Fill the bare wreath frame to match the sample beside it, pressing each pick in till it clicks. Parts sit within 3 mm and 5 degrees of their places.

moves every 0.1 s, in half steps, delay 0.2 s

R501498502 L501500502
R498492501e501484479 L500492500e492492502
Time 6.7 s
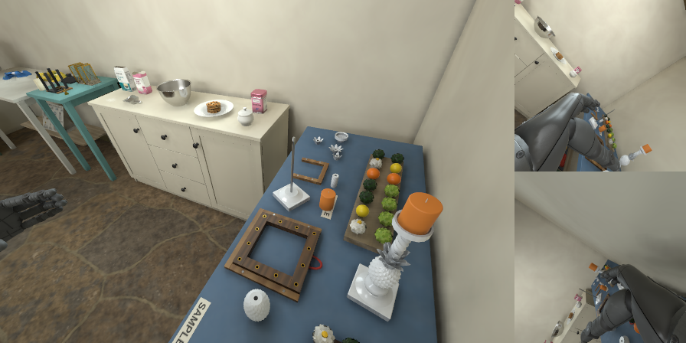C539 R512561208464495593593508536096t515488623i521606624m504606625r487607622l472604602e464621126 L389577317599491493493500400096t515512623i521394624m504394625r487393622l472396602e315643251

R498476501e498454454 L498476501e480474501
R497460499e497428443 L498462501e474456502
R499458498e495422446 L498458501e477448499
R501468502e496432457 L501468502e481458499
Re498452465 Le484474499
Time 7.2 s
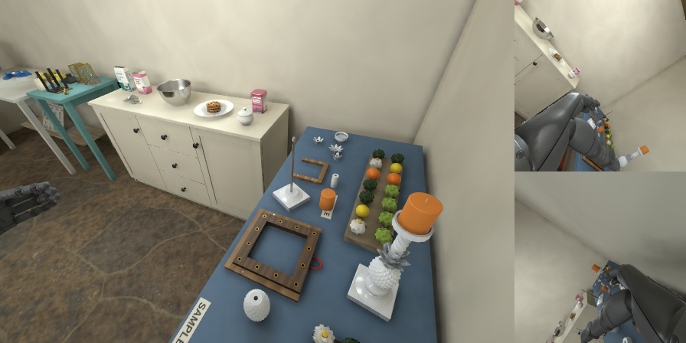C539 R512555208464495593593508536096t515488623i521606624m504606625r487607622l472604602e464613118 L389571316599491493493501400096t515512623i521394624m504394625r487393622l472396602e312638252

R505500504
hold
hold
hold
hold
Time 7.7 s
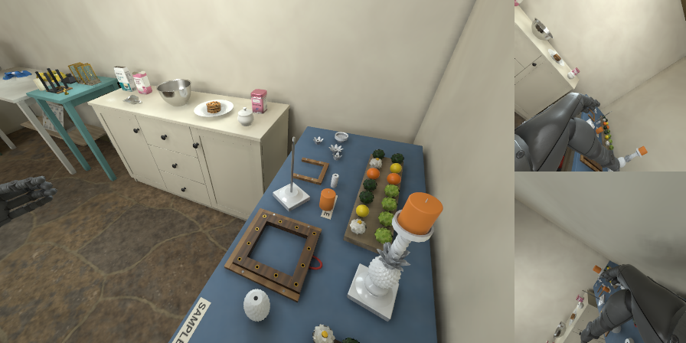C539 R512553208464495593593509536096t515488623i521606624m504606625r487607622l472604602e463603111 L389568316599491493493500400096t515512623i521394624m504394625r487393622l472396602e309632251

B501502499
B502506496
B504511492
B506516489
B508521485
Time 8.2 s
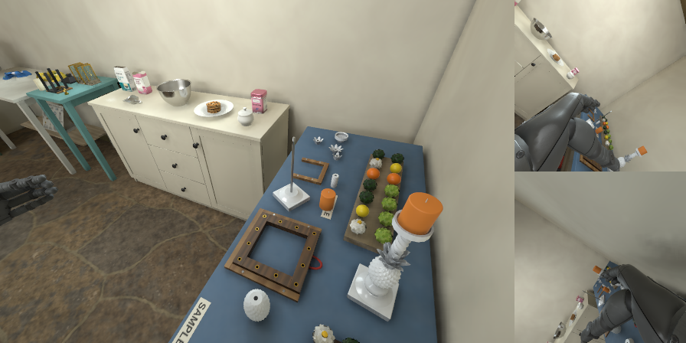C539 R512553208465495594593509535096t515488623i521606624m504606625r487607622l472604602e462603112 L390568317599491492492501400096t515512623i521394624m504394625r487393622l472396602e309632253

B510526482
B512530479
B514534476
B516539472
B518543469
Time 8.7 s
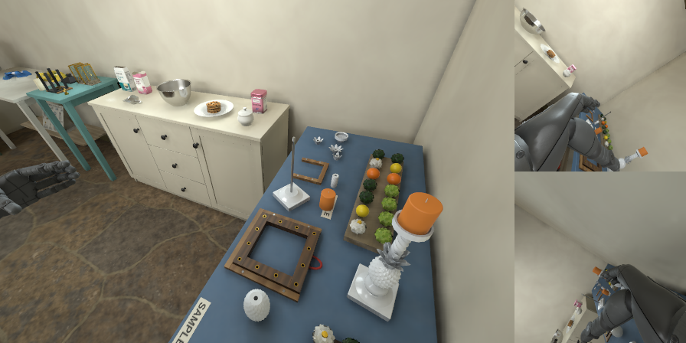C539 R509552213471495596595508529096t515488623i521606624m504606625r487607622l472604602e454603119 L394568330599491486486501401096t515512623i521394624m504394625r487393622l472396602e309632269

B520547466
B521551464
B523554461
B524557459
B525559458
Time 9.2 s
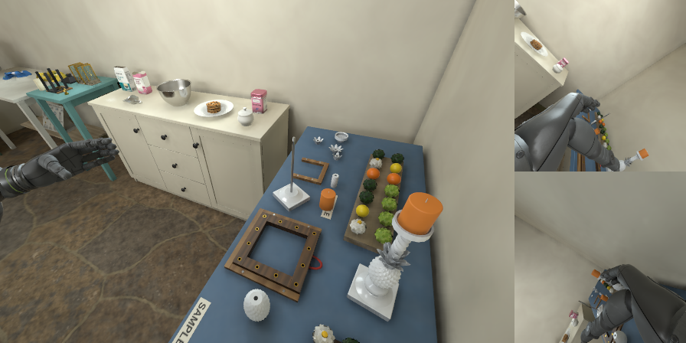C539 R504552221484495599598508517096t515488623i521606624m504606625r487607622l472604602e438603135 L405568353596491473473501404096t515512623i521394624m504394625r487393622l472396602e313632301

B526561456
L502500504 B527563455
B527565454
B528567452
B529567452
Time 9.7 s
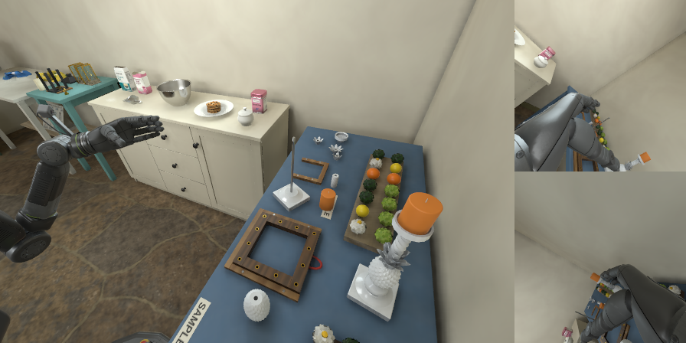C539 R499552234500495600600508500096t515488623i521606624m504606625r487607622l472604602e420603159 L423568380590491458458501409096t515512623i521394624m504394625r487393622l472396602e324632344

B529567452
B529567451
B529567451
B529566453
B528566453
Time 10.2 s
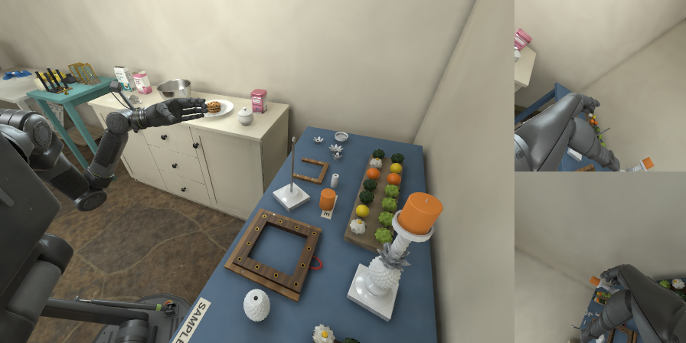C539 R496552249519495598598508482096t515488623i521606624m504606625r487607622l472604602e404603189 L449568406581491442441501419096t515512623i521394624m504394625r487393622l472396602e344632389

B527565454
B526562456
B525559457
B525558458
B523555461
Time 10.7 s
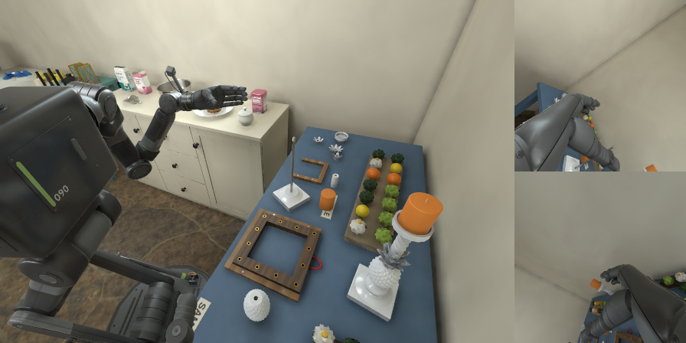C539 R496552263536496593593508465096t515488623i521606624m504606625r487607622l472604602e395603221 L477568427569491428428501430096t515512623i521394624m504394625r487393622l472396602e371632428

B521551464
B520548465
B519545468
B517541471
B515537474
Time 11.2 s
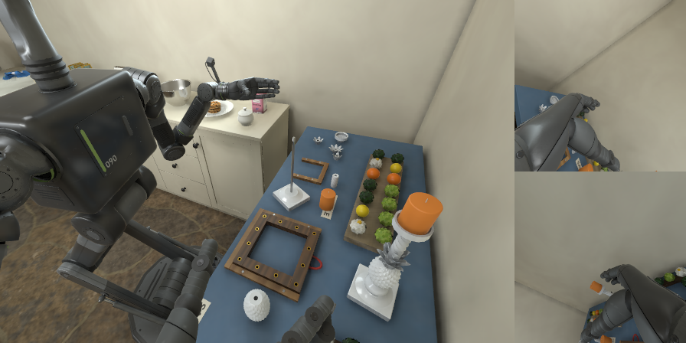C539 R497552275549496587587508452096t515488623i521606624m504606625r487607622l472604602e392603248 L502568439558491419419500442096t515512623i521394624m504394625r487393622l472396602e399632456

B513532477
B511528480
B509523483
B507518487
B505513491
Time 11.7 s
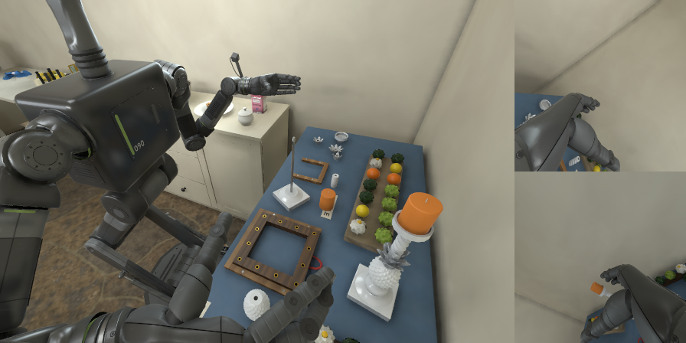C539 R500552282557496582582508444096t515488623i521606624m504606625r487607622l472604602e392603266 L519568445551491414414500449096t515512623i521394624m504394625r487393622l472396602e419632473

B503508495
hold
hold
hold
hold
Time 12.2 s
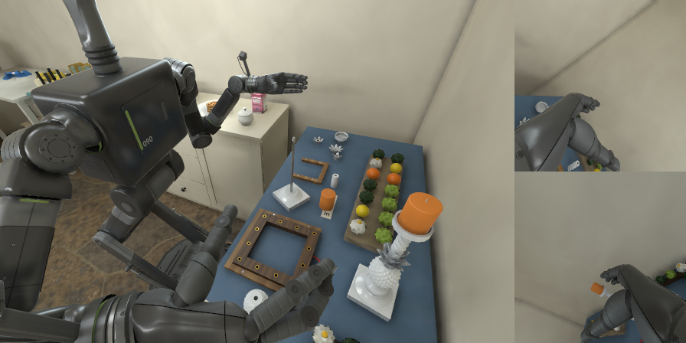C539 R500552284558496581581508442096t515488623i521606624m504606625r487607622l472604602e392603272 L524568446549491413413500451096t515512623i521394624m504394625r487393622l472396602e426632477

Li501500500r500508501l500501501
Li502500500m501500500r500538496l502520507
Lm502500500r502563471l505552499
Li502500500r502555450l507563472
Lr502529451l505543452
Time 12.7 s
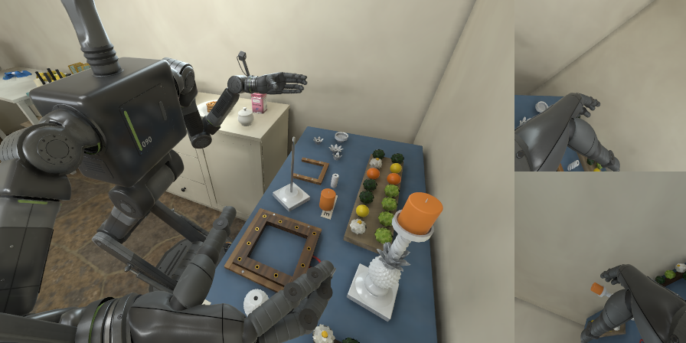C539 R500552283558495581581508442096t515488623i521606624m504606625r487607622l472604602e392603271 L524568446549491413413501451096t515512623i522395624m504394625r487417621l473407607e426632477

Lr501506471
Ll500500480
Lr501499497
Ll501500498
L506500495502502499500r500500499
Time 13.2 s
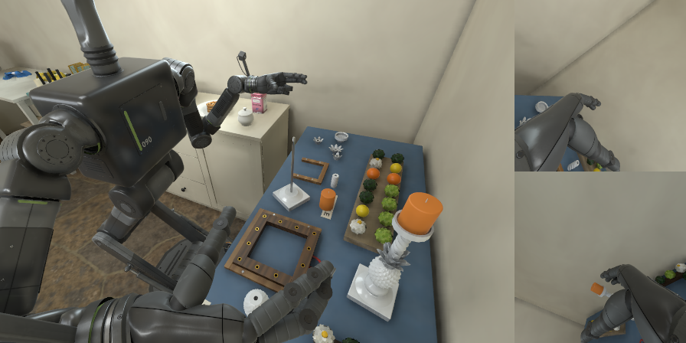C539 R500552283558495581581508442096t515488623i521606624m504606625r487607622l472604602e392603271 L524568446549491413413501451096t515512623i524395624m506394625r490460567l478461561e426632477

L515500485504504498500
L524502476507508496500e530502498
L532502465511510494500e540502495
L539502453511514492500e552500496
L545502443515516490500e561498495
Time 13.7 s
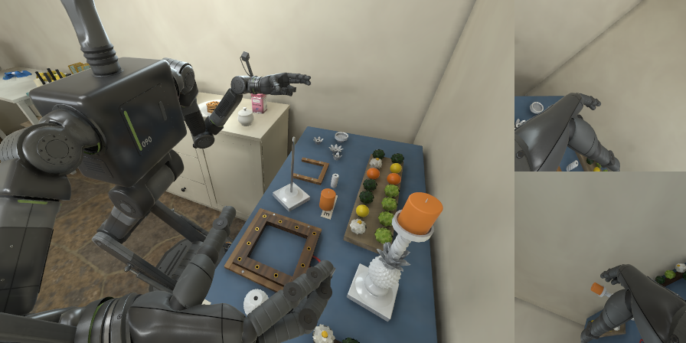C539 R500552283558495581581508442096t515488623i521606624m504606625r487607622l472604602e392603271 L527569442545493411411504455096t515512623i524395624m506394625r490460566l479461560e429632477

L547504430521518489500e571494497
L550502420527520486500e580488497
L552504410532522483500e586482496
L550506402536522479500e589474494
L548510398542522476500e590466496
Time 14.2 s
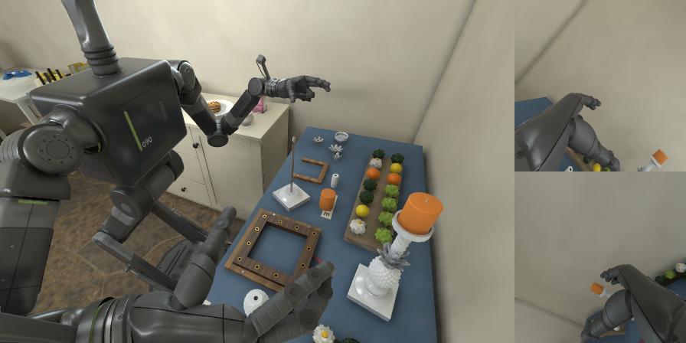C539 R500552283558495581581509442096t515488623i521606624m504606625r487607622l472604602e392603271 L538570423529507405406521473096t515512623i524395624m506394625r490460566l479461560e446630476

L547514396547522473500
L547518403549520472500
L547524412554518470500e588444499
L549530425558516468500e582436502
L550534440559514467500e576432503
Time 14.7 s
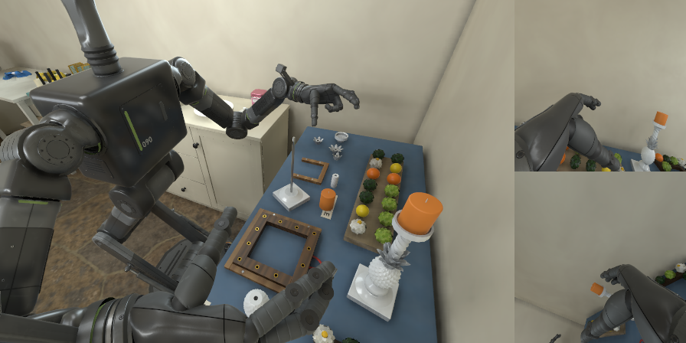C539 R500553283558495581581509442096t515488623i521606624m504606625r487607622l472604602e392603271 L551575396515541410412547506096t515512623i524395624m506394625r490460566l479461560e470621475

L554536461559512467500e565430504
L558538481559508467500e558428508
L561536500558506468500e548428511
L563532517555504471500e541432510
L562526533551502473500e532434510
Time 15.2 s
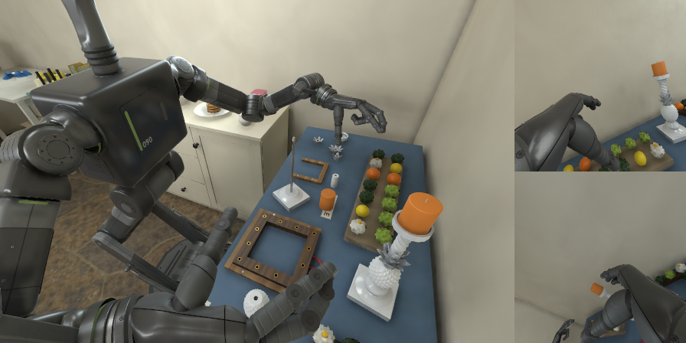C539 R500553283558495581581509442096t515488623i521606624m504606625r487607622l472604602e392603271 L566587386525577441431557545096t515512623i524395624m506394625r490460566l479461560e490603476

L562520545548500475500e526440511
L556514552544500477500e520446512
L549510551538500482500e516454510
L541502548531498486500e512460510
L534500543526498489500e508468507
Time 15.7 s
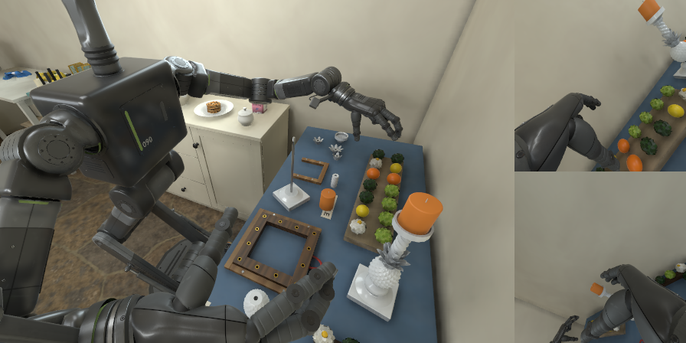C539 R501553283558495581581509442096t515488623i521606624m504606625r487607622l472604602e392603271 L583594397543588479444544570096t515512623i524395624m506394625r490460566l479461560e498586479

L523498535519498493500e505480504
L513498520511498494500e502486504
L505498509505500497500
hold
hold
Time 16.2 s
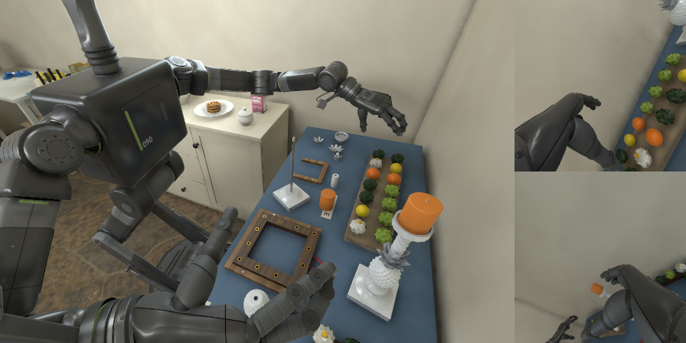C539 R501553283558495581581509442096t515488623i521606624m504606625r487607622l472604602e392603271 L590594406550587495446535576096t515512623i524395624m506394625r490460566l479461560e500579480

hold
hold
L496496502
hold
L497496504
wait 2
L498494488500502500500t500499500i500503501m500501500
L500494473500504500500t500494501i500510501m500507500
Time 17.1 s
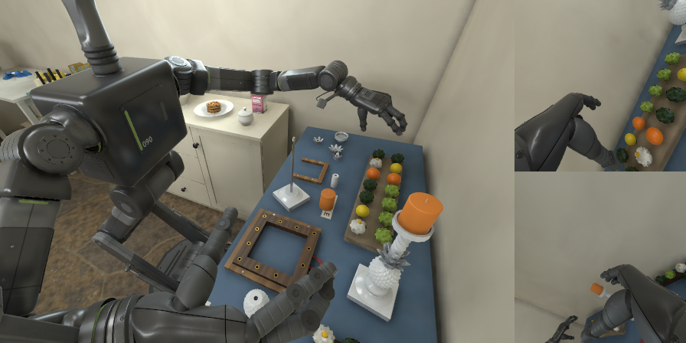C539 R501553283558495581581509442096t515488623i521606624m504606625r487607622l472604602e392603272 L590594406550587495446535577096t515512623i524395624m506394625r490460566l479461560e500578481

L504510464500504500500t500489501i500515501m500512500
L504532464t500486501i500512500m500512500
L502560478t500487500i500510499m500512500
L501578493499496498500t500488500i500511500m500512500
L497586504t500487500i500511500m500512500
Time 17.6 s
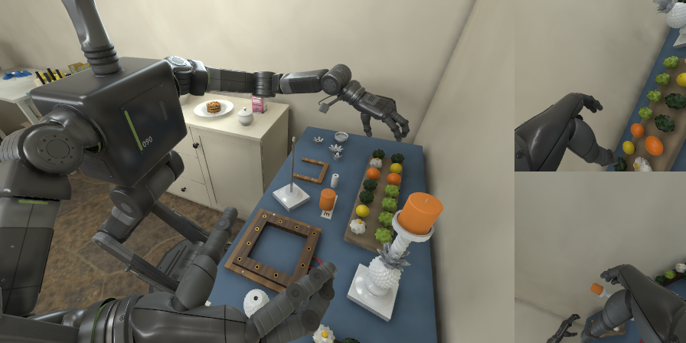C539 R500553283558495581581509442096t515488623i521606624m504606625r487607622l472604602e392603271 L591597399549587494448535578080t515502624i524409626m506405625r490460566l479461560e502579476

L497578506t500494500i500506500m500510500
L497560508500498500500t500496500i500503500m500505500
L497542504t500501500m501500500
L498518501t500490499i500506500m500504499r500500499l500500499
Lt500499500i500501500m500502500r500499500
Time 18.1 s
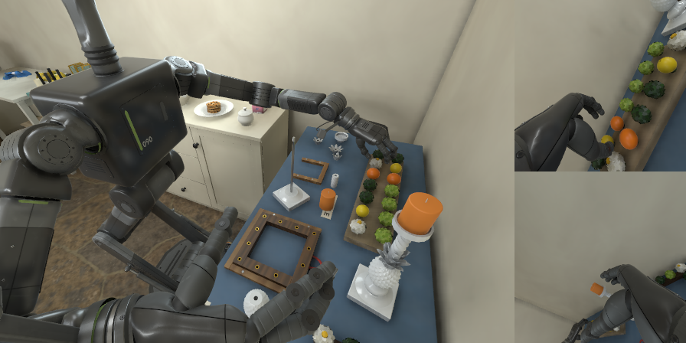C539 R500553283558495581581509442096t515488623i521606624m504606625r487607622l472604602e392603271 L591617399550587495446535577052t515487624i524421625m506420625r490460566l479461560e499588475

Lt500492499i500504499m500505499r500500499
Lt500502500i500498500m500499500r500500501
L499500503i500498500l500500501
L499518503
L499536503
L501546502
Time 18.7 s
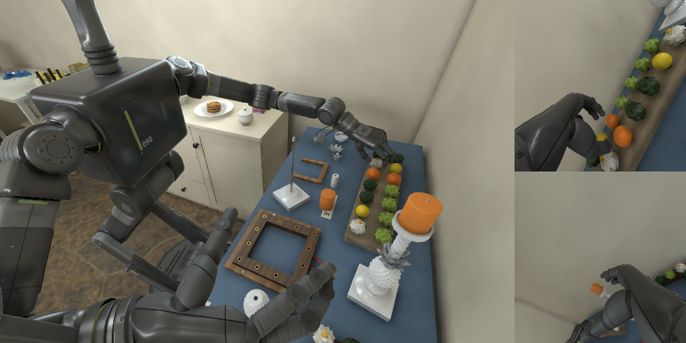C539 R501553283558495581581509442096t515488623i521606624m504606625r487607622l472604602e392603271 L591620399550587495446535576045t515483624i524423625m506422625r490460566l479461559e498590474

L499548503t500498500i500502500m500502500
L499536503t500495500i500505500m500504500
L499522503
L498508501t500496500i500505500m500504500
Lt500497500i500504500m500504500
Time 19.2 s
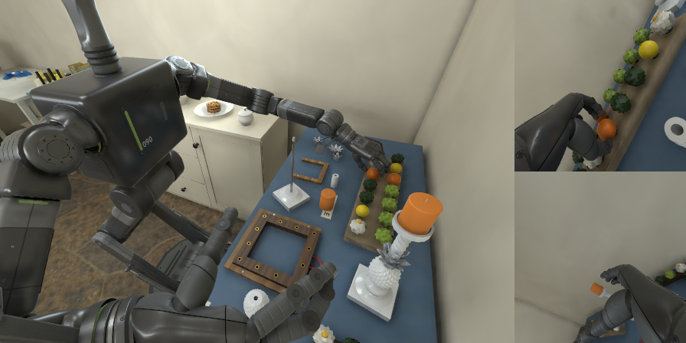C539 R501553283558495581581509442096t515488623i521606624m504606625r487607622l472604602e392603271 L591631399550587495446535576044t515483624i524424625m506423625r490460567l478461560e497594473

L498496501t500497500m500504500
Lt500498500i500501500m500501500r500500499l500500499
Lt500494499i499503499m500501499r500500498l500500498
L499494503t500495499i499502499r500500497l501500497
L498482501i500503500m500501500r500500497
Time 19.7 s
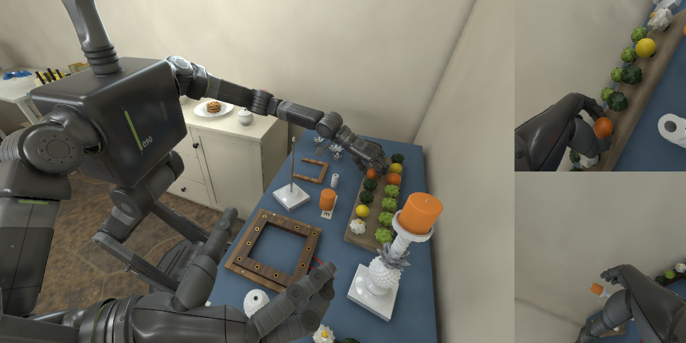C539 R501553283558495581581509442096t515488623i521606624m504606625r487607622l472604602e392603271 L591632399550587495446535576035t515479624i524429625m506429625r490460567l478461560e497594472

L498464501t501495500m500502501r500500497l501499497
L498442501t501495499i500505499m500503500r500500497
L498424501t501494499i499505499r500500497l500500498
L495410498t501492499i499506499m500504499r500500497l500500498e514462513
L488398495l500499498
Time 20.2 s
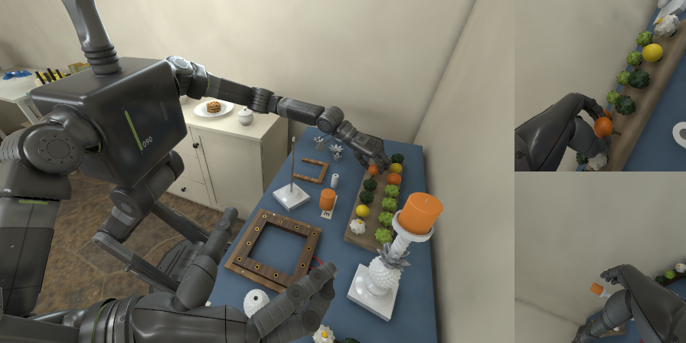C539 R501553283558495581581509442096t515488623i521606624m504606625r487607622l472604602e392603271 L591625399550587495446535576033t515477624i524429625m506429625r490460562l479460556e498592473

L475400482500502500500r500499497l500499498
L462406470500504500500t501491498l500499498
L447420460r500499498l500499498
L437430452500504500500t501490498r500499498
L430442444m500504499l500499499
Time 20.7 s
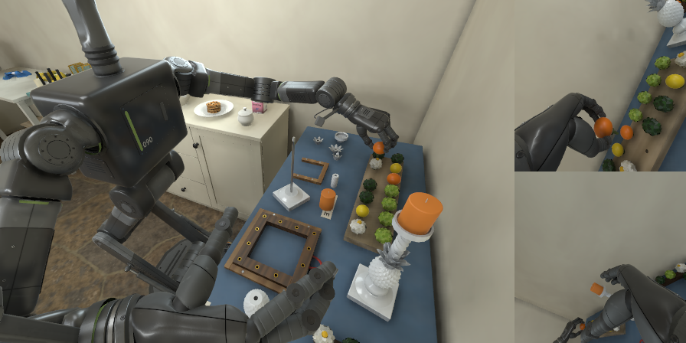C539 R501553283558495581581509442096t515488623i521606624m504606625r487607622l472604602e392603271 L586601395550587495447535577032t515477624i524430625m506430625r490459558l478459553e501583475

L425450442i499506499r499499499
L421464440t501490498r499498499
L417474440500498500500t501489498m500505499e512498467
L414488439500494500500e511502460
L413500442498492501500
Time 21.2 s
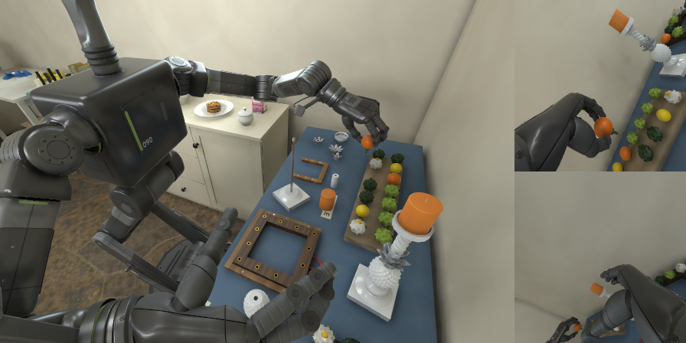C539 R500553283558495581581509442096t515488623i521606624m504606625r487607622l472604602e392603271 L568587380550586494448535578032t515477624i524430626m506430625r490458556l478458551e504581470

L416516442498490501500
L417530444501488502500
L424542445500490500500
L428552445500492500500
L443566446
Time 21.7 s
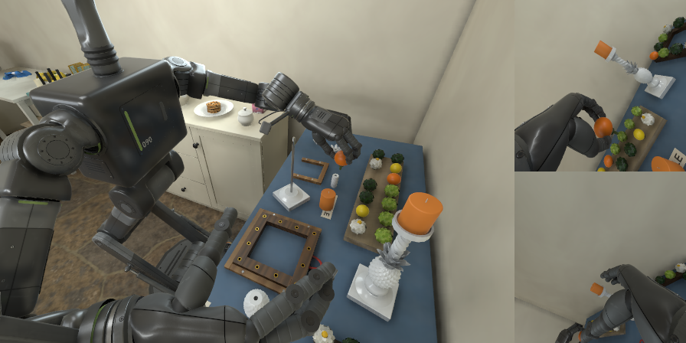C539 R500553283558495581581509442096t515488623i521606624m504606625r487607622l472604602e392603271 L546589364550587498442535573032t515477624i523430626m506430625r490457556l478458551e505585457

L457574448500502500500e484536456
L473584453500508500500
L484588461500510500500
L492586475500508500500
L495576487500506500500
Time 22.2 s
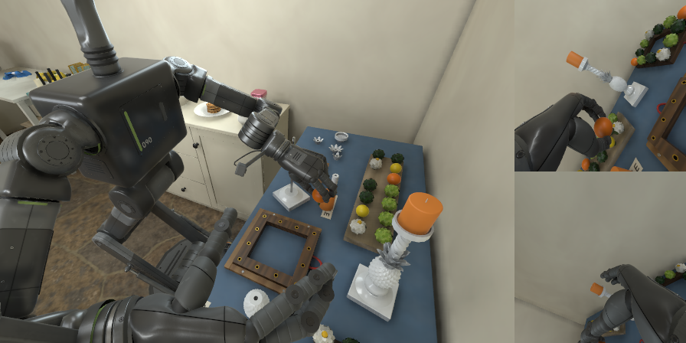C539 R500553283558495581581509442096t515488623i521606624m504606625r487607622l472604602e392603271 L532607349550587498441535573032t515477624i523430626m506430625r490457556l478458551e502595444

L498558496
L499540503e492512506
L500518504
hold
hold
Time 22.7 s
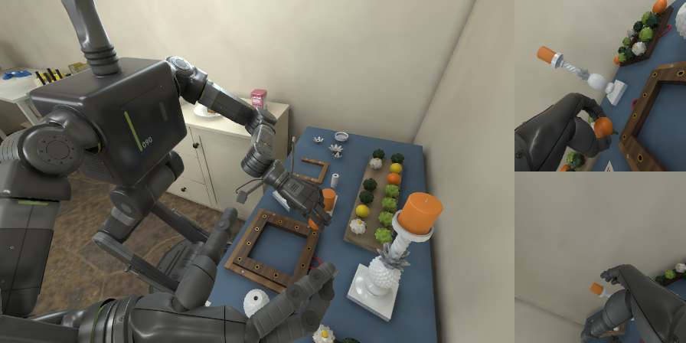C539 R500553283558495581581509442096t515488623i521606624m504606625r487607622l472604602e392603271 L531625345550587497444535575032t515477624i523430626m506430625r490457556l478458551e497603444

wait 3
L502498504
hold
L499498503
hold
hold
L498504501
L498510501
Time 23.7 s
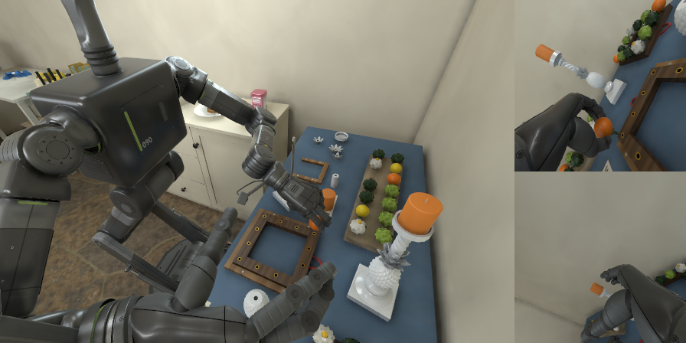C539 R500553283558495581581509442096t515488623i521606624m504606625r487607622l472604602e392603271 L531626346550587497444535575032t515477624i523430626m506430625r490457556l478458551e497603445

L499512503
L499510503
L499510503
L499508503
L499504503
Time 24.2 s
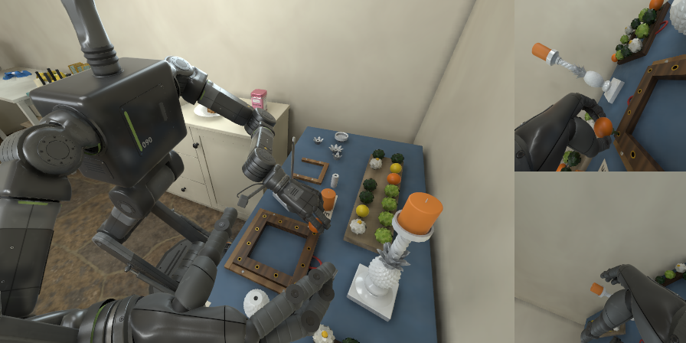C539 R500553283558495581581509442096t515488623i521606624m504606625r487607622l472604602e392603271 L531629345550587497444535575032t515477624i523430626m506430625r490457556l478458551e496604445

hold
hold
L499504503t501485497i500508498m500507497
L499508503t502473492i499515496m500513495r500501501l501501501
L499510503t504461483i498521493m499519491r500500501
L499510503t504460483
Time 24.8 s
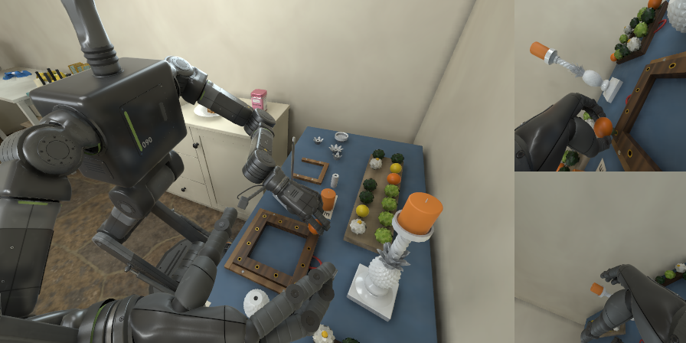C539 R500553283558495581581509442096t515488623i521606624m504606625r487607622l472604602e392603271 L531631346550587496444535575032t515477624i524430626m506430625r490457556l478458551e496605445

L499514503t504460483i497522493m499520492r500499499l500500499
L499516503t503467488i497518495m500517494l500499499
L499518503t504468488
L499522503t505464486i496520494m500519493
L501522502t506461483i496522493m500521491
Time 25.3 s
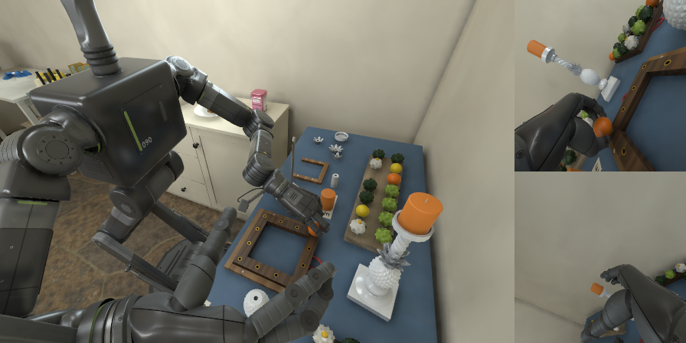C539 R500552283558495581581508442096t515488623i521606624m504606625r487607622l472604602e392603271 L531633346550586496445536575029t514475624i525431625m505430625r490457556l478459551e494606445

hold
L502514504t506460483m500520492
L502504504
L502498504
L502492504
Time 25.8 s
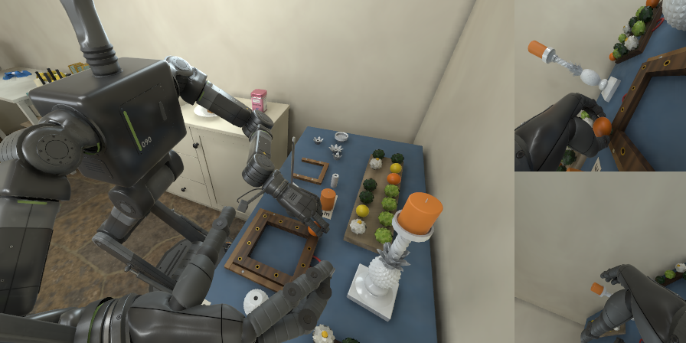C539 R500552283558495581581508442096t515488623i521606624m504606625r487607622l472604602e392603271 L531633345550586496445536575029t513475624i523431625m505430625r490457556l478458551e494607445

L501490502
L499488503t504466487i498518495m500516494
L499492503t503471490i498516496m500514496
Lm500514495
hold
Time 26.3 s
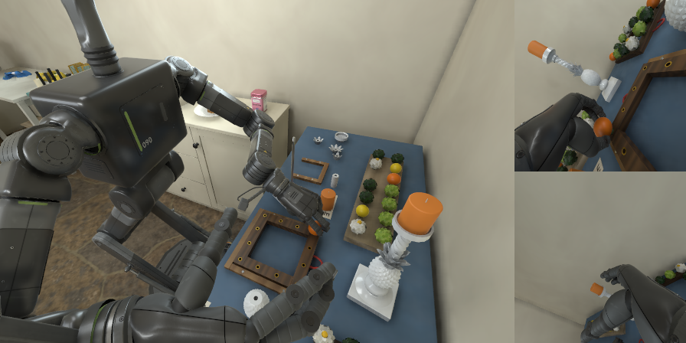C539 R500553283558495581581509442096t515488623i521606624m504606625r487607622l472604602e392603271 L531632346550587496444535575030t514475624i524431625m505430625r490457556l478458551e495606445

hold
L499502503t501484496i499508498m500507498
L499506503t500499500i500499500m500500501
Lt500501500m500499500
Lt500501500i500498500m500498500
Lt500501499i500498500m500498499
L498494501t500502500i500497500m500497500e506492499
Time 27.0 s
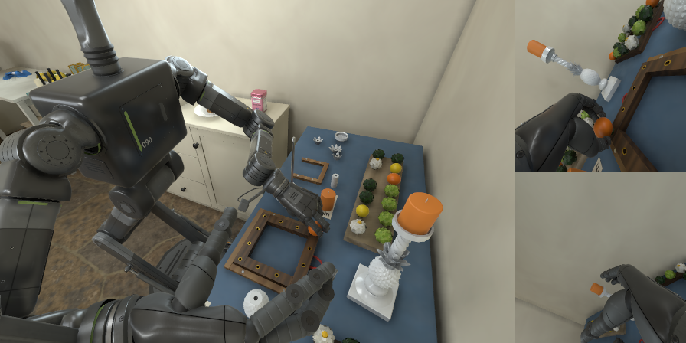C539 R500553283558495581581509442096t515488623i521606624m504606625r487607622l472604602e392603271 L531633346550587496444535575034t514478625i524429626m505429626r490457556l478458551e494606445

L498478501t500509500i500492500m500492500r500502503l500501503
L499458503t501507500i500494500r500503504
L500434504m501496500r500502507l501502506
L501414506t501501500m501500500l500501503
L504404512500498500500r500501503l500500503e526458493
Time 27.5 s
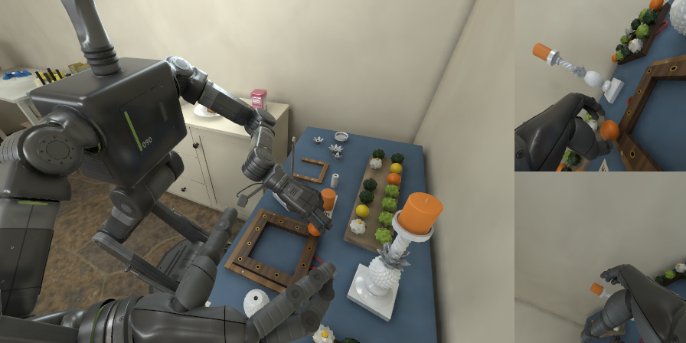C539 R500553283558495581581509442096t515488623i521606624m504606625r487607622l472604602e392603271 L531627346550587496444535575049t515485624i524422626m505421625r490459559l478459553e496604445

L508402523500494500500t500499500r500500502l500500502e527454500
L512406541499490498500r500500502e523456510
L520412555499490498500r500500502
L530420561499490498500r500500502l501500501
L540426565
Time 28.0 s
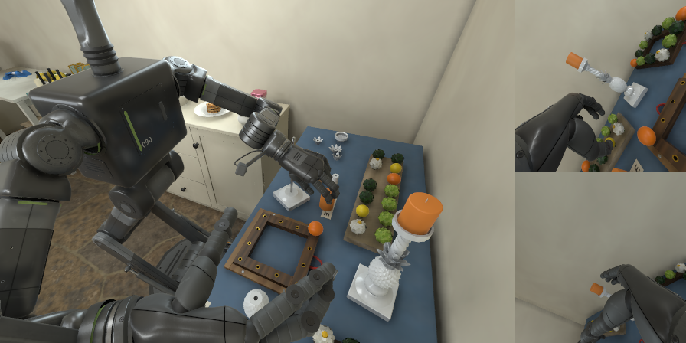C539 R500553283558495581581509442096t515488623i521606624m504606625r487607622l472604602e392603271 L533602352551586498441536572048t515485624i524422626m506422625r490460564l478460558e502594445

L551436564502502499500l500501501
L563444560501508497500l500501501
L575454553501514497500
L585464550499520498500
L590476548499522498500
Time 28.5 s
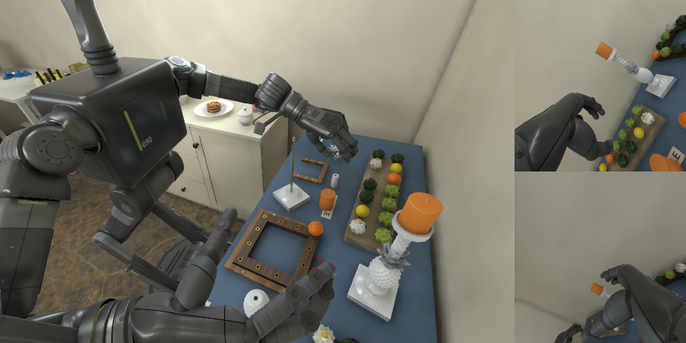C539 R500553283558495581581509442096t515488623i521606624m504606625r487607622l472604602e392603271 L547585368552586498442536573048t515485624i524422626m506422625r490460566l478461559e505584457

L591492545499522498500
L590512543498518496500e493488535
L585532541498510496500
L570556540
L556574534499498498500
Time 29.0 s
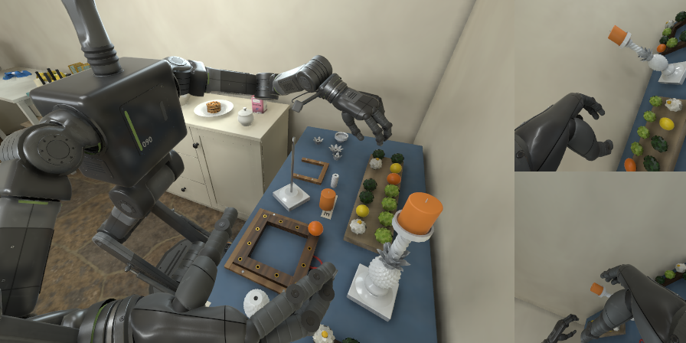C539 R500553283558495581581509442096t515488623i521606624m504606625r487607622l472604602e392603271 L571584379552585489457537582048t515485624i524422626m506422625r490460566l478461559e504579470

L539588527499494498500
L524594519499494498500
L512594510
L505590504
L499570503
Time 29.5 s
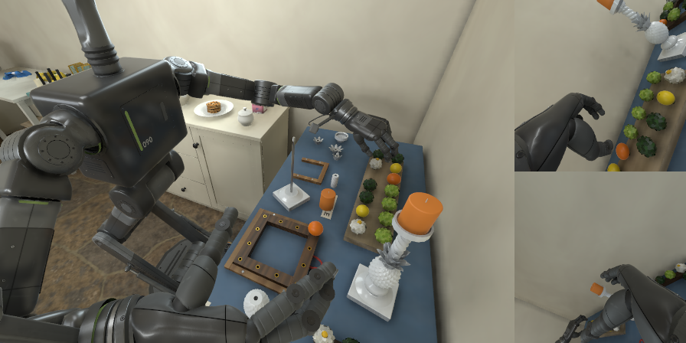C539 R501553283558495581581509442096t515488623i521606624m504606625r487607622l472604602e392603271 L583606386553584490455538581048t515485624i524422626m506422625r490460566l478461559e501586472

L496548502
L498522501
hold
L499496503
hold
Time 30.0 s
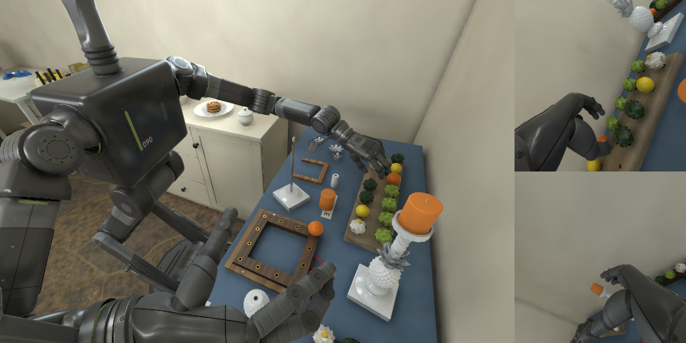C539 R501553283558495581581509442096t515488623i521606624m504606625r487607622l472604602e392603271 L583620386553584490455538581048t515485624i524422626m506422625r490460566l478461559e498593471

L499500503
L499516503
L499534503
L499546503
L498546501t500497500i499504500m500503500
L498536501t500495500i499506500m500505500
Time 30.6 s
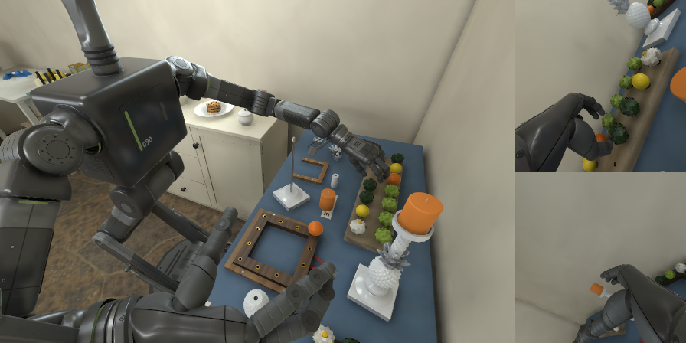C539 R500553283558495581581509442096t515488623i521606624m504606625r487607622l472604602e392603271 L584625386553584490455538581048t515485624i524422626m506422625r490460566l478461559e497594470

L498522501m500505500
L499508503t500496500i500505500m500505500
Lt500496500m500504500
hold
Lt500496500i500507500m500505500
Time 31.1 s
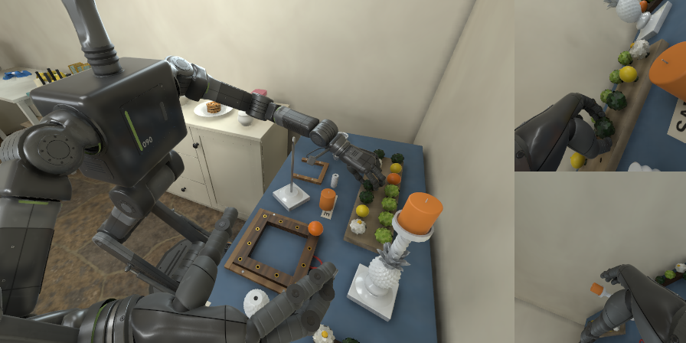C539 R501553283558495581581509442096t515488623i521606624m504606625r487607622l472604602e392603271 L584632386553584490455538581037t515480624i523428626m506428625r490460566l478461559e496598469

Lt500501500i500502500m500506500
Lt500499500m500501500
Lt500493499i500503499m500501499r500500499
Lt501487498i500505499m500502499r500500497l501500497
Lt501490498m500503498
L498490501t501490498m500505498r500500497
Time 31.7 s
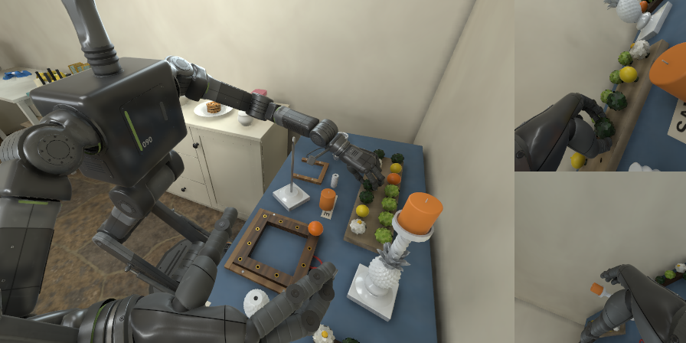C539 R500553283558495581581509442096t515488623i521606624m504606625r487607622l472604602e392603271 L584632386553584490455538581034t515480625i524430626m506431626r490460566l478461559e496598469

L498476501i499506498r500500497l501500497
L499454503e509478509
L499434503r500500497e513470511
L498416501m500503499r500500497l500500498e514466510
L496404500e516462510
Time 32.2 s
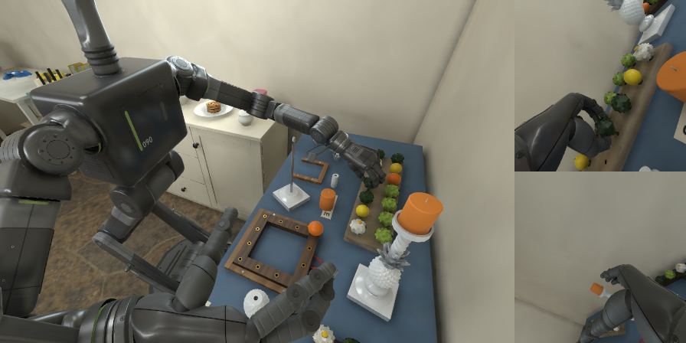C539 R501553283558495581581509442096t515488623i521606624m504606625r487607622l472604602e392603271 L584628386553584490455538581032t515478624i524431625m507432625r490460561l479461555e497596470

L495394498e519458506
L491392496500498500500i499506499r500499498l500499499e518458500
L485396488e519460493
L475398479500496500500
L463408468500494500500r500498499l500499499
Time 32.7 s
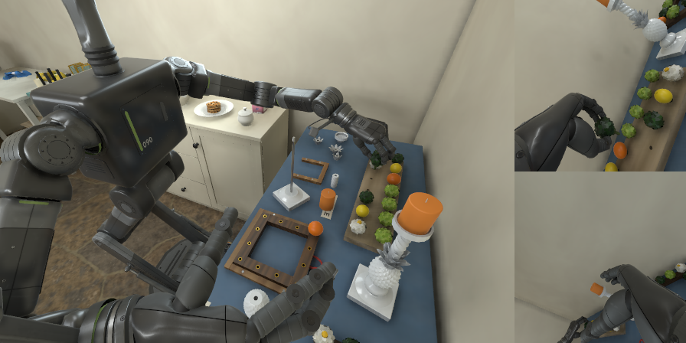C539 R501553283558495581581509442096t515488623i521606624m504606625r487607622l472604602e392603271 L583603385553584490455538580032t515478624i524431625m507432625r490460558l479461553e501586472

L454416459500492500500
L444426453500492500500
L433436449500492500500
L423452448500494500500
L415466450
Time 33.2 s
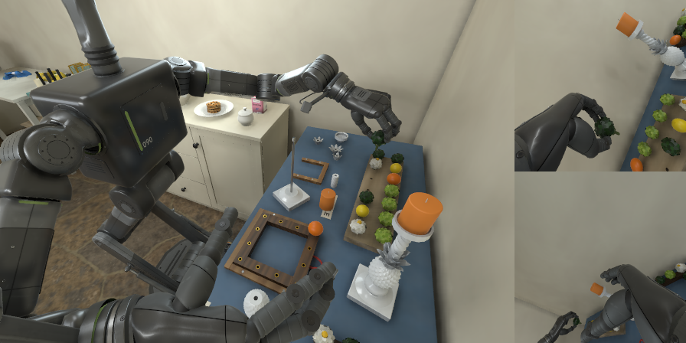C539 R501553283558495581581509442096t515488623i521606624m504606625r487607622l472604602e392603271 L573579376554584493450538578032t515478624i524431626m507432625r490458557l478459552e506578465

L411482454t502490498r499499499l500499500
L408498458500502500500t502488498i499507499m499504499
L409516460500506500500t502487497i499508498m499505499l500499499e500510470
L414532461500508500500e498518474
L422548459500510500500e493530474
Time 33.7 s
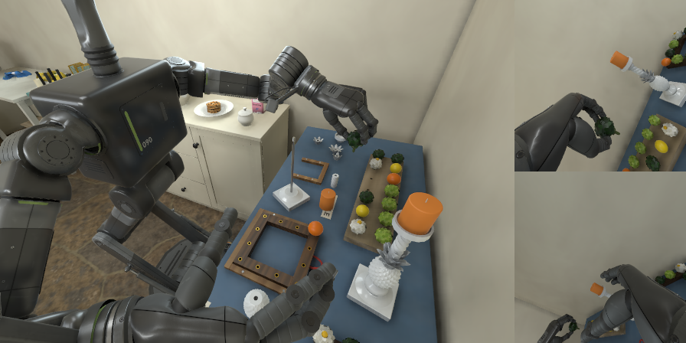C539 R500553283558495581581509442096t515488623i521606624m504606625r487607622l472604602e392603271 L550572362554584494449539577031t516478624i524431626m506432625r490457556l478458551e508577454

L434562456500512500500t501488498e490538472
L448570453500512500500e486542473
L460578449500514500500e483546475
L470582450500514500500e482546478
L478586453498514501500e481544481
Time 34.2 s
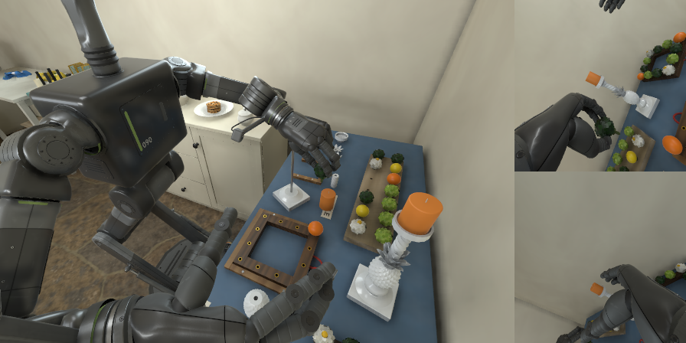C539 R500553283558495581581509442096t515488623i521606624m504606625r487607622l472604602e392603271 L531586350554584489456538581031t515478624i524431625m506432625r490457556l478458551e506585447

L486588456498512501500e478544484
L489592461500510500500e476542485
L491590471500508500500
L494582485
L497564495
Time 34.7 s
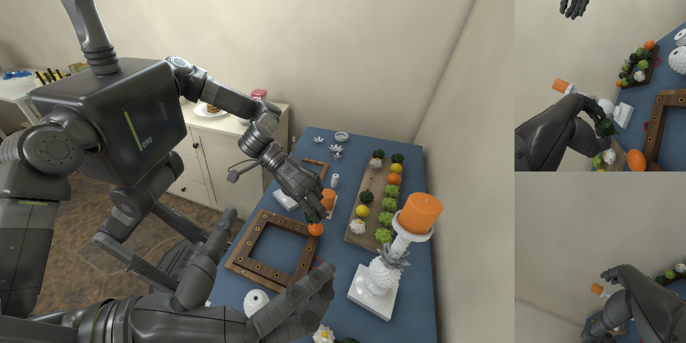C539 R500553283558495581581509442096t515488623i521606624m504606625r487607622l472604602e392603271 L526610336552584484465538586031t515478624i524431625m506432625r490457556l478458551e501596442

L498548501500502500500
L499528503
hold
Lt501489498i499507499m501503499
Lt500490498i499506499m501502499
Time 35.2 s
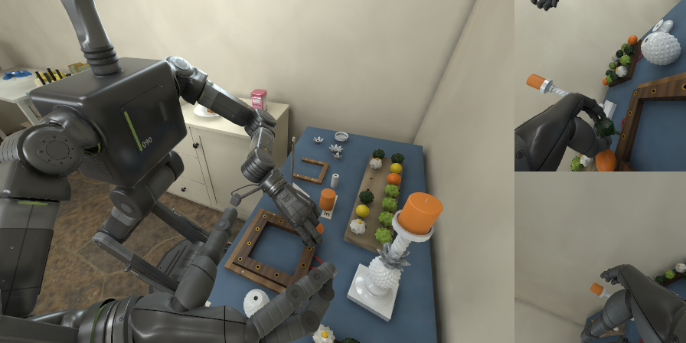C539 R500553283558495581581509442096t515488623i521606624m504606625r487607622l472604602e392603271 L525626334551584482468538587031t515478624i524431625m506432625r490457556l478458551e496604442

hold
L501500502
L504508503t501491498l501500501
L506512503
L504510503
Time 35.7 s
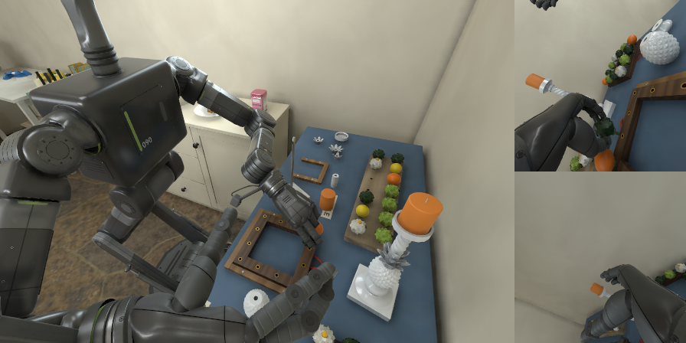C539 R500553283558495581581509442096t515488623i521606624m504606625r487607622l472604602e392603271 L525626334551584482467538587032t515478624i524431626m507432625r490457556l478458551e496604442

L501508502
L499508503
L499506503
hold
hold
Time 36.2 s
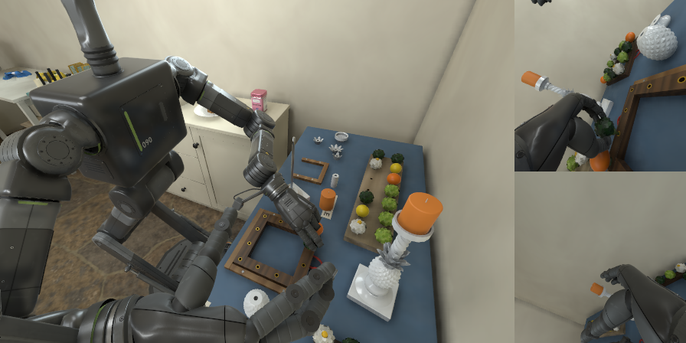C539 R500553283558495581581509442096t515488623i521606624m504606625r487607622l472604602e392603271 L526630334551584482467538587032t515478624i524431626m507432625r490457556l478458551e495605443

hold
L498502501t502483497i498510498m499506499r500501501l500501501
L496508502t503473492i498514496m499511496
L496512502t504469490i498517495m499513495l500501500
L498512501t504469490i498518495m500514495r500499499l500500499
L498512501
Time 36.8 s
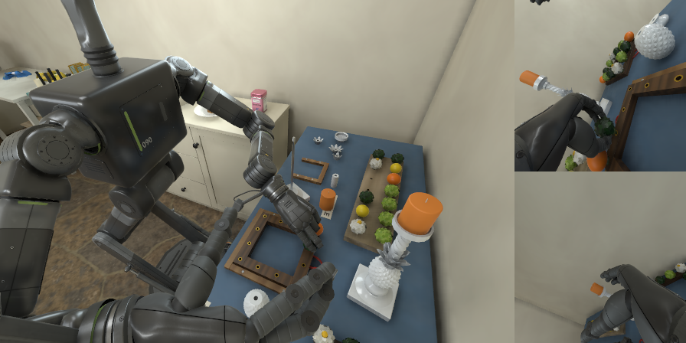C539 R500553283558495581581509442096t515488623i521606624m504606625r487607622l472604602e392603271 L526631334551584482467538587030t515477624i524431626m506432625r490458557l478459552e495606443

L498516501t504468488i497519494
L499520503t505464486i497521493m499516494
L499524503t506461483i497523492m499518492e496504502
L499524503t507459483i498524492m499520492e498502501
Lt506460483m500520491
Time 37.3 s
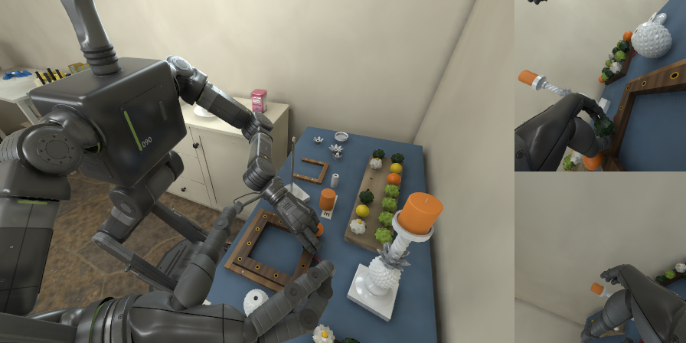C539 R500552283558495581581508442096t515488623i521606624m504606625r487607622l472604602e392603271 L526633334552583481468539586029t514476624i523431626m506432625r490457556l478459551e493608443

L501516502
L501506502
L499500503
L498494501
L498492501
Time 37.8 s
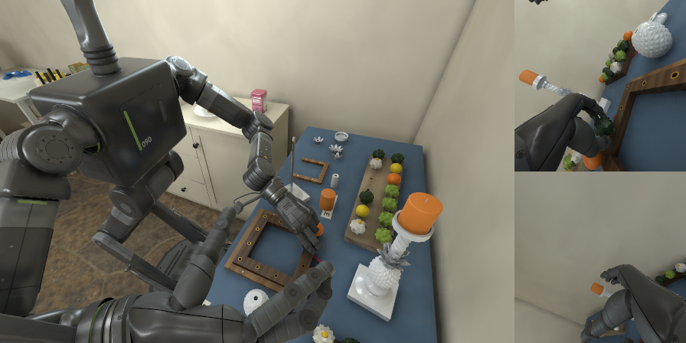C539 R500553283558495581581509442096t515488623i521606624m504606625r487607622l472604602e392603271 L526633334552583482467539586029t514476624i524431626m507432625r490457556l478459551e494607443

L498492501500500500500
hold
Lt504461484i497521493m498518493
Lt503469489i497517495m498514495r500500499l500499499
Li497516495
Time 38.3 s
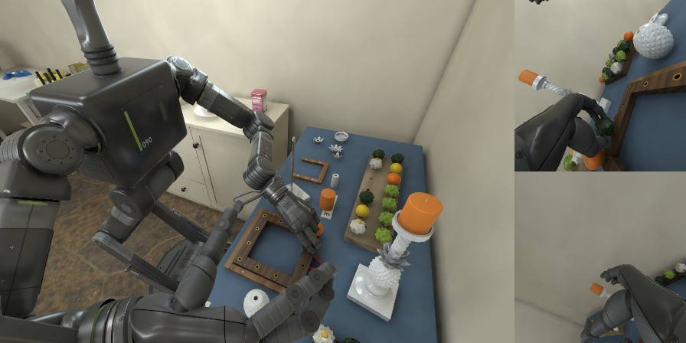C539 R500553283558495581581509442096t515488623i521606624m504606625r487607622l472604602e392603271 L526632334551584482467538586029t515476624i525432626m507433625r490457556l478459551e494606443

Lt502477493i498512497m500510496
L499500503t501492498i500504499m500504499r500500501l500501501
L499504503t500501500i501500500m501500500r500500501
L499504503i500499500m500499500
Lt500501500i500498500m500498500
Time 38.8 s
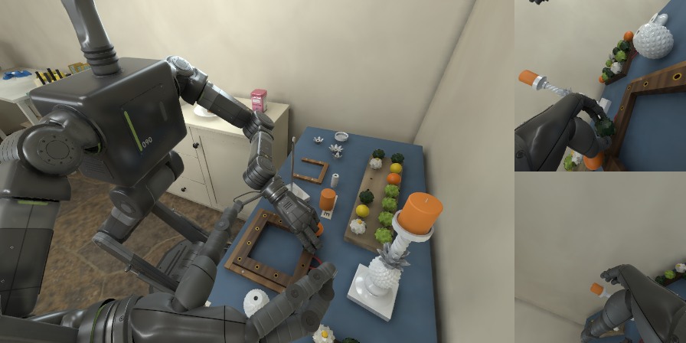C539 R500553283558495581581509442096t515488623i521606624m504606625r487607622l472604602e392603271 L526632334551584482467538586031t515478624i525431626m506433625r490457556l477458551e494606443

Lt500501500i500497500m500497500
L498494501t500505500i500494500m500494500r500501501l501500501
L498478501t500508500i500491500m500490500r500502504l501502503
L499456503t500506500i499494500m500493500r500501504l501502503
L500430509500498500500t500502500r500502504l501501505
L501406515500494500500r500501505l501500504e528460497
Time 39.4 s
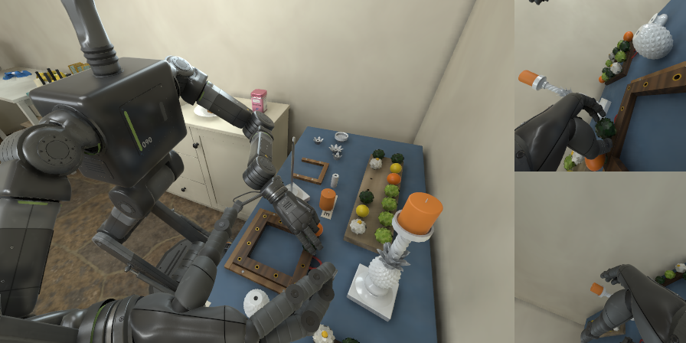C539 R500553283558495581581509442096t515488623i521606624m504606625r487607622l472604602e392603271 L526631334551584482467538586043t515483624i525424626m506426625r490458558l478459552e495606443

L504398529500486500500r500501505l501501503e528456497
L509402543500482500500t500499500r500500504l501501502e525460500
L518404552501482502500l500500502e524458508
L530410554501486502500e524454515
L549420551501496502500
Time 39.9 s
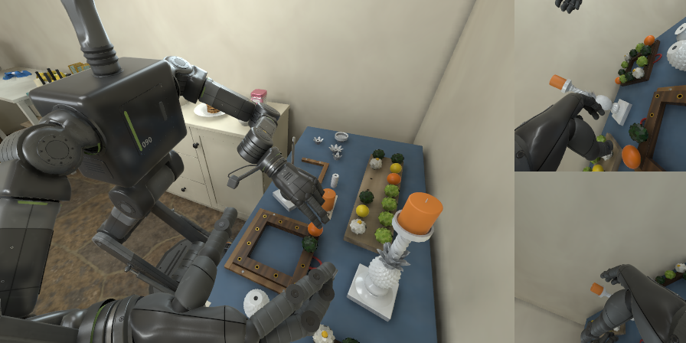C539 R500553283558495581581509442096t515488623i521606624m504606625r487607622l472604602e392603271 L527608339553584486460539583049t515485624i524421626m506422625r490460565l479461558e501597443

L567432551501508502500
L584446544501520502500
L595458539499528503500
L602472535499530503500
L604486531499530503500
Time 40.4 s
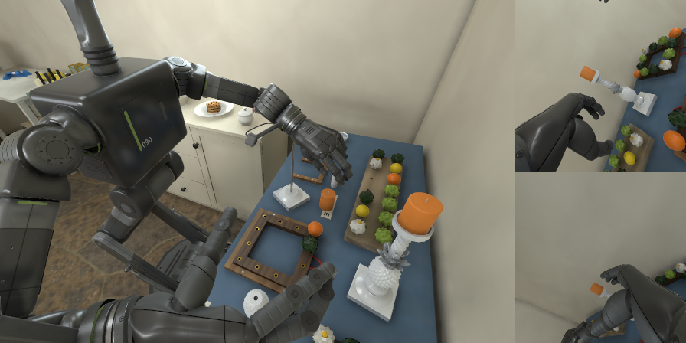C539 R500553283558495581581509442096t515488623i521606624m504606625r487607622l472604602e392603271 L541589352551585487460537584048t515485624i524421626m506422625r490460566l478461559e506585453

L605504529498524501500
L602520528500518500500
L594540525500510500500
L586554523
L576572521500496500500
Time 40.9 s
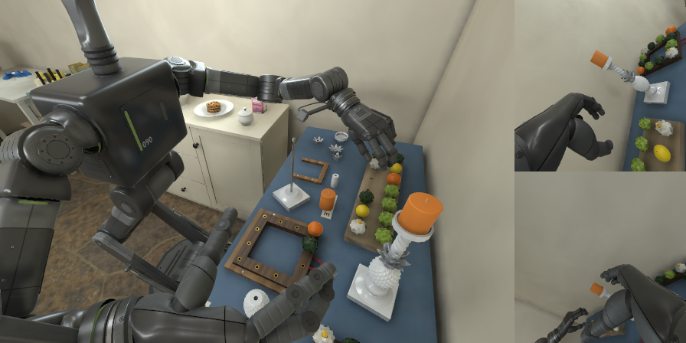C539 R500553283558495581581509442096t515488623i521606624m504606625r487607622l472604602e392603271 L569588360545586476480536591048t515485624i524421626m506422625r490460566l478461559e508577458

L565580520500492500500
L546590514500492500500
L527590508
L510576506502498499500
L502552504
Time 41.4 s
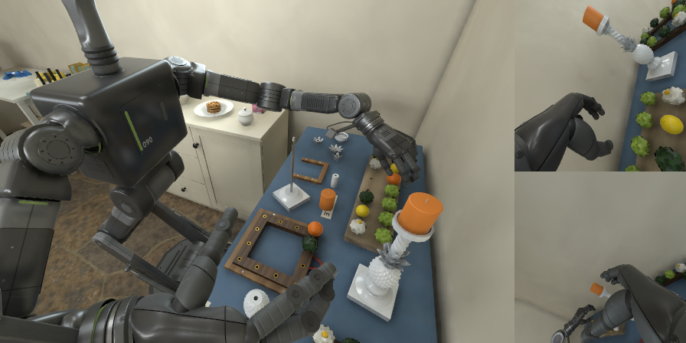C539 R501553283558495581581509442096t515488623i521606624m504606625r487607622l472604602e392603271 L588607364544587477477536591048t515485624i524421626m506422625r490460566l478461559e507582450

L499524503
hold
hold
hold
L498518501e499502498
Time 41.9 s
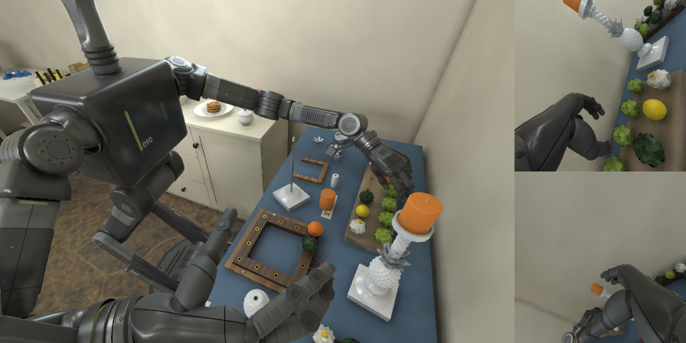C539 R500553283558495581581509442096t515488623i521606624m504606625r487607622l472604602e392603271 L590620365545587478477535591048t515485624i524421626m506422625r490460566l478461559e505587448

L498538501
L497548504
L499544503t500497500i500504500m500503500
L499536503t500495500i500506500m500505500
L499522503t500495500m500505500
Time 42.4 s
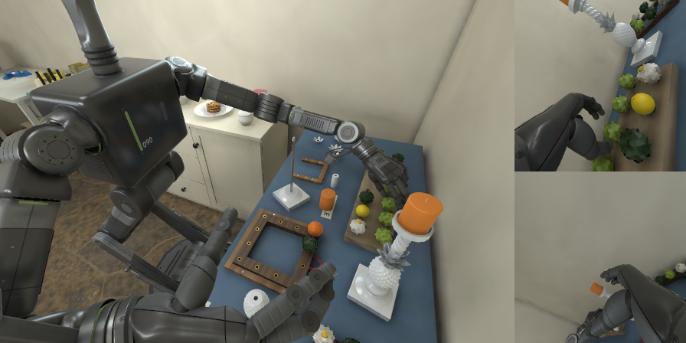C539 R501553283558495581581509442096t515488623i521606624m504606625r487607622l472604602e392603271 L590628365545587478477535591048t515485624i524421626m506422625r490460566l478461559e505589447

L497508504t500495500i500506500m500505500
Lt500496500m500504500
L499498503t500499500m500501500
Lt500494499i499504499m500503499r500500499l501500499
Lt501490498i499506498m500505498r500500497l501500497
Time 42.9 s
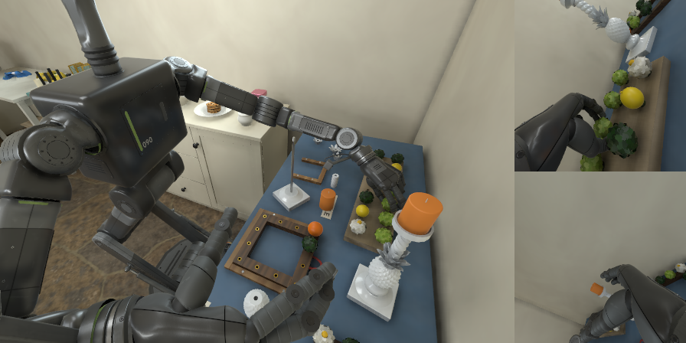C539 R500553283558495581581509442096t515488623i521606624m504606625r487607622l472604602e392603271 L590632365545587478477535591035t515479625i524429626m506429626r490460566l478461559e503592445

L498496501t501492499i499505499m500504499
L498482501t501492498i500505499m500504499r500500497
L499464503r500500497l501500498
L498444505l501500498
L496426502i499505499r500500497l500500498
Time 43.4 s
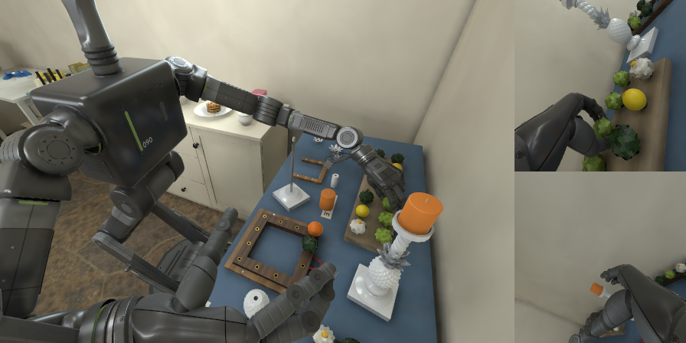C539 R501553283558495581581509442096t515488623i521606624m504606625r487607622l472604602e392603271 L590630365545587478477535591032t515478624i524430625m506430625r490460563l479461556e504592445

L494406501500498500500r500500497l500500498
L486400498498496501500
L471400497498492501500r500499498l500499498e512458532
L453408493500488500500
L434418490500484500500t501491499
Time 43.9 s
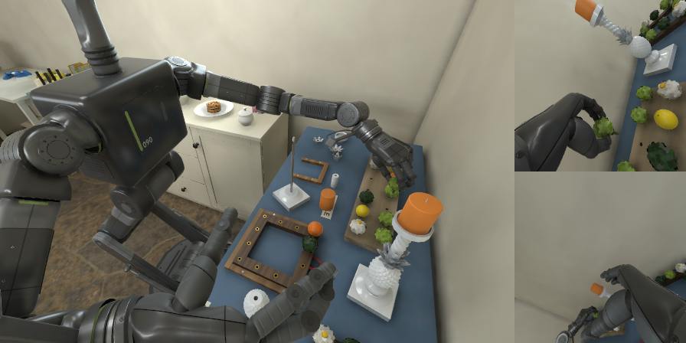C539 R500553283558495581581509442096t515488623i521606624m504606625r487607622l472604602e392603271 L588608364545587478475536590032t515478624i524430625m507431625r490460559l479461553e507584450

L420430485500480500500t501490499i499506499r499499499l500499499
L412444483500478500500t501489498m500505499
L406454479498480501500i499507499r500499499l500499499
L400472478499482503500r500499499l500499499
L398488477499486503500
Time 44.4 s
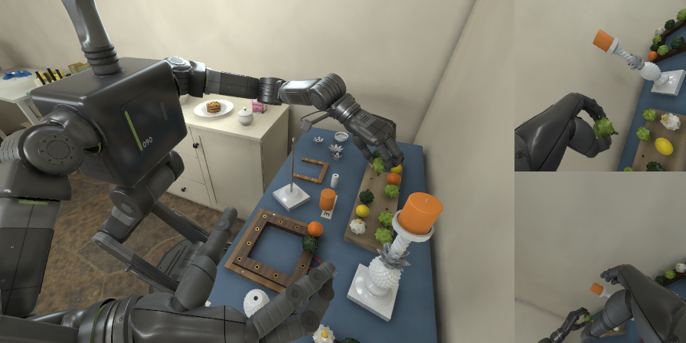C539 R500553283558495581581509442096t515488623i521606624m504606625r487607622l472604602e392603271 L569590360549586487461536585032t515477624i524430626m507431625r490459557l478459552e508578457

L399508476500492500500
L400522478500496500500
L406538479501500502500
L412548483501506502500
L417562487500512500500e484538504
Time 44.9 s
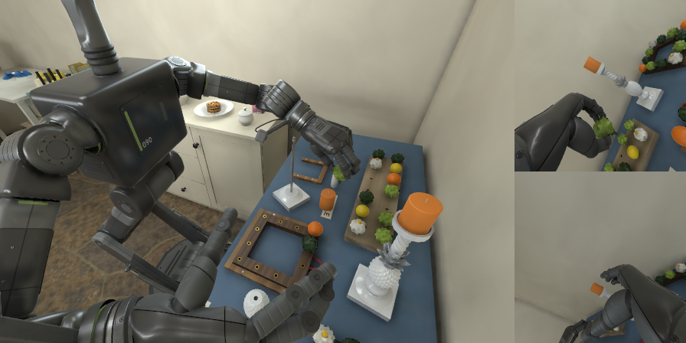C539 R500553283558495581581509442096t515488623i521606624m504606625r487607622l472604602e392603271 L542591354550586490453536581032t515477624i524431626m507431625r490458556l478458551e506583453

L427572493500518500500
L441582499500526500500
L453588504500530500500
L471586509500526500500
L483576507501518502500
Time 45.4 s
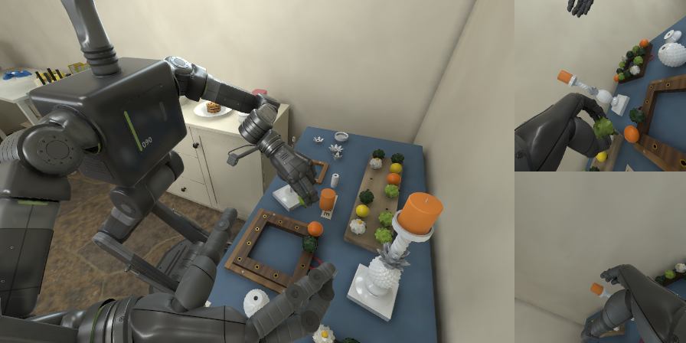C539 R500553283558495581581509442096t515488623i521606624m504606625r487607622l472604602e392603271 L523610351548586483466536587032t515477624i524431626m507431625r490458556l478458551e501594456

L493556504
L497540504498504501500
L499520503
L502504504500500500500
hold
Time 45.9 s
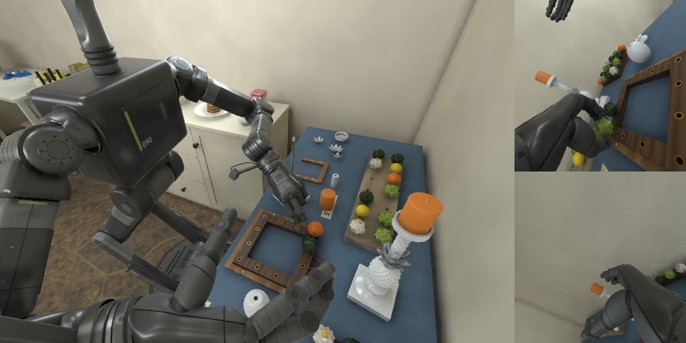C539 R500553283558495581581509442096t515488623i521606624m504606625r487607622l472604602e392603271 L520626351545587478477536590032t515477624i524431626m507431625r490458556l478458551e496602462

hold
L498504501
L497510499
L498512501
L500510500
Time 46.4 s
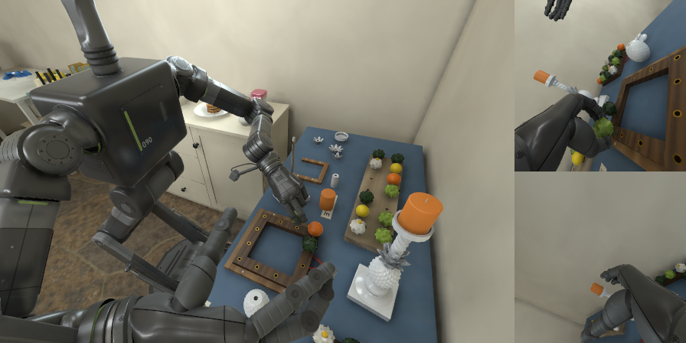C539 R500553283558495581581509442096t515488623i521606624m504606625r487607622l472604602e392603271 L520627351545587478476535591032t515477624i524431626m507431625r490458556l478458551e495602463

L501510502
L499508503
L499504503
hold
hold
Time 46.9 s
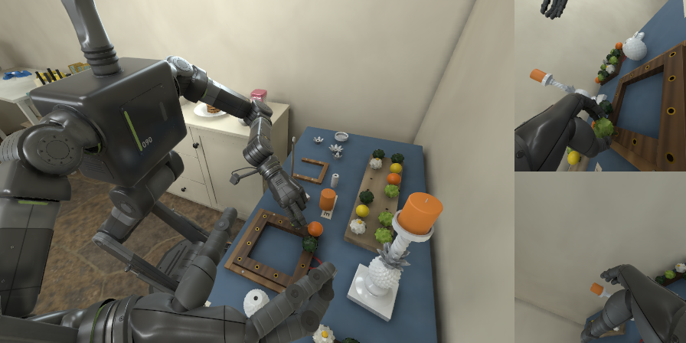C539 R500553283558495581581509442096t515488623i521606624m504606625r487607622l472604602e392603271 L520630351545587478476535591032t515477624i524431626m507431625r490458556l478458551e494604463

hold
L499504503t501479495i499511497m499509497l501500501
L499510503t503466487i498518494m499516493r500500501
L500512504t504460484i497521493m499519492r500499500e499500503
L499510503t505459483i497522493m499520492
L501512502i497522492l500500499
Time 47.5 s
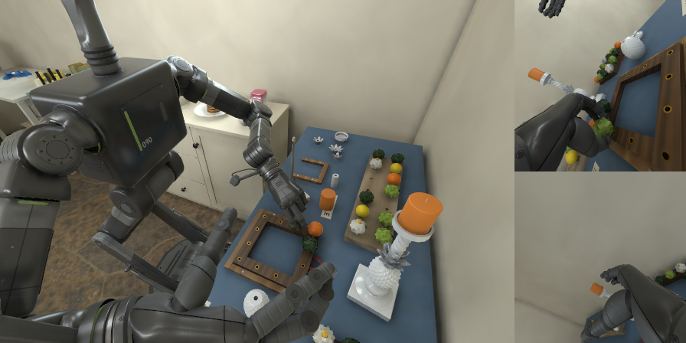C539 R500553283558495581581509442096t515488623i521606624m504606625r487607622l472604602e392603271 L519632351545587478476535591030t514476624i524431625m506431625r490458557l479458552e494604463

L499514503
L499518503
L501522502
L501522502
L501520502
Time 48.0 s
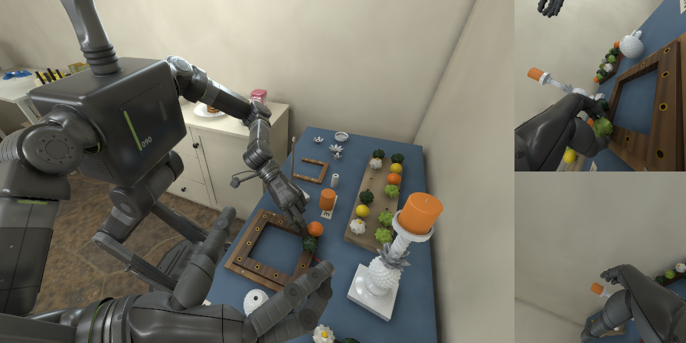C539 R500552283558495581581508442096t515488623i521606624m504606625r487607622l472604602e392603271 L519633351545586477477536590029t513475624i524431625m505431625r490457556l478458551e493605463

L501512502
L501504502
L501498502
L501492502
L499490503
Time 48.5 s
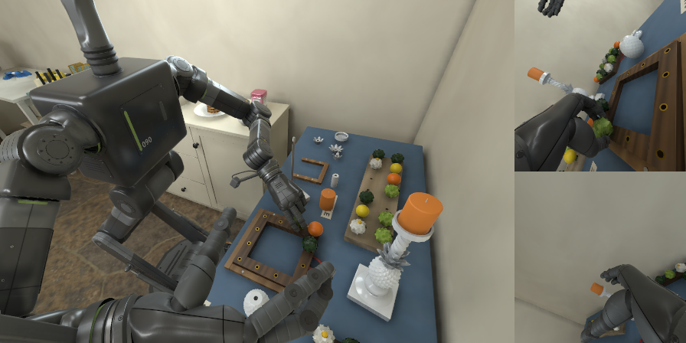C539 R500553283558495581581509442096t515488623i521606624m504606625r487607622l472604602e392603271 L519633351545586477476536590029t513476624i524432625m505432625r490457556l478458551e493605463

L499488503t504466487i497518495m501516494r500499499
Lt503470490i498516496m501513495
hold
hold
L499502503t502475493i498513497m499512496
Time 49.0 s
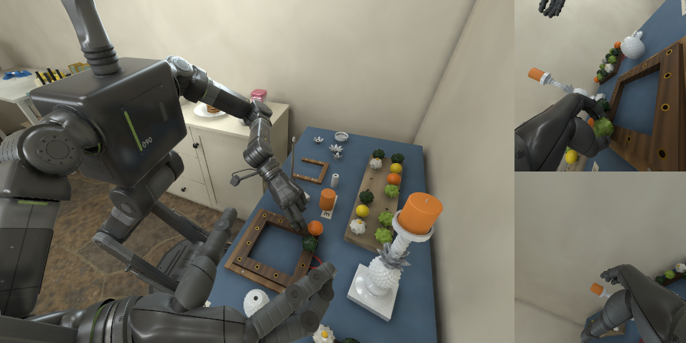C539 R500553283558495581581509442096t515488623i521606624m504606625r487607622l472604602e392603271 L519632351545587478476535590030t514476624i525432626m506431625r490456556l478458551e494604463

L498506501t500491498i499504499m500504499
Lt500501500i500499500m500499500
L498500501i500498500m500498500
L499498503t500501500i500498500m500498500
L499494503t500501500i500497500m500497500
L499478503t500505500i500495500m500494500r500501501l500501501
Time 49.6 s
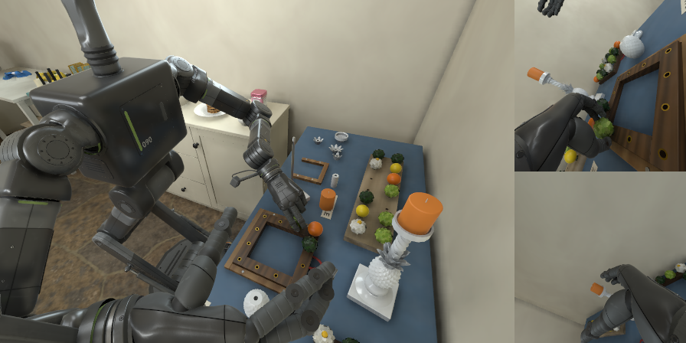C539 R500553283558495581581509442096t515488623i521606624m504606625r487607622l472604602e392603271 L519633351545587478476535590034t514479625i525430626m506430626r490456556l478458551e493605463

L501456502t500509500i499492500m500491500r500502505
L501430502i499494500m500494500r500502504l501502505
L501410502500498500500t501503500r500502506l500501504e533454490
L507396496500496500500t501499500r500500504l501502504
L514394493500492500500l500501505
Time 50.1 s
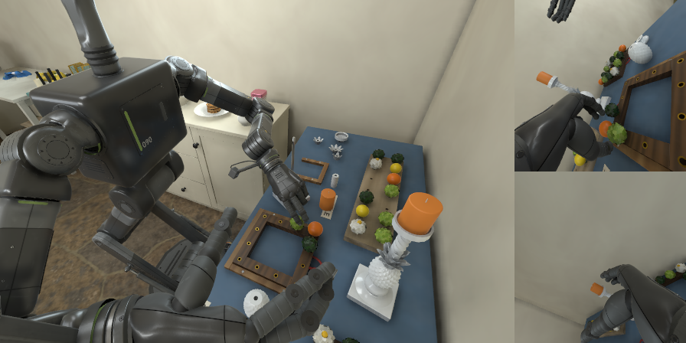C539 R500553283558495581581509442096t515488623i521606624m504606625r487607622l472604602e392603271 L520622351545587478476535590051t514487625i524422626m506421626r490458560l479460554e496601462

L527396486500488500500t500498500r500500502
L539402484500486500500r500500502
L553408488500488500500
L566416497r500501501
L578434516500508500500r500501501
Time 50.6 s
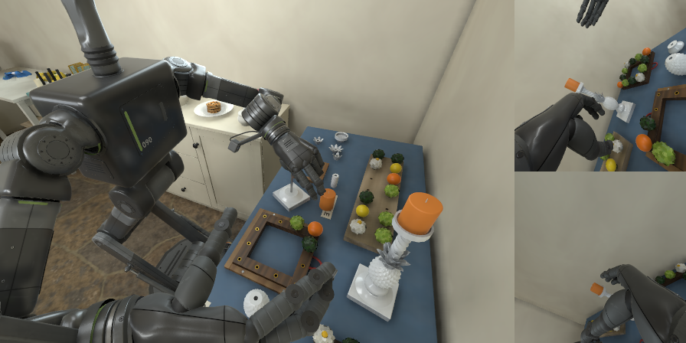C539 R500553283558495581581509442096t515488623i521606624m504606625r487607622l472604602e392603271 L527595348547587482468535588049t515485625i524422626m506421626r490459564l478461559e505588454

L586452534500522500500
L592474551500530500500
L592492560497532499500
L587516558497526499500
L581536557497520499500
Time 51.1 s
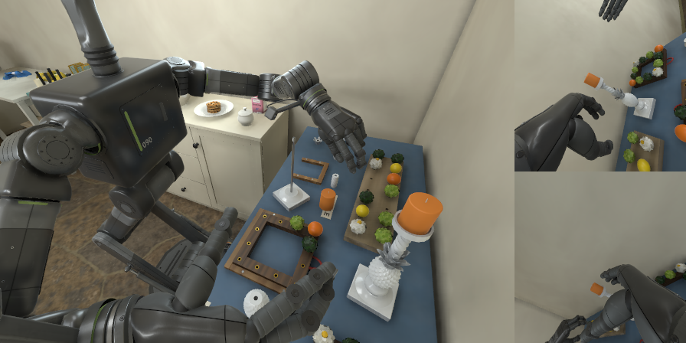C539 R500553283558495581581509442096t515488623i521606624m504606625r487607622l472604602e392603271 L549582355543587476481534592049t515485625i524422626m506421626r490460566l478461559e508576459

L572554552499512498500
L566566549500506500500
L558578542e491526505
L548586536e489530501
L532592526501498497500
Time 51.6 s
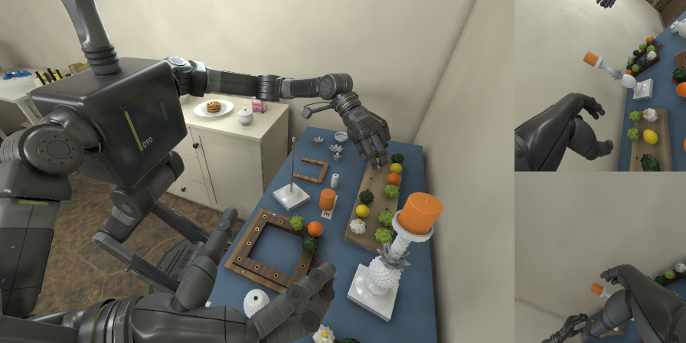C539 R501553283558495581581509442096t515488623i521606624m504606625r487607622l472604602e392603271 L569595368539587470493536593049t515485625i524422626m506421626r490460566l478461559e506579466

L516590514
L505576506
L501550502
L499522503
L499506503
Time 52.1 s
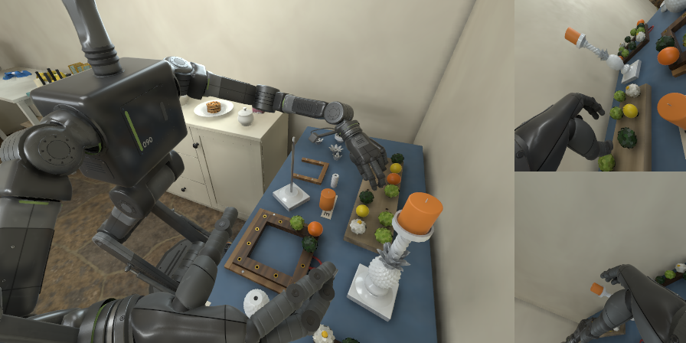C539 R500553283558495581581509442096t515488623i521606624m504606625r487607622l472604602e392603271 L576618373540587470493535593049t515485625i524422626m506421626r490460566l478461559e503588465

hold
hold
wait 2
L498516501
L498536501
L496548502
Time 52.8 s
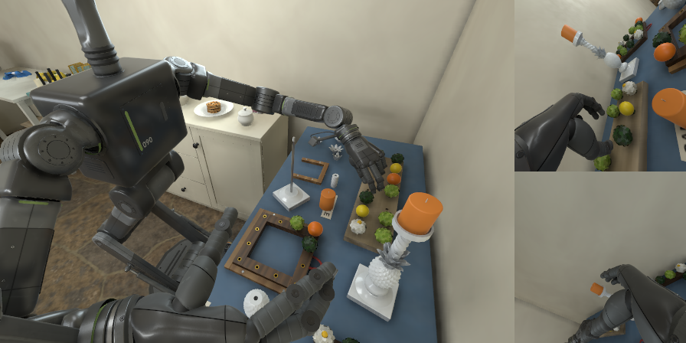C539 R500553283558495581581509442096t515488623i521606624m504606625r487607622l472604602e392603271 L576620373541586470493535593049t515485625i524422626m506421626r490460566l478461559e502590464

L498544501t500497500i500504500m500503500
L499536503t500495500i500506500m500506500
L498522501t500495500
Lt500495500i500506500m500506500
L499500503t500496500
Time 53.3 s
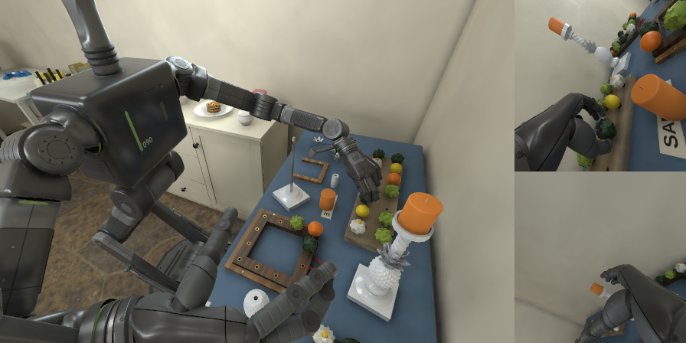C539 R501553283558495581581509442096t515488623i521606624m504606625r487607622l472604602e392603271 L576631373540587470493535593042t515482625i524426626m506425626r490460566l478461559e500595462

Lt500497499i499503499m500502499
Lt500493499i499505499m500504499r500500498l501499498
Lt501489497i499506498m500506498r500500497
L498488501t501489498l501500497
L498474501t501488498i500506499r500500497l500500497
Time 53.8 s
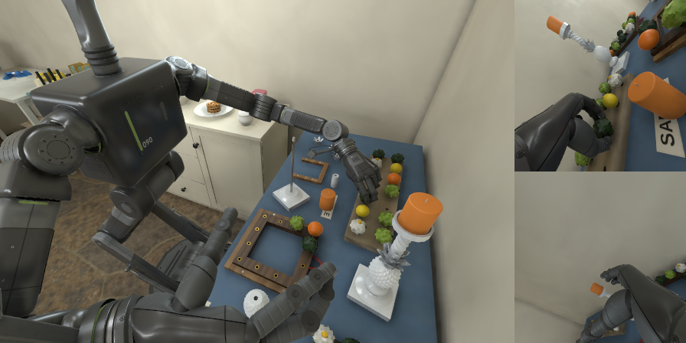C539 R501553283558495581581509442096t515488623i521606624m504606625r487607622l472604602e392603271 L576632373540587470493535593033t515478624i523431625m506430625r490460565l479461559e500596462

L499452503t501489498r500500497e511474512
L497432504l500500498e515464515
L496412502i499506499r499500497l501499498e515460515
L491400500e516456514
L480396497498502501500r500499497l500499498e515456515
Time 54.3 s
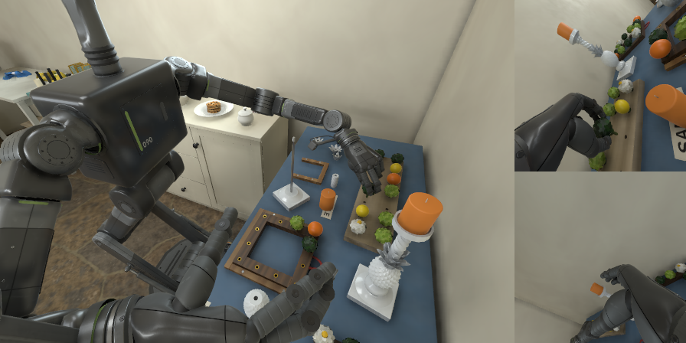C539 R500553283558495581581509442096t515488623i521606624m504606625r487607622l472604602e392603271 L576621373541587471493535593032t515477624i524431625m506430625r491460560l479460555e501591464

L462400493500506500500
L443412487500508500500r500499498l500500498
L427426482500508500500
L416444476
L406458470501500502500r500499499l500499499
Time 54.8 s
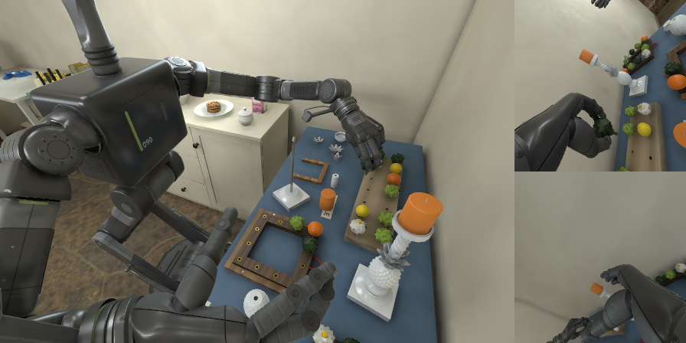C539 R500553283558495581581509442096t515488623i521606624m504606625r487607622l472604602e392603271 L566596370539586469496536593032t515477624i524431625m506430625r490459557l479459552e504580468

L399476467499494503500
L399488467498488501500
L397500466500486500500
L396508464500484500500
L399518467498484501500
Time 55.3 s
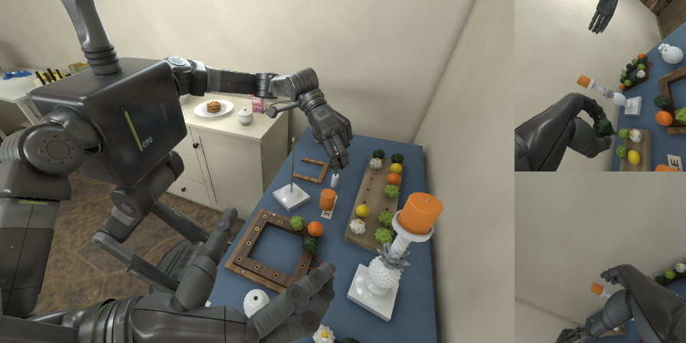C539 R500553283558495581581509442096t515488623i521606624m504606625r487607622l472604602e392603271 L541589361541586471492535593032t515477624i524431625m506430625r490458556l478458551e504578471

L401528470498486501500
L408544480
L420560494500504500500
L439578509501514502500e474540525
L463592524501522502500e469532552
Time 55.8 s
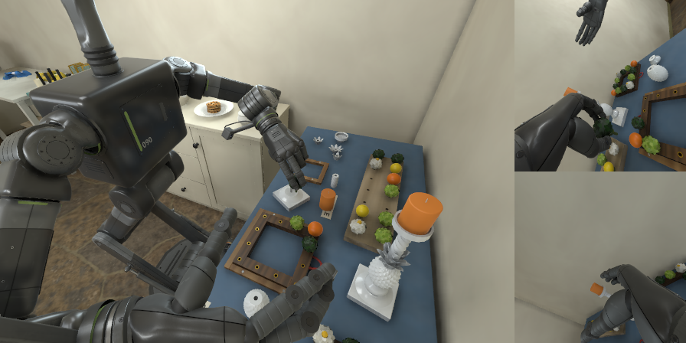C539 R500553283558495581581509442096t515488623i521606624m504606625r487607622l472604602e392603271 L515597354543586474483536592032t515477624i524431625m506430625r490458556l478458551e503588462

L483594523500520500500e467530553
L492588515500512500500e468532535
L497570506e475528517
L499552503
L501530502
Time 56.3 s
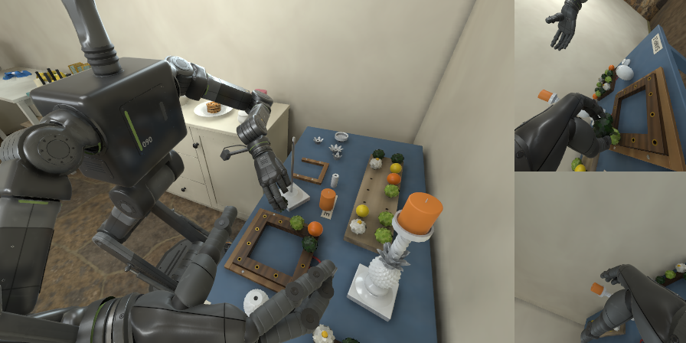C539 R500552283558495581581508442096t515488623i521606624m504606625r487607622l472604602e392603271 L508620357539587469495535594032t515477624i524431625m506430625r490458556l478458551e495597472

hold
L501500502
hold
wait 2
L498506501
L496514502
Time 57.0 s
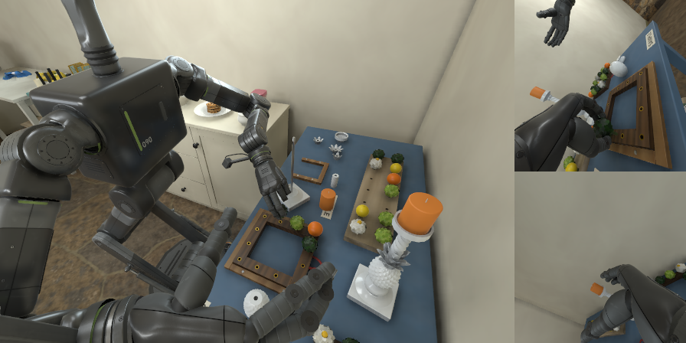C539 R500553283558495581581509442096t515488623i521606624m504606625r487607622l472604602e392603271 L508626357539587469495535594032t515477624i524431625m506430625r490458556l478458551e493601473

L496514502
L499510503
L499510503
L499508503
L501504502
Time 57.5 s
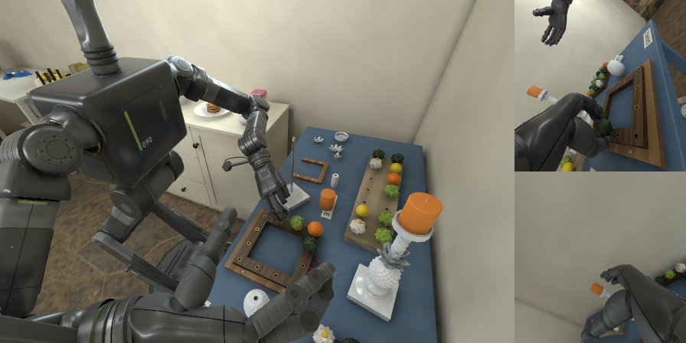C539 R500553283558495581581509442096t515488623i521606624m504606625r487607622l472604602e392603271 L507629357539587469495535594032t515477624i524431625m506430625r490458556l478458551e492602473

hold
hold
hold
L499504503t502479494i499511497m499510497r499499501l500500501
L502508504t503466488i498518495m499516494
L502512504t504460483i497521493m499519492
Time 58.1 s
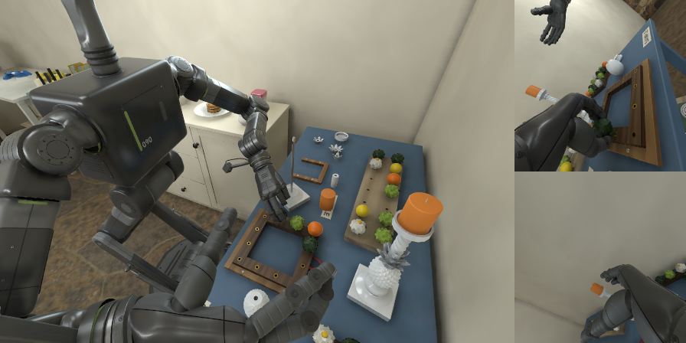C539 R500553283558495581581509442096t515488623i521606624m504606625r487607622l472604602e392603271 L507630357539587469495535594032t515477624i524431625m506430625r490458556l478458551e491603473

L502512504t504460483i497522493m500520492r500500499
L501514502l501500499
L501514502
L501518502500500500500r500499499
L501522502
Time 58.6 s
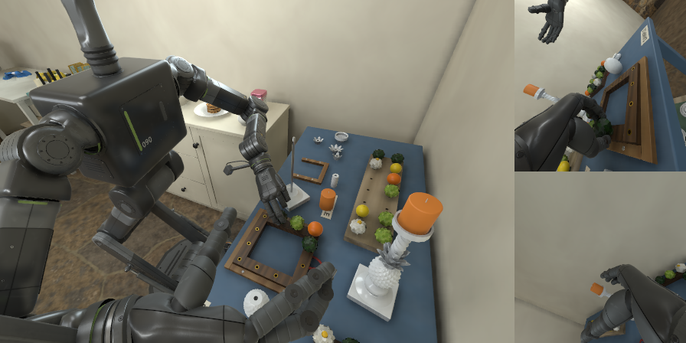C539 R500552283558495581581509442096t515488623i521606624m504606625r487607622l472604602e392603271 L508633357539587469496535593029t515476624i524432625m506431625r490457556l478458552e490604473

L501522502
hold
L501514502
L501506502
L501498502
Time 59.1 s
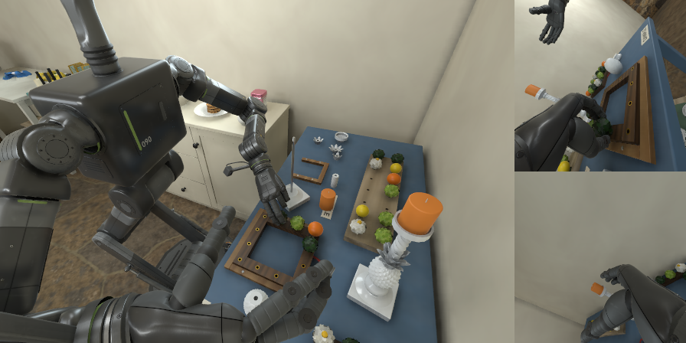C539 R500552283558495581581508442096t515488623i521606624m504606625r487607622l472604602e392603271 L508633357540586468496537593029t514475624i524432625m507430625r490457556l478458551e489605473

L501492502
L499490503
L499490503
hold
hold
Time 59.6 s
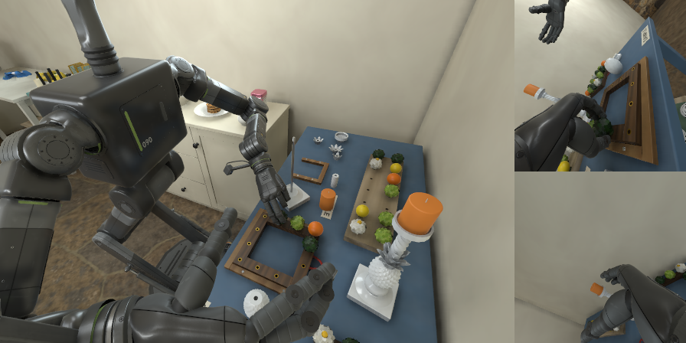C539 R500553283558495581581509442096t515488623i521606624m504606625r487607622l472604602e392603271 L508632357539587469495535593029t515476624i525432625m507431625r490457556l478458551e490604473

hold
L501502502t503469489i497516495m499516494
L501506502t501489498i499506499m500506499
L499506503t500501500i500499500m500499500
Lt500501500
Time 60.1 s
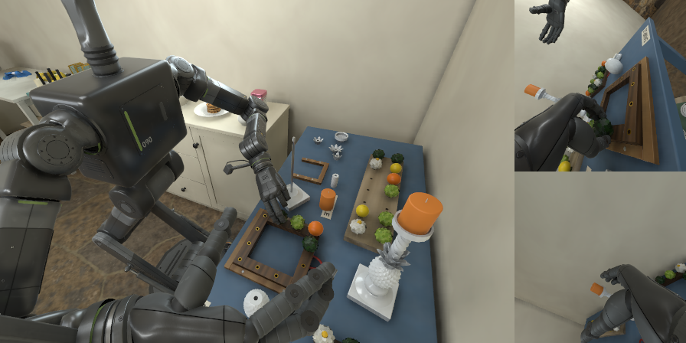C539 R500553283558495581581509442096t515488623i521606624m504606625r487607622l472604602e392603271 L508632357539587469495535593030t515476624i525432625m507431625r490457556l478458551e490604473

L499498503t500501500i500498500m500498500
L498494501t500501500i500498500m500498500
L499480503t500505500i500494500m500494500r500501501l500501501
L499460503t500509500i499492500m500491500r500501502
L501432502m500494500r500502506l500502505
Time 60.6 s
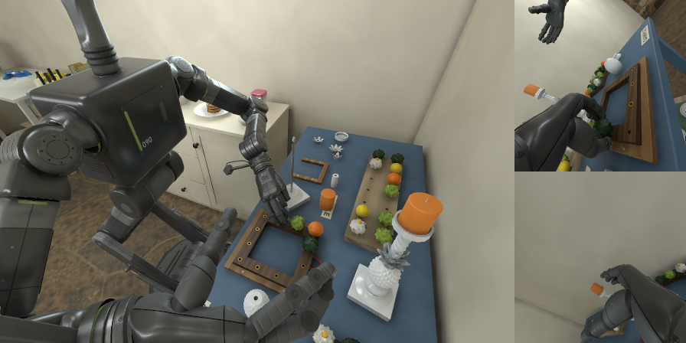C539 R500553283558495581581509442096t515488623i521606624m504606625r487607622l472604602e392603271 L508632357539587469496535594036t515480624i525429626m507428626r490457556l478458551e490604473

L502412499t500504500m500498500r500501504e536454490
L506400495500502500500t500499500r500502507
L513398486500504500500r500501505l501501503
L525408469502508499500l501501503
L539420453504514498500m499500500r500500502
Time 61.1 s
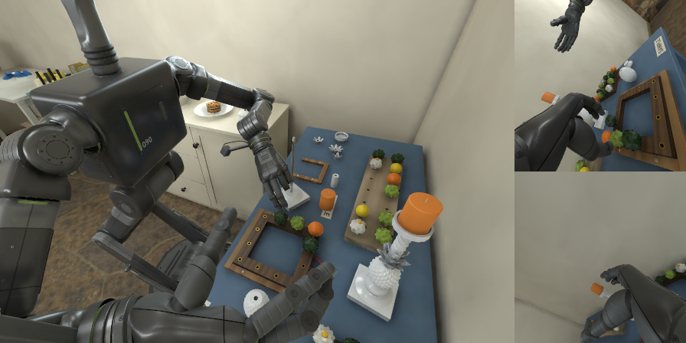C539 R500553283558495581581509442096t515488623i521606624m504606625r487607622l472604602e392603271 L509612356539587469497535593050t515486624i524422626m507421626r490460563l478461556e497595471

L555434444504518500500t500499500
L566444445504520500500l500499501
L579454457504522498500
L589458467504522498500
L596464481504522498500
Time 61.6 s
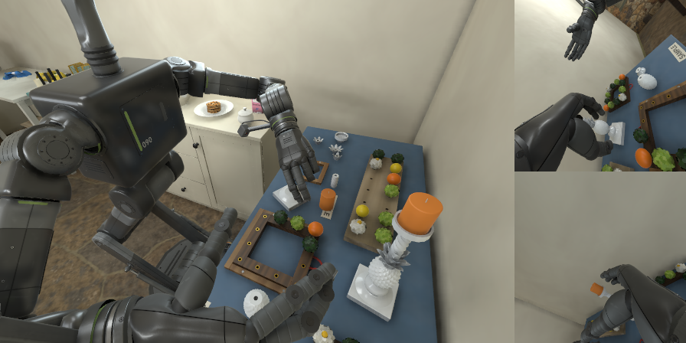C539 R500553283558495581581509442096t515488623i521606624m504606625r487607622l472604602e392603271 L522593343535588467511531594048t515485625i524422626m506421626r490460566l479461559e507578459

L600470493503524496500
L602482505503522496500
L599498512504520495500
L582526523504514495500
L560554529504506495500
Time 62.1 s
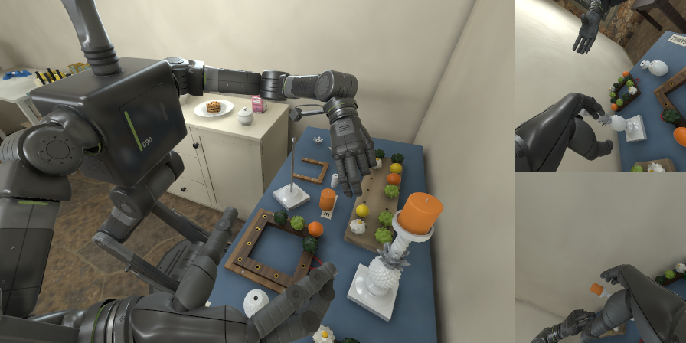C539 R501553283558495581581509442096t515488623i521606624m504606625r487607622l472604602e392603271 L548587339529588464530528591048t515485625i524422626m506421626r490460566l479461559e510570446

L536580531505498497500
L517592525504496498500
L507598519e489544510
L503592510501498497500
L500572504
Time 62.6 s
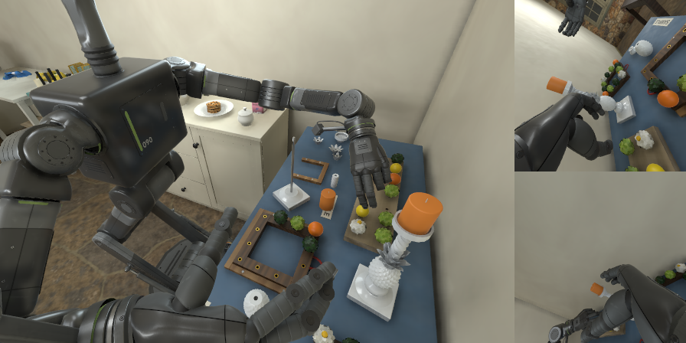C539 R500553283558495581581509442096t515488623i521606624m504606625r487607622l472604602e392603271 L560605345530589466534523591048t515485625i524422626m506421626r490460566l479461559e509576442

L498550501
L498522501
hold
L497498504
hold
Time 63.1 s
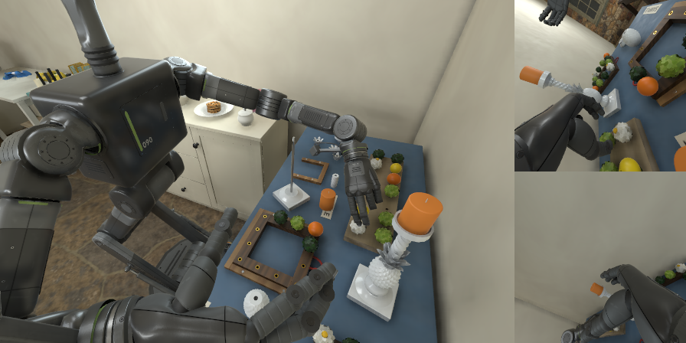C539 R500553283558495581581509442096t515488623i521606624m504606625r487607622l472604602e392603271 L561620346531589467533523592048t515485625i524422626m506421626r490460566l479461559e507584442

hold
hold
L499516503
L499534503
L499546503
L498544501t500497500i500503500m500503500
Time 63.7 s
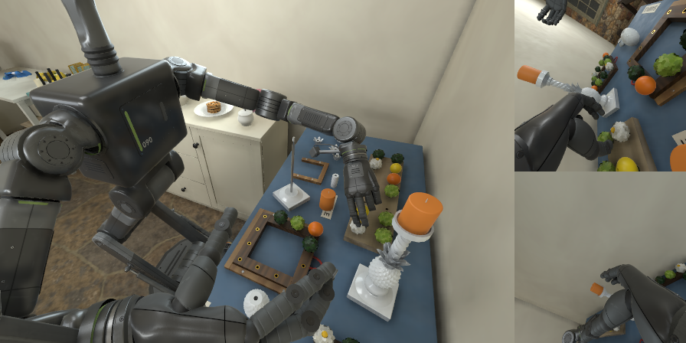C539 R500553283558495581581509442096t515488623i521606624m504606625r487607622l472604602e392603271 L560623346531589467533523592048t515485625i524422626m506421626r490460566l479461559e506585442

L499536503t500495500i500506500m500506500
L499522503t500495500
L499508503t500495500i500506500m500506500
Lt500496500
L498498501t500497499m500502499
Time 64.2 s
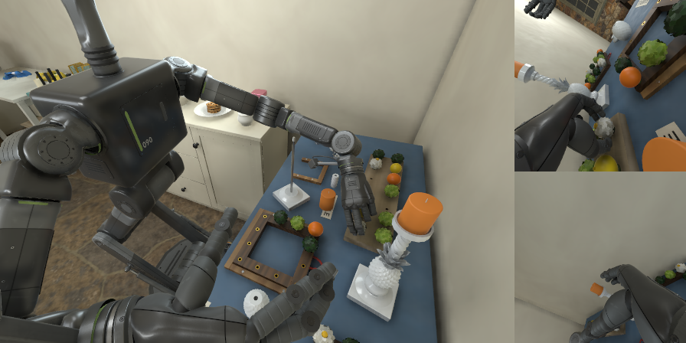C539 R500553283558495581581509442096t515488623i521606624m504606625r487607622l472604602e392603271 L561632346531589467533523592038t515480625i524427626m506427626r490460566l479461559e504590440

Lt501493499i499504499m500503499r500500498l500500498
Lt501492499i499505499r500500497l501500497
L499488503t501492499i499506499m500504499
L499474503t501492499m500504499r500500497l501499498
L499450503t500491498i500506499m500505499r500500497l501500498e512474510
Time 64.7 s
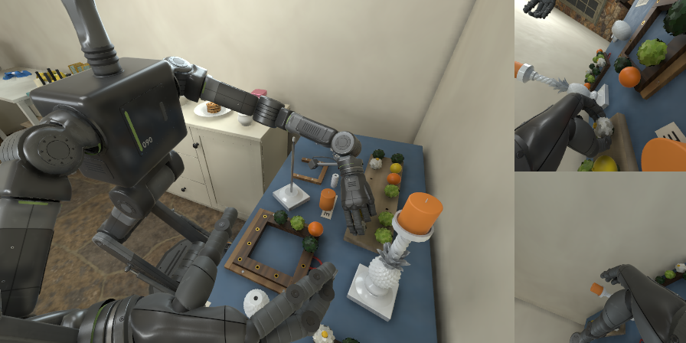C539 R500553283558495581581509442096t515488623i521606624m504606625r487607622l472604602e392603271 L560632346531589467533523592033t515478624i524429626m506430625r490460564l479461557e504590440

L499428503l500500498e515462512
L498408505r500500497l500500498
L497396506500504500500t501491498l500500498
L491388509498512501500r500499497l500499498
L483390515499522503500
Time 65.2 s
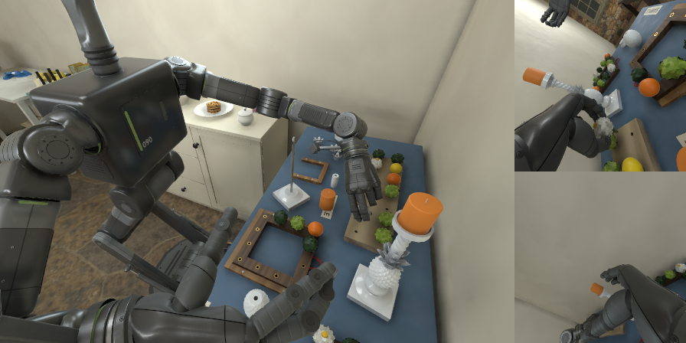C539 R500553283558495581581509442096t515488623i521606624m504606625r487607622l472604602e392603271 L560615346531589467534523591032t515478624i524430626m506431625r490460560l479460554e507583443

L470396520500528500500e513448502
L453404522500530500500t501489498i499507498r499499499l500499499
L432422522500522500500t501488498m500505498
L411442519r500499499l500499499
L397468515500496500500t502488498r500499499
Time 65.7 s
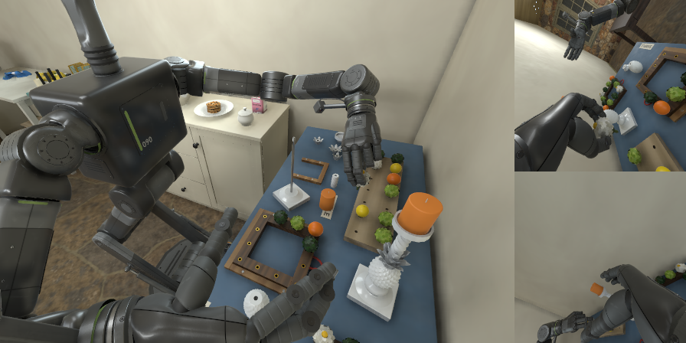C539 R501553283558495581581509442096t515488623i521606624m504606625r487607622l472604602e392603272 L552588350523589461552523582032t515478624i524430625m506431625r490459557l478459552e510570445

L392488514501486502500e492504567
L389508517499482503500e490502568
L393522520498484501500
L398538524498488501500
L404550528501492502500
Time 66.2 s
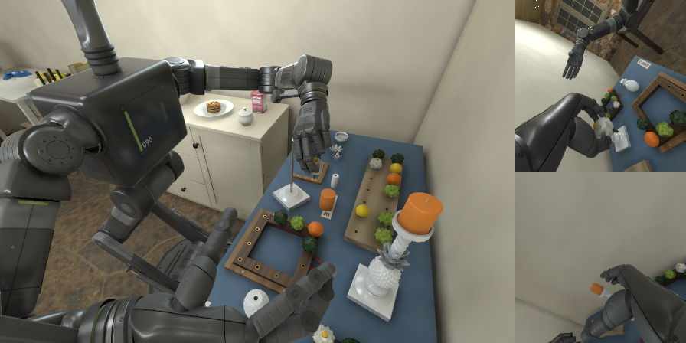C539 R500553283558495581581509442096t515488623i521606624m504606625r487607622l472604602e392603271 L525584354526589463545523586032t515478624i524430625m506431625r490458556l478458551e509570461

L413562532501494502500
L422572532
L440584527
L457594520
L472596512500498500500
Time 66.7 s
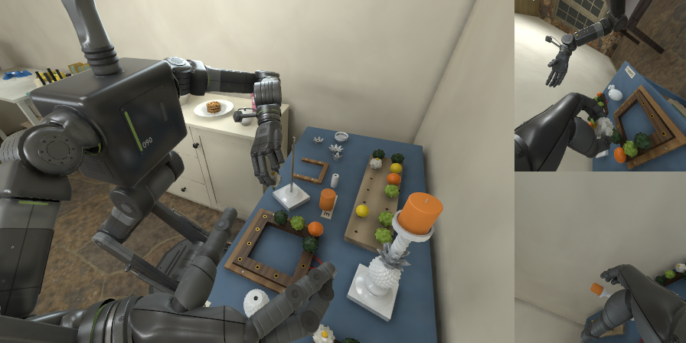C539 R500553283558495581581509442096t515488623i521606624m504606625r487607622l472604602e392603271 L502600361529589464540523589032t515478624i524430625m506431625r490458556l478458551e504577474

L486592507
L496574505
L499554503
L501532502
hold
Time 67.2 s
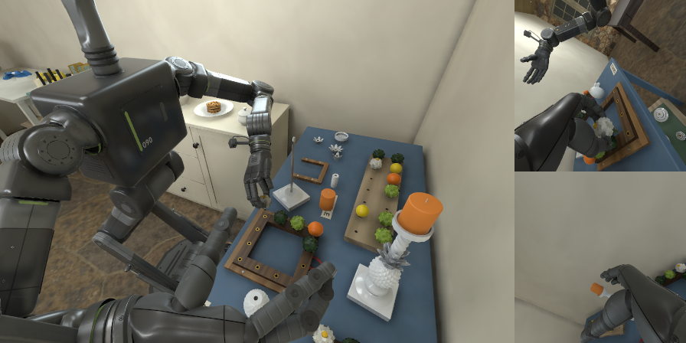C539 R500553283558495581581509442096t515488623i521606624m504606625r487607622l472604602e392603271 L497623363529589465539523589032t515478624i524430625m506431625r490458556l478458551e497589478

L501500502
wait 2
L498504501
L496512502
L496514502
L499510503
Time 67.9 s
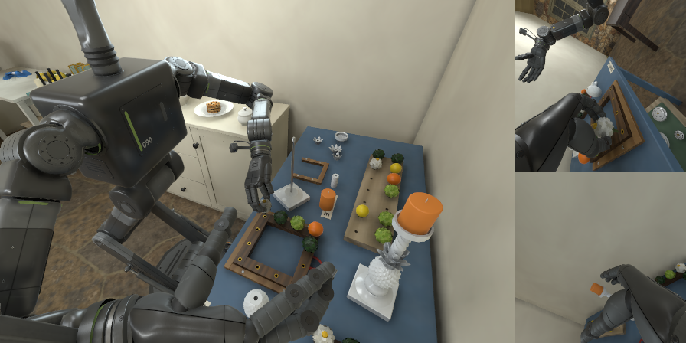C539 R500553283558495581581509442096t515488623i521606624m504606625r487607622l472604602e392603271 L497627363529589465539523589032t515478624i524430625m506431625r490458556l478458551e496592478

L499508503
L499508503
L499506503
hold
hold
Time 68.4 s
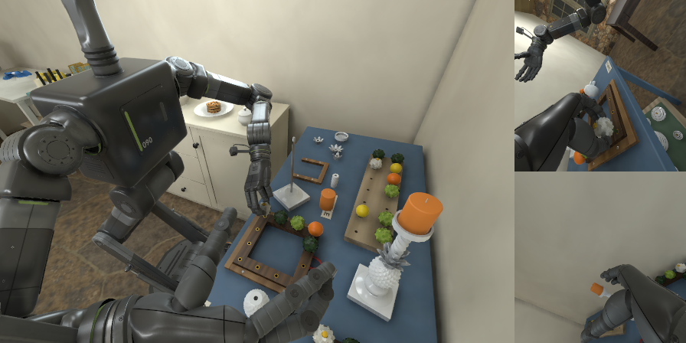C539 R500553283558495581581509442096t515488623i521606624m504606625r487607622l472604602e392603271 L497630363529589465539523589032t515478624i524430625m506431625r490458556l478458551e495593478

hold
L501504502t502478494i498512497m500509498r500499500
L499508503t503465487i497519495m500515495r500499501l500501501
L498512501t504459483i497522493m500518493r500499500
L498512501t505459483i497523493m499519492l501500500
L499512503t504466488i497520494m499516494r500499499l500499499
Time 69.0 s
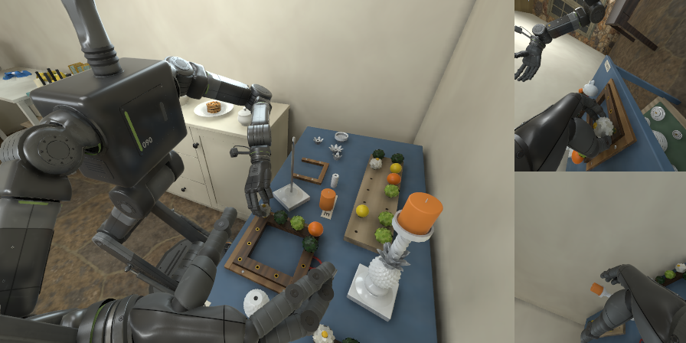C539 R500553283558495581581509442096t515488623i521606624m504606625r487607622l472604602e392603271 L497631363529589465539522589031t515477624i524431625m506431625r490457557l478458551e495594478

L499516503t504469489i497518494m499515494
L499518503t506465487i497520494m500517494
L499522503t507461484i497521493m500518493
Lt507459482i497522492m500519492
Lt506460483i497521493m501520492
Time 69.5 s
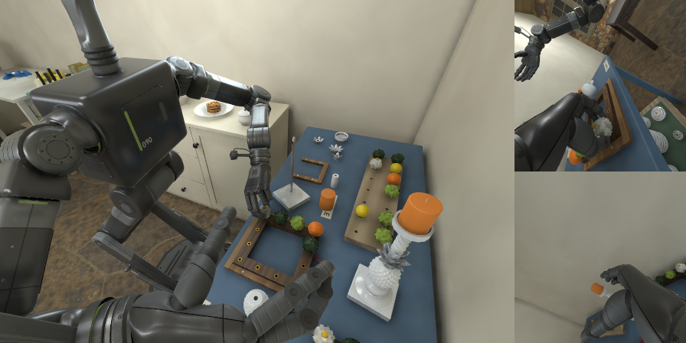C539 R500552283558495581581508442096t515488623i521606624m504606625r487607622l472604602e392603271 L496633363529588464539523589030t513476624i524432625m505431625r490456556l478458551e494595479

L501512502m501520492
L501504502e505490497
L498496501
L498490501
L498490501
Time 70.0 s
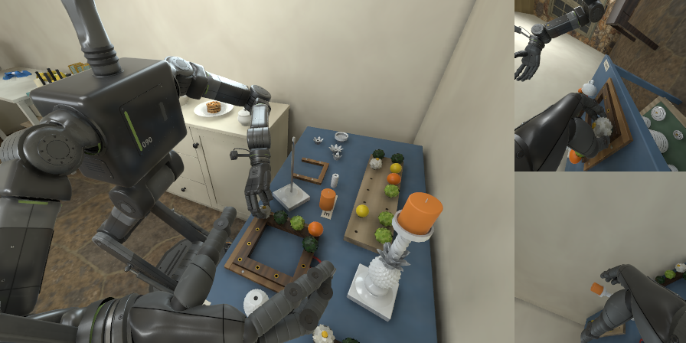C539 R500553283558495581581509442096t515488623i521606624m504606625r487607622l472604602e392603271 L497633363529589464539523589029t513476624i526432625m506431625r490456556l478458551e494594479

L499490503
L499492503t505466487i496517495m500516494r500500499
Lt504471490i496515496m500514495
hold
hold
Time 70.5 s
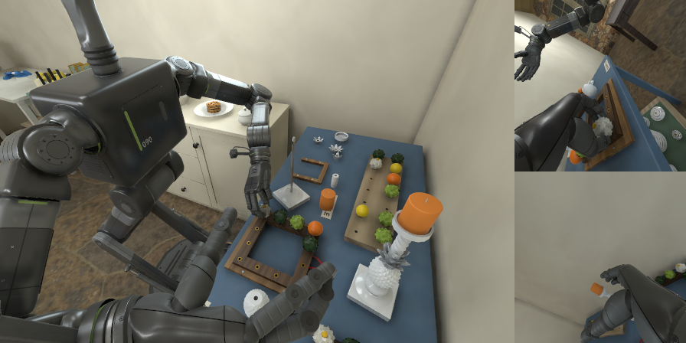C539 R500553283558495581581509442096t515488623i521606624m504606625r487607622l472604602e392603271 L496632363529589465539523589029t514476624i526432625m506431625r490456556l478458551e495593479

L501504502t502484496i498508498m500507498
L501508502t501500500i501500500m500501500
L498506501t500501500i500499500m500499500
Lt500501500i500498500m500498500
Lt500501500i500498500m500497500
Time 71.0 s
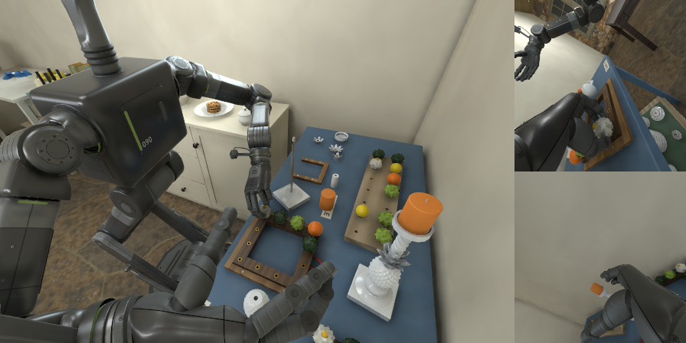C539 R500553283558495581581509442096t515488623i521606624m504606625r487607622l472604602e392603271 L496633363529589465539523589032t514478624i526431626m506431625r490456555l478458551e495593479

L501494502t500501500i500497500m500497500
L501478502t500507500i499493500m500492500r500502504l501502503
L501458502t501508499i499493499l500501503
L500432500m500496500r500502507l500501504
L505414497498496501500t501501500i499498500r500500504l501502504
L515404485498486501500r500500504
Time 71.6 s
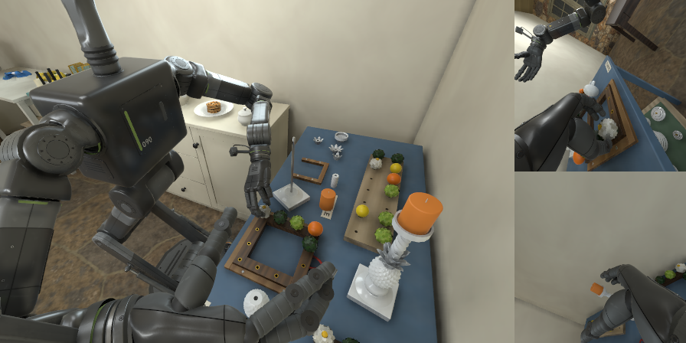C539 R500553283558495581581509442096t515488623i521606624m504606625r487607622l472604602e392603271 L496629363529589465539523589046t514485624i525424626m506423625r490458558l478459553e495592478

L528406472498474501500l501501503
L546416463496468502500t500498500r500500502
L562428459495468503500r500500502l500500502
L576442460494472501500t500499500l500500502
L586454462496476500500r500501501
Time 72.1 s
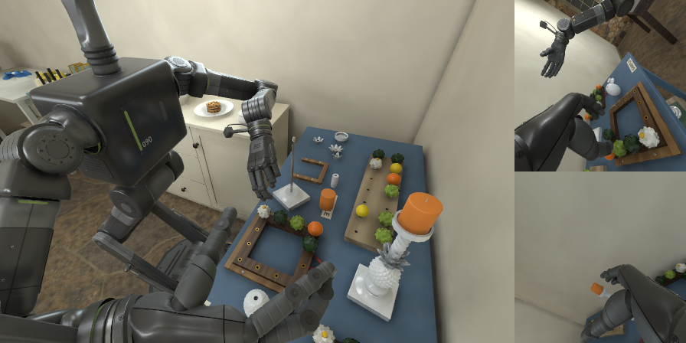C539 R500553283558495581581509442096t515488623i521606624m504606625r487607622l472604602e392603271 L503605358533589468524525594049t515486624i524422626m506422625r490459564l479461558e502585471

L593468467496480500500
L597476470496484500500r500501501
L599484473496488500500
L600492475496490500500
L601500477495492498500e507488467
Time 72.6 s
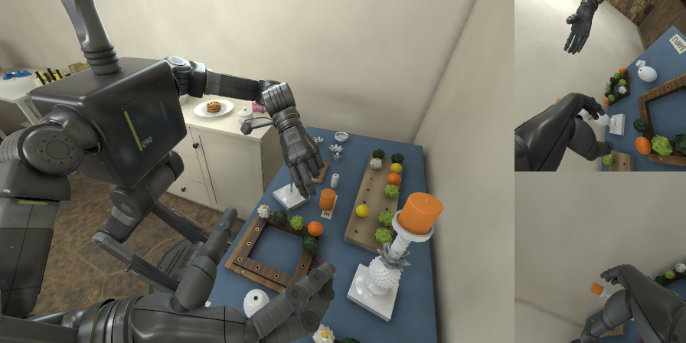C539 R500553283558495581581509442096t515488623i521606624m504606625r487607622l472604602e392603271 L526595347538588473503528596048t515485624i524422626m506422625r490460566l479461560e507581458

L602510479493492499500e507490465
L599520482496494500500e502498461
L596534486496494500500e499506455
L589548490495496498500
L581562491495496498500
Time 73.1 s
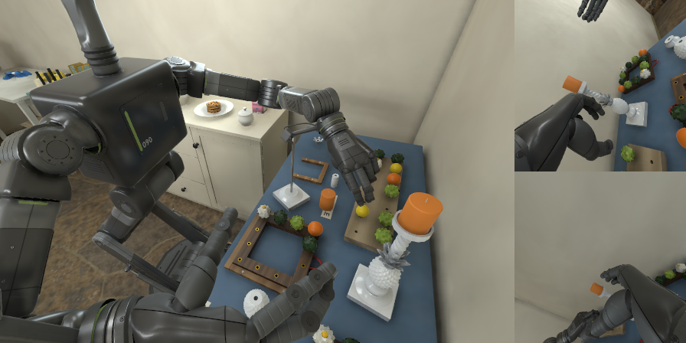C539 R500553283558495581581509442096t515488623i521606624m504606625r487607622l472604602e392603271 L554596341539588472496532595048t515485624i524422626m506422625r490460566l479461560e509578448

L565572495
L546576498497498499500
L525568500
L507548501
L499524503
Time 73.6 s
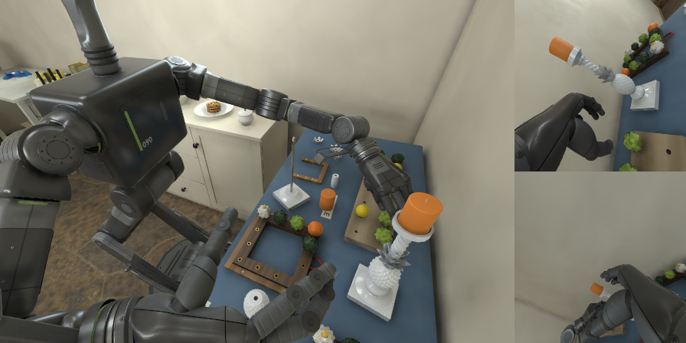C539 R501553283558495581581509442096t515488623i521606624m504606625r487607622l472604602e392603271 L573613338540587470493535593048t515485624i524422626m506422625r490460566l479461560e506583436

hold
hold
hold
L499518503
L499538503
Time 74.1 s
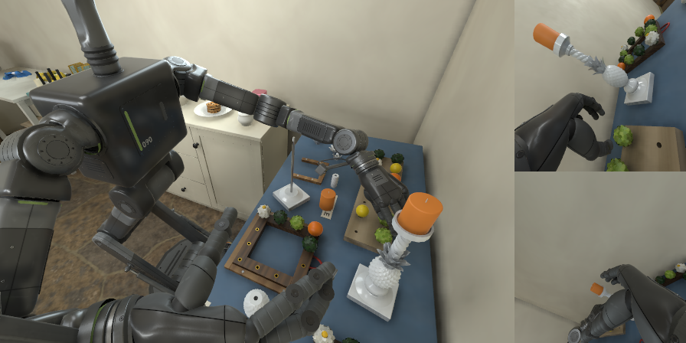C539 R500553283558495581581509442096t515488623i521606624m504606625r487607622l472604602e392603271 L574620338540587470493535593048t515485624i524422626m506422625r490460566l479461560e505586434

L497548504
L499546503t500497500i500503500m500503500
L498536501t500495500i500505500m500505500
L498522501i500505500
Lt500496500i500506500m500505500
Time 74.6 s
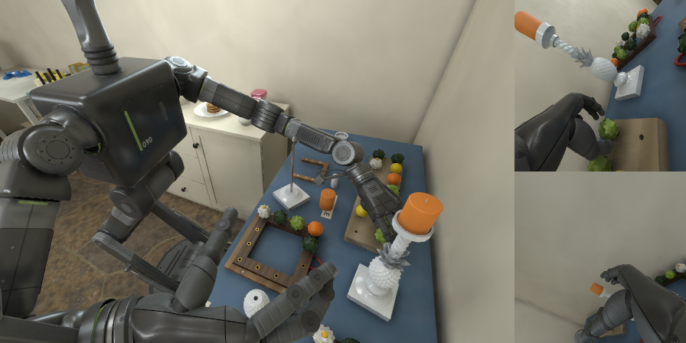C539 R500553283558495581581509442096t515488623i521606624m504606625r487607622l472604602e392603271 L574630338540587470493535593045t515483624i524423626m506424625r490460566l479461560e503590432

Lt500496500
hold
Lt500497499i500502499r500500499
Lt500493499i499504499m500503499r500500497l500500498
Ll501500497
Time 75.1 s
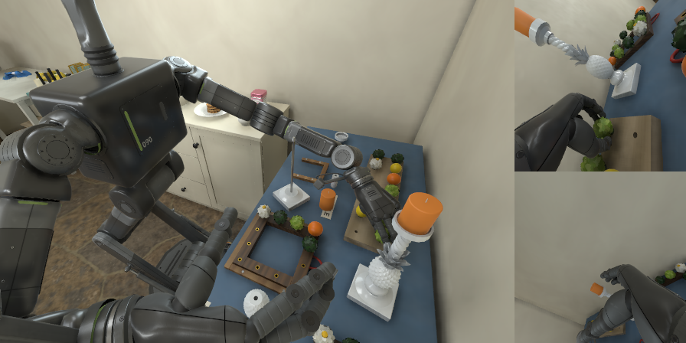C539 R500553283558495581581509442096t515488623i521606624m504606625r487607622l472604602e392603271 L574632338540587470493535593035t515479624i524429626m506429625r490460566l479461560e502592431

Lt500492499i499505499m500504499r500500497
L499490503t501492499r500500497l501499497
L497476504i500506499m500504499
L497454504r500500497l500500498
L499434503t501491498m500504499r500500497l500500498e518468518
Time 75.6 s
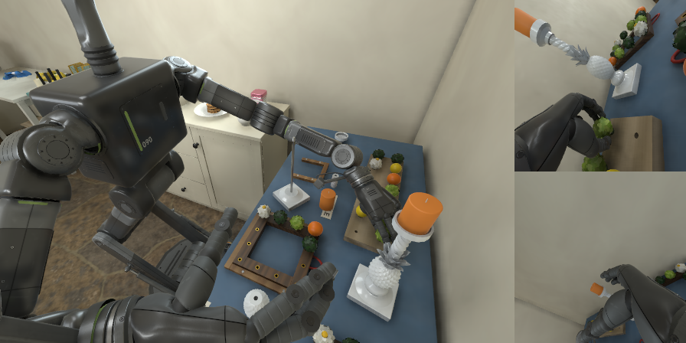C539 R500553283558495581581509442096t515488623i521606624m504606625r487607622l472604602e392603271 L574631338540587470493535593033t515478624i523430625m506430625r491460562l479460556e502592431

L495416503l500500498e521460523
L485404506t501490498r500499497l500499498e519458528
L466404509m500504499l500499498
L445414511r499499498
L426428514r499499499
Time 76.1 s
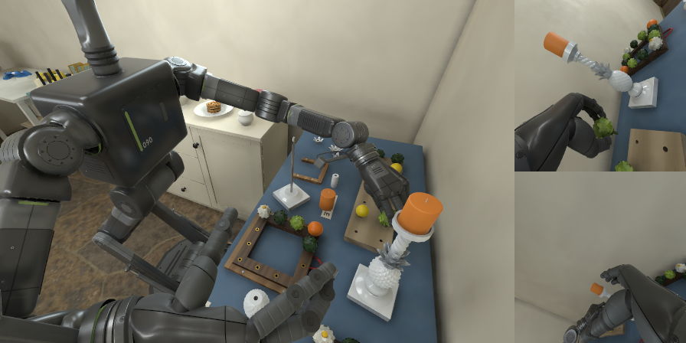C539 R501553283558495581581509442096t515488623i521606624m504606625r487607622l472604602e392603271 L572611338540586470493535593032t515477624i524431625m506430625r491459558l479460553e506584437

L414438516t501489498i499506499m500505499l500499499
L406450515r500498499
L404460514
L399470514499496503500
L396482513501492502500
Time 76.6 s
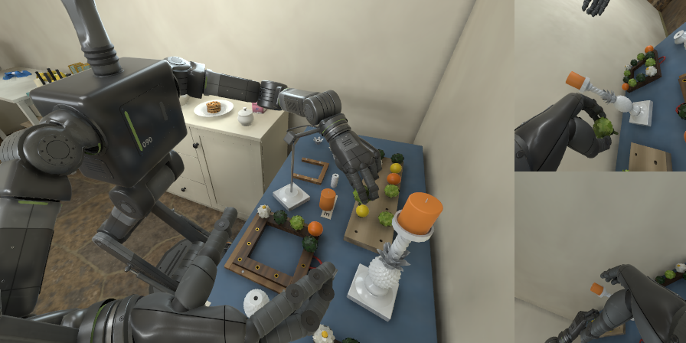C539 R500553283558495581581509442096t515488623i521606624m504606625r487607622l472604602e392603271 L551595342541586470493535593032t515477624i524431625m506430625r490458556l478458551e508579450

L396500513500490500500
L398518512500492500500
L401536513499494503500e485536506
L408548514
L414558518500500500500
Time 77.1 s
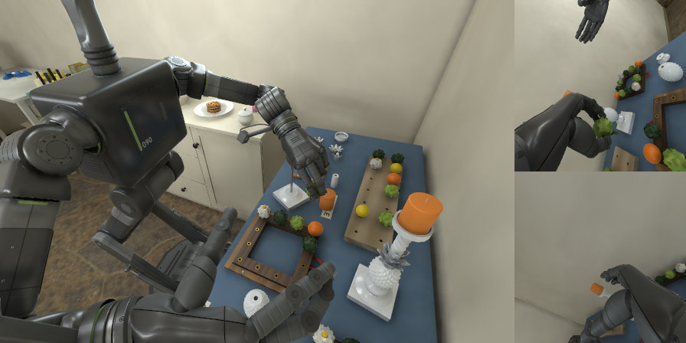C539 R500553283558495581581509442096t515488623i521606624m504606625r487607622l472604602e392603271 L524595345543586473486536592032t515477624i524431625m506430625r490457556l478458551e506585455

L417562518500504500500
L420566519500508500500
L423566520500510500500
L429566519501510502500
L441562517501508502500
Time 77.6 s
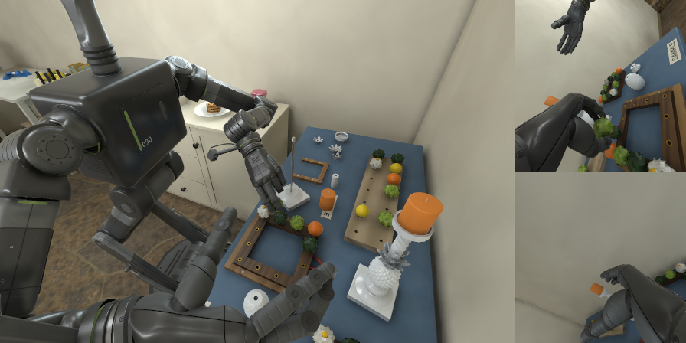C539 R500553283558495581581509442096t515488623i521606624m504606625r487607622l472604602e392603271 L502611349542586471489536593032t515477624i524431625m506430625r490457556l478458551e499598458

L461552511500506500500e476528515
L480542506e485518510
L495528503
L501512502
hold
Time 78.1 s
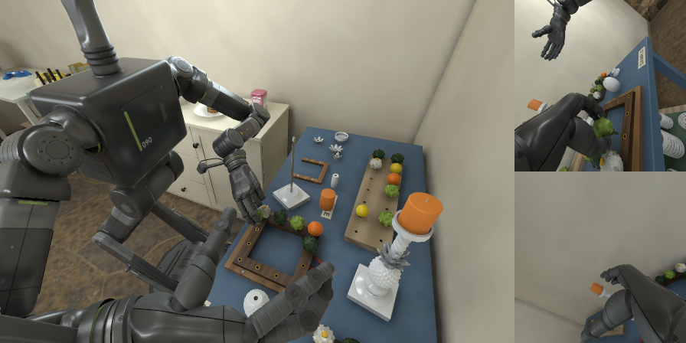C539 R500553283558495581581509442096t515488623i521606624m504606625r487607622l472604602e392603271 L490625351540587469494536593032t515477624i524431625m506430625r490457556l478458551e491607463

hold
L499506503
L499512503
L499514503
L501510502
L501508502
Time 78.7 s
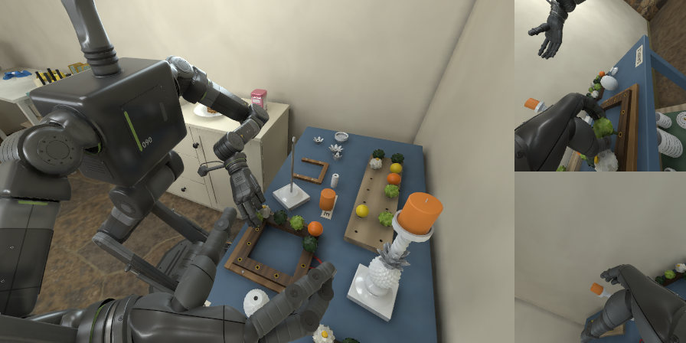C539 R500553283558495581581509442096t515488623i521606624m504606625r487607622l472604602e392603271 L490628352540587470493536593032t515477624i524431625m506430625r490457556l478458551e490608464

L501508502
hold
hold
hold
L499504503t503479494i498511497m500510496r500500501l500500501
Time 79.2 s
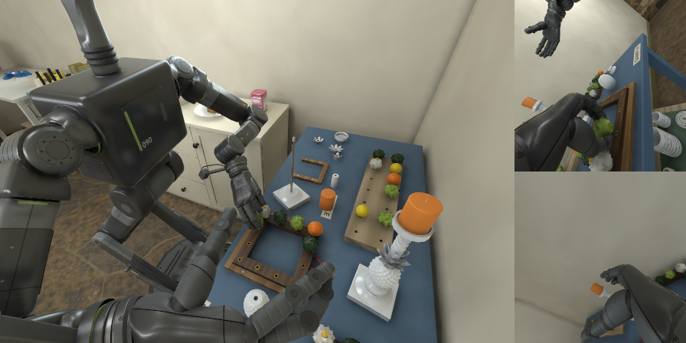C539 R500553283558495581581509442096t515488623i521606624m504606625r487607622l472604602e392603271 L491630351540587470493536593032t515477624i524431625m506430625r490457556l478458551e489609465

L499510503t505466487i498518494m500516493
L499512503t505460483i497521493m499519491
L501512502t505460483i497522493m499520492l501500500
L501512502t504460483r500500499
L498514501l500500499
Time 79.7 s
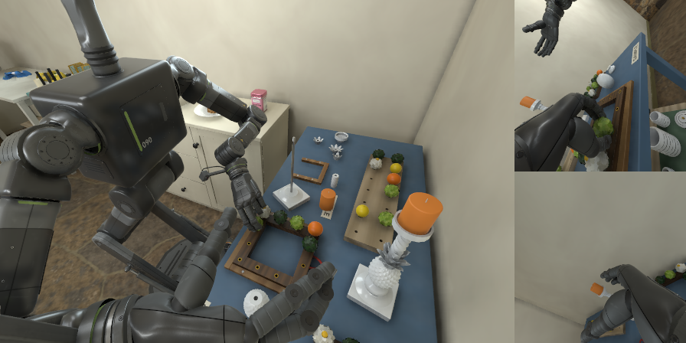C539 R500553283558495581581509442096t515488623i521606624m504606625r487607622l472604602e392603271 L491633352540587470493536593030t516476624i524431625m505431624r490457557l478458552e488610465

L499520503
L501522502
L501522502503500501500
L501520502
L501512502
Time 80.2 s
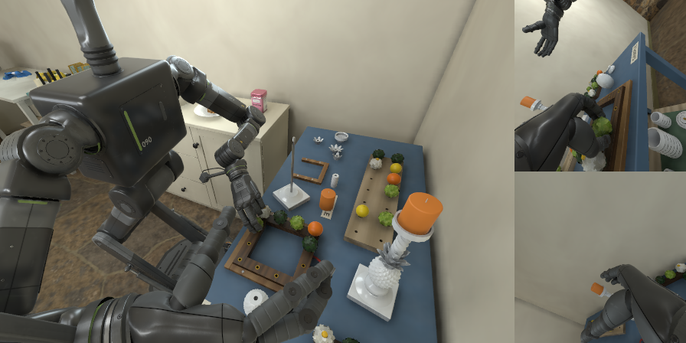C539 R500552283558495581581508442096t515488623i521606624m504606625r487607622l472604602e392603271 L490633352540586468494537593029t515475624i523430625m505430625r490457556l478458551e487611466

L501504502
L501498502
L501492502
L501490502
L501490502
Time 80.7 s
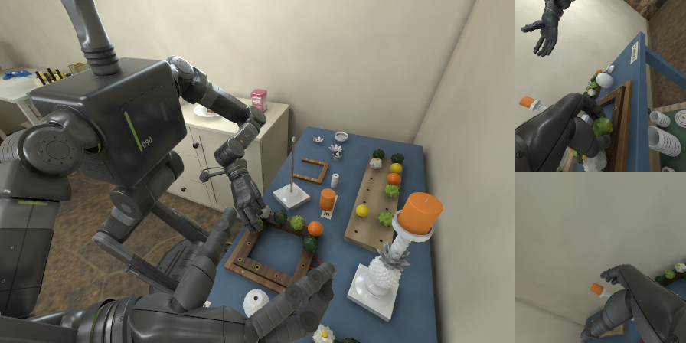C539 R500553283558495581581509442096t515488623i521606624m504606625r487607622l472604602e392603271 L490633352540587470494536593030t516475624i523431625m505431625r490457556l478458551e487611465

L499492503
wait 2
Lt503460483
L500498500t502469489i498517495m501515494
L500502500t500489498i499506499m500505499
L499506503t500501500i500499500m500499500
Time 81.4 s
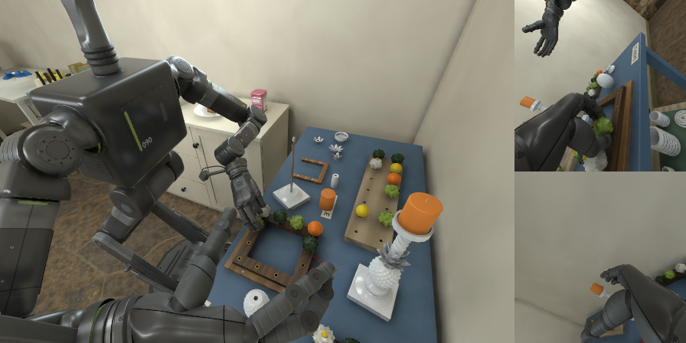C539 R500553283558495581581509442096t515488623i521606624m504606625r487607622l472604602e392603271 L490632352540587470494535593030t516475624i523431625m505431625r490457556l478458551e488610465

L499506503t500501500i500498500m499499500
Lt500501500i500498500m500498500
Lt500501500i500498500m500498500
L501494502t500506500i500495500m500494500r500501501l500501501
L501480502t500509500i500492500m501492500r500503503l500500503
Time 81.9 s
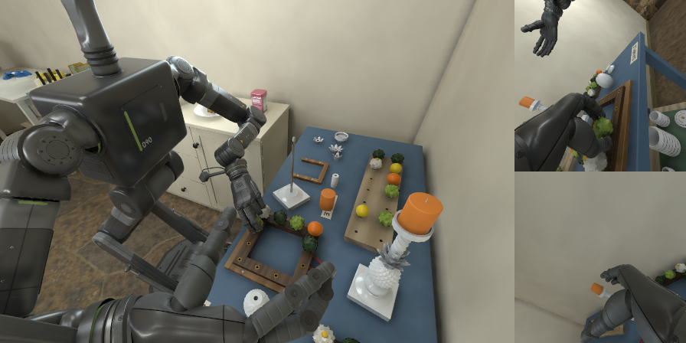C539 R500552283558495581581509442096t515488623i521606624m504606625r487607622l472604602e392603271 L490633352540587470494536593035t516479624i523428626m505429626r490457556l478458551e488611465

L503460501t500506500i500494500m501494500r500502506l501502505
L518442500500494500500i500498500m501498500r500501504l501501503e527474482
L537430497500484500500t500499500r500500503l501502505e533470472
L556426495500476500500r500500502
L570428495500472500500l500501504
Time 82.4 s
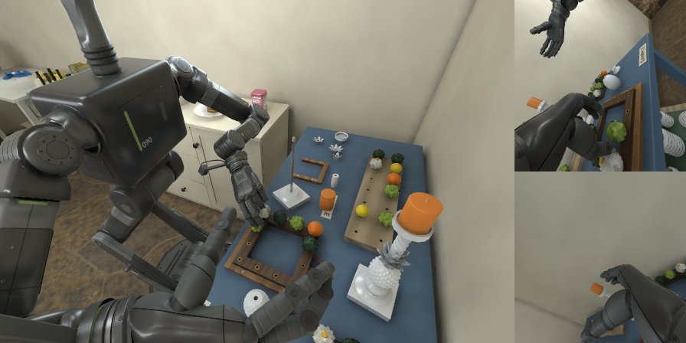C539 R500552283558495581581509442096t515488623i521606624m504606625r487607622l472604602e392603271 L493624351541586471491536593049t516486624i524421626m506421626r490460561l478460555e491608463

L578430498500468500500r500500502
L581434500500468500500r500500502
L583440508500468500500r500500502
L586442514500466500500r500500502l501500500
L587448520500466500500e522464482
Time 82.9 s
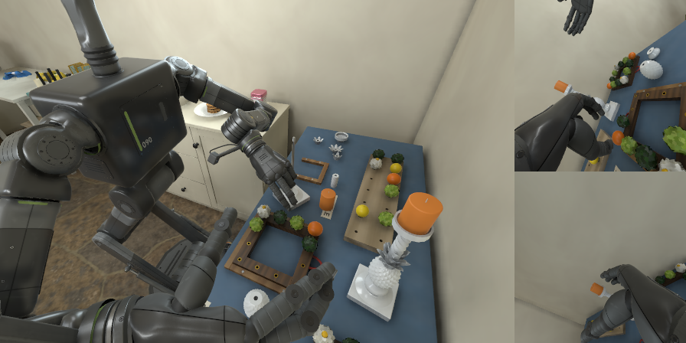C539 R500553283558495581581509442096t515488623i521606624m504606625r487607622l472604602e392603271 L513606351547587483466535587048t516485624i523422626m506422626r490460564l478461560e498600454

L589452528499468498500
L589460537499470498500
L588466544500470500500
L587472549502470499500
L585478555501472497500
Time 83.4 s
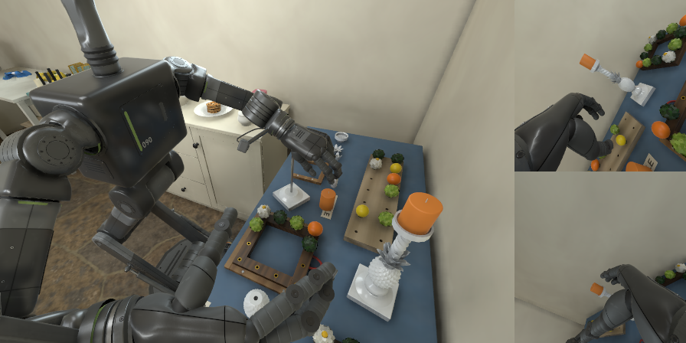C539 R500553283558495581581509442096t515488623i521606624m504606625r487607622l472604602e392603271 L537594358549587497442535573048t516485624i523422626m506422626r490460566l479461560e503592450

L582484559499476498500
L582490563499478498500e505482527
L580496567500480500500e502484530
L578500568500482500500e500488530
L575508569500486500500
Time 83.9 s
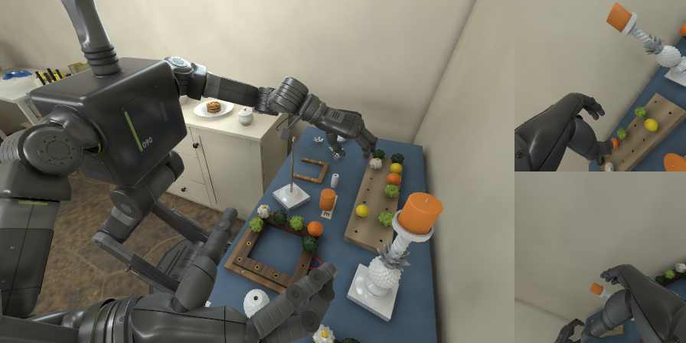C539 R500553283558495581581509442096t515488623i521606624m504606625r487607622l472604602e392603271 L560590374549587510426535558048t516485624i523422626m506422626r490460566l479461560e505587455

L572514573499490498500
L568520575499492498500
L568522578
L565528577
L563532578
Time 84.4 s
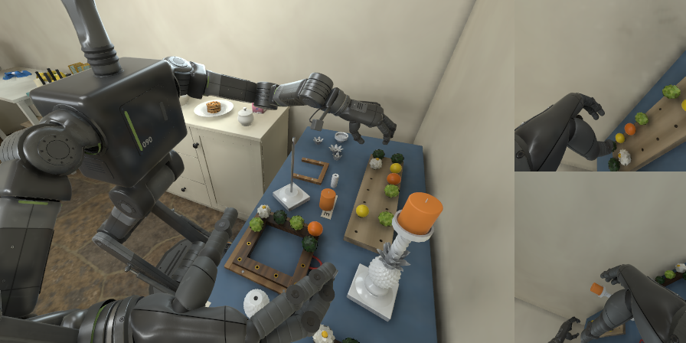C539 R500553283558495581581509442096t515488623i521606624m504606625r487607622l472604602e392603271 L580593392547587515420535549048t516485624i523422626m506422626r490460566l479461560e504585464

L561536579e490496537
L558540576500502500500
L555544575500504500500
L552546574499506498500
L547554568499506498500
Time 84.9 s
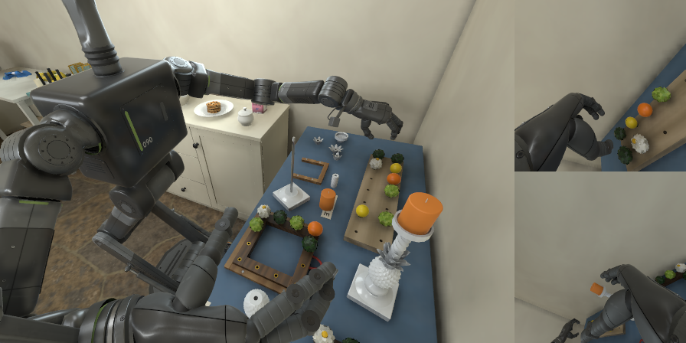C539 R501553283558495581581509442096t515488623i521606624m504606625r487607622l472604602e392603271 L596604413547587514421535550048t516485624i523422626m506422626r490460566l479461560e501585473

L539558558500506500500
L522552534
L507542514t499500500
L498524501
hold
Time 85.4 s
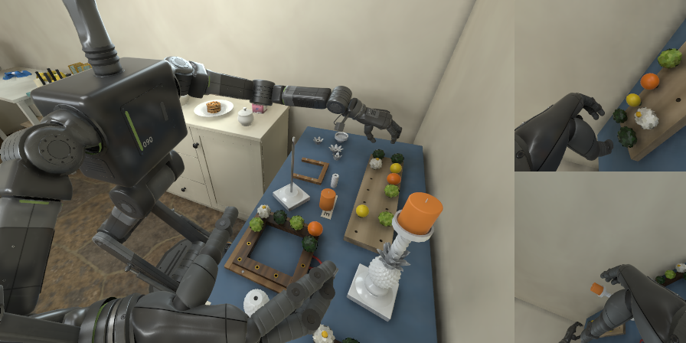C539 R501553283558496581581509442096t515488623i521606624m504606625r487607622l472604602e392603271 L607618426548587512423535554048t516485624i523422626m506422626r490460566l479461560e499586476

L498496501
hold
L498500501
L497516499
L497534499
L498544501
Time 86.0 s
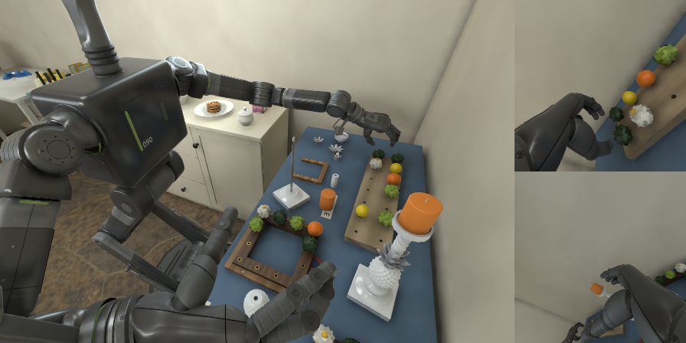C539 R501553283558495581581509442096t515488623i521606624m504606625r487607622l472604602e392603271 L607621426548587512423535554048t515485624i523422626m506422626r490460566l479461560e499588475

L499544503499500498500t500497500i500503500m500503500
L498536501t500495500i500505500m500506500
L498524501i500505500
Lt500496500i500506500m500506500
Lt500496500
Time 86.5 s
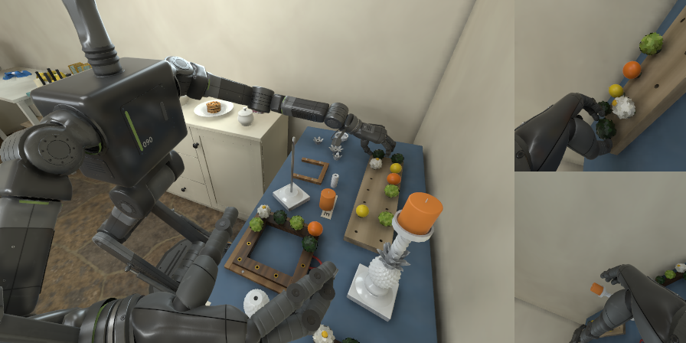C539 R501553283558495581581509442096t515488623i521606624m504606625r487607622l472604602e392603271 L607631426548587512423536554041t515482624i523425626m506426626r490460566l479461560e498592473

L498498501t500499500i500501500m500502500
Lt500494499i500503499m500503499r500500499l500500499
Lt501490498i500505499m500505498r500500497l500500497
L498488501t501489498i499506499l501500497
L498474501t501489498i499507499m500506498r500500497
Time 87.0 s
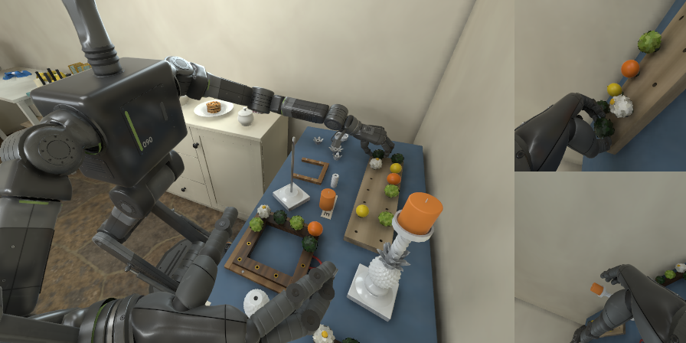C539 R501553283558495581581509442096t515488623i521606624m504606625r487607622l472604602e392603271 L607632426549587512423536553033t515478624i524429625m506430625r490460565l479461559e497593473

L498450501r500500497l501499497
L497430499e508468516
L489414488t501489498m500505499r500500497
L473408469500498500500r500500497l500500498
L460412453500496500500
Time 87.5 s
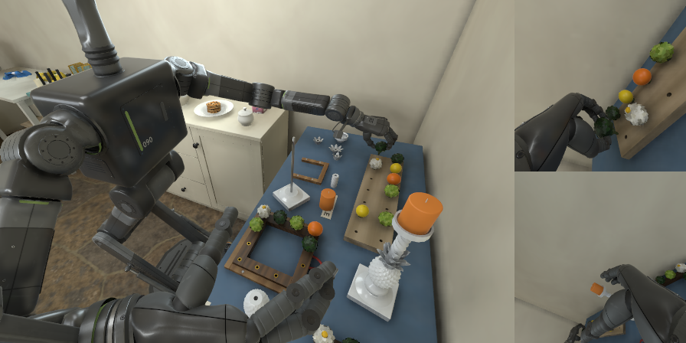C539 R501553283558495581581509442096t515488623i521606624m504606625r487607622l472604602e392603271 L606621426549587512423536553032t515478624i523430626m506432625r491460561l479460555e498589475

L451420440500496500500r499499498l500500498
L444432432
L441438429500498500500
L436446430r500499499l500499499
L432452430
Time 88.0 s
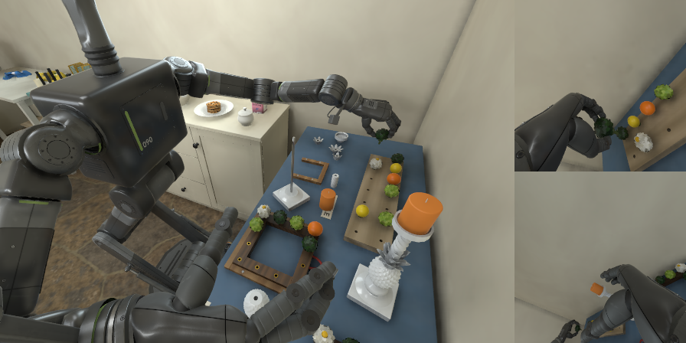C539 R501553283558495581581509442096t515488623i521606624m504606625r487607622l472604602e392603271 L595600411549586513422536552032t515478624i523430626m506432625r490459558l479460552e500585475

L429456429e514490470
L425464429501502502500r500499499l500499499
L422474432501504502500
L417482433500506500500
L414488434500510500500
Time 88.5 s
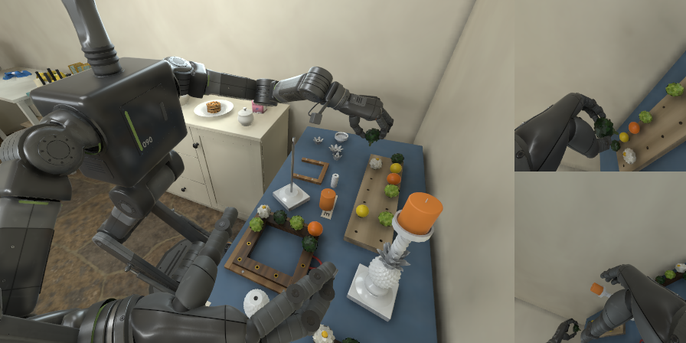C539 R500553283558495581581509442096t515488623i521606624m504606625r487607622l472604602e392603271 L576589392548587513422535552032t515478624i523430626m506432625r490458556l478459551e504583467

L411496438500512500500
L411502442500512500500
L409508442501514502500e501510468
L408512444499516503500e499510469
L410514448498518501500
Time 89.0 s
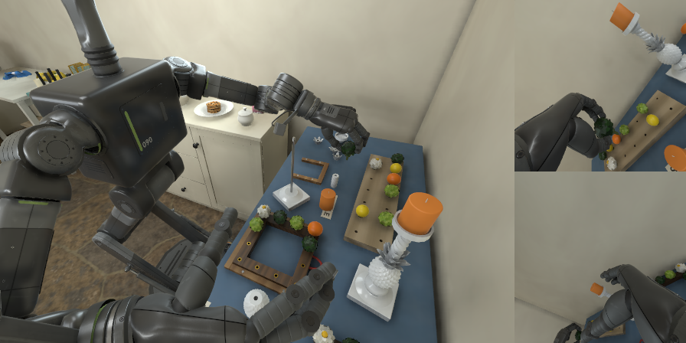C539 R500553283558495581581509442096t515488623i521606624m504606625r487607622l472604602e392603271 L553588374550586509428536559032t515478624i523430626m506432625r490458556l478458551e505586457

L409520451500520500500
L407524452500522500500
L405528452500524500500
L405532457500526500500
L407534460500530500500e488524481
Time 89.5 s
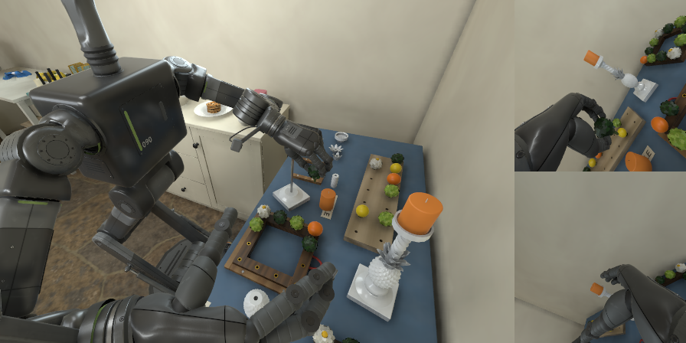C539 R500553283558495581581509442096t515488623i521606624m504606625r487607622l472604602e392603271 L528594359550586499440536571032t515478624i523430626m506432625r490458556l478458551e504591449

L408538462501532502500e488522486
L409540464499532503500e486526487
L410544466498534501500e483528489
L411550468500536500500
L414554470500536500500
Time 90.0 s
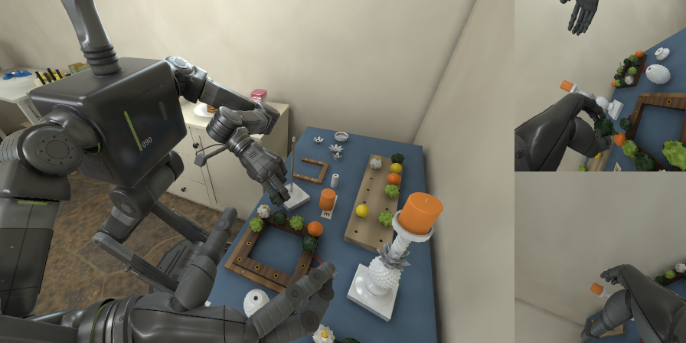C539 R500553283558495581581509442096t515488623i521606624m504606625r487607622l472604602e392603271 L504604347548587486461535585032t515478624i523430626m506432625r490458556l478458551e500598444

L431560475500530500500
L451568485498520501500
L474564493498512501500
L491550500
L499530503e493506508
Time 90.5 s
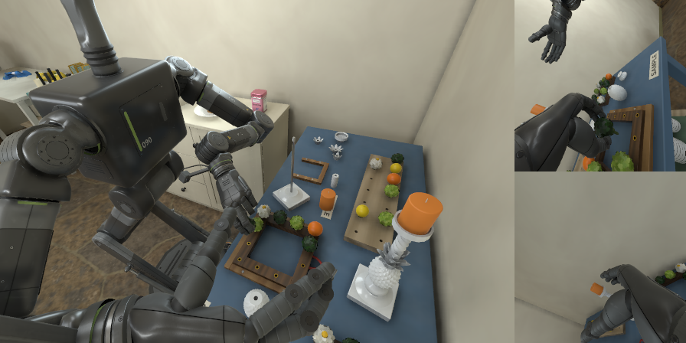C539 R500553283558495581581509442096t515488623i521606624m504606625r487607622l472604602e392603271 L485621340543586474485536592032t515478624i523430626m506432625r490458556l478458551e494607444

L501512502
hold
hold
hold
L499504503
L498510501
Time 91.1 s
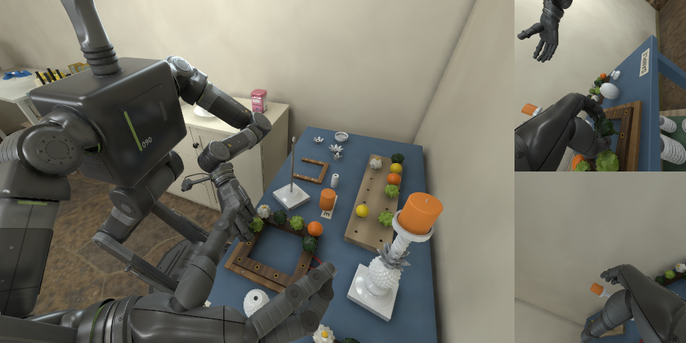C539 R500553283558495581581509442096t515488623i521606624m504606625r487607622l472604602e392603271 L485626340543586473486536592032t515478624i523430626m506432625r490458556l478458551e492609447

L498512501
L501510502
L501510502
L499510503
hold
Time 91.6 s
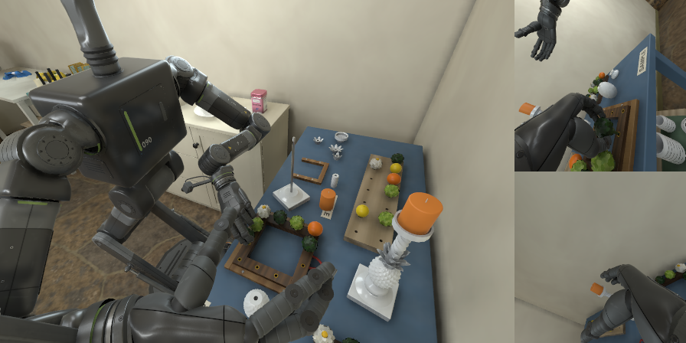C539 R500553283558495581581509442096t515488623i521606624m504606625r487607622l472604602e392603271 L485629340543586473486536592032t515478624i523430626m506432625r490458556l478458551e491611447

hold
L501498502
hold
hold
hold
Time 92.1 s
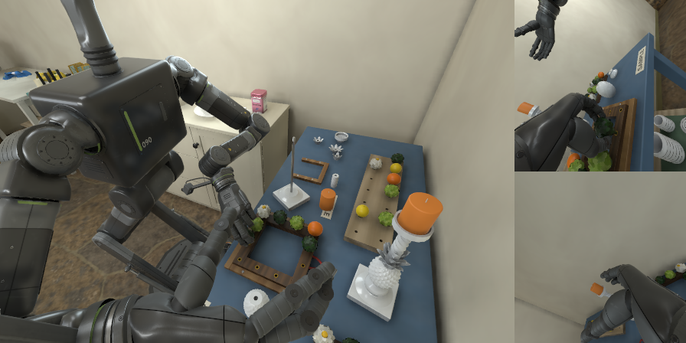C539 R500553283558495581581509442096t515488623i521606624m504606625r487607622l472604602e392603271 L485630340543586473486536592032t515478624i523430626m506432625r490458556l478458551e490611448

hold
L501500502
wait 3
L499504503t502478494i499511497m500509497r500499501l500500501
L499508503t503465487i498518494m500515494
L501512502t504460483i498521493m499518492
L501512502t504460483i497522493m499520492r499500499
L499512503t505460483l501500499
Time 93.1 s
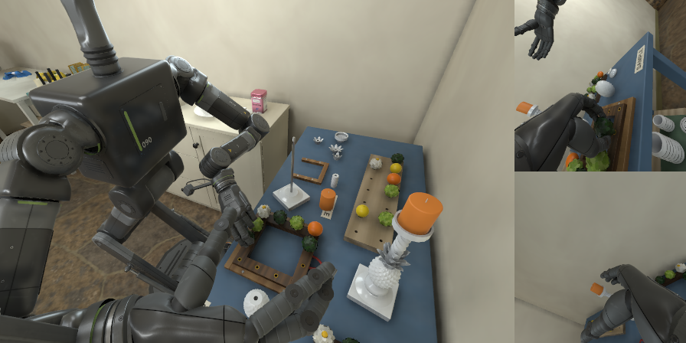C539 R500553283558495581581509442096t515488623i521606624m504606625r487607622l472604602e392603271 L485632340543586473486536592030t515476624i524431625m506432625r490457557l478458552e490612448

L499516503i497523492
L501520502r500499499
L501522502
L501522502
hold
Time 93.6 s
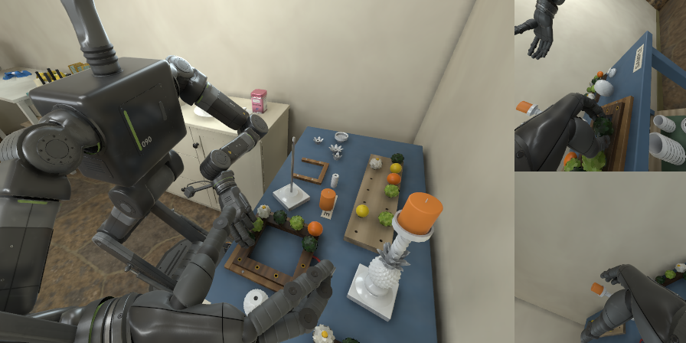C539 R500552283558495581581508442096t515488623i521606624m504606625r487607622l472604602e392603271 L485633340543586472486537592029t513475624i523430625m505432625r490457556l478458551e489613449

L501514502
L501506502
L501498502
L501492502i498522493m500521491
L501490502
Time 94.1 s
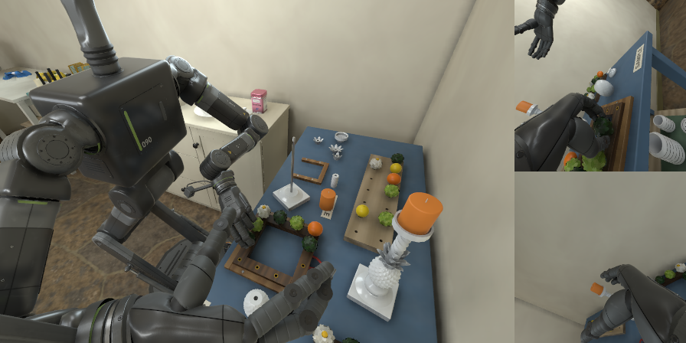C539 R500553283558495581581509442096t515488623i521606624m504606625r487607622l472604602e392603271 L485633340543586473486536592029t513475624i524431625m505432625r490457556l478458551e489613449

hold
hold
hold
L498500501t503468489i497517495m500515494
L498504501t501489498i499506499m500505499
L498506501t500501500i500499500m500499500
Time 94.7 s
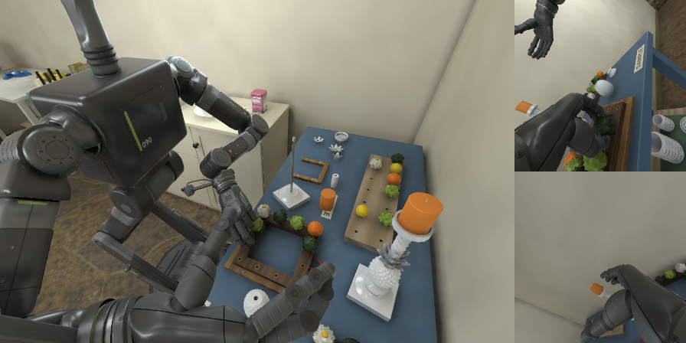C539 R500553283558495581581509442096t515488623i521606624m504606625r487607622l472604602e392603271 L485632340543586473486536592029t515476624i525431625m506432625r490457556l478458551e489612448

Lt500501500
L499500503t500501500i500498500m500498500
L501494502t500501500i500498500m500498500
L501480502t501505500i500494500m500494500r500501501l500501501e511488492
L501460502t501509500i500491500m500491500r500501502l501503503e518480486
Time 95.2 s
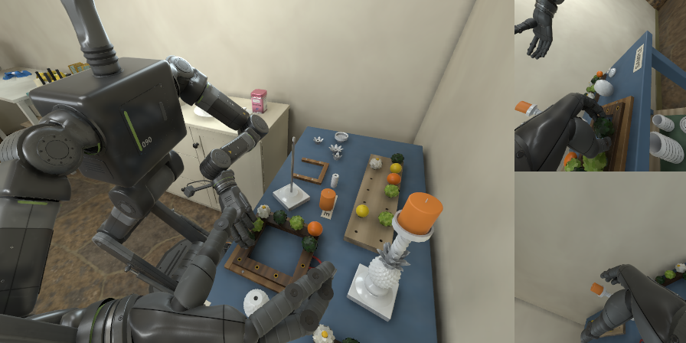C539 R500552283558495581581509442096t515488623i521606624m504606625r487607622l472604602e392603271 L485633340543586473486536592034t514479624i525429626m506430626r490457556l478458551e489613448

L506436503500498500500i499494500m500493500r500502506l501502505e525472483
L518418504500496500500t500503500i499498500r500501504l500501504
L544418506500492500500t500499500r500501507l500500503
L566426510500488500500r500501505
L579436513500486500500t500498500l500500502
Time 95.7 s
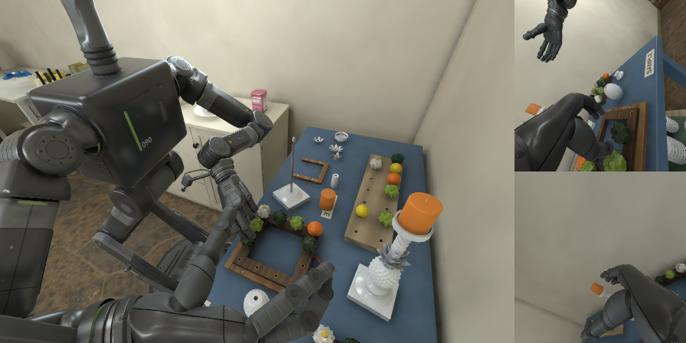C539 R500552283558495581581509442096t515488623i521606624m504606625r487607622l472604602e392603271 L487621340543586474484536592051t515487624i524421626m506421626r490459561l479461555e494607445

L586442514500484500500
L590448516499484498500r500500501l500500502e526456511
L591452518499484498500
L590456521499484498500l501500502
L592460524499482498500
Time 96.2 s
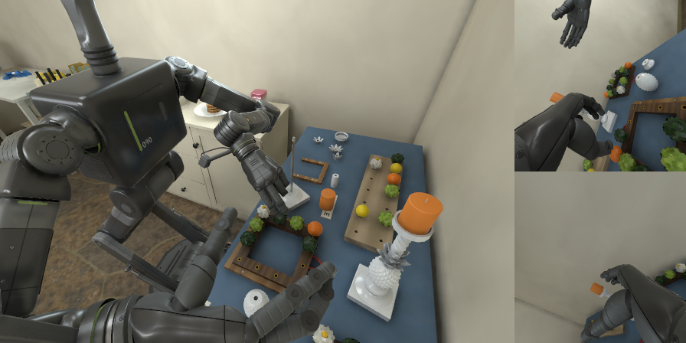C539 R500553283558495581581509442096t515488623i521606624m504606625r487607622l472604602e392603271 L507604343546586479473536589049t515485624i524422626m506421626r490460566l478461558e502596447

L594464528499482498500
L593470531499482498500
L595476534499482498500
L594482537499484498500e507476519
L594488541499484498500
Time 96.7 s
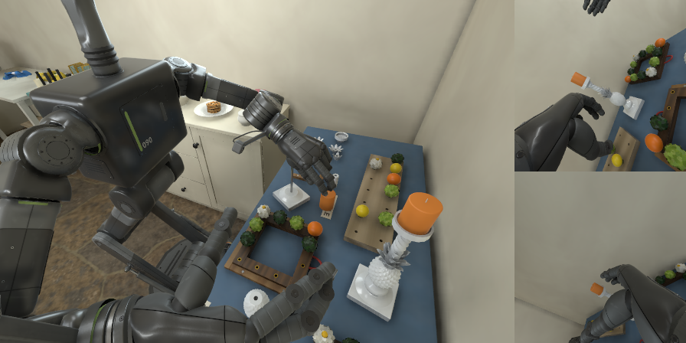C539 R500553283558495581581509442096t515488623i521606624m504606625r487607622l472604602e392603271 L533594350550586487459536584049t515485624i524422626m506421626r490460566l479461560e505588451

L592492542499484498500
L593498544501484497500
L591506545501484497500
L591514545499486498500
L588520544499488498500
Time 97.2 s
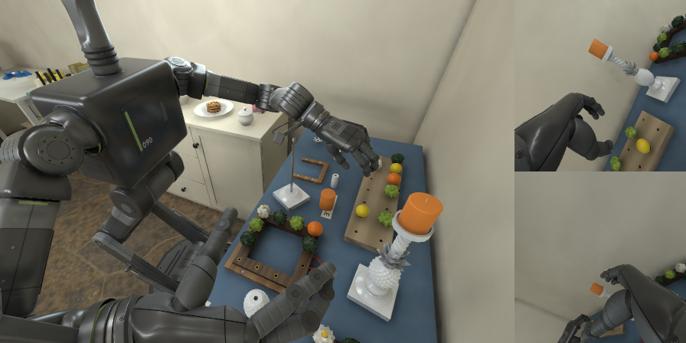C539 R500553283558495581581509442096t515488623i521606624m504606625r487607622l472604602e392603271 L558592360552585494448537577049t515485624i524422626m506421626r490460566l479461560e506583455

L587530545499490498500
L582540541498494496500
L577552539e497504504
L569560534501500497500
L563568530501502497500
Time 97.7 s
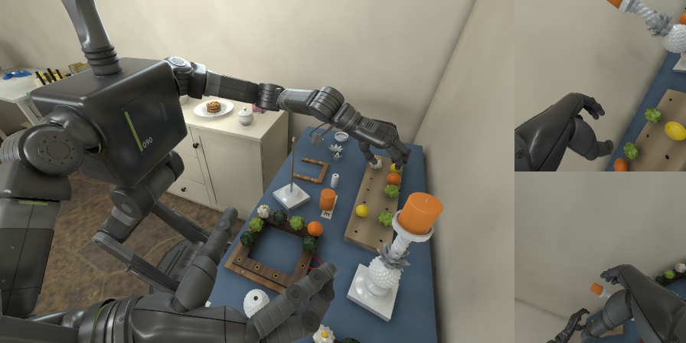C539 R500553283558495581581509442096t515488623i521606624m504606625r487607622l472604602e392603271 L582599371553585499441538571049t515485624i524422626m506421626r490460566l479461560e506584457

L550572522499504498500
L530560514
L510544506
L499522503
hold
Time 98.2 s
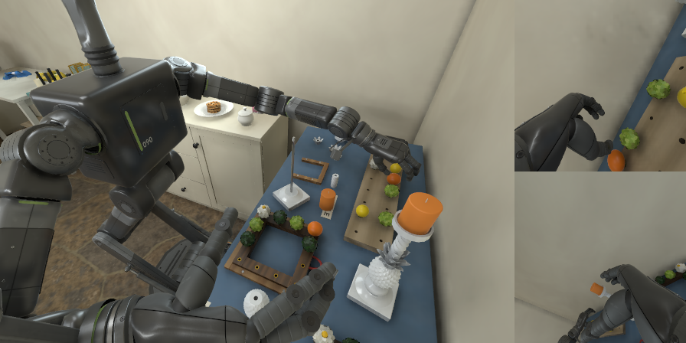C539 R501553283558495581581509442096t515488623i521606624m504606625r487607622l472604602e392603271 L597617378554584499442538572049t515485624i524422626m506421626r490460566l479461560e505587455

hold
L499498503
L499502503
L499518503
L499536503
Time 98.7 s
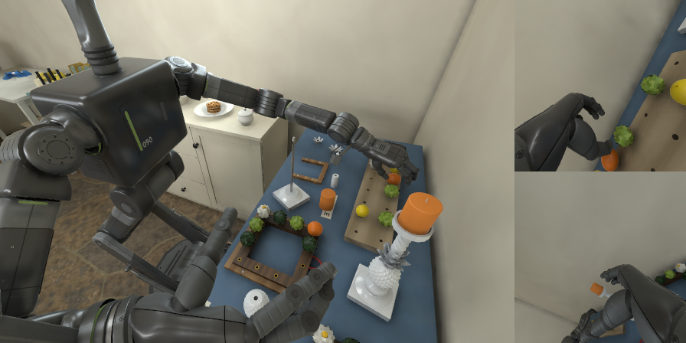C539 R500553283558495581581509442096t515488623i521606624m504606625r487607622l472604602e392603271 L597620378554584499442538572049t515485624i524422626m506421626r490460566l479461560e505588454

L499546503
L498544501t500497500i500503500m500503500
L496536502t500495500i500505500m500506500
L499522503t500495500i500505500
L499508503t500495500i500506500m500506500
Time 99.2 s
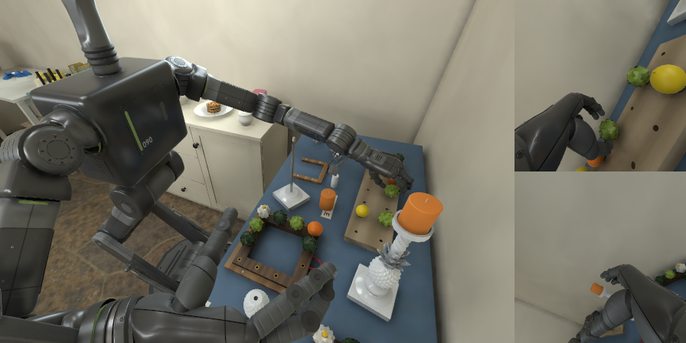C539 R501553283558495581581509442096t515488623i521606624m504606625r487607622l472604602e392603271 L597630378554584499442538572046t515484624i524423626m506423626r490460566l479461560e503592452

Lt500496500
Lt500499500i500501500m500502500
Lt500495499i500503499m500503499r500500499l500500499
Lt501490498i500505499m500505498r500500497l500500497
L499496503t501489498i499506499l501500497
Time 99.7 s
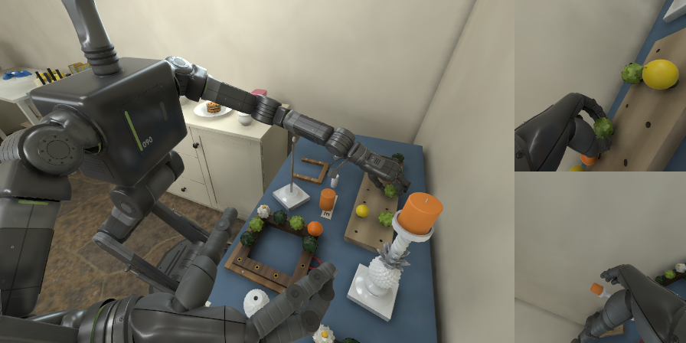C539 R500553283558495581581509442096t515488623i521606624m504606625r487607622l472604602e392603271 L597632378554584499442538572035t515479625i524429626m506429626r490460566l479461560e502593451

L499482503t501489498i499507499m500506498r500500497
L499462503r500500497l501499498
L498438501t501489498l500500498
L494420501m500505499r500500497l500500498e514464518
L481406494r500500497l500500498
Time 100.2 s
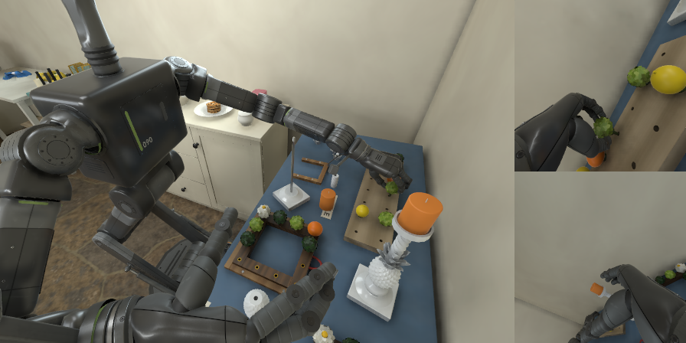C539 R500553283558495581581509442096t515488623i521606624m504606625r487607622l472604602e392603271 L597628378554584499442538572032t515478624i524430625m506431625r490460562l479460556e503592452

L466404486500498500500
L447410476500496500500r500499497l500499498
L432418470500494500500
L424428467500494500500
L418436464500496500500r499499499l500499499
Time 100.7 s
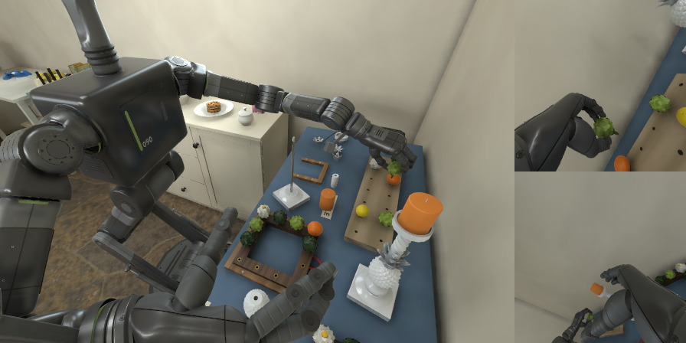C539 R500553283558495581581509442096t515488623i521606624m504606625r487607622l472604602e392603271 L589604374555584500441539571032t515478624i524430625m506431625r490459558l479460553e506585456

L413448462e506490486
L405458461e505490484
L404472462501504502500r500499499l500499499
L398484461500508500500
L400500460500512500500
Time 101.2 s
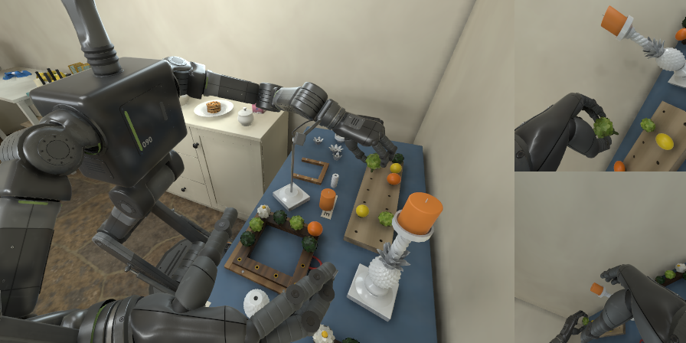C539 R500553283558495581581509442096t515488623i521606624m504606625r487607622l472604602e392603271 L566590364555584501439539569032t515478624i524430625m506431625r490458557l478459552e507583454

L400512460501516502500
L404526460501518502500
L411534454500520500500e492524480
L417542449500522500500e491526473
L427548441500522500500e488528468
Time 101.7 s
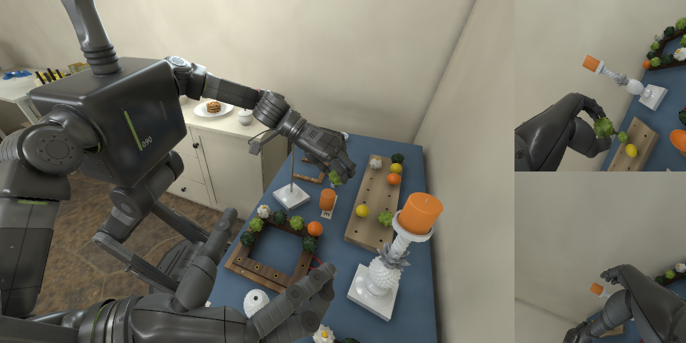C539 R500553283558495581581509442096t515488623i521606624m504606625r487607622l472604602e392603271 L540593352554584494449538577032t515478624i524430625m506431625r490458556l478458551e505587449

L438554433498522501500
L450556427498522501500
L461562426500522500500
L472566429500520500500
L483572446500514500500
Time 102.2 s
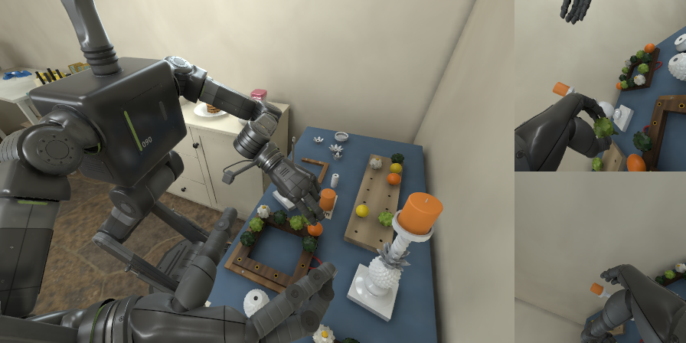C539 R500553283558495581581509442096t515488623i521606624m504606625r487607622l472604602e392602271 L523607333552584483466539586032t515478624i524430625m506431625r490458556l478458551e502595440

L491570469498508501500e482526482
L496558488498504501500
L499540498
L499520503
hold
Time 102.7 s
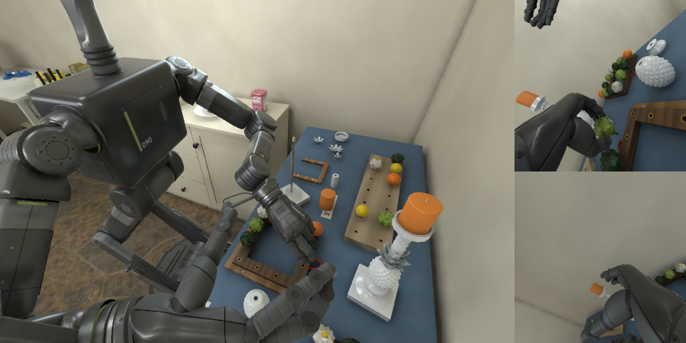C539 R500553283558495581581509442096t515488623i521606624m504606625r487607622l472604602e392603271 L520625322550584478474538588032t515478624i524430625m506431625r490458556l478458551e497602433

L499498503
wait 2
L498504501
L498510501
L498512501
L499508503
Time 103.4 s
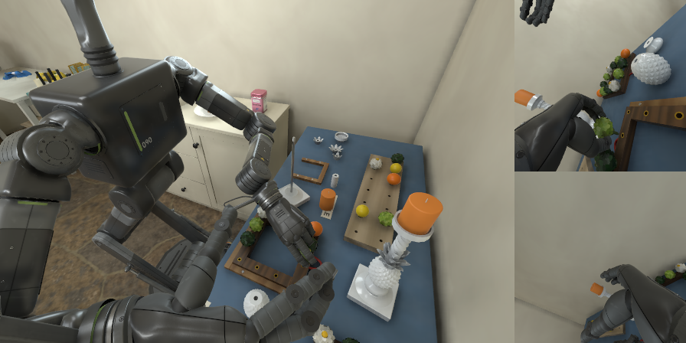C539 R500553283558495581581509442096t515488623i521606624m504606625r487607622l472604602e392603271 L520627322550584478474539588032t515478624i524430625m506431625r490458556l478458551e496603433

L499508503
L499508503
hold
hold
hold
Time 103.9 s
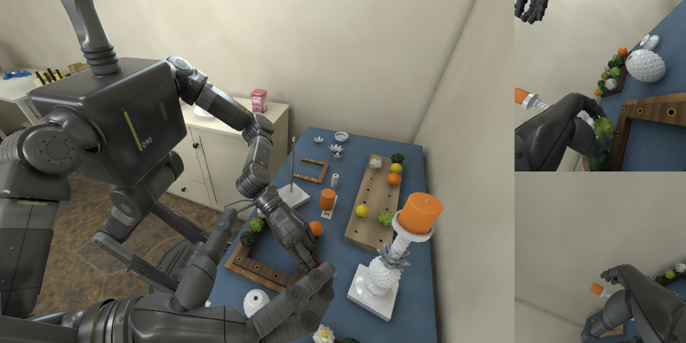C539 R500553283558495581581509442096t515488623i521606624m504606625r487607622l472604602e392603271 L519630322550584478473538588032t515478624i524430625m506431625r490458556l478458551e494605433

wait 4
L499502503t502478494i499511497m500509497r500500501l501501501
L499508503t503465487i498518494m499515494
L499512503t504459483i497521493m499519492
L501512502t505459483i497522493m499520492r500499499
L502512504l500500499
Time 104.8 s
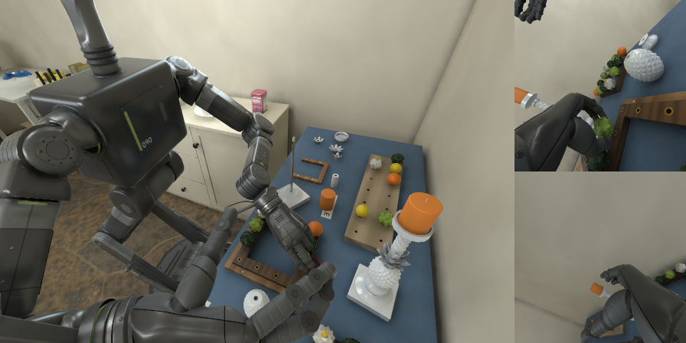C539 R500553283558495581581509442096t515488623i521606624m504606625r487607622l472604602e392603271 L519631322550584478473538588030t515476624i524431625m506431625r490458557l478459552e494606433

L499514503
L499518503
L499520503
hold
hold
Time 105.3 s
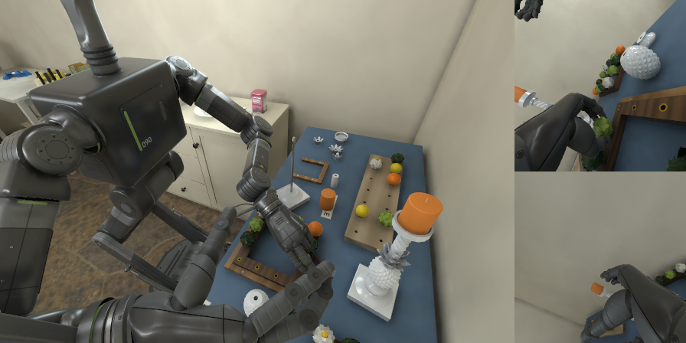C539 R500552283558495581581508442096t515488623i521606624m504606625r487607622l472604602e392603271 L519633322550584478474539588029t514475624i524431625m505431625r490457556l478459551e493607434

L501512502
L501504502
L501496502
L499490503
L499488503
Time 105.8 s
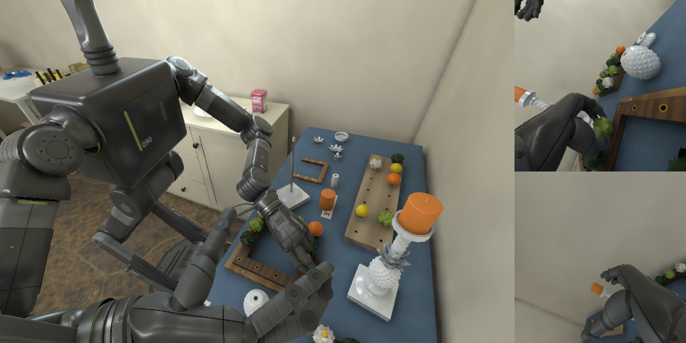C539 R500553283558495581581509442096t515488623i521606624m504606625r487607622l472604602e392603271 L519633322550584478473539588029t514475624i524431625m505432625r490457556l478459551e493607434

L499488503
Le505490497
hold
hold
hold
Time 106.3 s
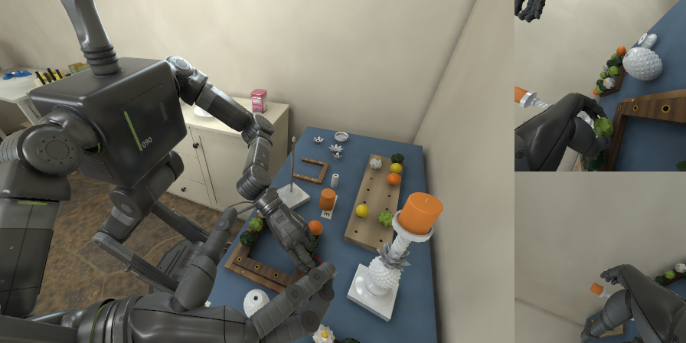C539 R500552283558495581581509442096t515488623i521606624m504606625r487607622l472604602e392602271 L519632322550584478474539588029t515476624i524431625m505432625r490457556l478459551e494606434

L498502501t502478494i498511497m500510497
L498506501t500501500i500501500m500501500
Li500499500m500499500
Lt500501500i500498500m500499500
Lt500501500i500498500m500498500
L499492503t500502500i500497500m500497500
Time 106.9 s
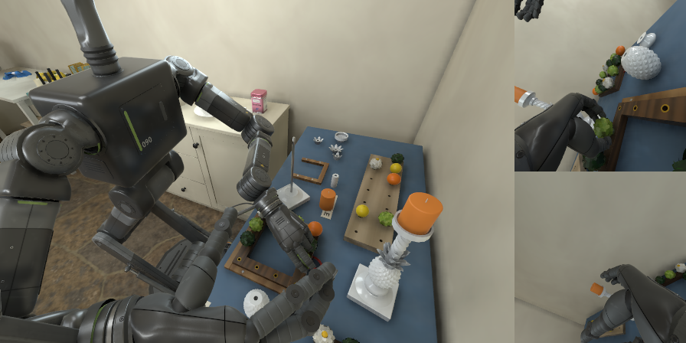C539 R500553283558495581581509442096t515488623i521606624m504606625r487607622l472604602e392602271 L520633322550584478474539588033t515479625i524430625m505431626r490457556l478459551e494606434

L499476503t500507499i500492500m500491499r500501504l500500502
L501456502m501491499l500501503
L500428504t500505500i500496500m501494500r500502507l501502506
L503408510500496500500t500501500l500501504
L510400528500486500500r500500503l500500502e528458497
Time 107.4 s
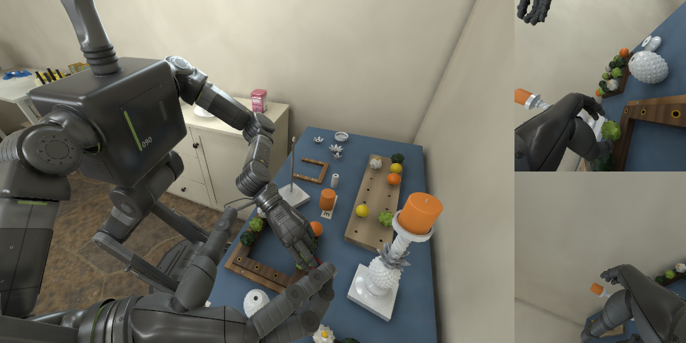C539 R500553283558495581581509442096t515488623i521606624m504606625r487607622l472604602e392602271 L520627322550584478474539588049t515485624i524422625m506422625r490458559l478459553e495604433

L517404545500478500500t500498500m500501500r500500502l500500502e527460504
L525412561500474500500r500500502
L531424572500472500500
L539434579502476499500l501500502
L545440582502484499500r500501501
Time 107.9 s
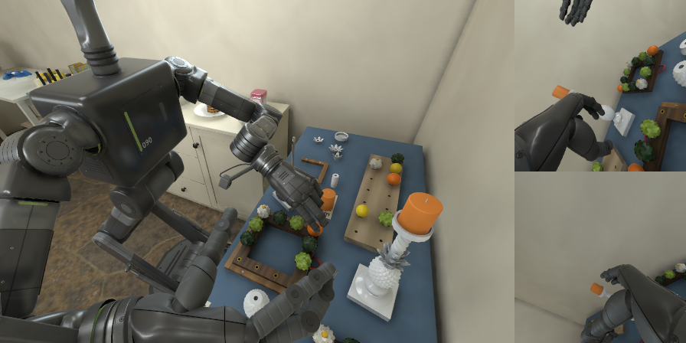C539 R500553283558495581581509442096t515488623i521606624m504606625r487607622l472604602e392603271 L524602333553584486460539583048t515485624i524422625m506422626r490459565l478461558e501594434

L552446586500494500500e516468569
L555454584500504500500e512468584
L563460587500512500500e505468597
L565470586500518500500e496472601
L571478585500522500500
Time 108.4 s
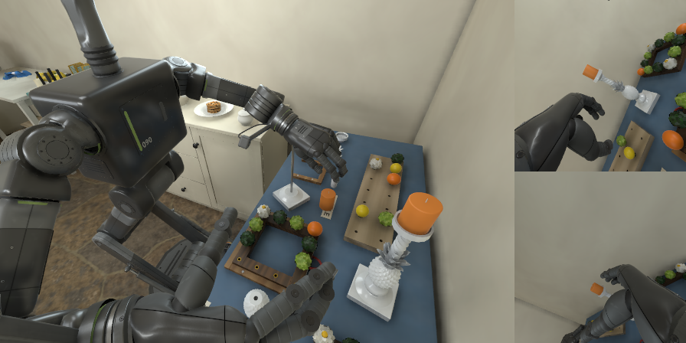C539 R500553283558495581581509442096t515488623i521606624m504606625r487607622l472604602e392603271 L538588355554584490454539580048t515484624i524422625m506422626r490460566l479461559e505587450

L573488584500522500500
L577498584500516500500
L576508580498512501500
L576518577498504501500
L576528573499498498500
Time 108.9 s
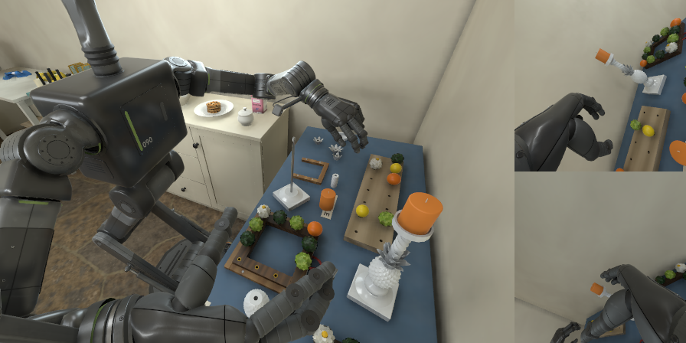C539 R500553283558495581581509442096t515488623i521606624m504606625r487607622l472604602e392603271 L557585377551584482468538587048t515484624i524422625m506422626r490460566l479461559e502580475

L576538568500490500500
L575542567500484500500
L572546564500480500500
L571550562502478499500
L569556559502476499500e497512495
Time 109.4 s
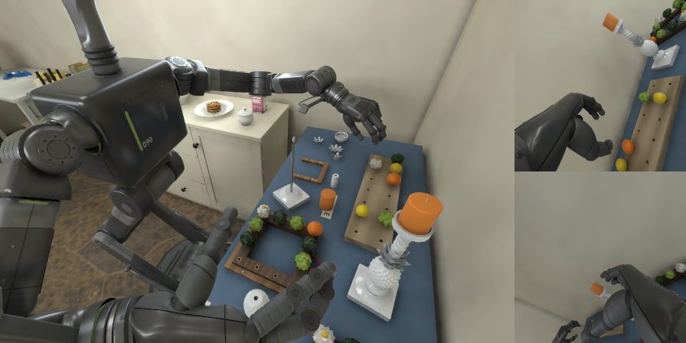C539 R500553283558495581581509442096t515488623i521606624m504606625r487607622l472604602e392603271 L578594395552584485462539584048t515484624i524422625m506422626r490460566l479461559e498580483

L567560555499474498500e499516489
L560566550499474498500
L552568543500478500500
L532560526500486500500
L512546510
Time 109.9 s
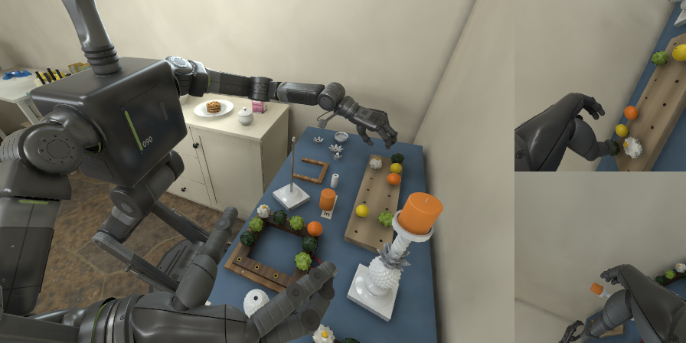C539 R501553283558495581581509442096t515488623i521606624m504606625r487607622l472604602e392603271 L596611411554584497445539574048t515484624i524422625m506422626r490460566l479461559e498584481

L501524502501498497500
L498506501
hold
hold
L498518501
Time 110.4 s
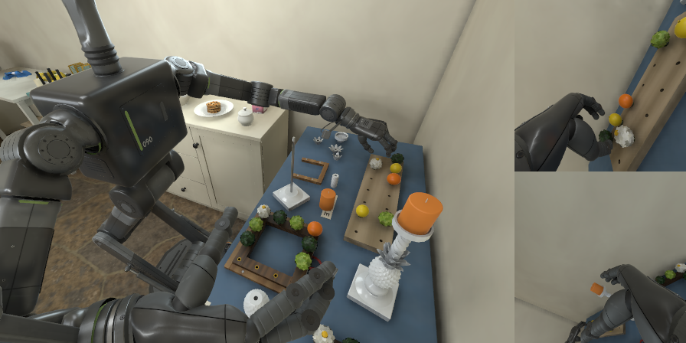C539 R500553283558495581581509442096t515488623i521606624m504606625r487607622l472604602e392603271 L599619413555584499442539571048t515484624i524422625m506422626r490460566l479461559e497589478

L498538501
L496550502
L498546501t500497500i500503500m500503500
L498536501t500495500i500505500m500506500
L498522501i500505500
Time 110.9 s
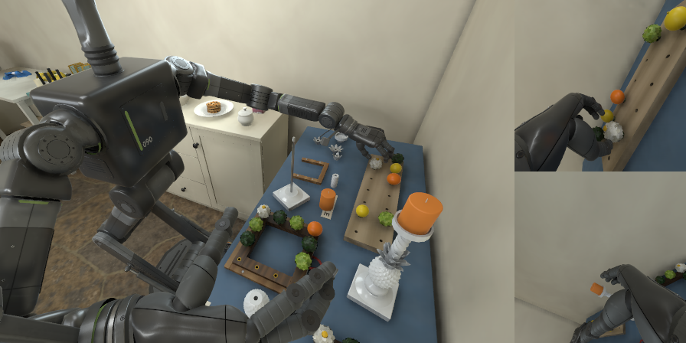C539 R501553283558495581581509442096t515488623i521606624m504606625r487607622l472604602e392603271 L599628413555584499442539571048t515484624i524422625m506422626r490460566l479461559e496591477

L499508503t500496500i500505500m500506500
Lt500497500i500504500
Lt500497500
Lm500502499
Lt501494499i499503499m500504498r500499498l500500498
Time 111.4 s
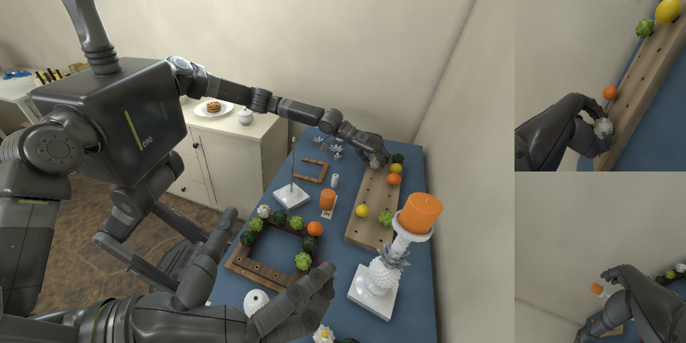C539 R501553283558495581581509442096t515488623i521606624m504606625r487607622l472604602e392603271 L599632413555584499442539571035t515479624i524429626m506430626r490460566l479461559e496593476

Lt501489498i499505499m500505498r500500497
Ll501500497
L498496501t501489498i499506499m500505499r500500497
L498482501m500506499r500500497l501500498
L498464501l500500498
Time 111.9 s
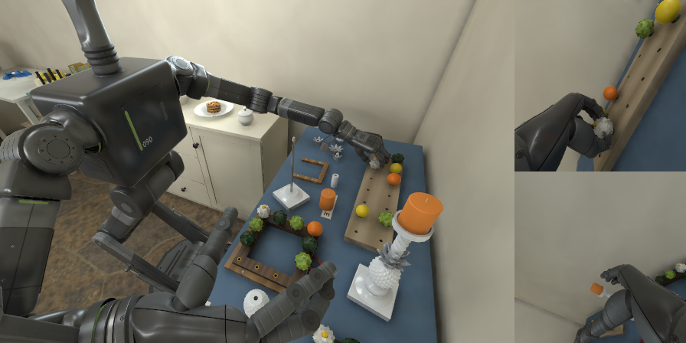C539 R501553283558495581581509442096t515488623i521606624m504606625r487607622l472604602e392603271 L599632413555584499442539571032t515477624i524430625m506431625r490460563l479460557e496593476

L496440502r500500497l500500498
L495420498
L482406487498506501500t500489498r500499497l500499498
L466404473501512502500
L448416462501518502500
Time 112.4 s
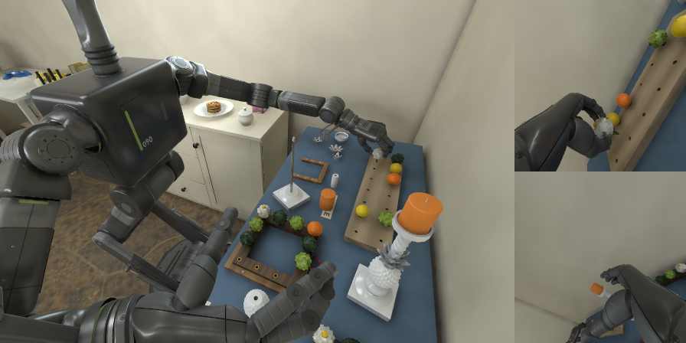C539 R501553283558495581581509442096t515488623i521606624m504606625r487607622l472604602e392603271 L598619412555584499442539572032t515478624i524430625m506431625r491460559l479460554e497590478

L438428451500522500500r499499498l500499498e503470519
L430436444500524500500
L428442440500524500500
L427450439498522501500
L426454435498520501500r500498499
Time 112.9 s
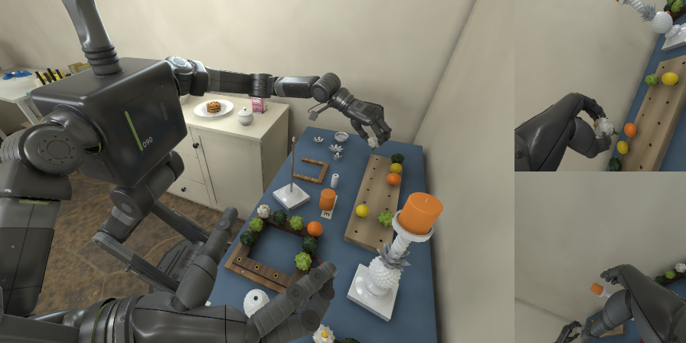C539 R501553283558495581581509442096t515488623i521606624m504606625r487607622l472604602e392603271 L583598399554584490456538581032t515478624i524431625m506431625r490459556l478459551e498582483

L423462434500518500500
L424466432500516500500
L423472430500514500500
L424480427500512500500
L424488427
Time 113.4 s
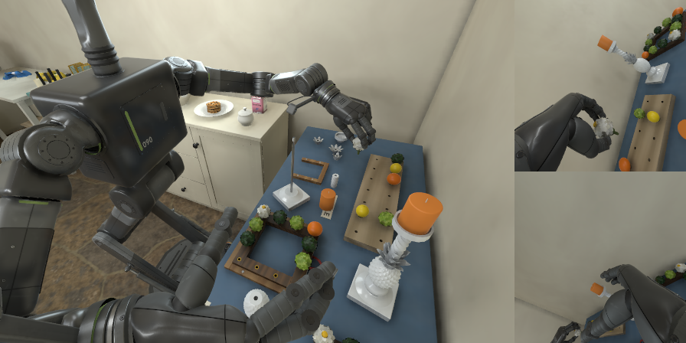C539 R500553283558495581581509442096t515488623i521606624m504606625r487607622l472604602e392603271 L563588381551584481470538587032t515478624i524431625m506431625r490457556l478459551e500580480

L423494425498504501500
L424500423498500501500e515512438
L427508421
L429514420500498500500
L429522420500496500500
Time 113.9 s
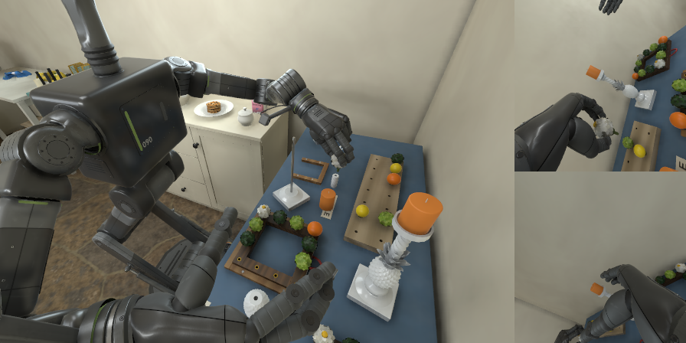C539 R500553283558495581581509442096t515488623i521606624m504606625r487607622l472604602e392603271 L543587360550584478474539588032t515478624i524431625m506431625r490457556l478459551e504583467

L434526422500496500500
L436532421500496500500
L442538420
L448544417500502500500e483524421
L456550419500506500500e480522431
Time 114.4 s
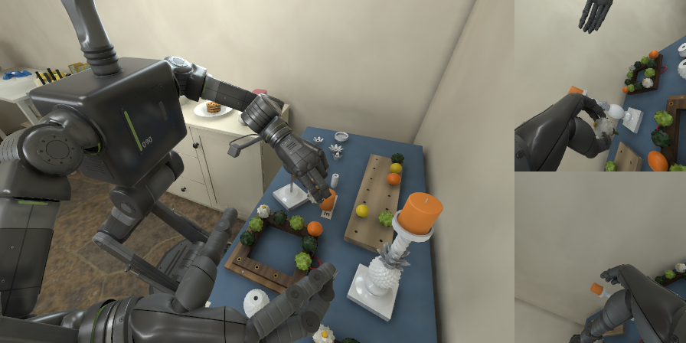C539 R500553283558495581581509442096t515488623i521606624m504606625r487607622l472604602e392603271 L526594338551584480471538588032t515478624i524431625m506431625r490457556l478459551e504590444

L462556423499508498500e476524440
L468568426497512499500e473528449
L475574434498512501500
L485576454500510500500
L492574475
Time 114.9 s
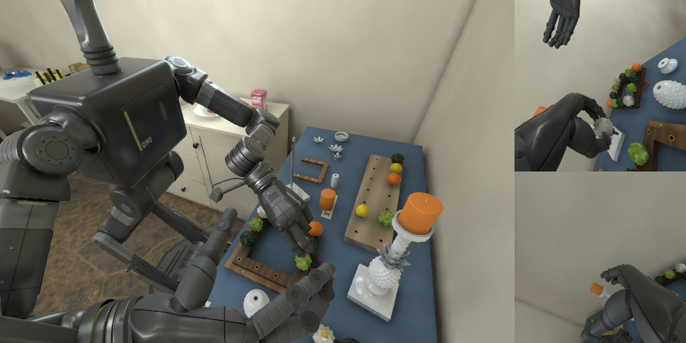C539 R500553283558495581581509442096t515488623i521606624m504606625r487607622l472604602e392603271 L515610316549584477477538589032t515478624i524431625m506431625r490457556l478459551e499596426

L496560493
L498540501498502501500
L499520503
hold
L501498502
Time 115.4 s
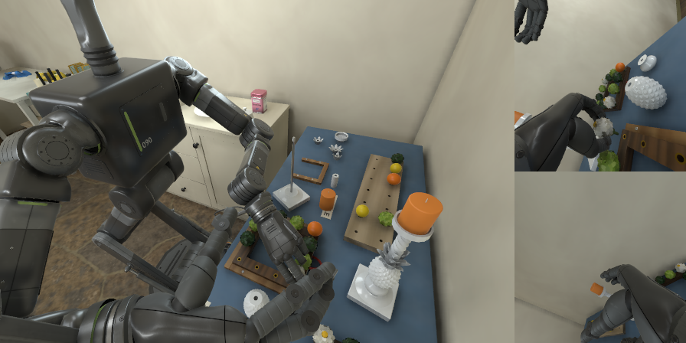C539 R500553283558495581581509442096t515488623i521606624m504606625r487607622l472604602e392603271 L513626311548584475480538590032t515478624i524431625m506431625r490457556l478459551e493604423

hold
hold
L499502503
L499508503
L499512503
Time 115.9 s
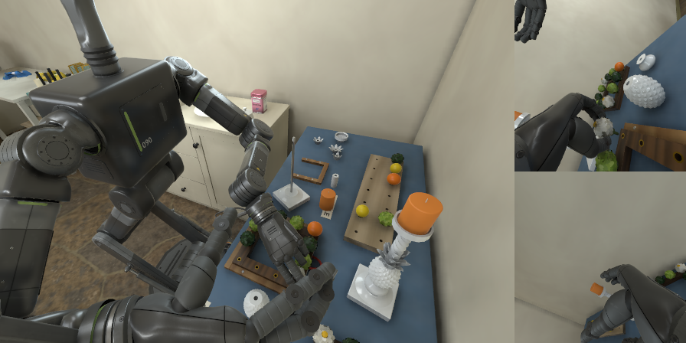C539 R500553283558495581581509442096t515488623i521606624m504606625r487607622l472604602e392603271 L514626311548584475480538590032t515478624i524431625m506431625r490457556l478459551e493604423

L499510503
L498508501
L499508503
hold
hold
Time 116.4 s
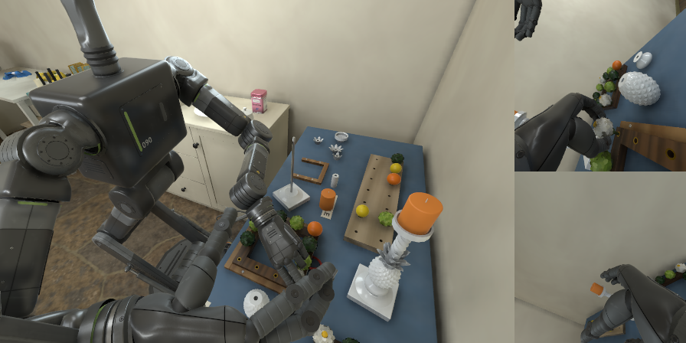C539 R500553283558495581581509442096t515488623i521606624m504606625r487607622l472604602e392603271 L514630310548584475480538590032t515478624i524431625m506431625r490457556l478459551e492606423

hold
L501504502t502485496i500507498m499506498r500500501
L501508502t503472491i499513496m499513495l500500501
L499510503t505460484i498520494m499519492
L499510503
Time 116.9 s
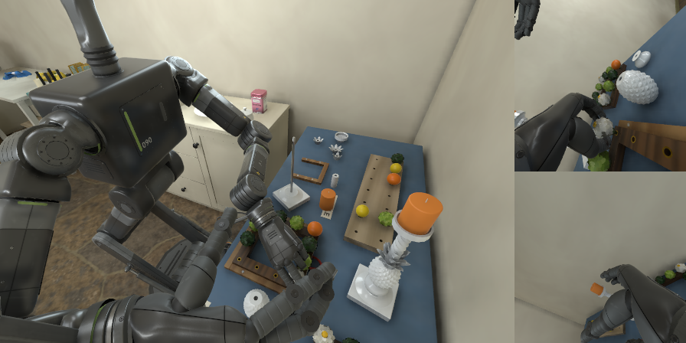C539 R500553283558495581581509442096t515488623i521606624m504606625r487607622l472604602e392603271 L514631311548584475480538590031t515477624i524431625m506431625r490457556l478459551e491606424

L501512502t505460483i497521493m500520492l500500499
L500514500r500500499
L501518502e496502497
L501522502e497502499
hold
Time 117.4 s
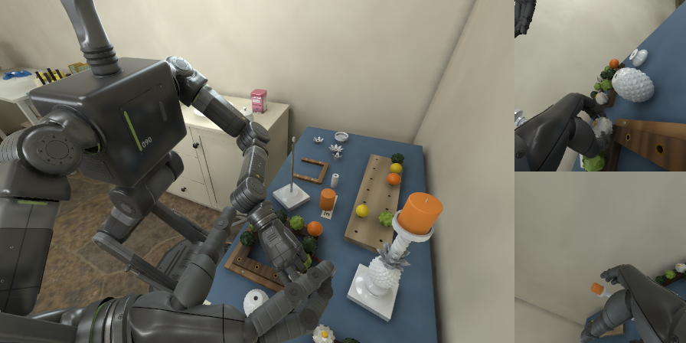C539 R500552283558495581581508442096t515488623i521606624m504606625r487607622l472604602e392603271 L514633311548584474480539590029t514476624i525431625m506432625r490457556l478459551e490607424

hold
L503512501
L503504501
L503496501
L501490502
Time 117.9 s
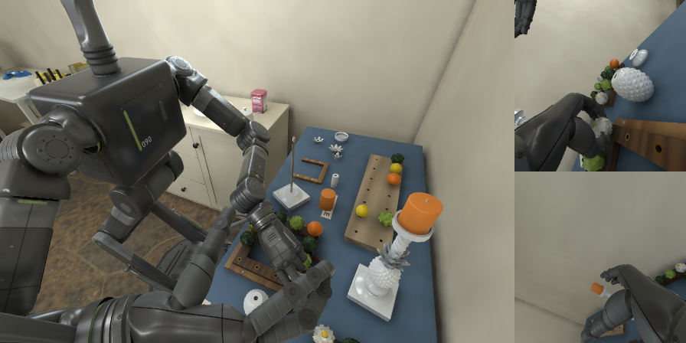C539 R500552283558495581581508442096t515488623i521606624m504606625r487607622l472604602e392603271 L514633311548584474480539590029t513475624i525431625m506432625r490457556l478459551e490607424

L500490500
L498488501
hold
hold
hold
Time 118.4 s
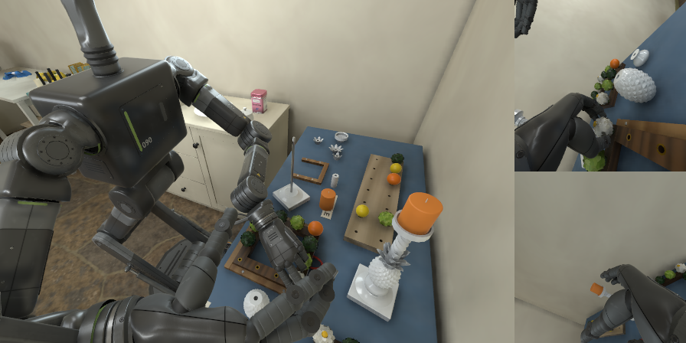C539 R500553283558495581581509442096t515488623i521606624m504606625r487607622l472604602e392603271 L514632311548584475480538590029t514476624i525432625m506432625r490457556l478459551e491606424

hold
L498502501t502478494i498511497m500510496
L498506501t500499500i500500501m500501500
L498506501t500501500i500499500m500499500
Lt500501500i500498500m500498500
L499498503t500501499i500498499
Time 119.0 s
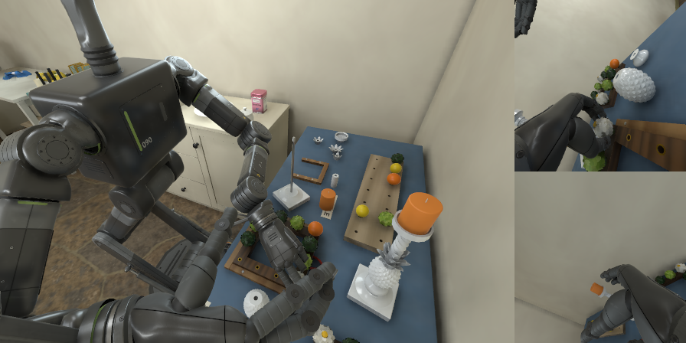C539 R500553283558495581581509442096t515488623i521606624m504606625r487607622l472604602e392603271 L514633311548584475480539590032t514478624i525431626m506431626r490457556l478459551e491607424

L499494503t500501500i500497500m500497500
L499476503t501507499i500492500m500492499r500501504l501501503
L500456504t501508500i499492500m500491499
L503432514500496500500t502507500i499495500m500494500r500502507l501502506
L509414529500492500500t501502500e526466507
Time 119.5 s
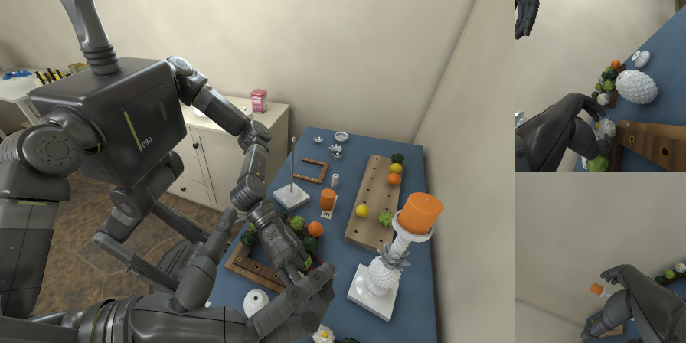C539 R500553283558495581581509442096t515488623i521606624m504606625r487607622l472604602e392603271 L514630310548584475480539590043t514483624i525425625m506425625r490458558l478459552e491606424

L516408548498486501500t500499500r500500503l500500503e528468519
L521418566498480501500t500497500r500500502l500500502e525476530
L527428578498478501500r500500502l500500502e523480535
L534430582498476501500
L541436582498474501500r500500502
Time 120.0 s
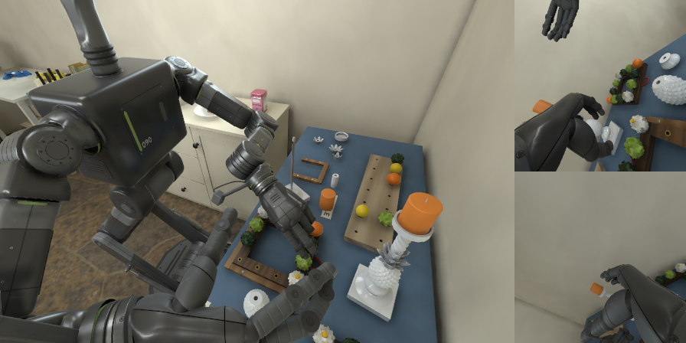C539 R500553283558495581581509442096t515488623i521606624m504606625r487607622l472604602e392603271 L518609322550584479470540587049t515485624i524422625m506421625r490459564l478461558e497599428

L549444581498474501500r500501501l501500501
L556452581498476501500
L562458580498476501500e514478544
L569464577497476499500e512478545
L576472573497476499500e509480543
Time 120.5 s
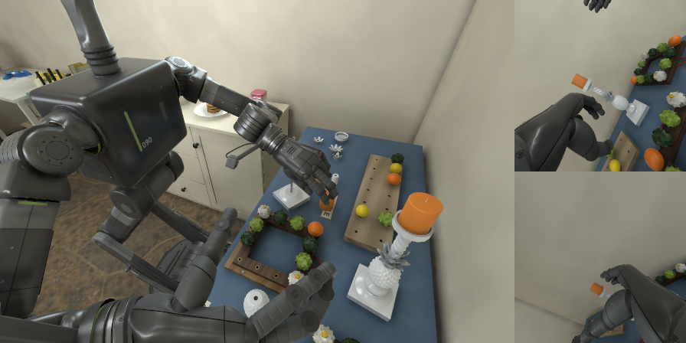C539 R500553283558495581581509442096t515488623i521606624m504606625r487607622l472604602e392603271 L530594344553584489451541577048t515485624i524422625m506421625r490460566l479461559e502595439

L581480573498476501500
L582484570497478499500
L583490569497480499500
L585496568497480499500
L587500567497480499500
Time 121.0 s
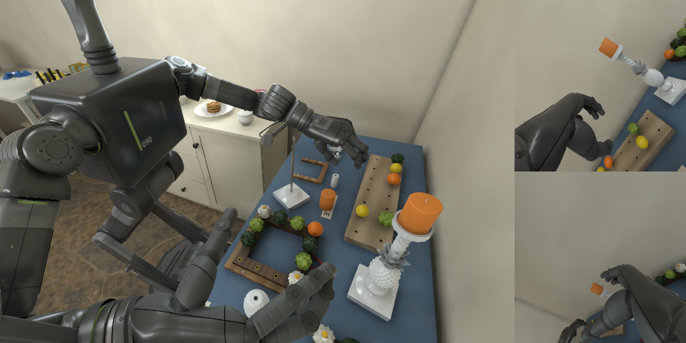C539 R500553283558495581581509442096t515488623i521606624m504606625r487607622l472604602e392603272 L552588363554584499436543564048t515485624i524422625m506421625r490460566l479461560e504590451

L586506566497482499500e500490530
L584510567497484499500e500490530
L584514567497486499500
L583520567497488499500
L583526567497488499500
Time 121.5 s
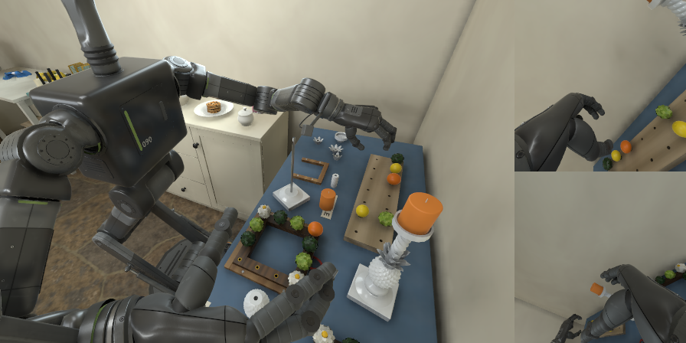C539 R500553283558495581581509442096t515488623i521606624m504606625r487607622l472604602e392603272 L575590381554584506426544551048t515485624i524422625m506421625r490460566l479461560e504588459

L580530567497488499500
L577534566499490498500
L576538568499492498500
L575542567497492499500
L574546565496492497500e504494498
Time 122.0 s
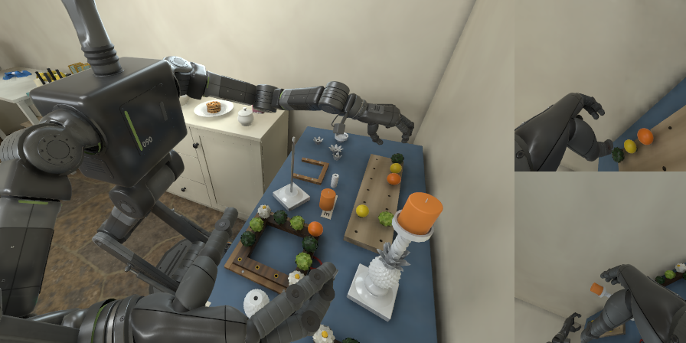C539 R501553283558495581581509442096t515488623i521606624m504606625r487607622l472604602e392603271 L597599398553584510421544543048t515485624i524422625m506421625r490460566l479461560e503588463

L571548562498494496500
L568550561499496498500
L559552553497496499500
L538550534
L517542516
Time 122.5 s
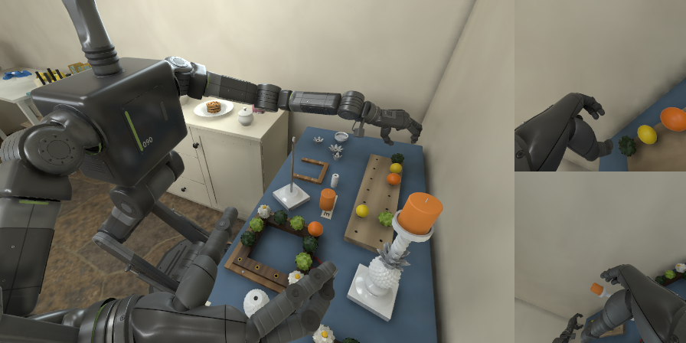C539 R501553283558495581581509442096t515488623i521606624m504606625r487607622l472604602e392603271 L617612415553584511419546538048t515485624i524422625m506421625r490460566l479461560e504586461

L505524504
hold
hold
hold
hold
hold
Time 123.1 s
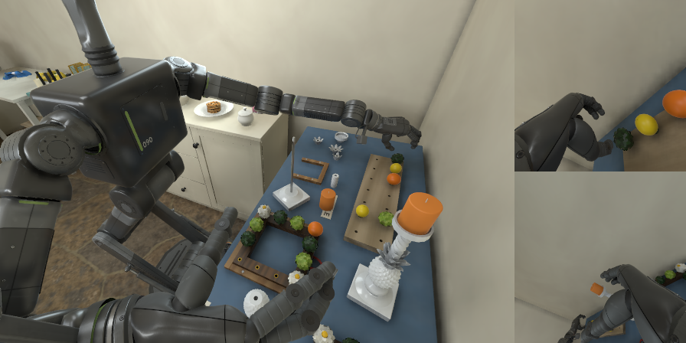C539 R500553283558495581581509442096t515488623i521606624m504606625r487607622l472604602e392603271 L621620419553584511419546537048t515485624i524422625m506421625r490460566l479461560e505587457

L497498499
hold
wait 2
L499518503
L499538503
L498548501
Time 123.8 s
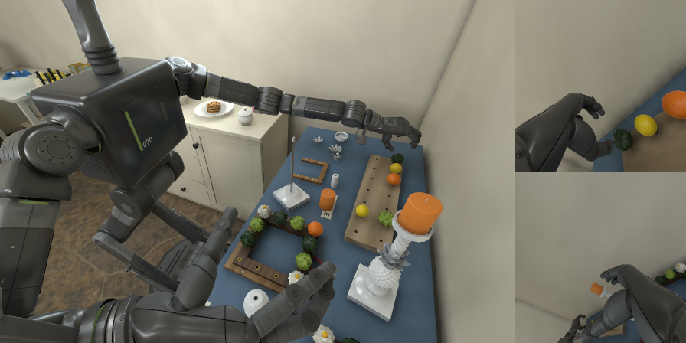C539 R500553283558495581581509442096t515488623i521606624m504606625r487607622l472604602e392603271 L620620418553584511419546537048t515485624i524422625m506421625r490460566l479461560e505587456

L498546501t500497501i499503501m500503500
L498534501t500495501i499505501m500505500
L498522501i500505500m500505500
Lt499495500i500506500m500505500
L498502501t500498499i500503499m500501499
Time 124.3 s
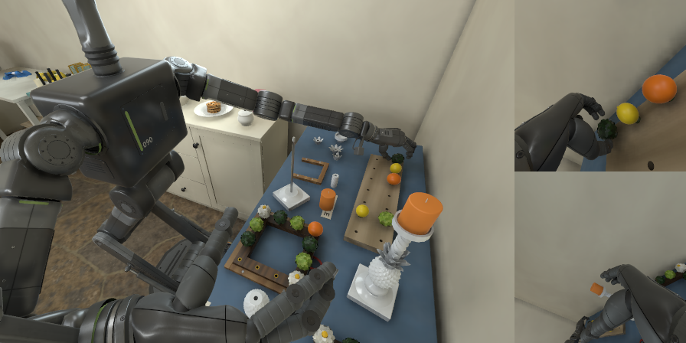C539 R501553283558495581581509442096t515488623i521606624m504606625r487607622l472604602e392603271 L621631418553584511419546537044t516482625i524424626m506424625r490460566l479461560e504590452

L498498501t500494499i500505499m500503499r500500499l500500499
Lt500496500i500505500m500505500r500499500l500501500
Lt500501500i500499500m500504500
Lt500499500i499500500m500499500r500500501l500500501
Lt501493498i499502499m500500499r500500499l500499499
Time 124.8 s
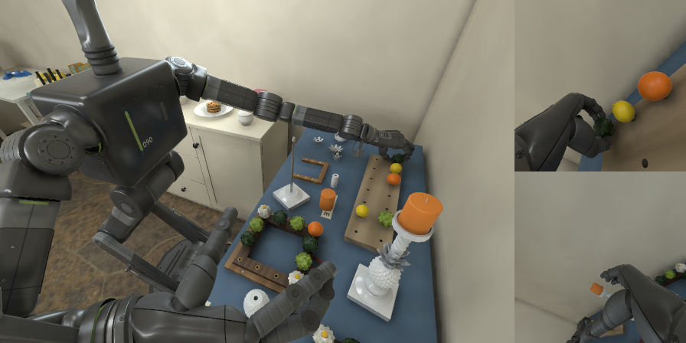C539 R500553283558495581581509442096t515488623i521606624m504606625r487607622l472604602e392603271 L621632418553584511419546537034t515478624i524430625m506429625r490460565l479461559e504591451

Lt501490498i500504499m500501499r500500497l501500497
Lt500493499l501500497
L499490503t500493499m500503499r500500497l501500497
L499474503r500500497l500500497
L496454502t501492498i499505499m500504499
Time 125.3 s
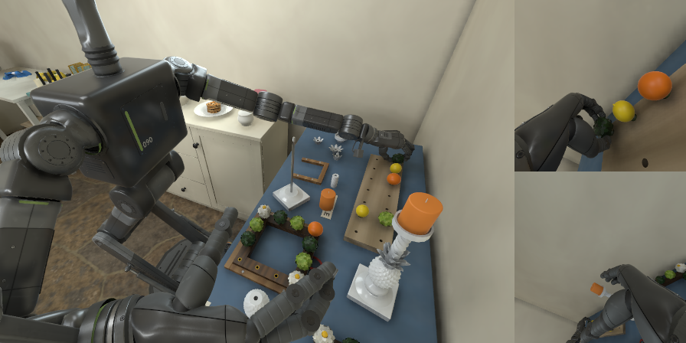C539 R501553283558495581581509442096t515488623i521606624m504606625r487607622l472604602e392603271 L621632418553584511419546537033t515477624i524429625m506428625r490460564l479461557e504591451

L495434498r500500497l500500498
L483422489r500500497l500499498
L464418474500504500500e498488539
L445426459500506500500e494494541
L436436450500508500500t501491498r499499498l500499498
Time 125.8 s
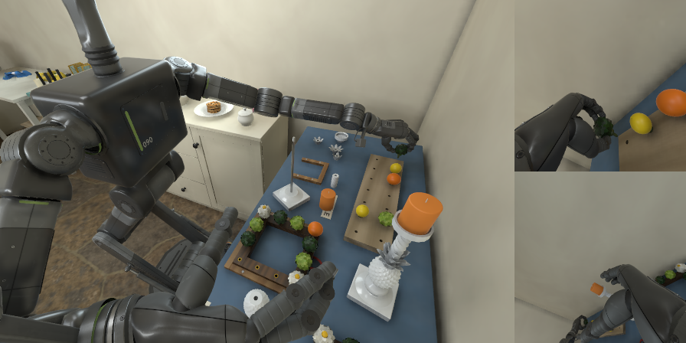C539 R501553283558495581581509442096t515488623i521606624m504606625r487607622l472604602e392603271 L619619417553584511419546537032t515477624i524430625m506429625r491460559l479461554e504588457

L430444444500508500500t501490498i499506499m500504499
L427450443500508500500t501489498
L427454441501510502500r500499499l500499499
L427456441501510502500r500498499
L424456440498510501500
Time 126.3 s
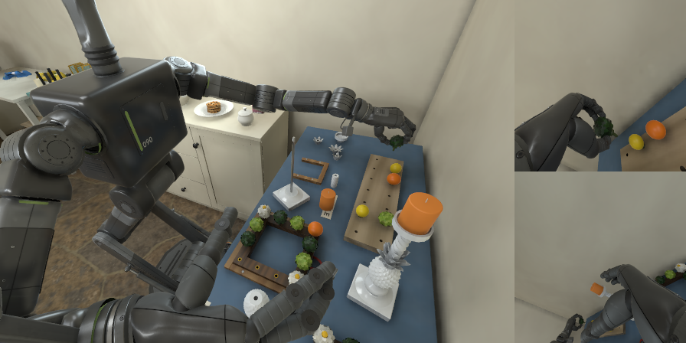C539 R500553283558495581581509442096t515488623i521606624m504606625r487607622l472604602e392603271 L603603403554584508422547542032t515477624i524430625m506429625r490459557l478459551e502588465

L421462440498512501500e503496496
L421466440500512500500
L421468440500512500500
L421472440500512500500
L418476437500514500500
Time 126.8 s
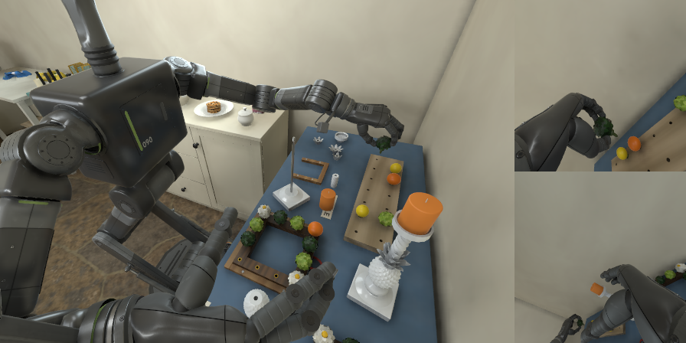C539 R500553283558495581581509442096t515488623i521606624m504606625r487607622l472604602e392603271 L582593387555584502427547550032t515476624i523430625m506429625r490457556l478458551e503588464

L418482439501514502500
L418488439501514502500e505502470
L417492440498514501500e503504467
L417500440498514501500e499510464
L418506437500516500500
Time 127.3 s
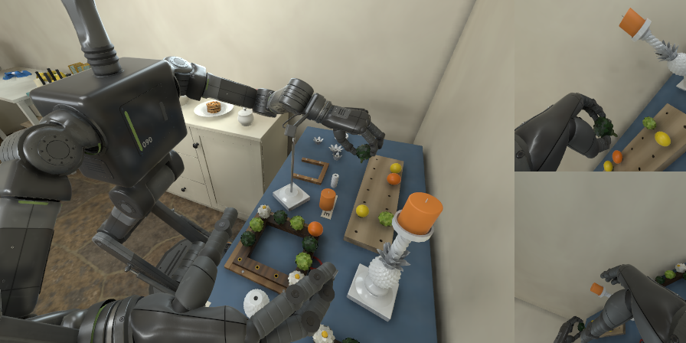C539 R500553283558495581581509442096t515488623i521606624m504606625r487607622l472604602e392603271 L561588369554584496433546559032t515476624i523430625m506429625r490457556l478458551e504590457

L420512438500518500500
L420518438500516500500
L422524437500516500500
L425528438500516500500
L427532439498518501500e487518457
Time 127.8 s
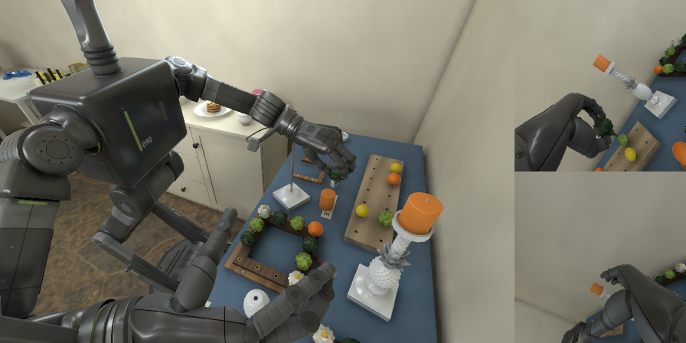C539 R500553283558495581581509442096t515488623i521606624m504606625r487607622l472604602e392603271 L539590352553584488442546567032t515476624i523430625m506429625r490457556l478458551e502594446

L427536439498518501500e485518458
L430542439500516500500e481522456
L432546439500516500500e477524456
L435548439500516500500e476524458
L436554443500516500500
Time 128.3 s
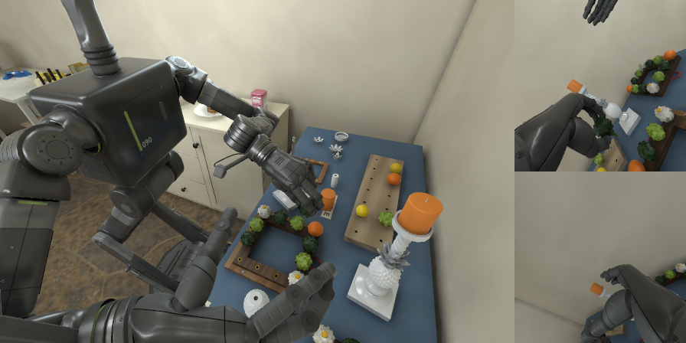C539 R500553283558495581581509442096t515488623i521606624m504606625r487607622l472604602e392603271 L520600334551584480453546575032t515476624i523430625m506429625r490457556l478458551e498599435

L440560446500514500500
L452566455498512501500
L469568471498508501500
L485560488e482522500
L493546499500502500500
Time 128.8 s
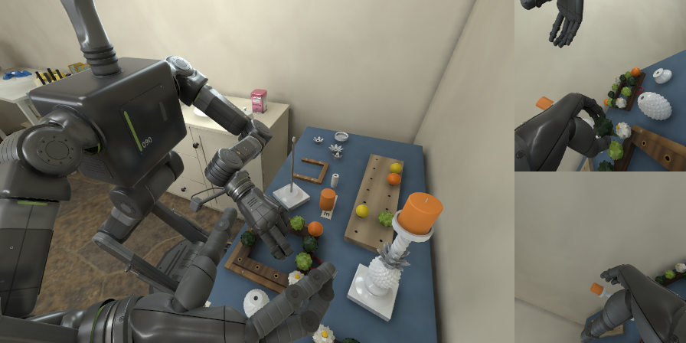C539 R500553283558495581581509442096t515488623i521606624m504606625r487607622l472604602e392603271 L504615318548584474464546581032t515476624i523430625m506429625r490457556l478458551e491607425

L499528503
hold
L501500502
L499498503
hold
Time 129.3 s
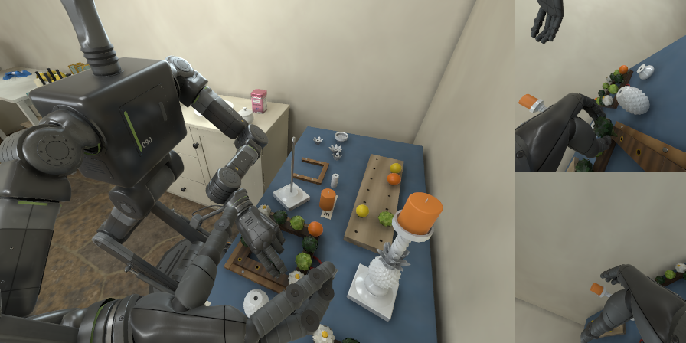C539 R500553283558495581581509442096t515488623i521606624m504606625r487607622l472604602e392603271 L502626316547584473465546582032t515476624i523430625m506429625r490457556l478458551e488611426

hold
hold
hold
L500498504
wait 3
L500504500
L500510500t502490498m500505499
L498512501
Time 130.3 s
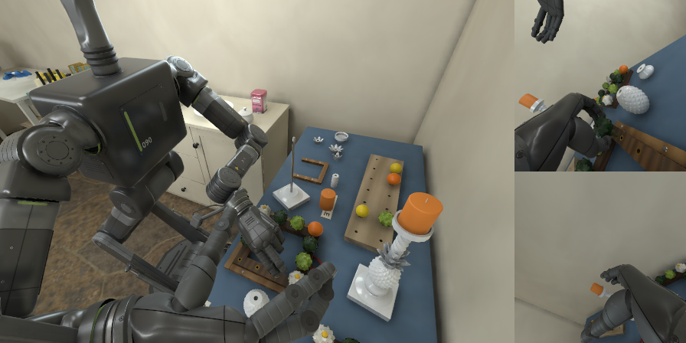C539 R500553283558495581581509442096t515488623i521606624m504606625r487607622l472604602e392603271 L502626317547584473465546582032t515476624i523430625m506429625r490457556l478458551e488611426

L498510501
L499510503
L499508503
hold
hold
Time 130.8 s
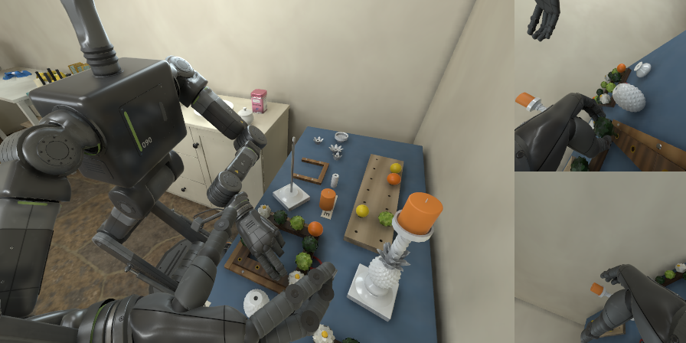C539 R500553283558495581581509442096t515488623i521606624m504606625r487607622l472604602e392603271 L502630316547584473465546582032t516477624i523430625m506430625r490457556l478458551e487612427

hold
L501504502t501479495i499511497m500509497r500500501l500500501
L502510504t503466488i498518495m500515494
L502512504t504460483i498521493m499518492
L502510504i497522493m499519492
L499512503r500500499
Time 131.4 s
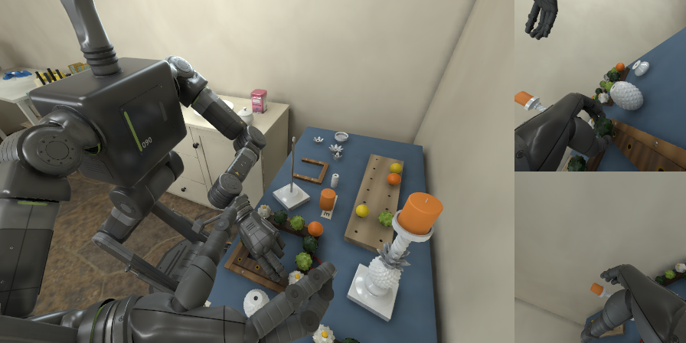C539 R500553283558495581581509442096t515488623i521606624m504606625r487607622l472604602e392603271 L502632316547584473465546582030t516476624i524430625m506430625r490457557l478458551e486613427

L499516503l501500499
L501518502
L501522502
L501522502
L501520502
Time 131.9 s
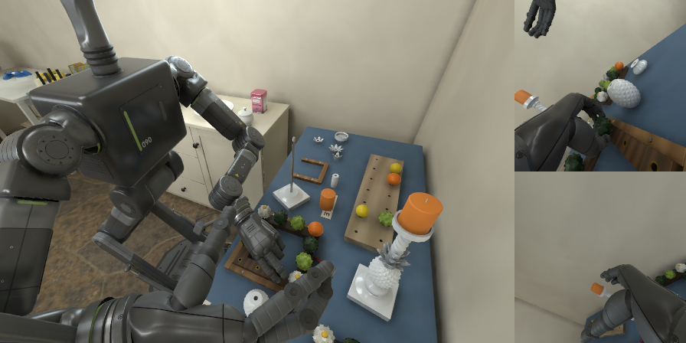C539 R500552283558495581581508442096t515488623i521606624m504606625r487607622l472604602e392603271 L502633317548583472465547581029t515474624i523430625m505430624r490457556l478458551e485614428

L501512502
L501504502
L501496502
L501492502e507490496
L501490502t504461483i498522493m501519493
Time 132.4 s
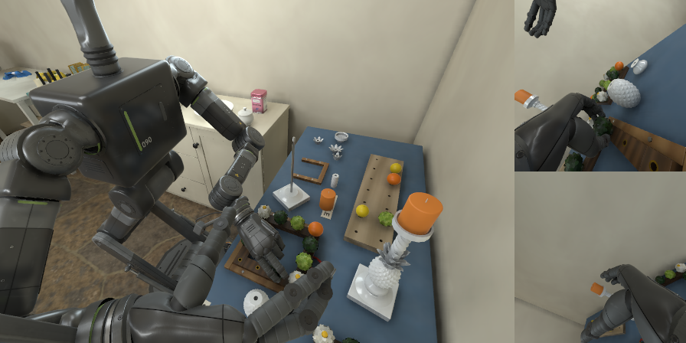C539 R500553283558495581581509442096t515488623i521606624m504606625r487607622l472604602e392603271 L502633317547584472465547581029t515474624i523429625m505430624r490457556l478458551e485614428

L498488501
L498490501
hold
hold
hold
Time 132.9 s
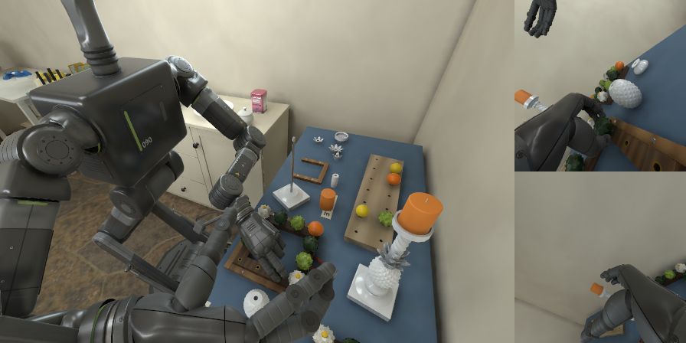C539 R500553283558495581581509442096t515488623i521606624m504606625r487607622l472604602e392603271 L502632317547584473465546582029t516475624i524430625m506430625r490457556l478458551e486613428

L498500501t502468488i498516496m500514495
L498504501t500489498i499505499m500505499
Lt500501500i500499500m500499500
Lt500501500i500499500m500499500
Lt500501500i500498500m500498500
L499494503t500501500i500498500m500498500
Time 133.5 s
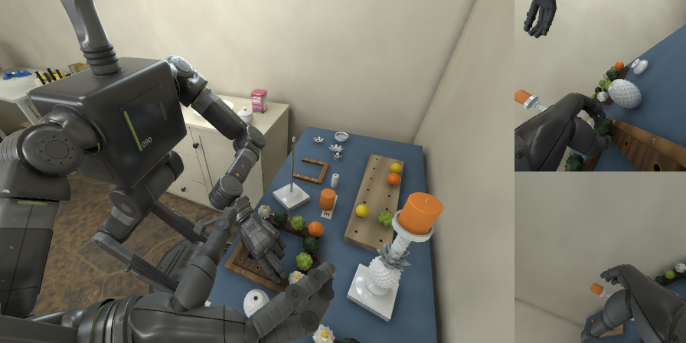C539 R500553283558495581581509442096t515488623i521606624m504606625r487607622l472604602e392603271 L502633317547584473465546581033t516477624i524429625m506429625r490457556l478458551e486613428

L499478503t500506500i500494500m500495500r500501501l500501501
L499456503t500510499i500492500m500491500r500503503
L504430507t500509499i500495500m500493500r500502506l500501504
L512410514t499504500m500498500l500501504e533462494
L528410533502500499500t499499500l501501506e542454512
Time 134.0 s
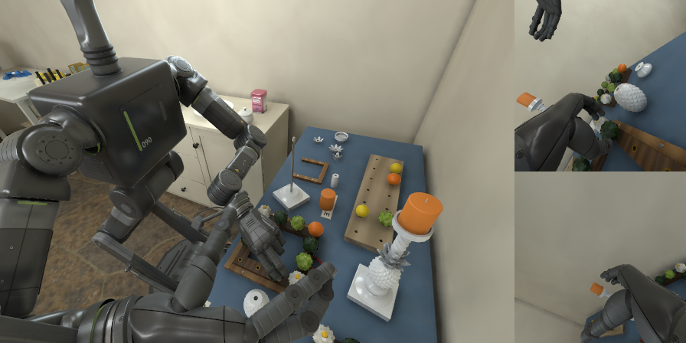C539 R500553283558495581581509442096t515488623i521606624m504606625r487607622l472604602e392603271 L502627317547584473465546582048t516485624i524422625m506422625r490460558l478459552e487612427

L543416552504502498500r500500502e545452531
L554428564506502499500r500500502l501501504e545454547
L561436565506502499500r500500502l500500502e540454551
L567440564505504497500r500500502e536450556
L571442562507506496500r500500502
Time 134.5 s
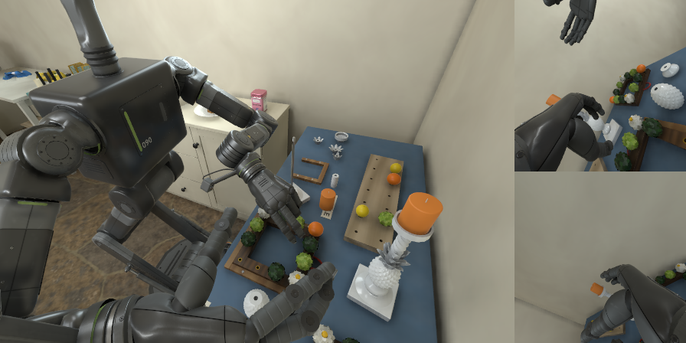C539 R500553283558495581581509442096t515488623i521606624m504606625r487607622l472604602e392603271 L512605328548584475466544583049t515486624i524421625m506422625r490460563l479461559e497601433

L580448558510508497500
L588458547511510499500
L596472538511512499500
L601486529512512496500
L604504522510508497500
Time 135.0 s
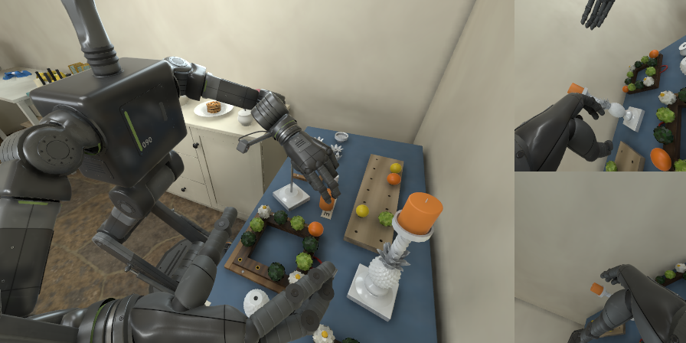C539 R500553283558495581581509442096t515488623i521606624m504606625r487607622l472604602e392603271 L534592342548585478474537589049t515485624i524421625m506422625r490460566l479461559e506587448

L602520519510504497500
L599534516508502498500
L594544516506498499500
L592552517506496499500
L584558515506494499500
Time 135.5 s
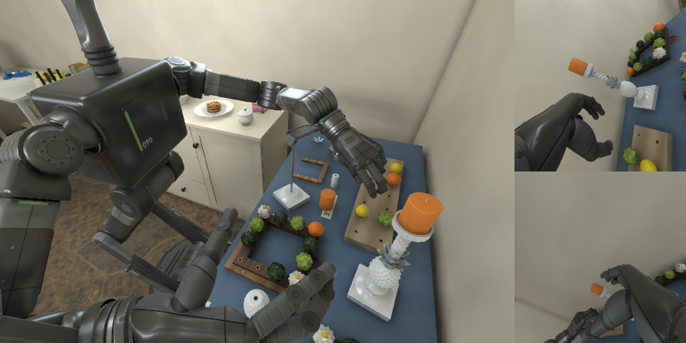C539 R500553283558495581581509442096t515488623i521606624m504606625r487607622l472604602e392603271 L561597348548586484479529593049t515485624i524421625m506422625r490460566l479461559e508579450

L574566513504494498500
L560572511504494498500e495510469
L534564509
L512548505
L499528503
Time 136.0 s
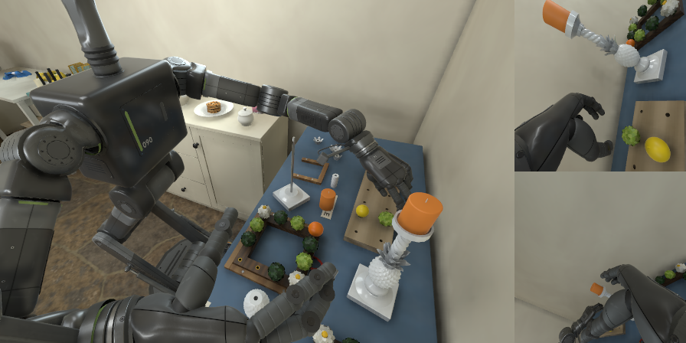C539 R501553283558495581581509442096t515488623i521606624m504606625r487607622l472604602e392603271 L582614351549587490474525593049t515485624i524421625m506422625r490460566l479461559e508581443

L498506501
hold
hold
hold
L498518501
L496538502
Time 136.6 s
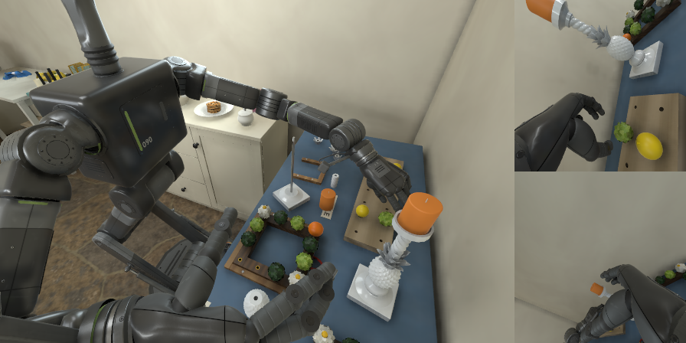C539 R500553283558495581581509442096t515488623i521606624m504606625r487607622l472604602e392603271 L582620351549587490474525593049t515485624i524421625m506422625r490460566l479461559e507583441

L497548504
L499544503t500497500i500503500m500503500
L498536501t500495500i500505500m500505500
L498522501i500505500
L499508503t500496500i500505500m501505500
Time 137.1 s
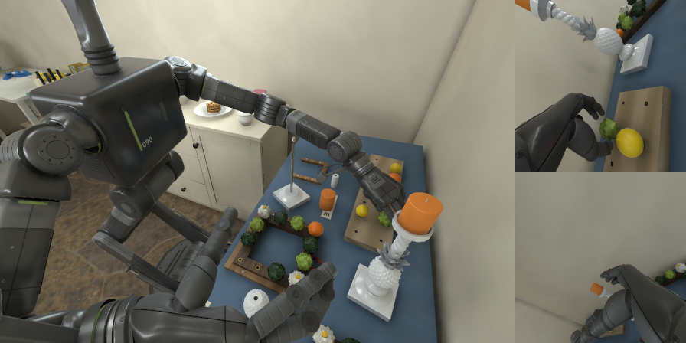C539 R501553283558495581581509442096t515488623i521606624m504606625r487607622l472604602e392603271 L582630351549587490474525593047t515484624i524423625m506423625r490460566l479461559e505587440

Lt500497500i500505500m501504500
Lt500497500m500503500
Lt500497500i500505500m500505500
Lt500501500i499500500m500505500
Lm500505500
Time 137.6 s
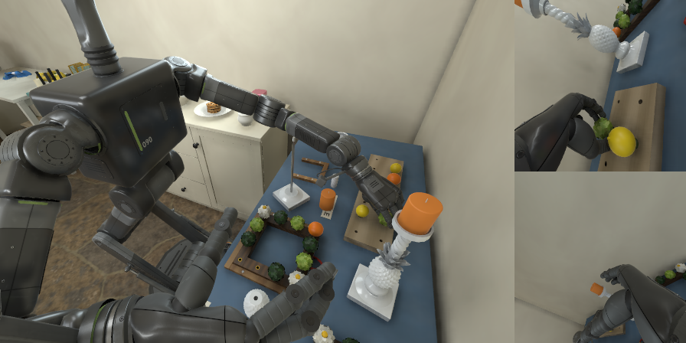C539 R500553283558495581581509442096t515488623i521606624m504606625r487607622l472604602e392603271 L582632351549587490475525593035t515480624i524429626m506429625r490460566l479461559e505589439

Lt501496499i499502499m500501499
Lt501490499i500505499m500502499r500500498l500500498
Lt501491499m500501499r500500497
L499496503m500502499l501500497
L498482501t500492499i499505499m500503499r500500497
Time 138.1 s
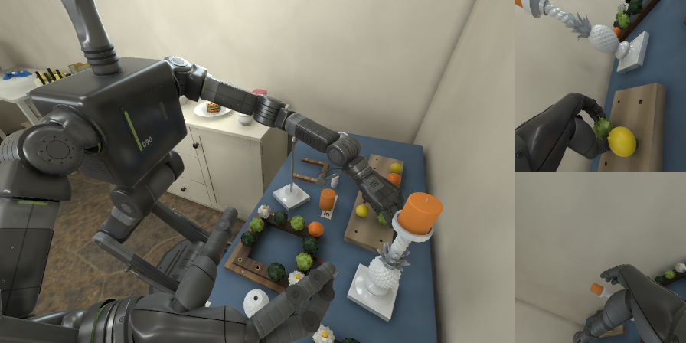C539 R500553283558495581581509442096t515488623i521606624m504606625r487607622l472604602e392603271 L582632351549587490474525593033t515479624i524430625m507432625r490460565l479461558e505589439

L498464501r500500497l501499498
L498442501l500500498
L496426502r500500497l500500498
L488410502m500504499l500500498
L476406501500502500500t501491499r500499497l500499498e514460522
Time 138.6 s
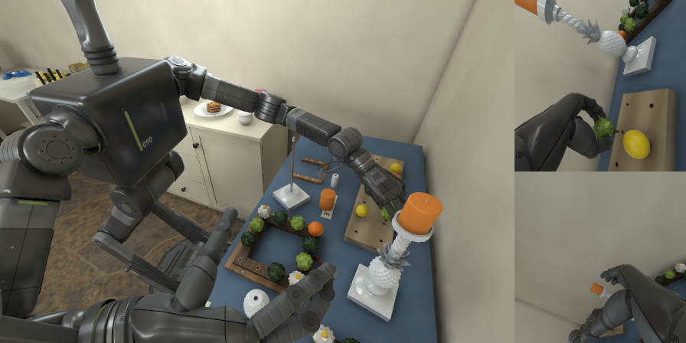C539 R501553283558495581581509442096t515488623i521606624m504606625r487607622l472604602e392603271 L582624351549586490474525593033t515479624i524430625m507431625r490460561l479460555e506586440

L453412495500504500500l500499498
L429426494500506500500t501491498i499506499l500499498
L412442492500508500500t501490498r499499499
L408454492500508500500t501489498m499505498l500499499
L403466487501510502500r499499499
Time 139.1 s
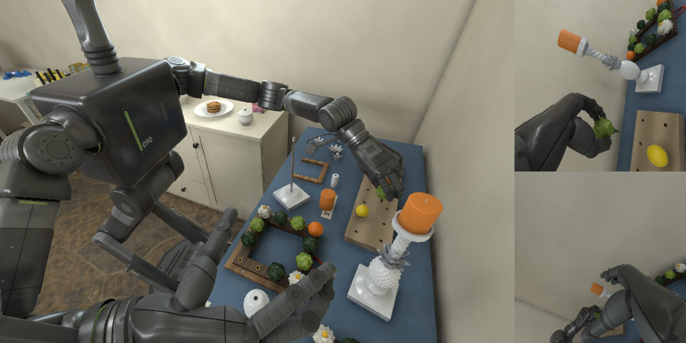C539 R500553283558495581581509442096t515488623i521606624m504606625r487607622l472604602e392603271 L570602350549586489478525594033t515479624i524430625m507431625r490459557l478459552e508578447

L400474487499510503500r500499499
L400480485498510501500
L399486483500512500500e500502500
L399496479501514502500e500502491
L398502477501514502500e499508485
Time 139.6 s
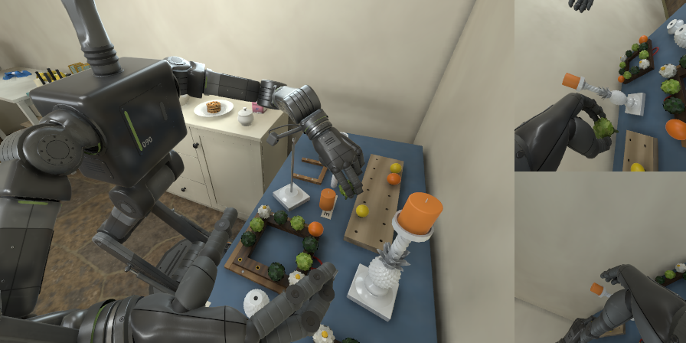C539 R500553283558495581581509442096t515488623i521606624m504606625r487607622l472604602e392603271 L544595345548586484486526596032t515478624i523430625m506432625r490458556l478458551e508579451

L400512473500514500500
L403520469500516500500
L406528468500518500500
L410536466500522500500
L416546465501524502500
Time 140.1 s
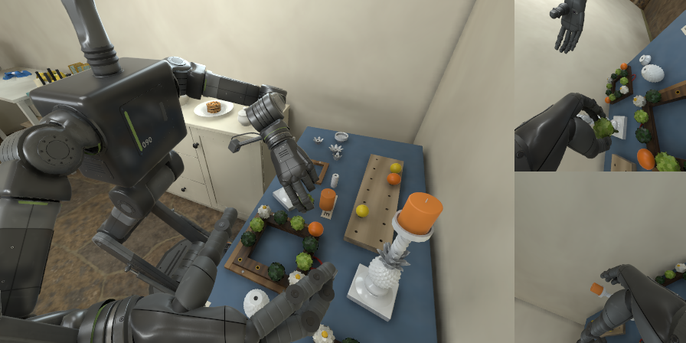C539 R500553283558495581581509442096t515488623i521606624m504606625r487607622l472604602e392603271 L518598337545586478499525597032t515478624i523430625m506432625r490458556l478458551e507582447

L423552461498524501500
L430560462498524501500
L438566463500524500500
L454566472500518500500
L467564481500512500500
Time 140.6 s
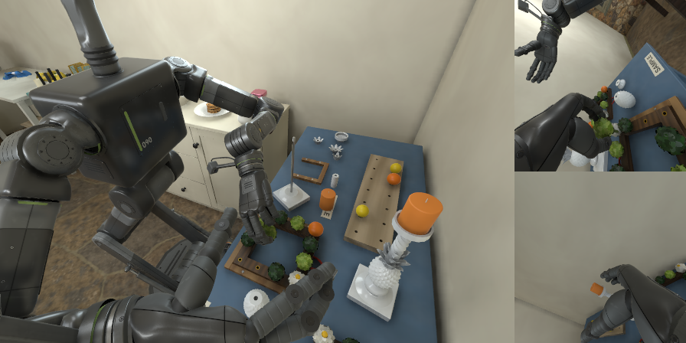C539 R500553283558495581581509442096t515488623i521606624m504606625r487607622l472604602e392603271 L497612326539587469520525595032t515478624i523430625m506432625r490458556l478458551e504591439

L485550492500508500500
L496536500
L499518503
hold
hold
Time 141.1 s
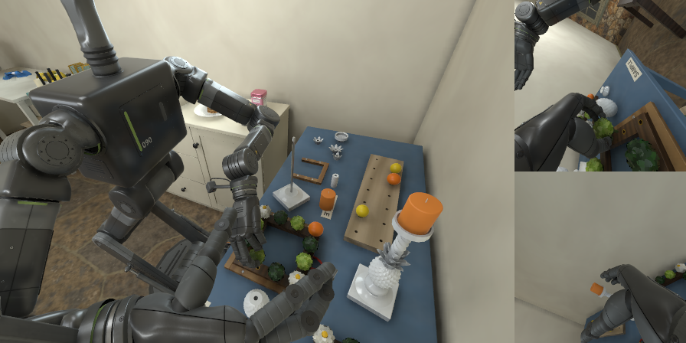C539 R500553283558495581581509442096t515488623i521606624m504606625r487607622l472604602e392603271 L491626322536587466528525593032t515478624i523430625m506432625r490458556l478458551e499598436

Li500507499m501504499r500499499
hold
L498504501
L497510499e499502498
L496512500e497504499
L498510501e497504499
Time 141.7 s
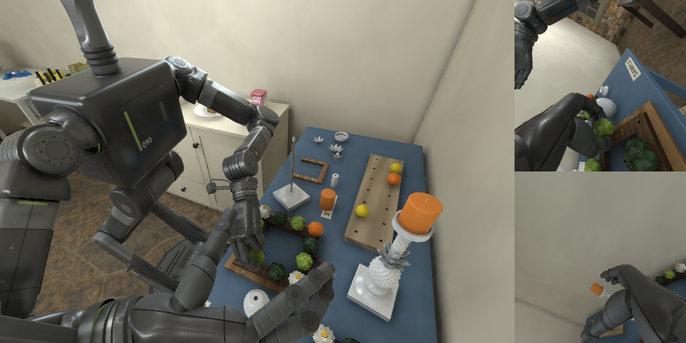C539 R500553283558495581581509442096t515488623i521606624m504606625r487607622l472604602e392603271 L491627322537587466528525593032t515478624i524431626m507432625r490457556l478458551e499599436

L499510503
L499508503
hold
hold
hold
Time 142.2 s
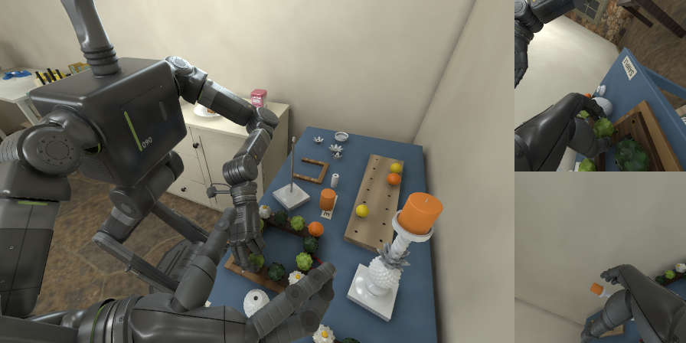C539 R500553283558495581581509442096t515488623i521606624m504606625r487607622l472604602e392603271 L491630322536587466528525593032t515478624i524431626m507432625r490457556l478458551e498600437

L499504503t502479495i498512497m499509497r500500501
L500508504t504466488i497518494m499515494l501501501
L500512504t505460483i497522492m499518492
L501512502t505459483i497524492m499520492
L501514502l500499499
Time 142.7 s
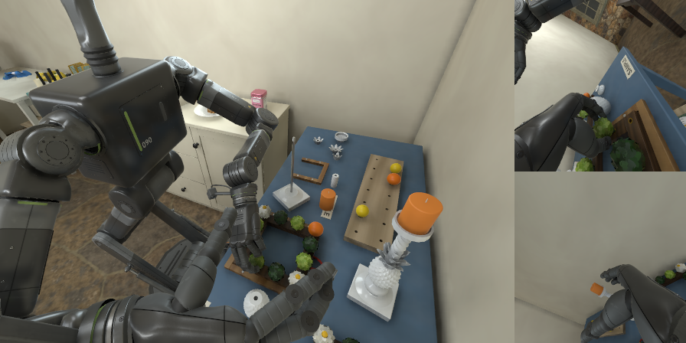C539 R500553283558495581581509442096t515488623i521606624m504606625r487607622l472604602e392603271 L491632322537587466528525593030t515477624i524431626m506432625r490457556l478459552e498601437

L499514503r500500499
L499518503
L499522503
hold
Li496521492m500521491
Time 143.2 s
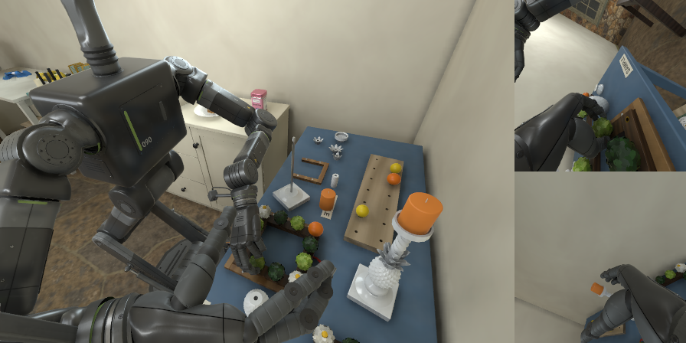C539 R500552283558495581581508442096t515488623i521606624m504606625r487607622l472604602e392603271 L491633322537586465528526593029t513476624i525433625m506432625r490457556l478458551e497602437

L501512502
L501504502
L501496502
L499490503
L499490503
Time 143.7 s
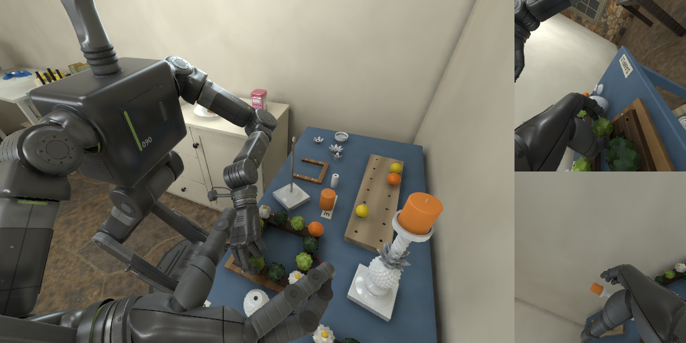C539 R500553283558495581581509442096t515488623i521606624m504606625r487607622l472604602e392603271 L491633322537586466528525593029t513476624i525433625m506432625r490457556l478458551e497602437

L499488503
hold
hold
hold
L498502501t503468489i497516495m499515494
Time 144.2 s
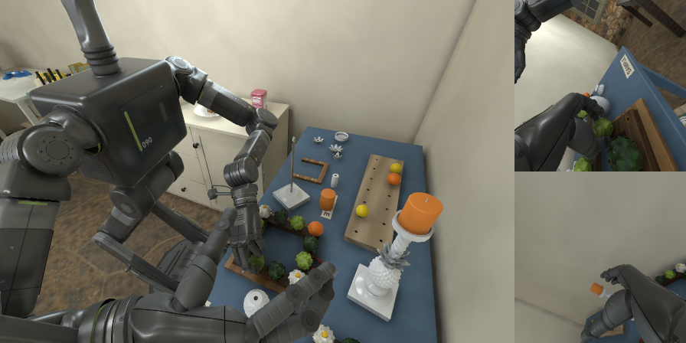C539 R500553283558495581581509442096t515488623i521606624m504606625r487607622l472604602e392603271 L491632322536587466528525593029t514477624i525433625m507432625r490457556l478458551e498601437

L498506501t501489498i499505499m500505499
Lt500501500i500499500m500499500
L499500503t500501500i500499500
L499498503t500501500i500498500m500498500
L499494503t500502500i499498500m500498500
L499476503t501505500i499495500m500495500r500501501l500501501
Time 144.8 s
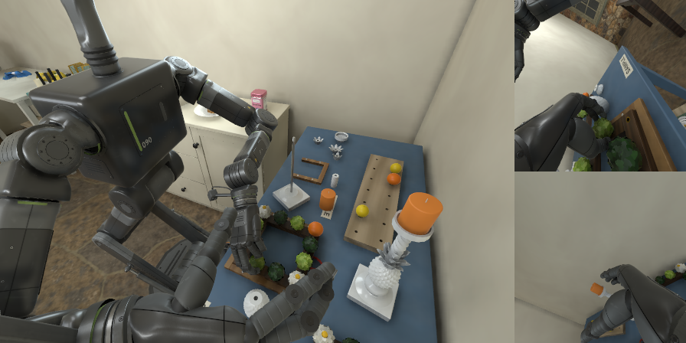C539 R500553283558495581581509442096t515488623i521606624m504606625r487607622l472604602e392603271 L491633322537587466528525593033t514479624i526431626m506431625r490457556l478458551e497602437

L502456504t501509499i499490499m500490499r500503503
L509432509498496501500t501506500i499492500m500493500r500502506l501502505
L520414517498492501500t501502500i499496500r500501504l500501503
L541412531498488501500t500499500r500500503l501501506
L562422540498482501500t500498500r500500502l500501504e526454529
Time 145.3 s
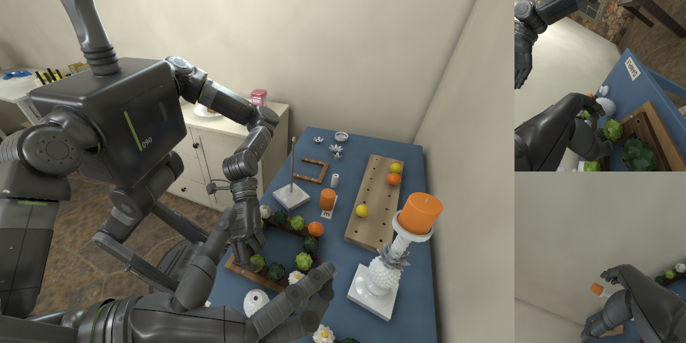C539 R500553283558495581581509442096t515488623i521606624m504606625r487607622l472604602e392603271 L491625323537587466527525593050t515487624i525422625m506422625r490460559l478459552e500598437

L571434546498478501500l501501504
L578440550497476499500r500500502l500500502
L582448550497474499500t500499500r500500502
L587454549496470500500r500500502l500500501
L590462548496470502500r500500502
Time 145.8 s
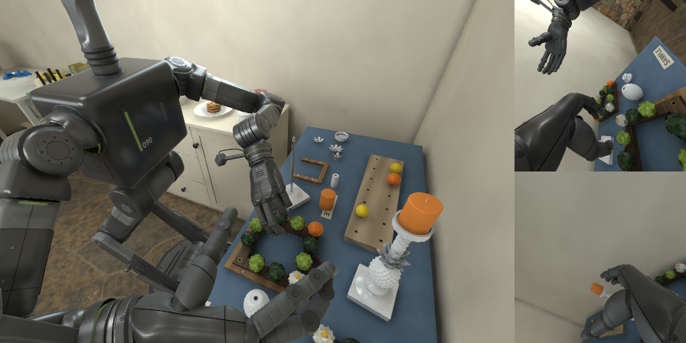C539 R500553283558495581581509442096t515488623i521606624m504606625r487607622l472604602e392603271 L507605333542586471511527596049t515485624i524422626m506421625r490460563l479461559e505588445

L595466548498468501500
L595472548497468499500
L595478548496468497500
L597486547497466499500
L597490547496466500500e502488512
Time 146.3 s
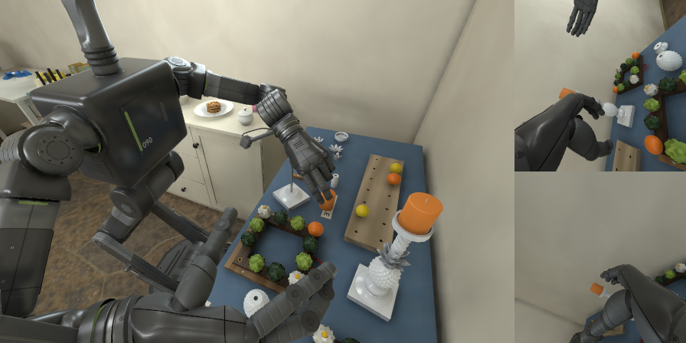C539 R500553283558495581581509442096t515488623i521606624m504606625r487607622l472604602e392603271 L532595346548586481484530594048t515485624i524422626m506421625r490460566l479461560e507583453

L597494547495468498500
L597498548496470497500
L596504549497472499500
L595510552497474499500
L592516556496476497500
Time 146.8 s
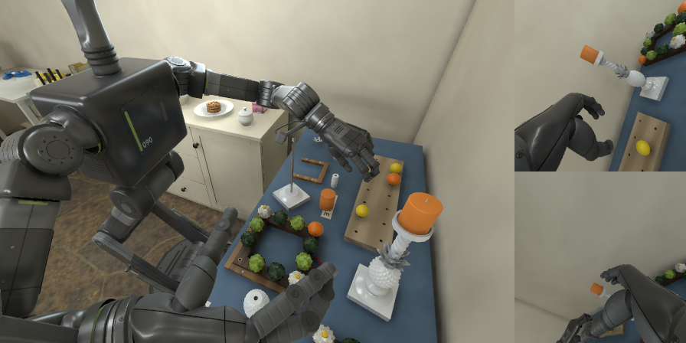C539 R500553283558495581581509442096t515488623i521606624m504606625r487607622l472604602e392603271 L559594358552585493457533584048t515485624i524422626m506421625r490460566l479461560e507581456

L590524559496478497500
L585532559496482497500
L582540561496486497500
L575546562496490497500
L572550564496492497500e496504509
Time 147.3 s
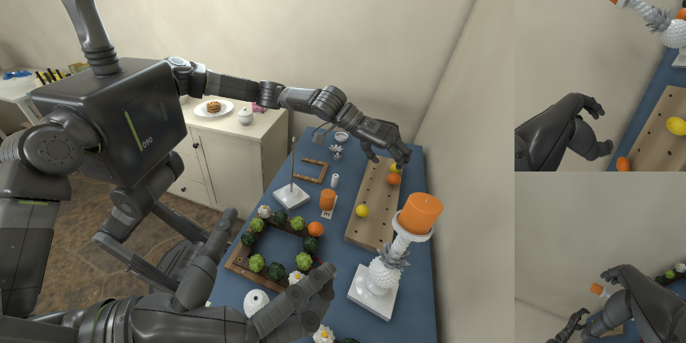C539 R500553283558495581581509442096t515488623i521606624m504606625r487607622l472604602e392603271 L584599373553585502441536572048t515485624i524422626m506421625r490460566l479461560e506582457

L565556563
L557558558499496498500
L538554539499498498500
L519540519
L505522509
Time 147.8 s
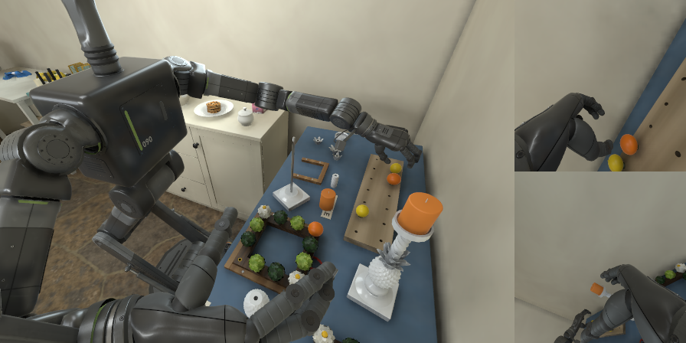C539 R500553283558495581581509442096t515488623i521606624m504606625r487607622l472604602e392603272 L602614389554584504437538567048t515485624i524422626m506421625r490460566l479461560e505584459

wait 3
L498498501
hold
hold
L497498499
hold
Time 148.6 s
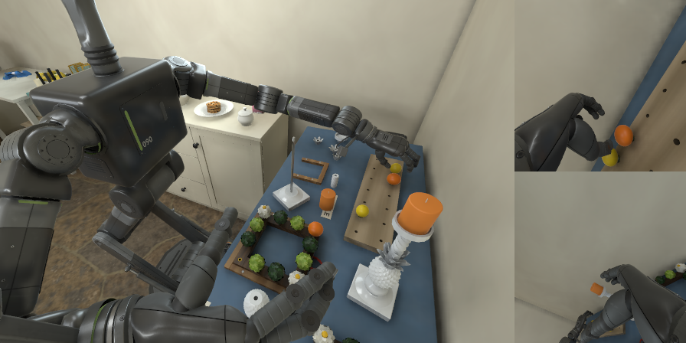C539 R501553283558495581581509442096t515488623i521606624m504606625r487607622l472604602e392603272 L605620392554584503437538567048t515485624i524422626m506421625r490460566l479461560e505586458

hold
hold
L499516503
L499536503
L499548503
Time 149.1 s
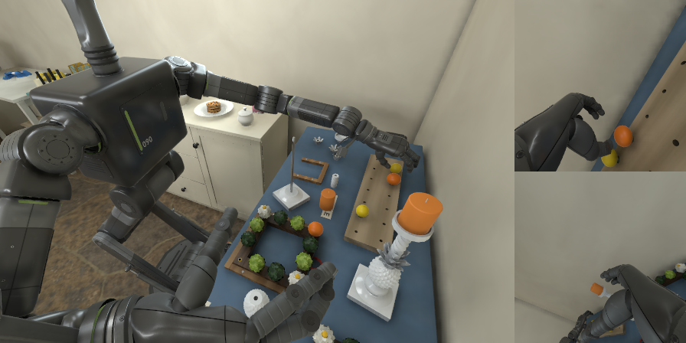C539 R500553283558495581581509442096t515488623i521606624m504606625r487607622l472604602e392603272 L605620391554584503437538567048t515485624i524422626m506421625r490460566l479461560e505586458

L499548503t500497500i500503500m500503500
L498536501t500495500i500505500m500505500
L498522501i500505500m500505500
L499508503t500496500i500506500m500505500
Lt500497500m500505500
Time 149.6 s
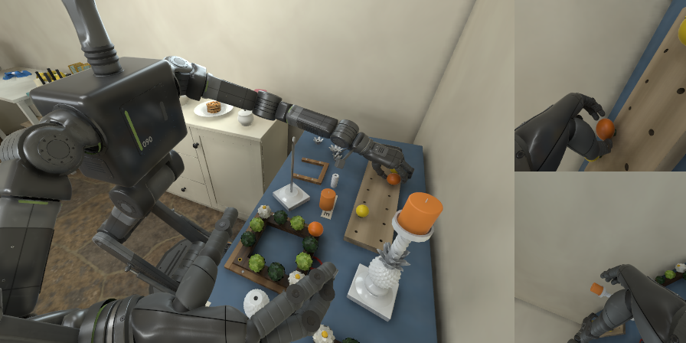C539 R501553283558495581581509442096t515488623i521606624m504606625r487607622l472604602e392603272 L605632391554584503437538567042t515482624i524425626m506425625r490460566l479461560e503591455

Lt500497500
Lt500499500i500502500m500501500
Lt500494499i499504499m500502499r500500499l500500498
Lt501490498i499506498m500504498r500500497l501500497
Lt501489498
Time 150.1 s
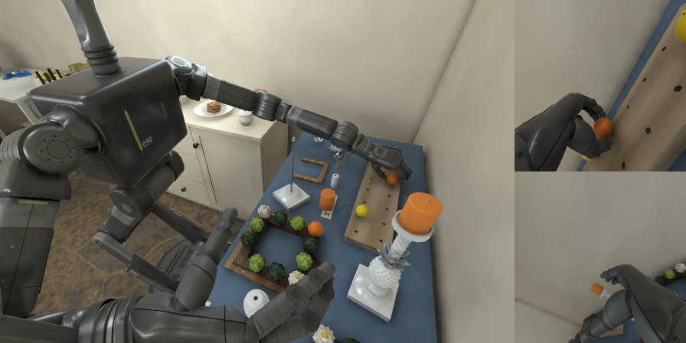C539 R500553283558495581581509442096t515488623i521606624m504606625r487607622l472604602e392603272 L605632391554584503437538567035t515479624i524429626m506429625r490460566l479461560e503591455

L498494501t501489498i500506499m500505499r500500497l501499497
L499482503r500500497
L499464503l500500498
L496442502i499506499r500500497l500500498
L492422497
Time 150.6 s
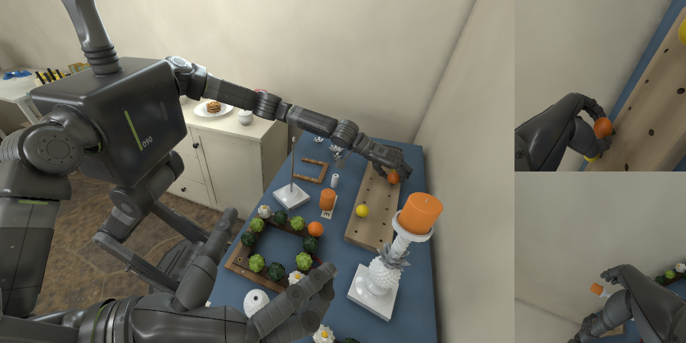C539 R501553283558495581581509442096t515488623i521606624m504606625r487607622l472604602e392603272 L605630391554584503437538567032t515478624i524431625m506431625r491460561l479460555e503591455

L476412485r500500497l500499498
L457412470498502501500e508474520
L442422458500504500500e506478515
L432432452500504500500r499499499l500499498
L425440447500504500500
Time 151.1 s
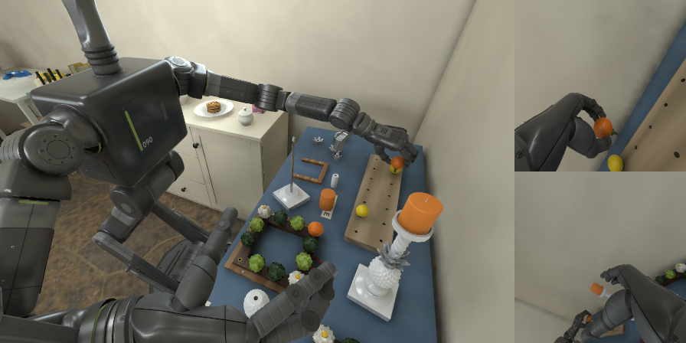C539 R500553283558495581581509442096t515488623i521606624m504606625r487607622l472604602e392603271 L599610387555584502437539568032t515478624i524431625m506431625r491460558l479460553e505585460

L421448444500506500500
L419452445500508500500t501489498r500499499l500499499
L415458445500510500500
L414466448498510501500
L410472448499512503500r500498499e505494484
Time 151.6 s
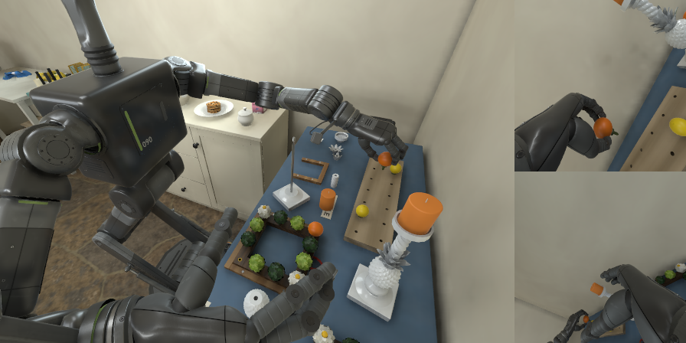C539 R500553283558495581581509442096t515488623i521606624m504606625r487607622l472604602e392603272 L579596372555583500442539571032t515478624i524431625m506431625r490459557l478458551e506583459

L409480451501516502500
L405486452500520500500
L403496456500520500500
L401502457500522500500
L402510459500524500500
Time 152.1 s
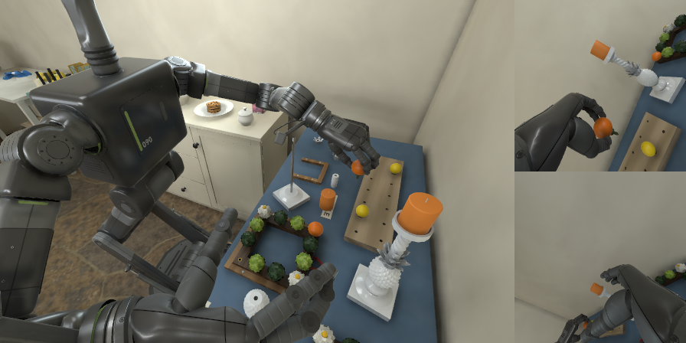C539 R500553283558495581581509442096t515488623i521606624m504606625r487607622l472604602e392603271 L554590357554584492452539579032t515478624i524431625m506431625r490457556l478458551e506583455

L403516461500524500500
L402522463501522502500e495516482
L401526466501522502500e494520480
L405530469498520501500e491526478
L405534469498520501500
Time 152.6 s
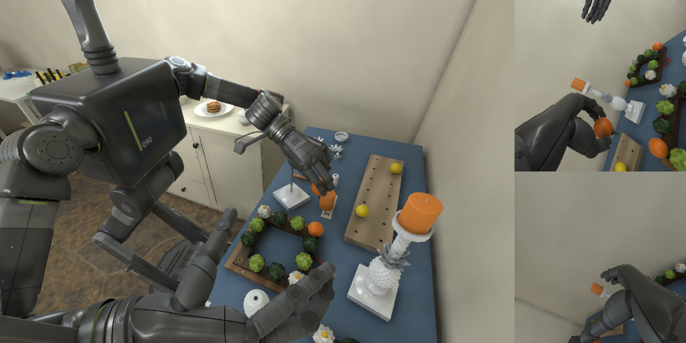C539 R500553283558495581581509442096t515488623i521606624m504606625r487607622l472604602e392603271 L528595346551584481469538587032t515478624i524431625m506431625r490457556l478458551e505588451

L405536469500518500500
L406538468500516500500
L407544469500514500500
L408546471500514500500
L411550472500514500500
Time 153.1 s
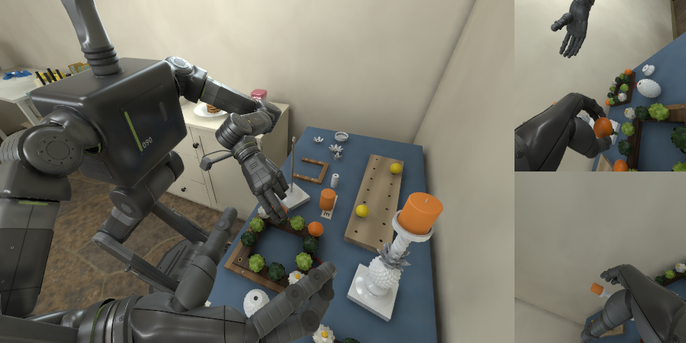C539 R500553283558495581581509442096t515488623i521606624m504606625r487607622l472604602e392603271 L503605336547584473484539591032t515478624i524431625m506431625r490457556l478458551e501596444

L416552474498512501500e470536468
L430556478498510501500
L449558484500508500500
L474550493
L491538500
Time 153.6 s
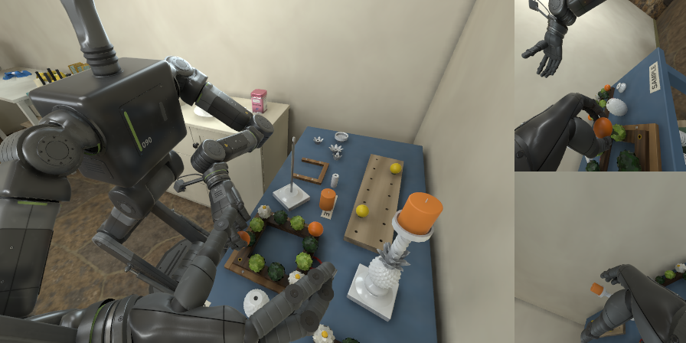C539 R500553283558495581581509442096t515488623i521606624m504606625r487607622l472604602e392603271 L481619328544584468494539592032t515478624i524431625m506431625r490457556l478458551e494607436

L499520503
hold
hold
hold
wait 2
L502498504
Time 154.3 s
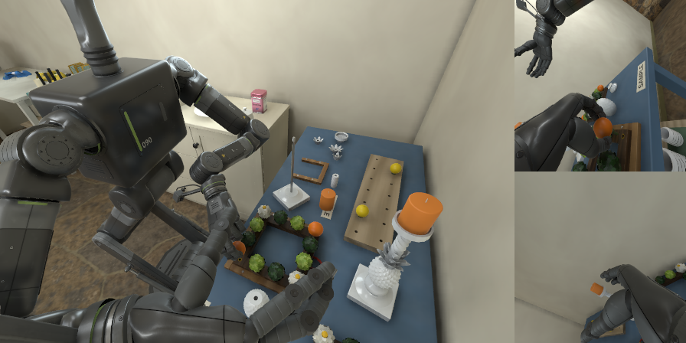C539 R500553283558495581581509442096t515488623i521606624m504606625r487607622l472604602e392603271 L479626328544584467495539592032t515478624i524431625m506431625r490457556l478458551e490611436

hold
L502498504
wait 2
L499506503
L497512504
L497514504
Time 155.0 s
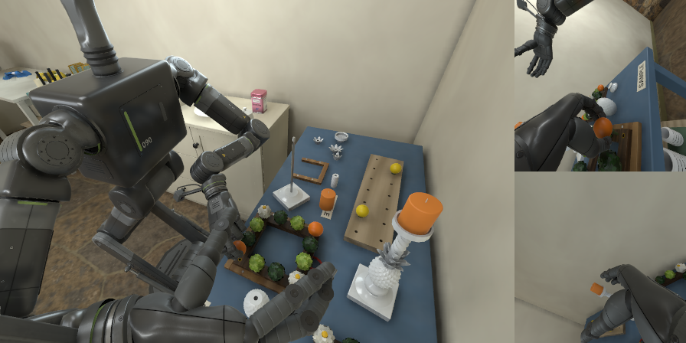C539 R500553283558495581581509442096t515488623i521606624m504606625r487607622l472604602e392603271 L479626328544584467495539592032t515478624i524431625m506431625r490457556l478458551e490611437

L499510503
L501510502
L501508502
hold
L499502503
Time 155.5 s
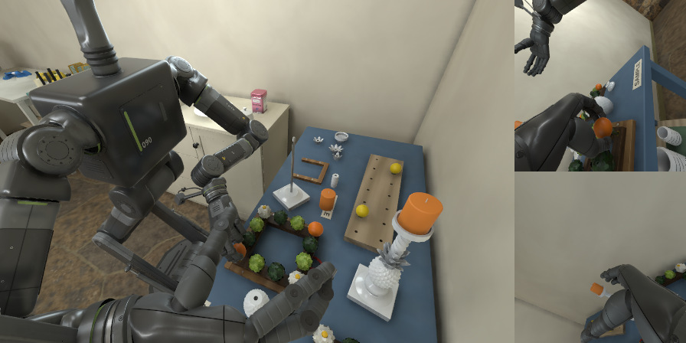C539 R500553283558495581581509442096t515488623i521606624m504606625r487607622l472604602e392603271 L479630328544584467495539592032t515478624i524431625m506431625r490457556l478458551e489613438

hold
hold
L501504502t502485497i499508498m499506498r500500501l500501501
L501508502t503472492i498515496m499512496r500501502
L499510503t504460484i497521493m499518493r500501501l501501501
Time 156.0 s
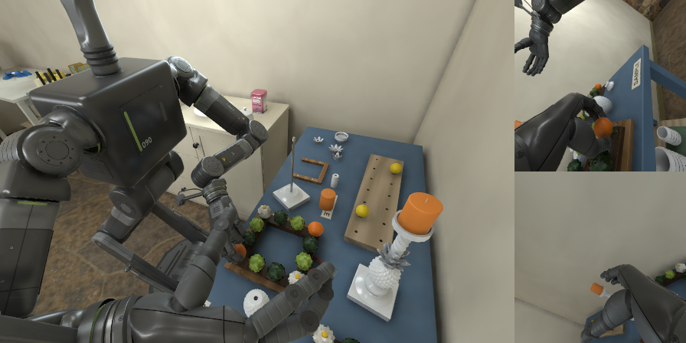C539 R500553283558495581581509442096t515488623i521606624m504606625r487607622l472604602e392603271 L479631328544584467495539592032t515478624i524431625m506431625r490457556l478458551e488613438

L499512503l501500500
L501514502t504460482i497523492m500519492r499499499
L501514502i497524492m500520492
L502518504t505461483e499500503
L501520502
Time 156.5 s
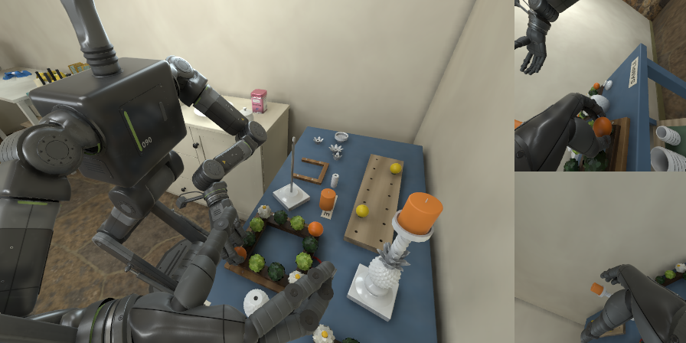C539 R500552283558495581581508442096t515488623i521606624m504606625r487607622l472604602e392603271 L479633328544583467495539592029t515475624i524431625m506431625r490457557l478459551e487614439

L501522502
L501520502
L502512504
L502504504
L503496501
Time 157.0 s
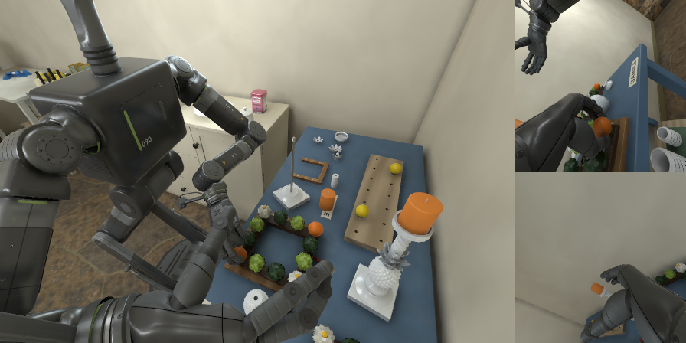C539 R500552283558495581581508442096t515488623i521606624m504606625r487607622l472604602e392603271 L479634328544583466495540591029t514475624i523430625m505430625r489457556l478459551e487614439

L501490502
L501490502
L501490502
L499492503
hold
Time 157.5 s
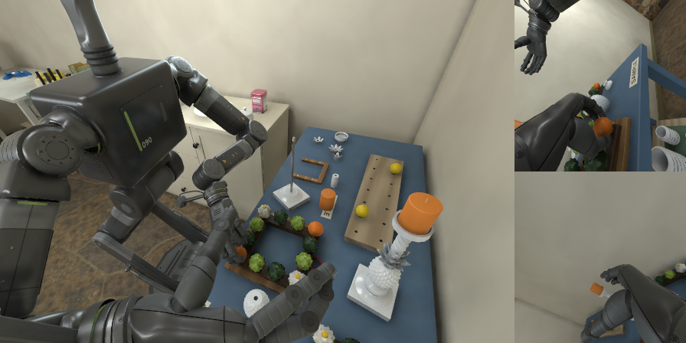C539 R500553283558495581581509442096t515488623i521606624m504606625r487607622l472604602e392603271 L479633328544584467495539592029t515475624i523431625m506431625r489457556l478459551e488614439

Lt503460482i498523492
hold
hold
L499502503t502469489i497517495m500515494
L499506503t500489498i498506499m500505499
L501506502t500501500i499499500m499500500
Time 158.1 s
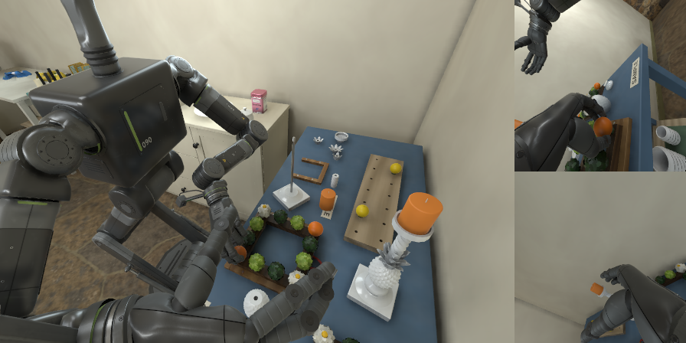C539 R500553283558495581581509442096t515488623i521606624m504606625r487607622l472604602e392603271 L479632328544584467495539592029t515475624i525431625m506431625r489457556l478459551e488613438

Lt500501500i500498500m500499500
L501500502t500501500i500498500m500498500
L501494502t500501500i500498500m500498500
L501478502t500506500i500495500m500494500r500501501l500501501
L501456502t500509500i500491500m500491500r500500503l500501504
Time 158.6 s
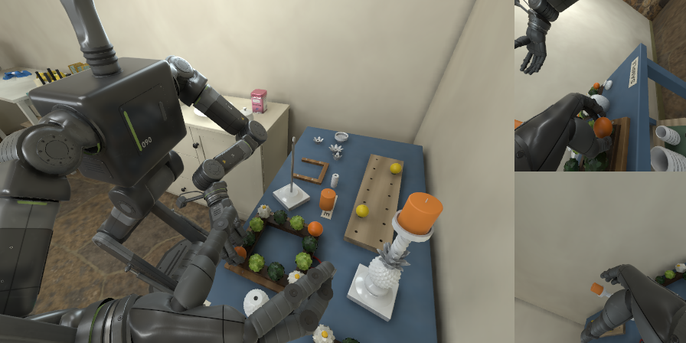C539 R500552283558495581581509442096t515488623i521606624m504606625r487607622l472604602e392603271 L479633328544584467495539592034t515478624i525429626m506429626r489457556l478459551e488614439

L501428502t500508500i499494500m500494500r500502506l500501503e526468477
L501406502500504500500t500502500i499499500m500499500r500501503l501501506e537454472
L506392503501512502500t500503500i499497500m500496500r501503504e546438480
L510390506501522502500t500507500i500491500m500491499r501502504l501501504e551424494
L503392505504528503500t500513500i500485500m500485499l500500502
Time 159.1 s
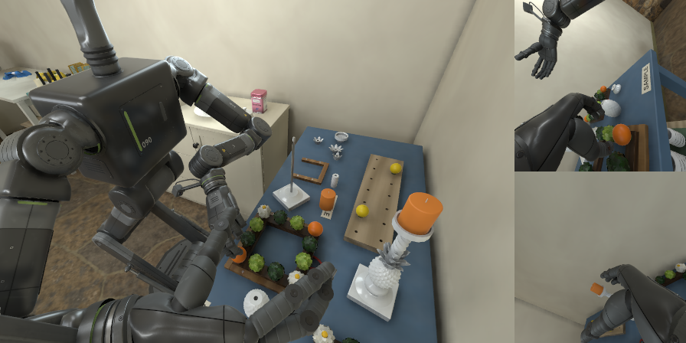C539 R500553283558495581581509442096t515488623i521606624m504606625r487607622l472604602e392603271 L479619328544584467496539592051t515487624i524421626m506421626r490459561l478460555e493608435

L488402504505528504500t500517500i500483500m500483500r500500502
L478438500505516504500t500518499i500483499m500482500r499499501l500500501
L473472496503504505500t500514498i500487498m500486500r499499501
L480492497
hold
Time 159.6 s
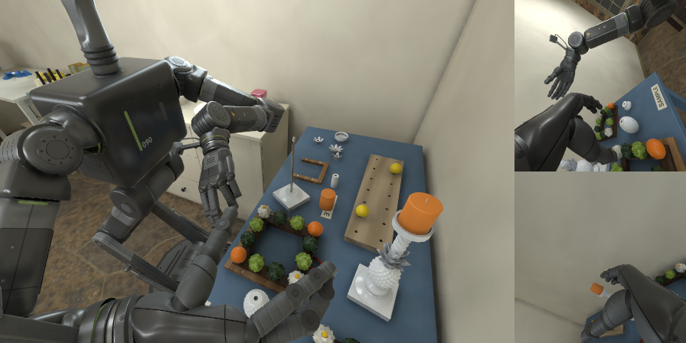C539 R500553283558495581581509442096t515488623i521606624m504606625r487607622l472604602e392603271 L478594328534586461513536592088t515505625i524401626m506402626r490460565l478461559e504589432

Lt500501500i500499500
hold
hold
hold
L498500501
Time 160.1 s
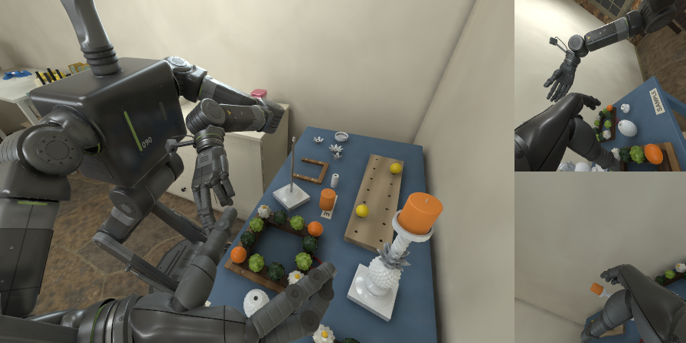C539 R500553283558495581581509442096t515488623i521606624m504606625r487607622l472604602e392603271 L475593328533587462512536593096t515513623i524394624m506394625r490460566l478461560e503589430

hold
hold
hold
hold
hold
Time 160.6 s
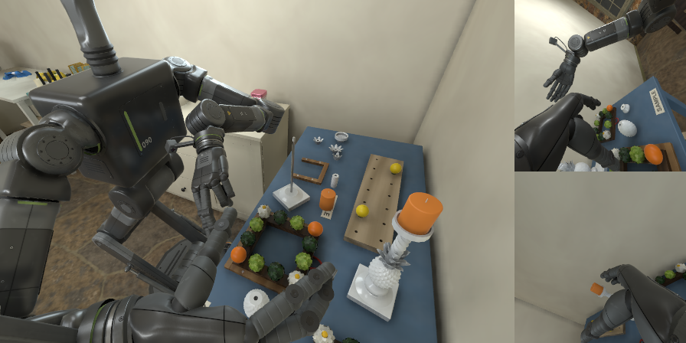C539 R500553283558495581581509442096t515488623i521606624m504606625r487607622l472604602e392603271 L475594328533587462512536593096t515512623i524394624m506394625r490460566l478461560e503589430

hold
hold
hold
hold
hold
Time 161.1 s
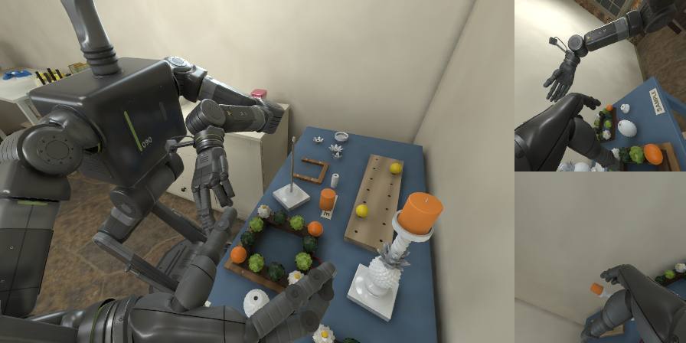C539 R500553283558495581581509442096t515488623i521606624m504606625r487607622l472604602e392603271 L475594328533587462512536593096t515512623i524394624m506394625r490460566l478461560e503589430

done
